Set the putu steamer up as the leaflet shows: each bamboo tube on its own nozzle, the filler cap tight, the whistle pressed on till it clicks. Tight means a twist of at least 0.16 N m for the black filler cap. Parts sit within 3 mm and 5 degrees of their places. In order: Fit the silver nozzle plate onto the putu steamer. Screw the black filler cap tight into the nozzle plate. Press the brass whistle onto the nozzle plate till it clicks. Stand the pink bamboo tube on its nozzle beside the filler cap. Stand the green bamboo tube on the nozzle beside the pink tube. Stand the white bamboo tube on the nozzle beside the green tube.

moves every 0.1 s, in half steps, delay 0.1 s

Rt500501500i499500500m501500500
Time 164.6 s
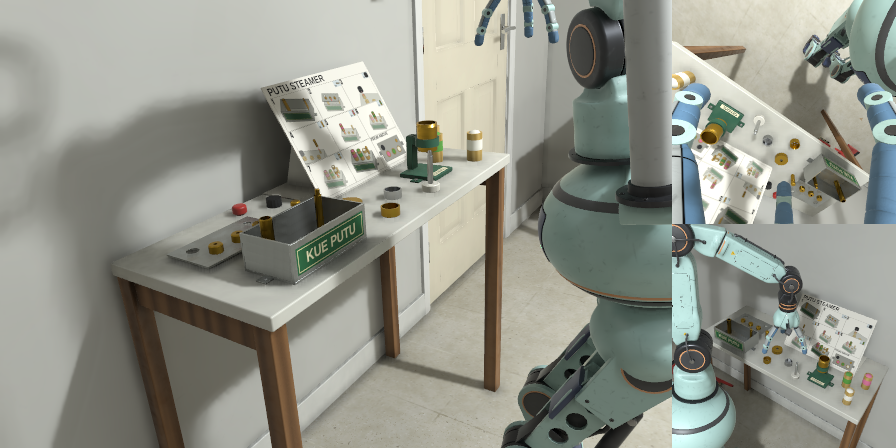C521 R590528560500600500453500411142t500418647i571541647m429541647e596432479

R490502498t500512500i490494500m510494500
R473508493500502500500
R450516487500506500500t500511499i491495499m509495499
R428522481500508500500t500507499i491495499m509495499
R413526476500508500500t500506500i490495500m510495500
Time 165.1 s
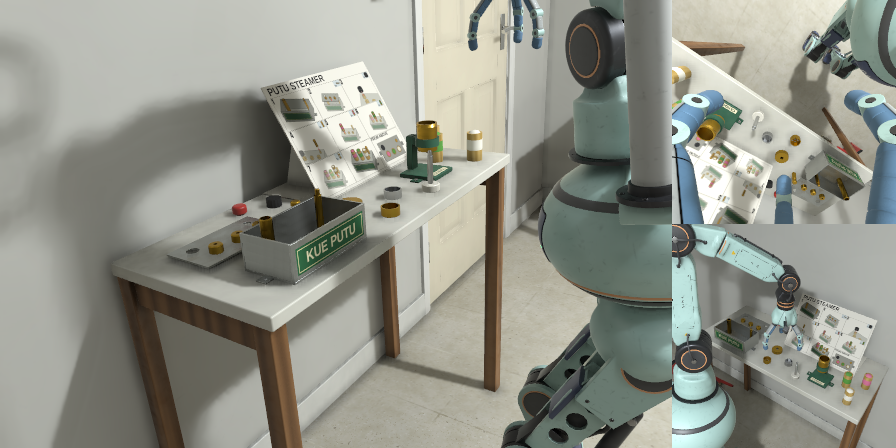C521 R582530558500600500451500413122t500431647i560535647m440534647e597432479

R407528475500510502500t500505500i490494500m510494500
R403528474500512502500t500506500i489494500m511494500
R401530474500512502500t500507500i490494500m510494500
R401532474500512502500t500508500i490494500m510494500
R403534474500512502500t500508500i490494500m510494500
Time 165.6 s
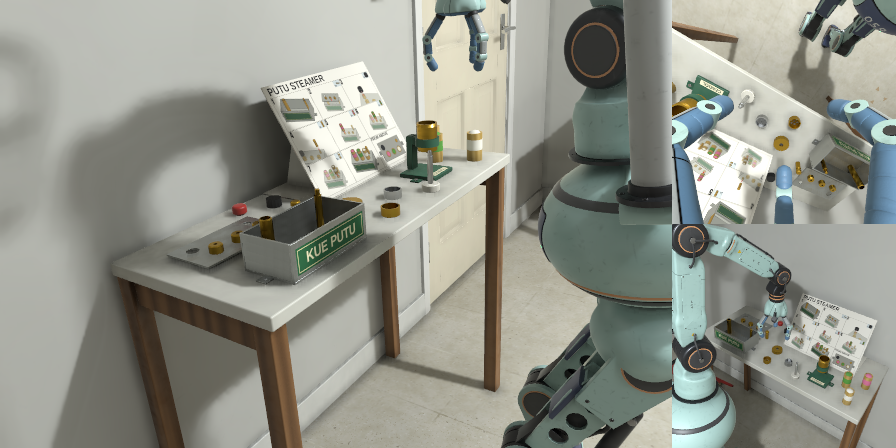C521 R556538551501600500443501418092t500441646i545526647m455526647e597432485

R403536474500512502500t500508500i490494500m510494500
R403536474500512502500t500509500i490494500m510494500
R401538474500514502500t500509500i490494500m510494500
R401540476500514502500t500512500i496497500m504497500
R405540476500514502500t500512500i496498500m504498500
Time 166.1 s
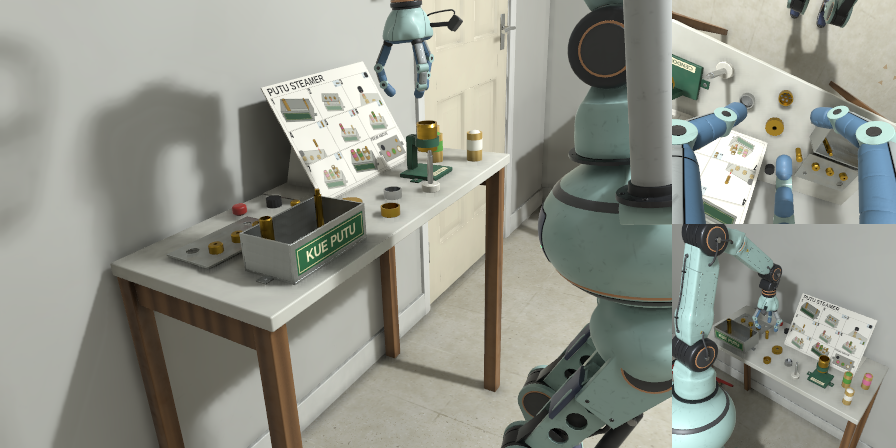C521 R530548543501600501433501426062t500454647i531518647m469518647e586435496

R405540474500514502500t500512500i498499500m502499500
R405542474500514502500t500503499i492496498m508496498
R405542476500514502500t500511496i482490493m518490493
R405542476499514504500t500504499i496497499m505497499
R405544476500512502500t500511498i492495497m508495497
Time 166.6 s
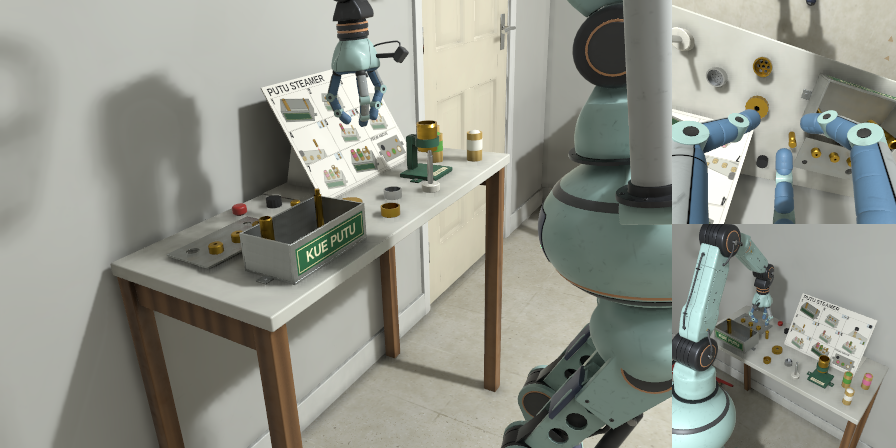C521 R504559537501600500424501435034t500469645i519511643m481511643e567443504

R405546476500512502500t500497503i510506504m489506504
R407546475500514502500t500496502
R409546475500514502500
R409548477500512502500
R407550477500512502500i502501500
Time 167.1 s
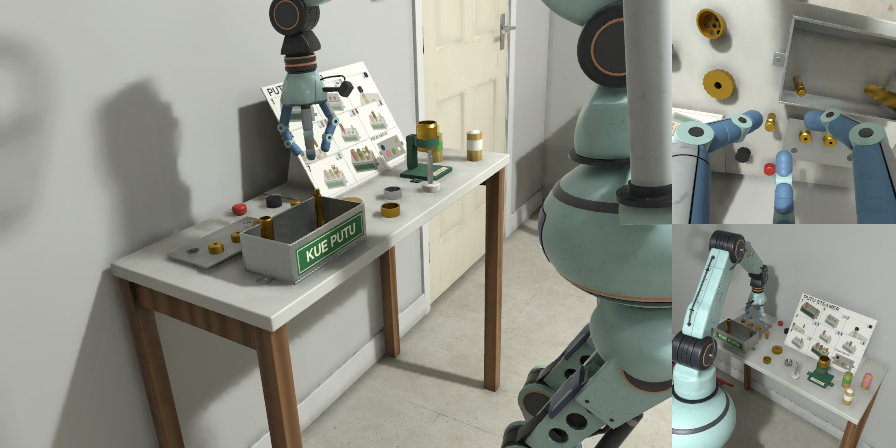C521 R479571530501600500417501445047t500468647i527516647m473516647e548456506

R407550477500512502500
R411550477500512502500
R413552478500512502500
R413554478502510502500
R417552478502510502500
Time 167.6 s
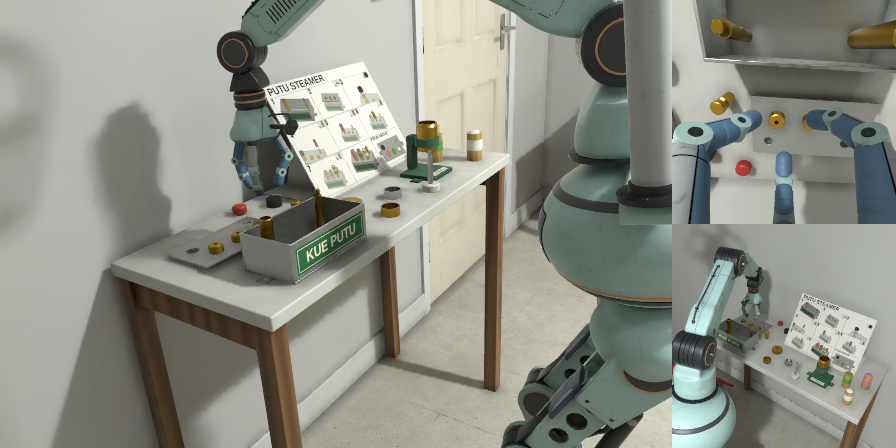C521 R455585523501600500411501454049t500468647i528516647m472516647e529477506

R436548484500508502500
R463542491500506502500
R482528497
R494512501
hold
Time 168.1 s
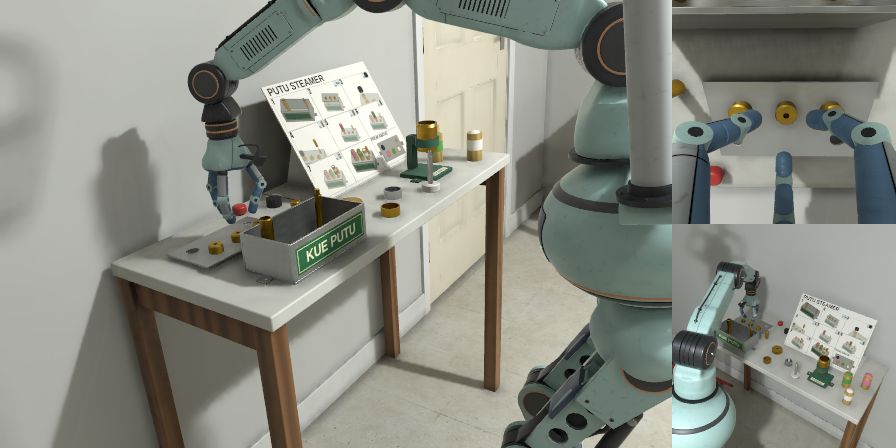C521 R442596520500600500409500459049t500468647i528516647m472516647e519496504

hold
R500502500t500501500i499499500m501499500
R498514500t500505500i496497500m505497500
R498528498
R498538498t500505500i496498500m505497500
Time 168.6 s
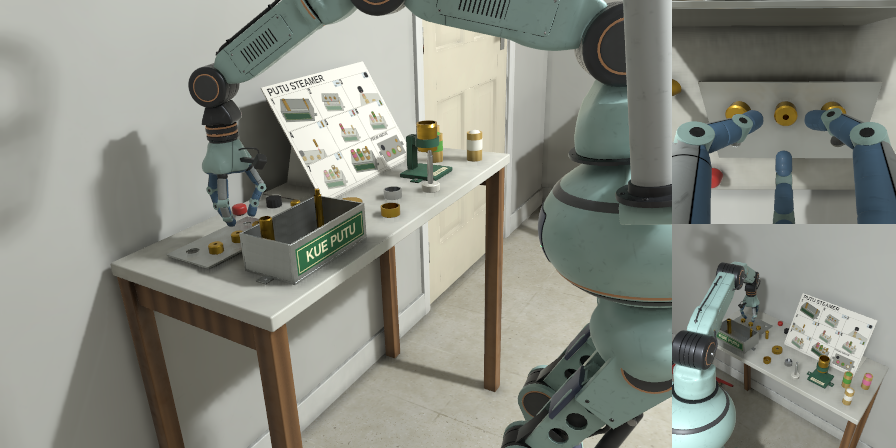C521 R442599520500600500409500459041t500471647i525514647m475514647e519498504

R496540497t500505500i496498500m505497500
R498534500t500505500i496498500m505497500
R500524500t500505500i496498500m505497500
R500514500t500505500i496498500m505497500
R500508500t500505500i496498500m505497500
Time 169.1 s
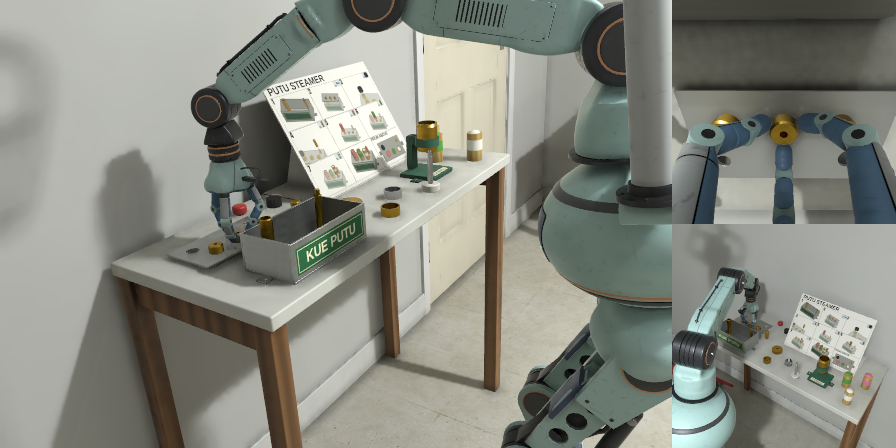C521 R442607519500600500409500459028t500478647i520512647m481511647e517503504

R500504500t500501500i496498500m501500500
Ri496497500
Rt500507497i493496496m509495495
Rt500518492i481489489m522487487
Rt500522489i476486484m528484482
Rm526484483
R500496500
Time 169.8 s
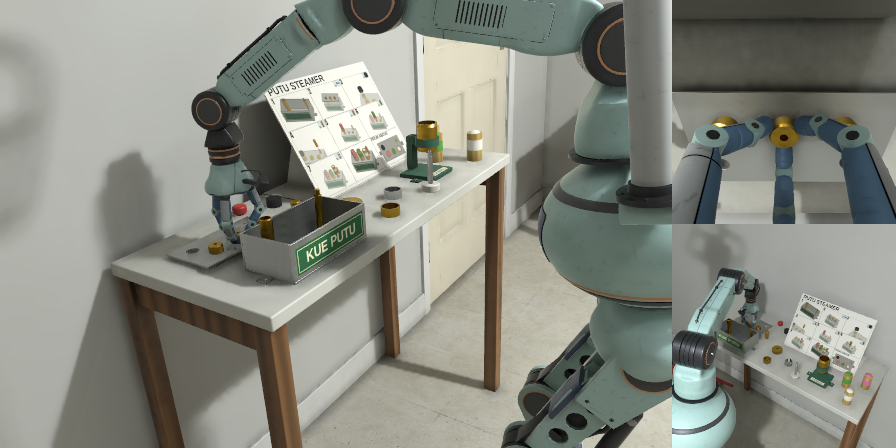C521 R442608519500600500409500459023t500481646i517510646m483510646e517503504

R500482500
R502462500
R511442496t500521489i475486484m527483482
R522430490500498500500
R535418484t500524487i472484481m530482479
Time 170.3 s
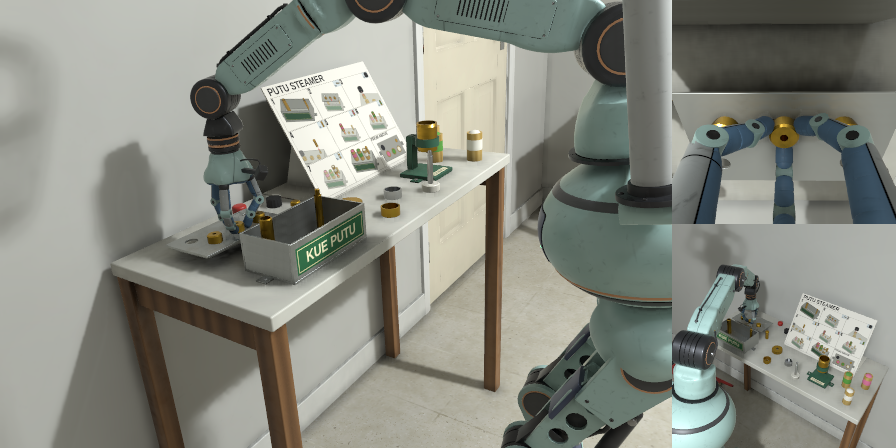C521 R443599519500600500409500459022t500481646i517510646m484510646e520493503

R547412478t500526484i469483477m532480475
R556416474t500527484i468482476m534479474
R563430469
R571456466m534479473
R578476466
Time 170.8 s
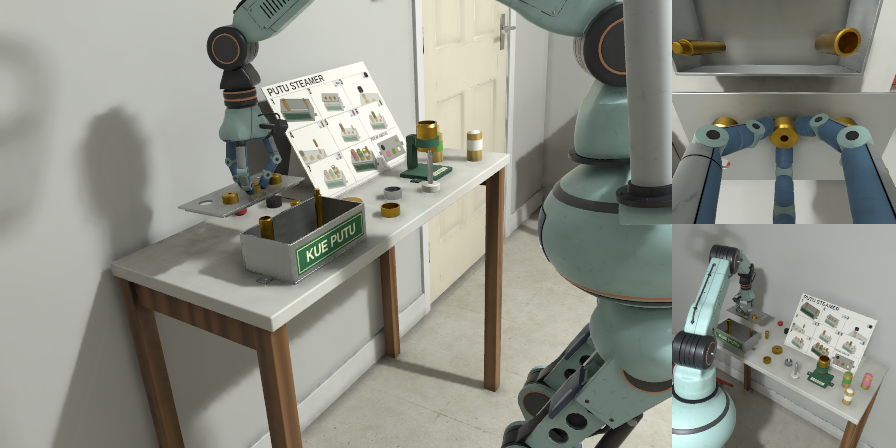C521 R458578512499600500409499458022t500482646i516510646m484510646e533468499

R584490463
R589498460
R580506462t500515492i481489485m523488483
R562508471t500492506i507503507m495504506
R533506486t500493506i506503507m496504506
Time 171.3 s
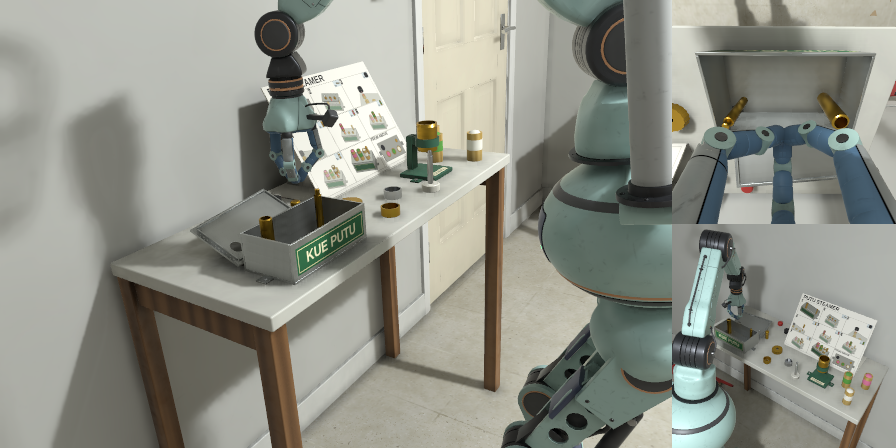C521 R480577502499600500409499458000t500493641i505503640m494502641e545455495

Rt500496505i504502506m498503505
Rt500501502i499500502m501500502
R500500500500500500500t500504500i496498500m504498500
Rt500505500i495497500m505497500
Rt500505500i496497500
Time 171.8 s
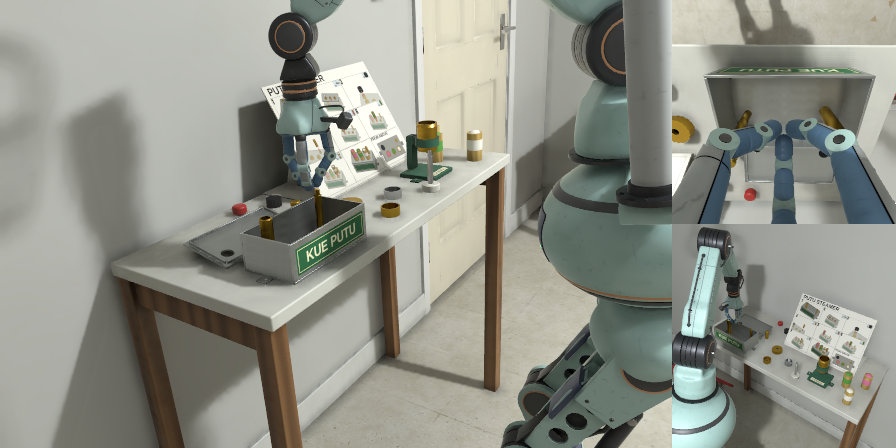C521 R482577501500600500409500458002t500490646i508505647m493504647e546454495

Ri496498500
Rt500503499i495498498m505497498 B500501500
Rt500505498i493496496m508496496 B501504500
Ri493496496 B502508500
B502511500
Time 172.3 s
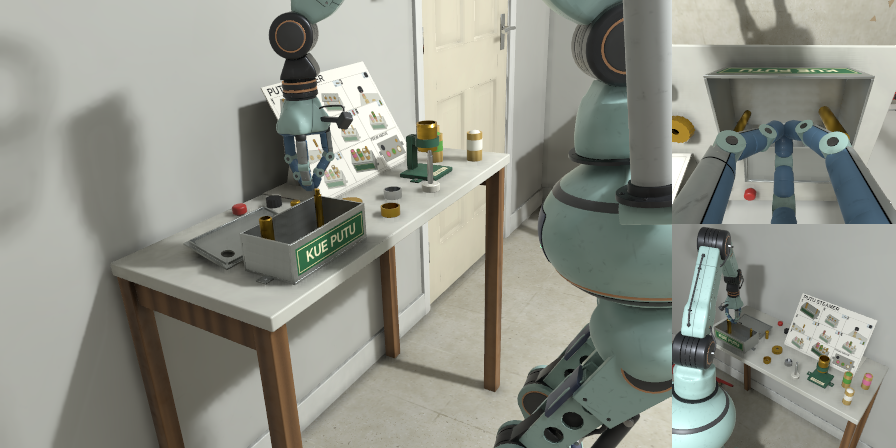C521 R482577501499600500409500458000t500492647i507504648m494503648e545454494

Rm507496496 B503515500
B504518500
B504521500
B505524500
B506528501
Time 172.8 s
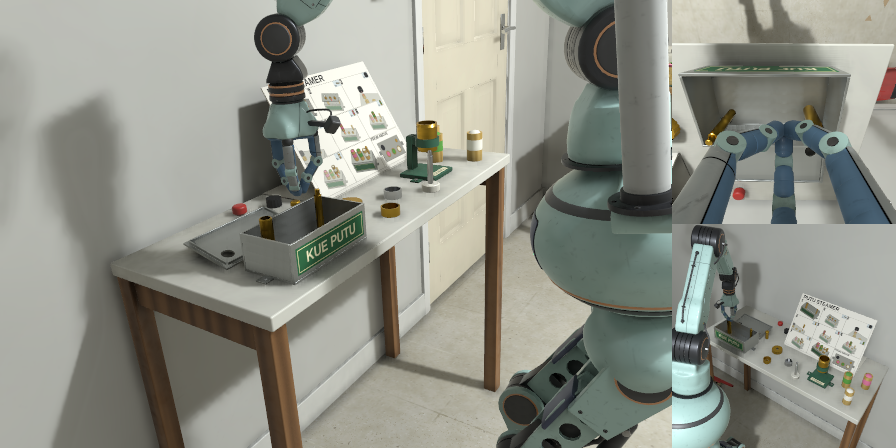C521 R475577493500600500409500458000t500492647i507504648m494503648e538454485

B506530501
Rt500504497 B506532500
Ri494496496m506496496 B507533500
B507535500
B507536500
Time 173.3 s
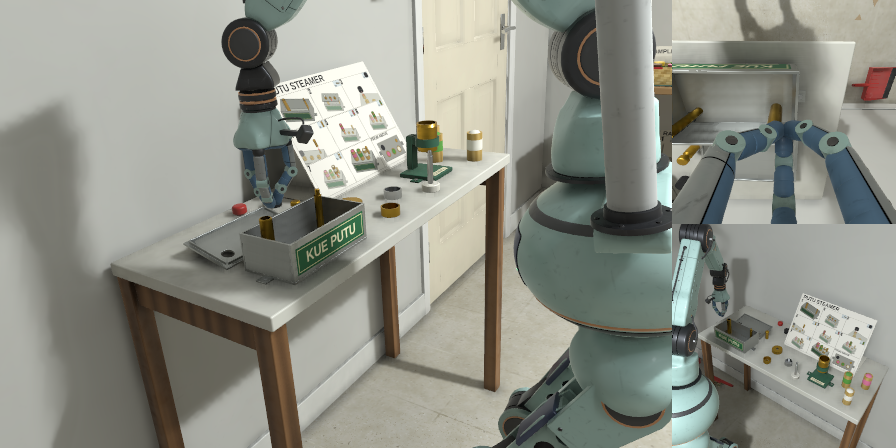C521 R464577479499600500409500458000t500492647i506503647m494503648e526454471

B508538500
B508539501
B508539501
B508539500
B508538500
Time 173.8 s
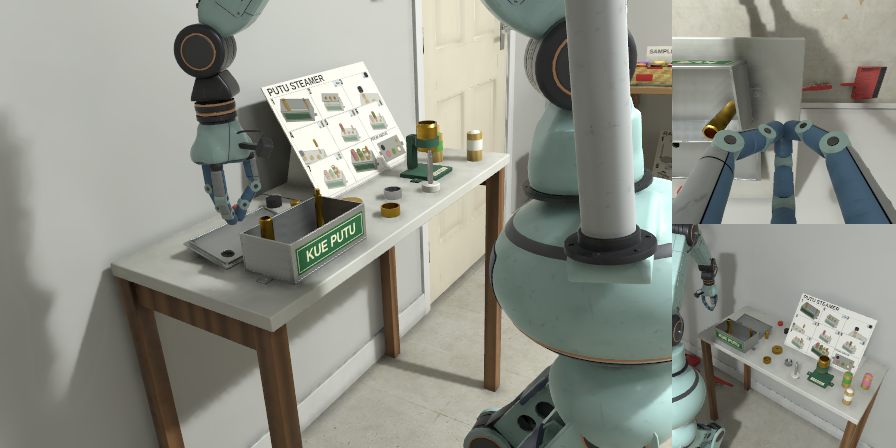C521 R452577464500600500409500458000t500492647i506503647m494503648e515454458

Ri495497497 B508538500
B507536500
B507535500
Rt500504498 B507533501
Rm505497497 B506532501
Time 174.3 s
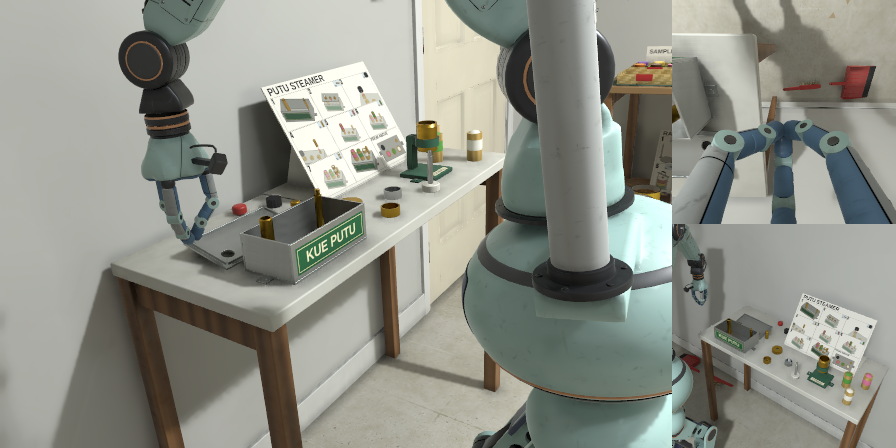C521 R439577448500600500409500458000t500492647i507503647m494503648e502454442

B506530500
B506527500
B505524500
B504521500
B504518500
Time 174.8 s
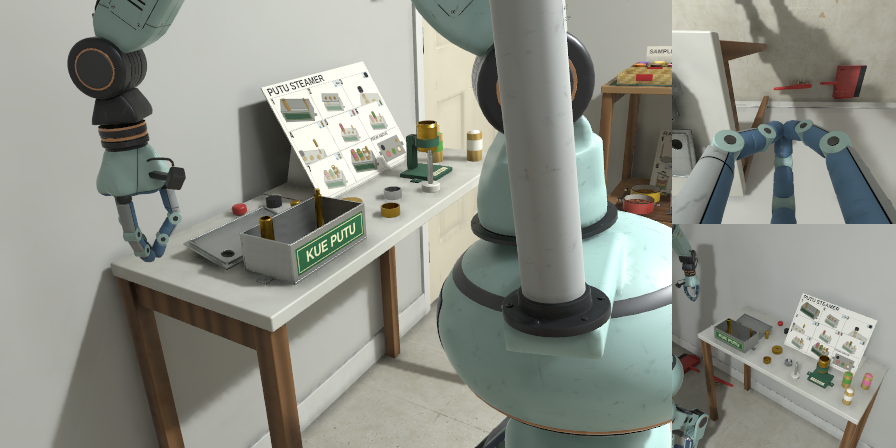C521 R427577435500600500409500458000t500492647i507503647m494503647e491454428

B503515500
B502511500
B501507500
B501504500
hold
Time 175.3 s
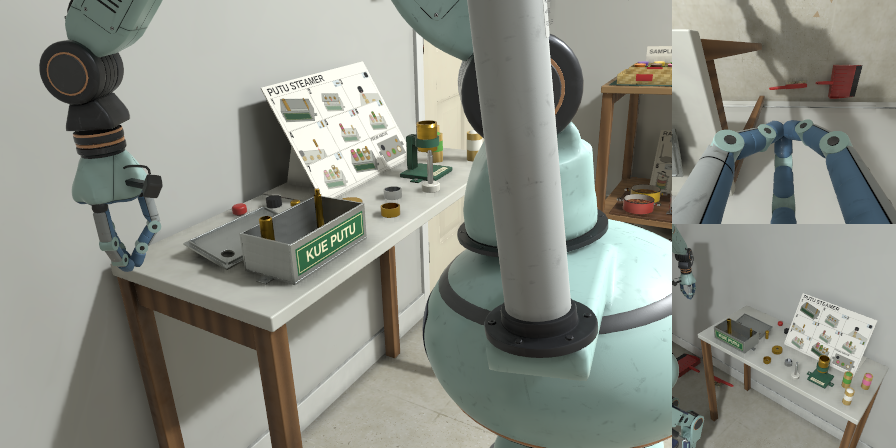C521 R423577430500600500409500458000t500492647i507503647m494503647e487454424

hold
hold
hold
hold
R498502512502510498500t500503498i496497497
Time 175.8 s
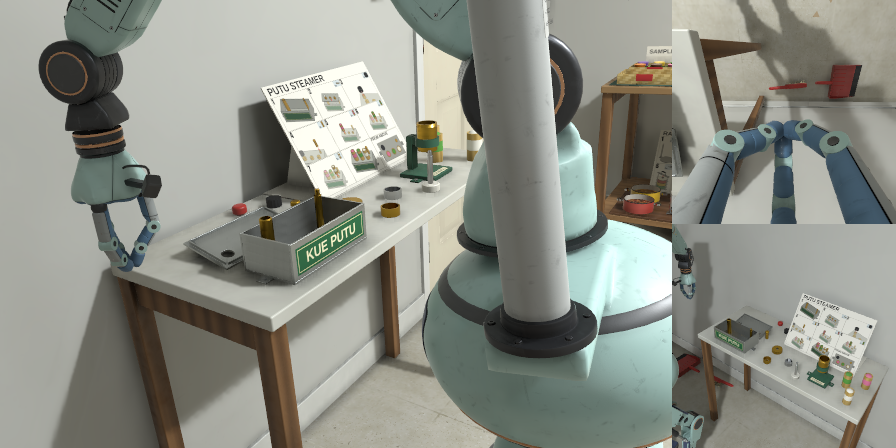C521 R423577430500600500409500458000t500492647i507503647m494503647e487454424

R497504526507522497500t500498499i501500498m499500498
R495506540513534496500t500488500i510505500m490506500
R493506548517544495500t500483500i516509500m483510500
R494508554519552495500t500485500i515509500
R494508556523556498500i510506500
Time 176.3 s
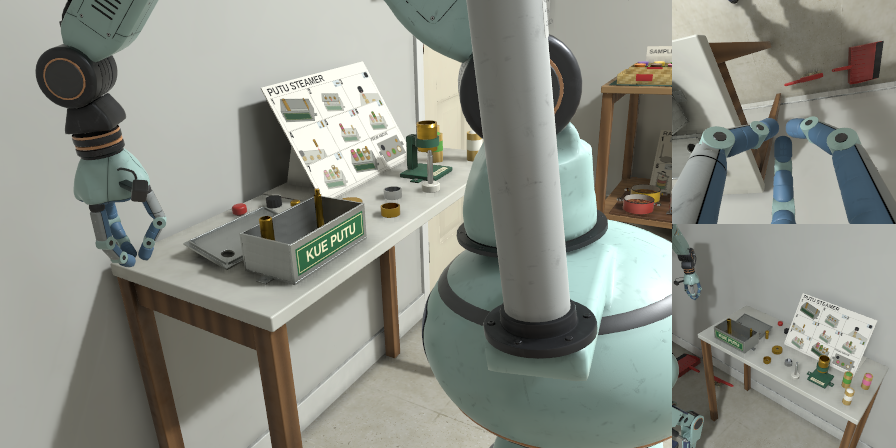C521 R422578438504600508402505481015t500482647i513506646m487507647e484457425

R494510554525558498500t500497500m496503500
R493512550524556500500i501501500
R493514550526556503500
R493514550528556505500
R496514546529554507500t500501500i499500500m501500499
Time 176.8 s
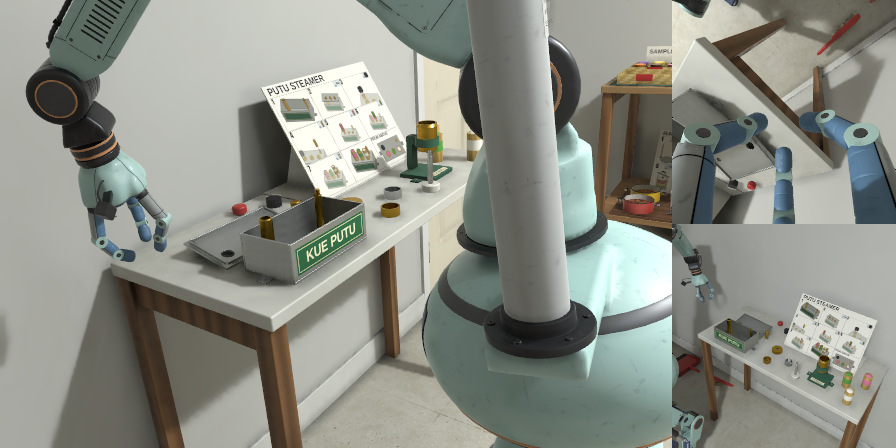C521 R421581453513596525406504535036t500473647i523512646m477513647e478464427

R496516546531554510500
R494516546530554512500
R494516544532552514500
R494518544534550516500
R494520544534550516500
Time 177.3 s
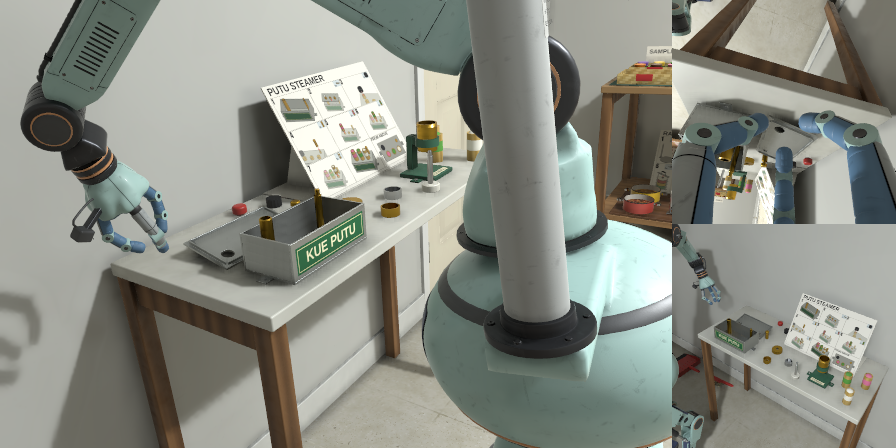C521 R420586467523587543439478576034t500474646i522512646m478513646e470475430

R494520544533550518500
R494520544535548521500
R494520544536546523500
R494522544538542523500
R496524546538542525500
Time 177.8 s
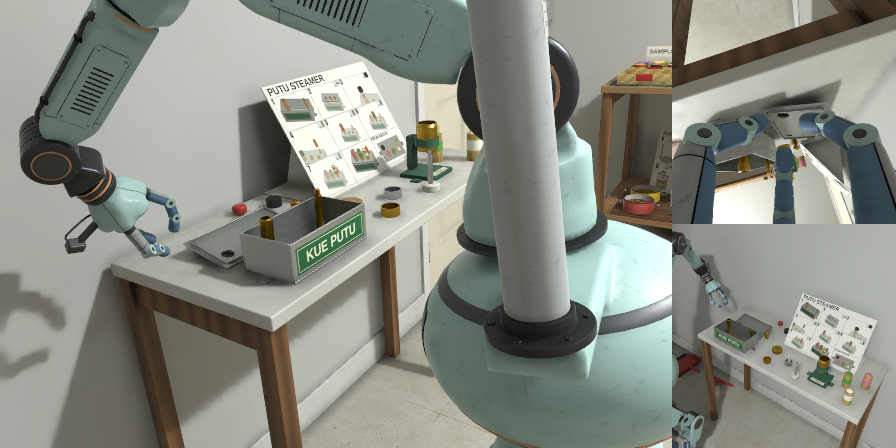C521 R419591478530578556480448583034t500474646i522512646m478513646e465485432

R496526546538540525500
R496528546540540528500
R497530548541538530500
R501530547539534530500
R506530546536530527500
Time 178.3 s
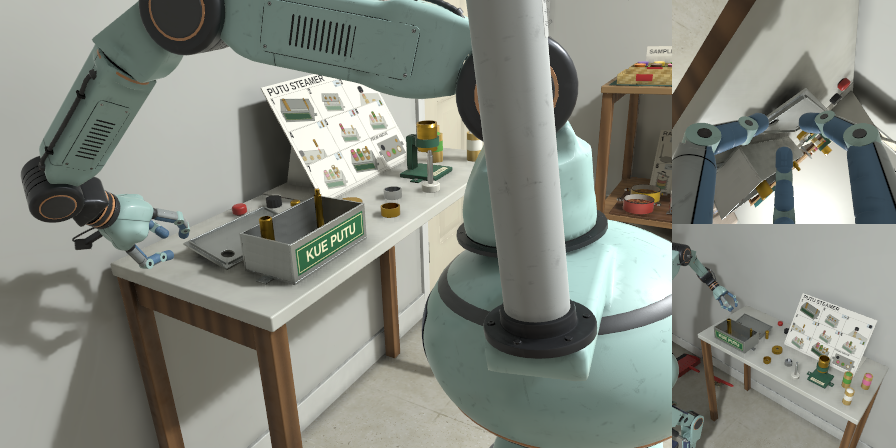C521 R418598493538562569528421555034t500474646i522512646m478513646e459504436

R510524536531522522500
R514518525523514517500
R508508512510506510500
R504504503504502503500
R500500500
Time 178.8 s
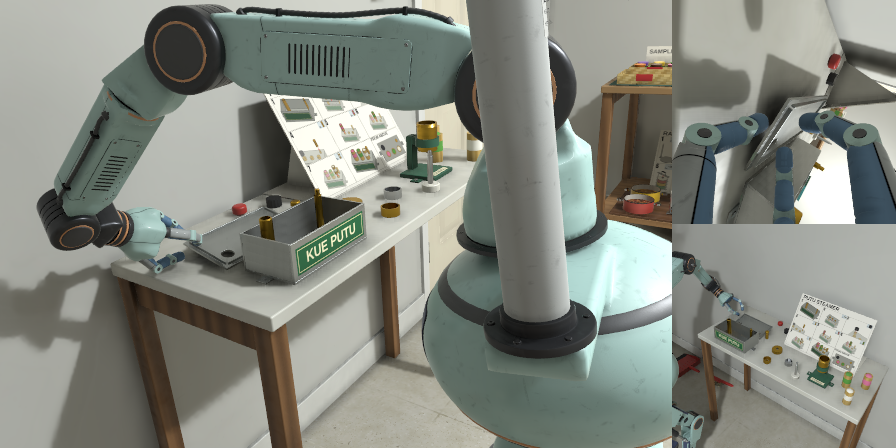C521 R420603500540553575548418533034t500474646i522512646m478513646e458511438

R500500500500500500500
R500500500
R504506503498500500500
R507510505
R510512510
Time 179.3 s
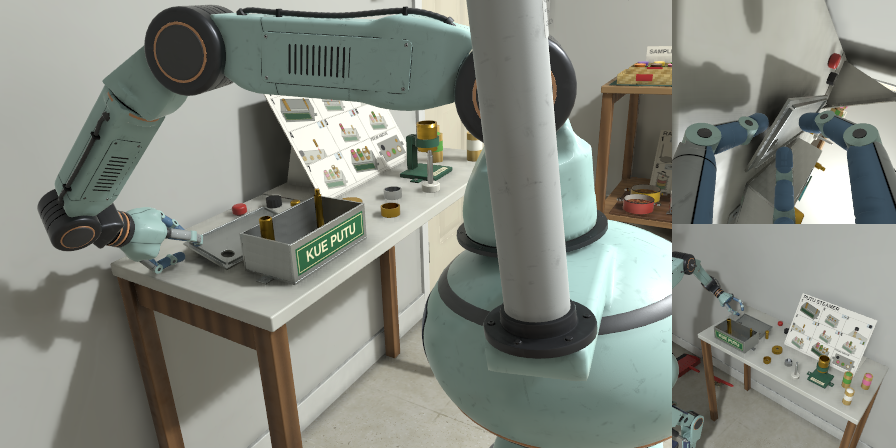C521 R421604500540553575548418533034t500474646i522512646m478513646e458511438

R514512515498500500500
R515508517
R515502517
R513500517
R511500516
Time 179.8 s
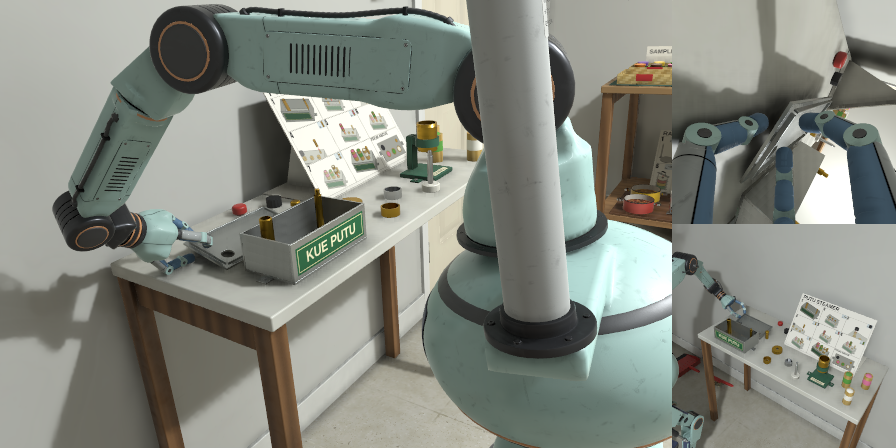C521 R424606504540554574547419534034t500474646i522512646m478513646e459511441

R510502514
R508500510
hold
hold
hold
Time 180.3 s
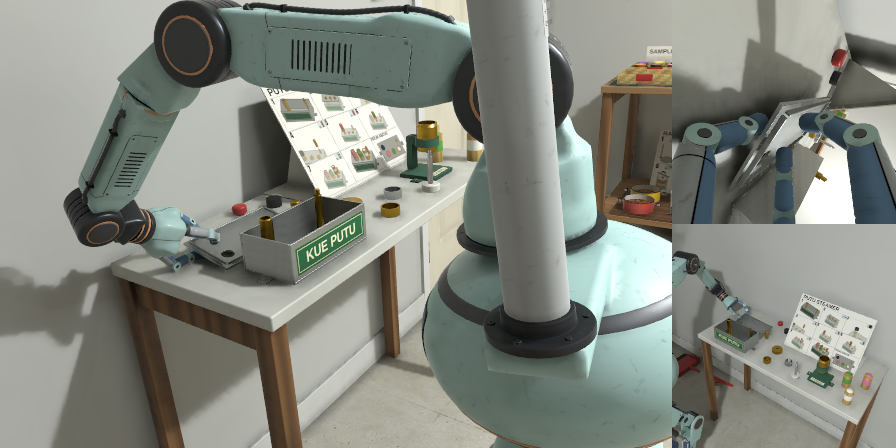C521 R427606507540554574547419534034t500474646i522512646m478513646e460510443

Rt500505500i496498500m503498500
hold
Rt500505500i496498500
Rt500499500i496498500m503498500
Ri496498501m503498501
Ri496498500m503498500
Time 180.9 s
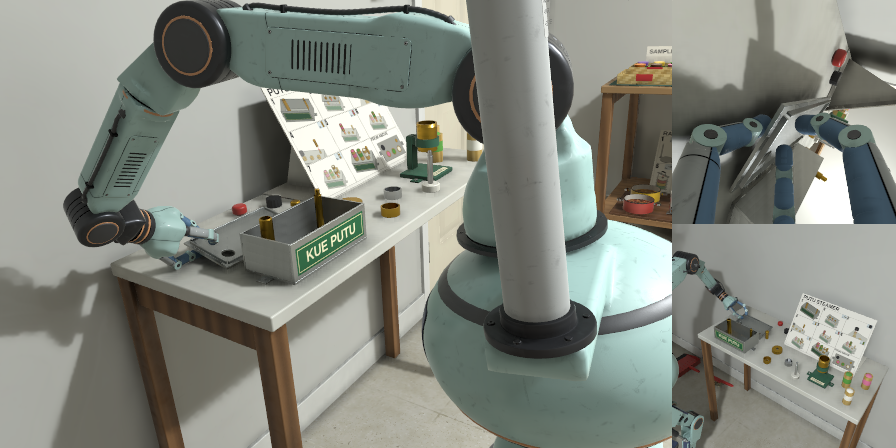C521 R426606507540554574547419534026t500478647i518510646m481511646e460510442

Ri495498500m504498500
Ri495497500m505497500
Ri495497500
Ri495497500m504498500
Ri495497500m505497500
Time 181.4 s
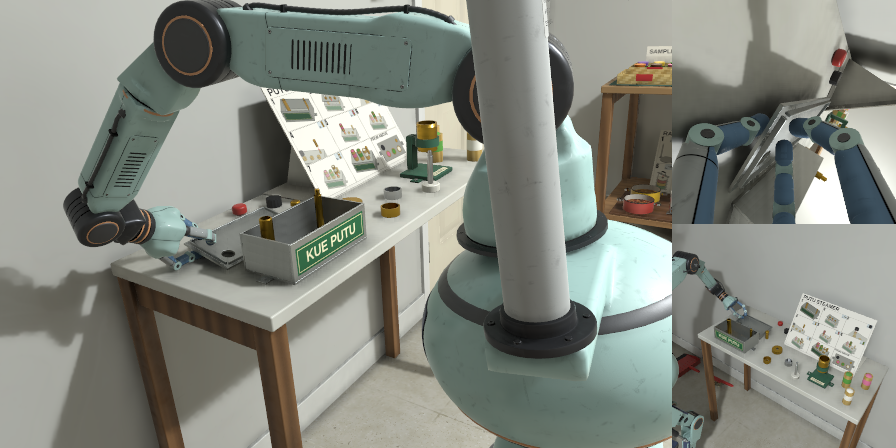C521 R427606507540554574547419534018t500476647i511506647m487507647e460510442

Ri495497500m505497500
Ri495497500m505497500
Rm505497500
Rt500501500i498499499
Rt500509497i489494493m510495494
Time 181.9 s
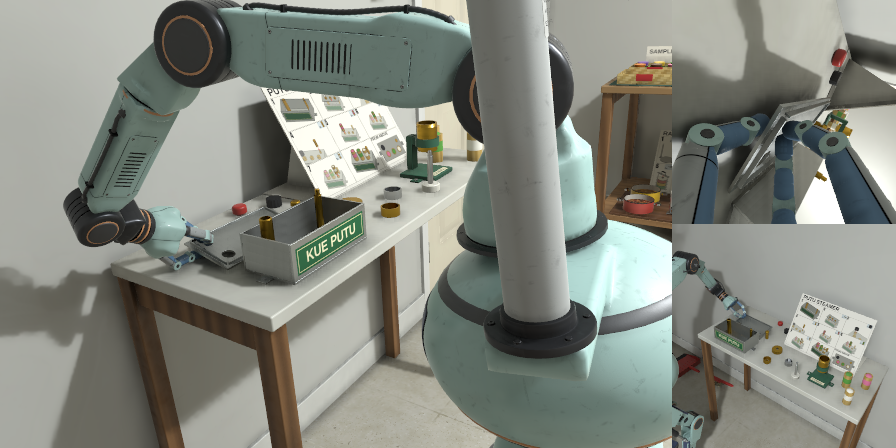C521 R427606507540554574547419534010t500476647i506503648m492504647e460510442

Rt500505500i497499499m504498499
Rt500503499i494498497m506497497
Rt500513494i481490487m519490487
Rt500523487i470483474m530483474
Rt500527484i466481467m534481467
hold
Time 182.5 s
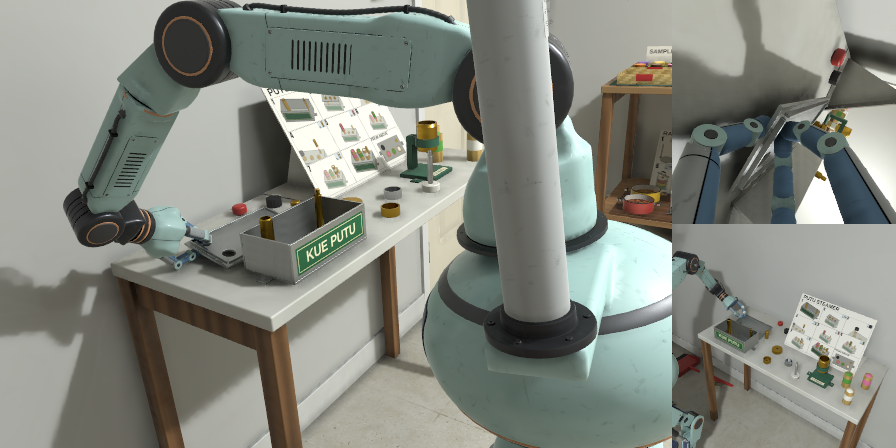C521 R427606507541553574547418533004t500480646i505501647m495502646e460510442

hold
Rt500526485
Rm533481469
hold
hold
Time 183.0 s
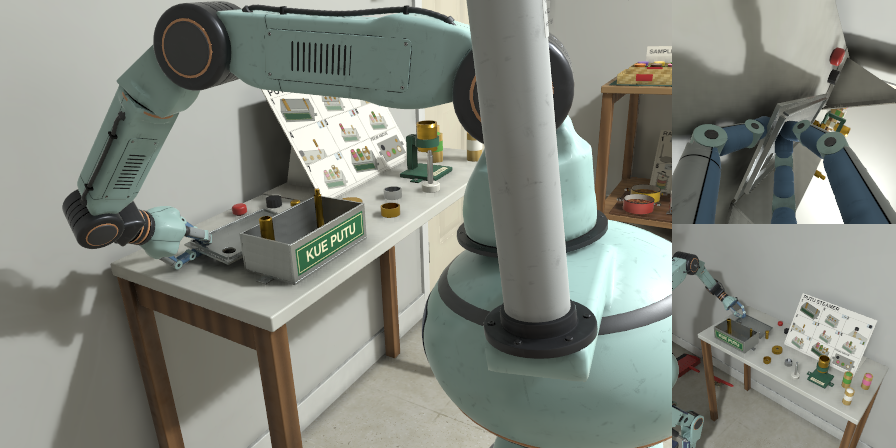C521 R427606507541553574547418532003t500481646i505501647m496502646e460510442

R498490500
R498478500
R498462500
R498448500
R500438498496500501500
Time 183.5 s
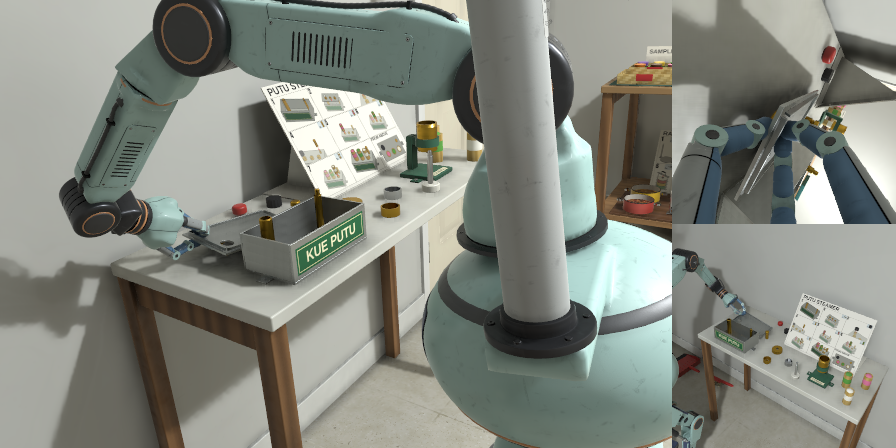C521 R426598507541553574547418533002t500482645i505500646m496501646e461504442

R500430498493498503500m532483469
R500428502485498505500t500523486
R502428502477498506500t500522487
R503428505472496507500
R505436505470496511500
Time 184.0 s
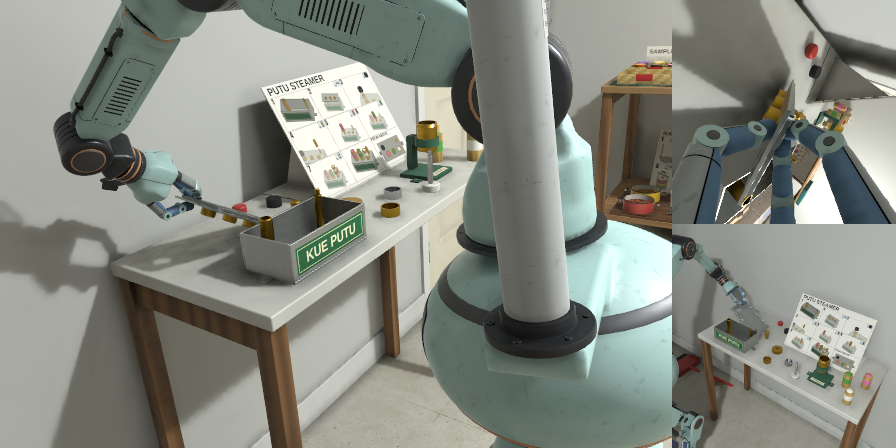C521 R426579507536566566549427547001t500484644i505499646m496500646e469484442

R505440507468494510500
R505444507468494510500
R505448507470494511500
R506452509470494511500
R508456512470492511500
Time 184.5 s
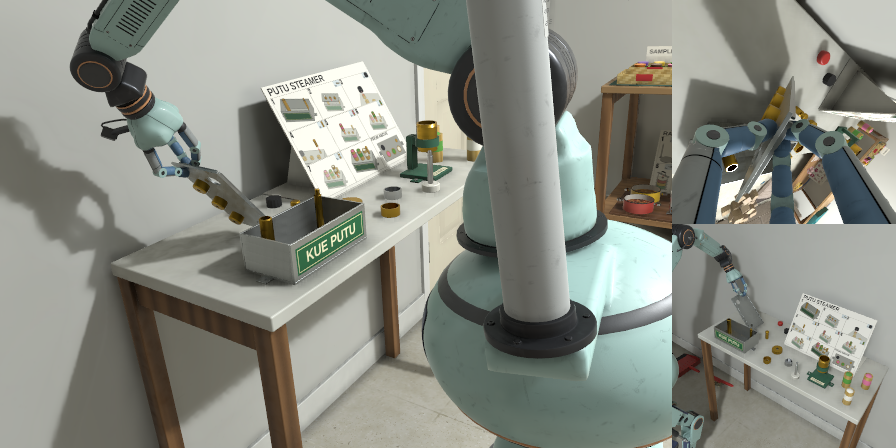C521 R427566508526584547553447566001t500484644i505499646m496500646e478471445

R508460512468492510500
R510464512467492512500
R510470514469492513500
R509476516471492513500
R509480516471492513500
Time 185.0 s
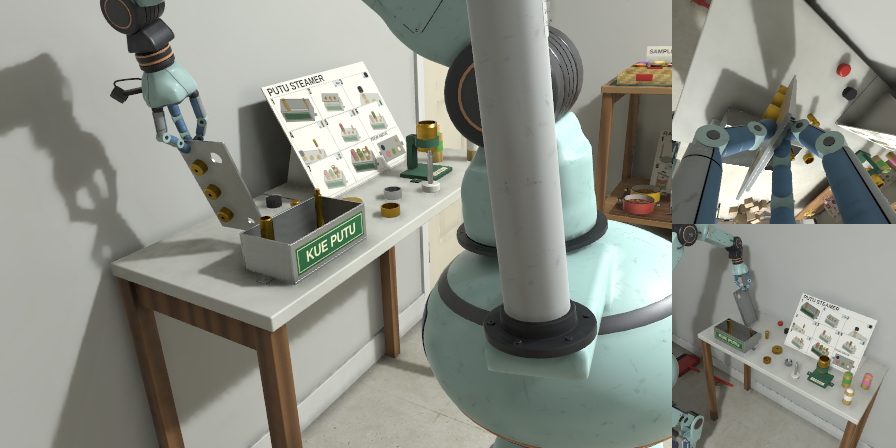C521 R429557512511598519552478583001t500484644i505499646m496500646e489464452

R510486514473492513500
R510490514475492512500
R508494512480494510500
R504496509486496508500
R503498505
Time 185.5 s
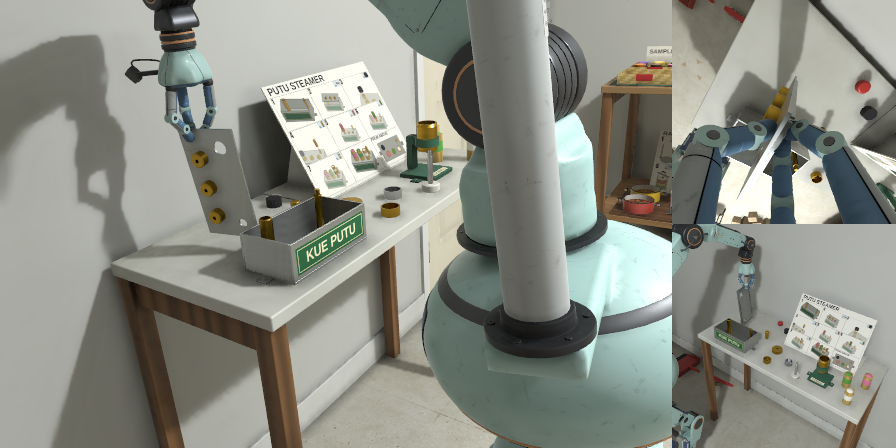C521 R431555514500600501548499588001t500484644i505499646m496500646e493465458

hold
hold
hold
R500498500498492500500
R500498500498482500500
R502500500500470498500
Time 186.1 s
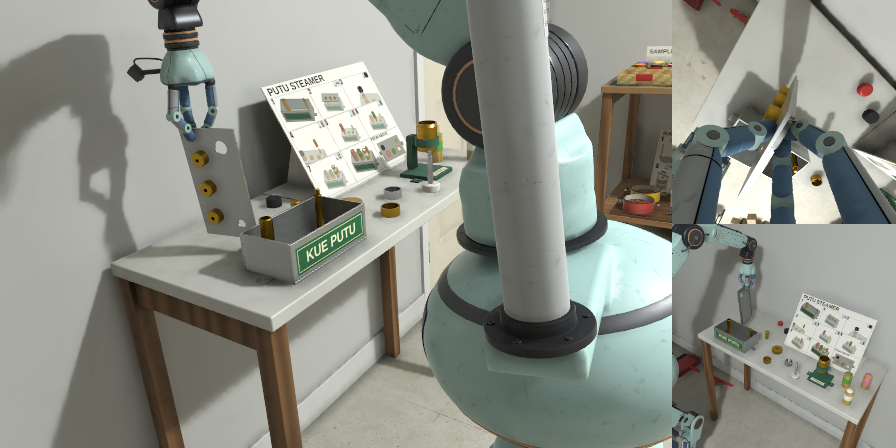C521 R431555515499600499545502589001t500484644i505499646m496500646e493465459

R502500500502462498500
R502498500500452500500
R504498501500444500500
R506498503500440500500
R508498503500438500500
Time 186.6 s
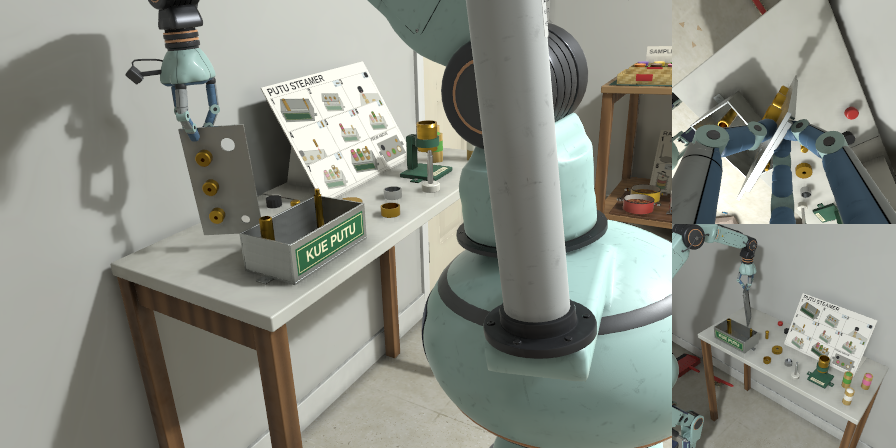C521 R432555515500600499502501600001t500484644i505499646m496500646e493465459

R508498503500436500500
R509498504500436500500
R509498506500438500500
R511500506502436498500
R511500506502436498500
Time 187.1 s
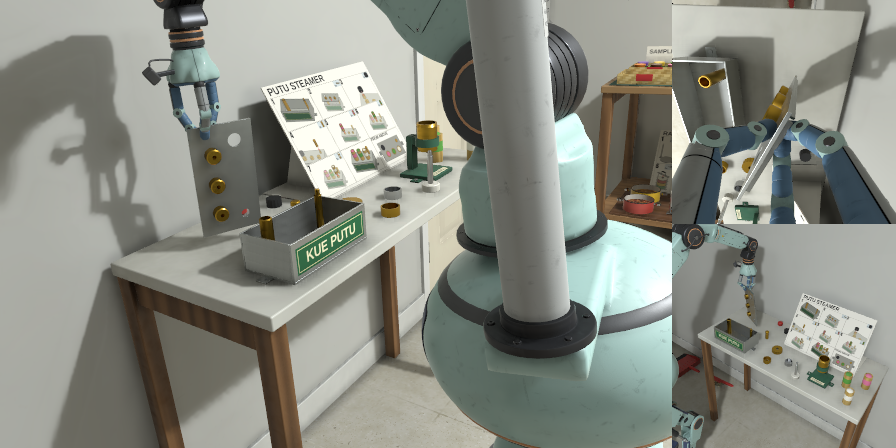C521 R434555516500600499451501587001t500484644i505499646m496500646e494464459

R511498504500436500500
R513498505500436500500
R513498506500436500500
R513498506500436500500
R513500506500436498500
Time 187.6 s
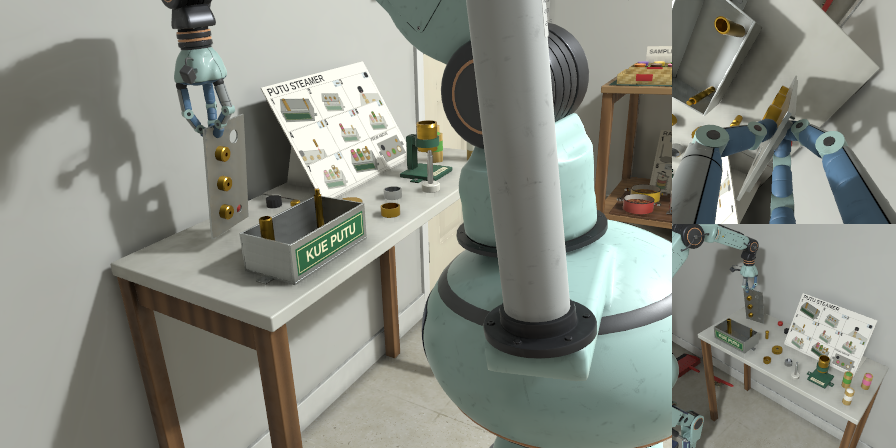C521 R438555518500600500407500538001t500484644i505499646m496500646e496463459

R513500506500436498500
R511498506500436500500
R511498506500436500500
R513498506502436500500
R511498504502436498500
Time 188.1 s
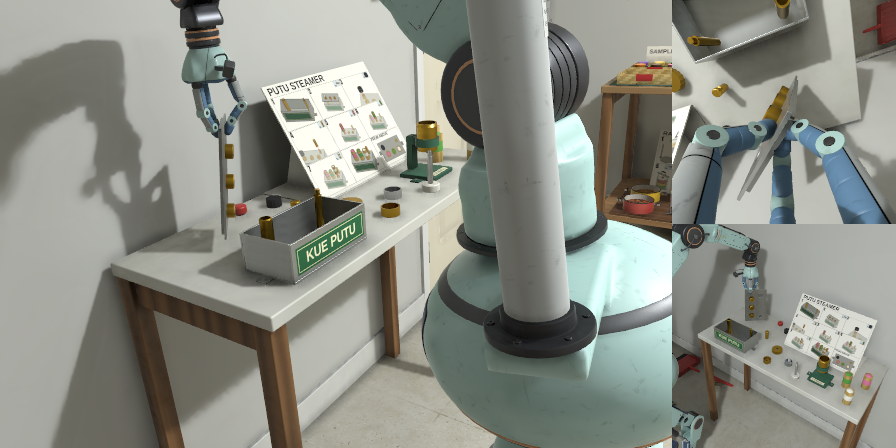C521 R441555519501600500401501484001t500484644i505499646m496500646e497462460

R508498499502438498500
R503500492505438495500
R501498486509440494500
R498500479512444490500
R495504473516454489500
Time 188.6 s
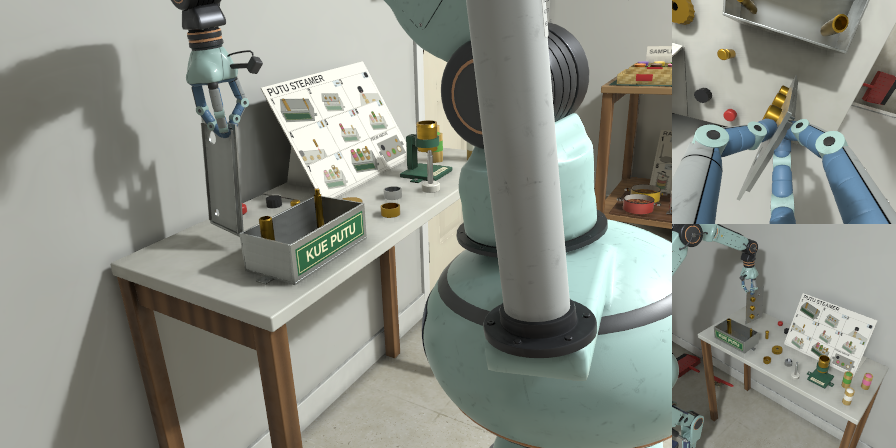C521 R442555519503600505427505432001t500484644i505499646m496500646e498460458

R487510459521462486500
R481516448528470481500
R476526441532482480500
R473534438534492482500
R471540438536498482500
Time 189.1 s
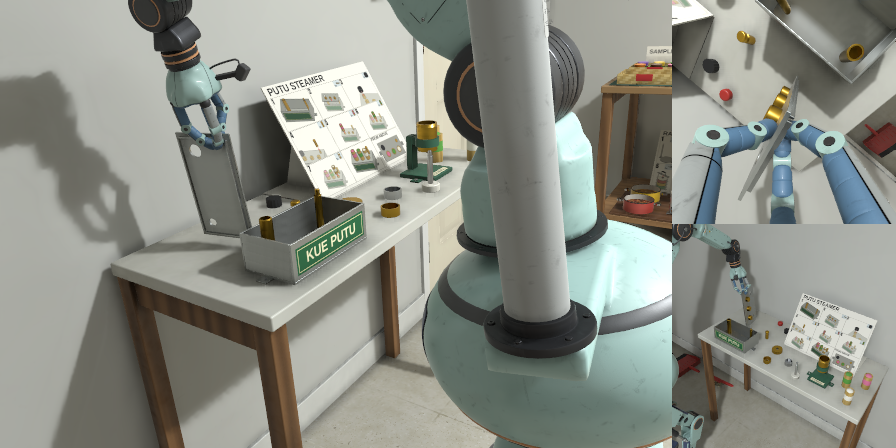C521 R438560506515594531457535417001t500484644i505499646m496500646e491457444

R472542440535500484500
R472546440537500485500
R472544442539500485500
R472550442539500485500
R474552444537500485500
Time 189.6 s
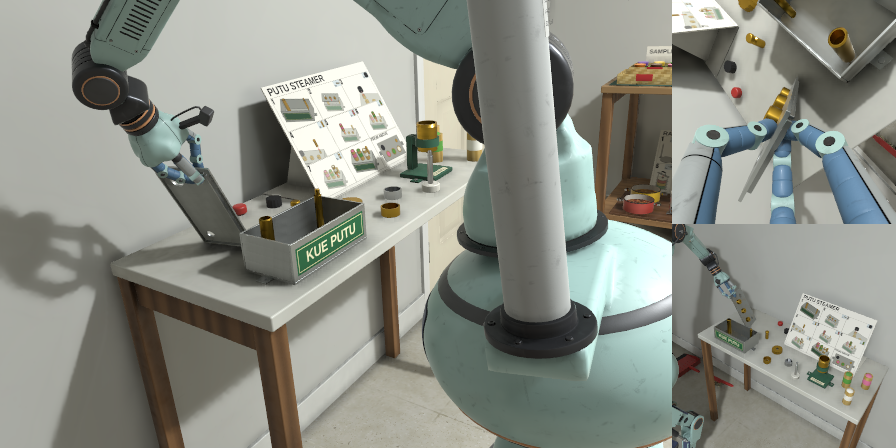C521 R432571491527577558465564432001t500484644i505499646m496500646e479466436

R475554449535500484500
R477558451531500485500
R480564454529500487500
R483566460526500491500
R484570465522500490500
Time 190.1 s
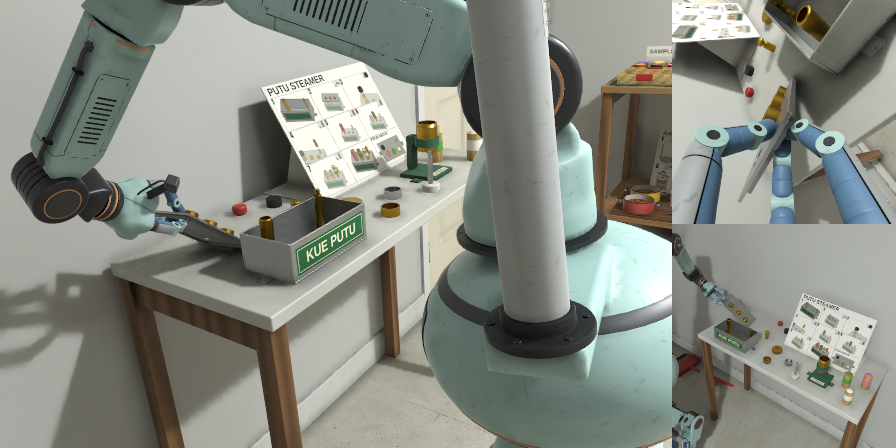C521 R425587477536548580477588458000t500485644i505499646m496500646e459494423

R487572471520500491500
R490572478522500492500
R491570482522500492500
R494560489518500491500
R497550493516500493500
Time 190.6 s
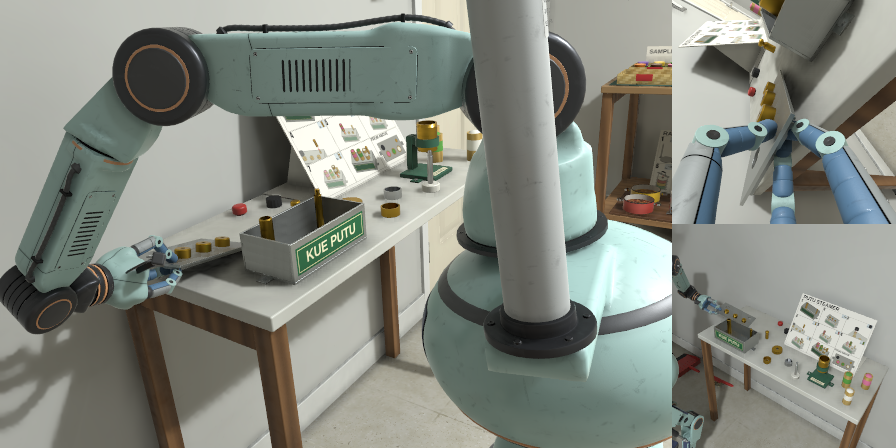C521 R422604471540528587484596476000t500485643i505500646m496501646e453519417

R499536496513498494500
R498524498509498496500
R498512500
R500504500
hold
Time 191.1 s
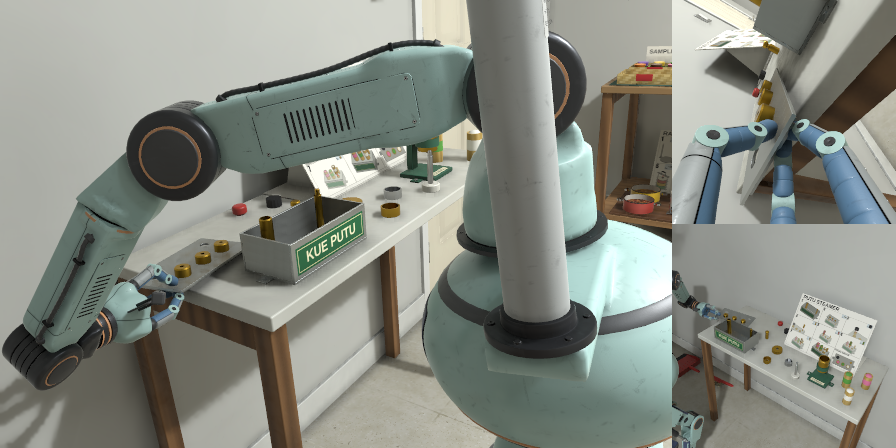C521 R422612470541516590490599487000t500485643i505500646m496501646e454537415

hold
R500502500t500520489i467484469m532483470
R500504500t500512494i478490481m521489482
R500506500t500496500i502504495m497503496
R500508500t500484503i520514500m479513500
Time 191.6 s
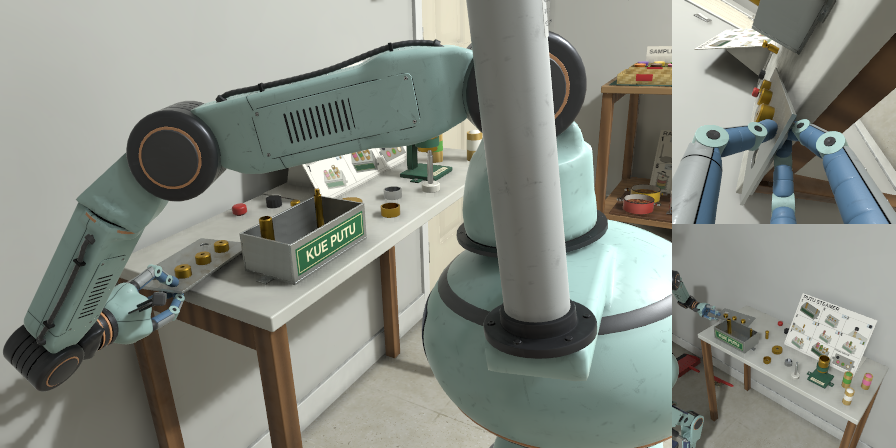C521 R422612470541516590490599487001t500485643i505501646m496502646e454537415

R500508500t500482504i522515501m477514501
R498506500t500485503i520513503m479512503
R500506500t500494501i511506501
Rt500499500i504502500m496502500
R500504500t500501500
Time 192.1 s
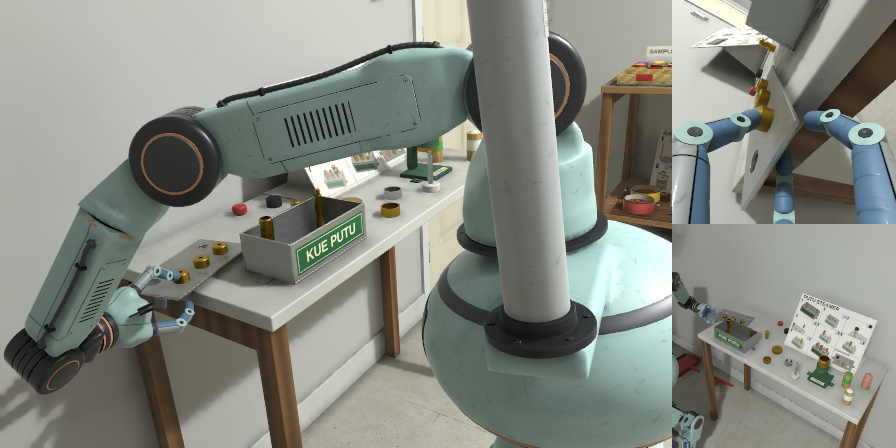C521 R422614470541517590489599486049t500467647i527516647m472516647e454538415

hold
hold
hold
R493500484
R486500467498500502500
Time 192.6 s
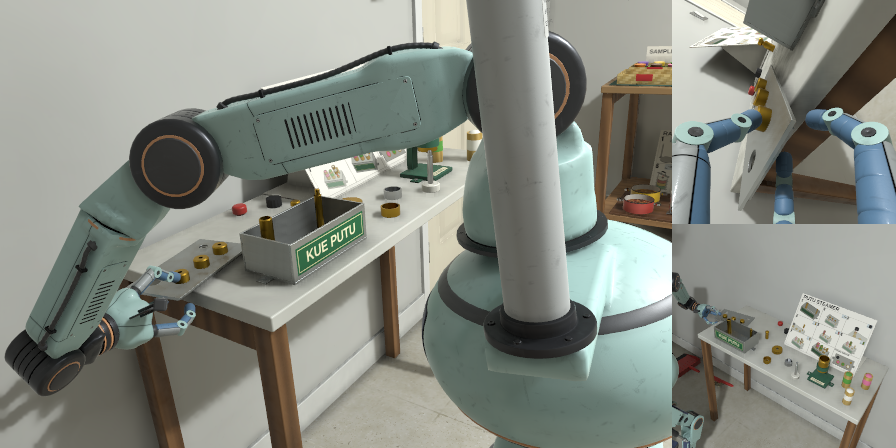C521 R422615470541517590489598486048t500468647i528516646m472516646e454539415

R481500458490500508500
R481496460483502515500
R486484475478502520500
R494472491473504524500
R499460504466506530500
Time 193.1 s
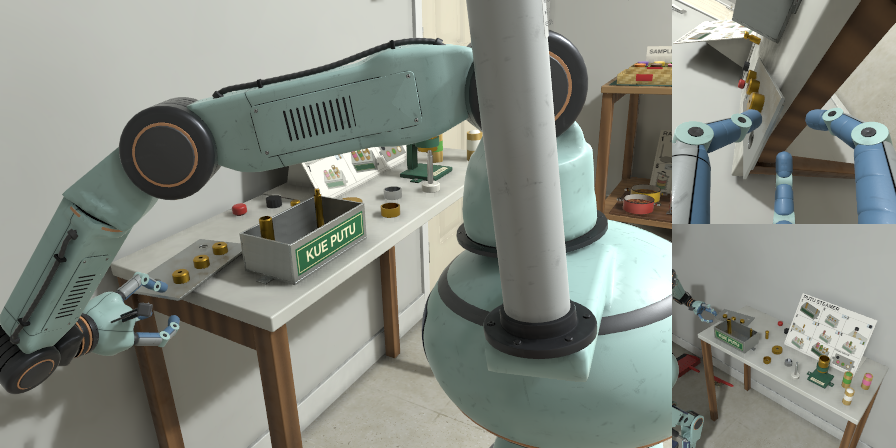C521 R417614461539530587480595476048t500468647i528516646m472516646e453532411

R505456515461508533500
R509454520459510533500
R508458522457510533500
R508458524455512532500
R510462524456514530500
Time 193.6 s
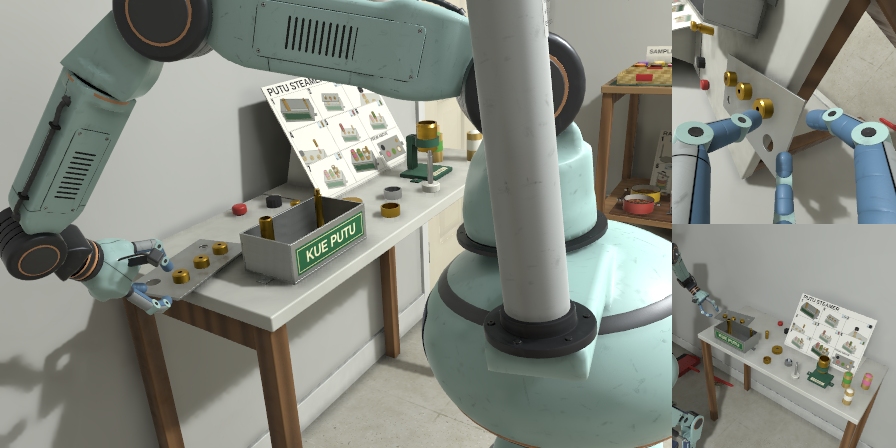C521 R418603464528572564449567447048t500468647i528516646m472516646e461490424

R511464528456514528500
R513466531454514528500
R514470535454516526500
R515474539454516526500
R514484543455516524500
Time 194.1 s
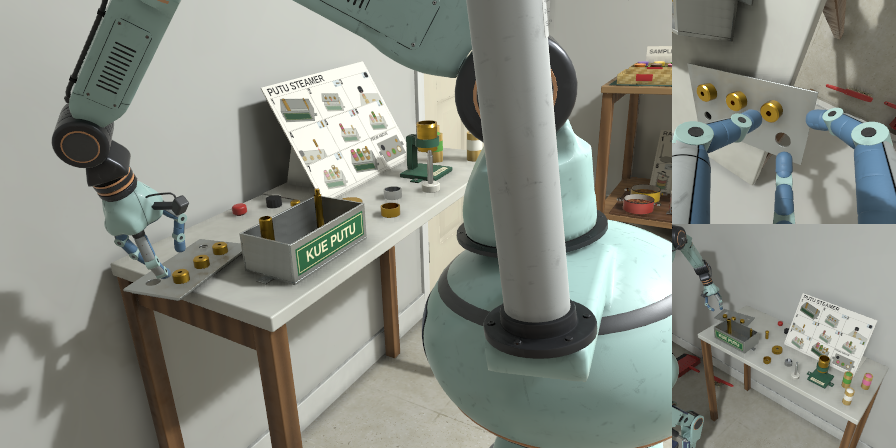C521 R421595470514595529429530436048t500468647i528516646m472516646e472474436

R517490550460514521500
R519496561473508513500
R524500569487504506500
R524504568494502501500
R519506561
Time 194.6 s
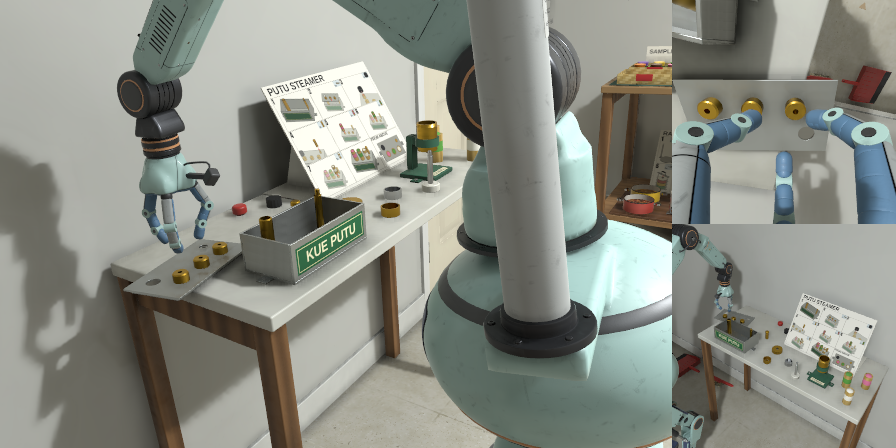C521 R426593486500600500420500440048t500468647i528516646m472516646e482472453

R515516539
R507522520
R501516506
hold
hold
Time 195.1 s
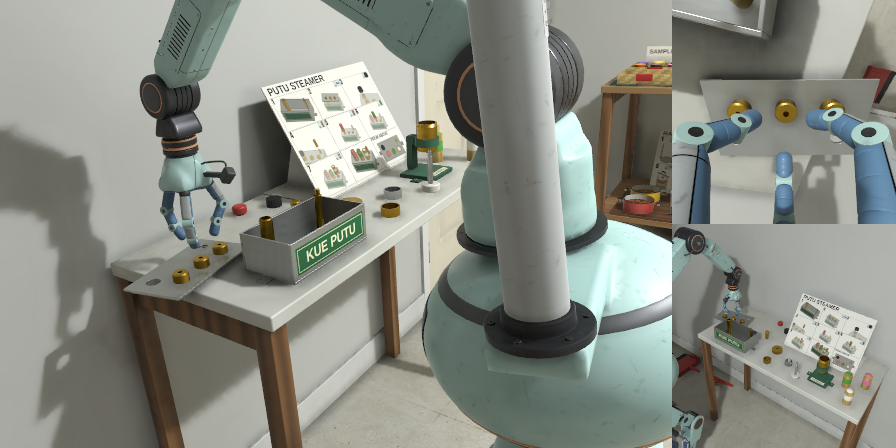C521 R429596494500600499420500440048t500468647i528516646m472516646e482475457

hold
R501514496t500505500i496498500m504498500
R501528494
R501536496502500500500t500505500i496498500m504498500
R500538498t500505500i496498500m504498500
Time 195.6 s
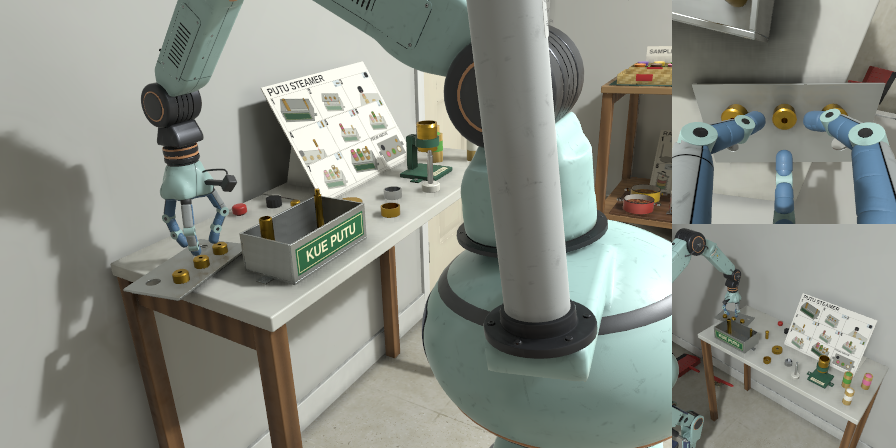C521 R429600493500600500420500440041t500472647i525515646m475515646e481476457

R500534498t500505500i496498500m504498500
R500524500t500505500i496498500m504498500
R500514500t500505500i496497500m504497500
R500508500t500505500i496497500m504497500
R500504500500498500500t500505500i496497500m504497500
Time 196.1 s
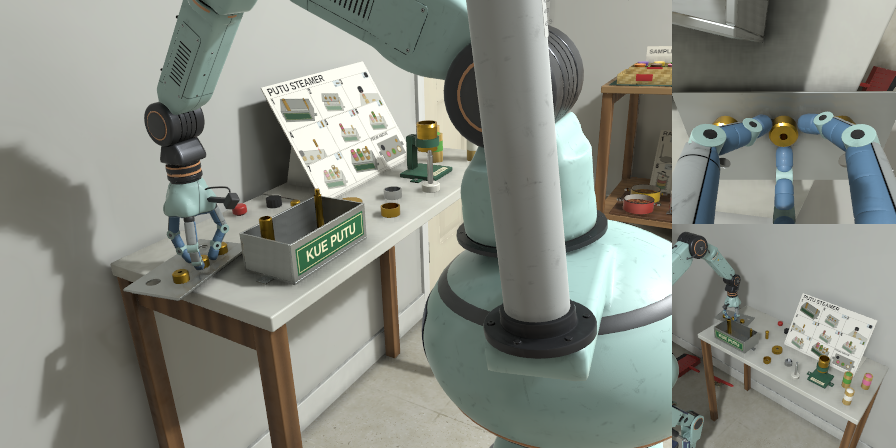C521 R429607493500600500420500440029t500479647i520512646m480512646e479481458

Rt500500499i496498500m501499500
Rt500502499i499499499m501499499
Rt500512494i486492492m515491492
Rt500523488i475485483m527485483
Rt500523488i474485483m527484482
R500496500t500520490i477487486m524486485
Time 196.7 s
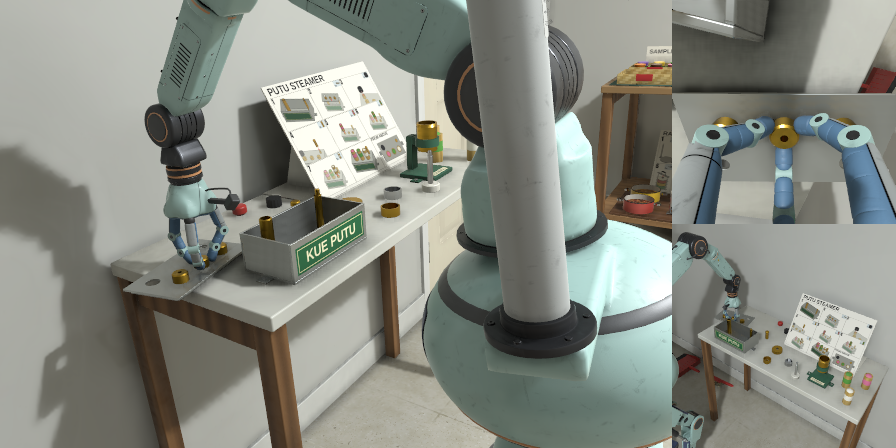C521 R429607493500600500420500440023t500481646i517510646m482510646e479481458

R500480500
R500460500m524486485
R504434501500502500500
R508412499500506500500t500520489i475486484m526485483
R514404501500508500500t500523488i472484481m529483480
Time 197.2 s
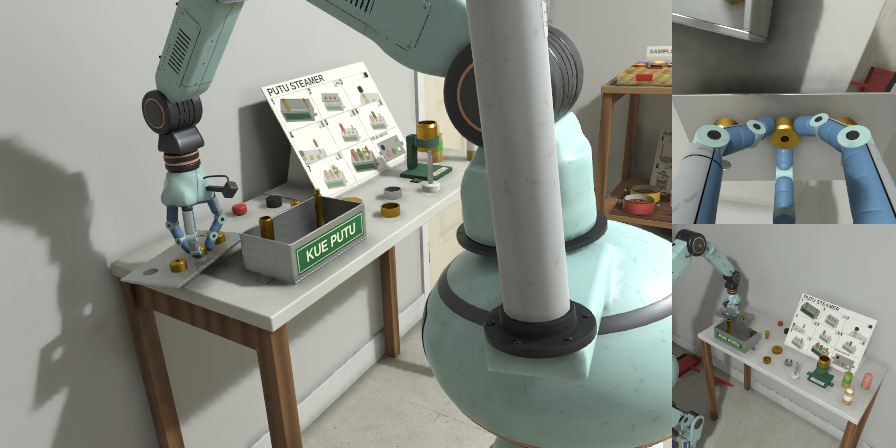C521 R430597493500600500420500441022t500482646i517510646m482511646e483473455

R522410502500508500500t500525486i469482478m531481477
R538428505500506500500t500526484i468482476m533480475
R556448506500506500500
R579468511500508500500t500526485m533481475
R595482514498510500500
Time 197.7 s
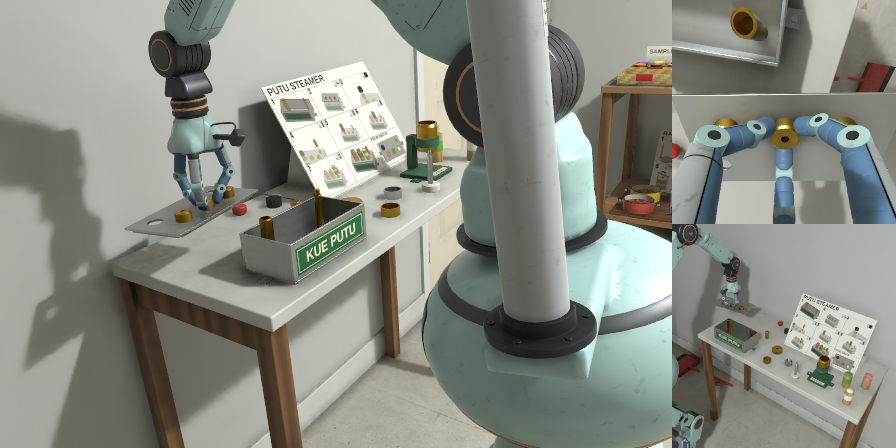C521 R438579494500600501416500446022t500483646i516510645m483510646e492461452

R603494513498510500500
R605498513500510498500
R605498513500510498500
R601498513500508500500
R592502511500506500500
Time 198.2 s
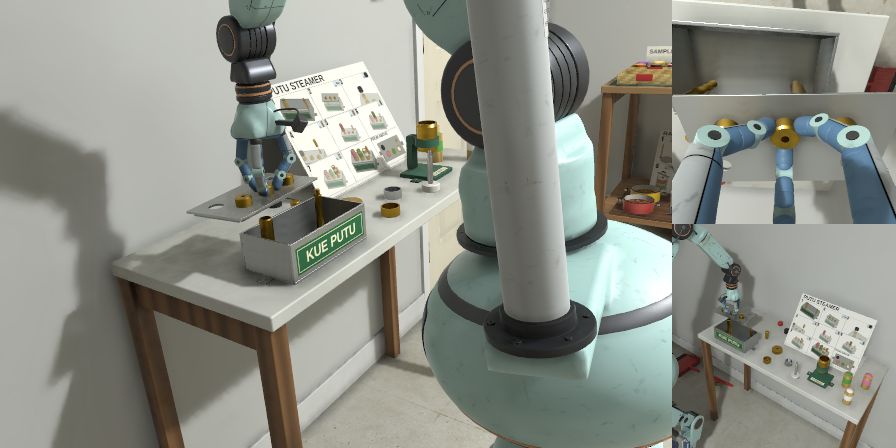C521 R468576498499600500411500454021t500483646i516510645m483511646e509450451

R575506510500506498500
R550514507
R526520505500502498500
R510514502
R502504500
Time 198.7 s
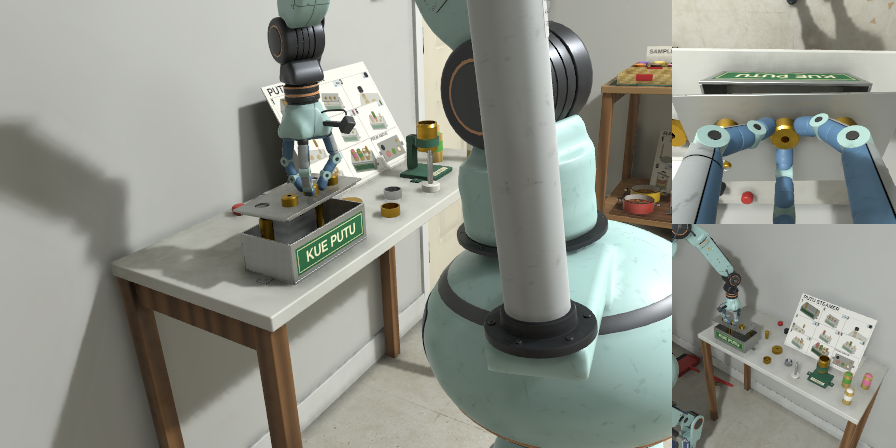C521 R483580500500600500409500458021t500483646i516510645m483511646e512449453

hold
hold
R500502500500502502500
R500506502501504504500
R499508504501504504500
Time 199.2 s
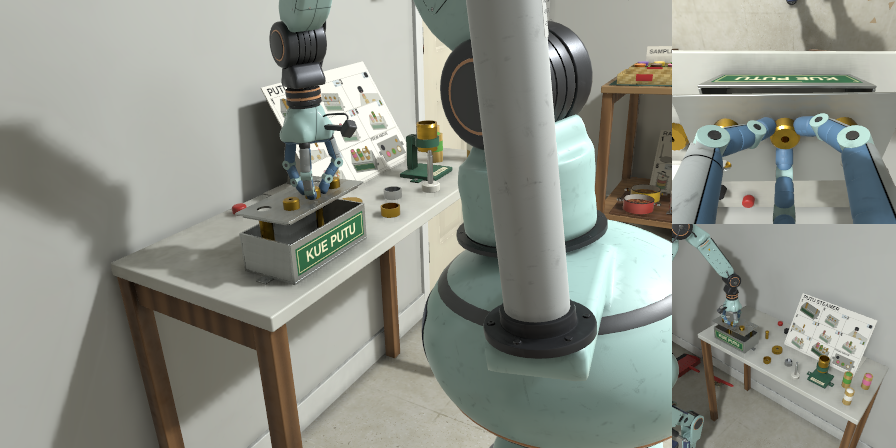C521 R483581500500600500409500459021t500483646i516510645m483511646e512449453

R500508502
R500508502
R500510500
R498510500
R500508500
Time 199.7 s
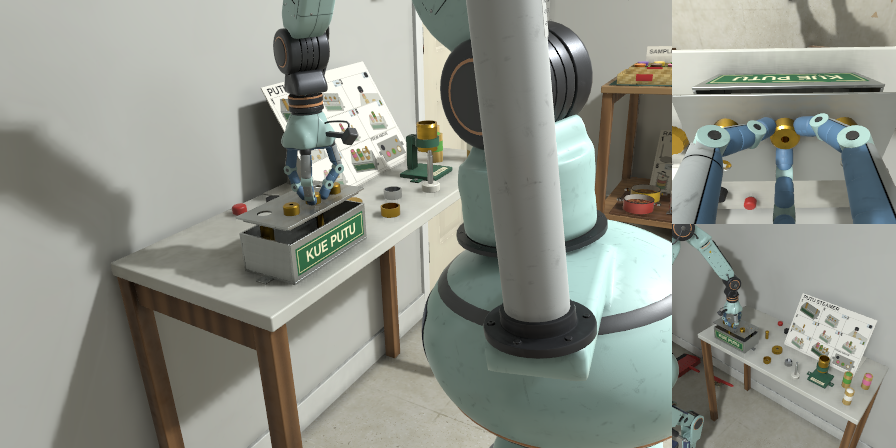C521 R483584500498600501408499460021t500483646i516510645m483511646e511451455

R500508500
R500508500
R500508500
R500510500
R500510500
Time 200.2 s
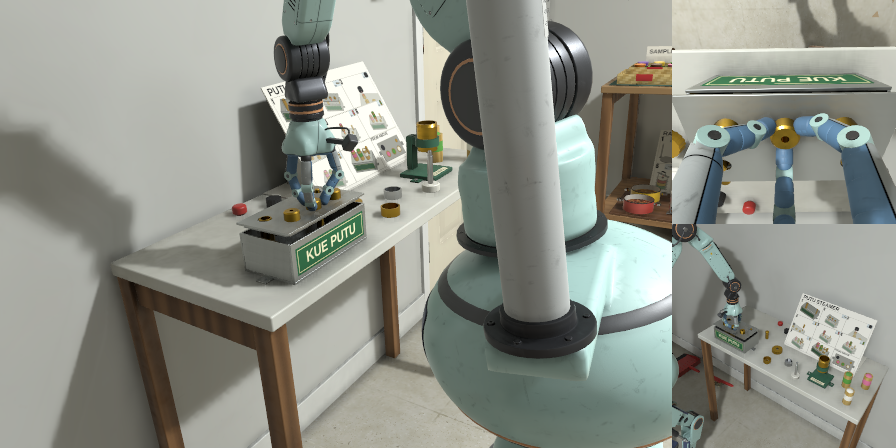C521 R483587500498600501408499460021t500483646i516510645m483511646e510452457

R500508500
R500508500
R500508500
R500508500
R500510500
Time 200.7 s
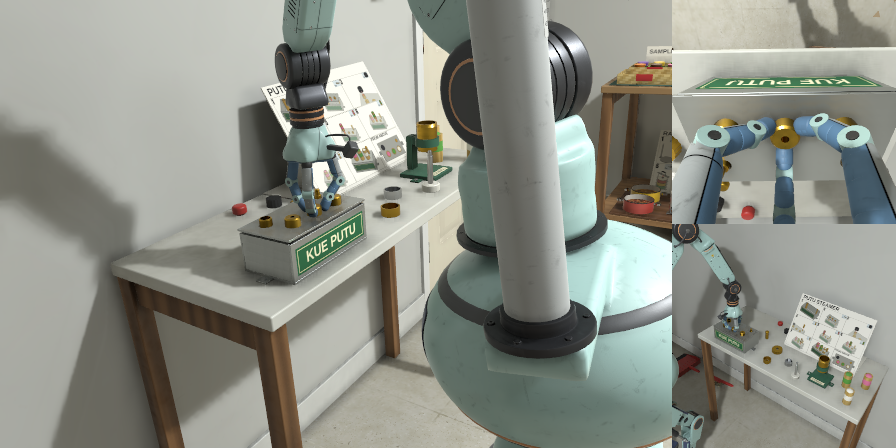C521 R483589500498600501408499460021t500483646i516510645m483511646e509453458

R500510498
R500506498
R500498500
hold
hold
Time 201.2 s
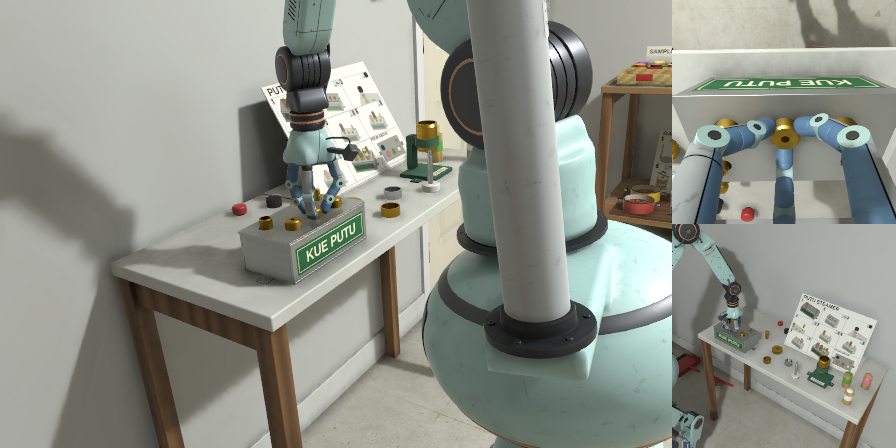C521 R483590500498600501408499460021t500483646i516510645m483511646e509454459

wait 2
Rt500525486i467483476m534481474
R500500500t500513494i482491490m519489489
Rt500500499i499500500m501500500
R500498498t500498500i502501500m498501500
Rt500496500i503502500m497502500
R500492500t500489500i509505500m491505500
R500478500500498500500t500486500i511506500m489506500
R500460500t500490500i508504500m492504500
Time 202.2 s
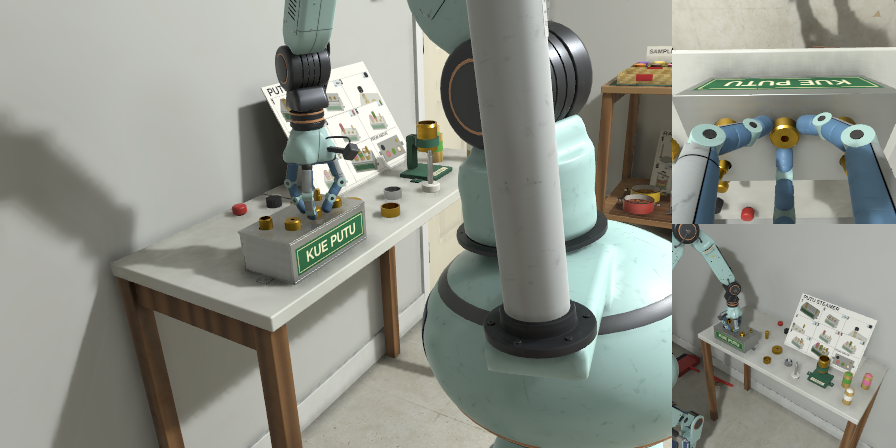C521 R483589500498600501408499460036t500475646i522513646m477514646e510453457

R502440498500500500500i504502500m497501500
R503424496
R505414493t500500501i501500501
R505412493498502498500
R508416491
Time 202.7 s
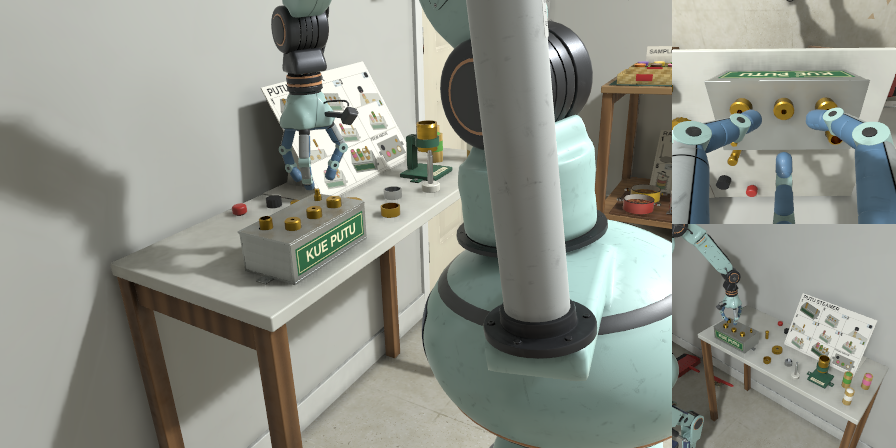C521 R484572499498600501409498460049t500467646i528516646m471516646e516445448

R505432495
R503448496
R500470498
R500488500
R500496502500500498500
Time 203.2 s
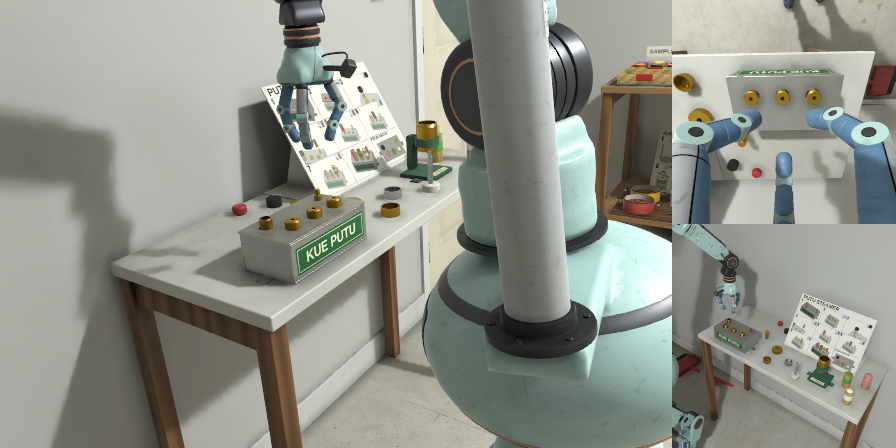C521 R485556498499600500408499460049t500467647i529516647m472516646e522439439

hold
hold
B500499500
B501496500
R500502500 B501492500
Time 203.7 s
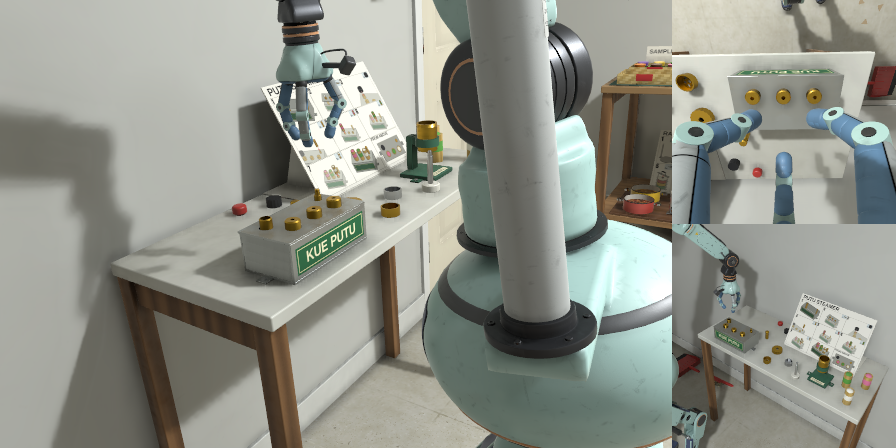C521 R485555499500600501408500460049t500467647i529516647m472516646e522439440

B502488500
B502485500
B503481500
B503477500
B504474500
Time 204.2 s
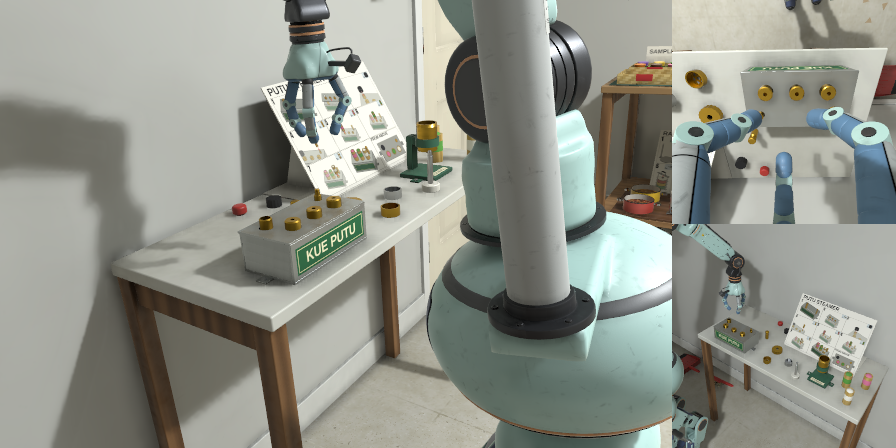C521 R488555507500600501408500460049t500467647i529516647m472516646e525439448

B505471500
B505469500
B505467500
B505465500
B505463499
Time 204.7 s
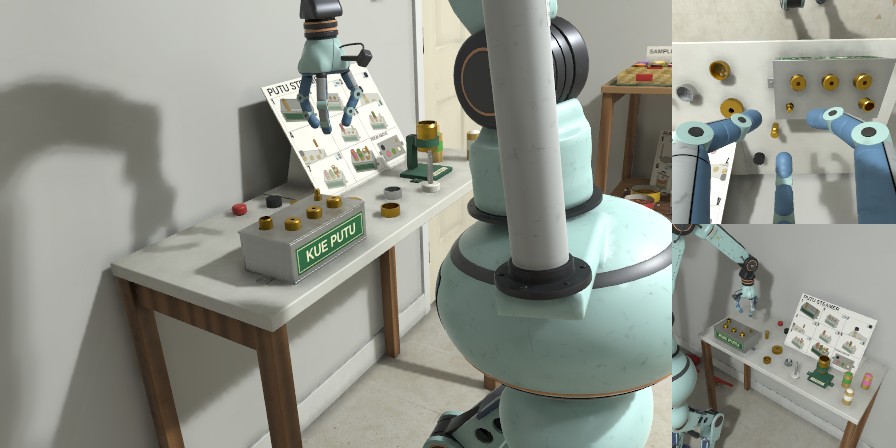C521 R494555524500600501408500460049t500467647i529516647m472516646e531439465

B506462499
B506462500
B506462500
B506463500
B506463500
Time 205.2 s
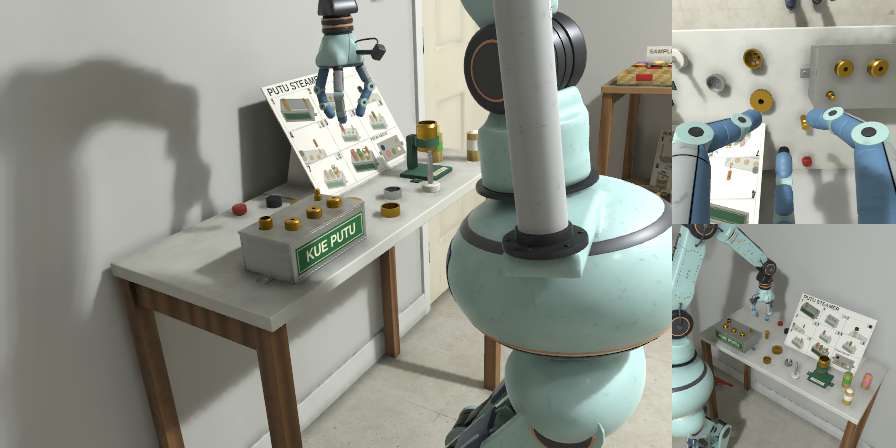C521 R500555542500600500408500460049t500467647i529516647m472516646e537439481

B505464500
B505465500
B505467500
B505470500
B504473500
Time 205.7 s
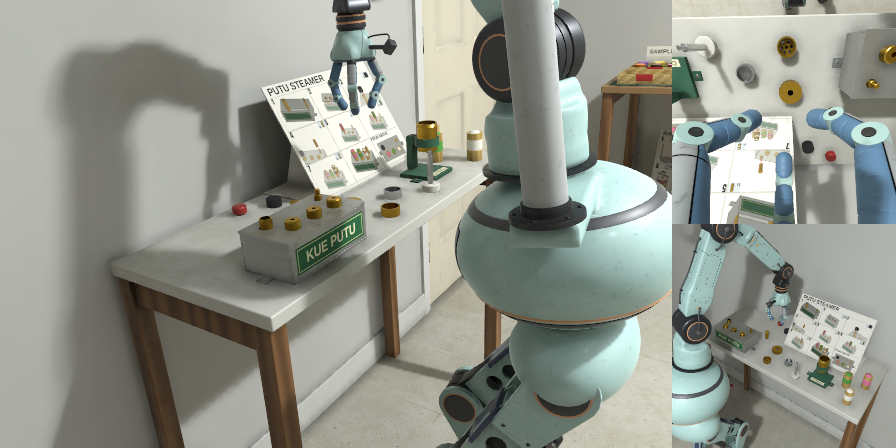C521 R507555560500600500408500460049t500467647i529516647m472516646e543439499

B503476500
B503479500
B503483500
B502486500
B501490500
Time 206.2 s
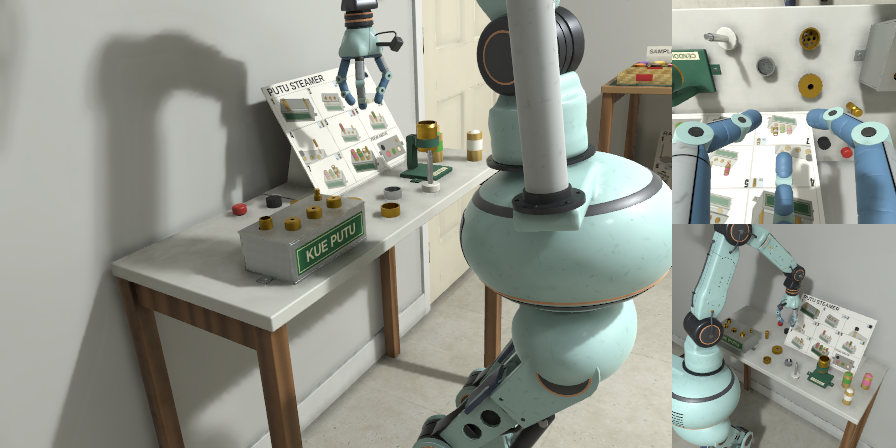C521 R511555572500600500408500460049t500467647i529516647m472516646e548439512

B501494500
hold
hold
hold
hold
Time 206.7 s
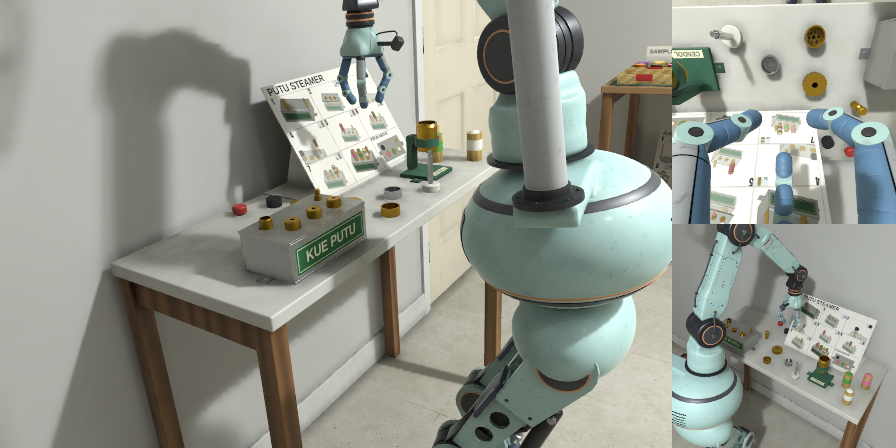C521 R511555573500600501408500460049t500467647i529516647m472516646e548439514

hold
hold
hold
R485508493500502500500t500496500i503502500m497502500
R468516488500506500500
R449526480502510498500
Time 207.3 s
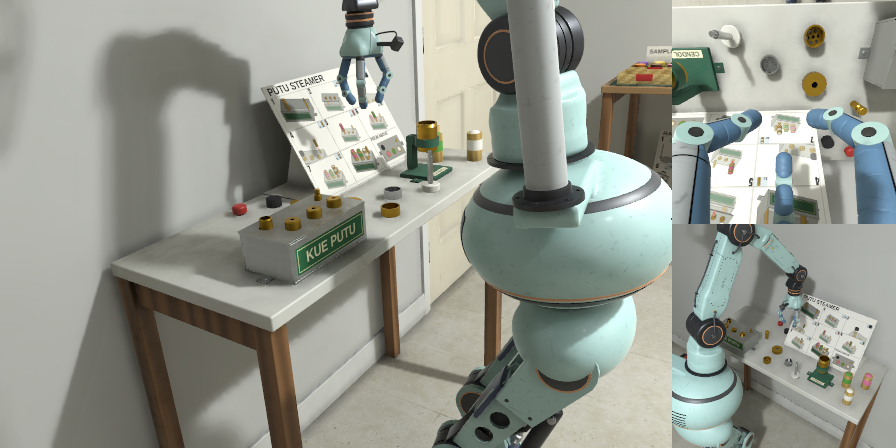C521 R510556572500600500408500461050t500467647i529516647m471517646e548440514

R432534473502514498500
R418542471502518500500
R416546472502520500500
R413550478502522500500
R413550486502522500500
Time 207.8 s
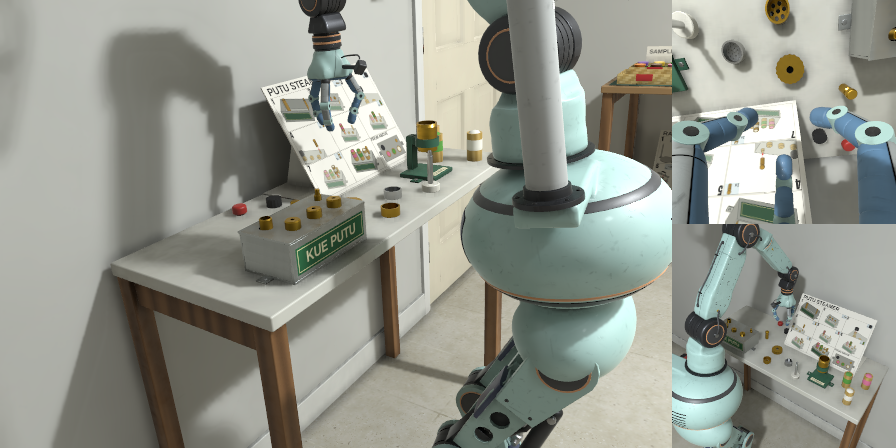C521 R491566566501600502403502475057t500464647i532518647m469518646e537445518

R412554492502524500500
R413554496504524501500
R414556500504522501500
R415556507504520501500
R424554514502520502500
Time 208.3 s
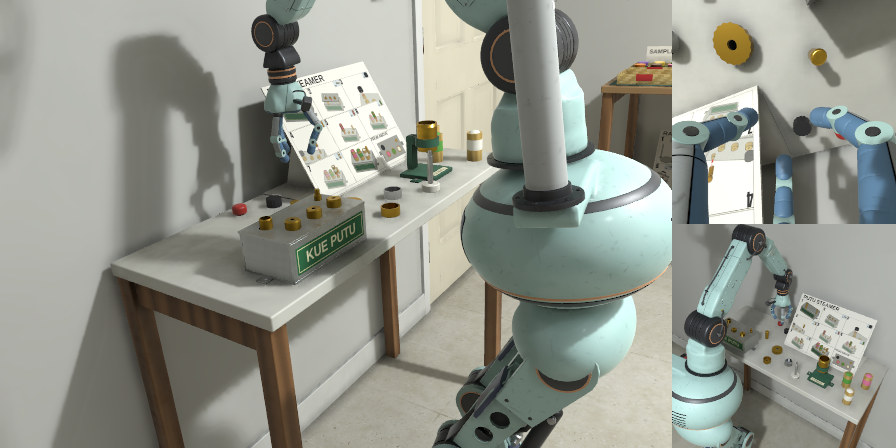C521 R465582564503600504400503498057t500464647i532518647m469518646e515463525

R439550523502518502500
R459542537504514503500
R474536544504512501500
R487534536502508500500
R496534522502506502500
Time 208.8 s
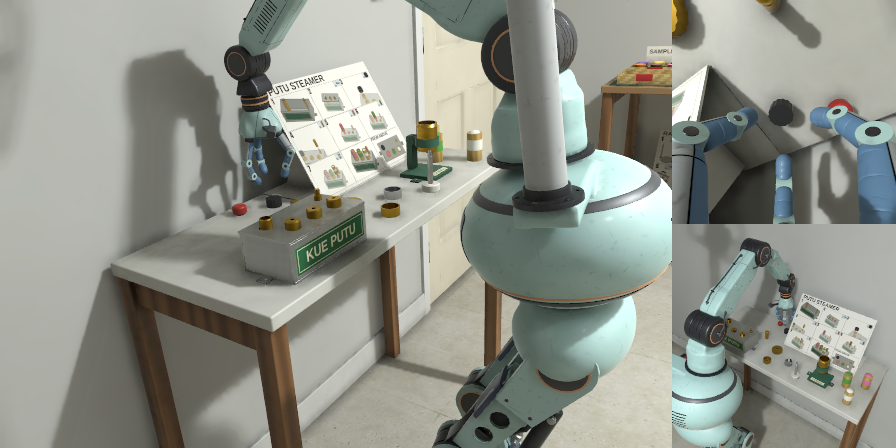C521 R453594572504600506401503512057t500464647i532518647m469518646e506478531

R501520508
R500506502
R500500500500500500500
hold
R502502500t500506500i495497500m504498500
R504514501
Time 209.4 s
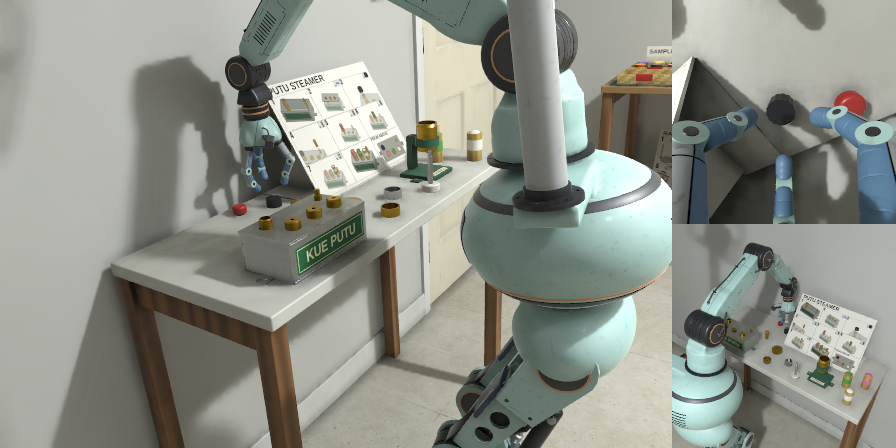C521 R452598574503600506401502514057t500464647i532518647m469518646e506479532

R506528499t500506500i495497500m504498500
R506538499t500506500i495497500m504498500
R506540501t500506500i495497500m504498500
R504532503t500506500i495497500m504497500
R502524502t500506500i495497500m504497500
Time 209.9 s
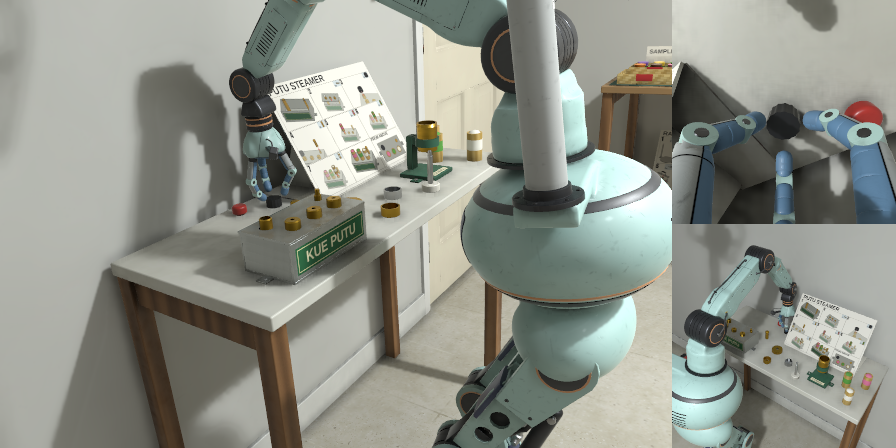C521 R454605574503600506401502514041t500473647i525514647m474515646e504483533

R500514500t500506500i495497500m504497500
R500508500t500506500i495497500
R500504500t500505498i493496497m506497498
R500504500t500514492i481489489m519489490
Rt500523486i470483479m530483481
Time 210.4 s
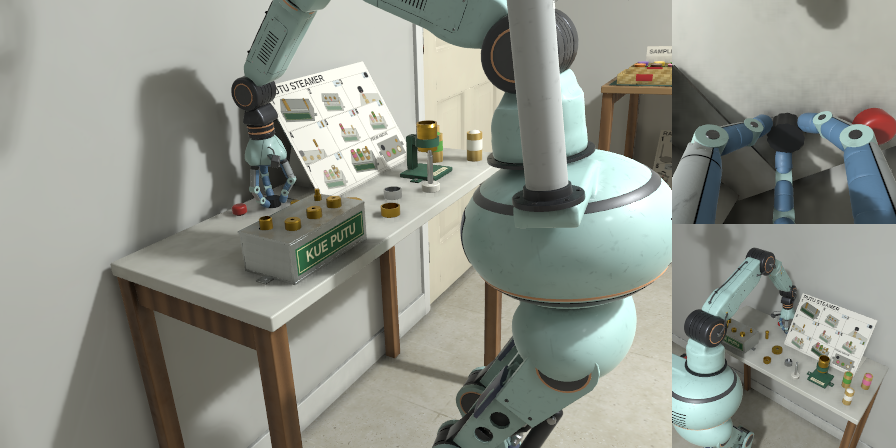C521 R454609574503600506401502514031t500479647i520511647m477513647e503485534

Rm530483481
Rt500516492i477489487m524487487
hold
R500498500
R500482500500496500500
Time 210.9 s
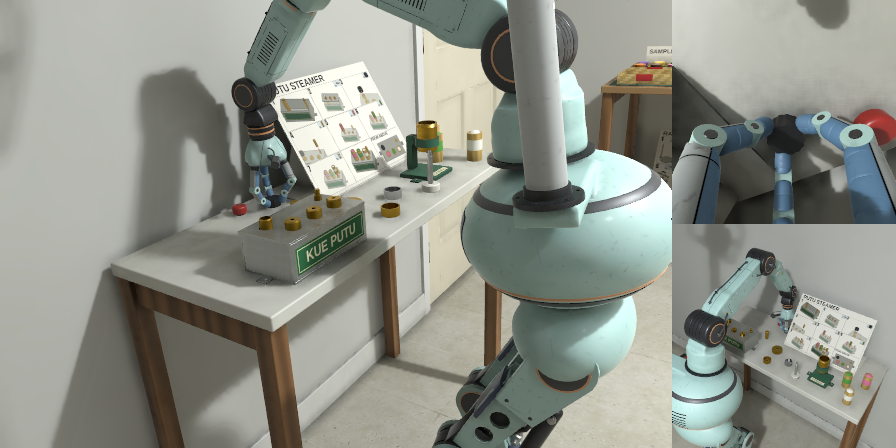C521 R454609574503600506401502514028t500481645i519510646m478512646e503486534

R500464498498490500500
R501456482498476498500
R503456462498460498500
R505456440496442497500
R508456426494430497500t500517492i475489486m526487486
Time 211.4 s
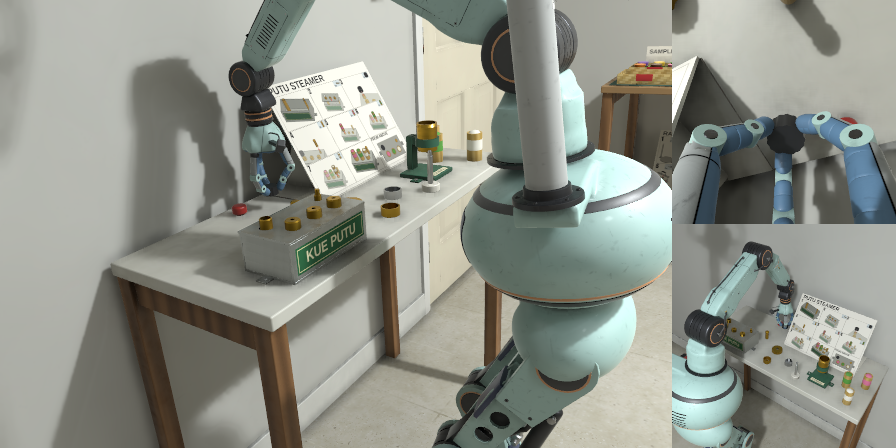C521 R454599569503600506400503491028t500481645i519510646m478512646e506478531

R509458420494424497500t500518491i473488484m527486484
R506464422496424497500t500520490i471487482m530484482
R506468424496422499500t500523488i468485479m533483479
R506470424494422499500
R508470426494422499500
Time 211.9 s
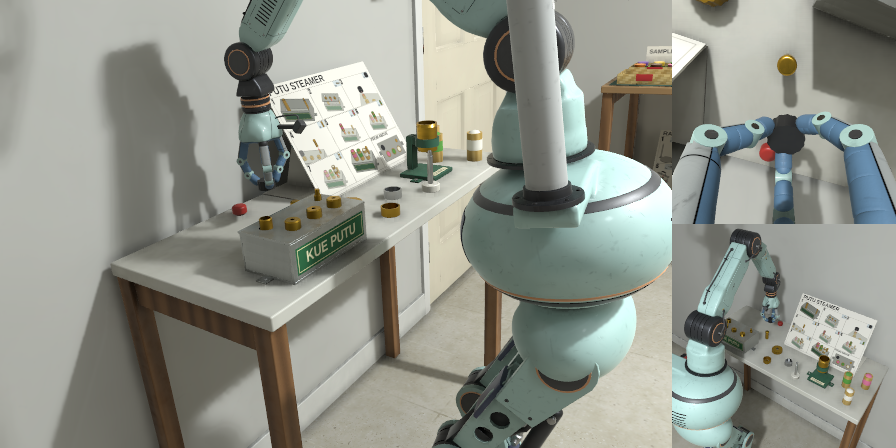C521 R456589547501600504431503427028t500481645i519511646m478513646e510465519

R508474426496422499500t500522488
R506476426498422500500
R506476426498422500500
R506478424496422499500
R508480424496422499500
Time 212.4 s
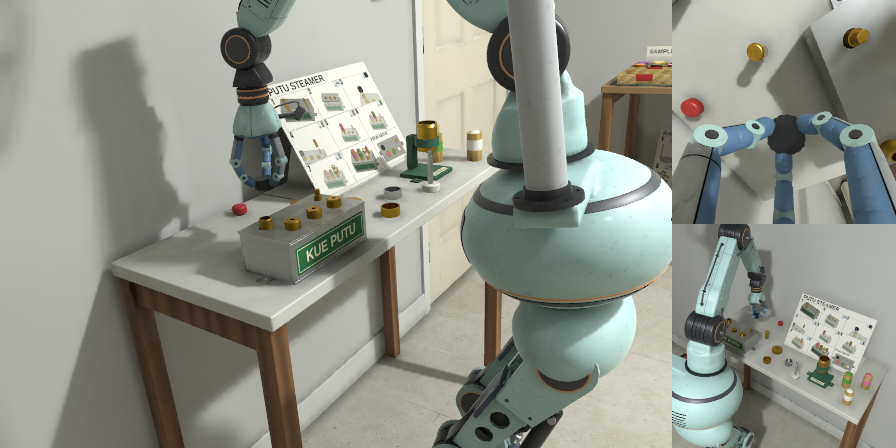C521 R458582527499600502498502400028t500481645i519511646m478513646e515456509

R508480422498422502500
R507482420498422502500i467486478
R508486414498422502500
R508488414498424502500
R507492418498430502500
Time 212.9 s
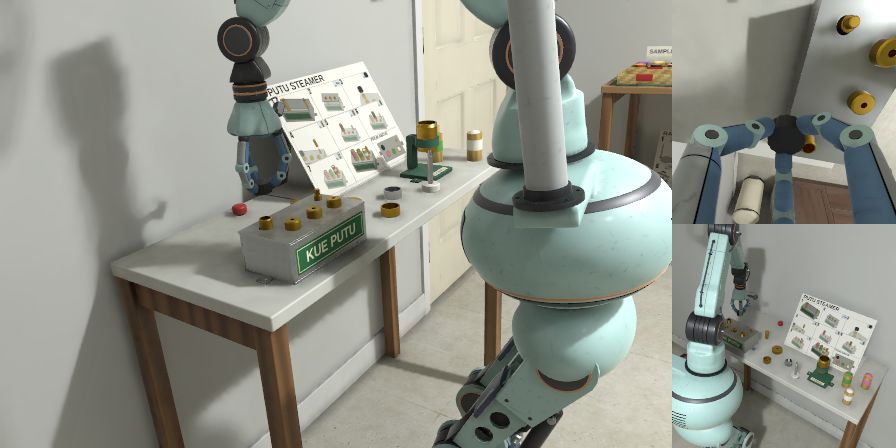C521 R460577504498600499566501425028t500482645i519511646m478513646e519450499

R507498428498442502500
R505510450498456502500
R503518474498470502500
R500516490498484502500
Rt500521489i467486479m534484479
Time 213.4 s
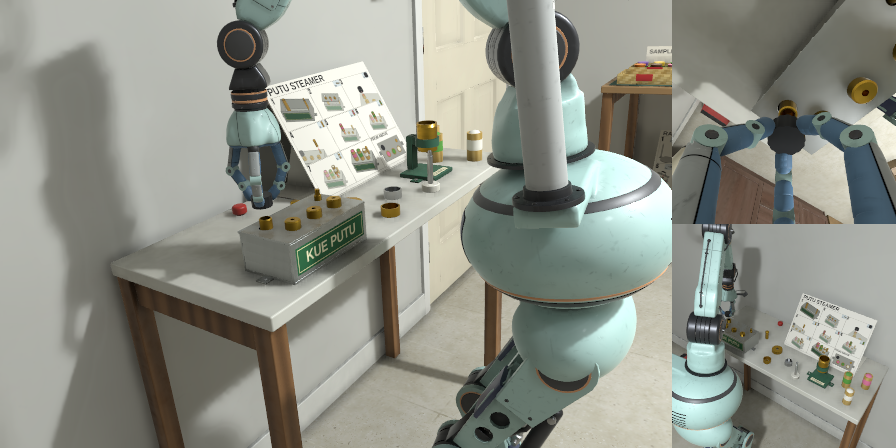C521 R461579490497600497592502461028t500482645i519511646m477513646e519449493

R500500500
hold
hold
R502504502
R501508504502500498500
R501510506
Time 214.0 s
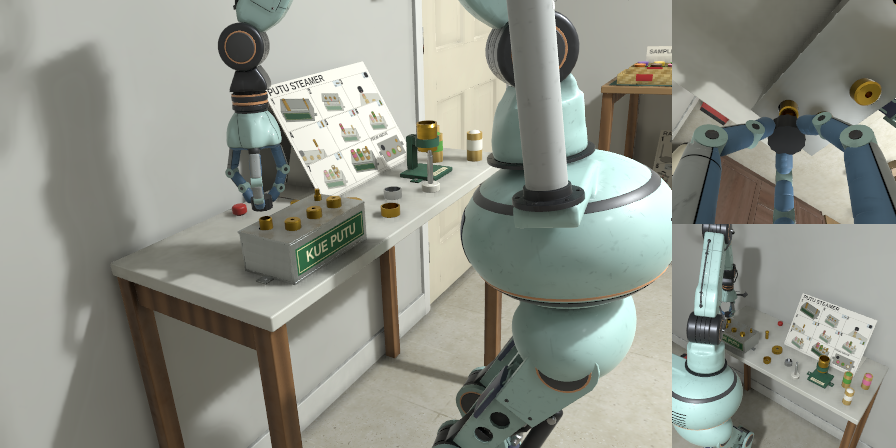C521 R461579490497600497592502460028t500482645i519511646m478513646e519449494

R501510504
R502510502
R500510502
R500510500
R500510500
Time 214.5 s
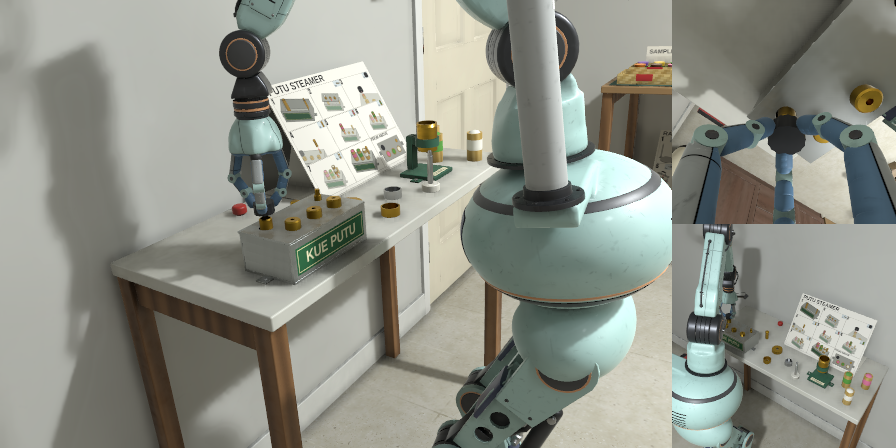C521 R461582492497600498592502461028t500482645i519511646m478513646e517451494

R500510500
R500510500
R500510500t499520489m534484478
R500510500
R500510500
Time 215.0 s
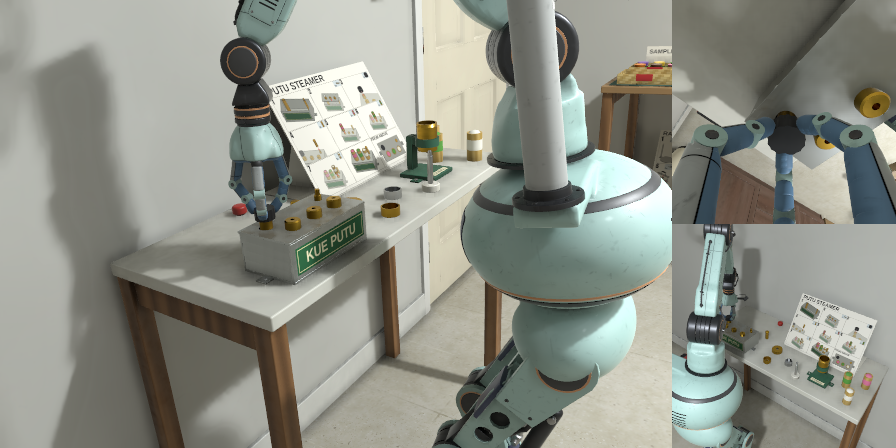C521 R461585491497600498592502461028t500482645i519511646m478513646e515452494

R500510500
R500510500
R500508500
Rt499519490i466487478
hold
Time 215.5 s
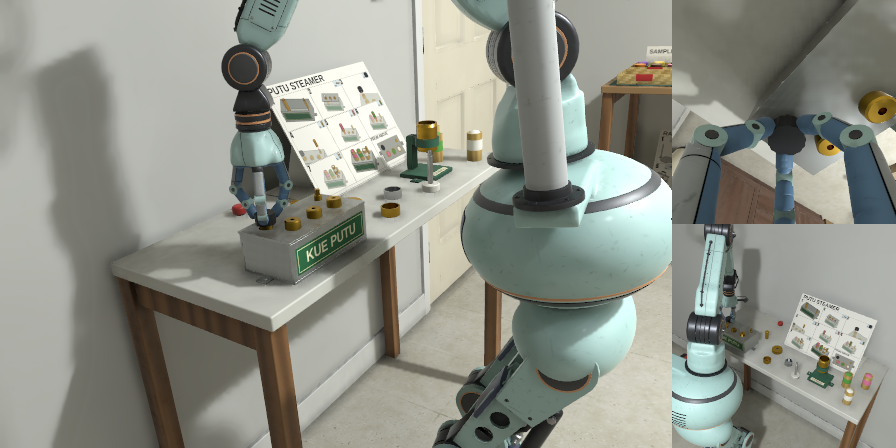C521 R461587492497600498592502461028t500482645i519511646m478513645e514453494

hold
R500504500500512500500
R502504500500552500500
R504502501500590500500
R504502499500606498500
R504502499502606498500
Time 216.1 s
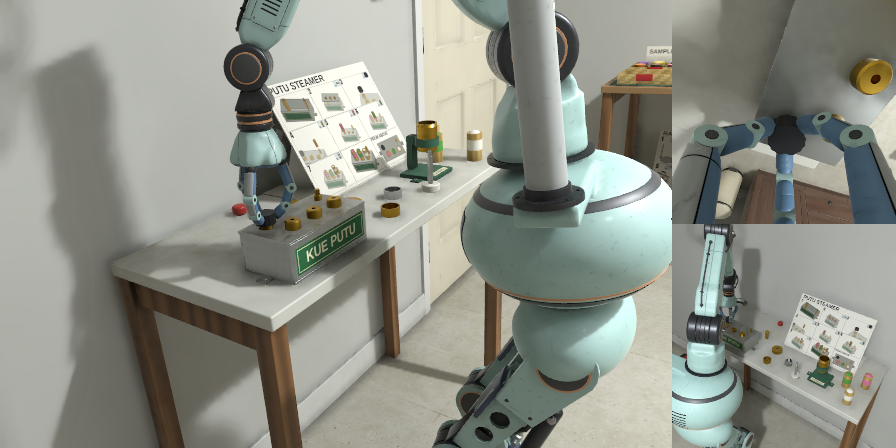C521 R462587492497600499557501418028t500482645i519511646m478513645e514453494

R505502497502608500500
R505502497500608500500
R503502496500608500500
R503502494500608500500
R501502494500608500500
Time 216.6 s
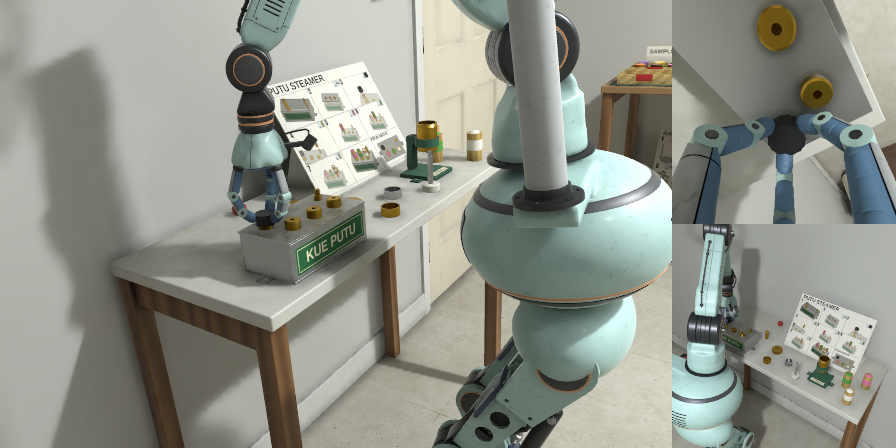C521 R463587491497600502461501408028t500481645i519511646m478513645e515453493

R501502494500606500500
R499502494500606500500
R499502494500606500500t499519491
R497500493500606500500
R495502493500608500500
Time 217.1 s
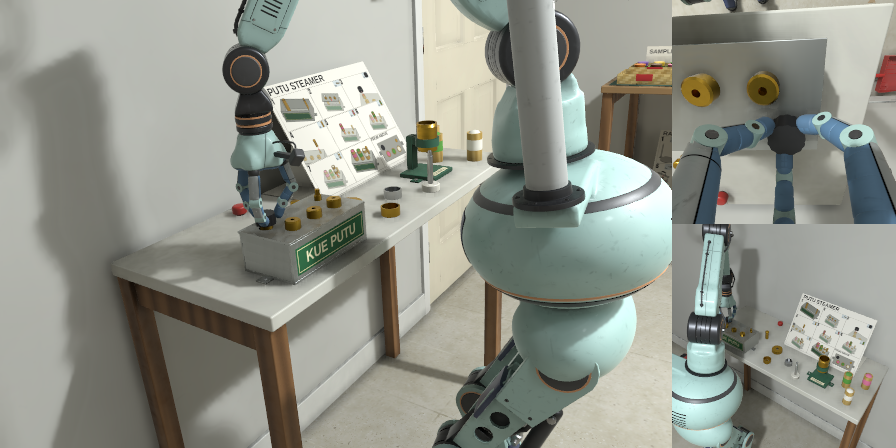C521 R463587490501600504402501483028t500481645i519511646m478513645e514453492

R495502495500606500500
R495500495500608500500
R494502497500608500500
R494502497500606502500
R494502499500606502500
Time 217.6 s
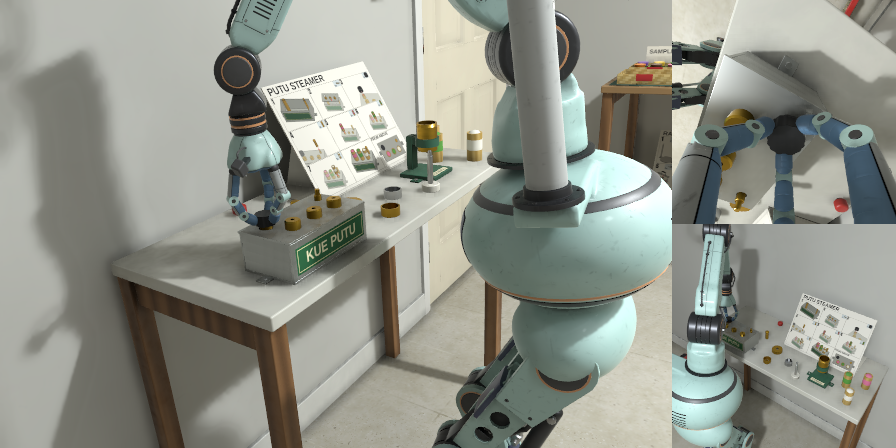C521 R462587490504600502425502566028t500481646i519511646m478513645e512454492

R494502501500608502500t499518491i466488478
R494502501500608500500
R494502501500606500500
R495500503500608502500
R495500503500608502500
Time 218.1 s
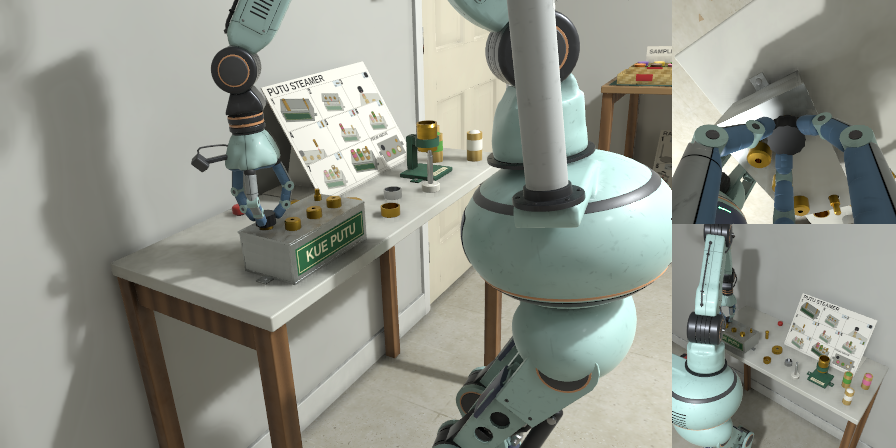C521 R461587490503600498515501599028t500482645i519511646m478513645e512455493

R497502504500608500500
R497502504500606500500
R499502504502606500500
R499502504502594500500
R500502502500554500500
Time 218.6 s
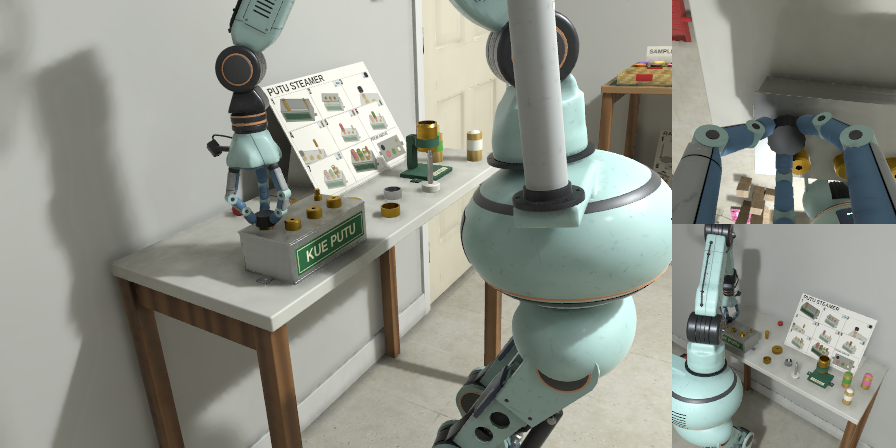C521 R461587491500600497594501535028t500482645i519511646m478513645e513454494

R500502500500518500500
hold
hold
Rt499511495i477490488m524489488
R502500498502496498500t500503499i494498498m506497498
R504498499504490499500t500498500i501501500m499501500
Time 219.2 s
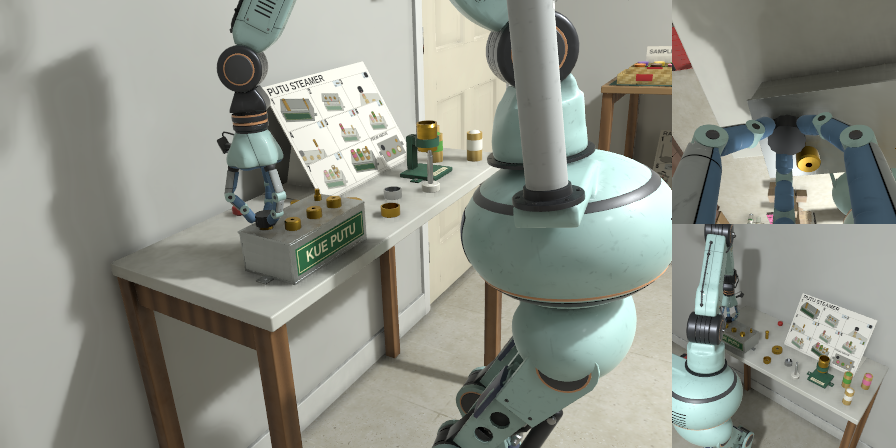C521 R461587491499600497596502527028t500482645i519511646m478513645e513454494

R504494499504480499500t500497500i502502500m497502500
R505492497504448501500t500493500i505503500m495503500
R504490499502414500500t500492500i505503500m494504501
R502494498502398500500t500492500m497502501
R500498500500396500500t500496500m501499500
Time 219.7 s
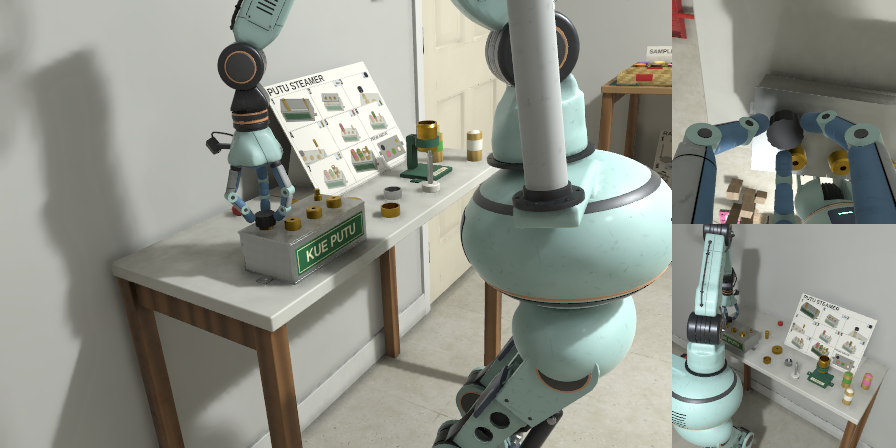C521 R462586491500600500573500569043t500472646i525515647m472516646e514453493

R500500500500396500500m503498500
R500500502500398500500
R500500500500396500500
R500500500500396500500
R500500500500398500500
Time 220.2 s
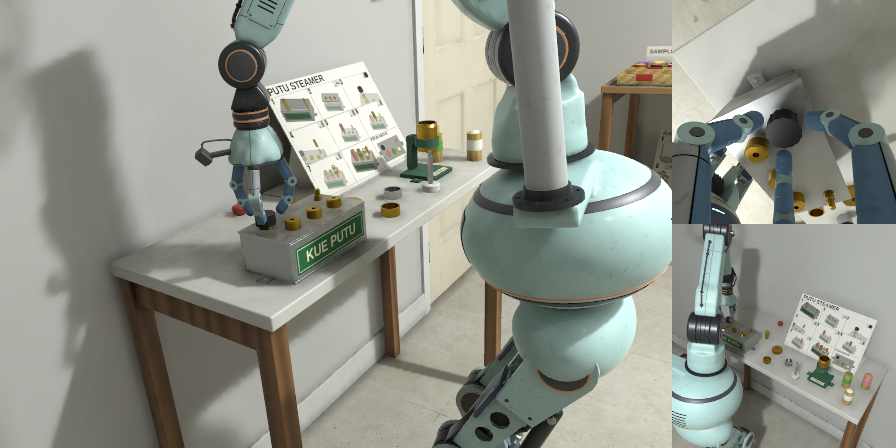C521 R462585491500600500493500600044t500469646i526515647m474515646e514453493

R500500500500398498500
R500500500500396498500
R500500500498396500500
R500500500498396500500
R500500500500398500500
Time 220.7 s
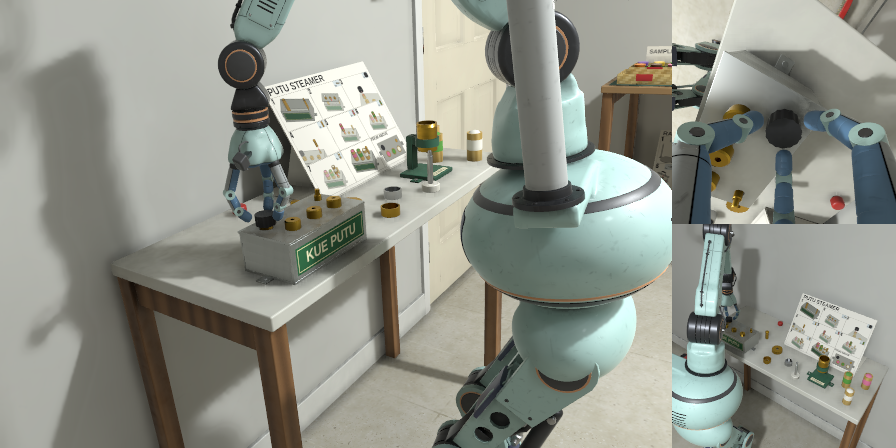C521 R462585491500600500409500541044t500469646i526515647m474515646e514453493

R500500500500396500500
R500500500500394500500
R500500500500396500500
R500500500500396500500
R500502500500396500500
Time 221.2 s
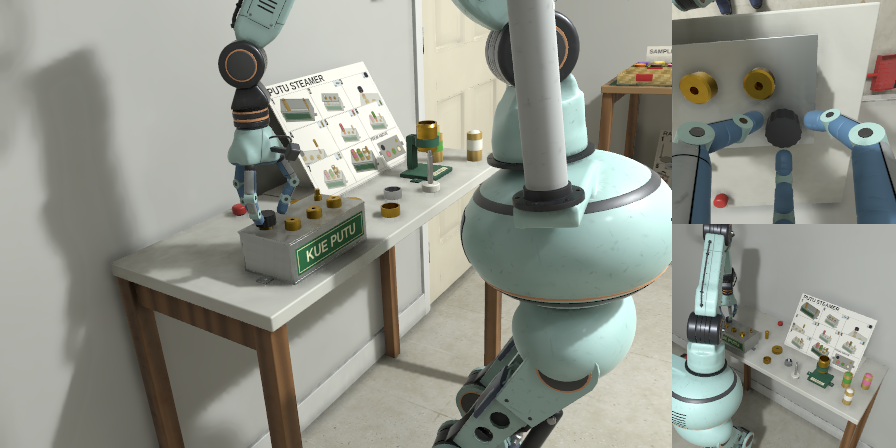C521 R462585490500600500414500448044t500469646i526515647m474515646e515453493

R500504500500394500500
R500504500500398500500
R500504500500404500500
R500502500500440500500
R500500500500478500500
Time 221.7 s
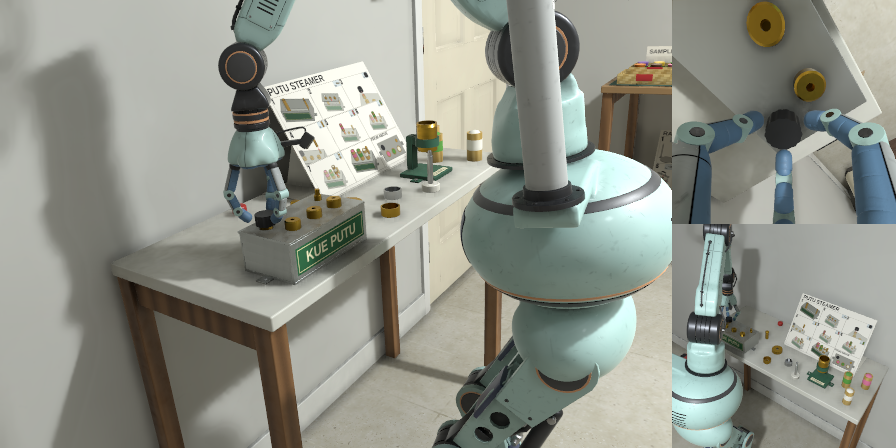C521 R462586491500600499489499401044t500469646i526515647m474515646e514453493

R500500500
hold
Rt500504500i496497500m504498500
R500502500500502500500
R500504500t500504500i495497500m504498500
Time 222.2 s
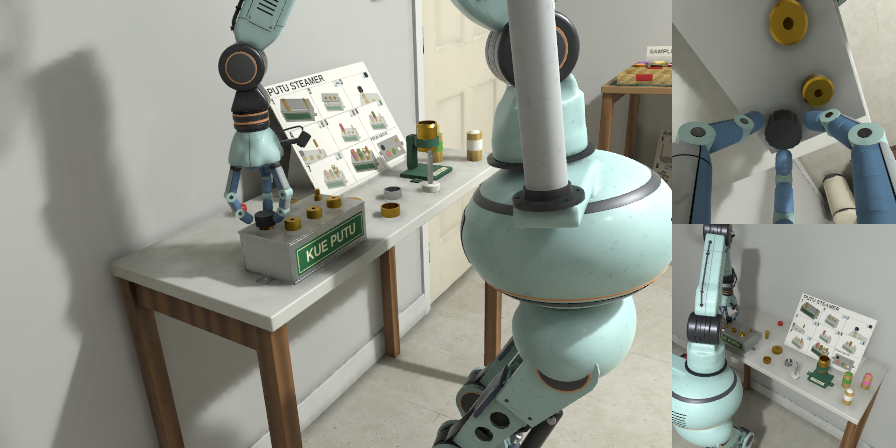C521 R462587491500600499493499400039t500472646i524514647m477513646e514453493

R500504500500504500500t500504500i495497500m504498500
Rt500504500i495497500m504498500
R500502500500502500500t500504500i499500500m504498500
R500502500500504500500t500503499i494497497m505497498
R500502500500514500500t500513494i481489490m517490491
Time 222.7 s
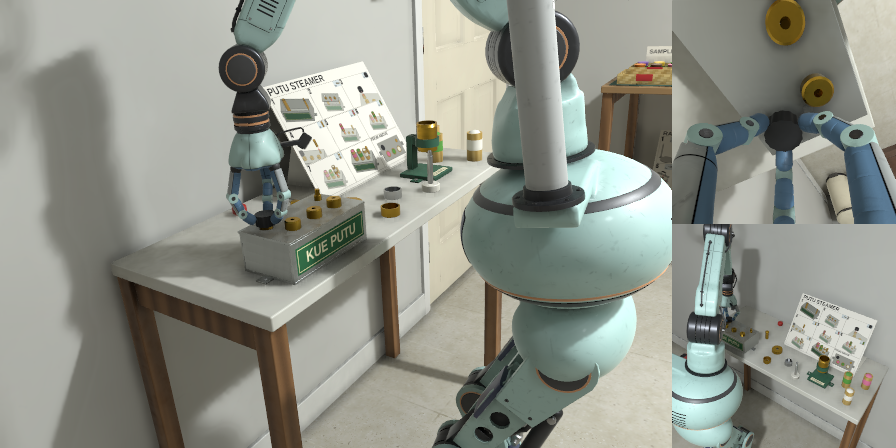C521 R462587491500600499491499400032t500475647i521512647m480512647e513454493

R500502500500528500500t500523488i470483480m528483481
R500500500500558500500t500519491i474485485m524486485
R500500500500586500500t500517492i476487486m522487487
R500500500500600500500i477487487
R500500500500602500500t500518491i475486485m523486486
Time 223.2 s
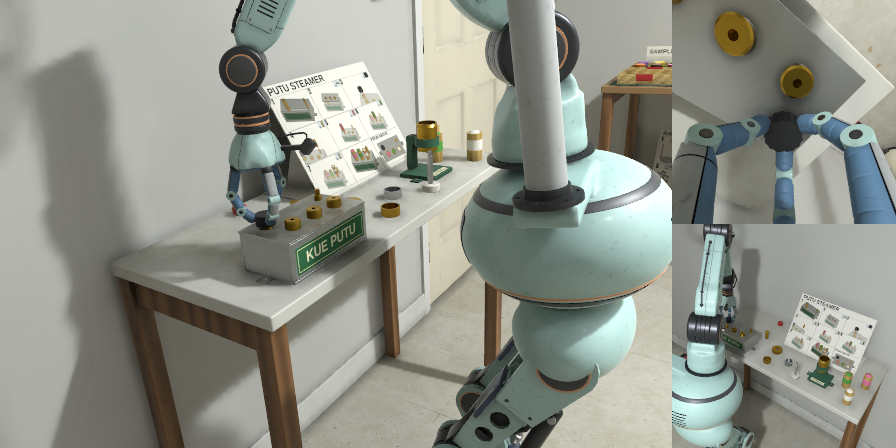C521 R462587491500600500443499418029t500477646i519511646m481511646e513454493

R500500500500602500500t500521490i472485483m526485484
R500500500500604500500t500523488i470483480m529483481
R500500500500604500500t500524487i469482478m530482479
R500500500500602500500
R500500500500602500500
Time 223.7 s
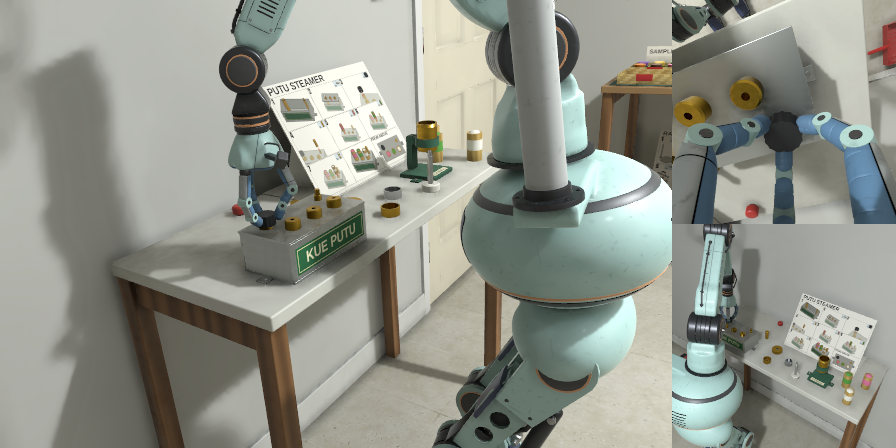C521 R462587491500600500400500500028t500477645i519511646m481511646e513454493

R500498500500602500500
R500498498500602500500
R500500498500604500500
R500500500500604500500
R500498500500604500500
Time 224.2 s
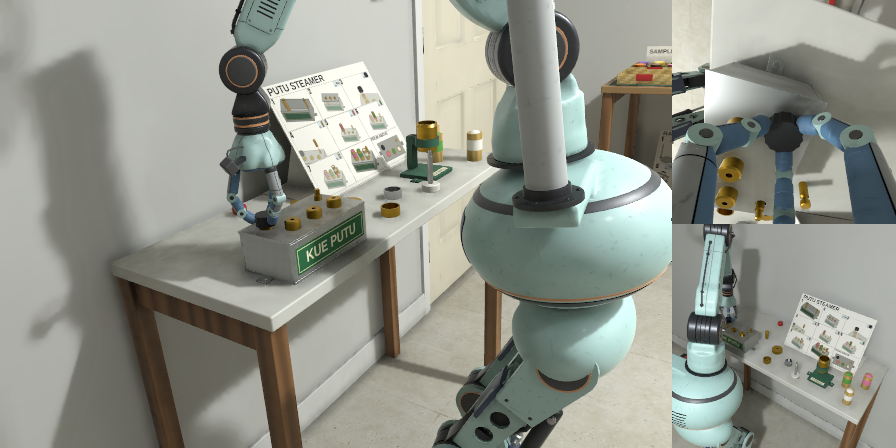C521 R462588491500600500443500582028t500477645i519511646m481511646e513454493

R500498498500602500500
R500500498500602500500
R500498498500602500500
R500498498500602500500
R498500500502602500500
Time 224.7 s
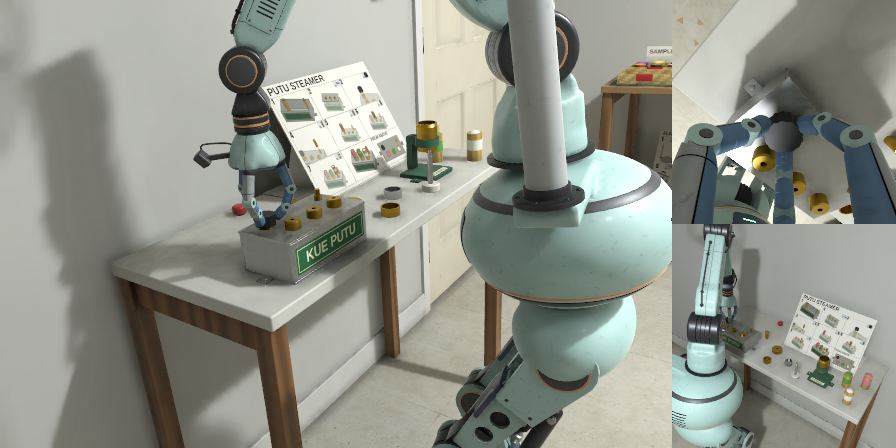C521 R462588491500600500544500590028t500478645i519511646m481511646e513454493

R498498500502602500500
R498498498500602500500
R498498500500596502500
R500498500500560502500
R498498500500520500500
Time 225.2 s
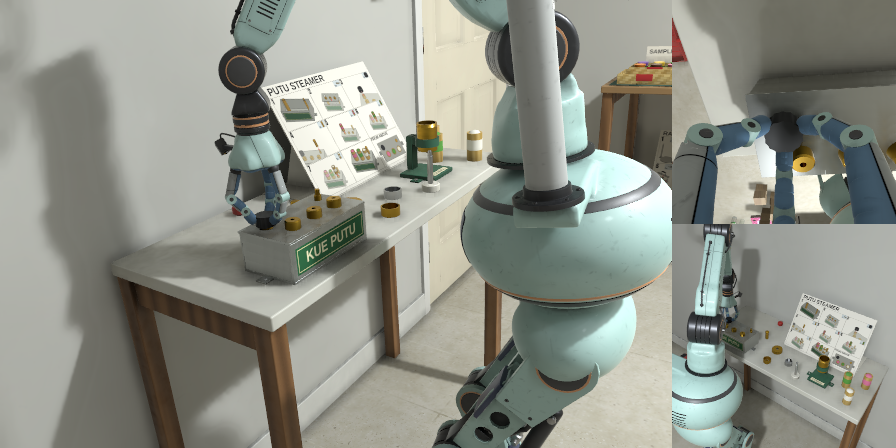C521 R462588491500600500596500528028t500478645i519511646m481511646e513454493

R498498500
Rt500521490i472483482m528484482
Rt500517492i477486486m523487486
Rt500506498i492495497m508495497
R498498500500496502500t500499500i501500500m499500500
R500496498500490502500t500497500i502501500m497501500
R500492498500480500500t500496500i503501500m497502500
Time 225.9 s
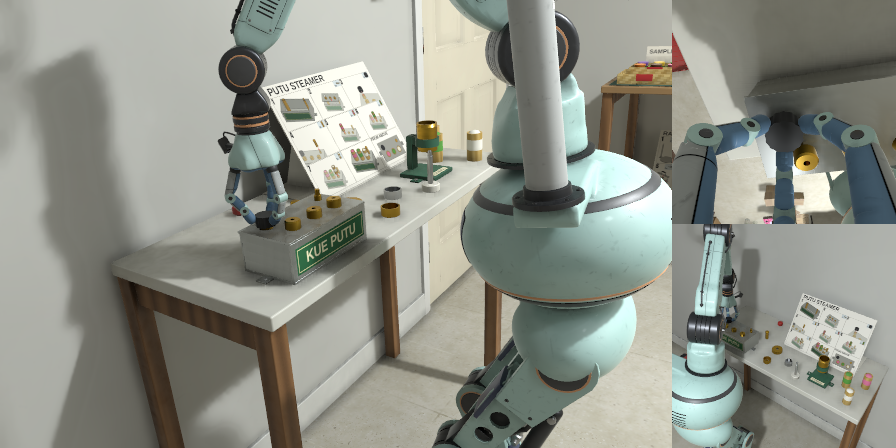C521 R462587491500600500595500530033t500476646i521513647m479512646e513454493

R500490500500448500500t500497500
R500492500500414500500t500499500
R500496500500398500500
R500498500500394500500
R500500500500396500500t500499500i502501500m498501500
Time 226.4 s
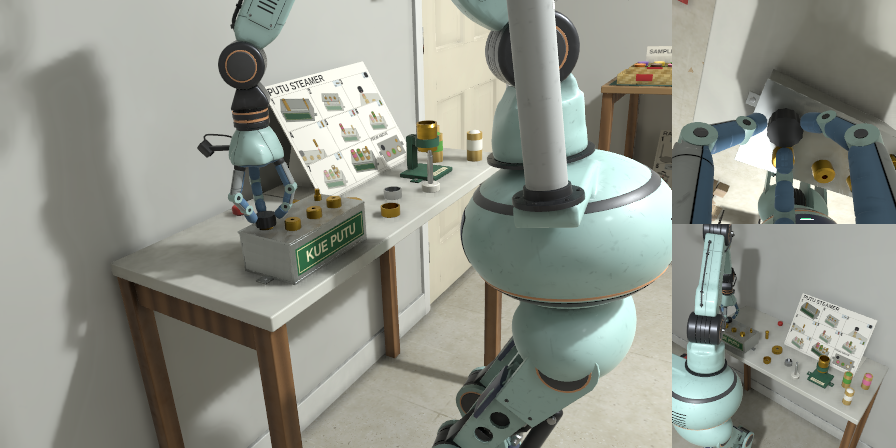C521 R462586490500600500557500582037t500473646i523514647m477514646e514453493

R500500500500396500500t500498501i503501500m497501500
R500500500498394500500t500497501
R500500500498394500500i502501500
R500500502500394500500
R500500500500394500500
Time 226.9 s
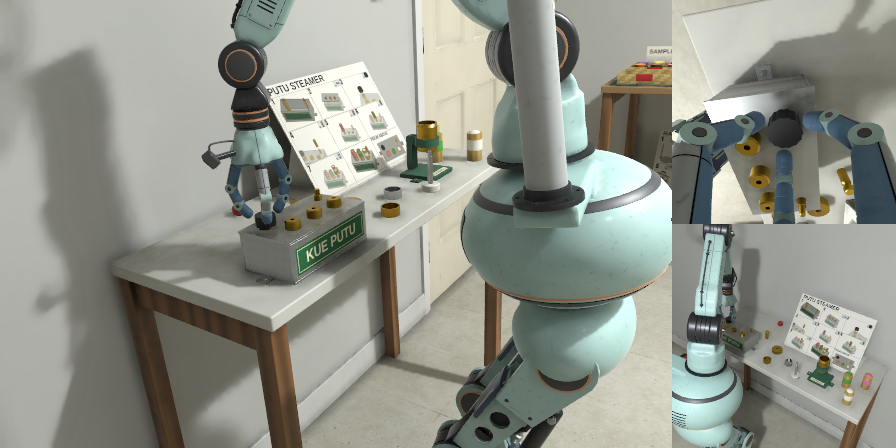C521 R462586491500600500455500589043t500471646i526515647m474515646e514453493

R500500500500394500500
R500500500500396500500
R500500500500394500500
R500500500500394500500
R500500500500396498500
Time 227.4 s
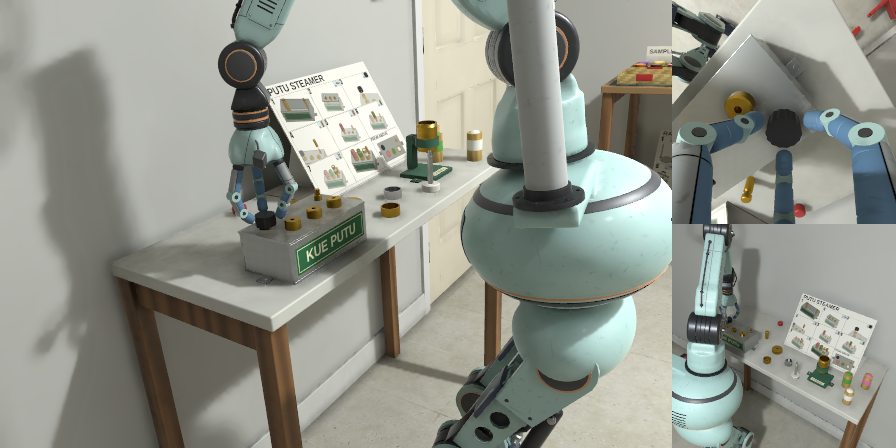C521 R462586490500600500401500510043t500470647i526515647m474515646e514453493

R500500500500396498500
R500500500500394500500
R500500500500396500500
R500502500500394500500
R500504500500394500500
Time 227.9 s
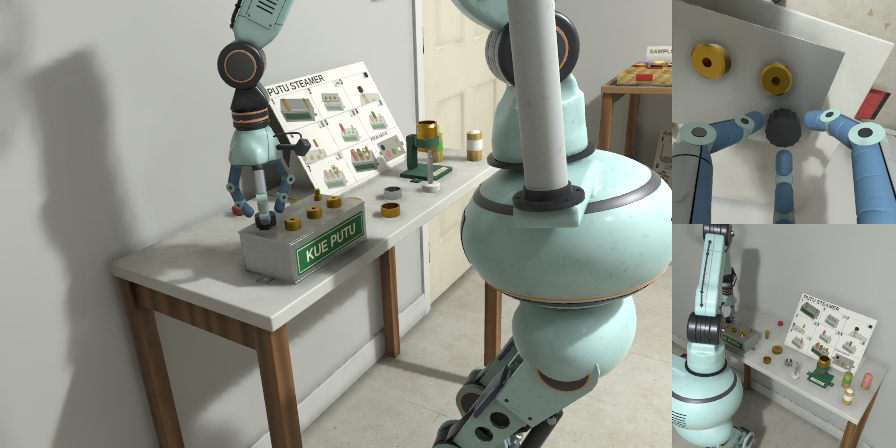C521 R462586490500600500437500423043t500470647i526515647m474515646e514453493

R500504500500394500500
R500504500500404500500
R500502500500438500500
hold
R500500500500496500500
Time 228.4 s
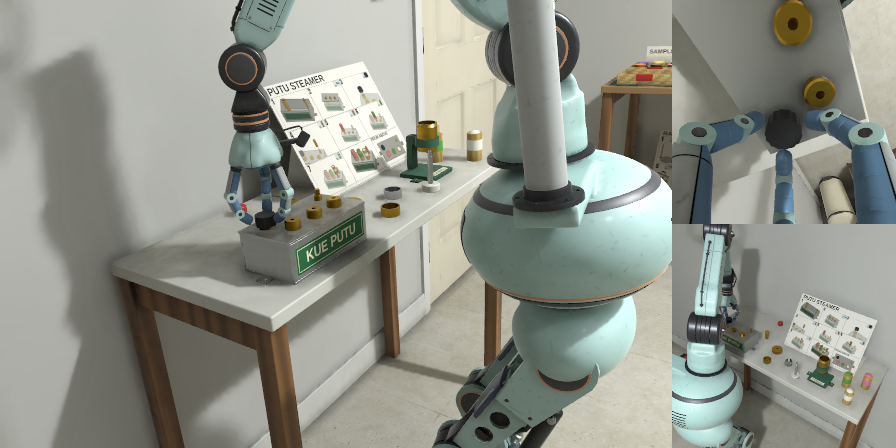C521 R462586490500600500498500400043t500470647i526515647m474515646e514453493

hold
hold
R500502500500502500500t500505500i495497500m504498500
R500504500500504500500
R500504500t500505500m504498500
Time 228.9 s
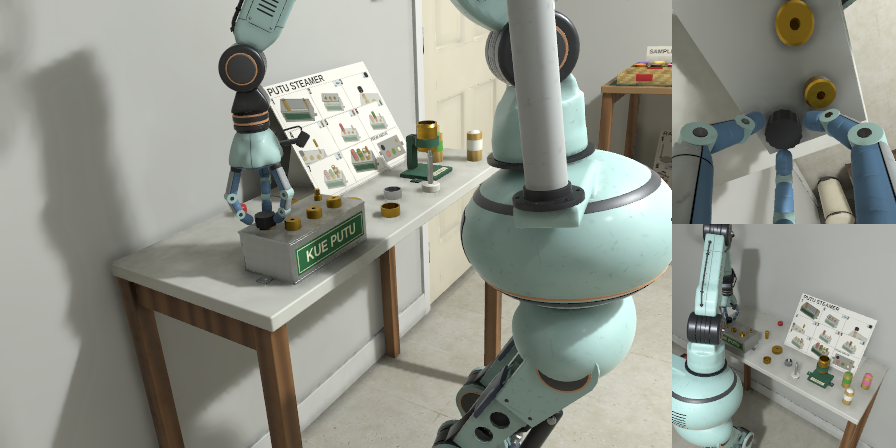C521 R462587490500600500498500400040t500473647i524514647m476514646e514453493

R500504500500502500500t500505500i495497500m504498500
R500502500500504500500t500499500i495497500m504498500
R500502500500506500500t500499500i499500500m504498500
R500502500500514500500t500506498i494496497m505497498
R500500500500528500500t500517494i481489490m517490491
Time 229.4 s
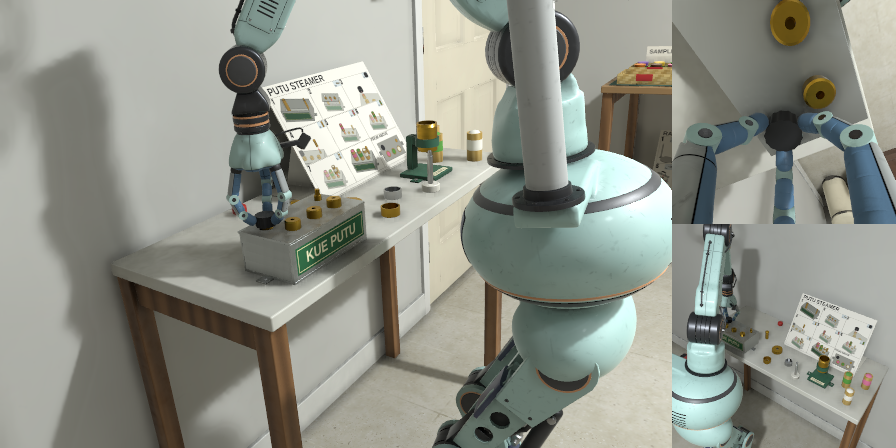C521 R462587490500600500492500400032t500475647i521512647m480512647e513454493

R500500500500558500500t500522491i475486485m523486486
R500500500500586500500t500520491
R500500500500600500500
R500500500500604500500t500521489i473486483m524484484
R500500498500606500500t500524488i470484481m527482482
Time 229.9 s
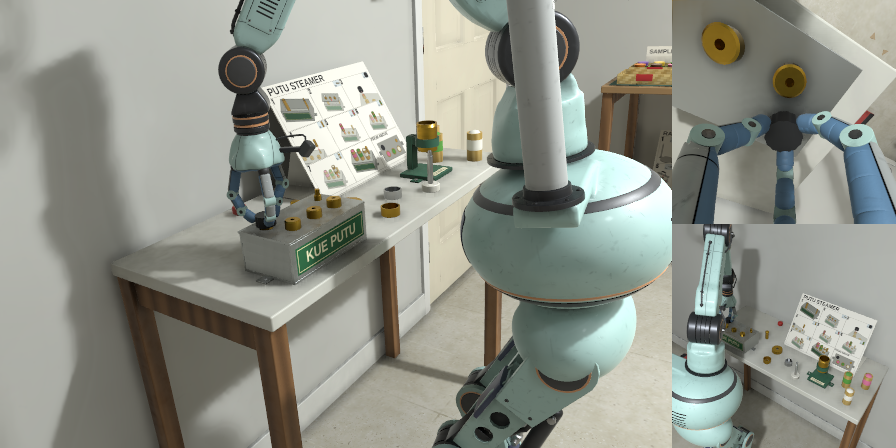C521 R462588491500600500425500434028t500477646i520511646m481512646e513454493

R500500498500604500500t500526486i468483478m530481479
R500498500500604500500
R500498500500604500500
R500500498500604500500
R500498498500604502500
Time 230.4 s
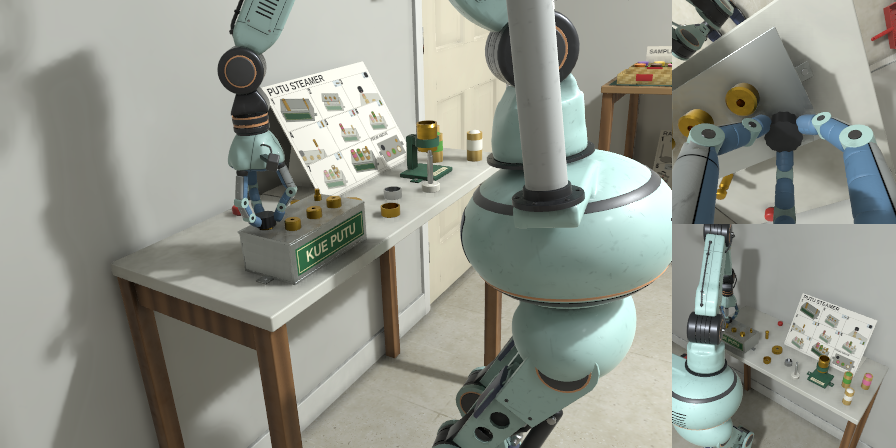C521 R462588491501600500403501526028t500478646i519511646m481512646e513454493

R500498500500602502500
R500498500500604500500
R500498498500604500500
R500498498500602500500
R500498498500602500500
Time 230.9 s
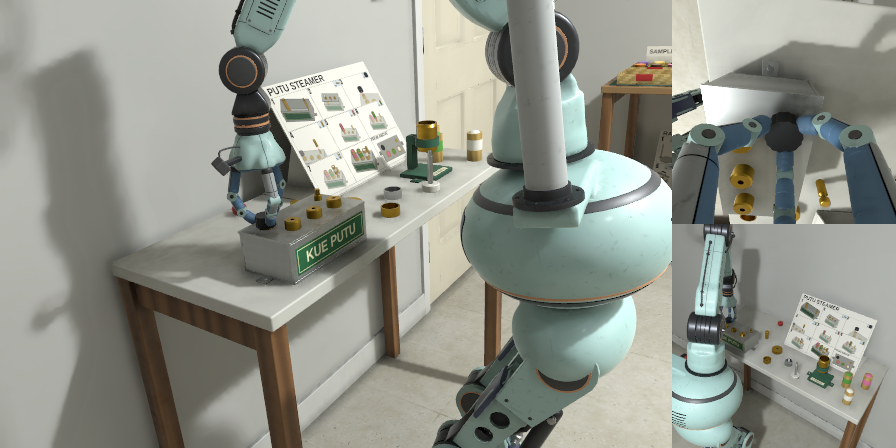C521 R462588491500600499458501591028t500478646i519511646m481512646e513454493

R500498498500604500500
R500498498502604500500
R500498500502604500500
R500498500500604500500
R500498498500604500500i468484478
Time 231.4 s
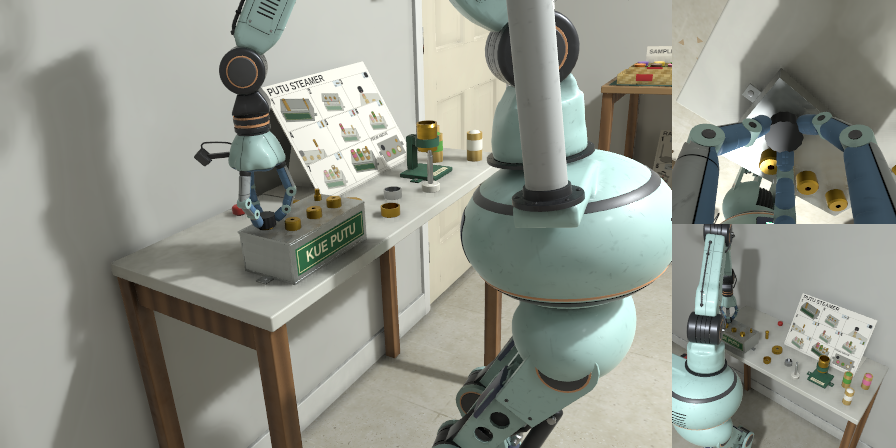C521 R462588491500600500551500586028t500478646i519511646m481512646e513454493

R500498498500604500500
R500498498500596500500
R500498498502560500500
R500498498502522500500
hold
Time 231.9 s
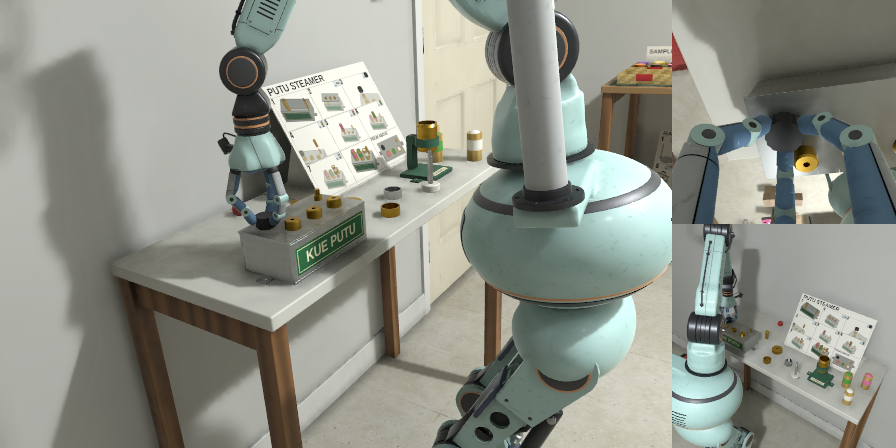C521 R462588491500600500596500527028t500478646i519511646m482512646e513454493

hold
Rt500519490i474487485m523485485
R500498500498496500500t500507497i491495496m509494496
R500496500498490500500t500499500i501500500m499500500
R500492498500480500500t500497500i502501500m498502500
R500490498500444500500t500495500i504502500m496503500
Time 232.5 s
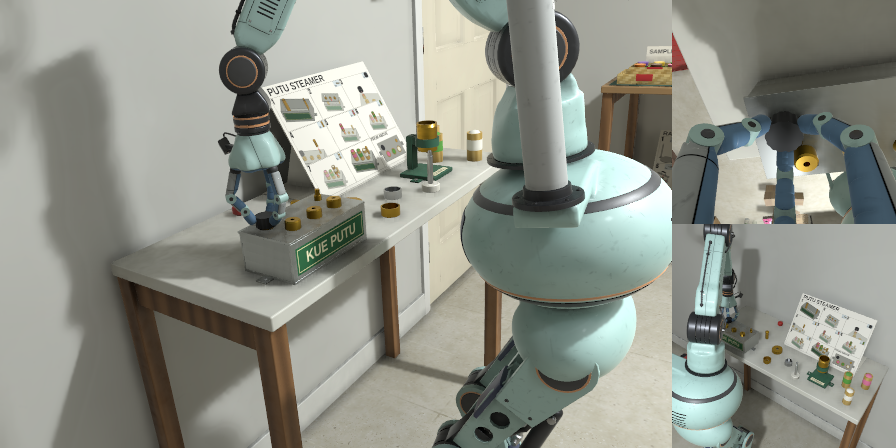C521 R462588491500600500595500531032t500476646i521513647m480513646e513454493

R500490500500408500500t500494500i505503500m495503500
R500494502500394500500i505502499m495502500
R500498500500390500500i503501499m497500500
R500500500500390500500i501500500
R500500500500390498500
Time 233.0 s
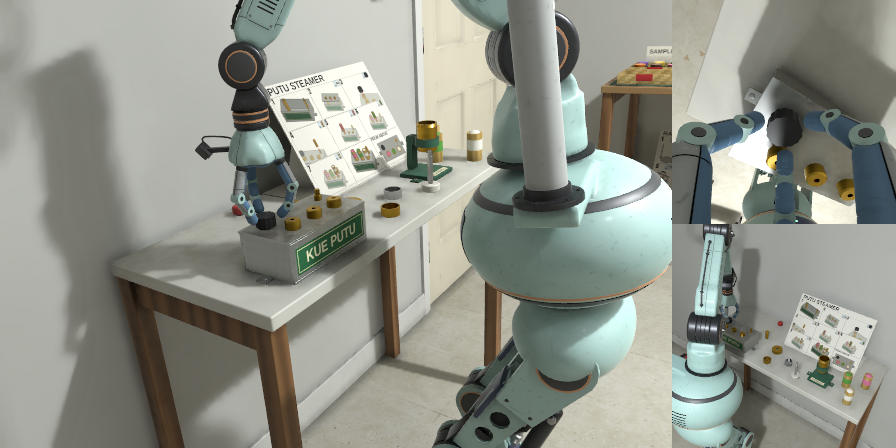C521 R462586490500600500537500593044t500470646i526515646m474515646e514453493

R500500500500390498500
R500502500498390500500
R500500500498388500500
R500500500500390500500
R500500500500390500500
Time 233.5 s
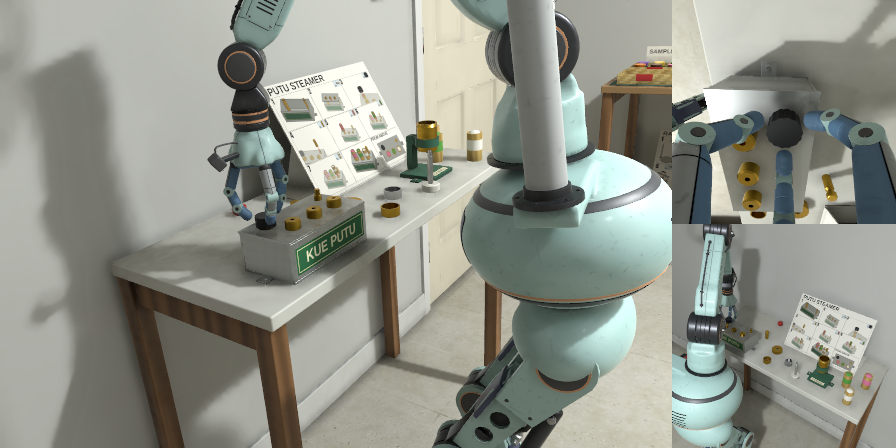C521 R462586490500600500439500579044t500470646i526515647m474515646e514453493

R500500500500390500500
R500500500500390500500
R500500500500392500500
R500500500500390498500
R500500500500388498500
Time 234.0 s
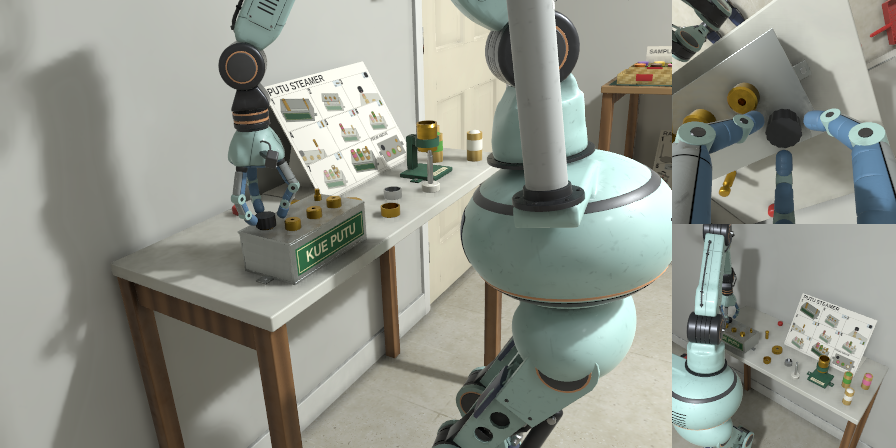C521 R462586490500600500400500499044t500470646i526515647m474515646e514453493

R500500500500390500500
R500500500498390500500
R500500500500390500500
R500500500500390500500
R500500500500390500500
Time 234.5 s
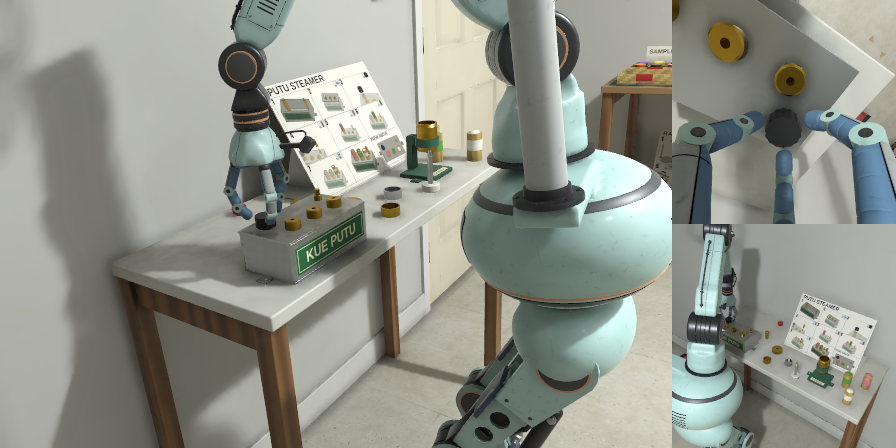C521 R462586491500600500450500413044t500470646i526515647m474515646e514453493

R500500500500388500500
R500500500500388500500
R500500500500390500500
R500502500500390500500
R500502500500390500500
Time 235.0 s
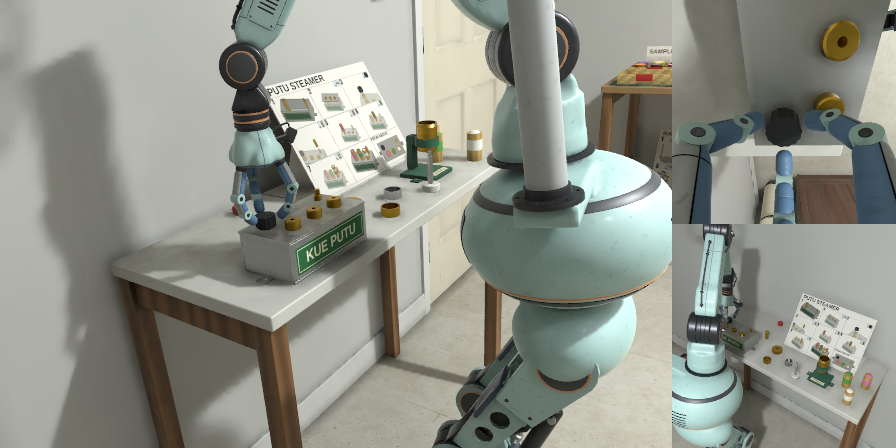C521 R462586490499600500550500413044t500470646i526515647m474515646e514453493

R500504500500390500500
R500504500500398500500
R500502500500436500500
hold
hold
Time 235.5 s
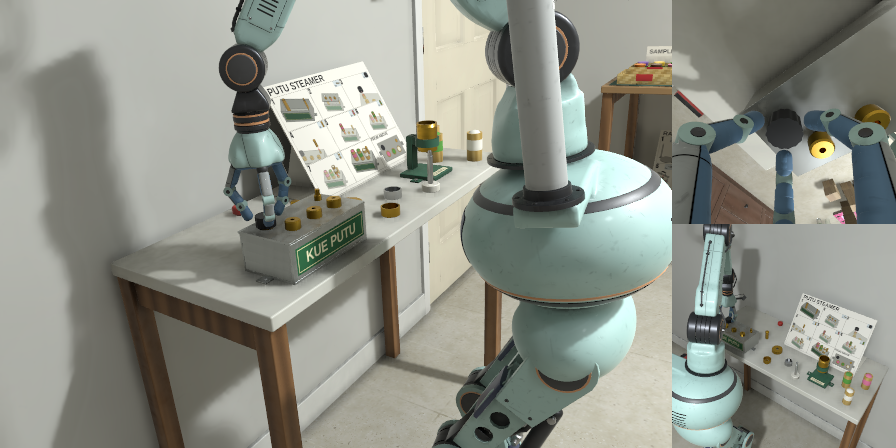C521 R462587490500600500599500484044t500470646i526515647m474515646e514453493

hold
R500502500t500504500i496497500m504498500
R500504500500502500500
R500504502t500504500i496497500
R500504502500504500500t500504500i495498500m504498500
R500504500t500504500i495498500m503498500
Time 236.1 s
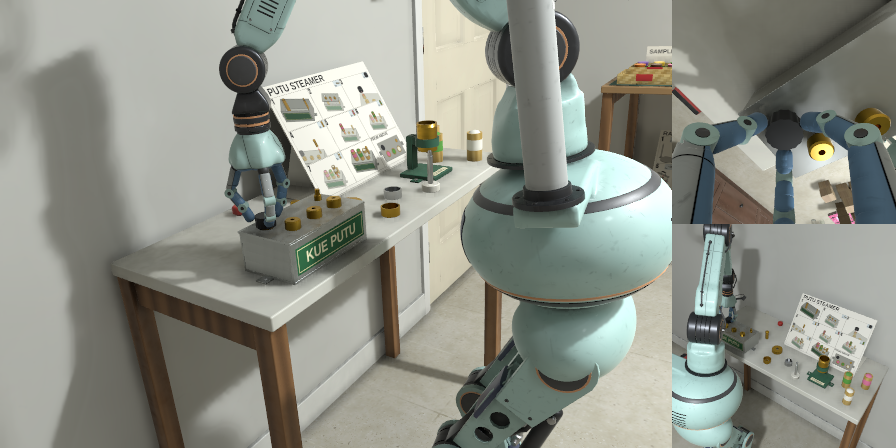C521 R462587491500600500599500485035t500474646i522512647m478513646e513454493

R500502498500504500500t500504500i495498500m503498500
R500500498500514500500t500504499i494496497m505497498
R500500500500528500500t500514494i481489490m517490491
R500502500500562500500t500523488i470484480m527483482
R500502500500594500500t500525486i467483477m530482479
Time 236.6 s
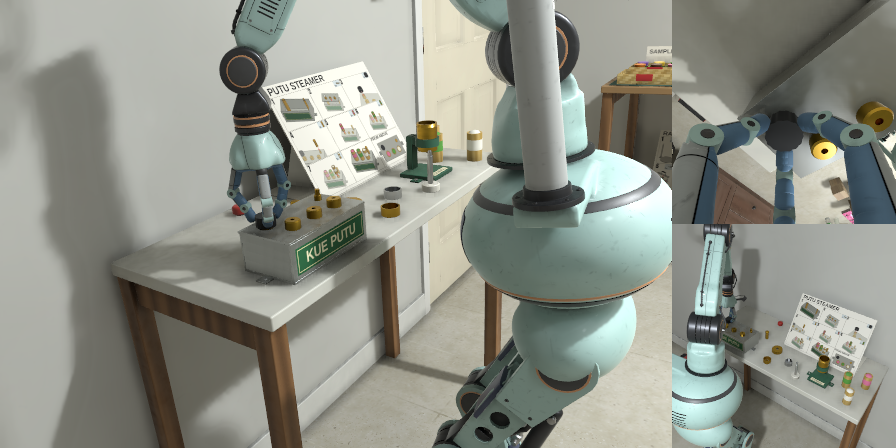C521 R462588491500600500594500467029t500477646i520510647m481512646e513454493

R500500500500606500500m529482480
R500500500500610500500
R500498500500610500500
R500498498500612500500
R500500498500612500500
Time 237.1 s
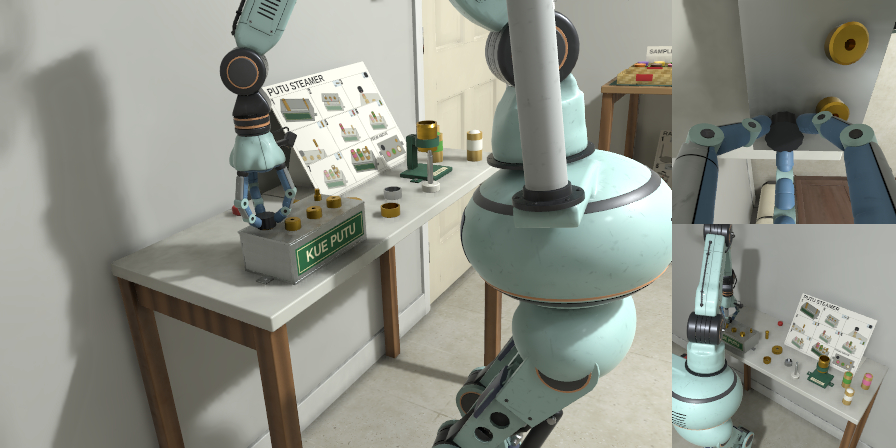C521 R462588491499600500523500403028t500478646i520510646m481512645e513454493

R500500500500610500500
R500498500500610500500
R500498498500612500500
R500498498500612500500
R500498500500610500500
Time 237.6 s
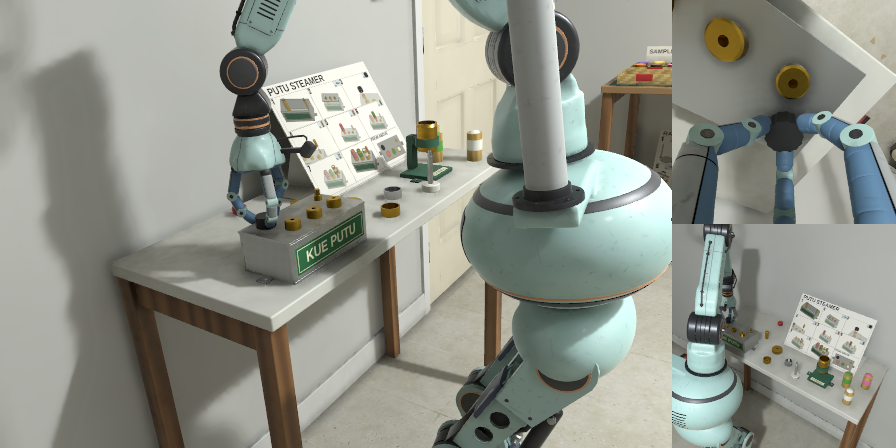C521 R462588491500600500435500424028t500478646i520510646m481512645e513454493

R500498500500610500500
R500498498500612500500
R500498498500612500500
R500498500500612500500
R500498500500612500500
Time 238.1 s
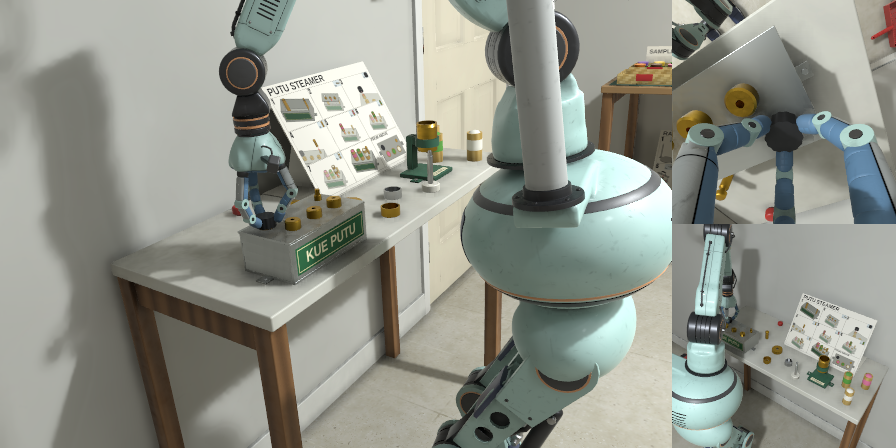C521 R462588491500600500404500527028t500478645i520510646m481512645e513454493

R500498498500606500500
R500498498500580500500i468484478m528482480
R500498500500552500500
R500498500500540500500
R500498500500538500500t500521489i471486481m526483483
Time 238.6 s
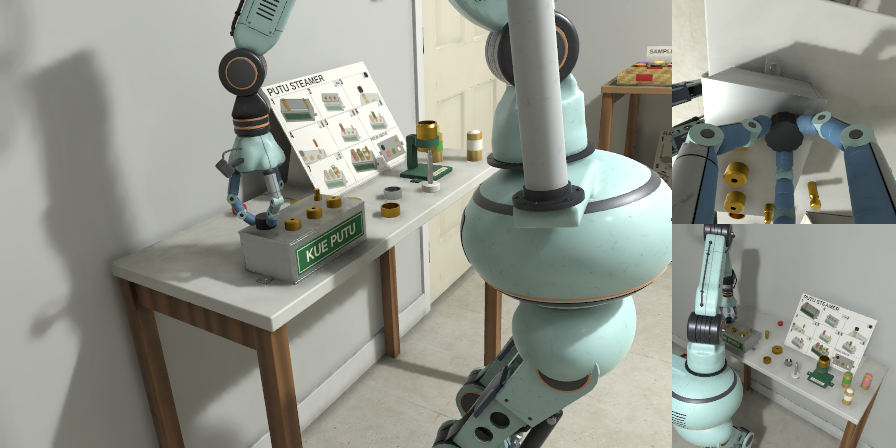C521 R462588491500600500449500586028t500478645i519511646m481512645e513454493

R500498500500538500500t500516493i476489487m520486489
R500498500500536500500
R500498500500536500500
R500498500500538500500t500519490i473487484m523484485
R500498498500538500500t500522489i470486482m526483483
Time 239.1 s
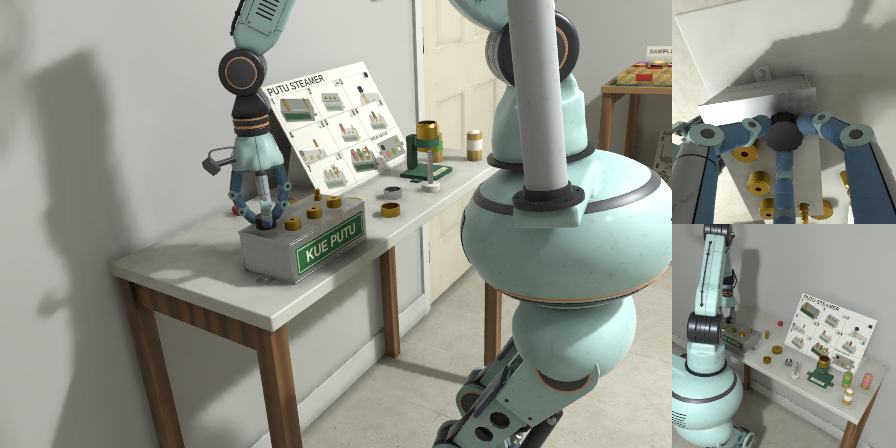C521 R462588491500600500481500598029t500478646i520510646m481512646e513454493

R500498498500538500500t500524487i467485479m528481480
R498498500500538500500i467486478
R498498500500536500500i466486478m526479480
R498498500500528500500
R498498500500520500500
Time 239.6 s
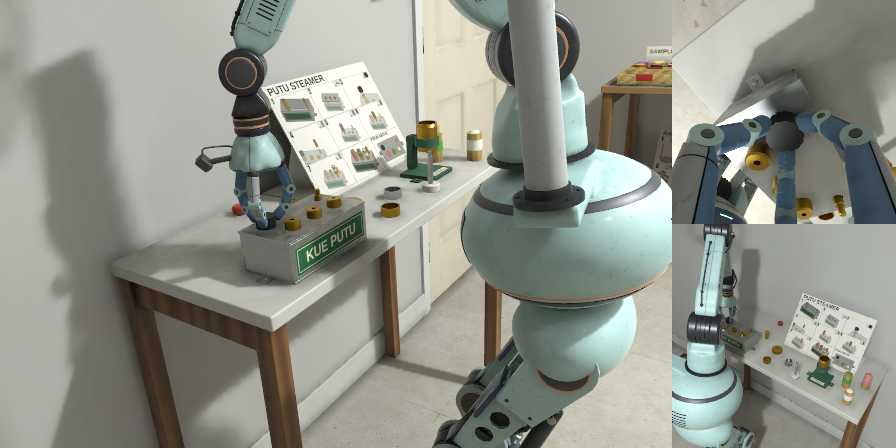C521 R462588491501600500515500599028t500478645i521509646m483514645e512454493

R498498500500516500500i465488478m525477481
R498498500500514500500
R498498500500512500500
R500500500500498500500
Ri464490477m524476480
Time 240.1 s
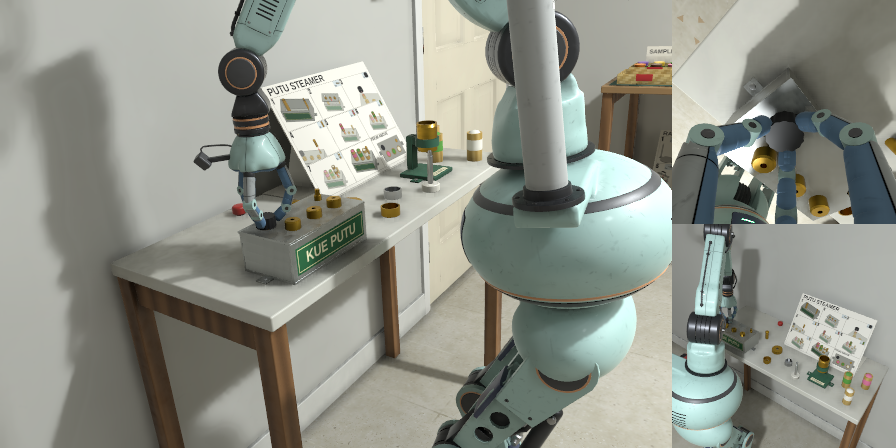C521 R462588490501600499526500597028t500478645i521509646m483514645e512454493

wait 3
Rt500517492i473491486m519483487
R500498500t500505498i491498497m506494497
R500498500500500500500t500499500i501501500m499500500
R500496500t500497500i502502500m497501500
R500480500500500500500t500495500i504503500m495502500
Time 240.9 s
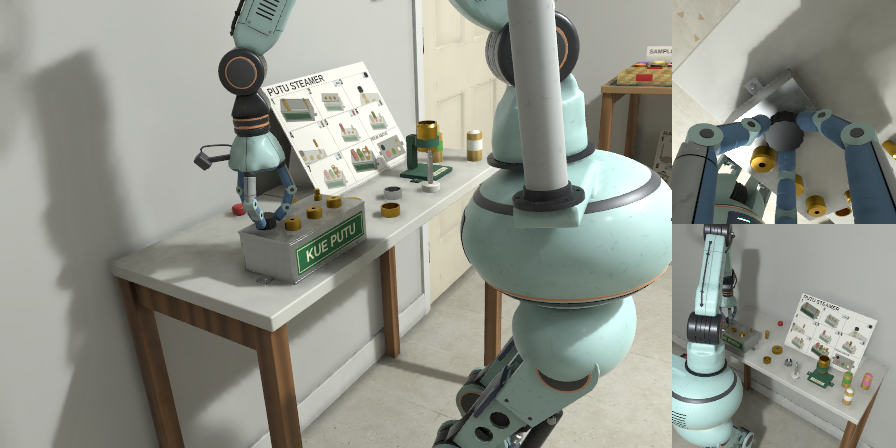C521 R462588491501600500522500598032t500477646i523510647m481515646e513454493

R500464500500498500500t500492500i506506500m492502500
R502460509500486500500i505505500
R505466519500472500500t500496501i503504500m495501501
R506478542500458500500
R509490563500448500500m499499501
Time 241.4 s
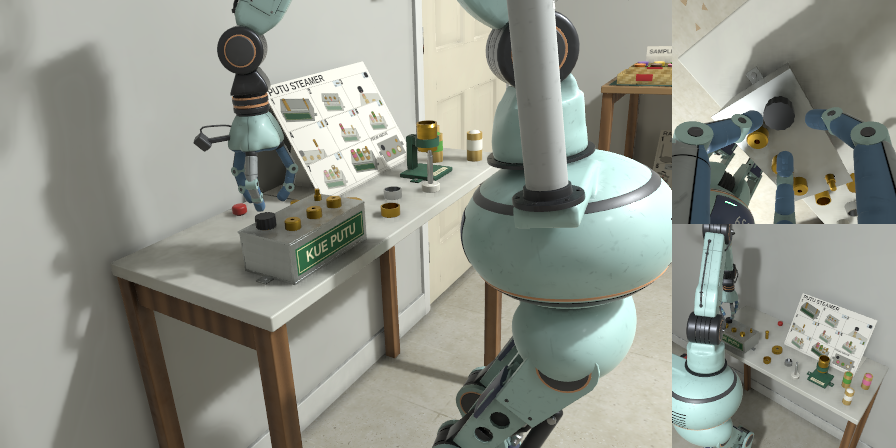C521 R463580494500600500507500600047t500468646i528516647m473517646e518450494

R510498575500436500500
R511502581500426500500
R511506581500424500500
R511510581500424500500
R512514579500424500500
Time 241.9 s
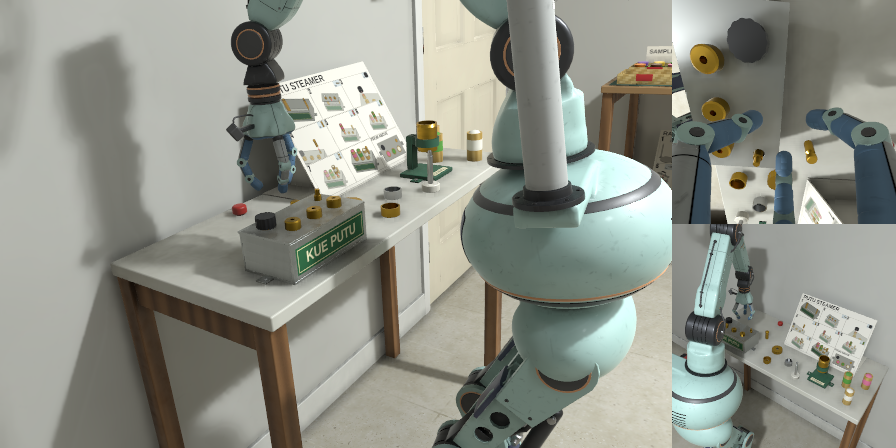C521 R466580515500600499446501584048t500468647i528516647m473516647e520450502

R510516577502424500500
R510520577502424500500
R512524579500424500500
R512528577500430500500
R510528567502440500500
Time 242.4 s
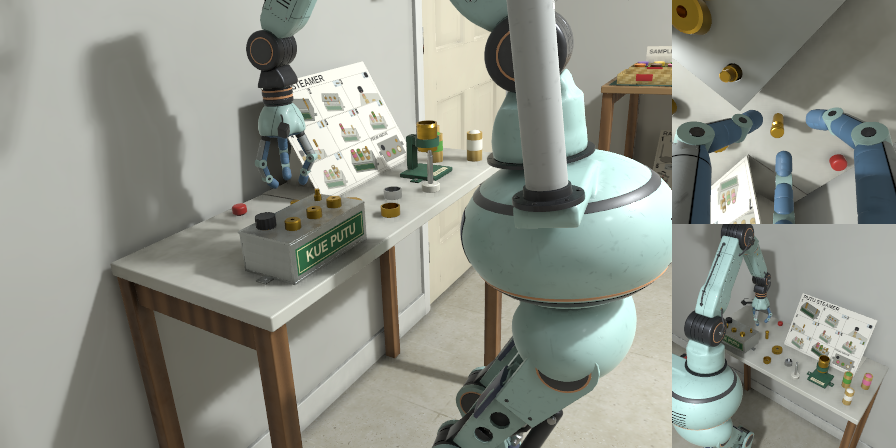C521 R469586538500600499403500524048t500468647i528516647m473516647e518455515

R506532544502454500500
R502530523502468500500
R501520508502482500500
hold
hold
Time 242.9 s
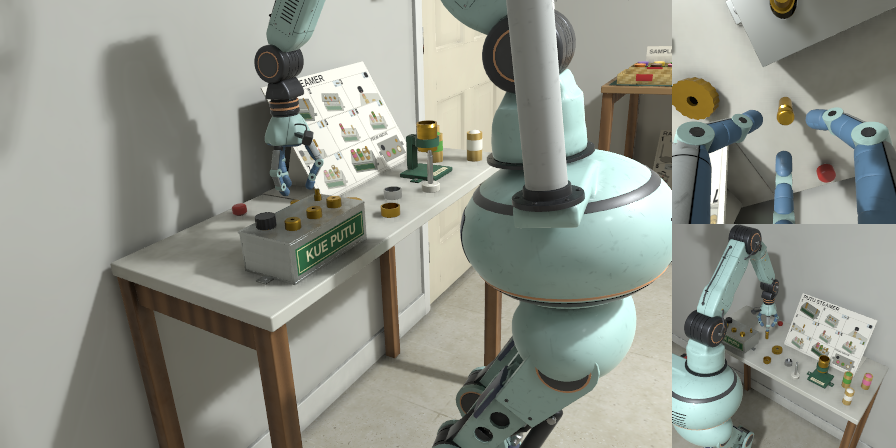C521 R470592545500600500400500497048t500468647i528516647m473516647e516459519

hold
R500514500t500505500i496498500m505497500
R498528500498500500500
R496536499t500505500i496498500m505497500
R498538500t500505500i496498500m505497500
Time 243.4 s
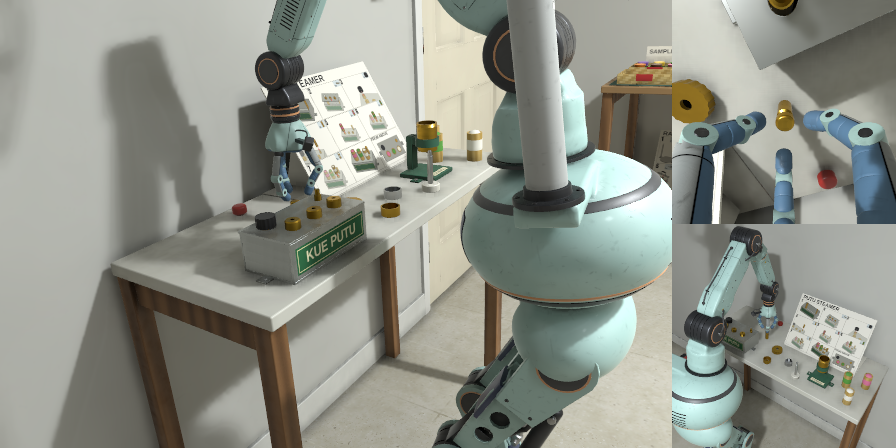C521 R470596545500600500400500497040t500473647i525515647m476514647e514461520

R498532500t500505500i496498500m505497500
R500522500t500505500i496498500m505497500
R500514500t500505500i496498500m505497500
R500510500t500505500i496498500m505497500
Rt500505500i496497500m505497500
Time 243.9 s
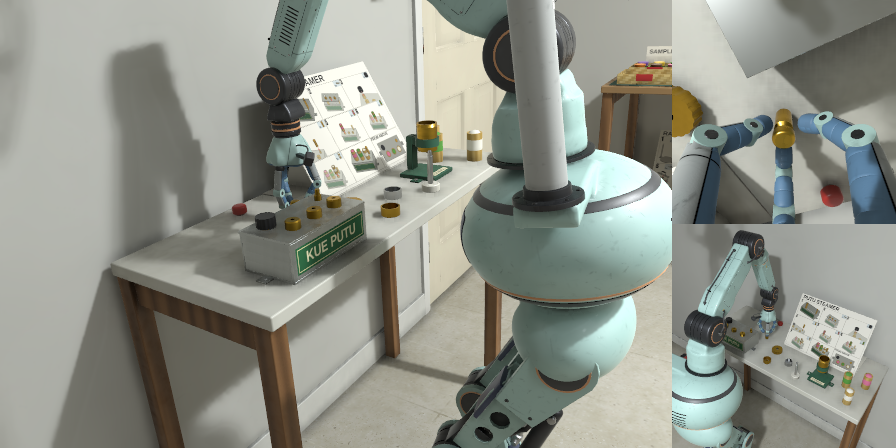C521 R470603545500600500400500497026t500480647i520512647m483510647e510466522

R500500500500498500500t500505500i496497500m505497500
Rt500505500i496497500m506497499
R500500500500502500500t500505500i496498500m506497499
Rt500502499i498499499m503498498
Rt500511494i486492492m514491491
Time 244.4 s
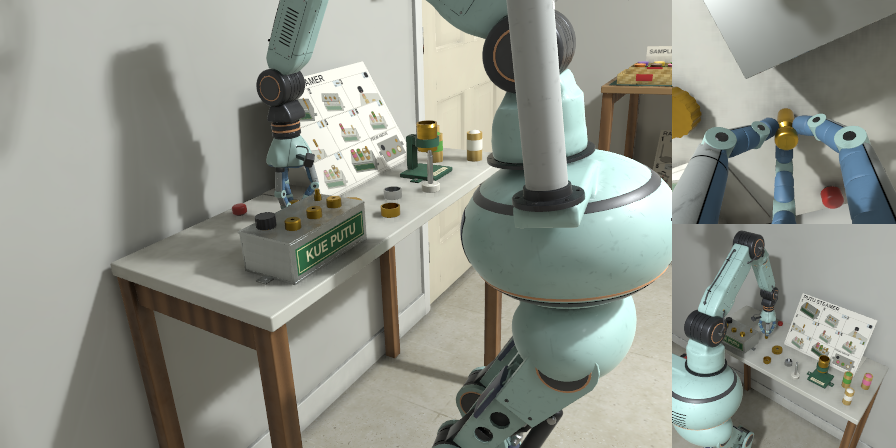C521 R470603545500600500400500498014t500486647i516509647m489507647e510466522

Rt500521487i474485481m526484480
Rt500527482i467481473m532481471
R500496500i469482475m531482473
R500482498t500524484
R502462498
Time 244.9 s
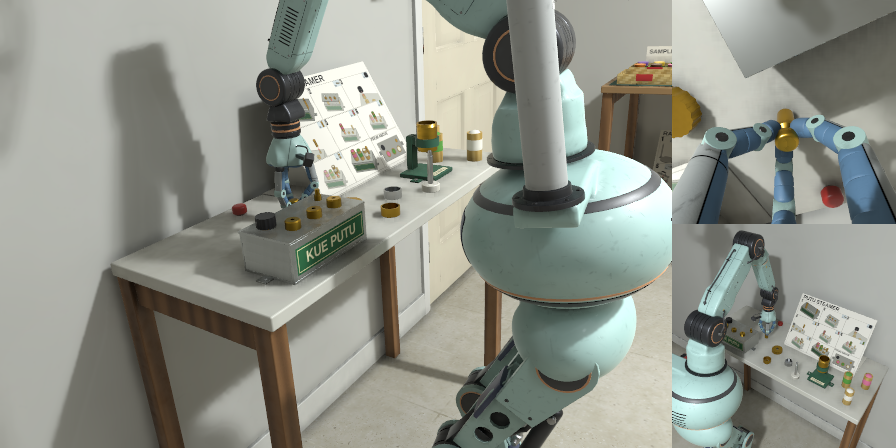C521 R470602545500600500400500498009t500488645i514508645m491505645e510466522

R508440491
R511422484
R517408477
R522404471
R525410462500498498500
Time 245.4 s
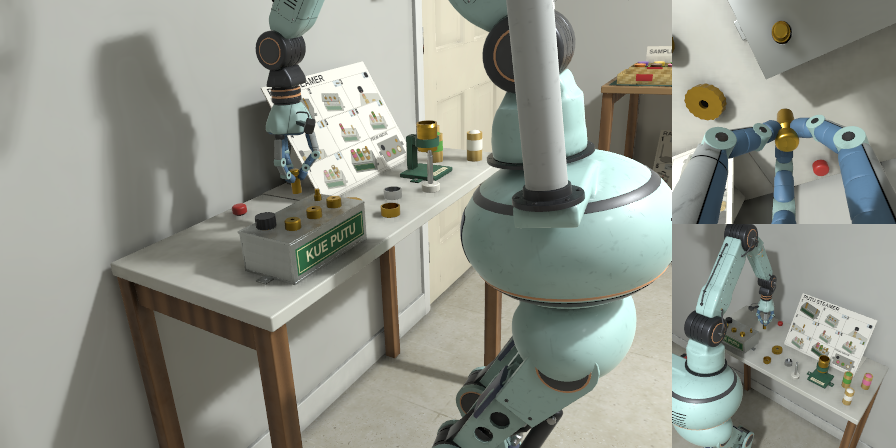C521 R472583541500600500400500498009t500489645i514508645m491505645e520454516

R528422456
R533448451
R536474450
R533492453
R528502460
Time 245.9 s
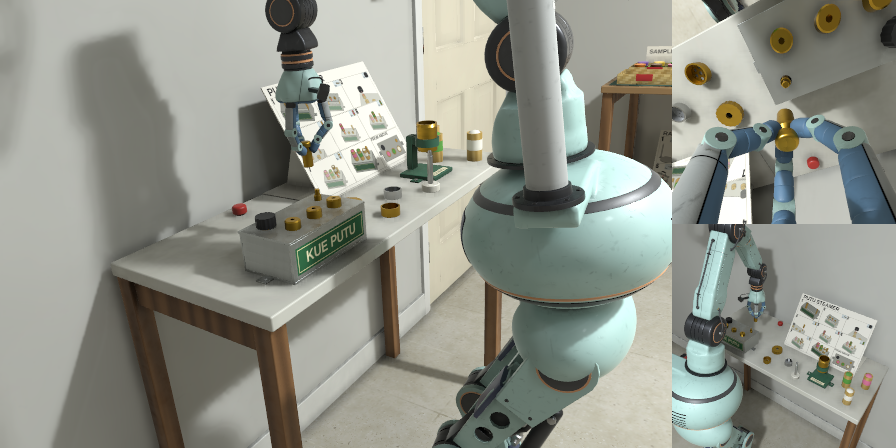C521 R482568527500600500400500497009t500489645i514508645m491505645e536441504

R517516475
R506524489
R500518498
hold
R500502500
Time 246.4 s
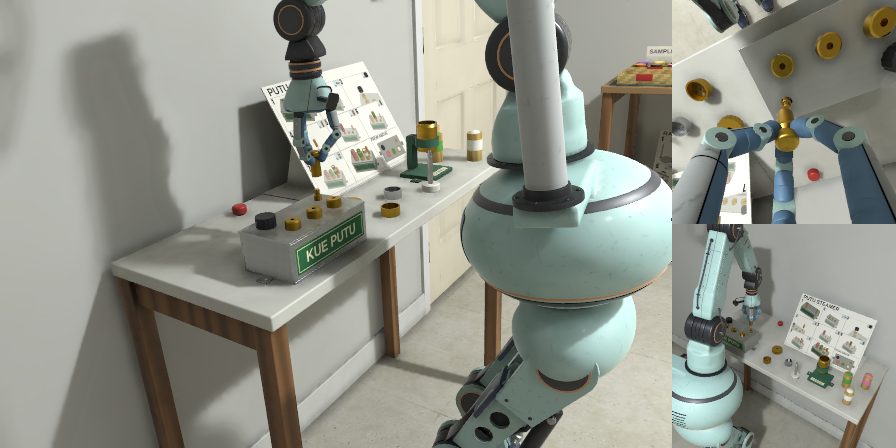C521 R484572524500600500400500497009t500489645i514508645m491505645e535441503

hold
hold
hold
R500502500500500502500
R498506500501500504500
R498510502501500506500
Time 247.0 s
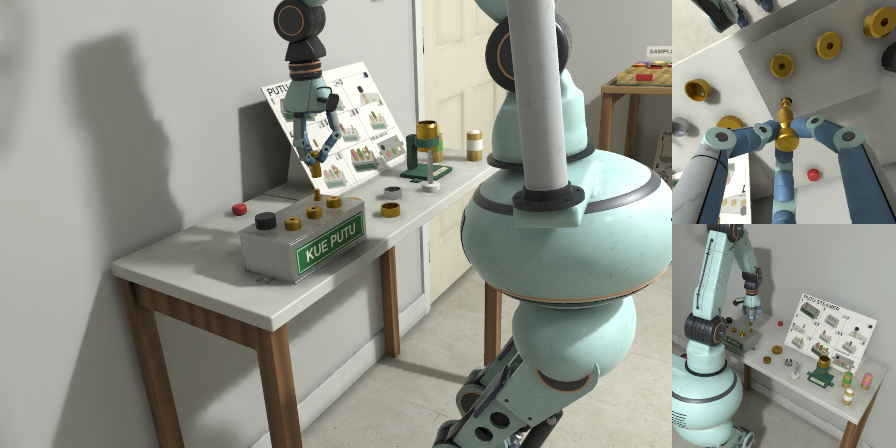C521 R484572524499600500400499497009t500489645i514508645m491505645e535442503

R500512502501500506500
R500510502
R500510500500500502500
R500510500
R500510500
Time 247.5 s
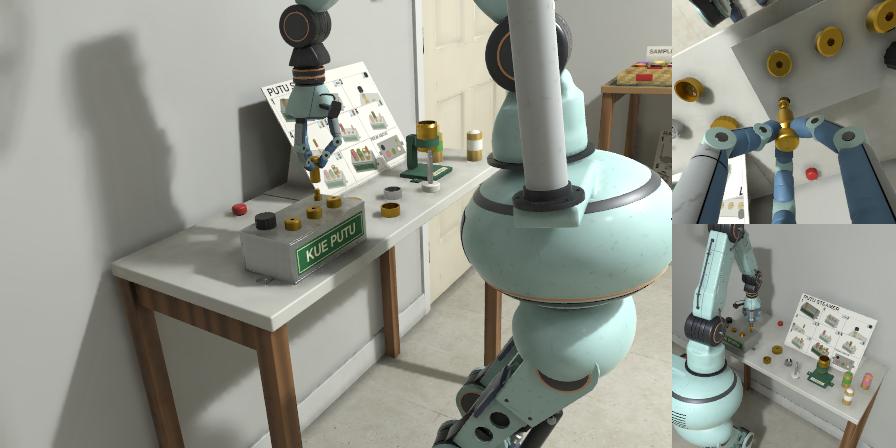C521 R484575524496600500400496497009t500489645i514508645m491505645e534442504

R500510500
R500510500
R500510500
R500512500
R500512500
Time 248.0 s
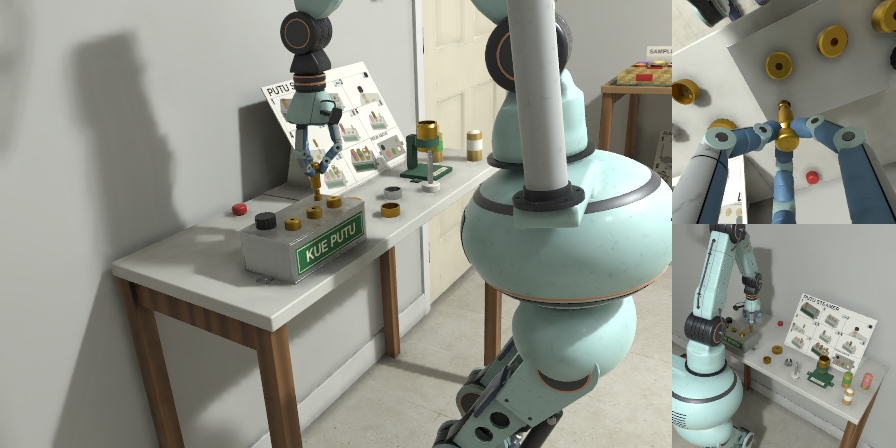C521 R484578524496600500400496497009t500489645i514508645m491505645e532444505

R500510500
R500510500
R500510500
R498510500
R498512500
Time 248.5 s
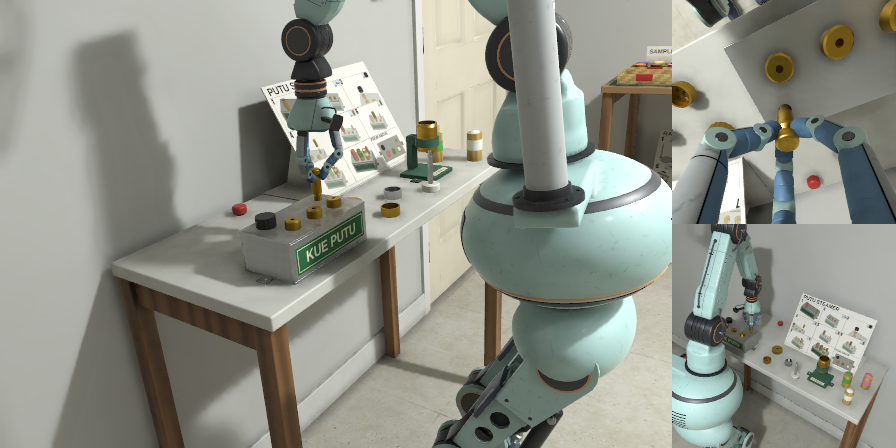C521 R484581524496600500400496497009t500489645i514508645m491505645e530445506

R500512500i469482475m530483475
R500516500
R498520502i469483476m530482474
R498524502
R498500502
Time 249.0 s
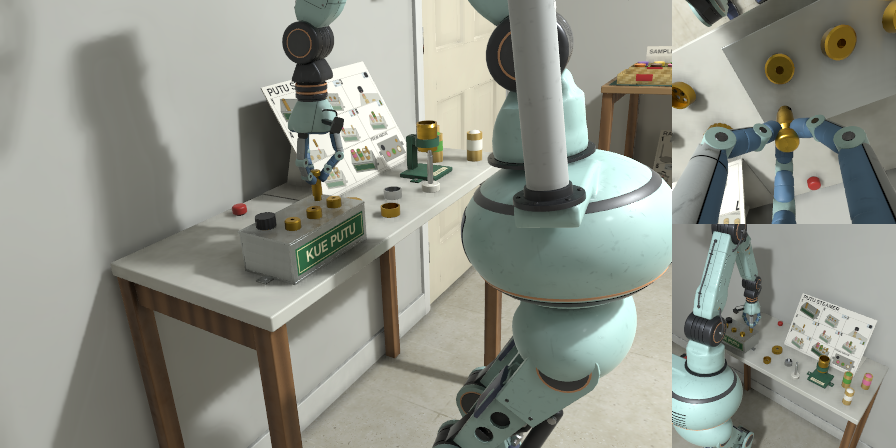C521 R484582524495600500400495497008t500489644i514508645m491505645e529445506

hold
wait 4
R498498502
R498496502
R498494502
hold
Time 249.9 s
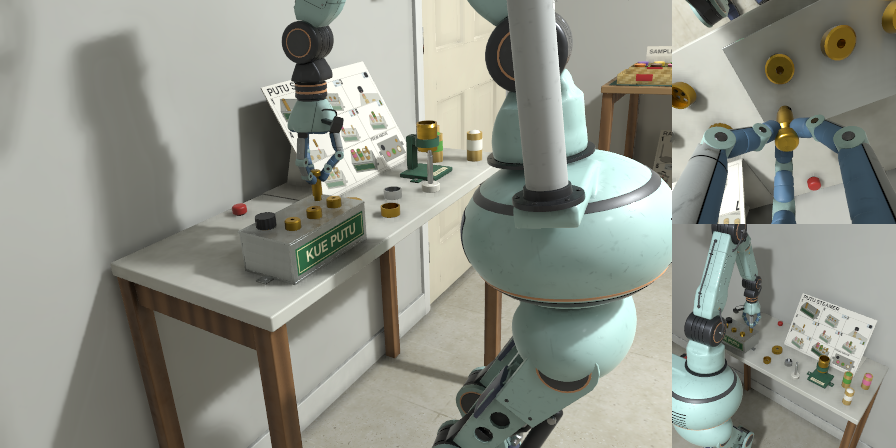C521 R484582524496600500400496497009t500488645i514507645m491505645e530445506

hold
Rt500513493i483491490m517490489
Rt500500499i499500500m501500500
Rt500498500i502501500m498501500
R498494500500498500500t500496500i503502500m497502500
Rt500490500i509506500m488507500
R500496500500500500500t500476500i521513499m475515499
Rt500473500i521513500m476514500
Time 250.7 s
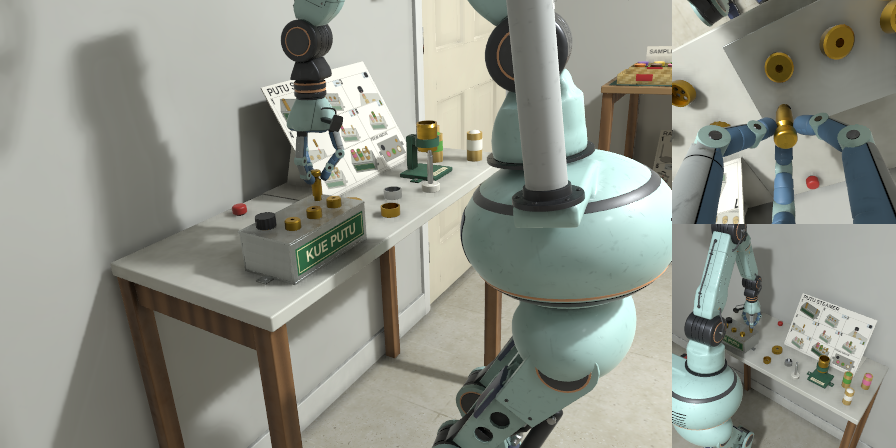C521 R483581524496600500400496496020t500482646i518510646m487508646e530445506

R502498500t500484501i511507501m485509501
R502484500t500496501m495503501
R502466500i498499501m500500501
R503450505
R508446514
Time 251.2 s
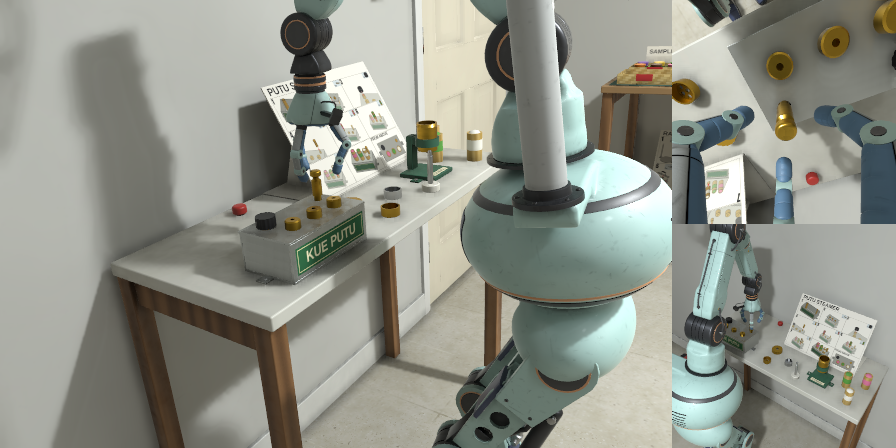C521 R484575524496600500400496496063t500460647i535520647m465520647e535441504

R518460536
R530478558
R542486579
R548490590
R550494593502500498500
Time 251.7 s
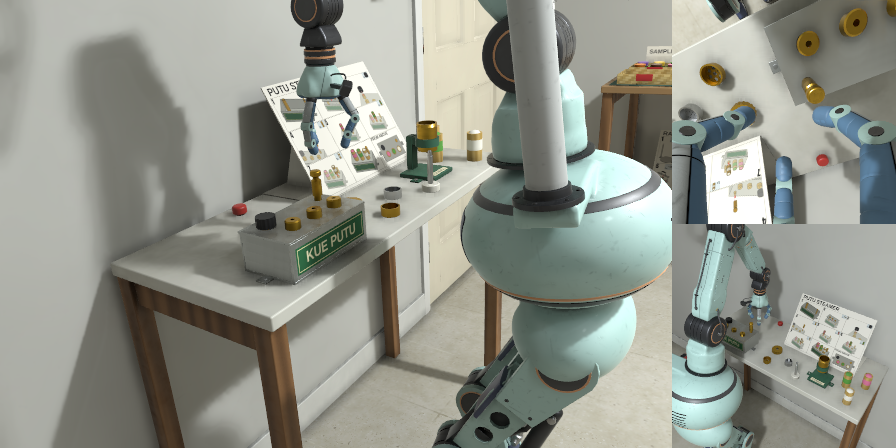C521 R490567536496600500400496496062t500461647i534520647m466520647e542439505

R550496593
R550498593
R550498595502500500500
R550500595
R548500592504500499500
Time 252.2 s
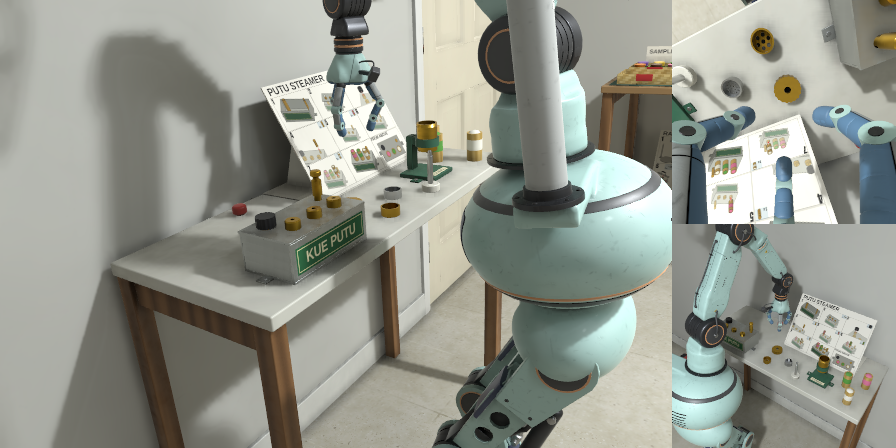C521 R505566564495600501400495496062t500461647i534520647m466520647e545441516

R550502595
R550502593
R550502595
R550502595
R550504593504502499500
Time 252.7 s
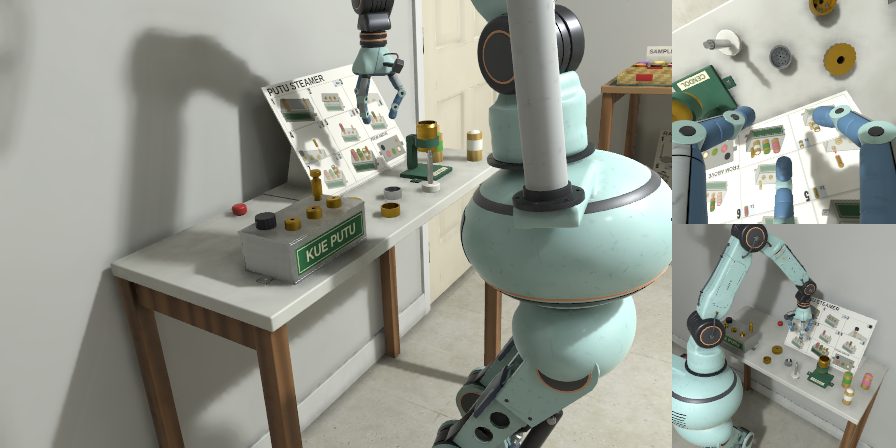C521 R519566590496600502400496496062t500461647i534520647m466520647e547447529

R550506593
R550508593
R548508592502500500500
R548510592
R550514593
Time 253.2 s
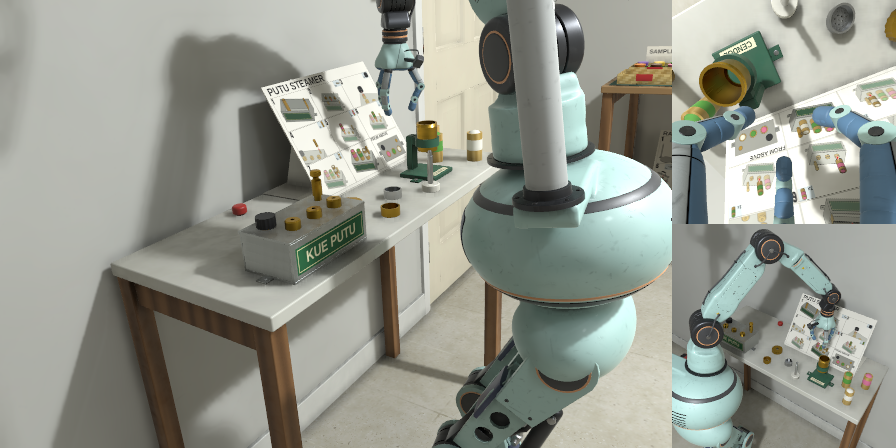C521 R533568615496600503400496497062t500461647i534520647m466520647e551456545

R550516593504500499500
R548518592
R548522592
R548524590
R549526588
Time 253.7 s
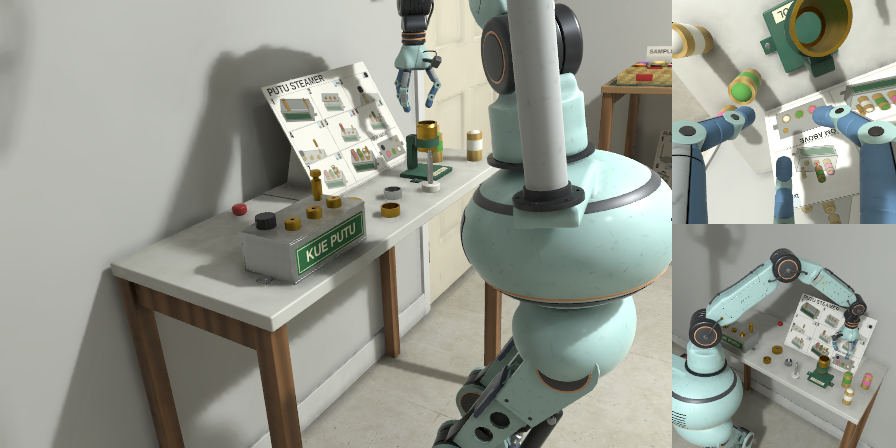C521 R545573638496600504400496497062t500461647i534520647m466520647e556469559

R547530588504500501500
R544530583
R539530574
R527530554
R513530531
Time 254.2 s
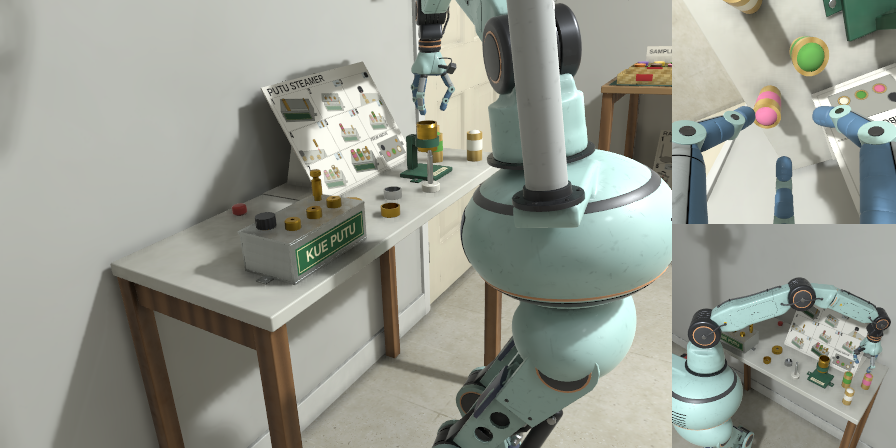C521 R558581660496600505400496497062t500461647i534520647m466520647e564493574

R505518515
hold
hold
hold
R500514500t500506500i495497500m505497500
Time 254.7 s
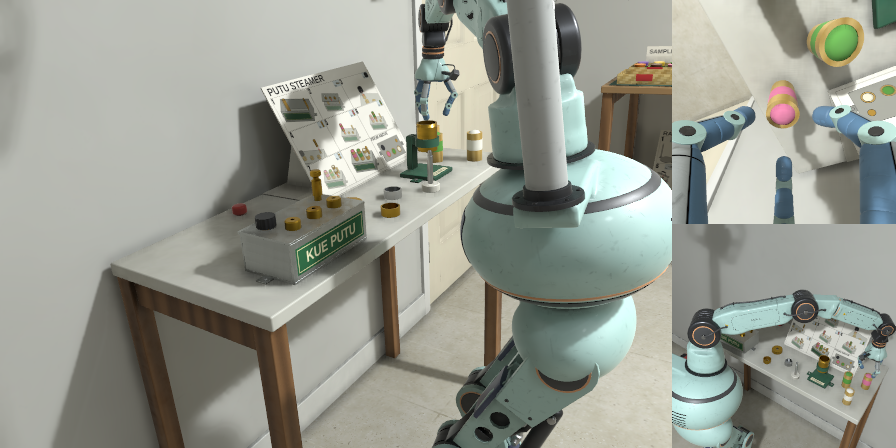C521 R559585665496600506400496497062t500461647i534520647m466520647e566501577

R502528500502502498500
R502538500t500506500i495497500
R500538500t500506500i495497500m505497500
R500532500t500506500i495497500m505497500
R500524502t500506500i495497500m505497500
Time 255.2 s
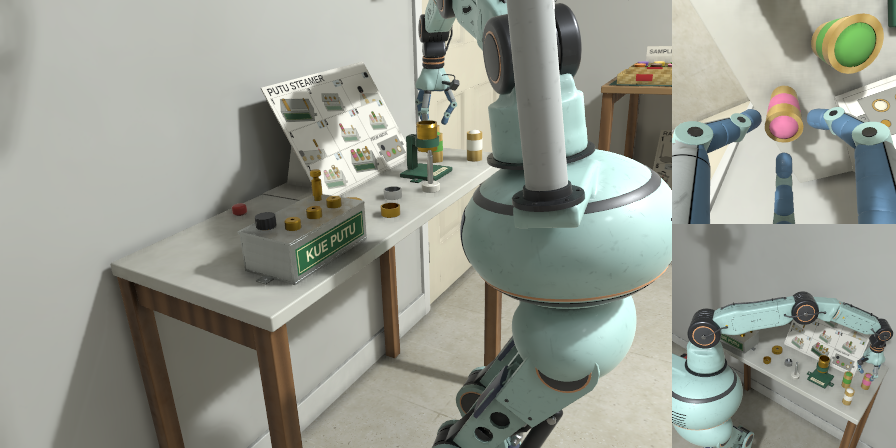C521 R560593665497600507400497497048t500469647i528516647m472516647e565505577

R500516502t500506500i495497500m505497500
R500510500t500506500i495497500m505497500
Rt500506500i495497500m505497500
R498500500500498500500t500504498i495497498m505497498
Rt500511495i486492493m515492493
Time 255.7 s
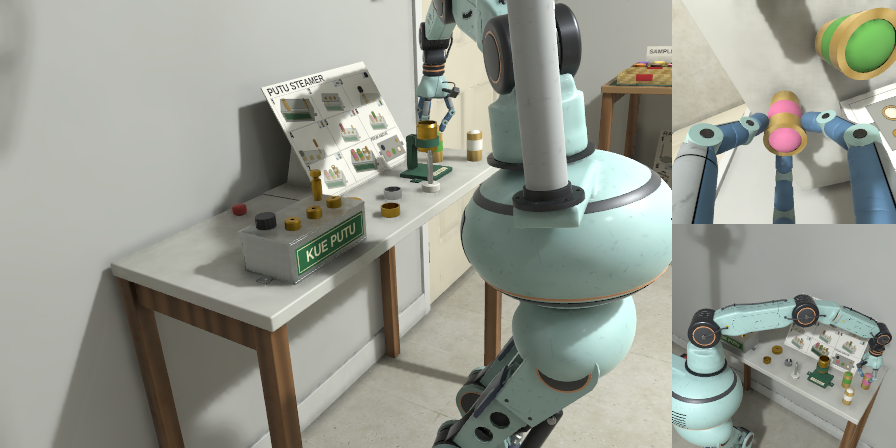C521 R560596665497600507400497497036t500475647i523514647m476514647e565506578

Rt500518491i477487487m523487487
Rt500520491i475486486m525486486
hold
R500496500
R500480500
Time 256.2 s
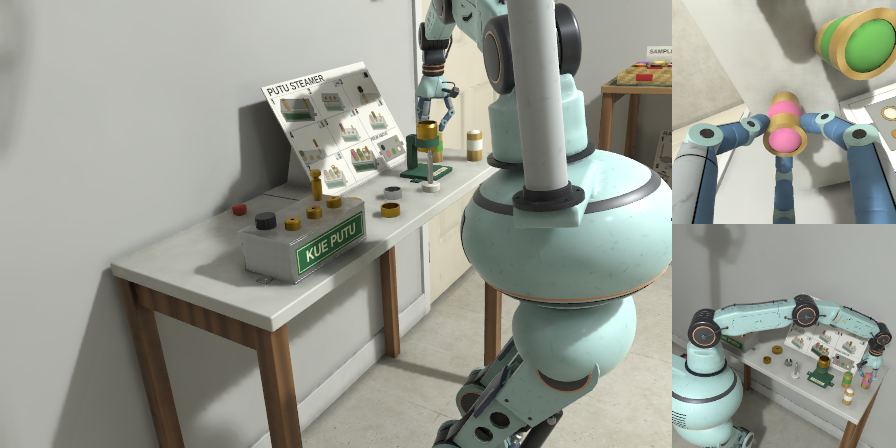C521 R560596665497600507400497496033t500477646i522513646m478513646e565506578

R500460498
R497434493
R495412485
R491398480
R488398475
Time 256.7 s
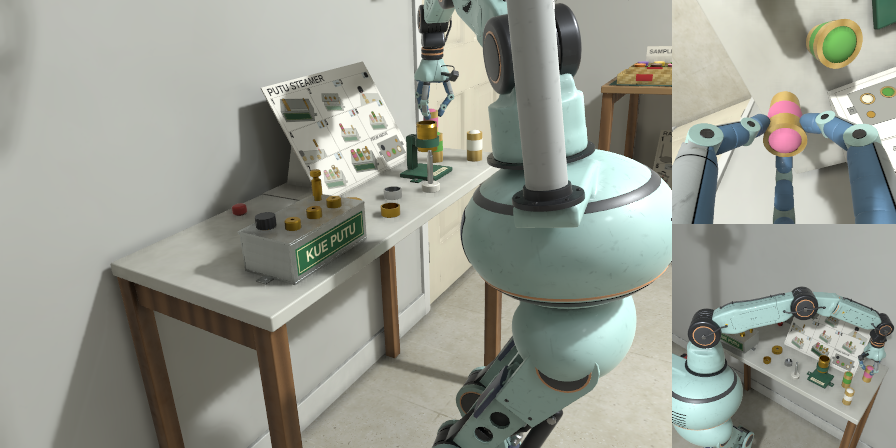C521 R559580663497600507400497496033t500477646i522513646m478513646e564492574

R483404462498500500500
R475416447
R466436431
R458452417
R456464408
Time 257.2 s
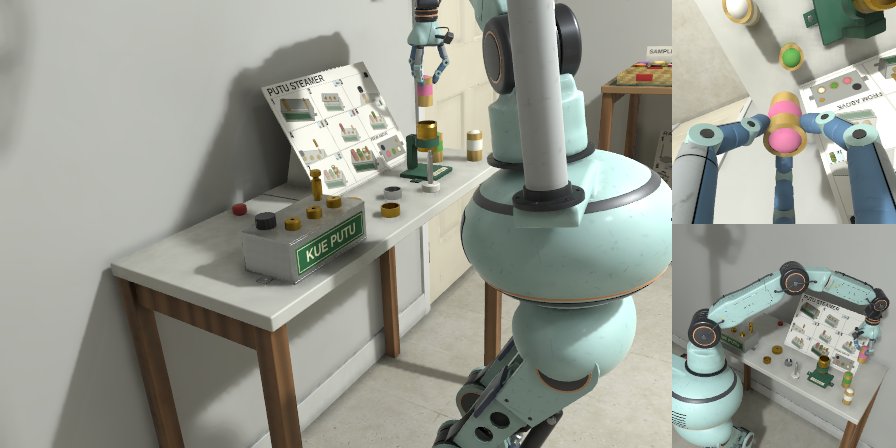C521 R552558649497600507400497497033t500477646i522513646m478513646e560468559

R453472404
R453478404
R451482403
R451486401
R453488402
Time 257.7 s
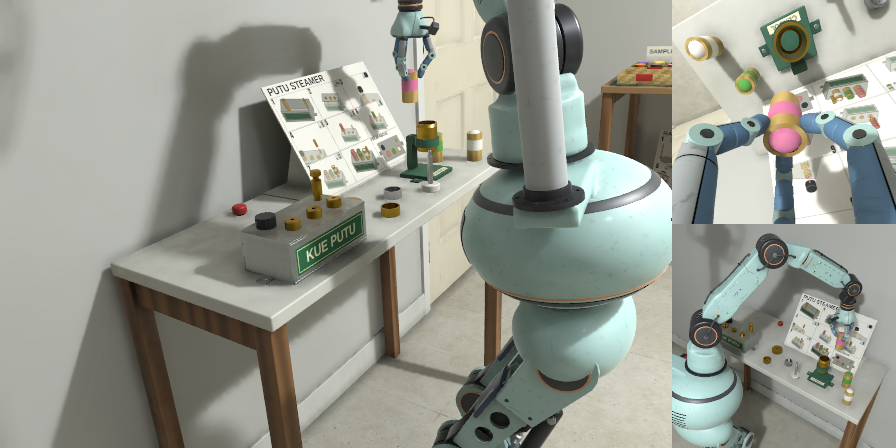C521 R540551625497600507400497497033t500477646i522513646m478513646e555453542

R453490404
R453492404496500499500
R451496401
R453496402
R453496402
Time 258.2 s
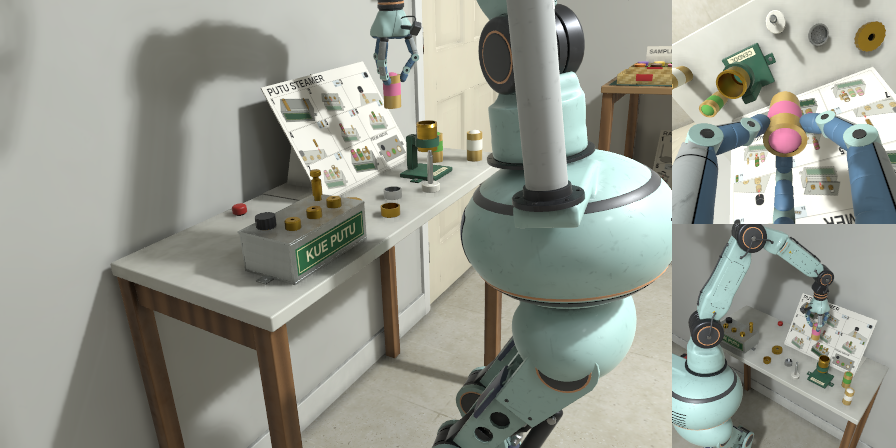C521 R527549598497600506400498497033t500477646i522513646m478513646e552442523

R451498401
R453500404
R453500404
R453500404
R451500403
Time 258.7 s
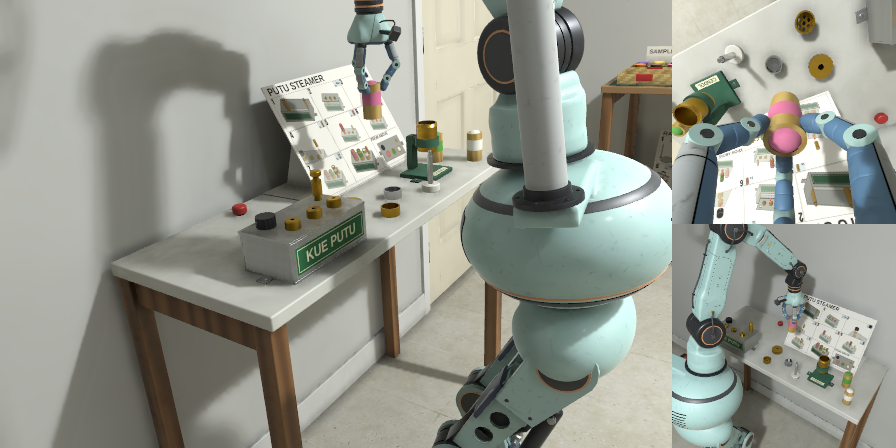C521 R514549571497600506400498497033t500477646i522513646m478513646e553436507

R451502401
R451502401
R451502403
R451502403
R451504403
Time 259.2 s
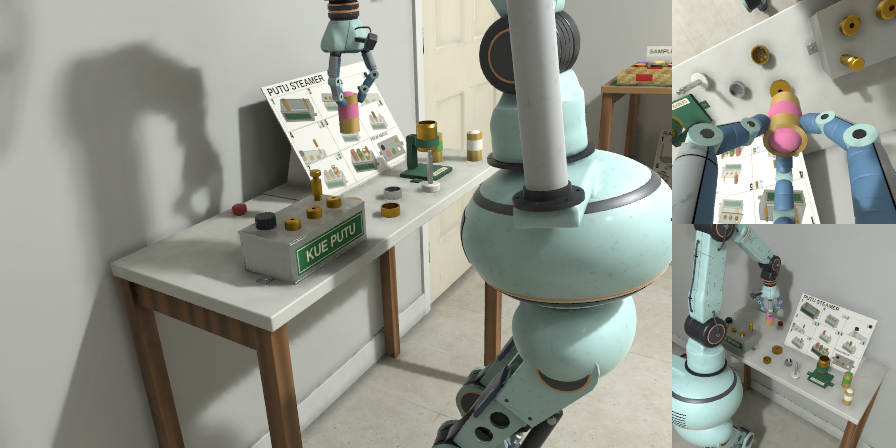C521 R500549545497600506400498496033t500477646i522513646m478513646e556434497

R449506401i476485486m524487487
R449506401
R449508401
R450510405496500499500
R451512403
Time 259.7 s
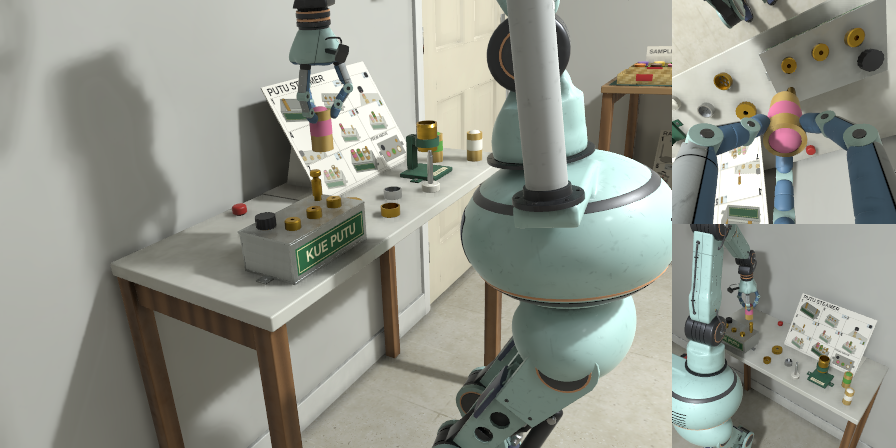C521 R486551515497600506400498496033t500477646i522513646m478513646e553434494

R450518407
R453528412
R462548430
R473564450
R481564470
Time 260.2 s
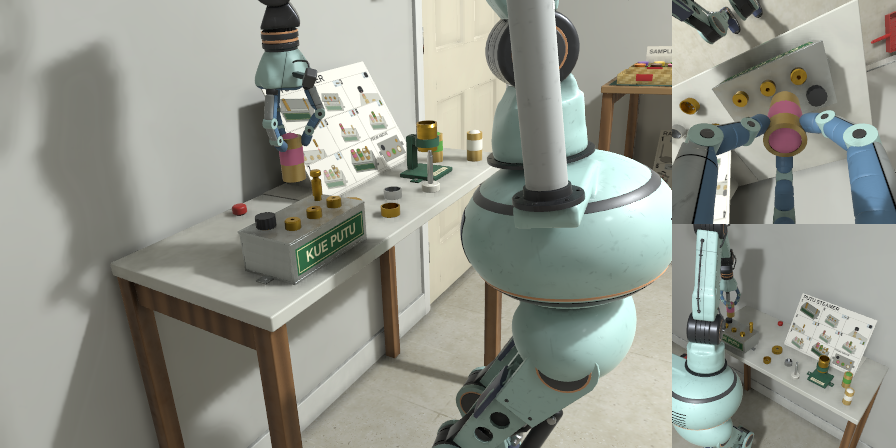C521 R475560493498600505400498496033t500477646i522513646m478513646e539438492

R491552484
R497528495
hold
hold
hold
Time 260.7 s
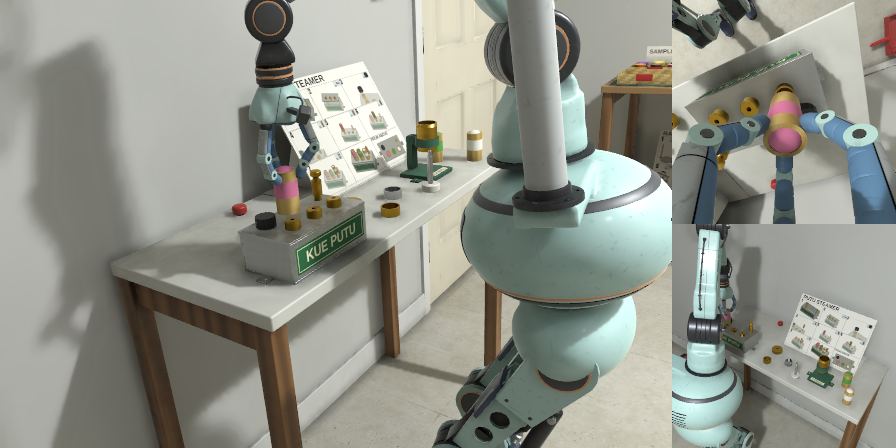C521 R473569490498600504400498496033t500477646i522513646m478513646e533441491

R503502496
R503506492
R505506493502500502500
R505506493
R505506493
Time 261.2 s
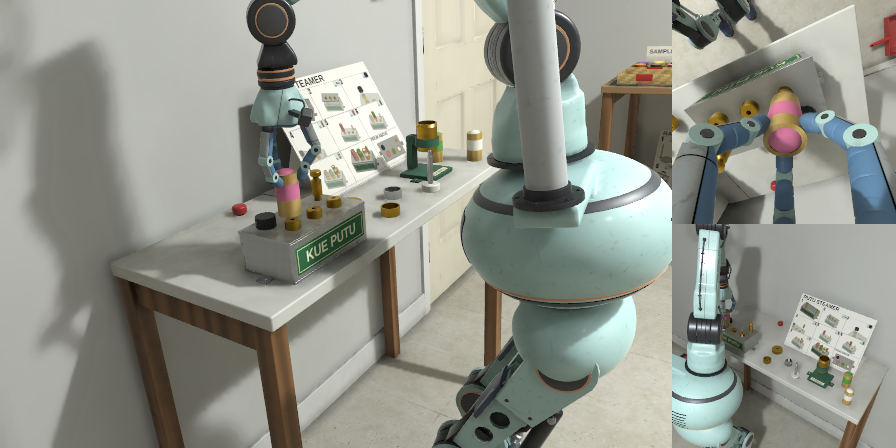C521 R474570488497600505400497496033t500477646i522513646m478513646e533441491

R503508496
R500510498
R500512500
R500512500
R500510500
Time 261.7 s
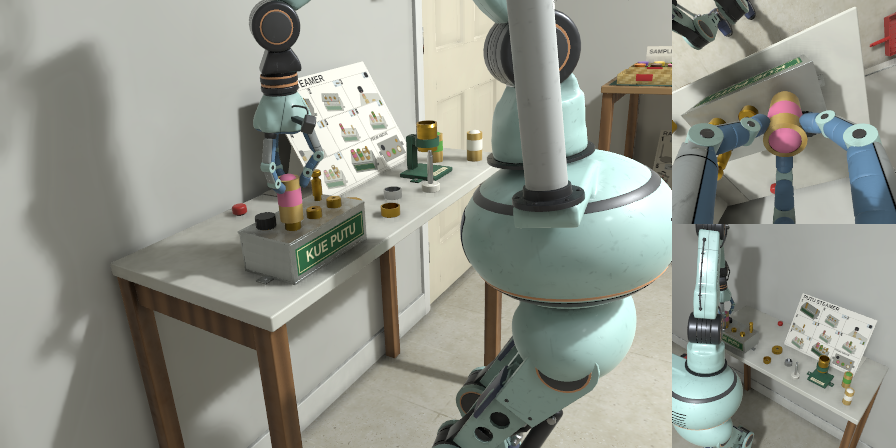C521 R475572487497600505400497496033t500477646i522513646m478513646e531442491

R500510500
R500512500
R500512500
R500510500502500498500
R500508500
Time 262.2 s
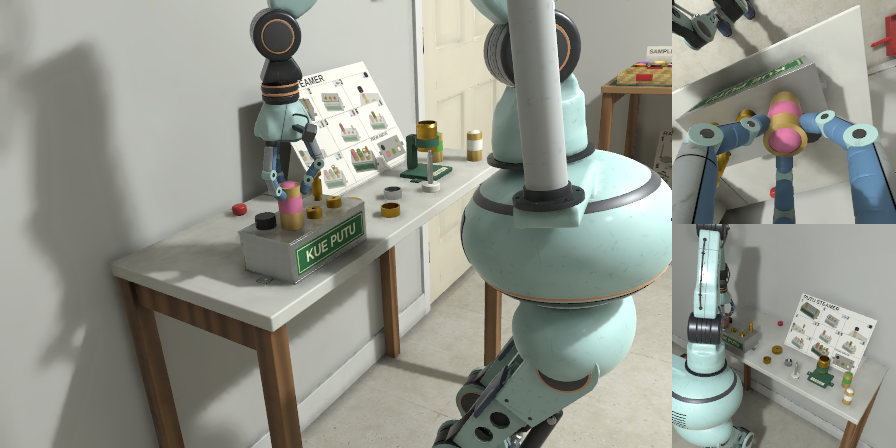C521 R474575487497600505400497496033t500477646i522513646m478513646e529443491

R500506500
hold
hold
Rt500510496i487493494m513492494
R500502500t500500501i499500500m501500500
Rt500498500i502501500m498501500
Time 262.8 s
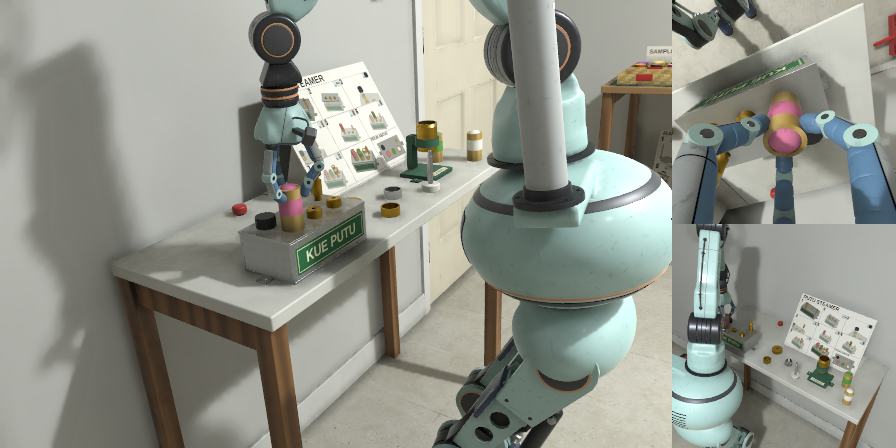C521 R474576487497600506400497496034t500476646i522513646m478513646e528443490

R500500500t500496500i503501500m497502500
R502484500t500489499i509505500m492505500
R502464500t500485500i513507500m488507500
R503448505t500489500i509505500m492505500
R508446514t500495500i504502500m496502500
R520460536498500500500
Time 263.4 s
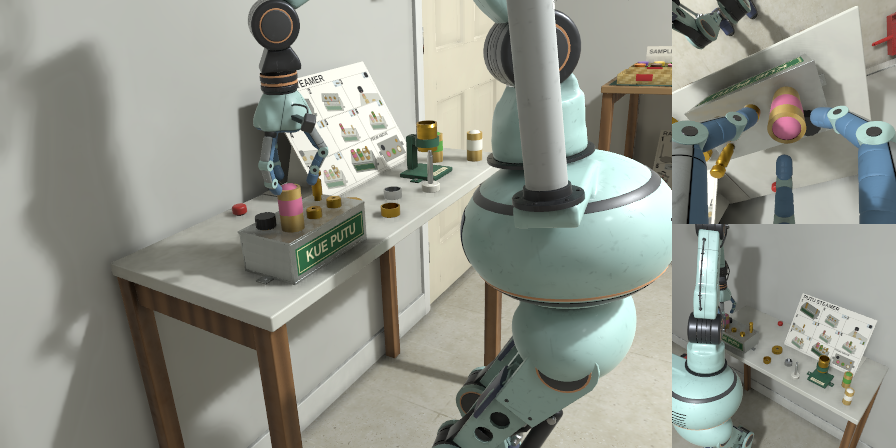C521 R475569488497600506400497496061t500462647i534519647m467520647e533441491

R531480561
R542490579
R546494590
R550498593
R552500593500500498500
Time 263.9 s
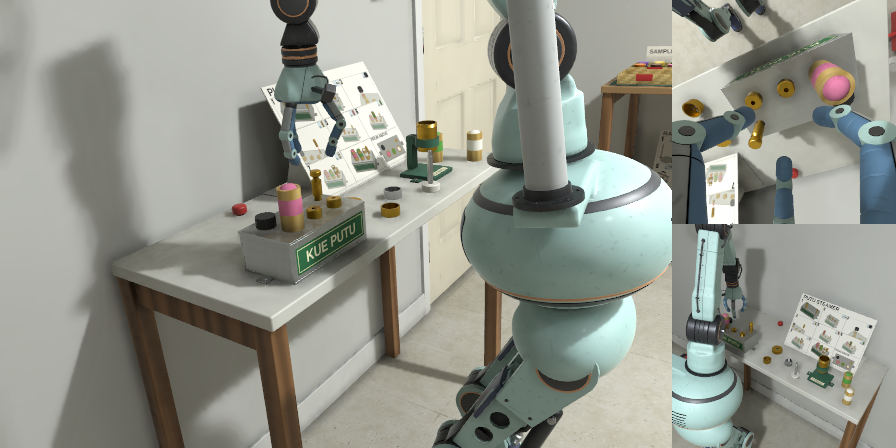C521 R484563505497600504400497496062t500461647i534520647m466520647e545436495

R550500595
R550500595500500498500
R550500595
R550500595500500498500
R550500595
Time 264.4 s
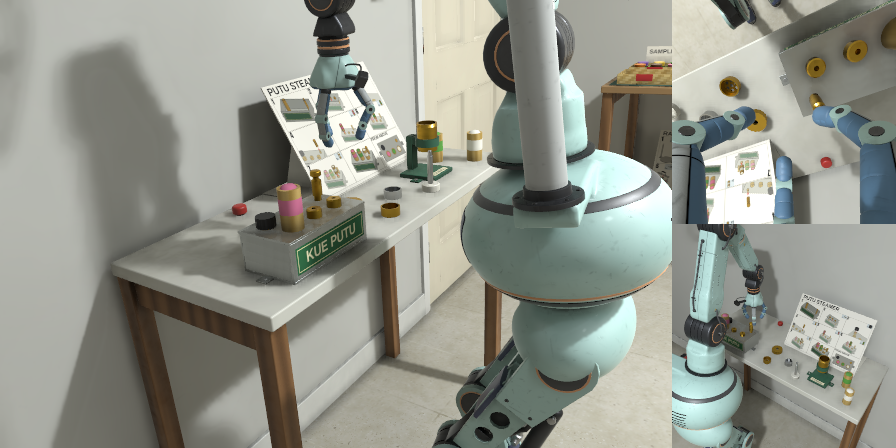C521 R498563530498600503400498496062t500461647i534520647m466520647e550435499

R549500597
R550500595500500500500
R550500595
R551500597
R550500595500500498500
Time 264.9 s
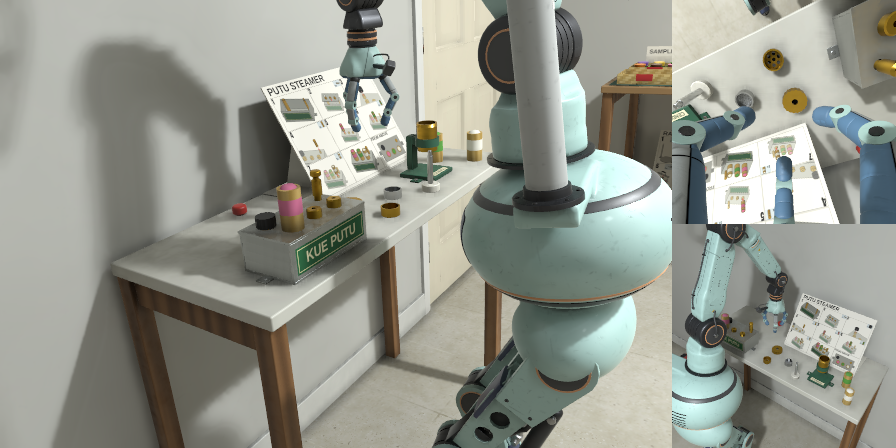C521 R513563558497600502400497496062t500461647i534519647m466520647e550437509

R549500597
R549502597
R550502595500502498500
R552500595
R550500595
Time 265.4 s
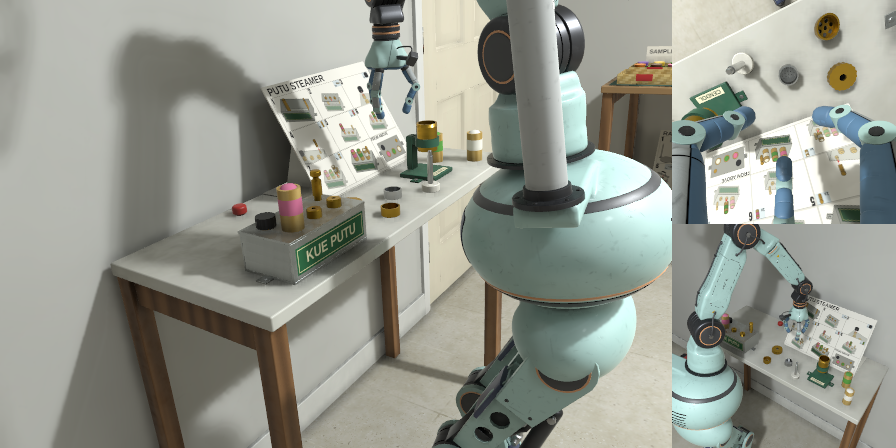C521 R527563584498600501400498497062t500461647i534519647m466520647e550443524

R550500595500500498500
R550502595
R550504595
R550506593
R550508593500500498500
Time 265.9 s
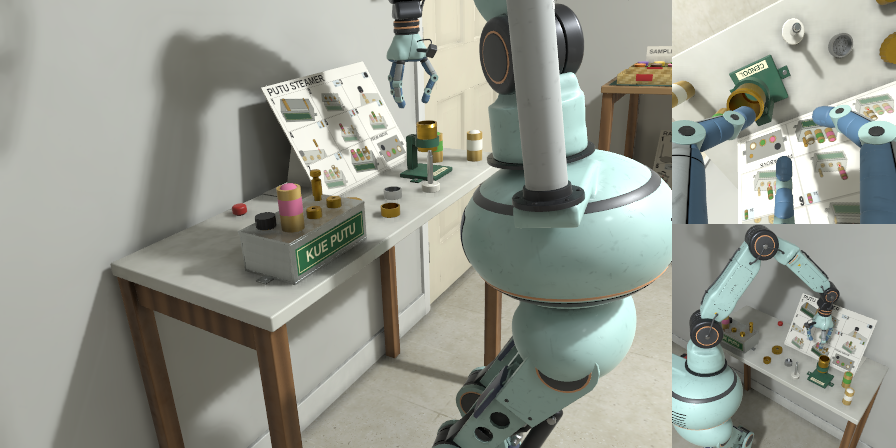C521 R540564610499600500400499497062t500461647i534519647m466520647e554452541

R548512592
R548518592
R545528586
R539540574
R530558556
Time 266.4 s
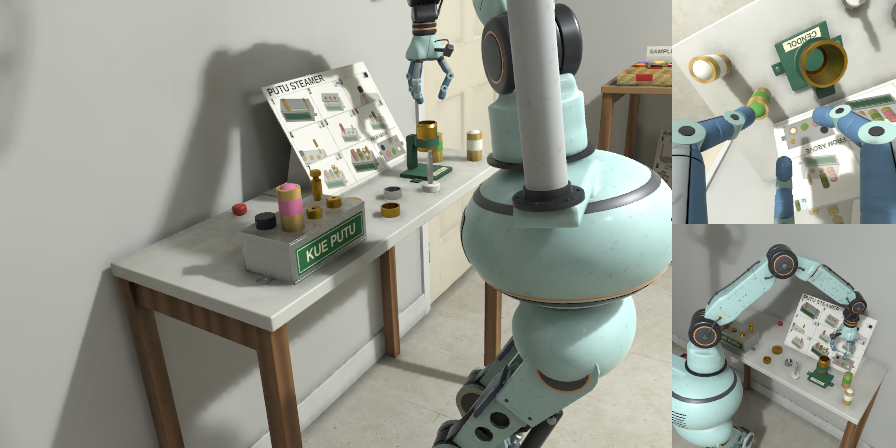C521 R554569634499600500400499497062t500461647i534519647m466520647e560467558

R521572540500502500500
R512566525
R504550511
R502526502
hold
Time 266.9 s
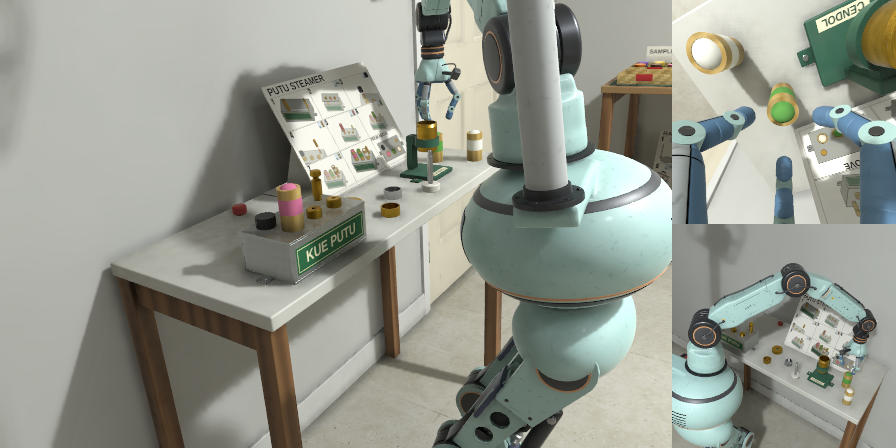C521 R558584642499600499400499498062t500461647i534519647m466520647e561478566

R500500500
hold
R500502500t500505500i496498500m504497500
R500514498500498498500
R500528498t500505500i496498500m504497500
R500538498t500505500i496497500m505498500
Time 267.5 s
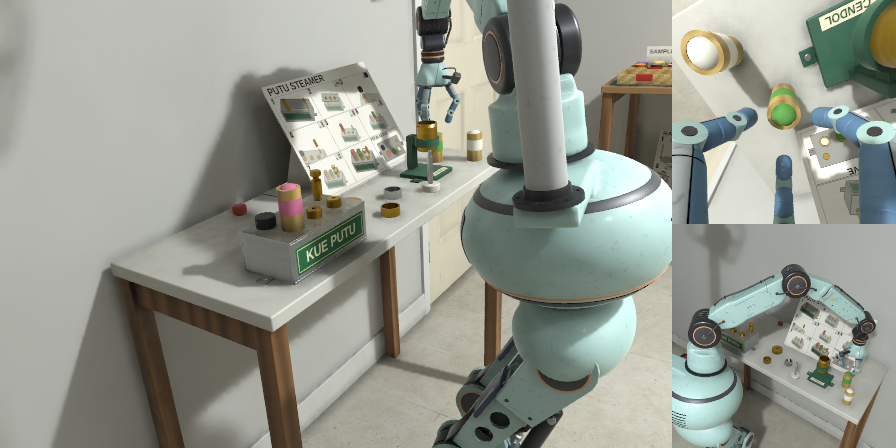C521 R558586642500600500400500497056t500464647i532518647m469518647e561479567

R502540498t500505500i496497500m505498500
R502534498t500505500i496498500m505498500
R500522500t500505500i496498500m504497500
R498514500t500505500i496498500m504497500
R500510500t500505500i496498500m504497500
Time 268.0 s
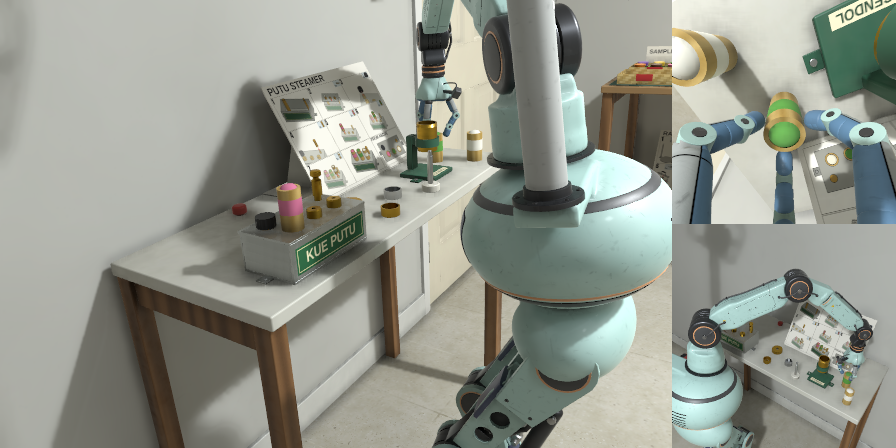C521 R558595641500600500400500497041t500472647i526515647m475514647e561484569

R500504500500498500500t500502500i496498500m505497500
Rt500503499i495497498m505497498
Rt500511496i486492494m514492494
Rt500518492i478487488m522488488
Rt500520491i476487487m524487487
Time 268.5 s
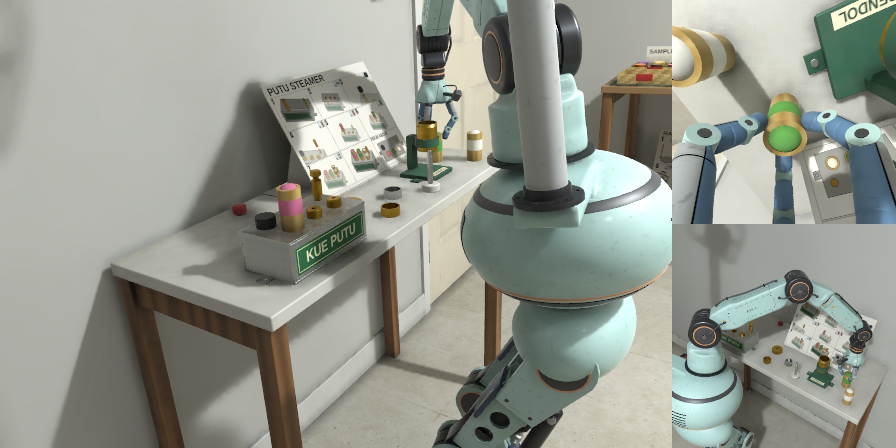C521 R558596641500600500400500496036t500474647i524513646m478513647e561484569

R500500500
R500498500t500518492
R500482500m522486487
R500462498500498500500
R497436493500496500500
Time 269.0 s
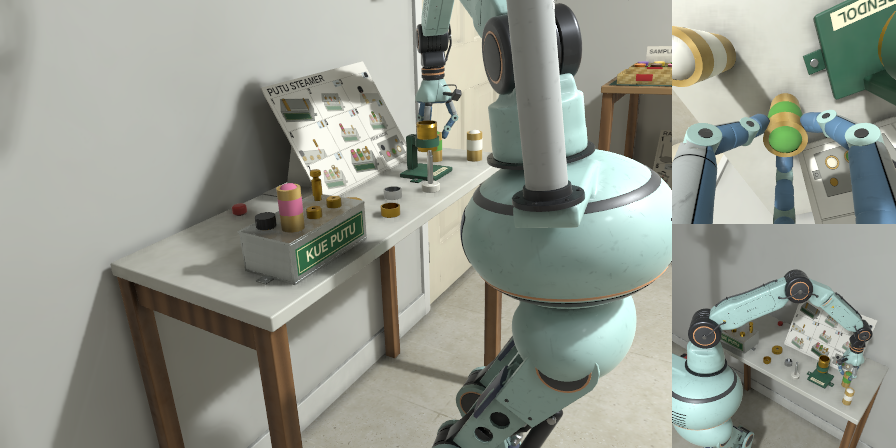C521 R558595641500600500400500496034t500476646i523513646m479513646e561483569

R494416489500494500500
R492402486500492500500
R491398480500490500500
R485406471500490500500
R479414460498490500500
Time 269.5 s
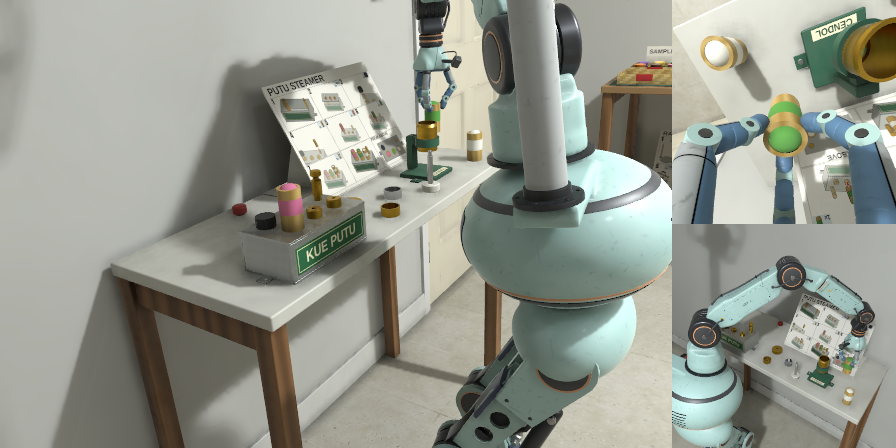C521 R556572638500600500401500490034t500476646i523513646m479513646e560469560

R468432443498490500500
R459446427500490500500
R454458416500490500500
R453468412498490500500
R452478410498490500500
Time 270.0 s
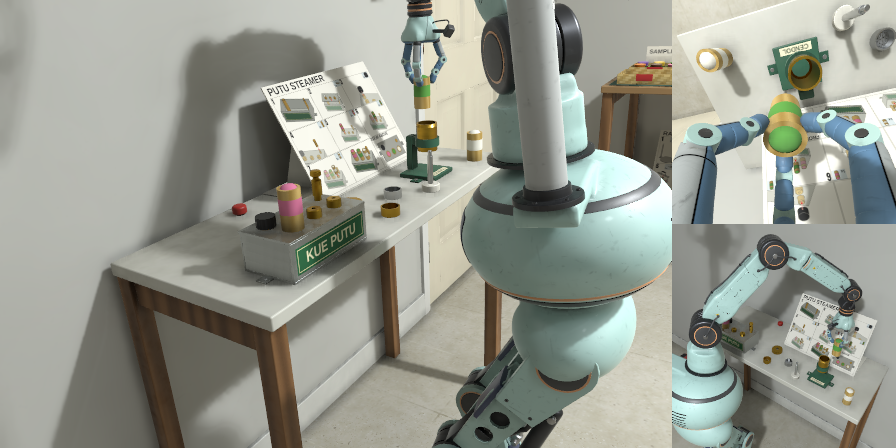C521 R547554622500600501402501480034t500476646i523513646m479513646e556453543

R450482409498488500500
R450486407498488502500
R450490407498488502500
R450492407498488500500
R450494407498488500500
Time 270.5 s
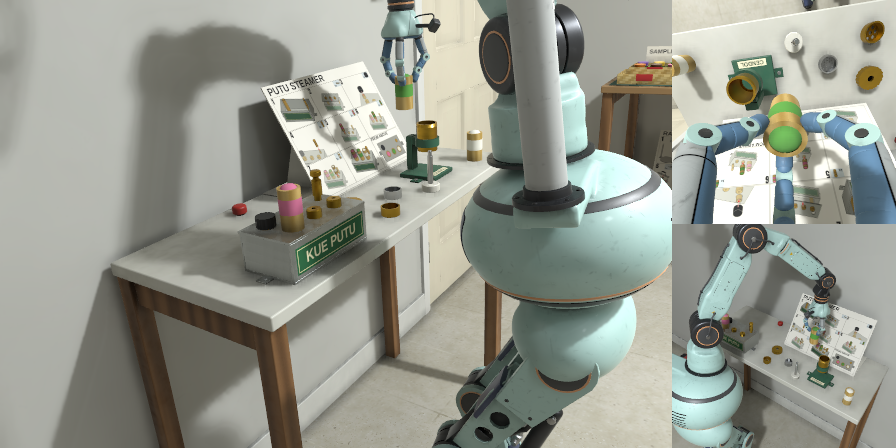C521 R532550594500600501405500469034t500476646i523513646m479513646e553440520

R450496409500488502500
R448498407500488502500
R450498407498488500500
R450500409498488500500
R450502409498488502500
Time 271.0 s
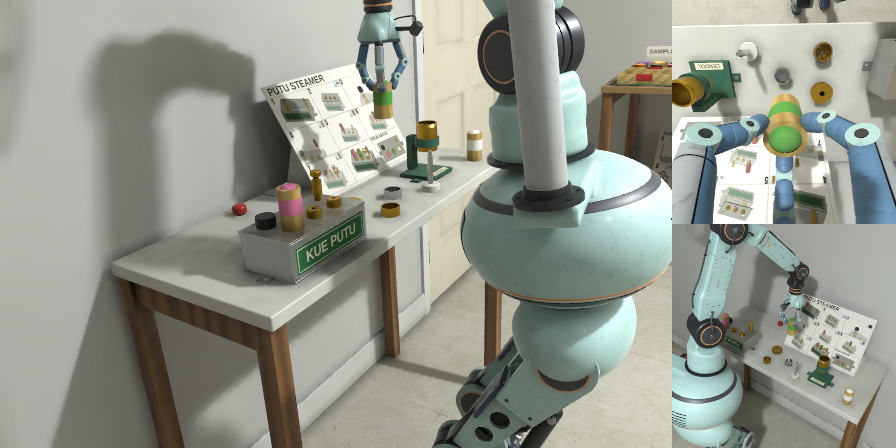C521 R520549571500600501409501459034t500476646i523513646m479513646e554436507

R450502407498488502500
R448500407498490500500
R448502409498490500500
R450504409498488502500
R448504409500488502500
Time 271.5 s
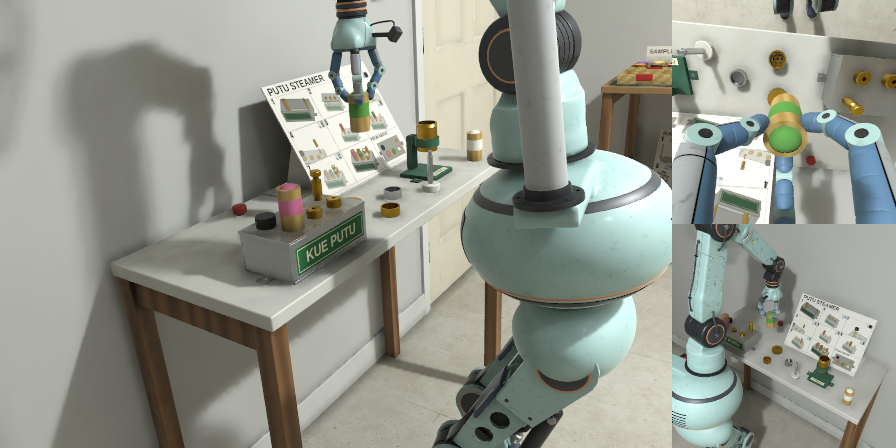C521 R506549546501600501414501450034t500476646i523513646m479513646e556434498

R450506409500490502500
R448508407498490502500
R448510409498490500500m521485488
R448514409498490500500
R453522416498490502500
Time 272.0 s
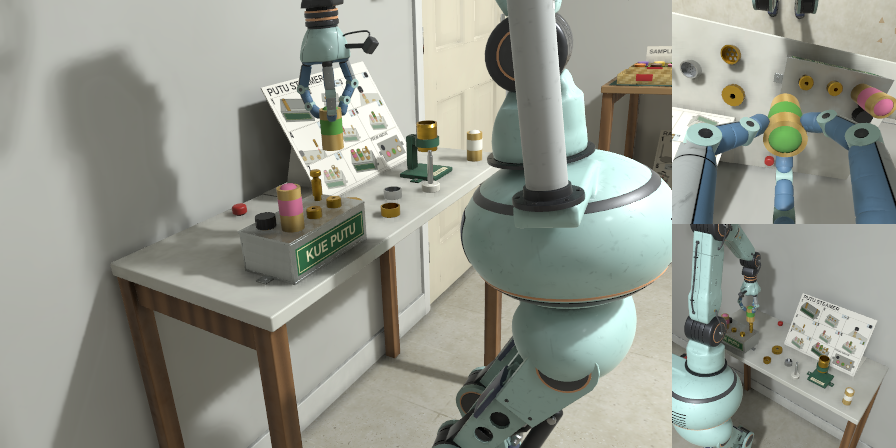C521 R492551520500600501419501441034t500476646i523513646m479512646e555434495

R455530423498490502500
R464550440498492502500
R475564461498494502500
R484562479498496502500
R492548490500496500500
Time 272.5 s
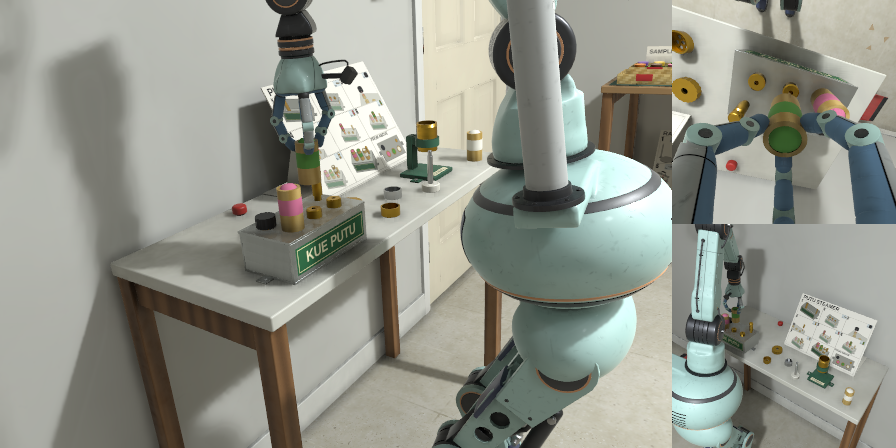C521 R482562502500600501424500435034t500476646i523513646m479512646e543437495

R499528496
hold
R500500500
hold
hold
R502502498
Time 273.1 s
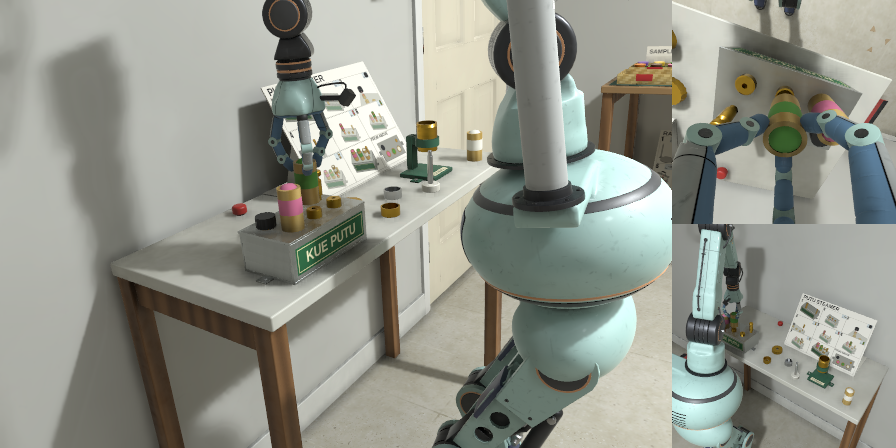C521 R481569501500600501426500433034t500476646i523513646m479512646e537439495

R507506497
R509508498
R509508498
R506508499
R502510500
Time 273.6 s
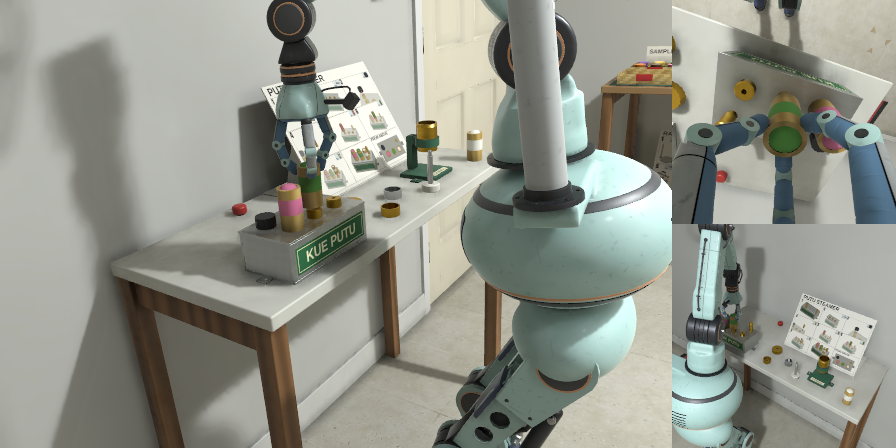C521 R483571500500600501426500433034t500476646i523513646m479512646e537440495

R500510500
R500510500
R500510500
R500512500i477487488m522486487
R500512500
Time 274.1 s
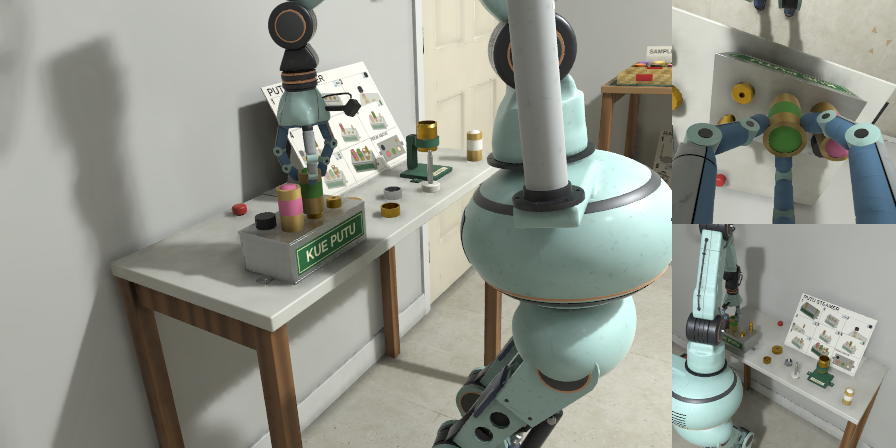C521 R483574500500600501425500433034t500476646i523513646m479512646e534441496

R500510500
R500510500
R500510500
R500508500
R500504500
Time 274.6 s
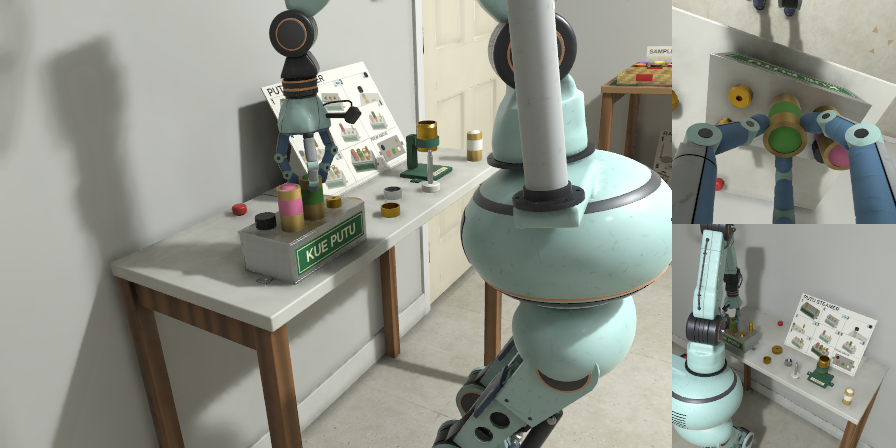C521 R483576500500600501425500433034t500476646i523513646m479512646e532442496

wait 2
Rt500509496i488493495m512493495
Rt500501500i499500500m501500500
R500502500t500498500i502501500m498501500
R500500500500498500500t500496500i503502500m497502500
R500484500t500489500i509505500m491505500
R502464500t500486500i512507500m488507500
R506450503t500490500i508504500m491505500
R512446510i503502500
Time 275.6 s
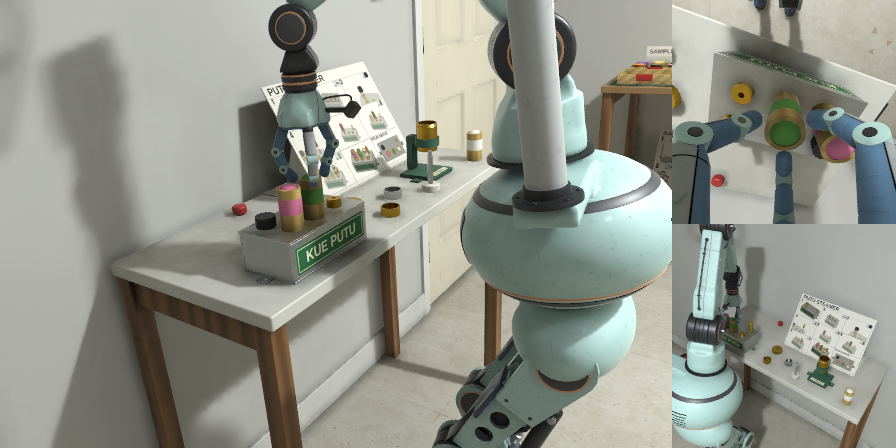C521 R483571500500600501426500433058t500463646i533519646m469518646e538439495

R529460528
R549478546
R566488561
R575494569
R576496571
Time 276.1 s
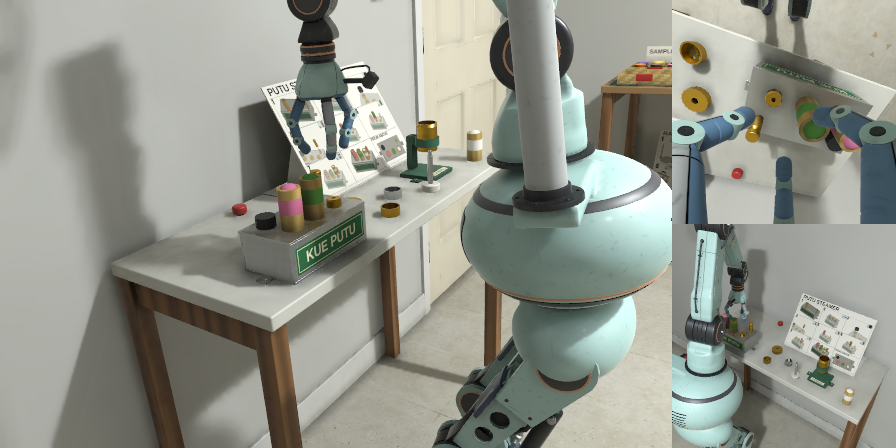C521 R495563511499600500426500433062t500461646i534520646m466520646e552435496

R578498573
R578498575
R575500577
R573500579
R573500581
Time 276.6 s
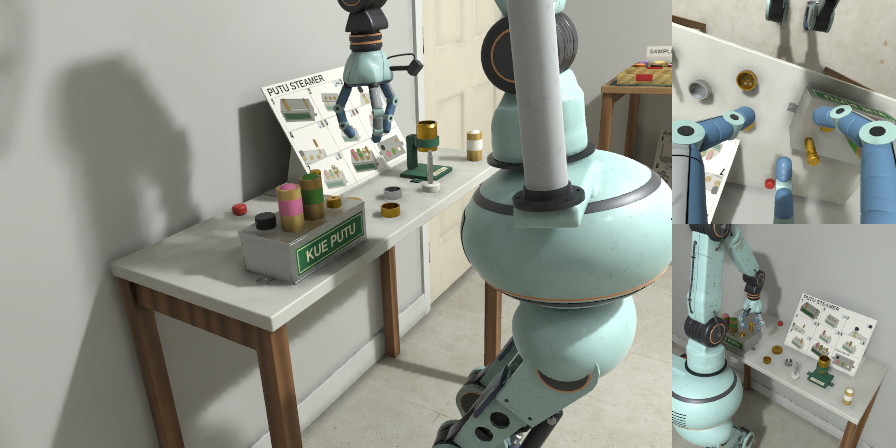C521 R514562529499600500426499433062t500461646i534520646m466520646e559433495

R570500582
R568502584
R566502585
R565502587
R565502587
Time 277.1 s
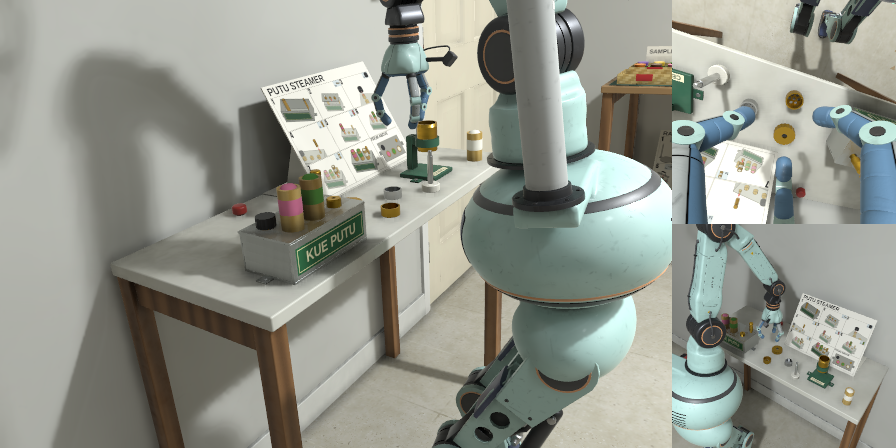C521 R534563554499600500426500433062t500461646i534520646m466520646e558434502

R565502589
R563504589
R561506591500502498500
R561508591
R558512592
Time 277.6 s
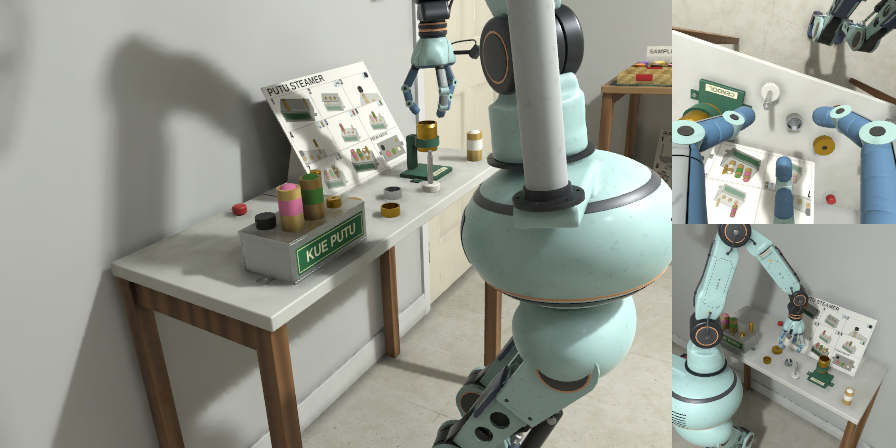C521 R552564577500600500425499433062t500461646i534520646m466520646e559439519

R556516592
R556518594
R552522593
R552526595
R548530592
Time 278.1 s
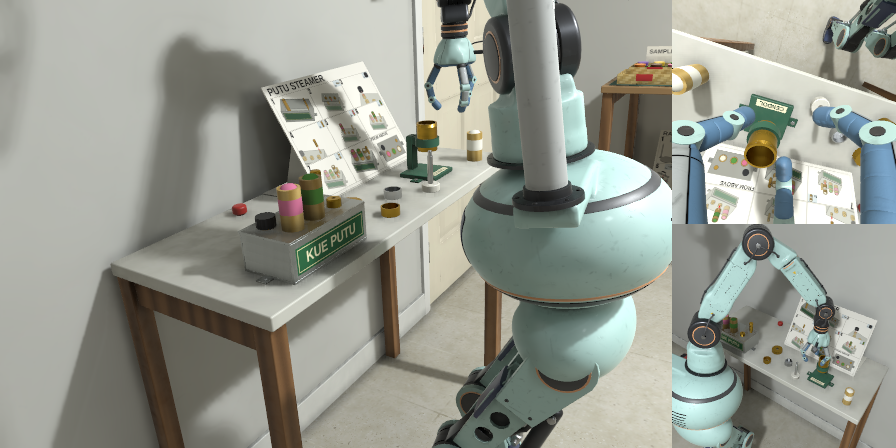C521 R565568599500600499425500433062t500461646i534520646m466520646e562446535

R546532592
R542534593
R542536593
R539538587
R534538578
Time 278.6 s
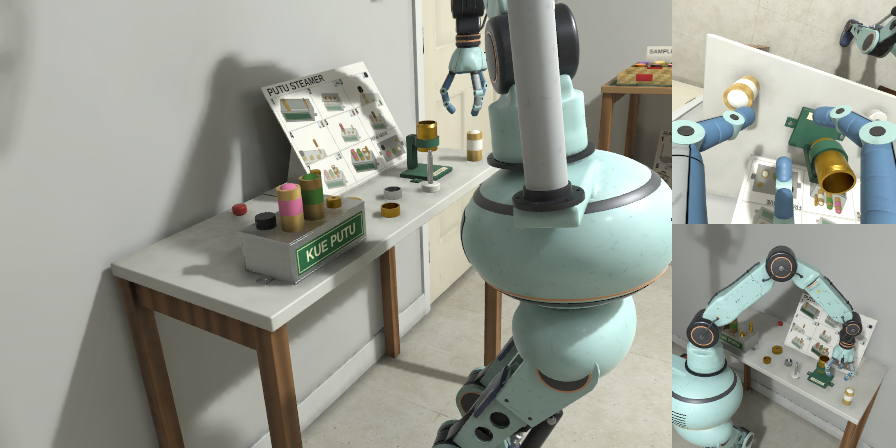C521 R579577627500600499425500433062t500461646i534520646m466520646e571465558

R524536555
R515534531
R506520513
hold
hold
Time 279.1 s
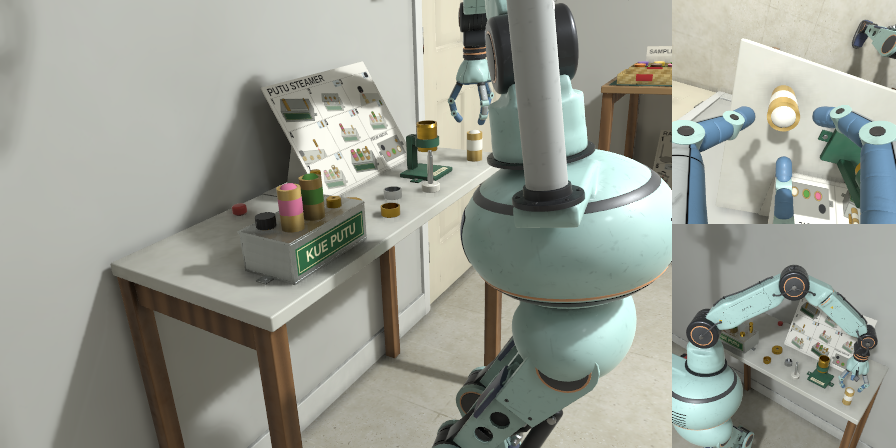C521 R584585637500600500425500433062t500461646i534520646m466520646e573474565

hold
R498514500t500504500i496498500m504498500
R498530500
R500538500t500504500i496498500
R500538500t500504500i497498500m504498500
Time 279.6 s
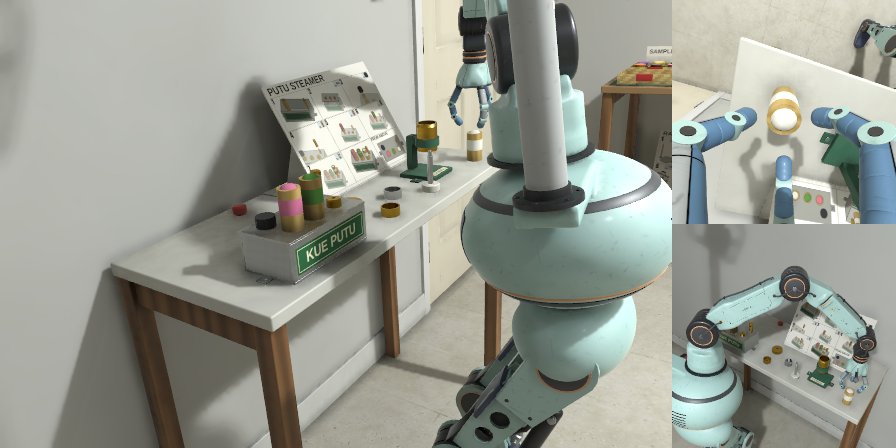C521 R584588637500600500425500433057t500463646i531518646m468518646e573476566

R500532500t500504500i497498500m504498500
R500524500t500504500i497498500m504498500
R500514500t500504500i497498500m504498500
R500508500t500504500i497498500m504498500
R500504500t500504500i497498500m504498500
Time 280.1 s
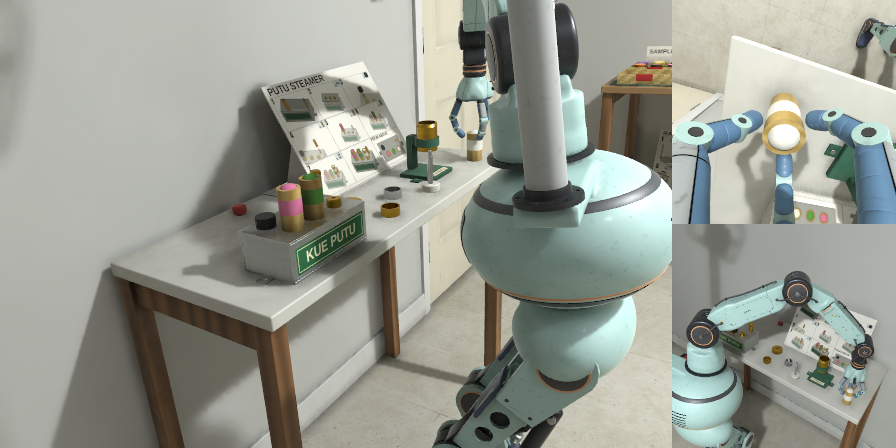C521 R584596637500600500425500433046t500469646i527516646m473516646e574480568

Rt500504500i500500501m504498500
Rt500504500i502501500m504498500
Rt500499500i500499500m500499500
Rt500506497i490494496m509494496
Rt500512495i482490492m515491492
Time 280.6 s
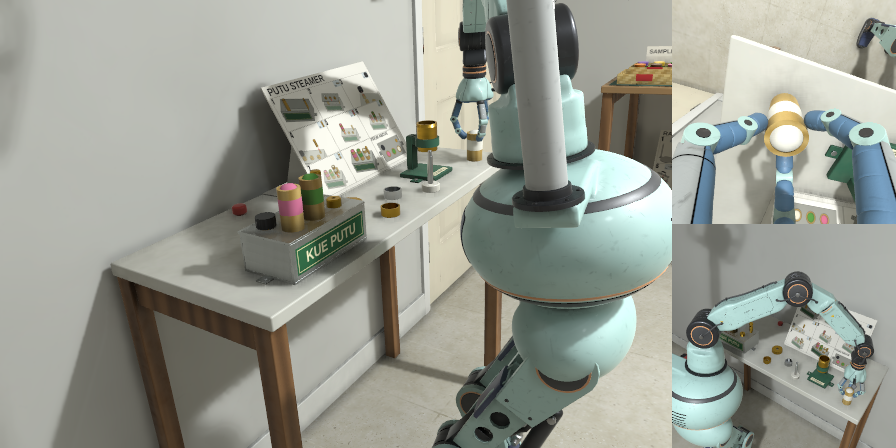C521 R584596637500600500425500433039t500473646i526515646m477513647e574480568

R500496500i483491493m515492493
R500480500t500513495i482490492m516492492
R500460498t500514494i480488491m518491491
R505436485t500516493i478487489m520489489
R508418469t500517493i477486489m521489489
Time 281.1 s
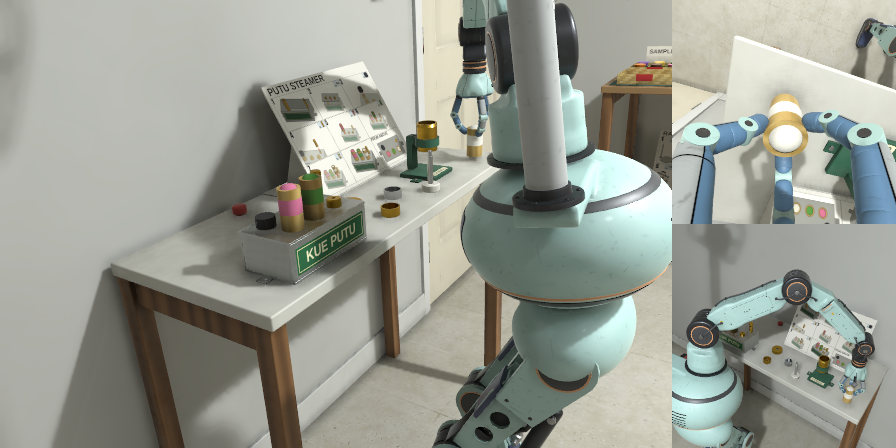C521 R584592637500600500425501433035t500475645i524514646m479511645e573477567

R504416456
R496422446
R480440433498498502500
R462456420
R449468413
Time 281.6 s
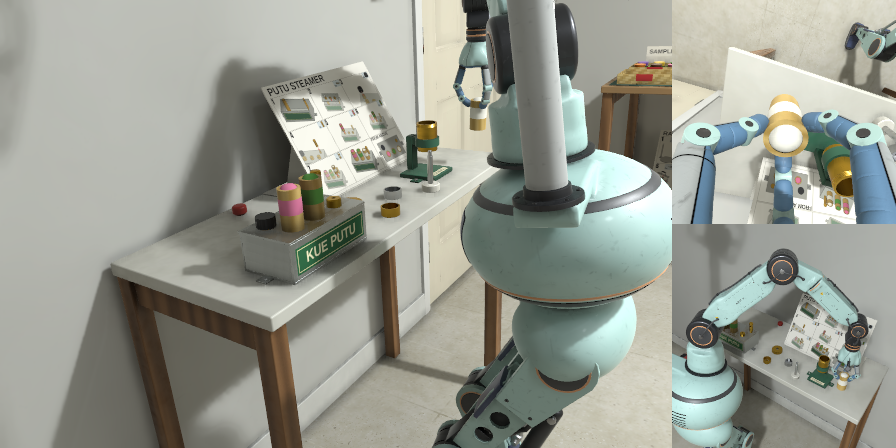C521 R582571622500600501426500433034t500475645i524514646m479511645e570456549

R441476410
R439482409
R438486409
R435488411
R435490411
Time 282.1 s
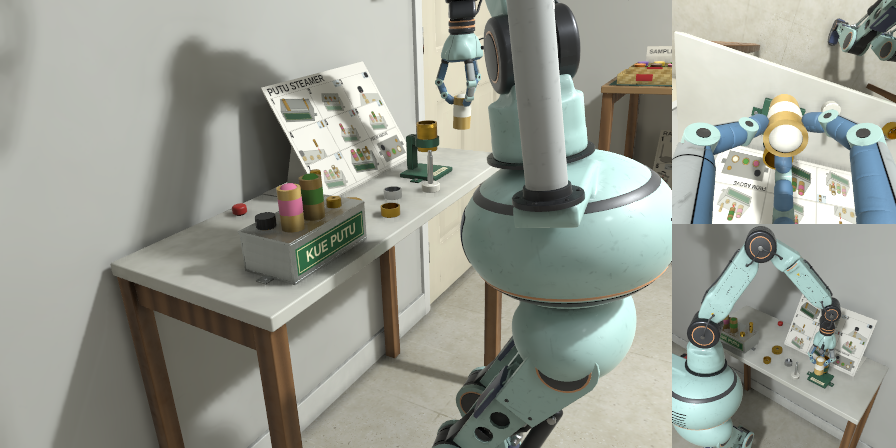C521 R566565597500600501426500433034t500475645i524514646m479511645e562443530

R435492411i477485488m521490490
R435492411
R435494413
R433496412
R431496412
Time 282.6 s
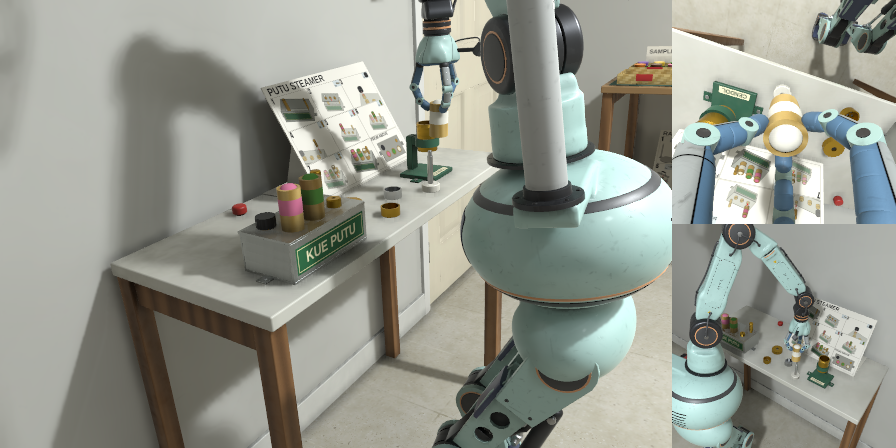C521 R550563576500600501426500433034t500475645i524513646m480511645e558437515

R433496412
R433496412
R431496414
R431496414
R431498414
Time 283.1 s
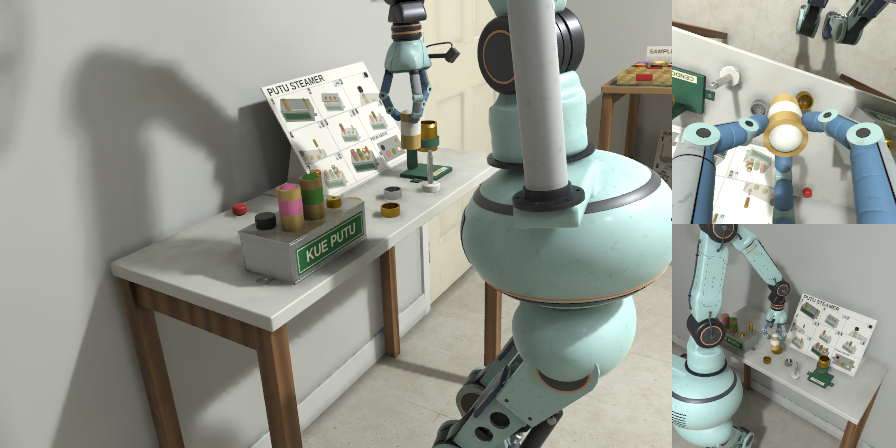C521 R529562549500600501426501433034t500475645i524513646m480511645e559433497

R431498414
R428498415
R426500415
R424500417
R423502423
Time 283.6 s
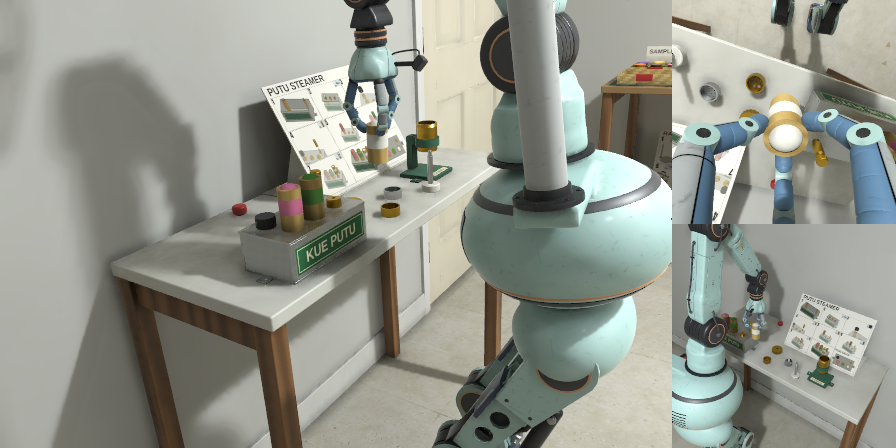C521 R512561528500600501426500433034t500475645i524513646m480511645e559433494

R423504431498502502500
R429512454
R435522478
R452532493m521491490
R470534498
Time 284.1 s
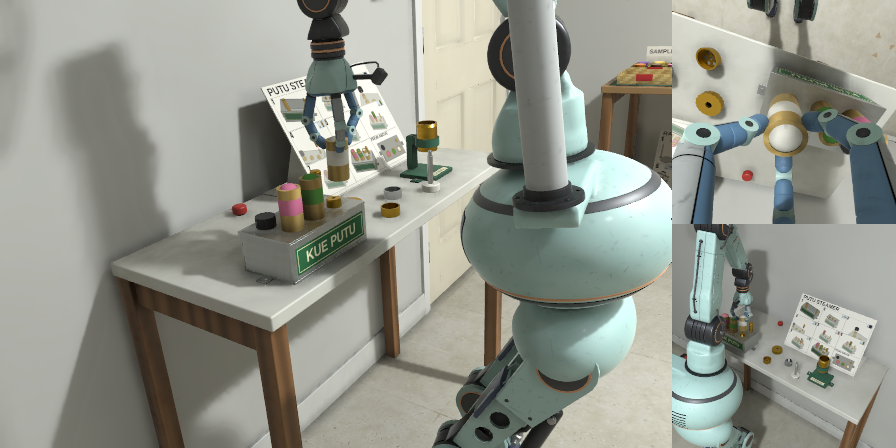C521 R493564513500600500425500433034t500475645i524513646m480511645e549436497

R486520501
hold
R500500500
hold
hold
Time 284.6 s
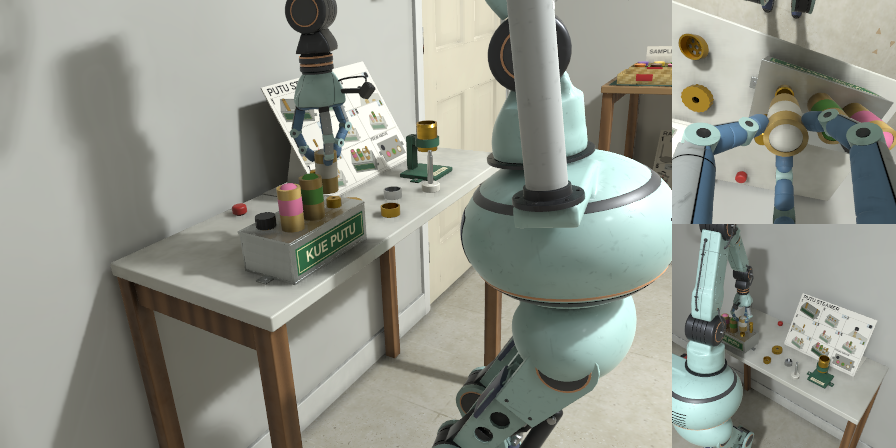C521 R489569513499600500425499433034t500475645i524513646m480512645e542438498

R504504499500500498500
R506506499498500498500
R506508499496500497500
R509508498497500495500
R507508497
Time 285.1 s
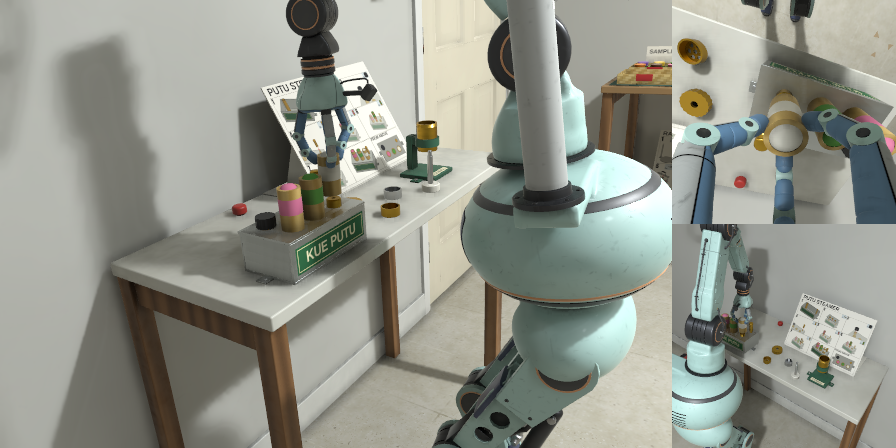C521 R491570513502600498425500433034t500475645i524513646m480512645e541438499

R502508498
R500508500
R500510502
R500510502
R500510500
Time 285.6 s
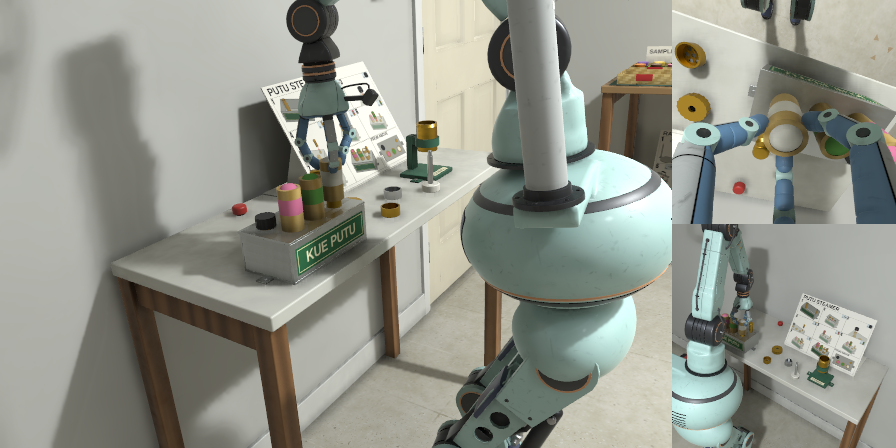C521 R491573513502600498426500433034t500475645i524513646m480512645e539439500

R500508500i476486487m520490490
R500508500
R500508500
R500510500
R500510500
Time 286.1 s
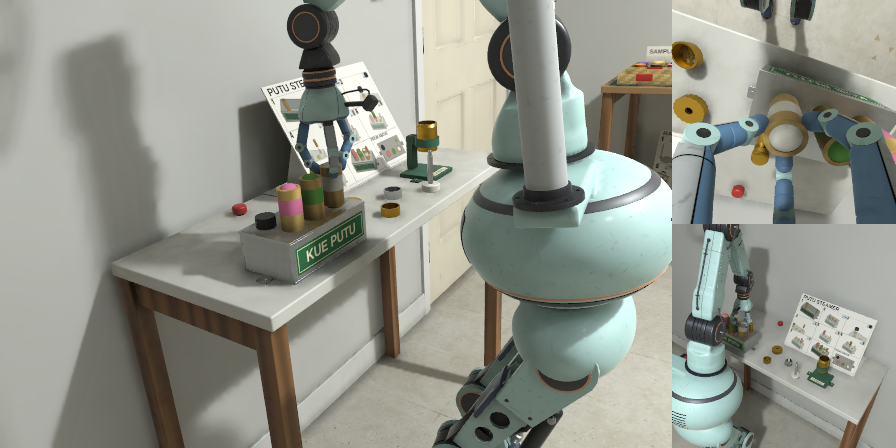C521 R491575513502600498426500433034t500475645i524513646m480512645e537440500

R500510500
R500508500
R500500500
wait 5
Rt500516493i477486488m519491491
R500500500t500508497i488493495m509495496
Rt500499500i500500501m500500501
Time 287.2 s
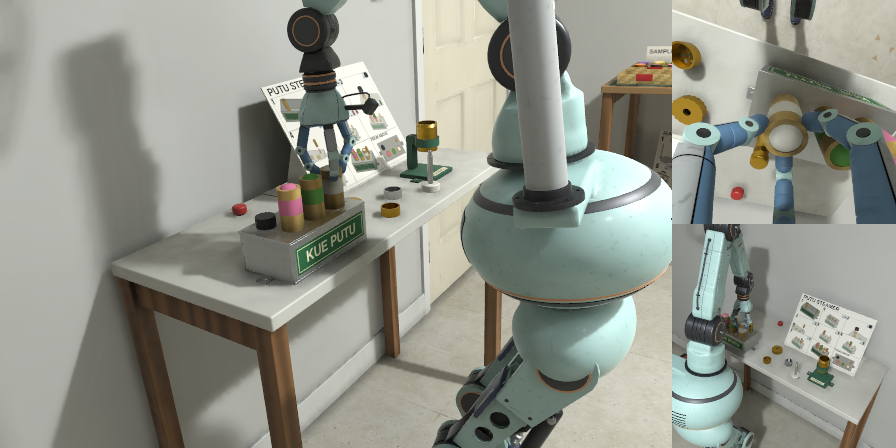C521 R491576513502600498426500433034t500475645i524513646m480512645e536441501

R500500500500498500500t500498500i502501500m498501500
R500496500t500496500i503502500m497502500
R500484500t500488501i510506500m488507500
R502468500t500487501i510507500m488508501
R502450498t500491500i506504500m490506500
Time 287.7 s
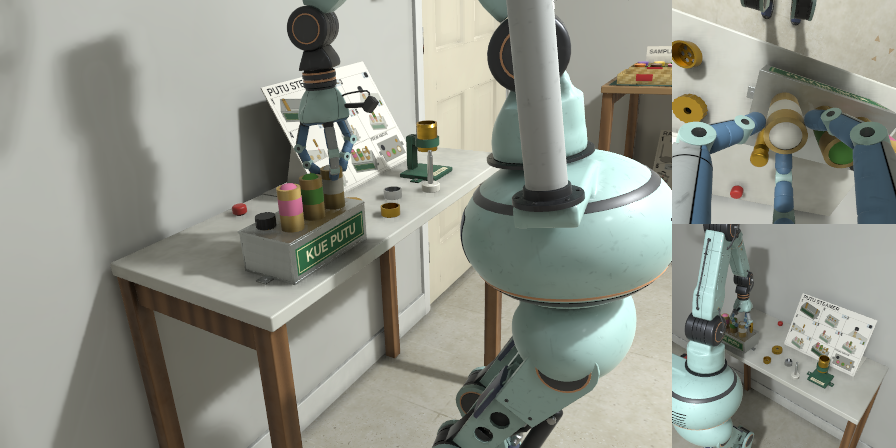C521 R491575513502600498426500433044t500470646i528516646m476514646e537440500

R502436498m495503500
R511438496502500500500t500499500
R524446492502500502500
R530454489
R530456489502502500500
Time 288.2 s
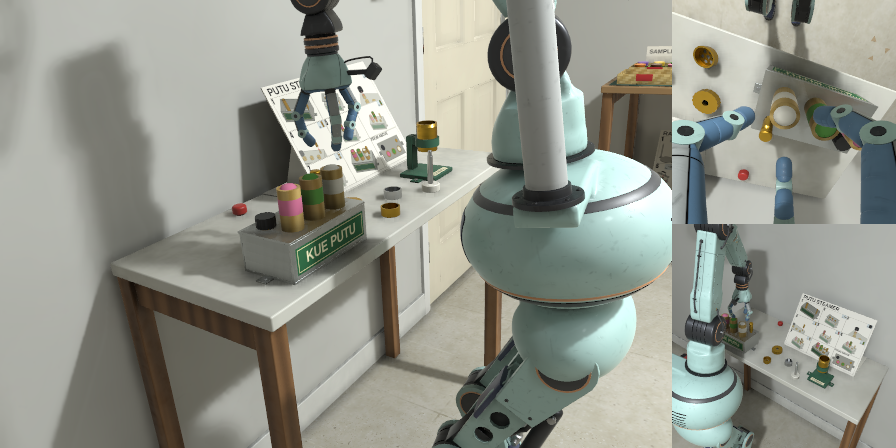C521 R495558512501600499426500433063t500460646i535520646m466520646e555434494

R522460492502502500500
R509466496
R502480500
hold
hold
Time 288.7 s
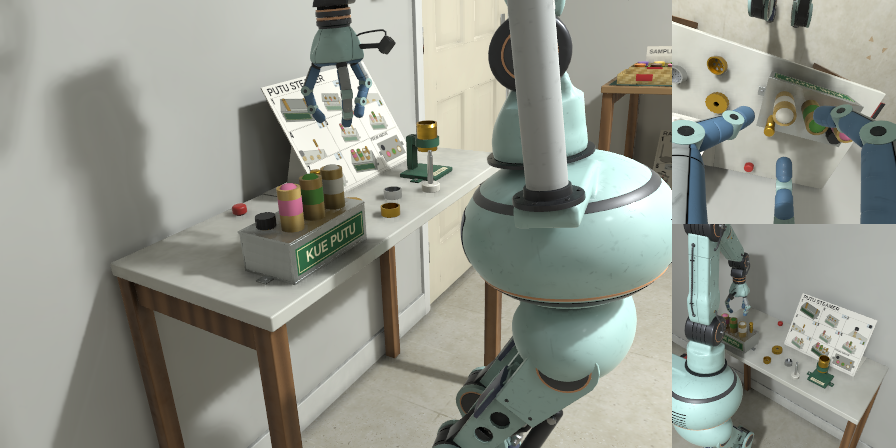C521 R499550510500600500425500433063t500460646i535520646m466520646e564432492

hold
hold
hold
hold
hold
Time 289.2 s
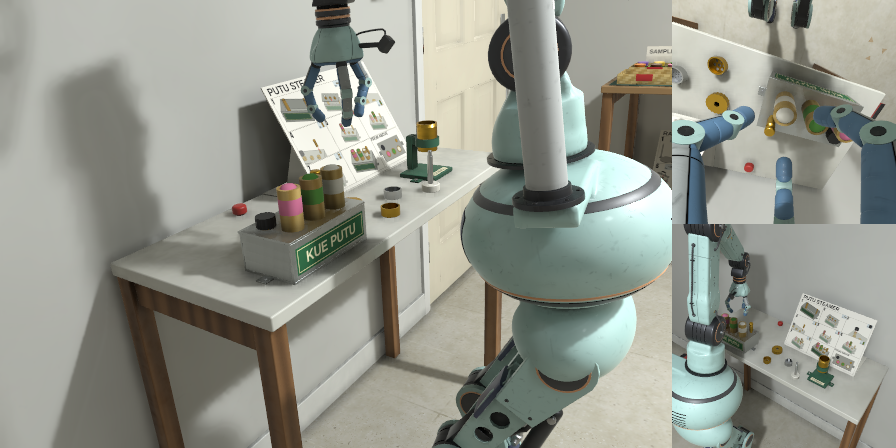C521 R499550510500600500425500433063t500460646i535520646m466520646e563432492

hold
hold
hold
hold
hold
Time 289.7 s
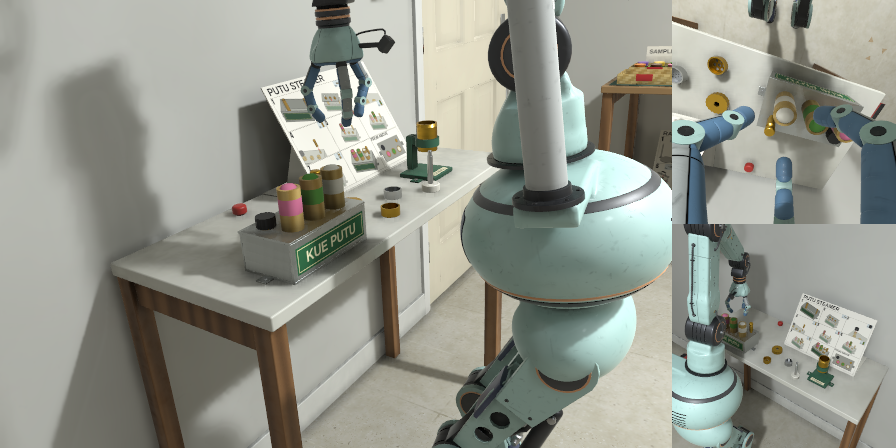C521 R499550510500600500425500433063t500460646i535520646m466520646e563432492

done
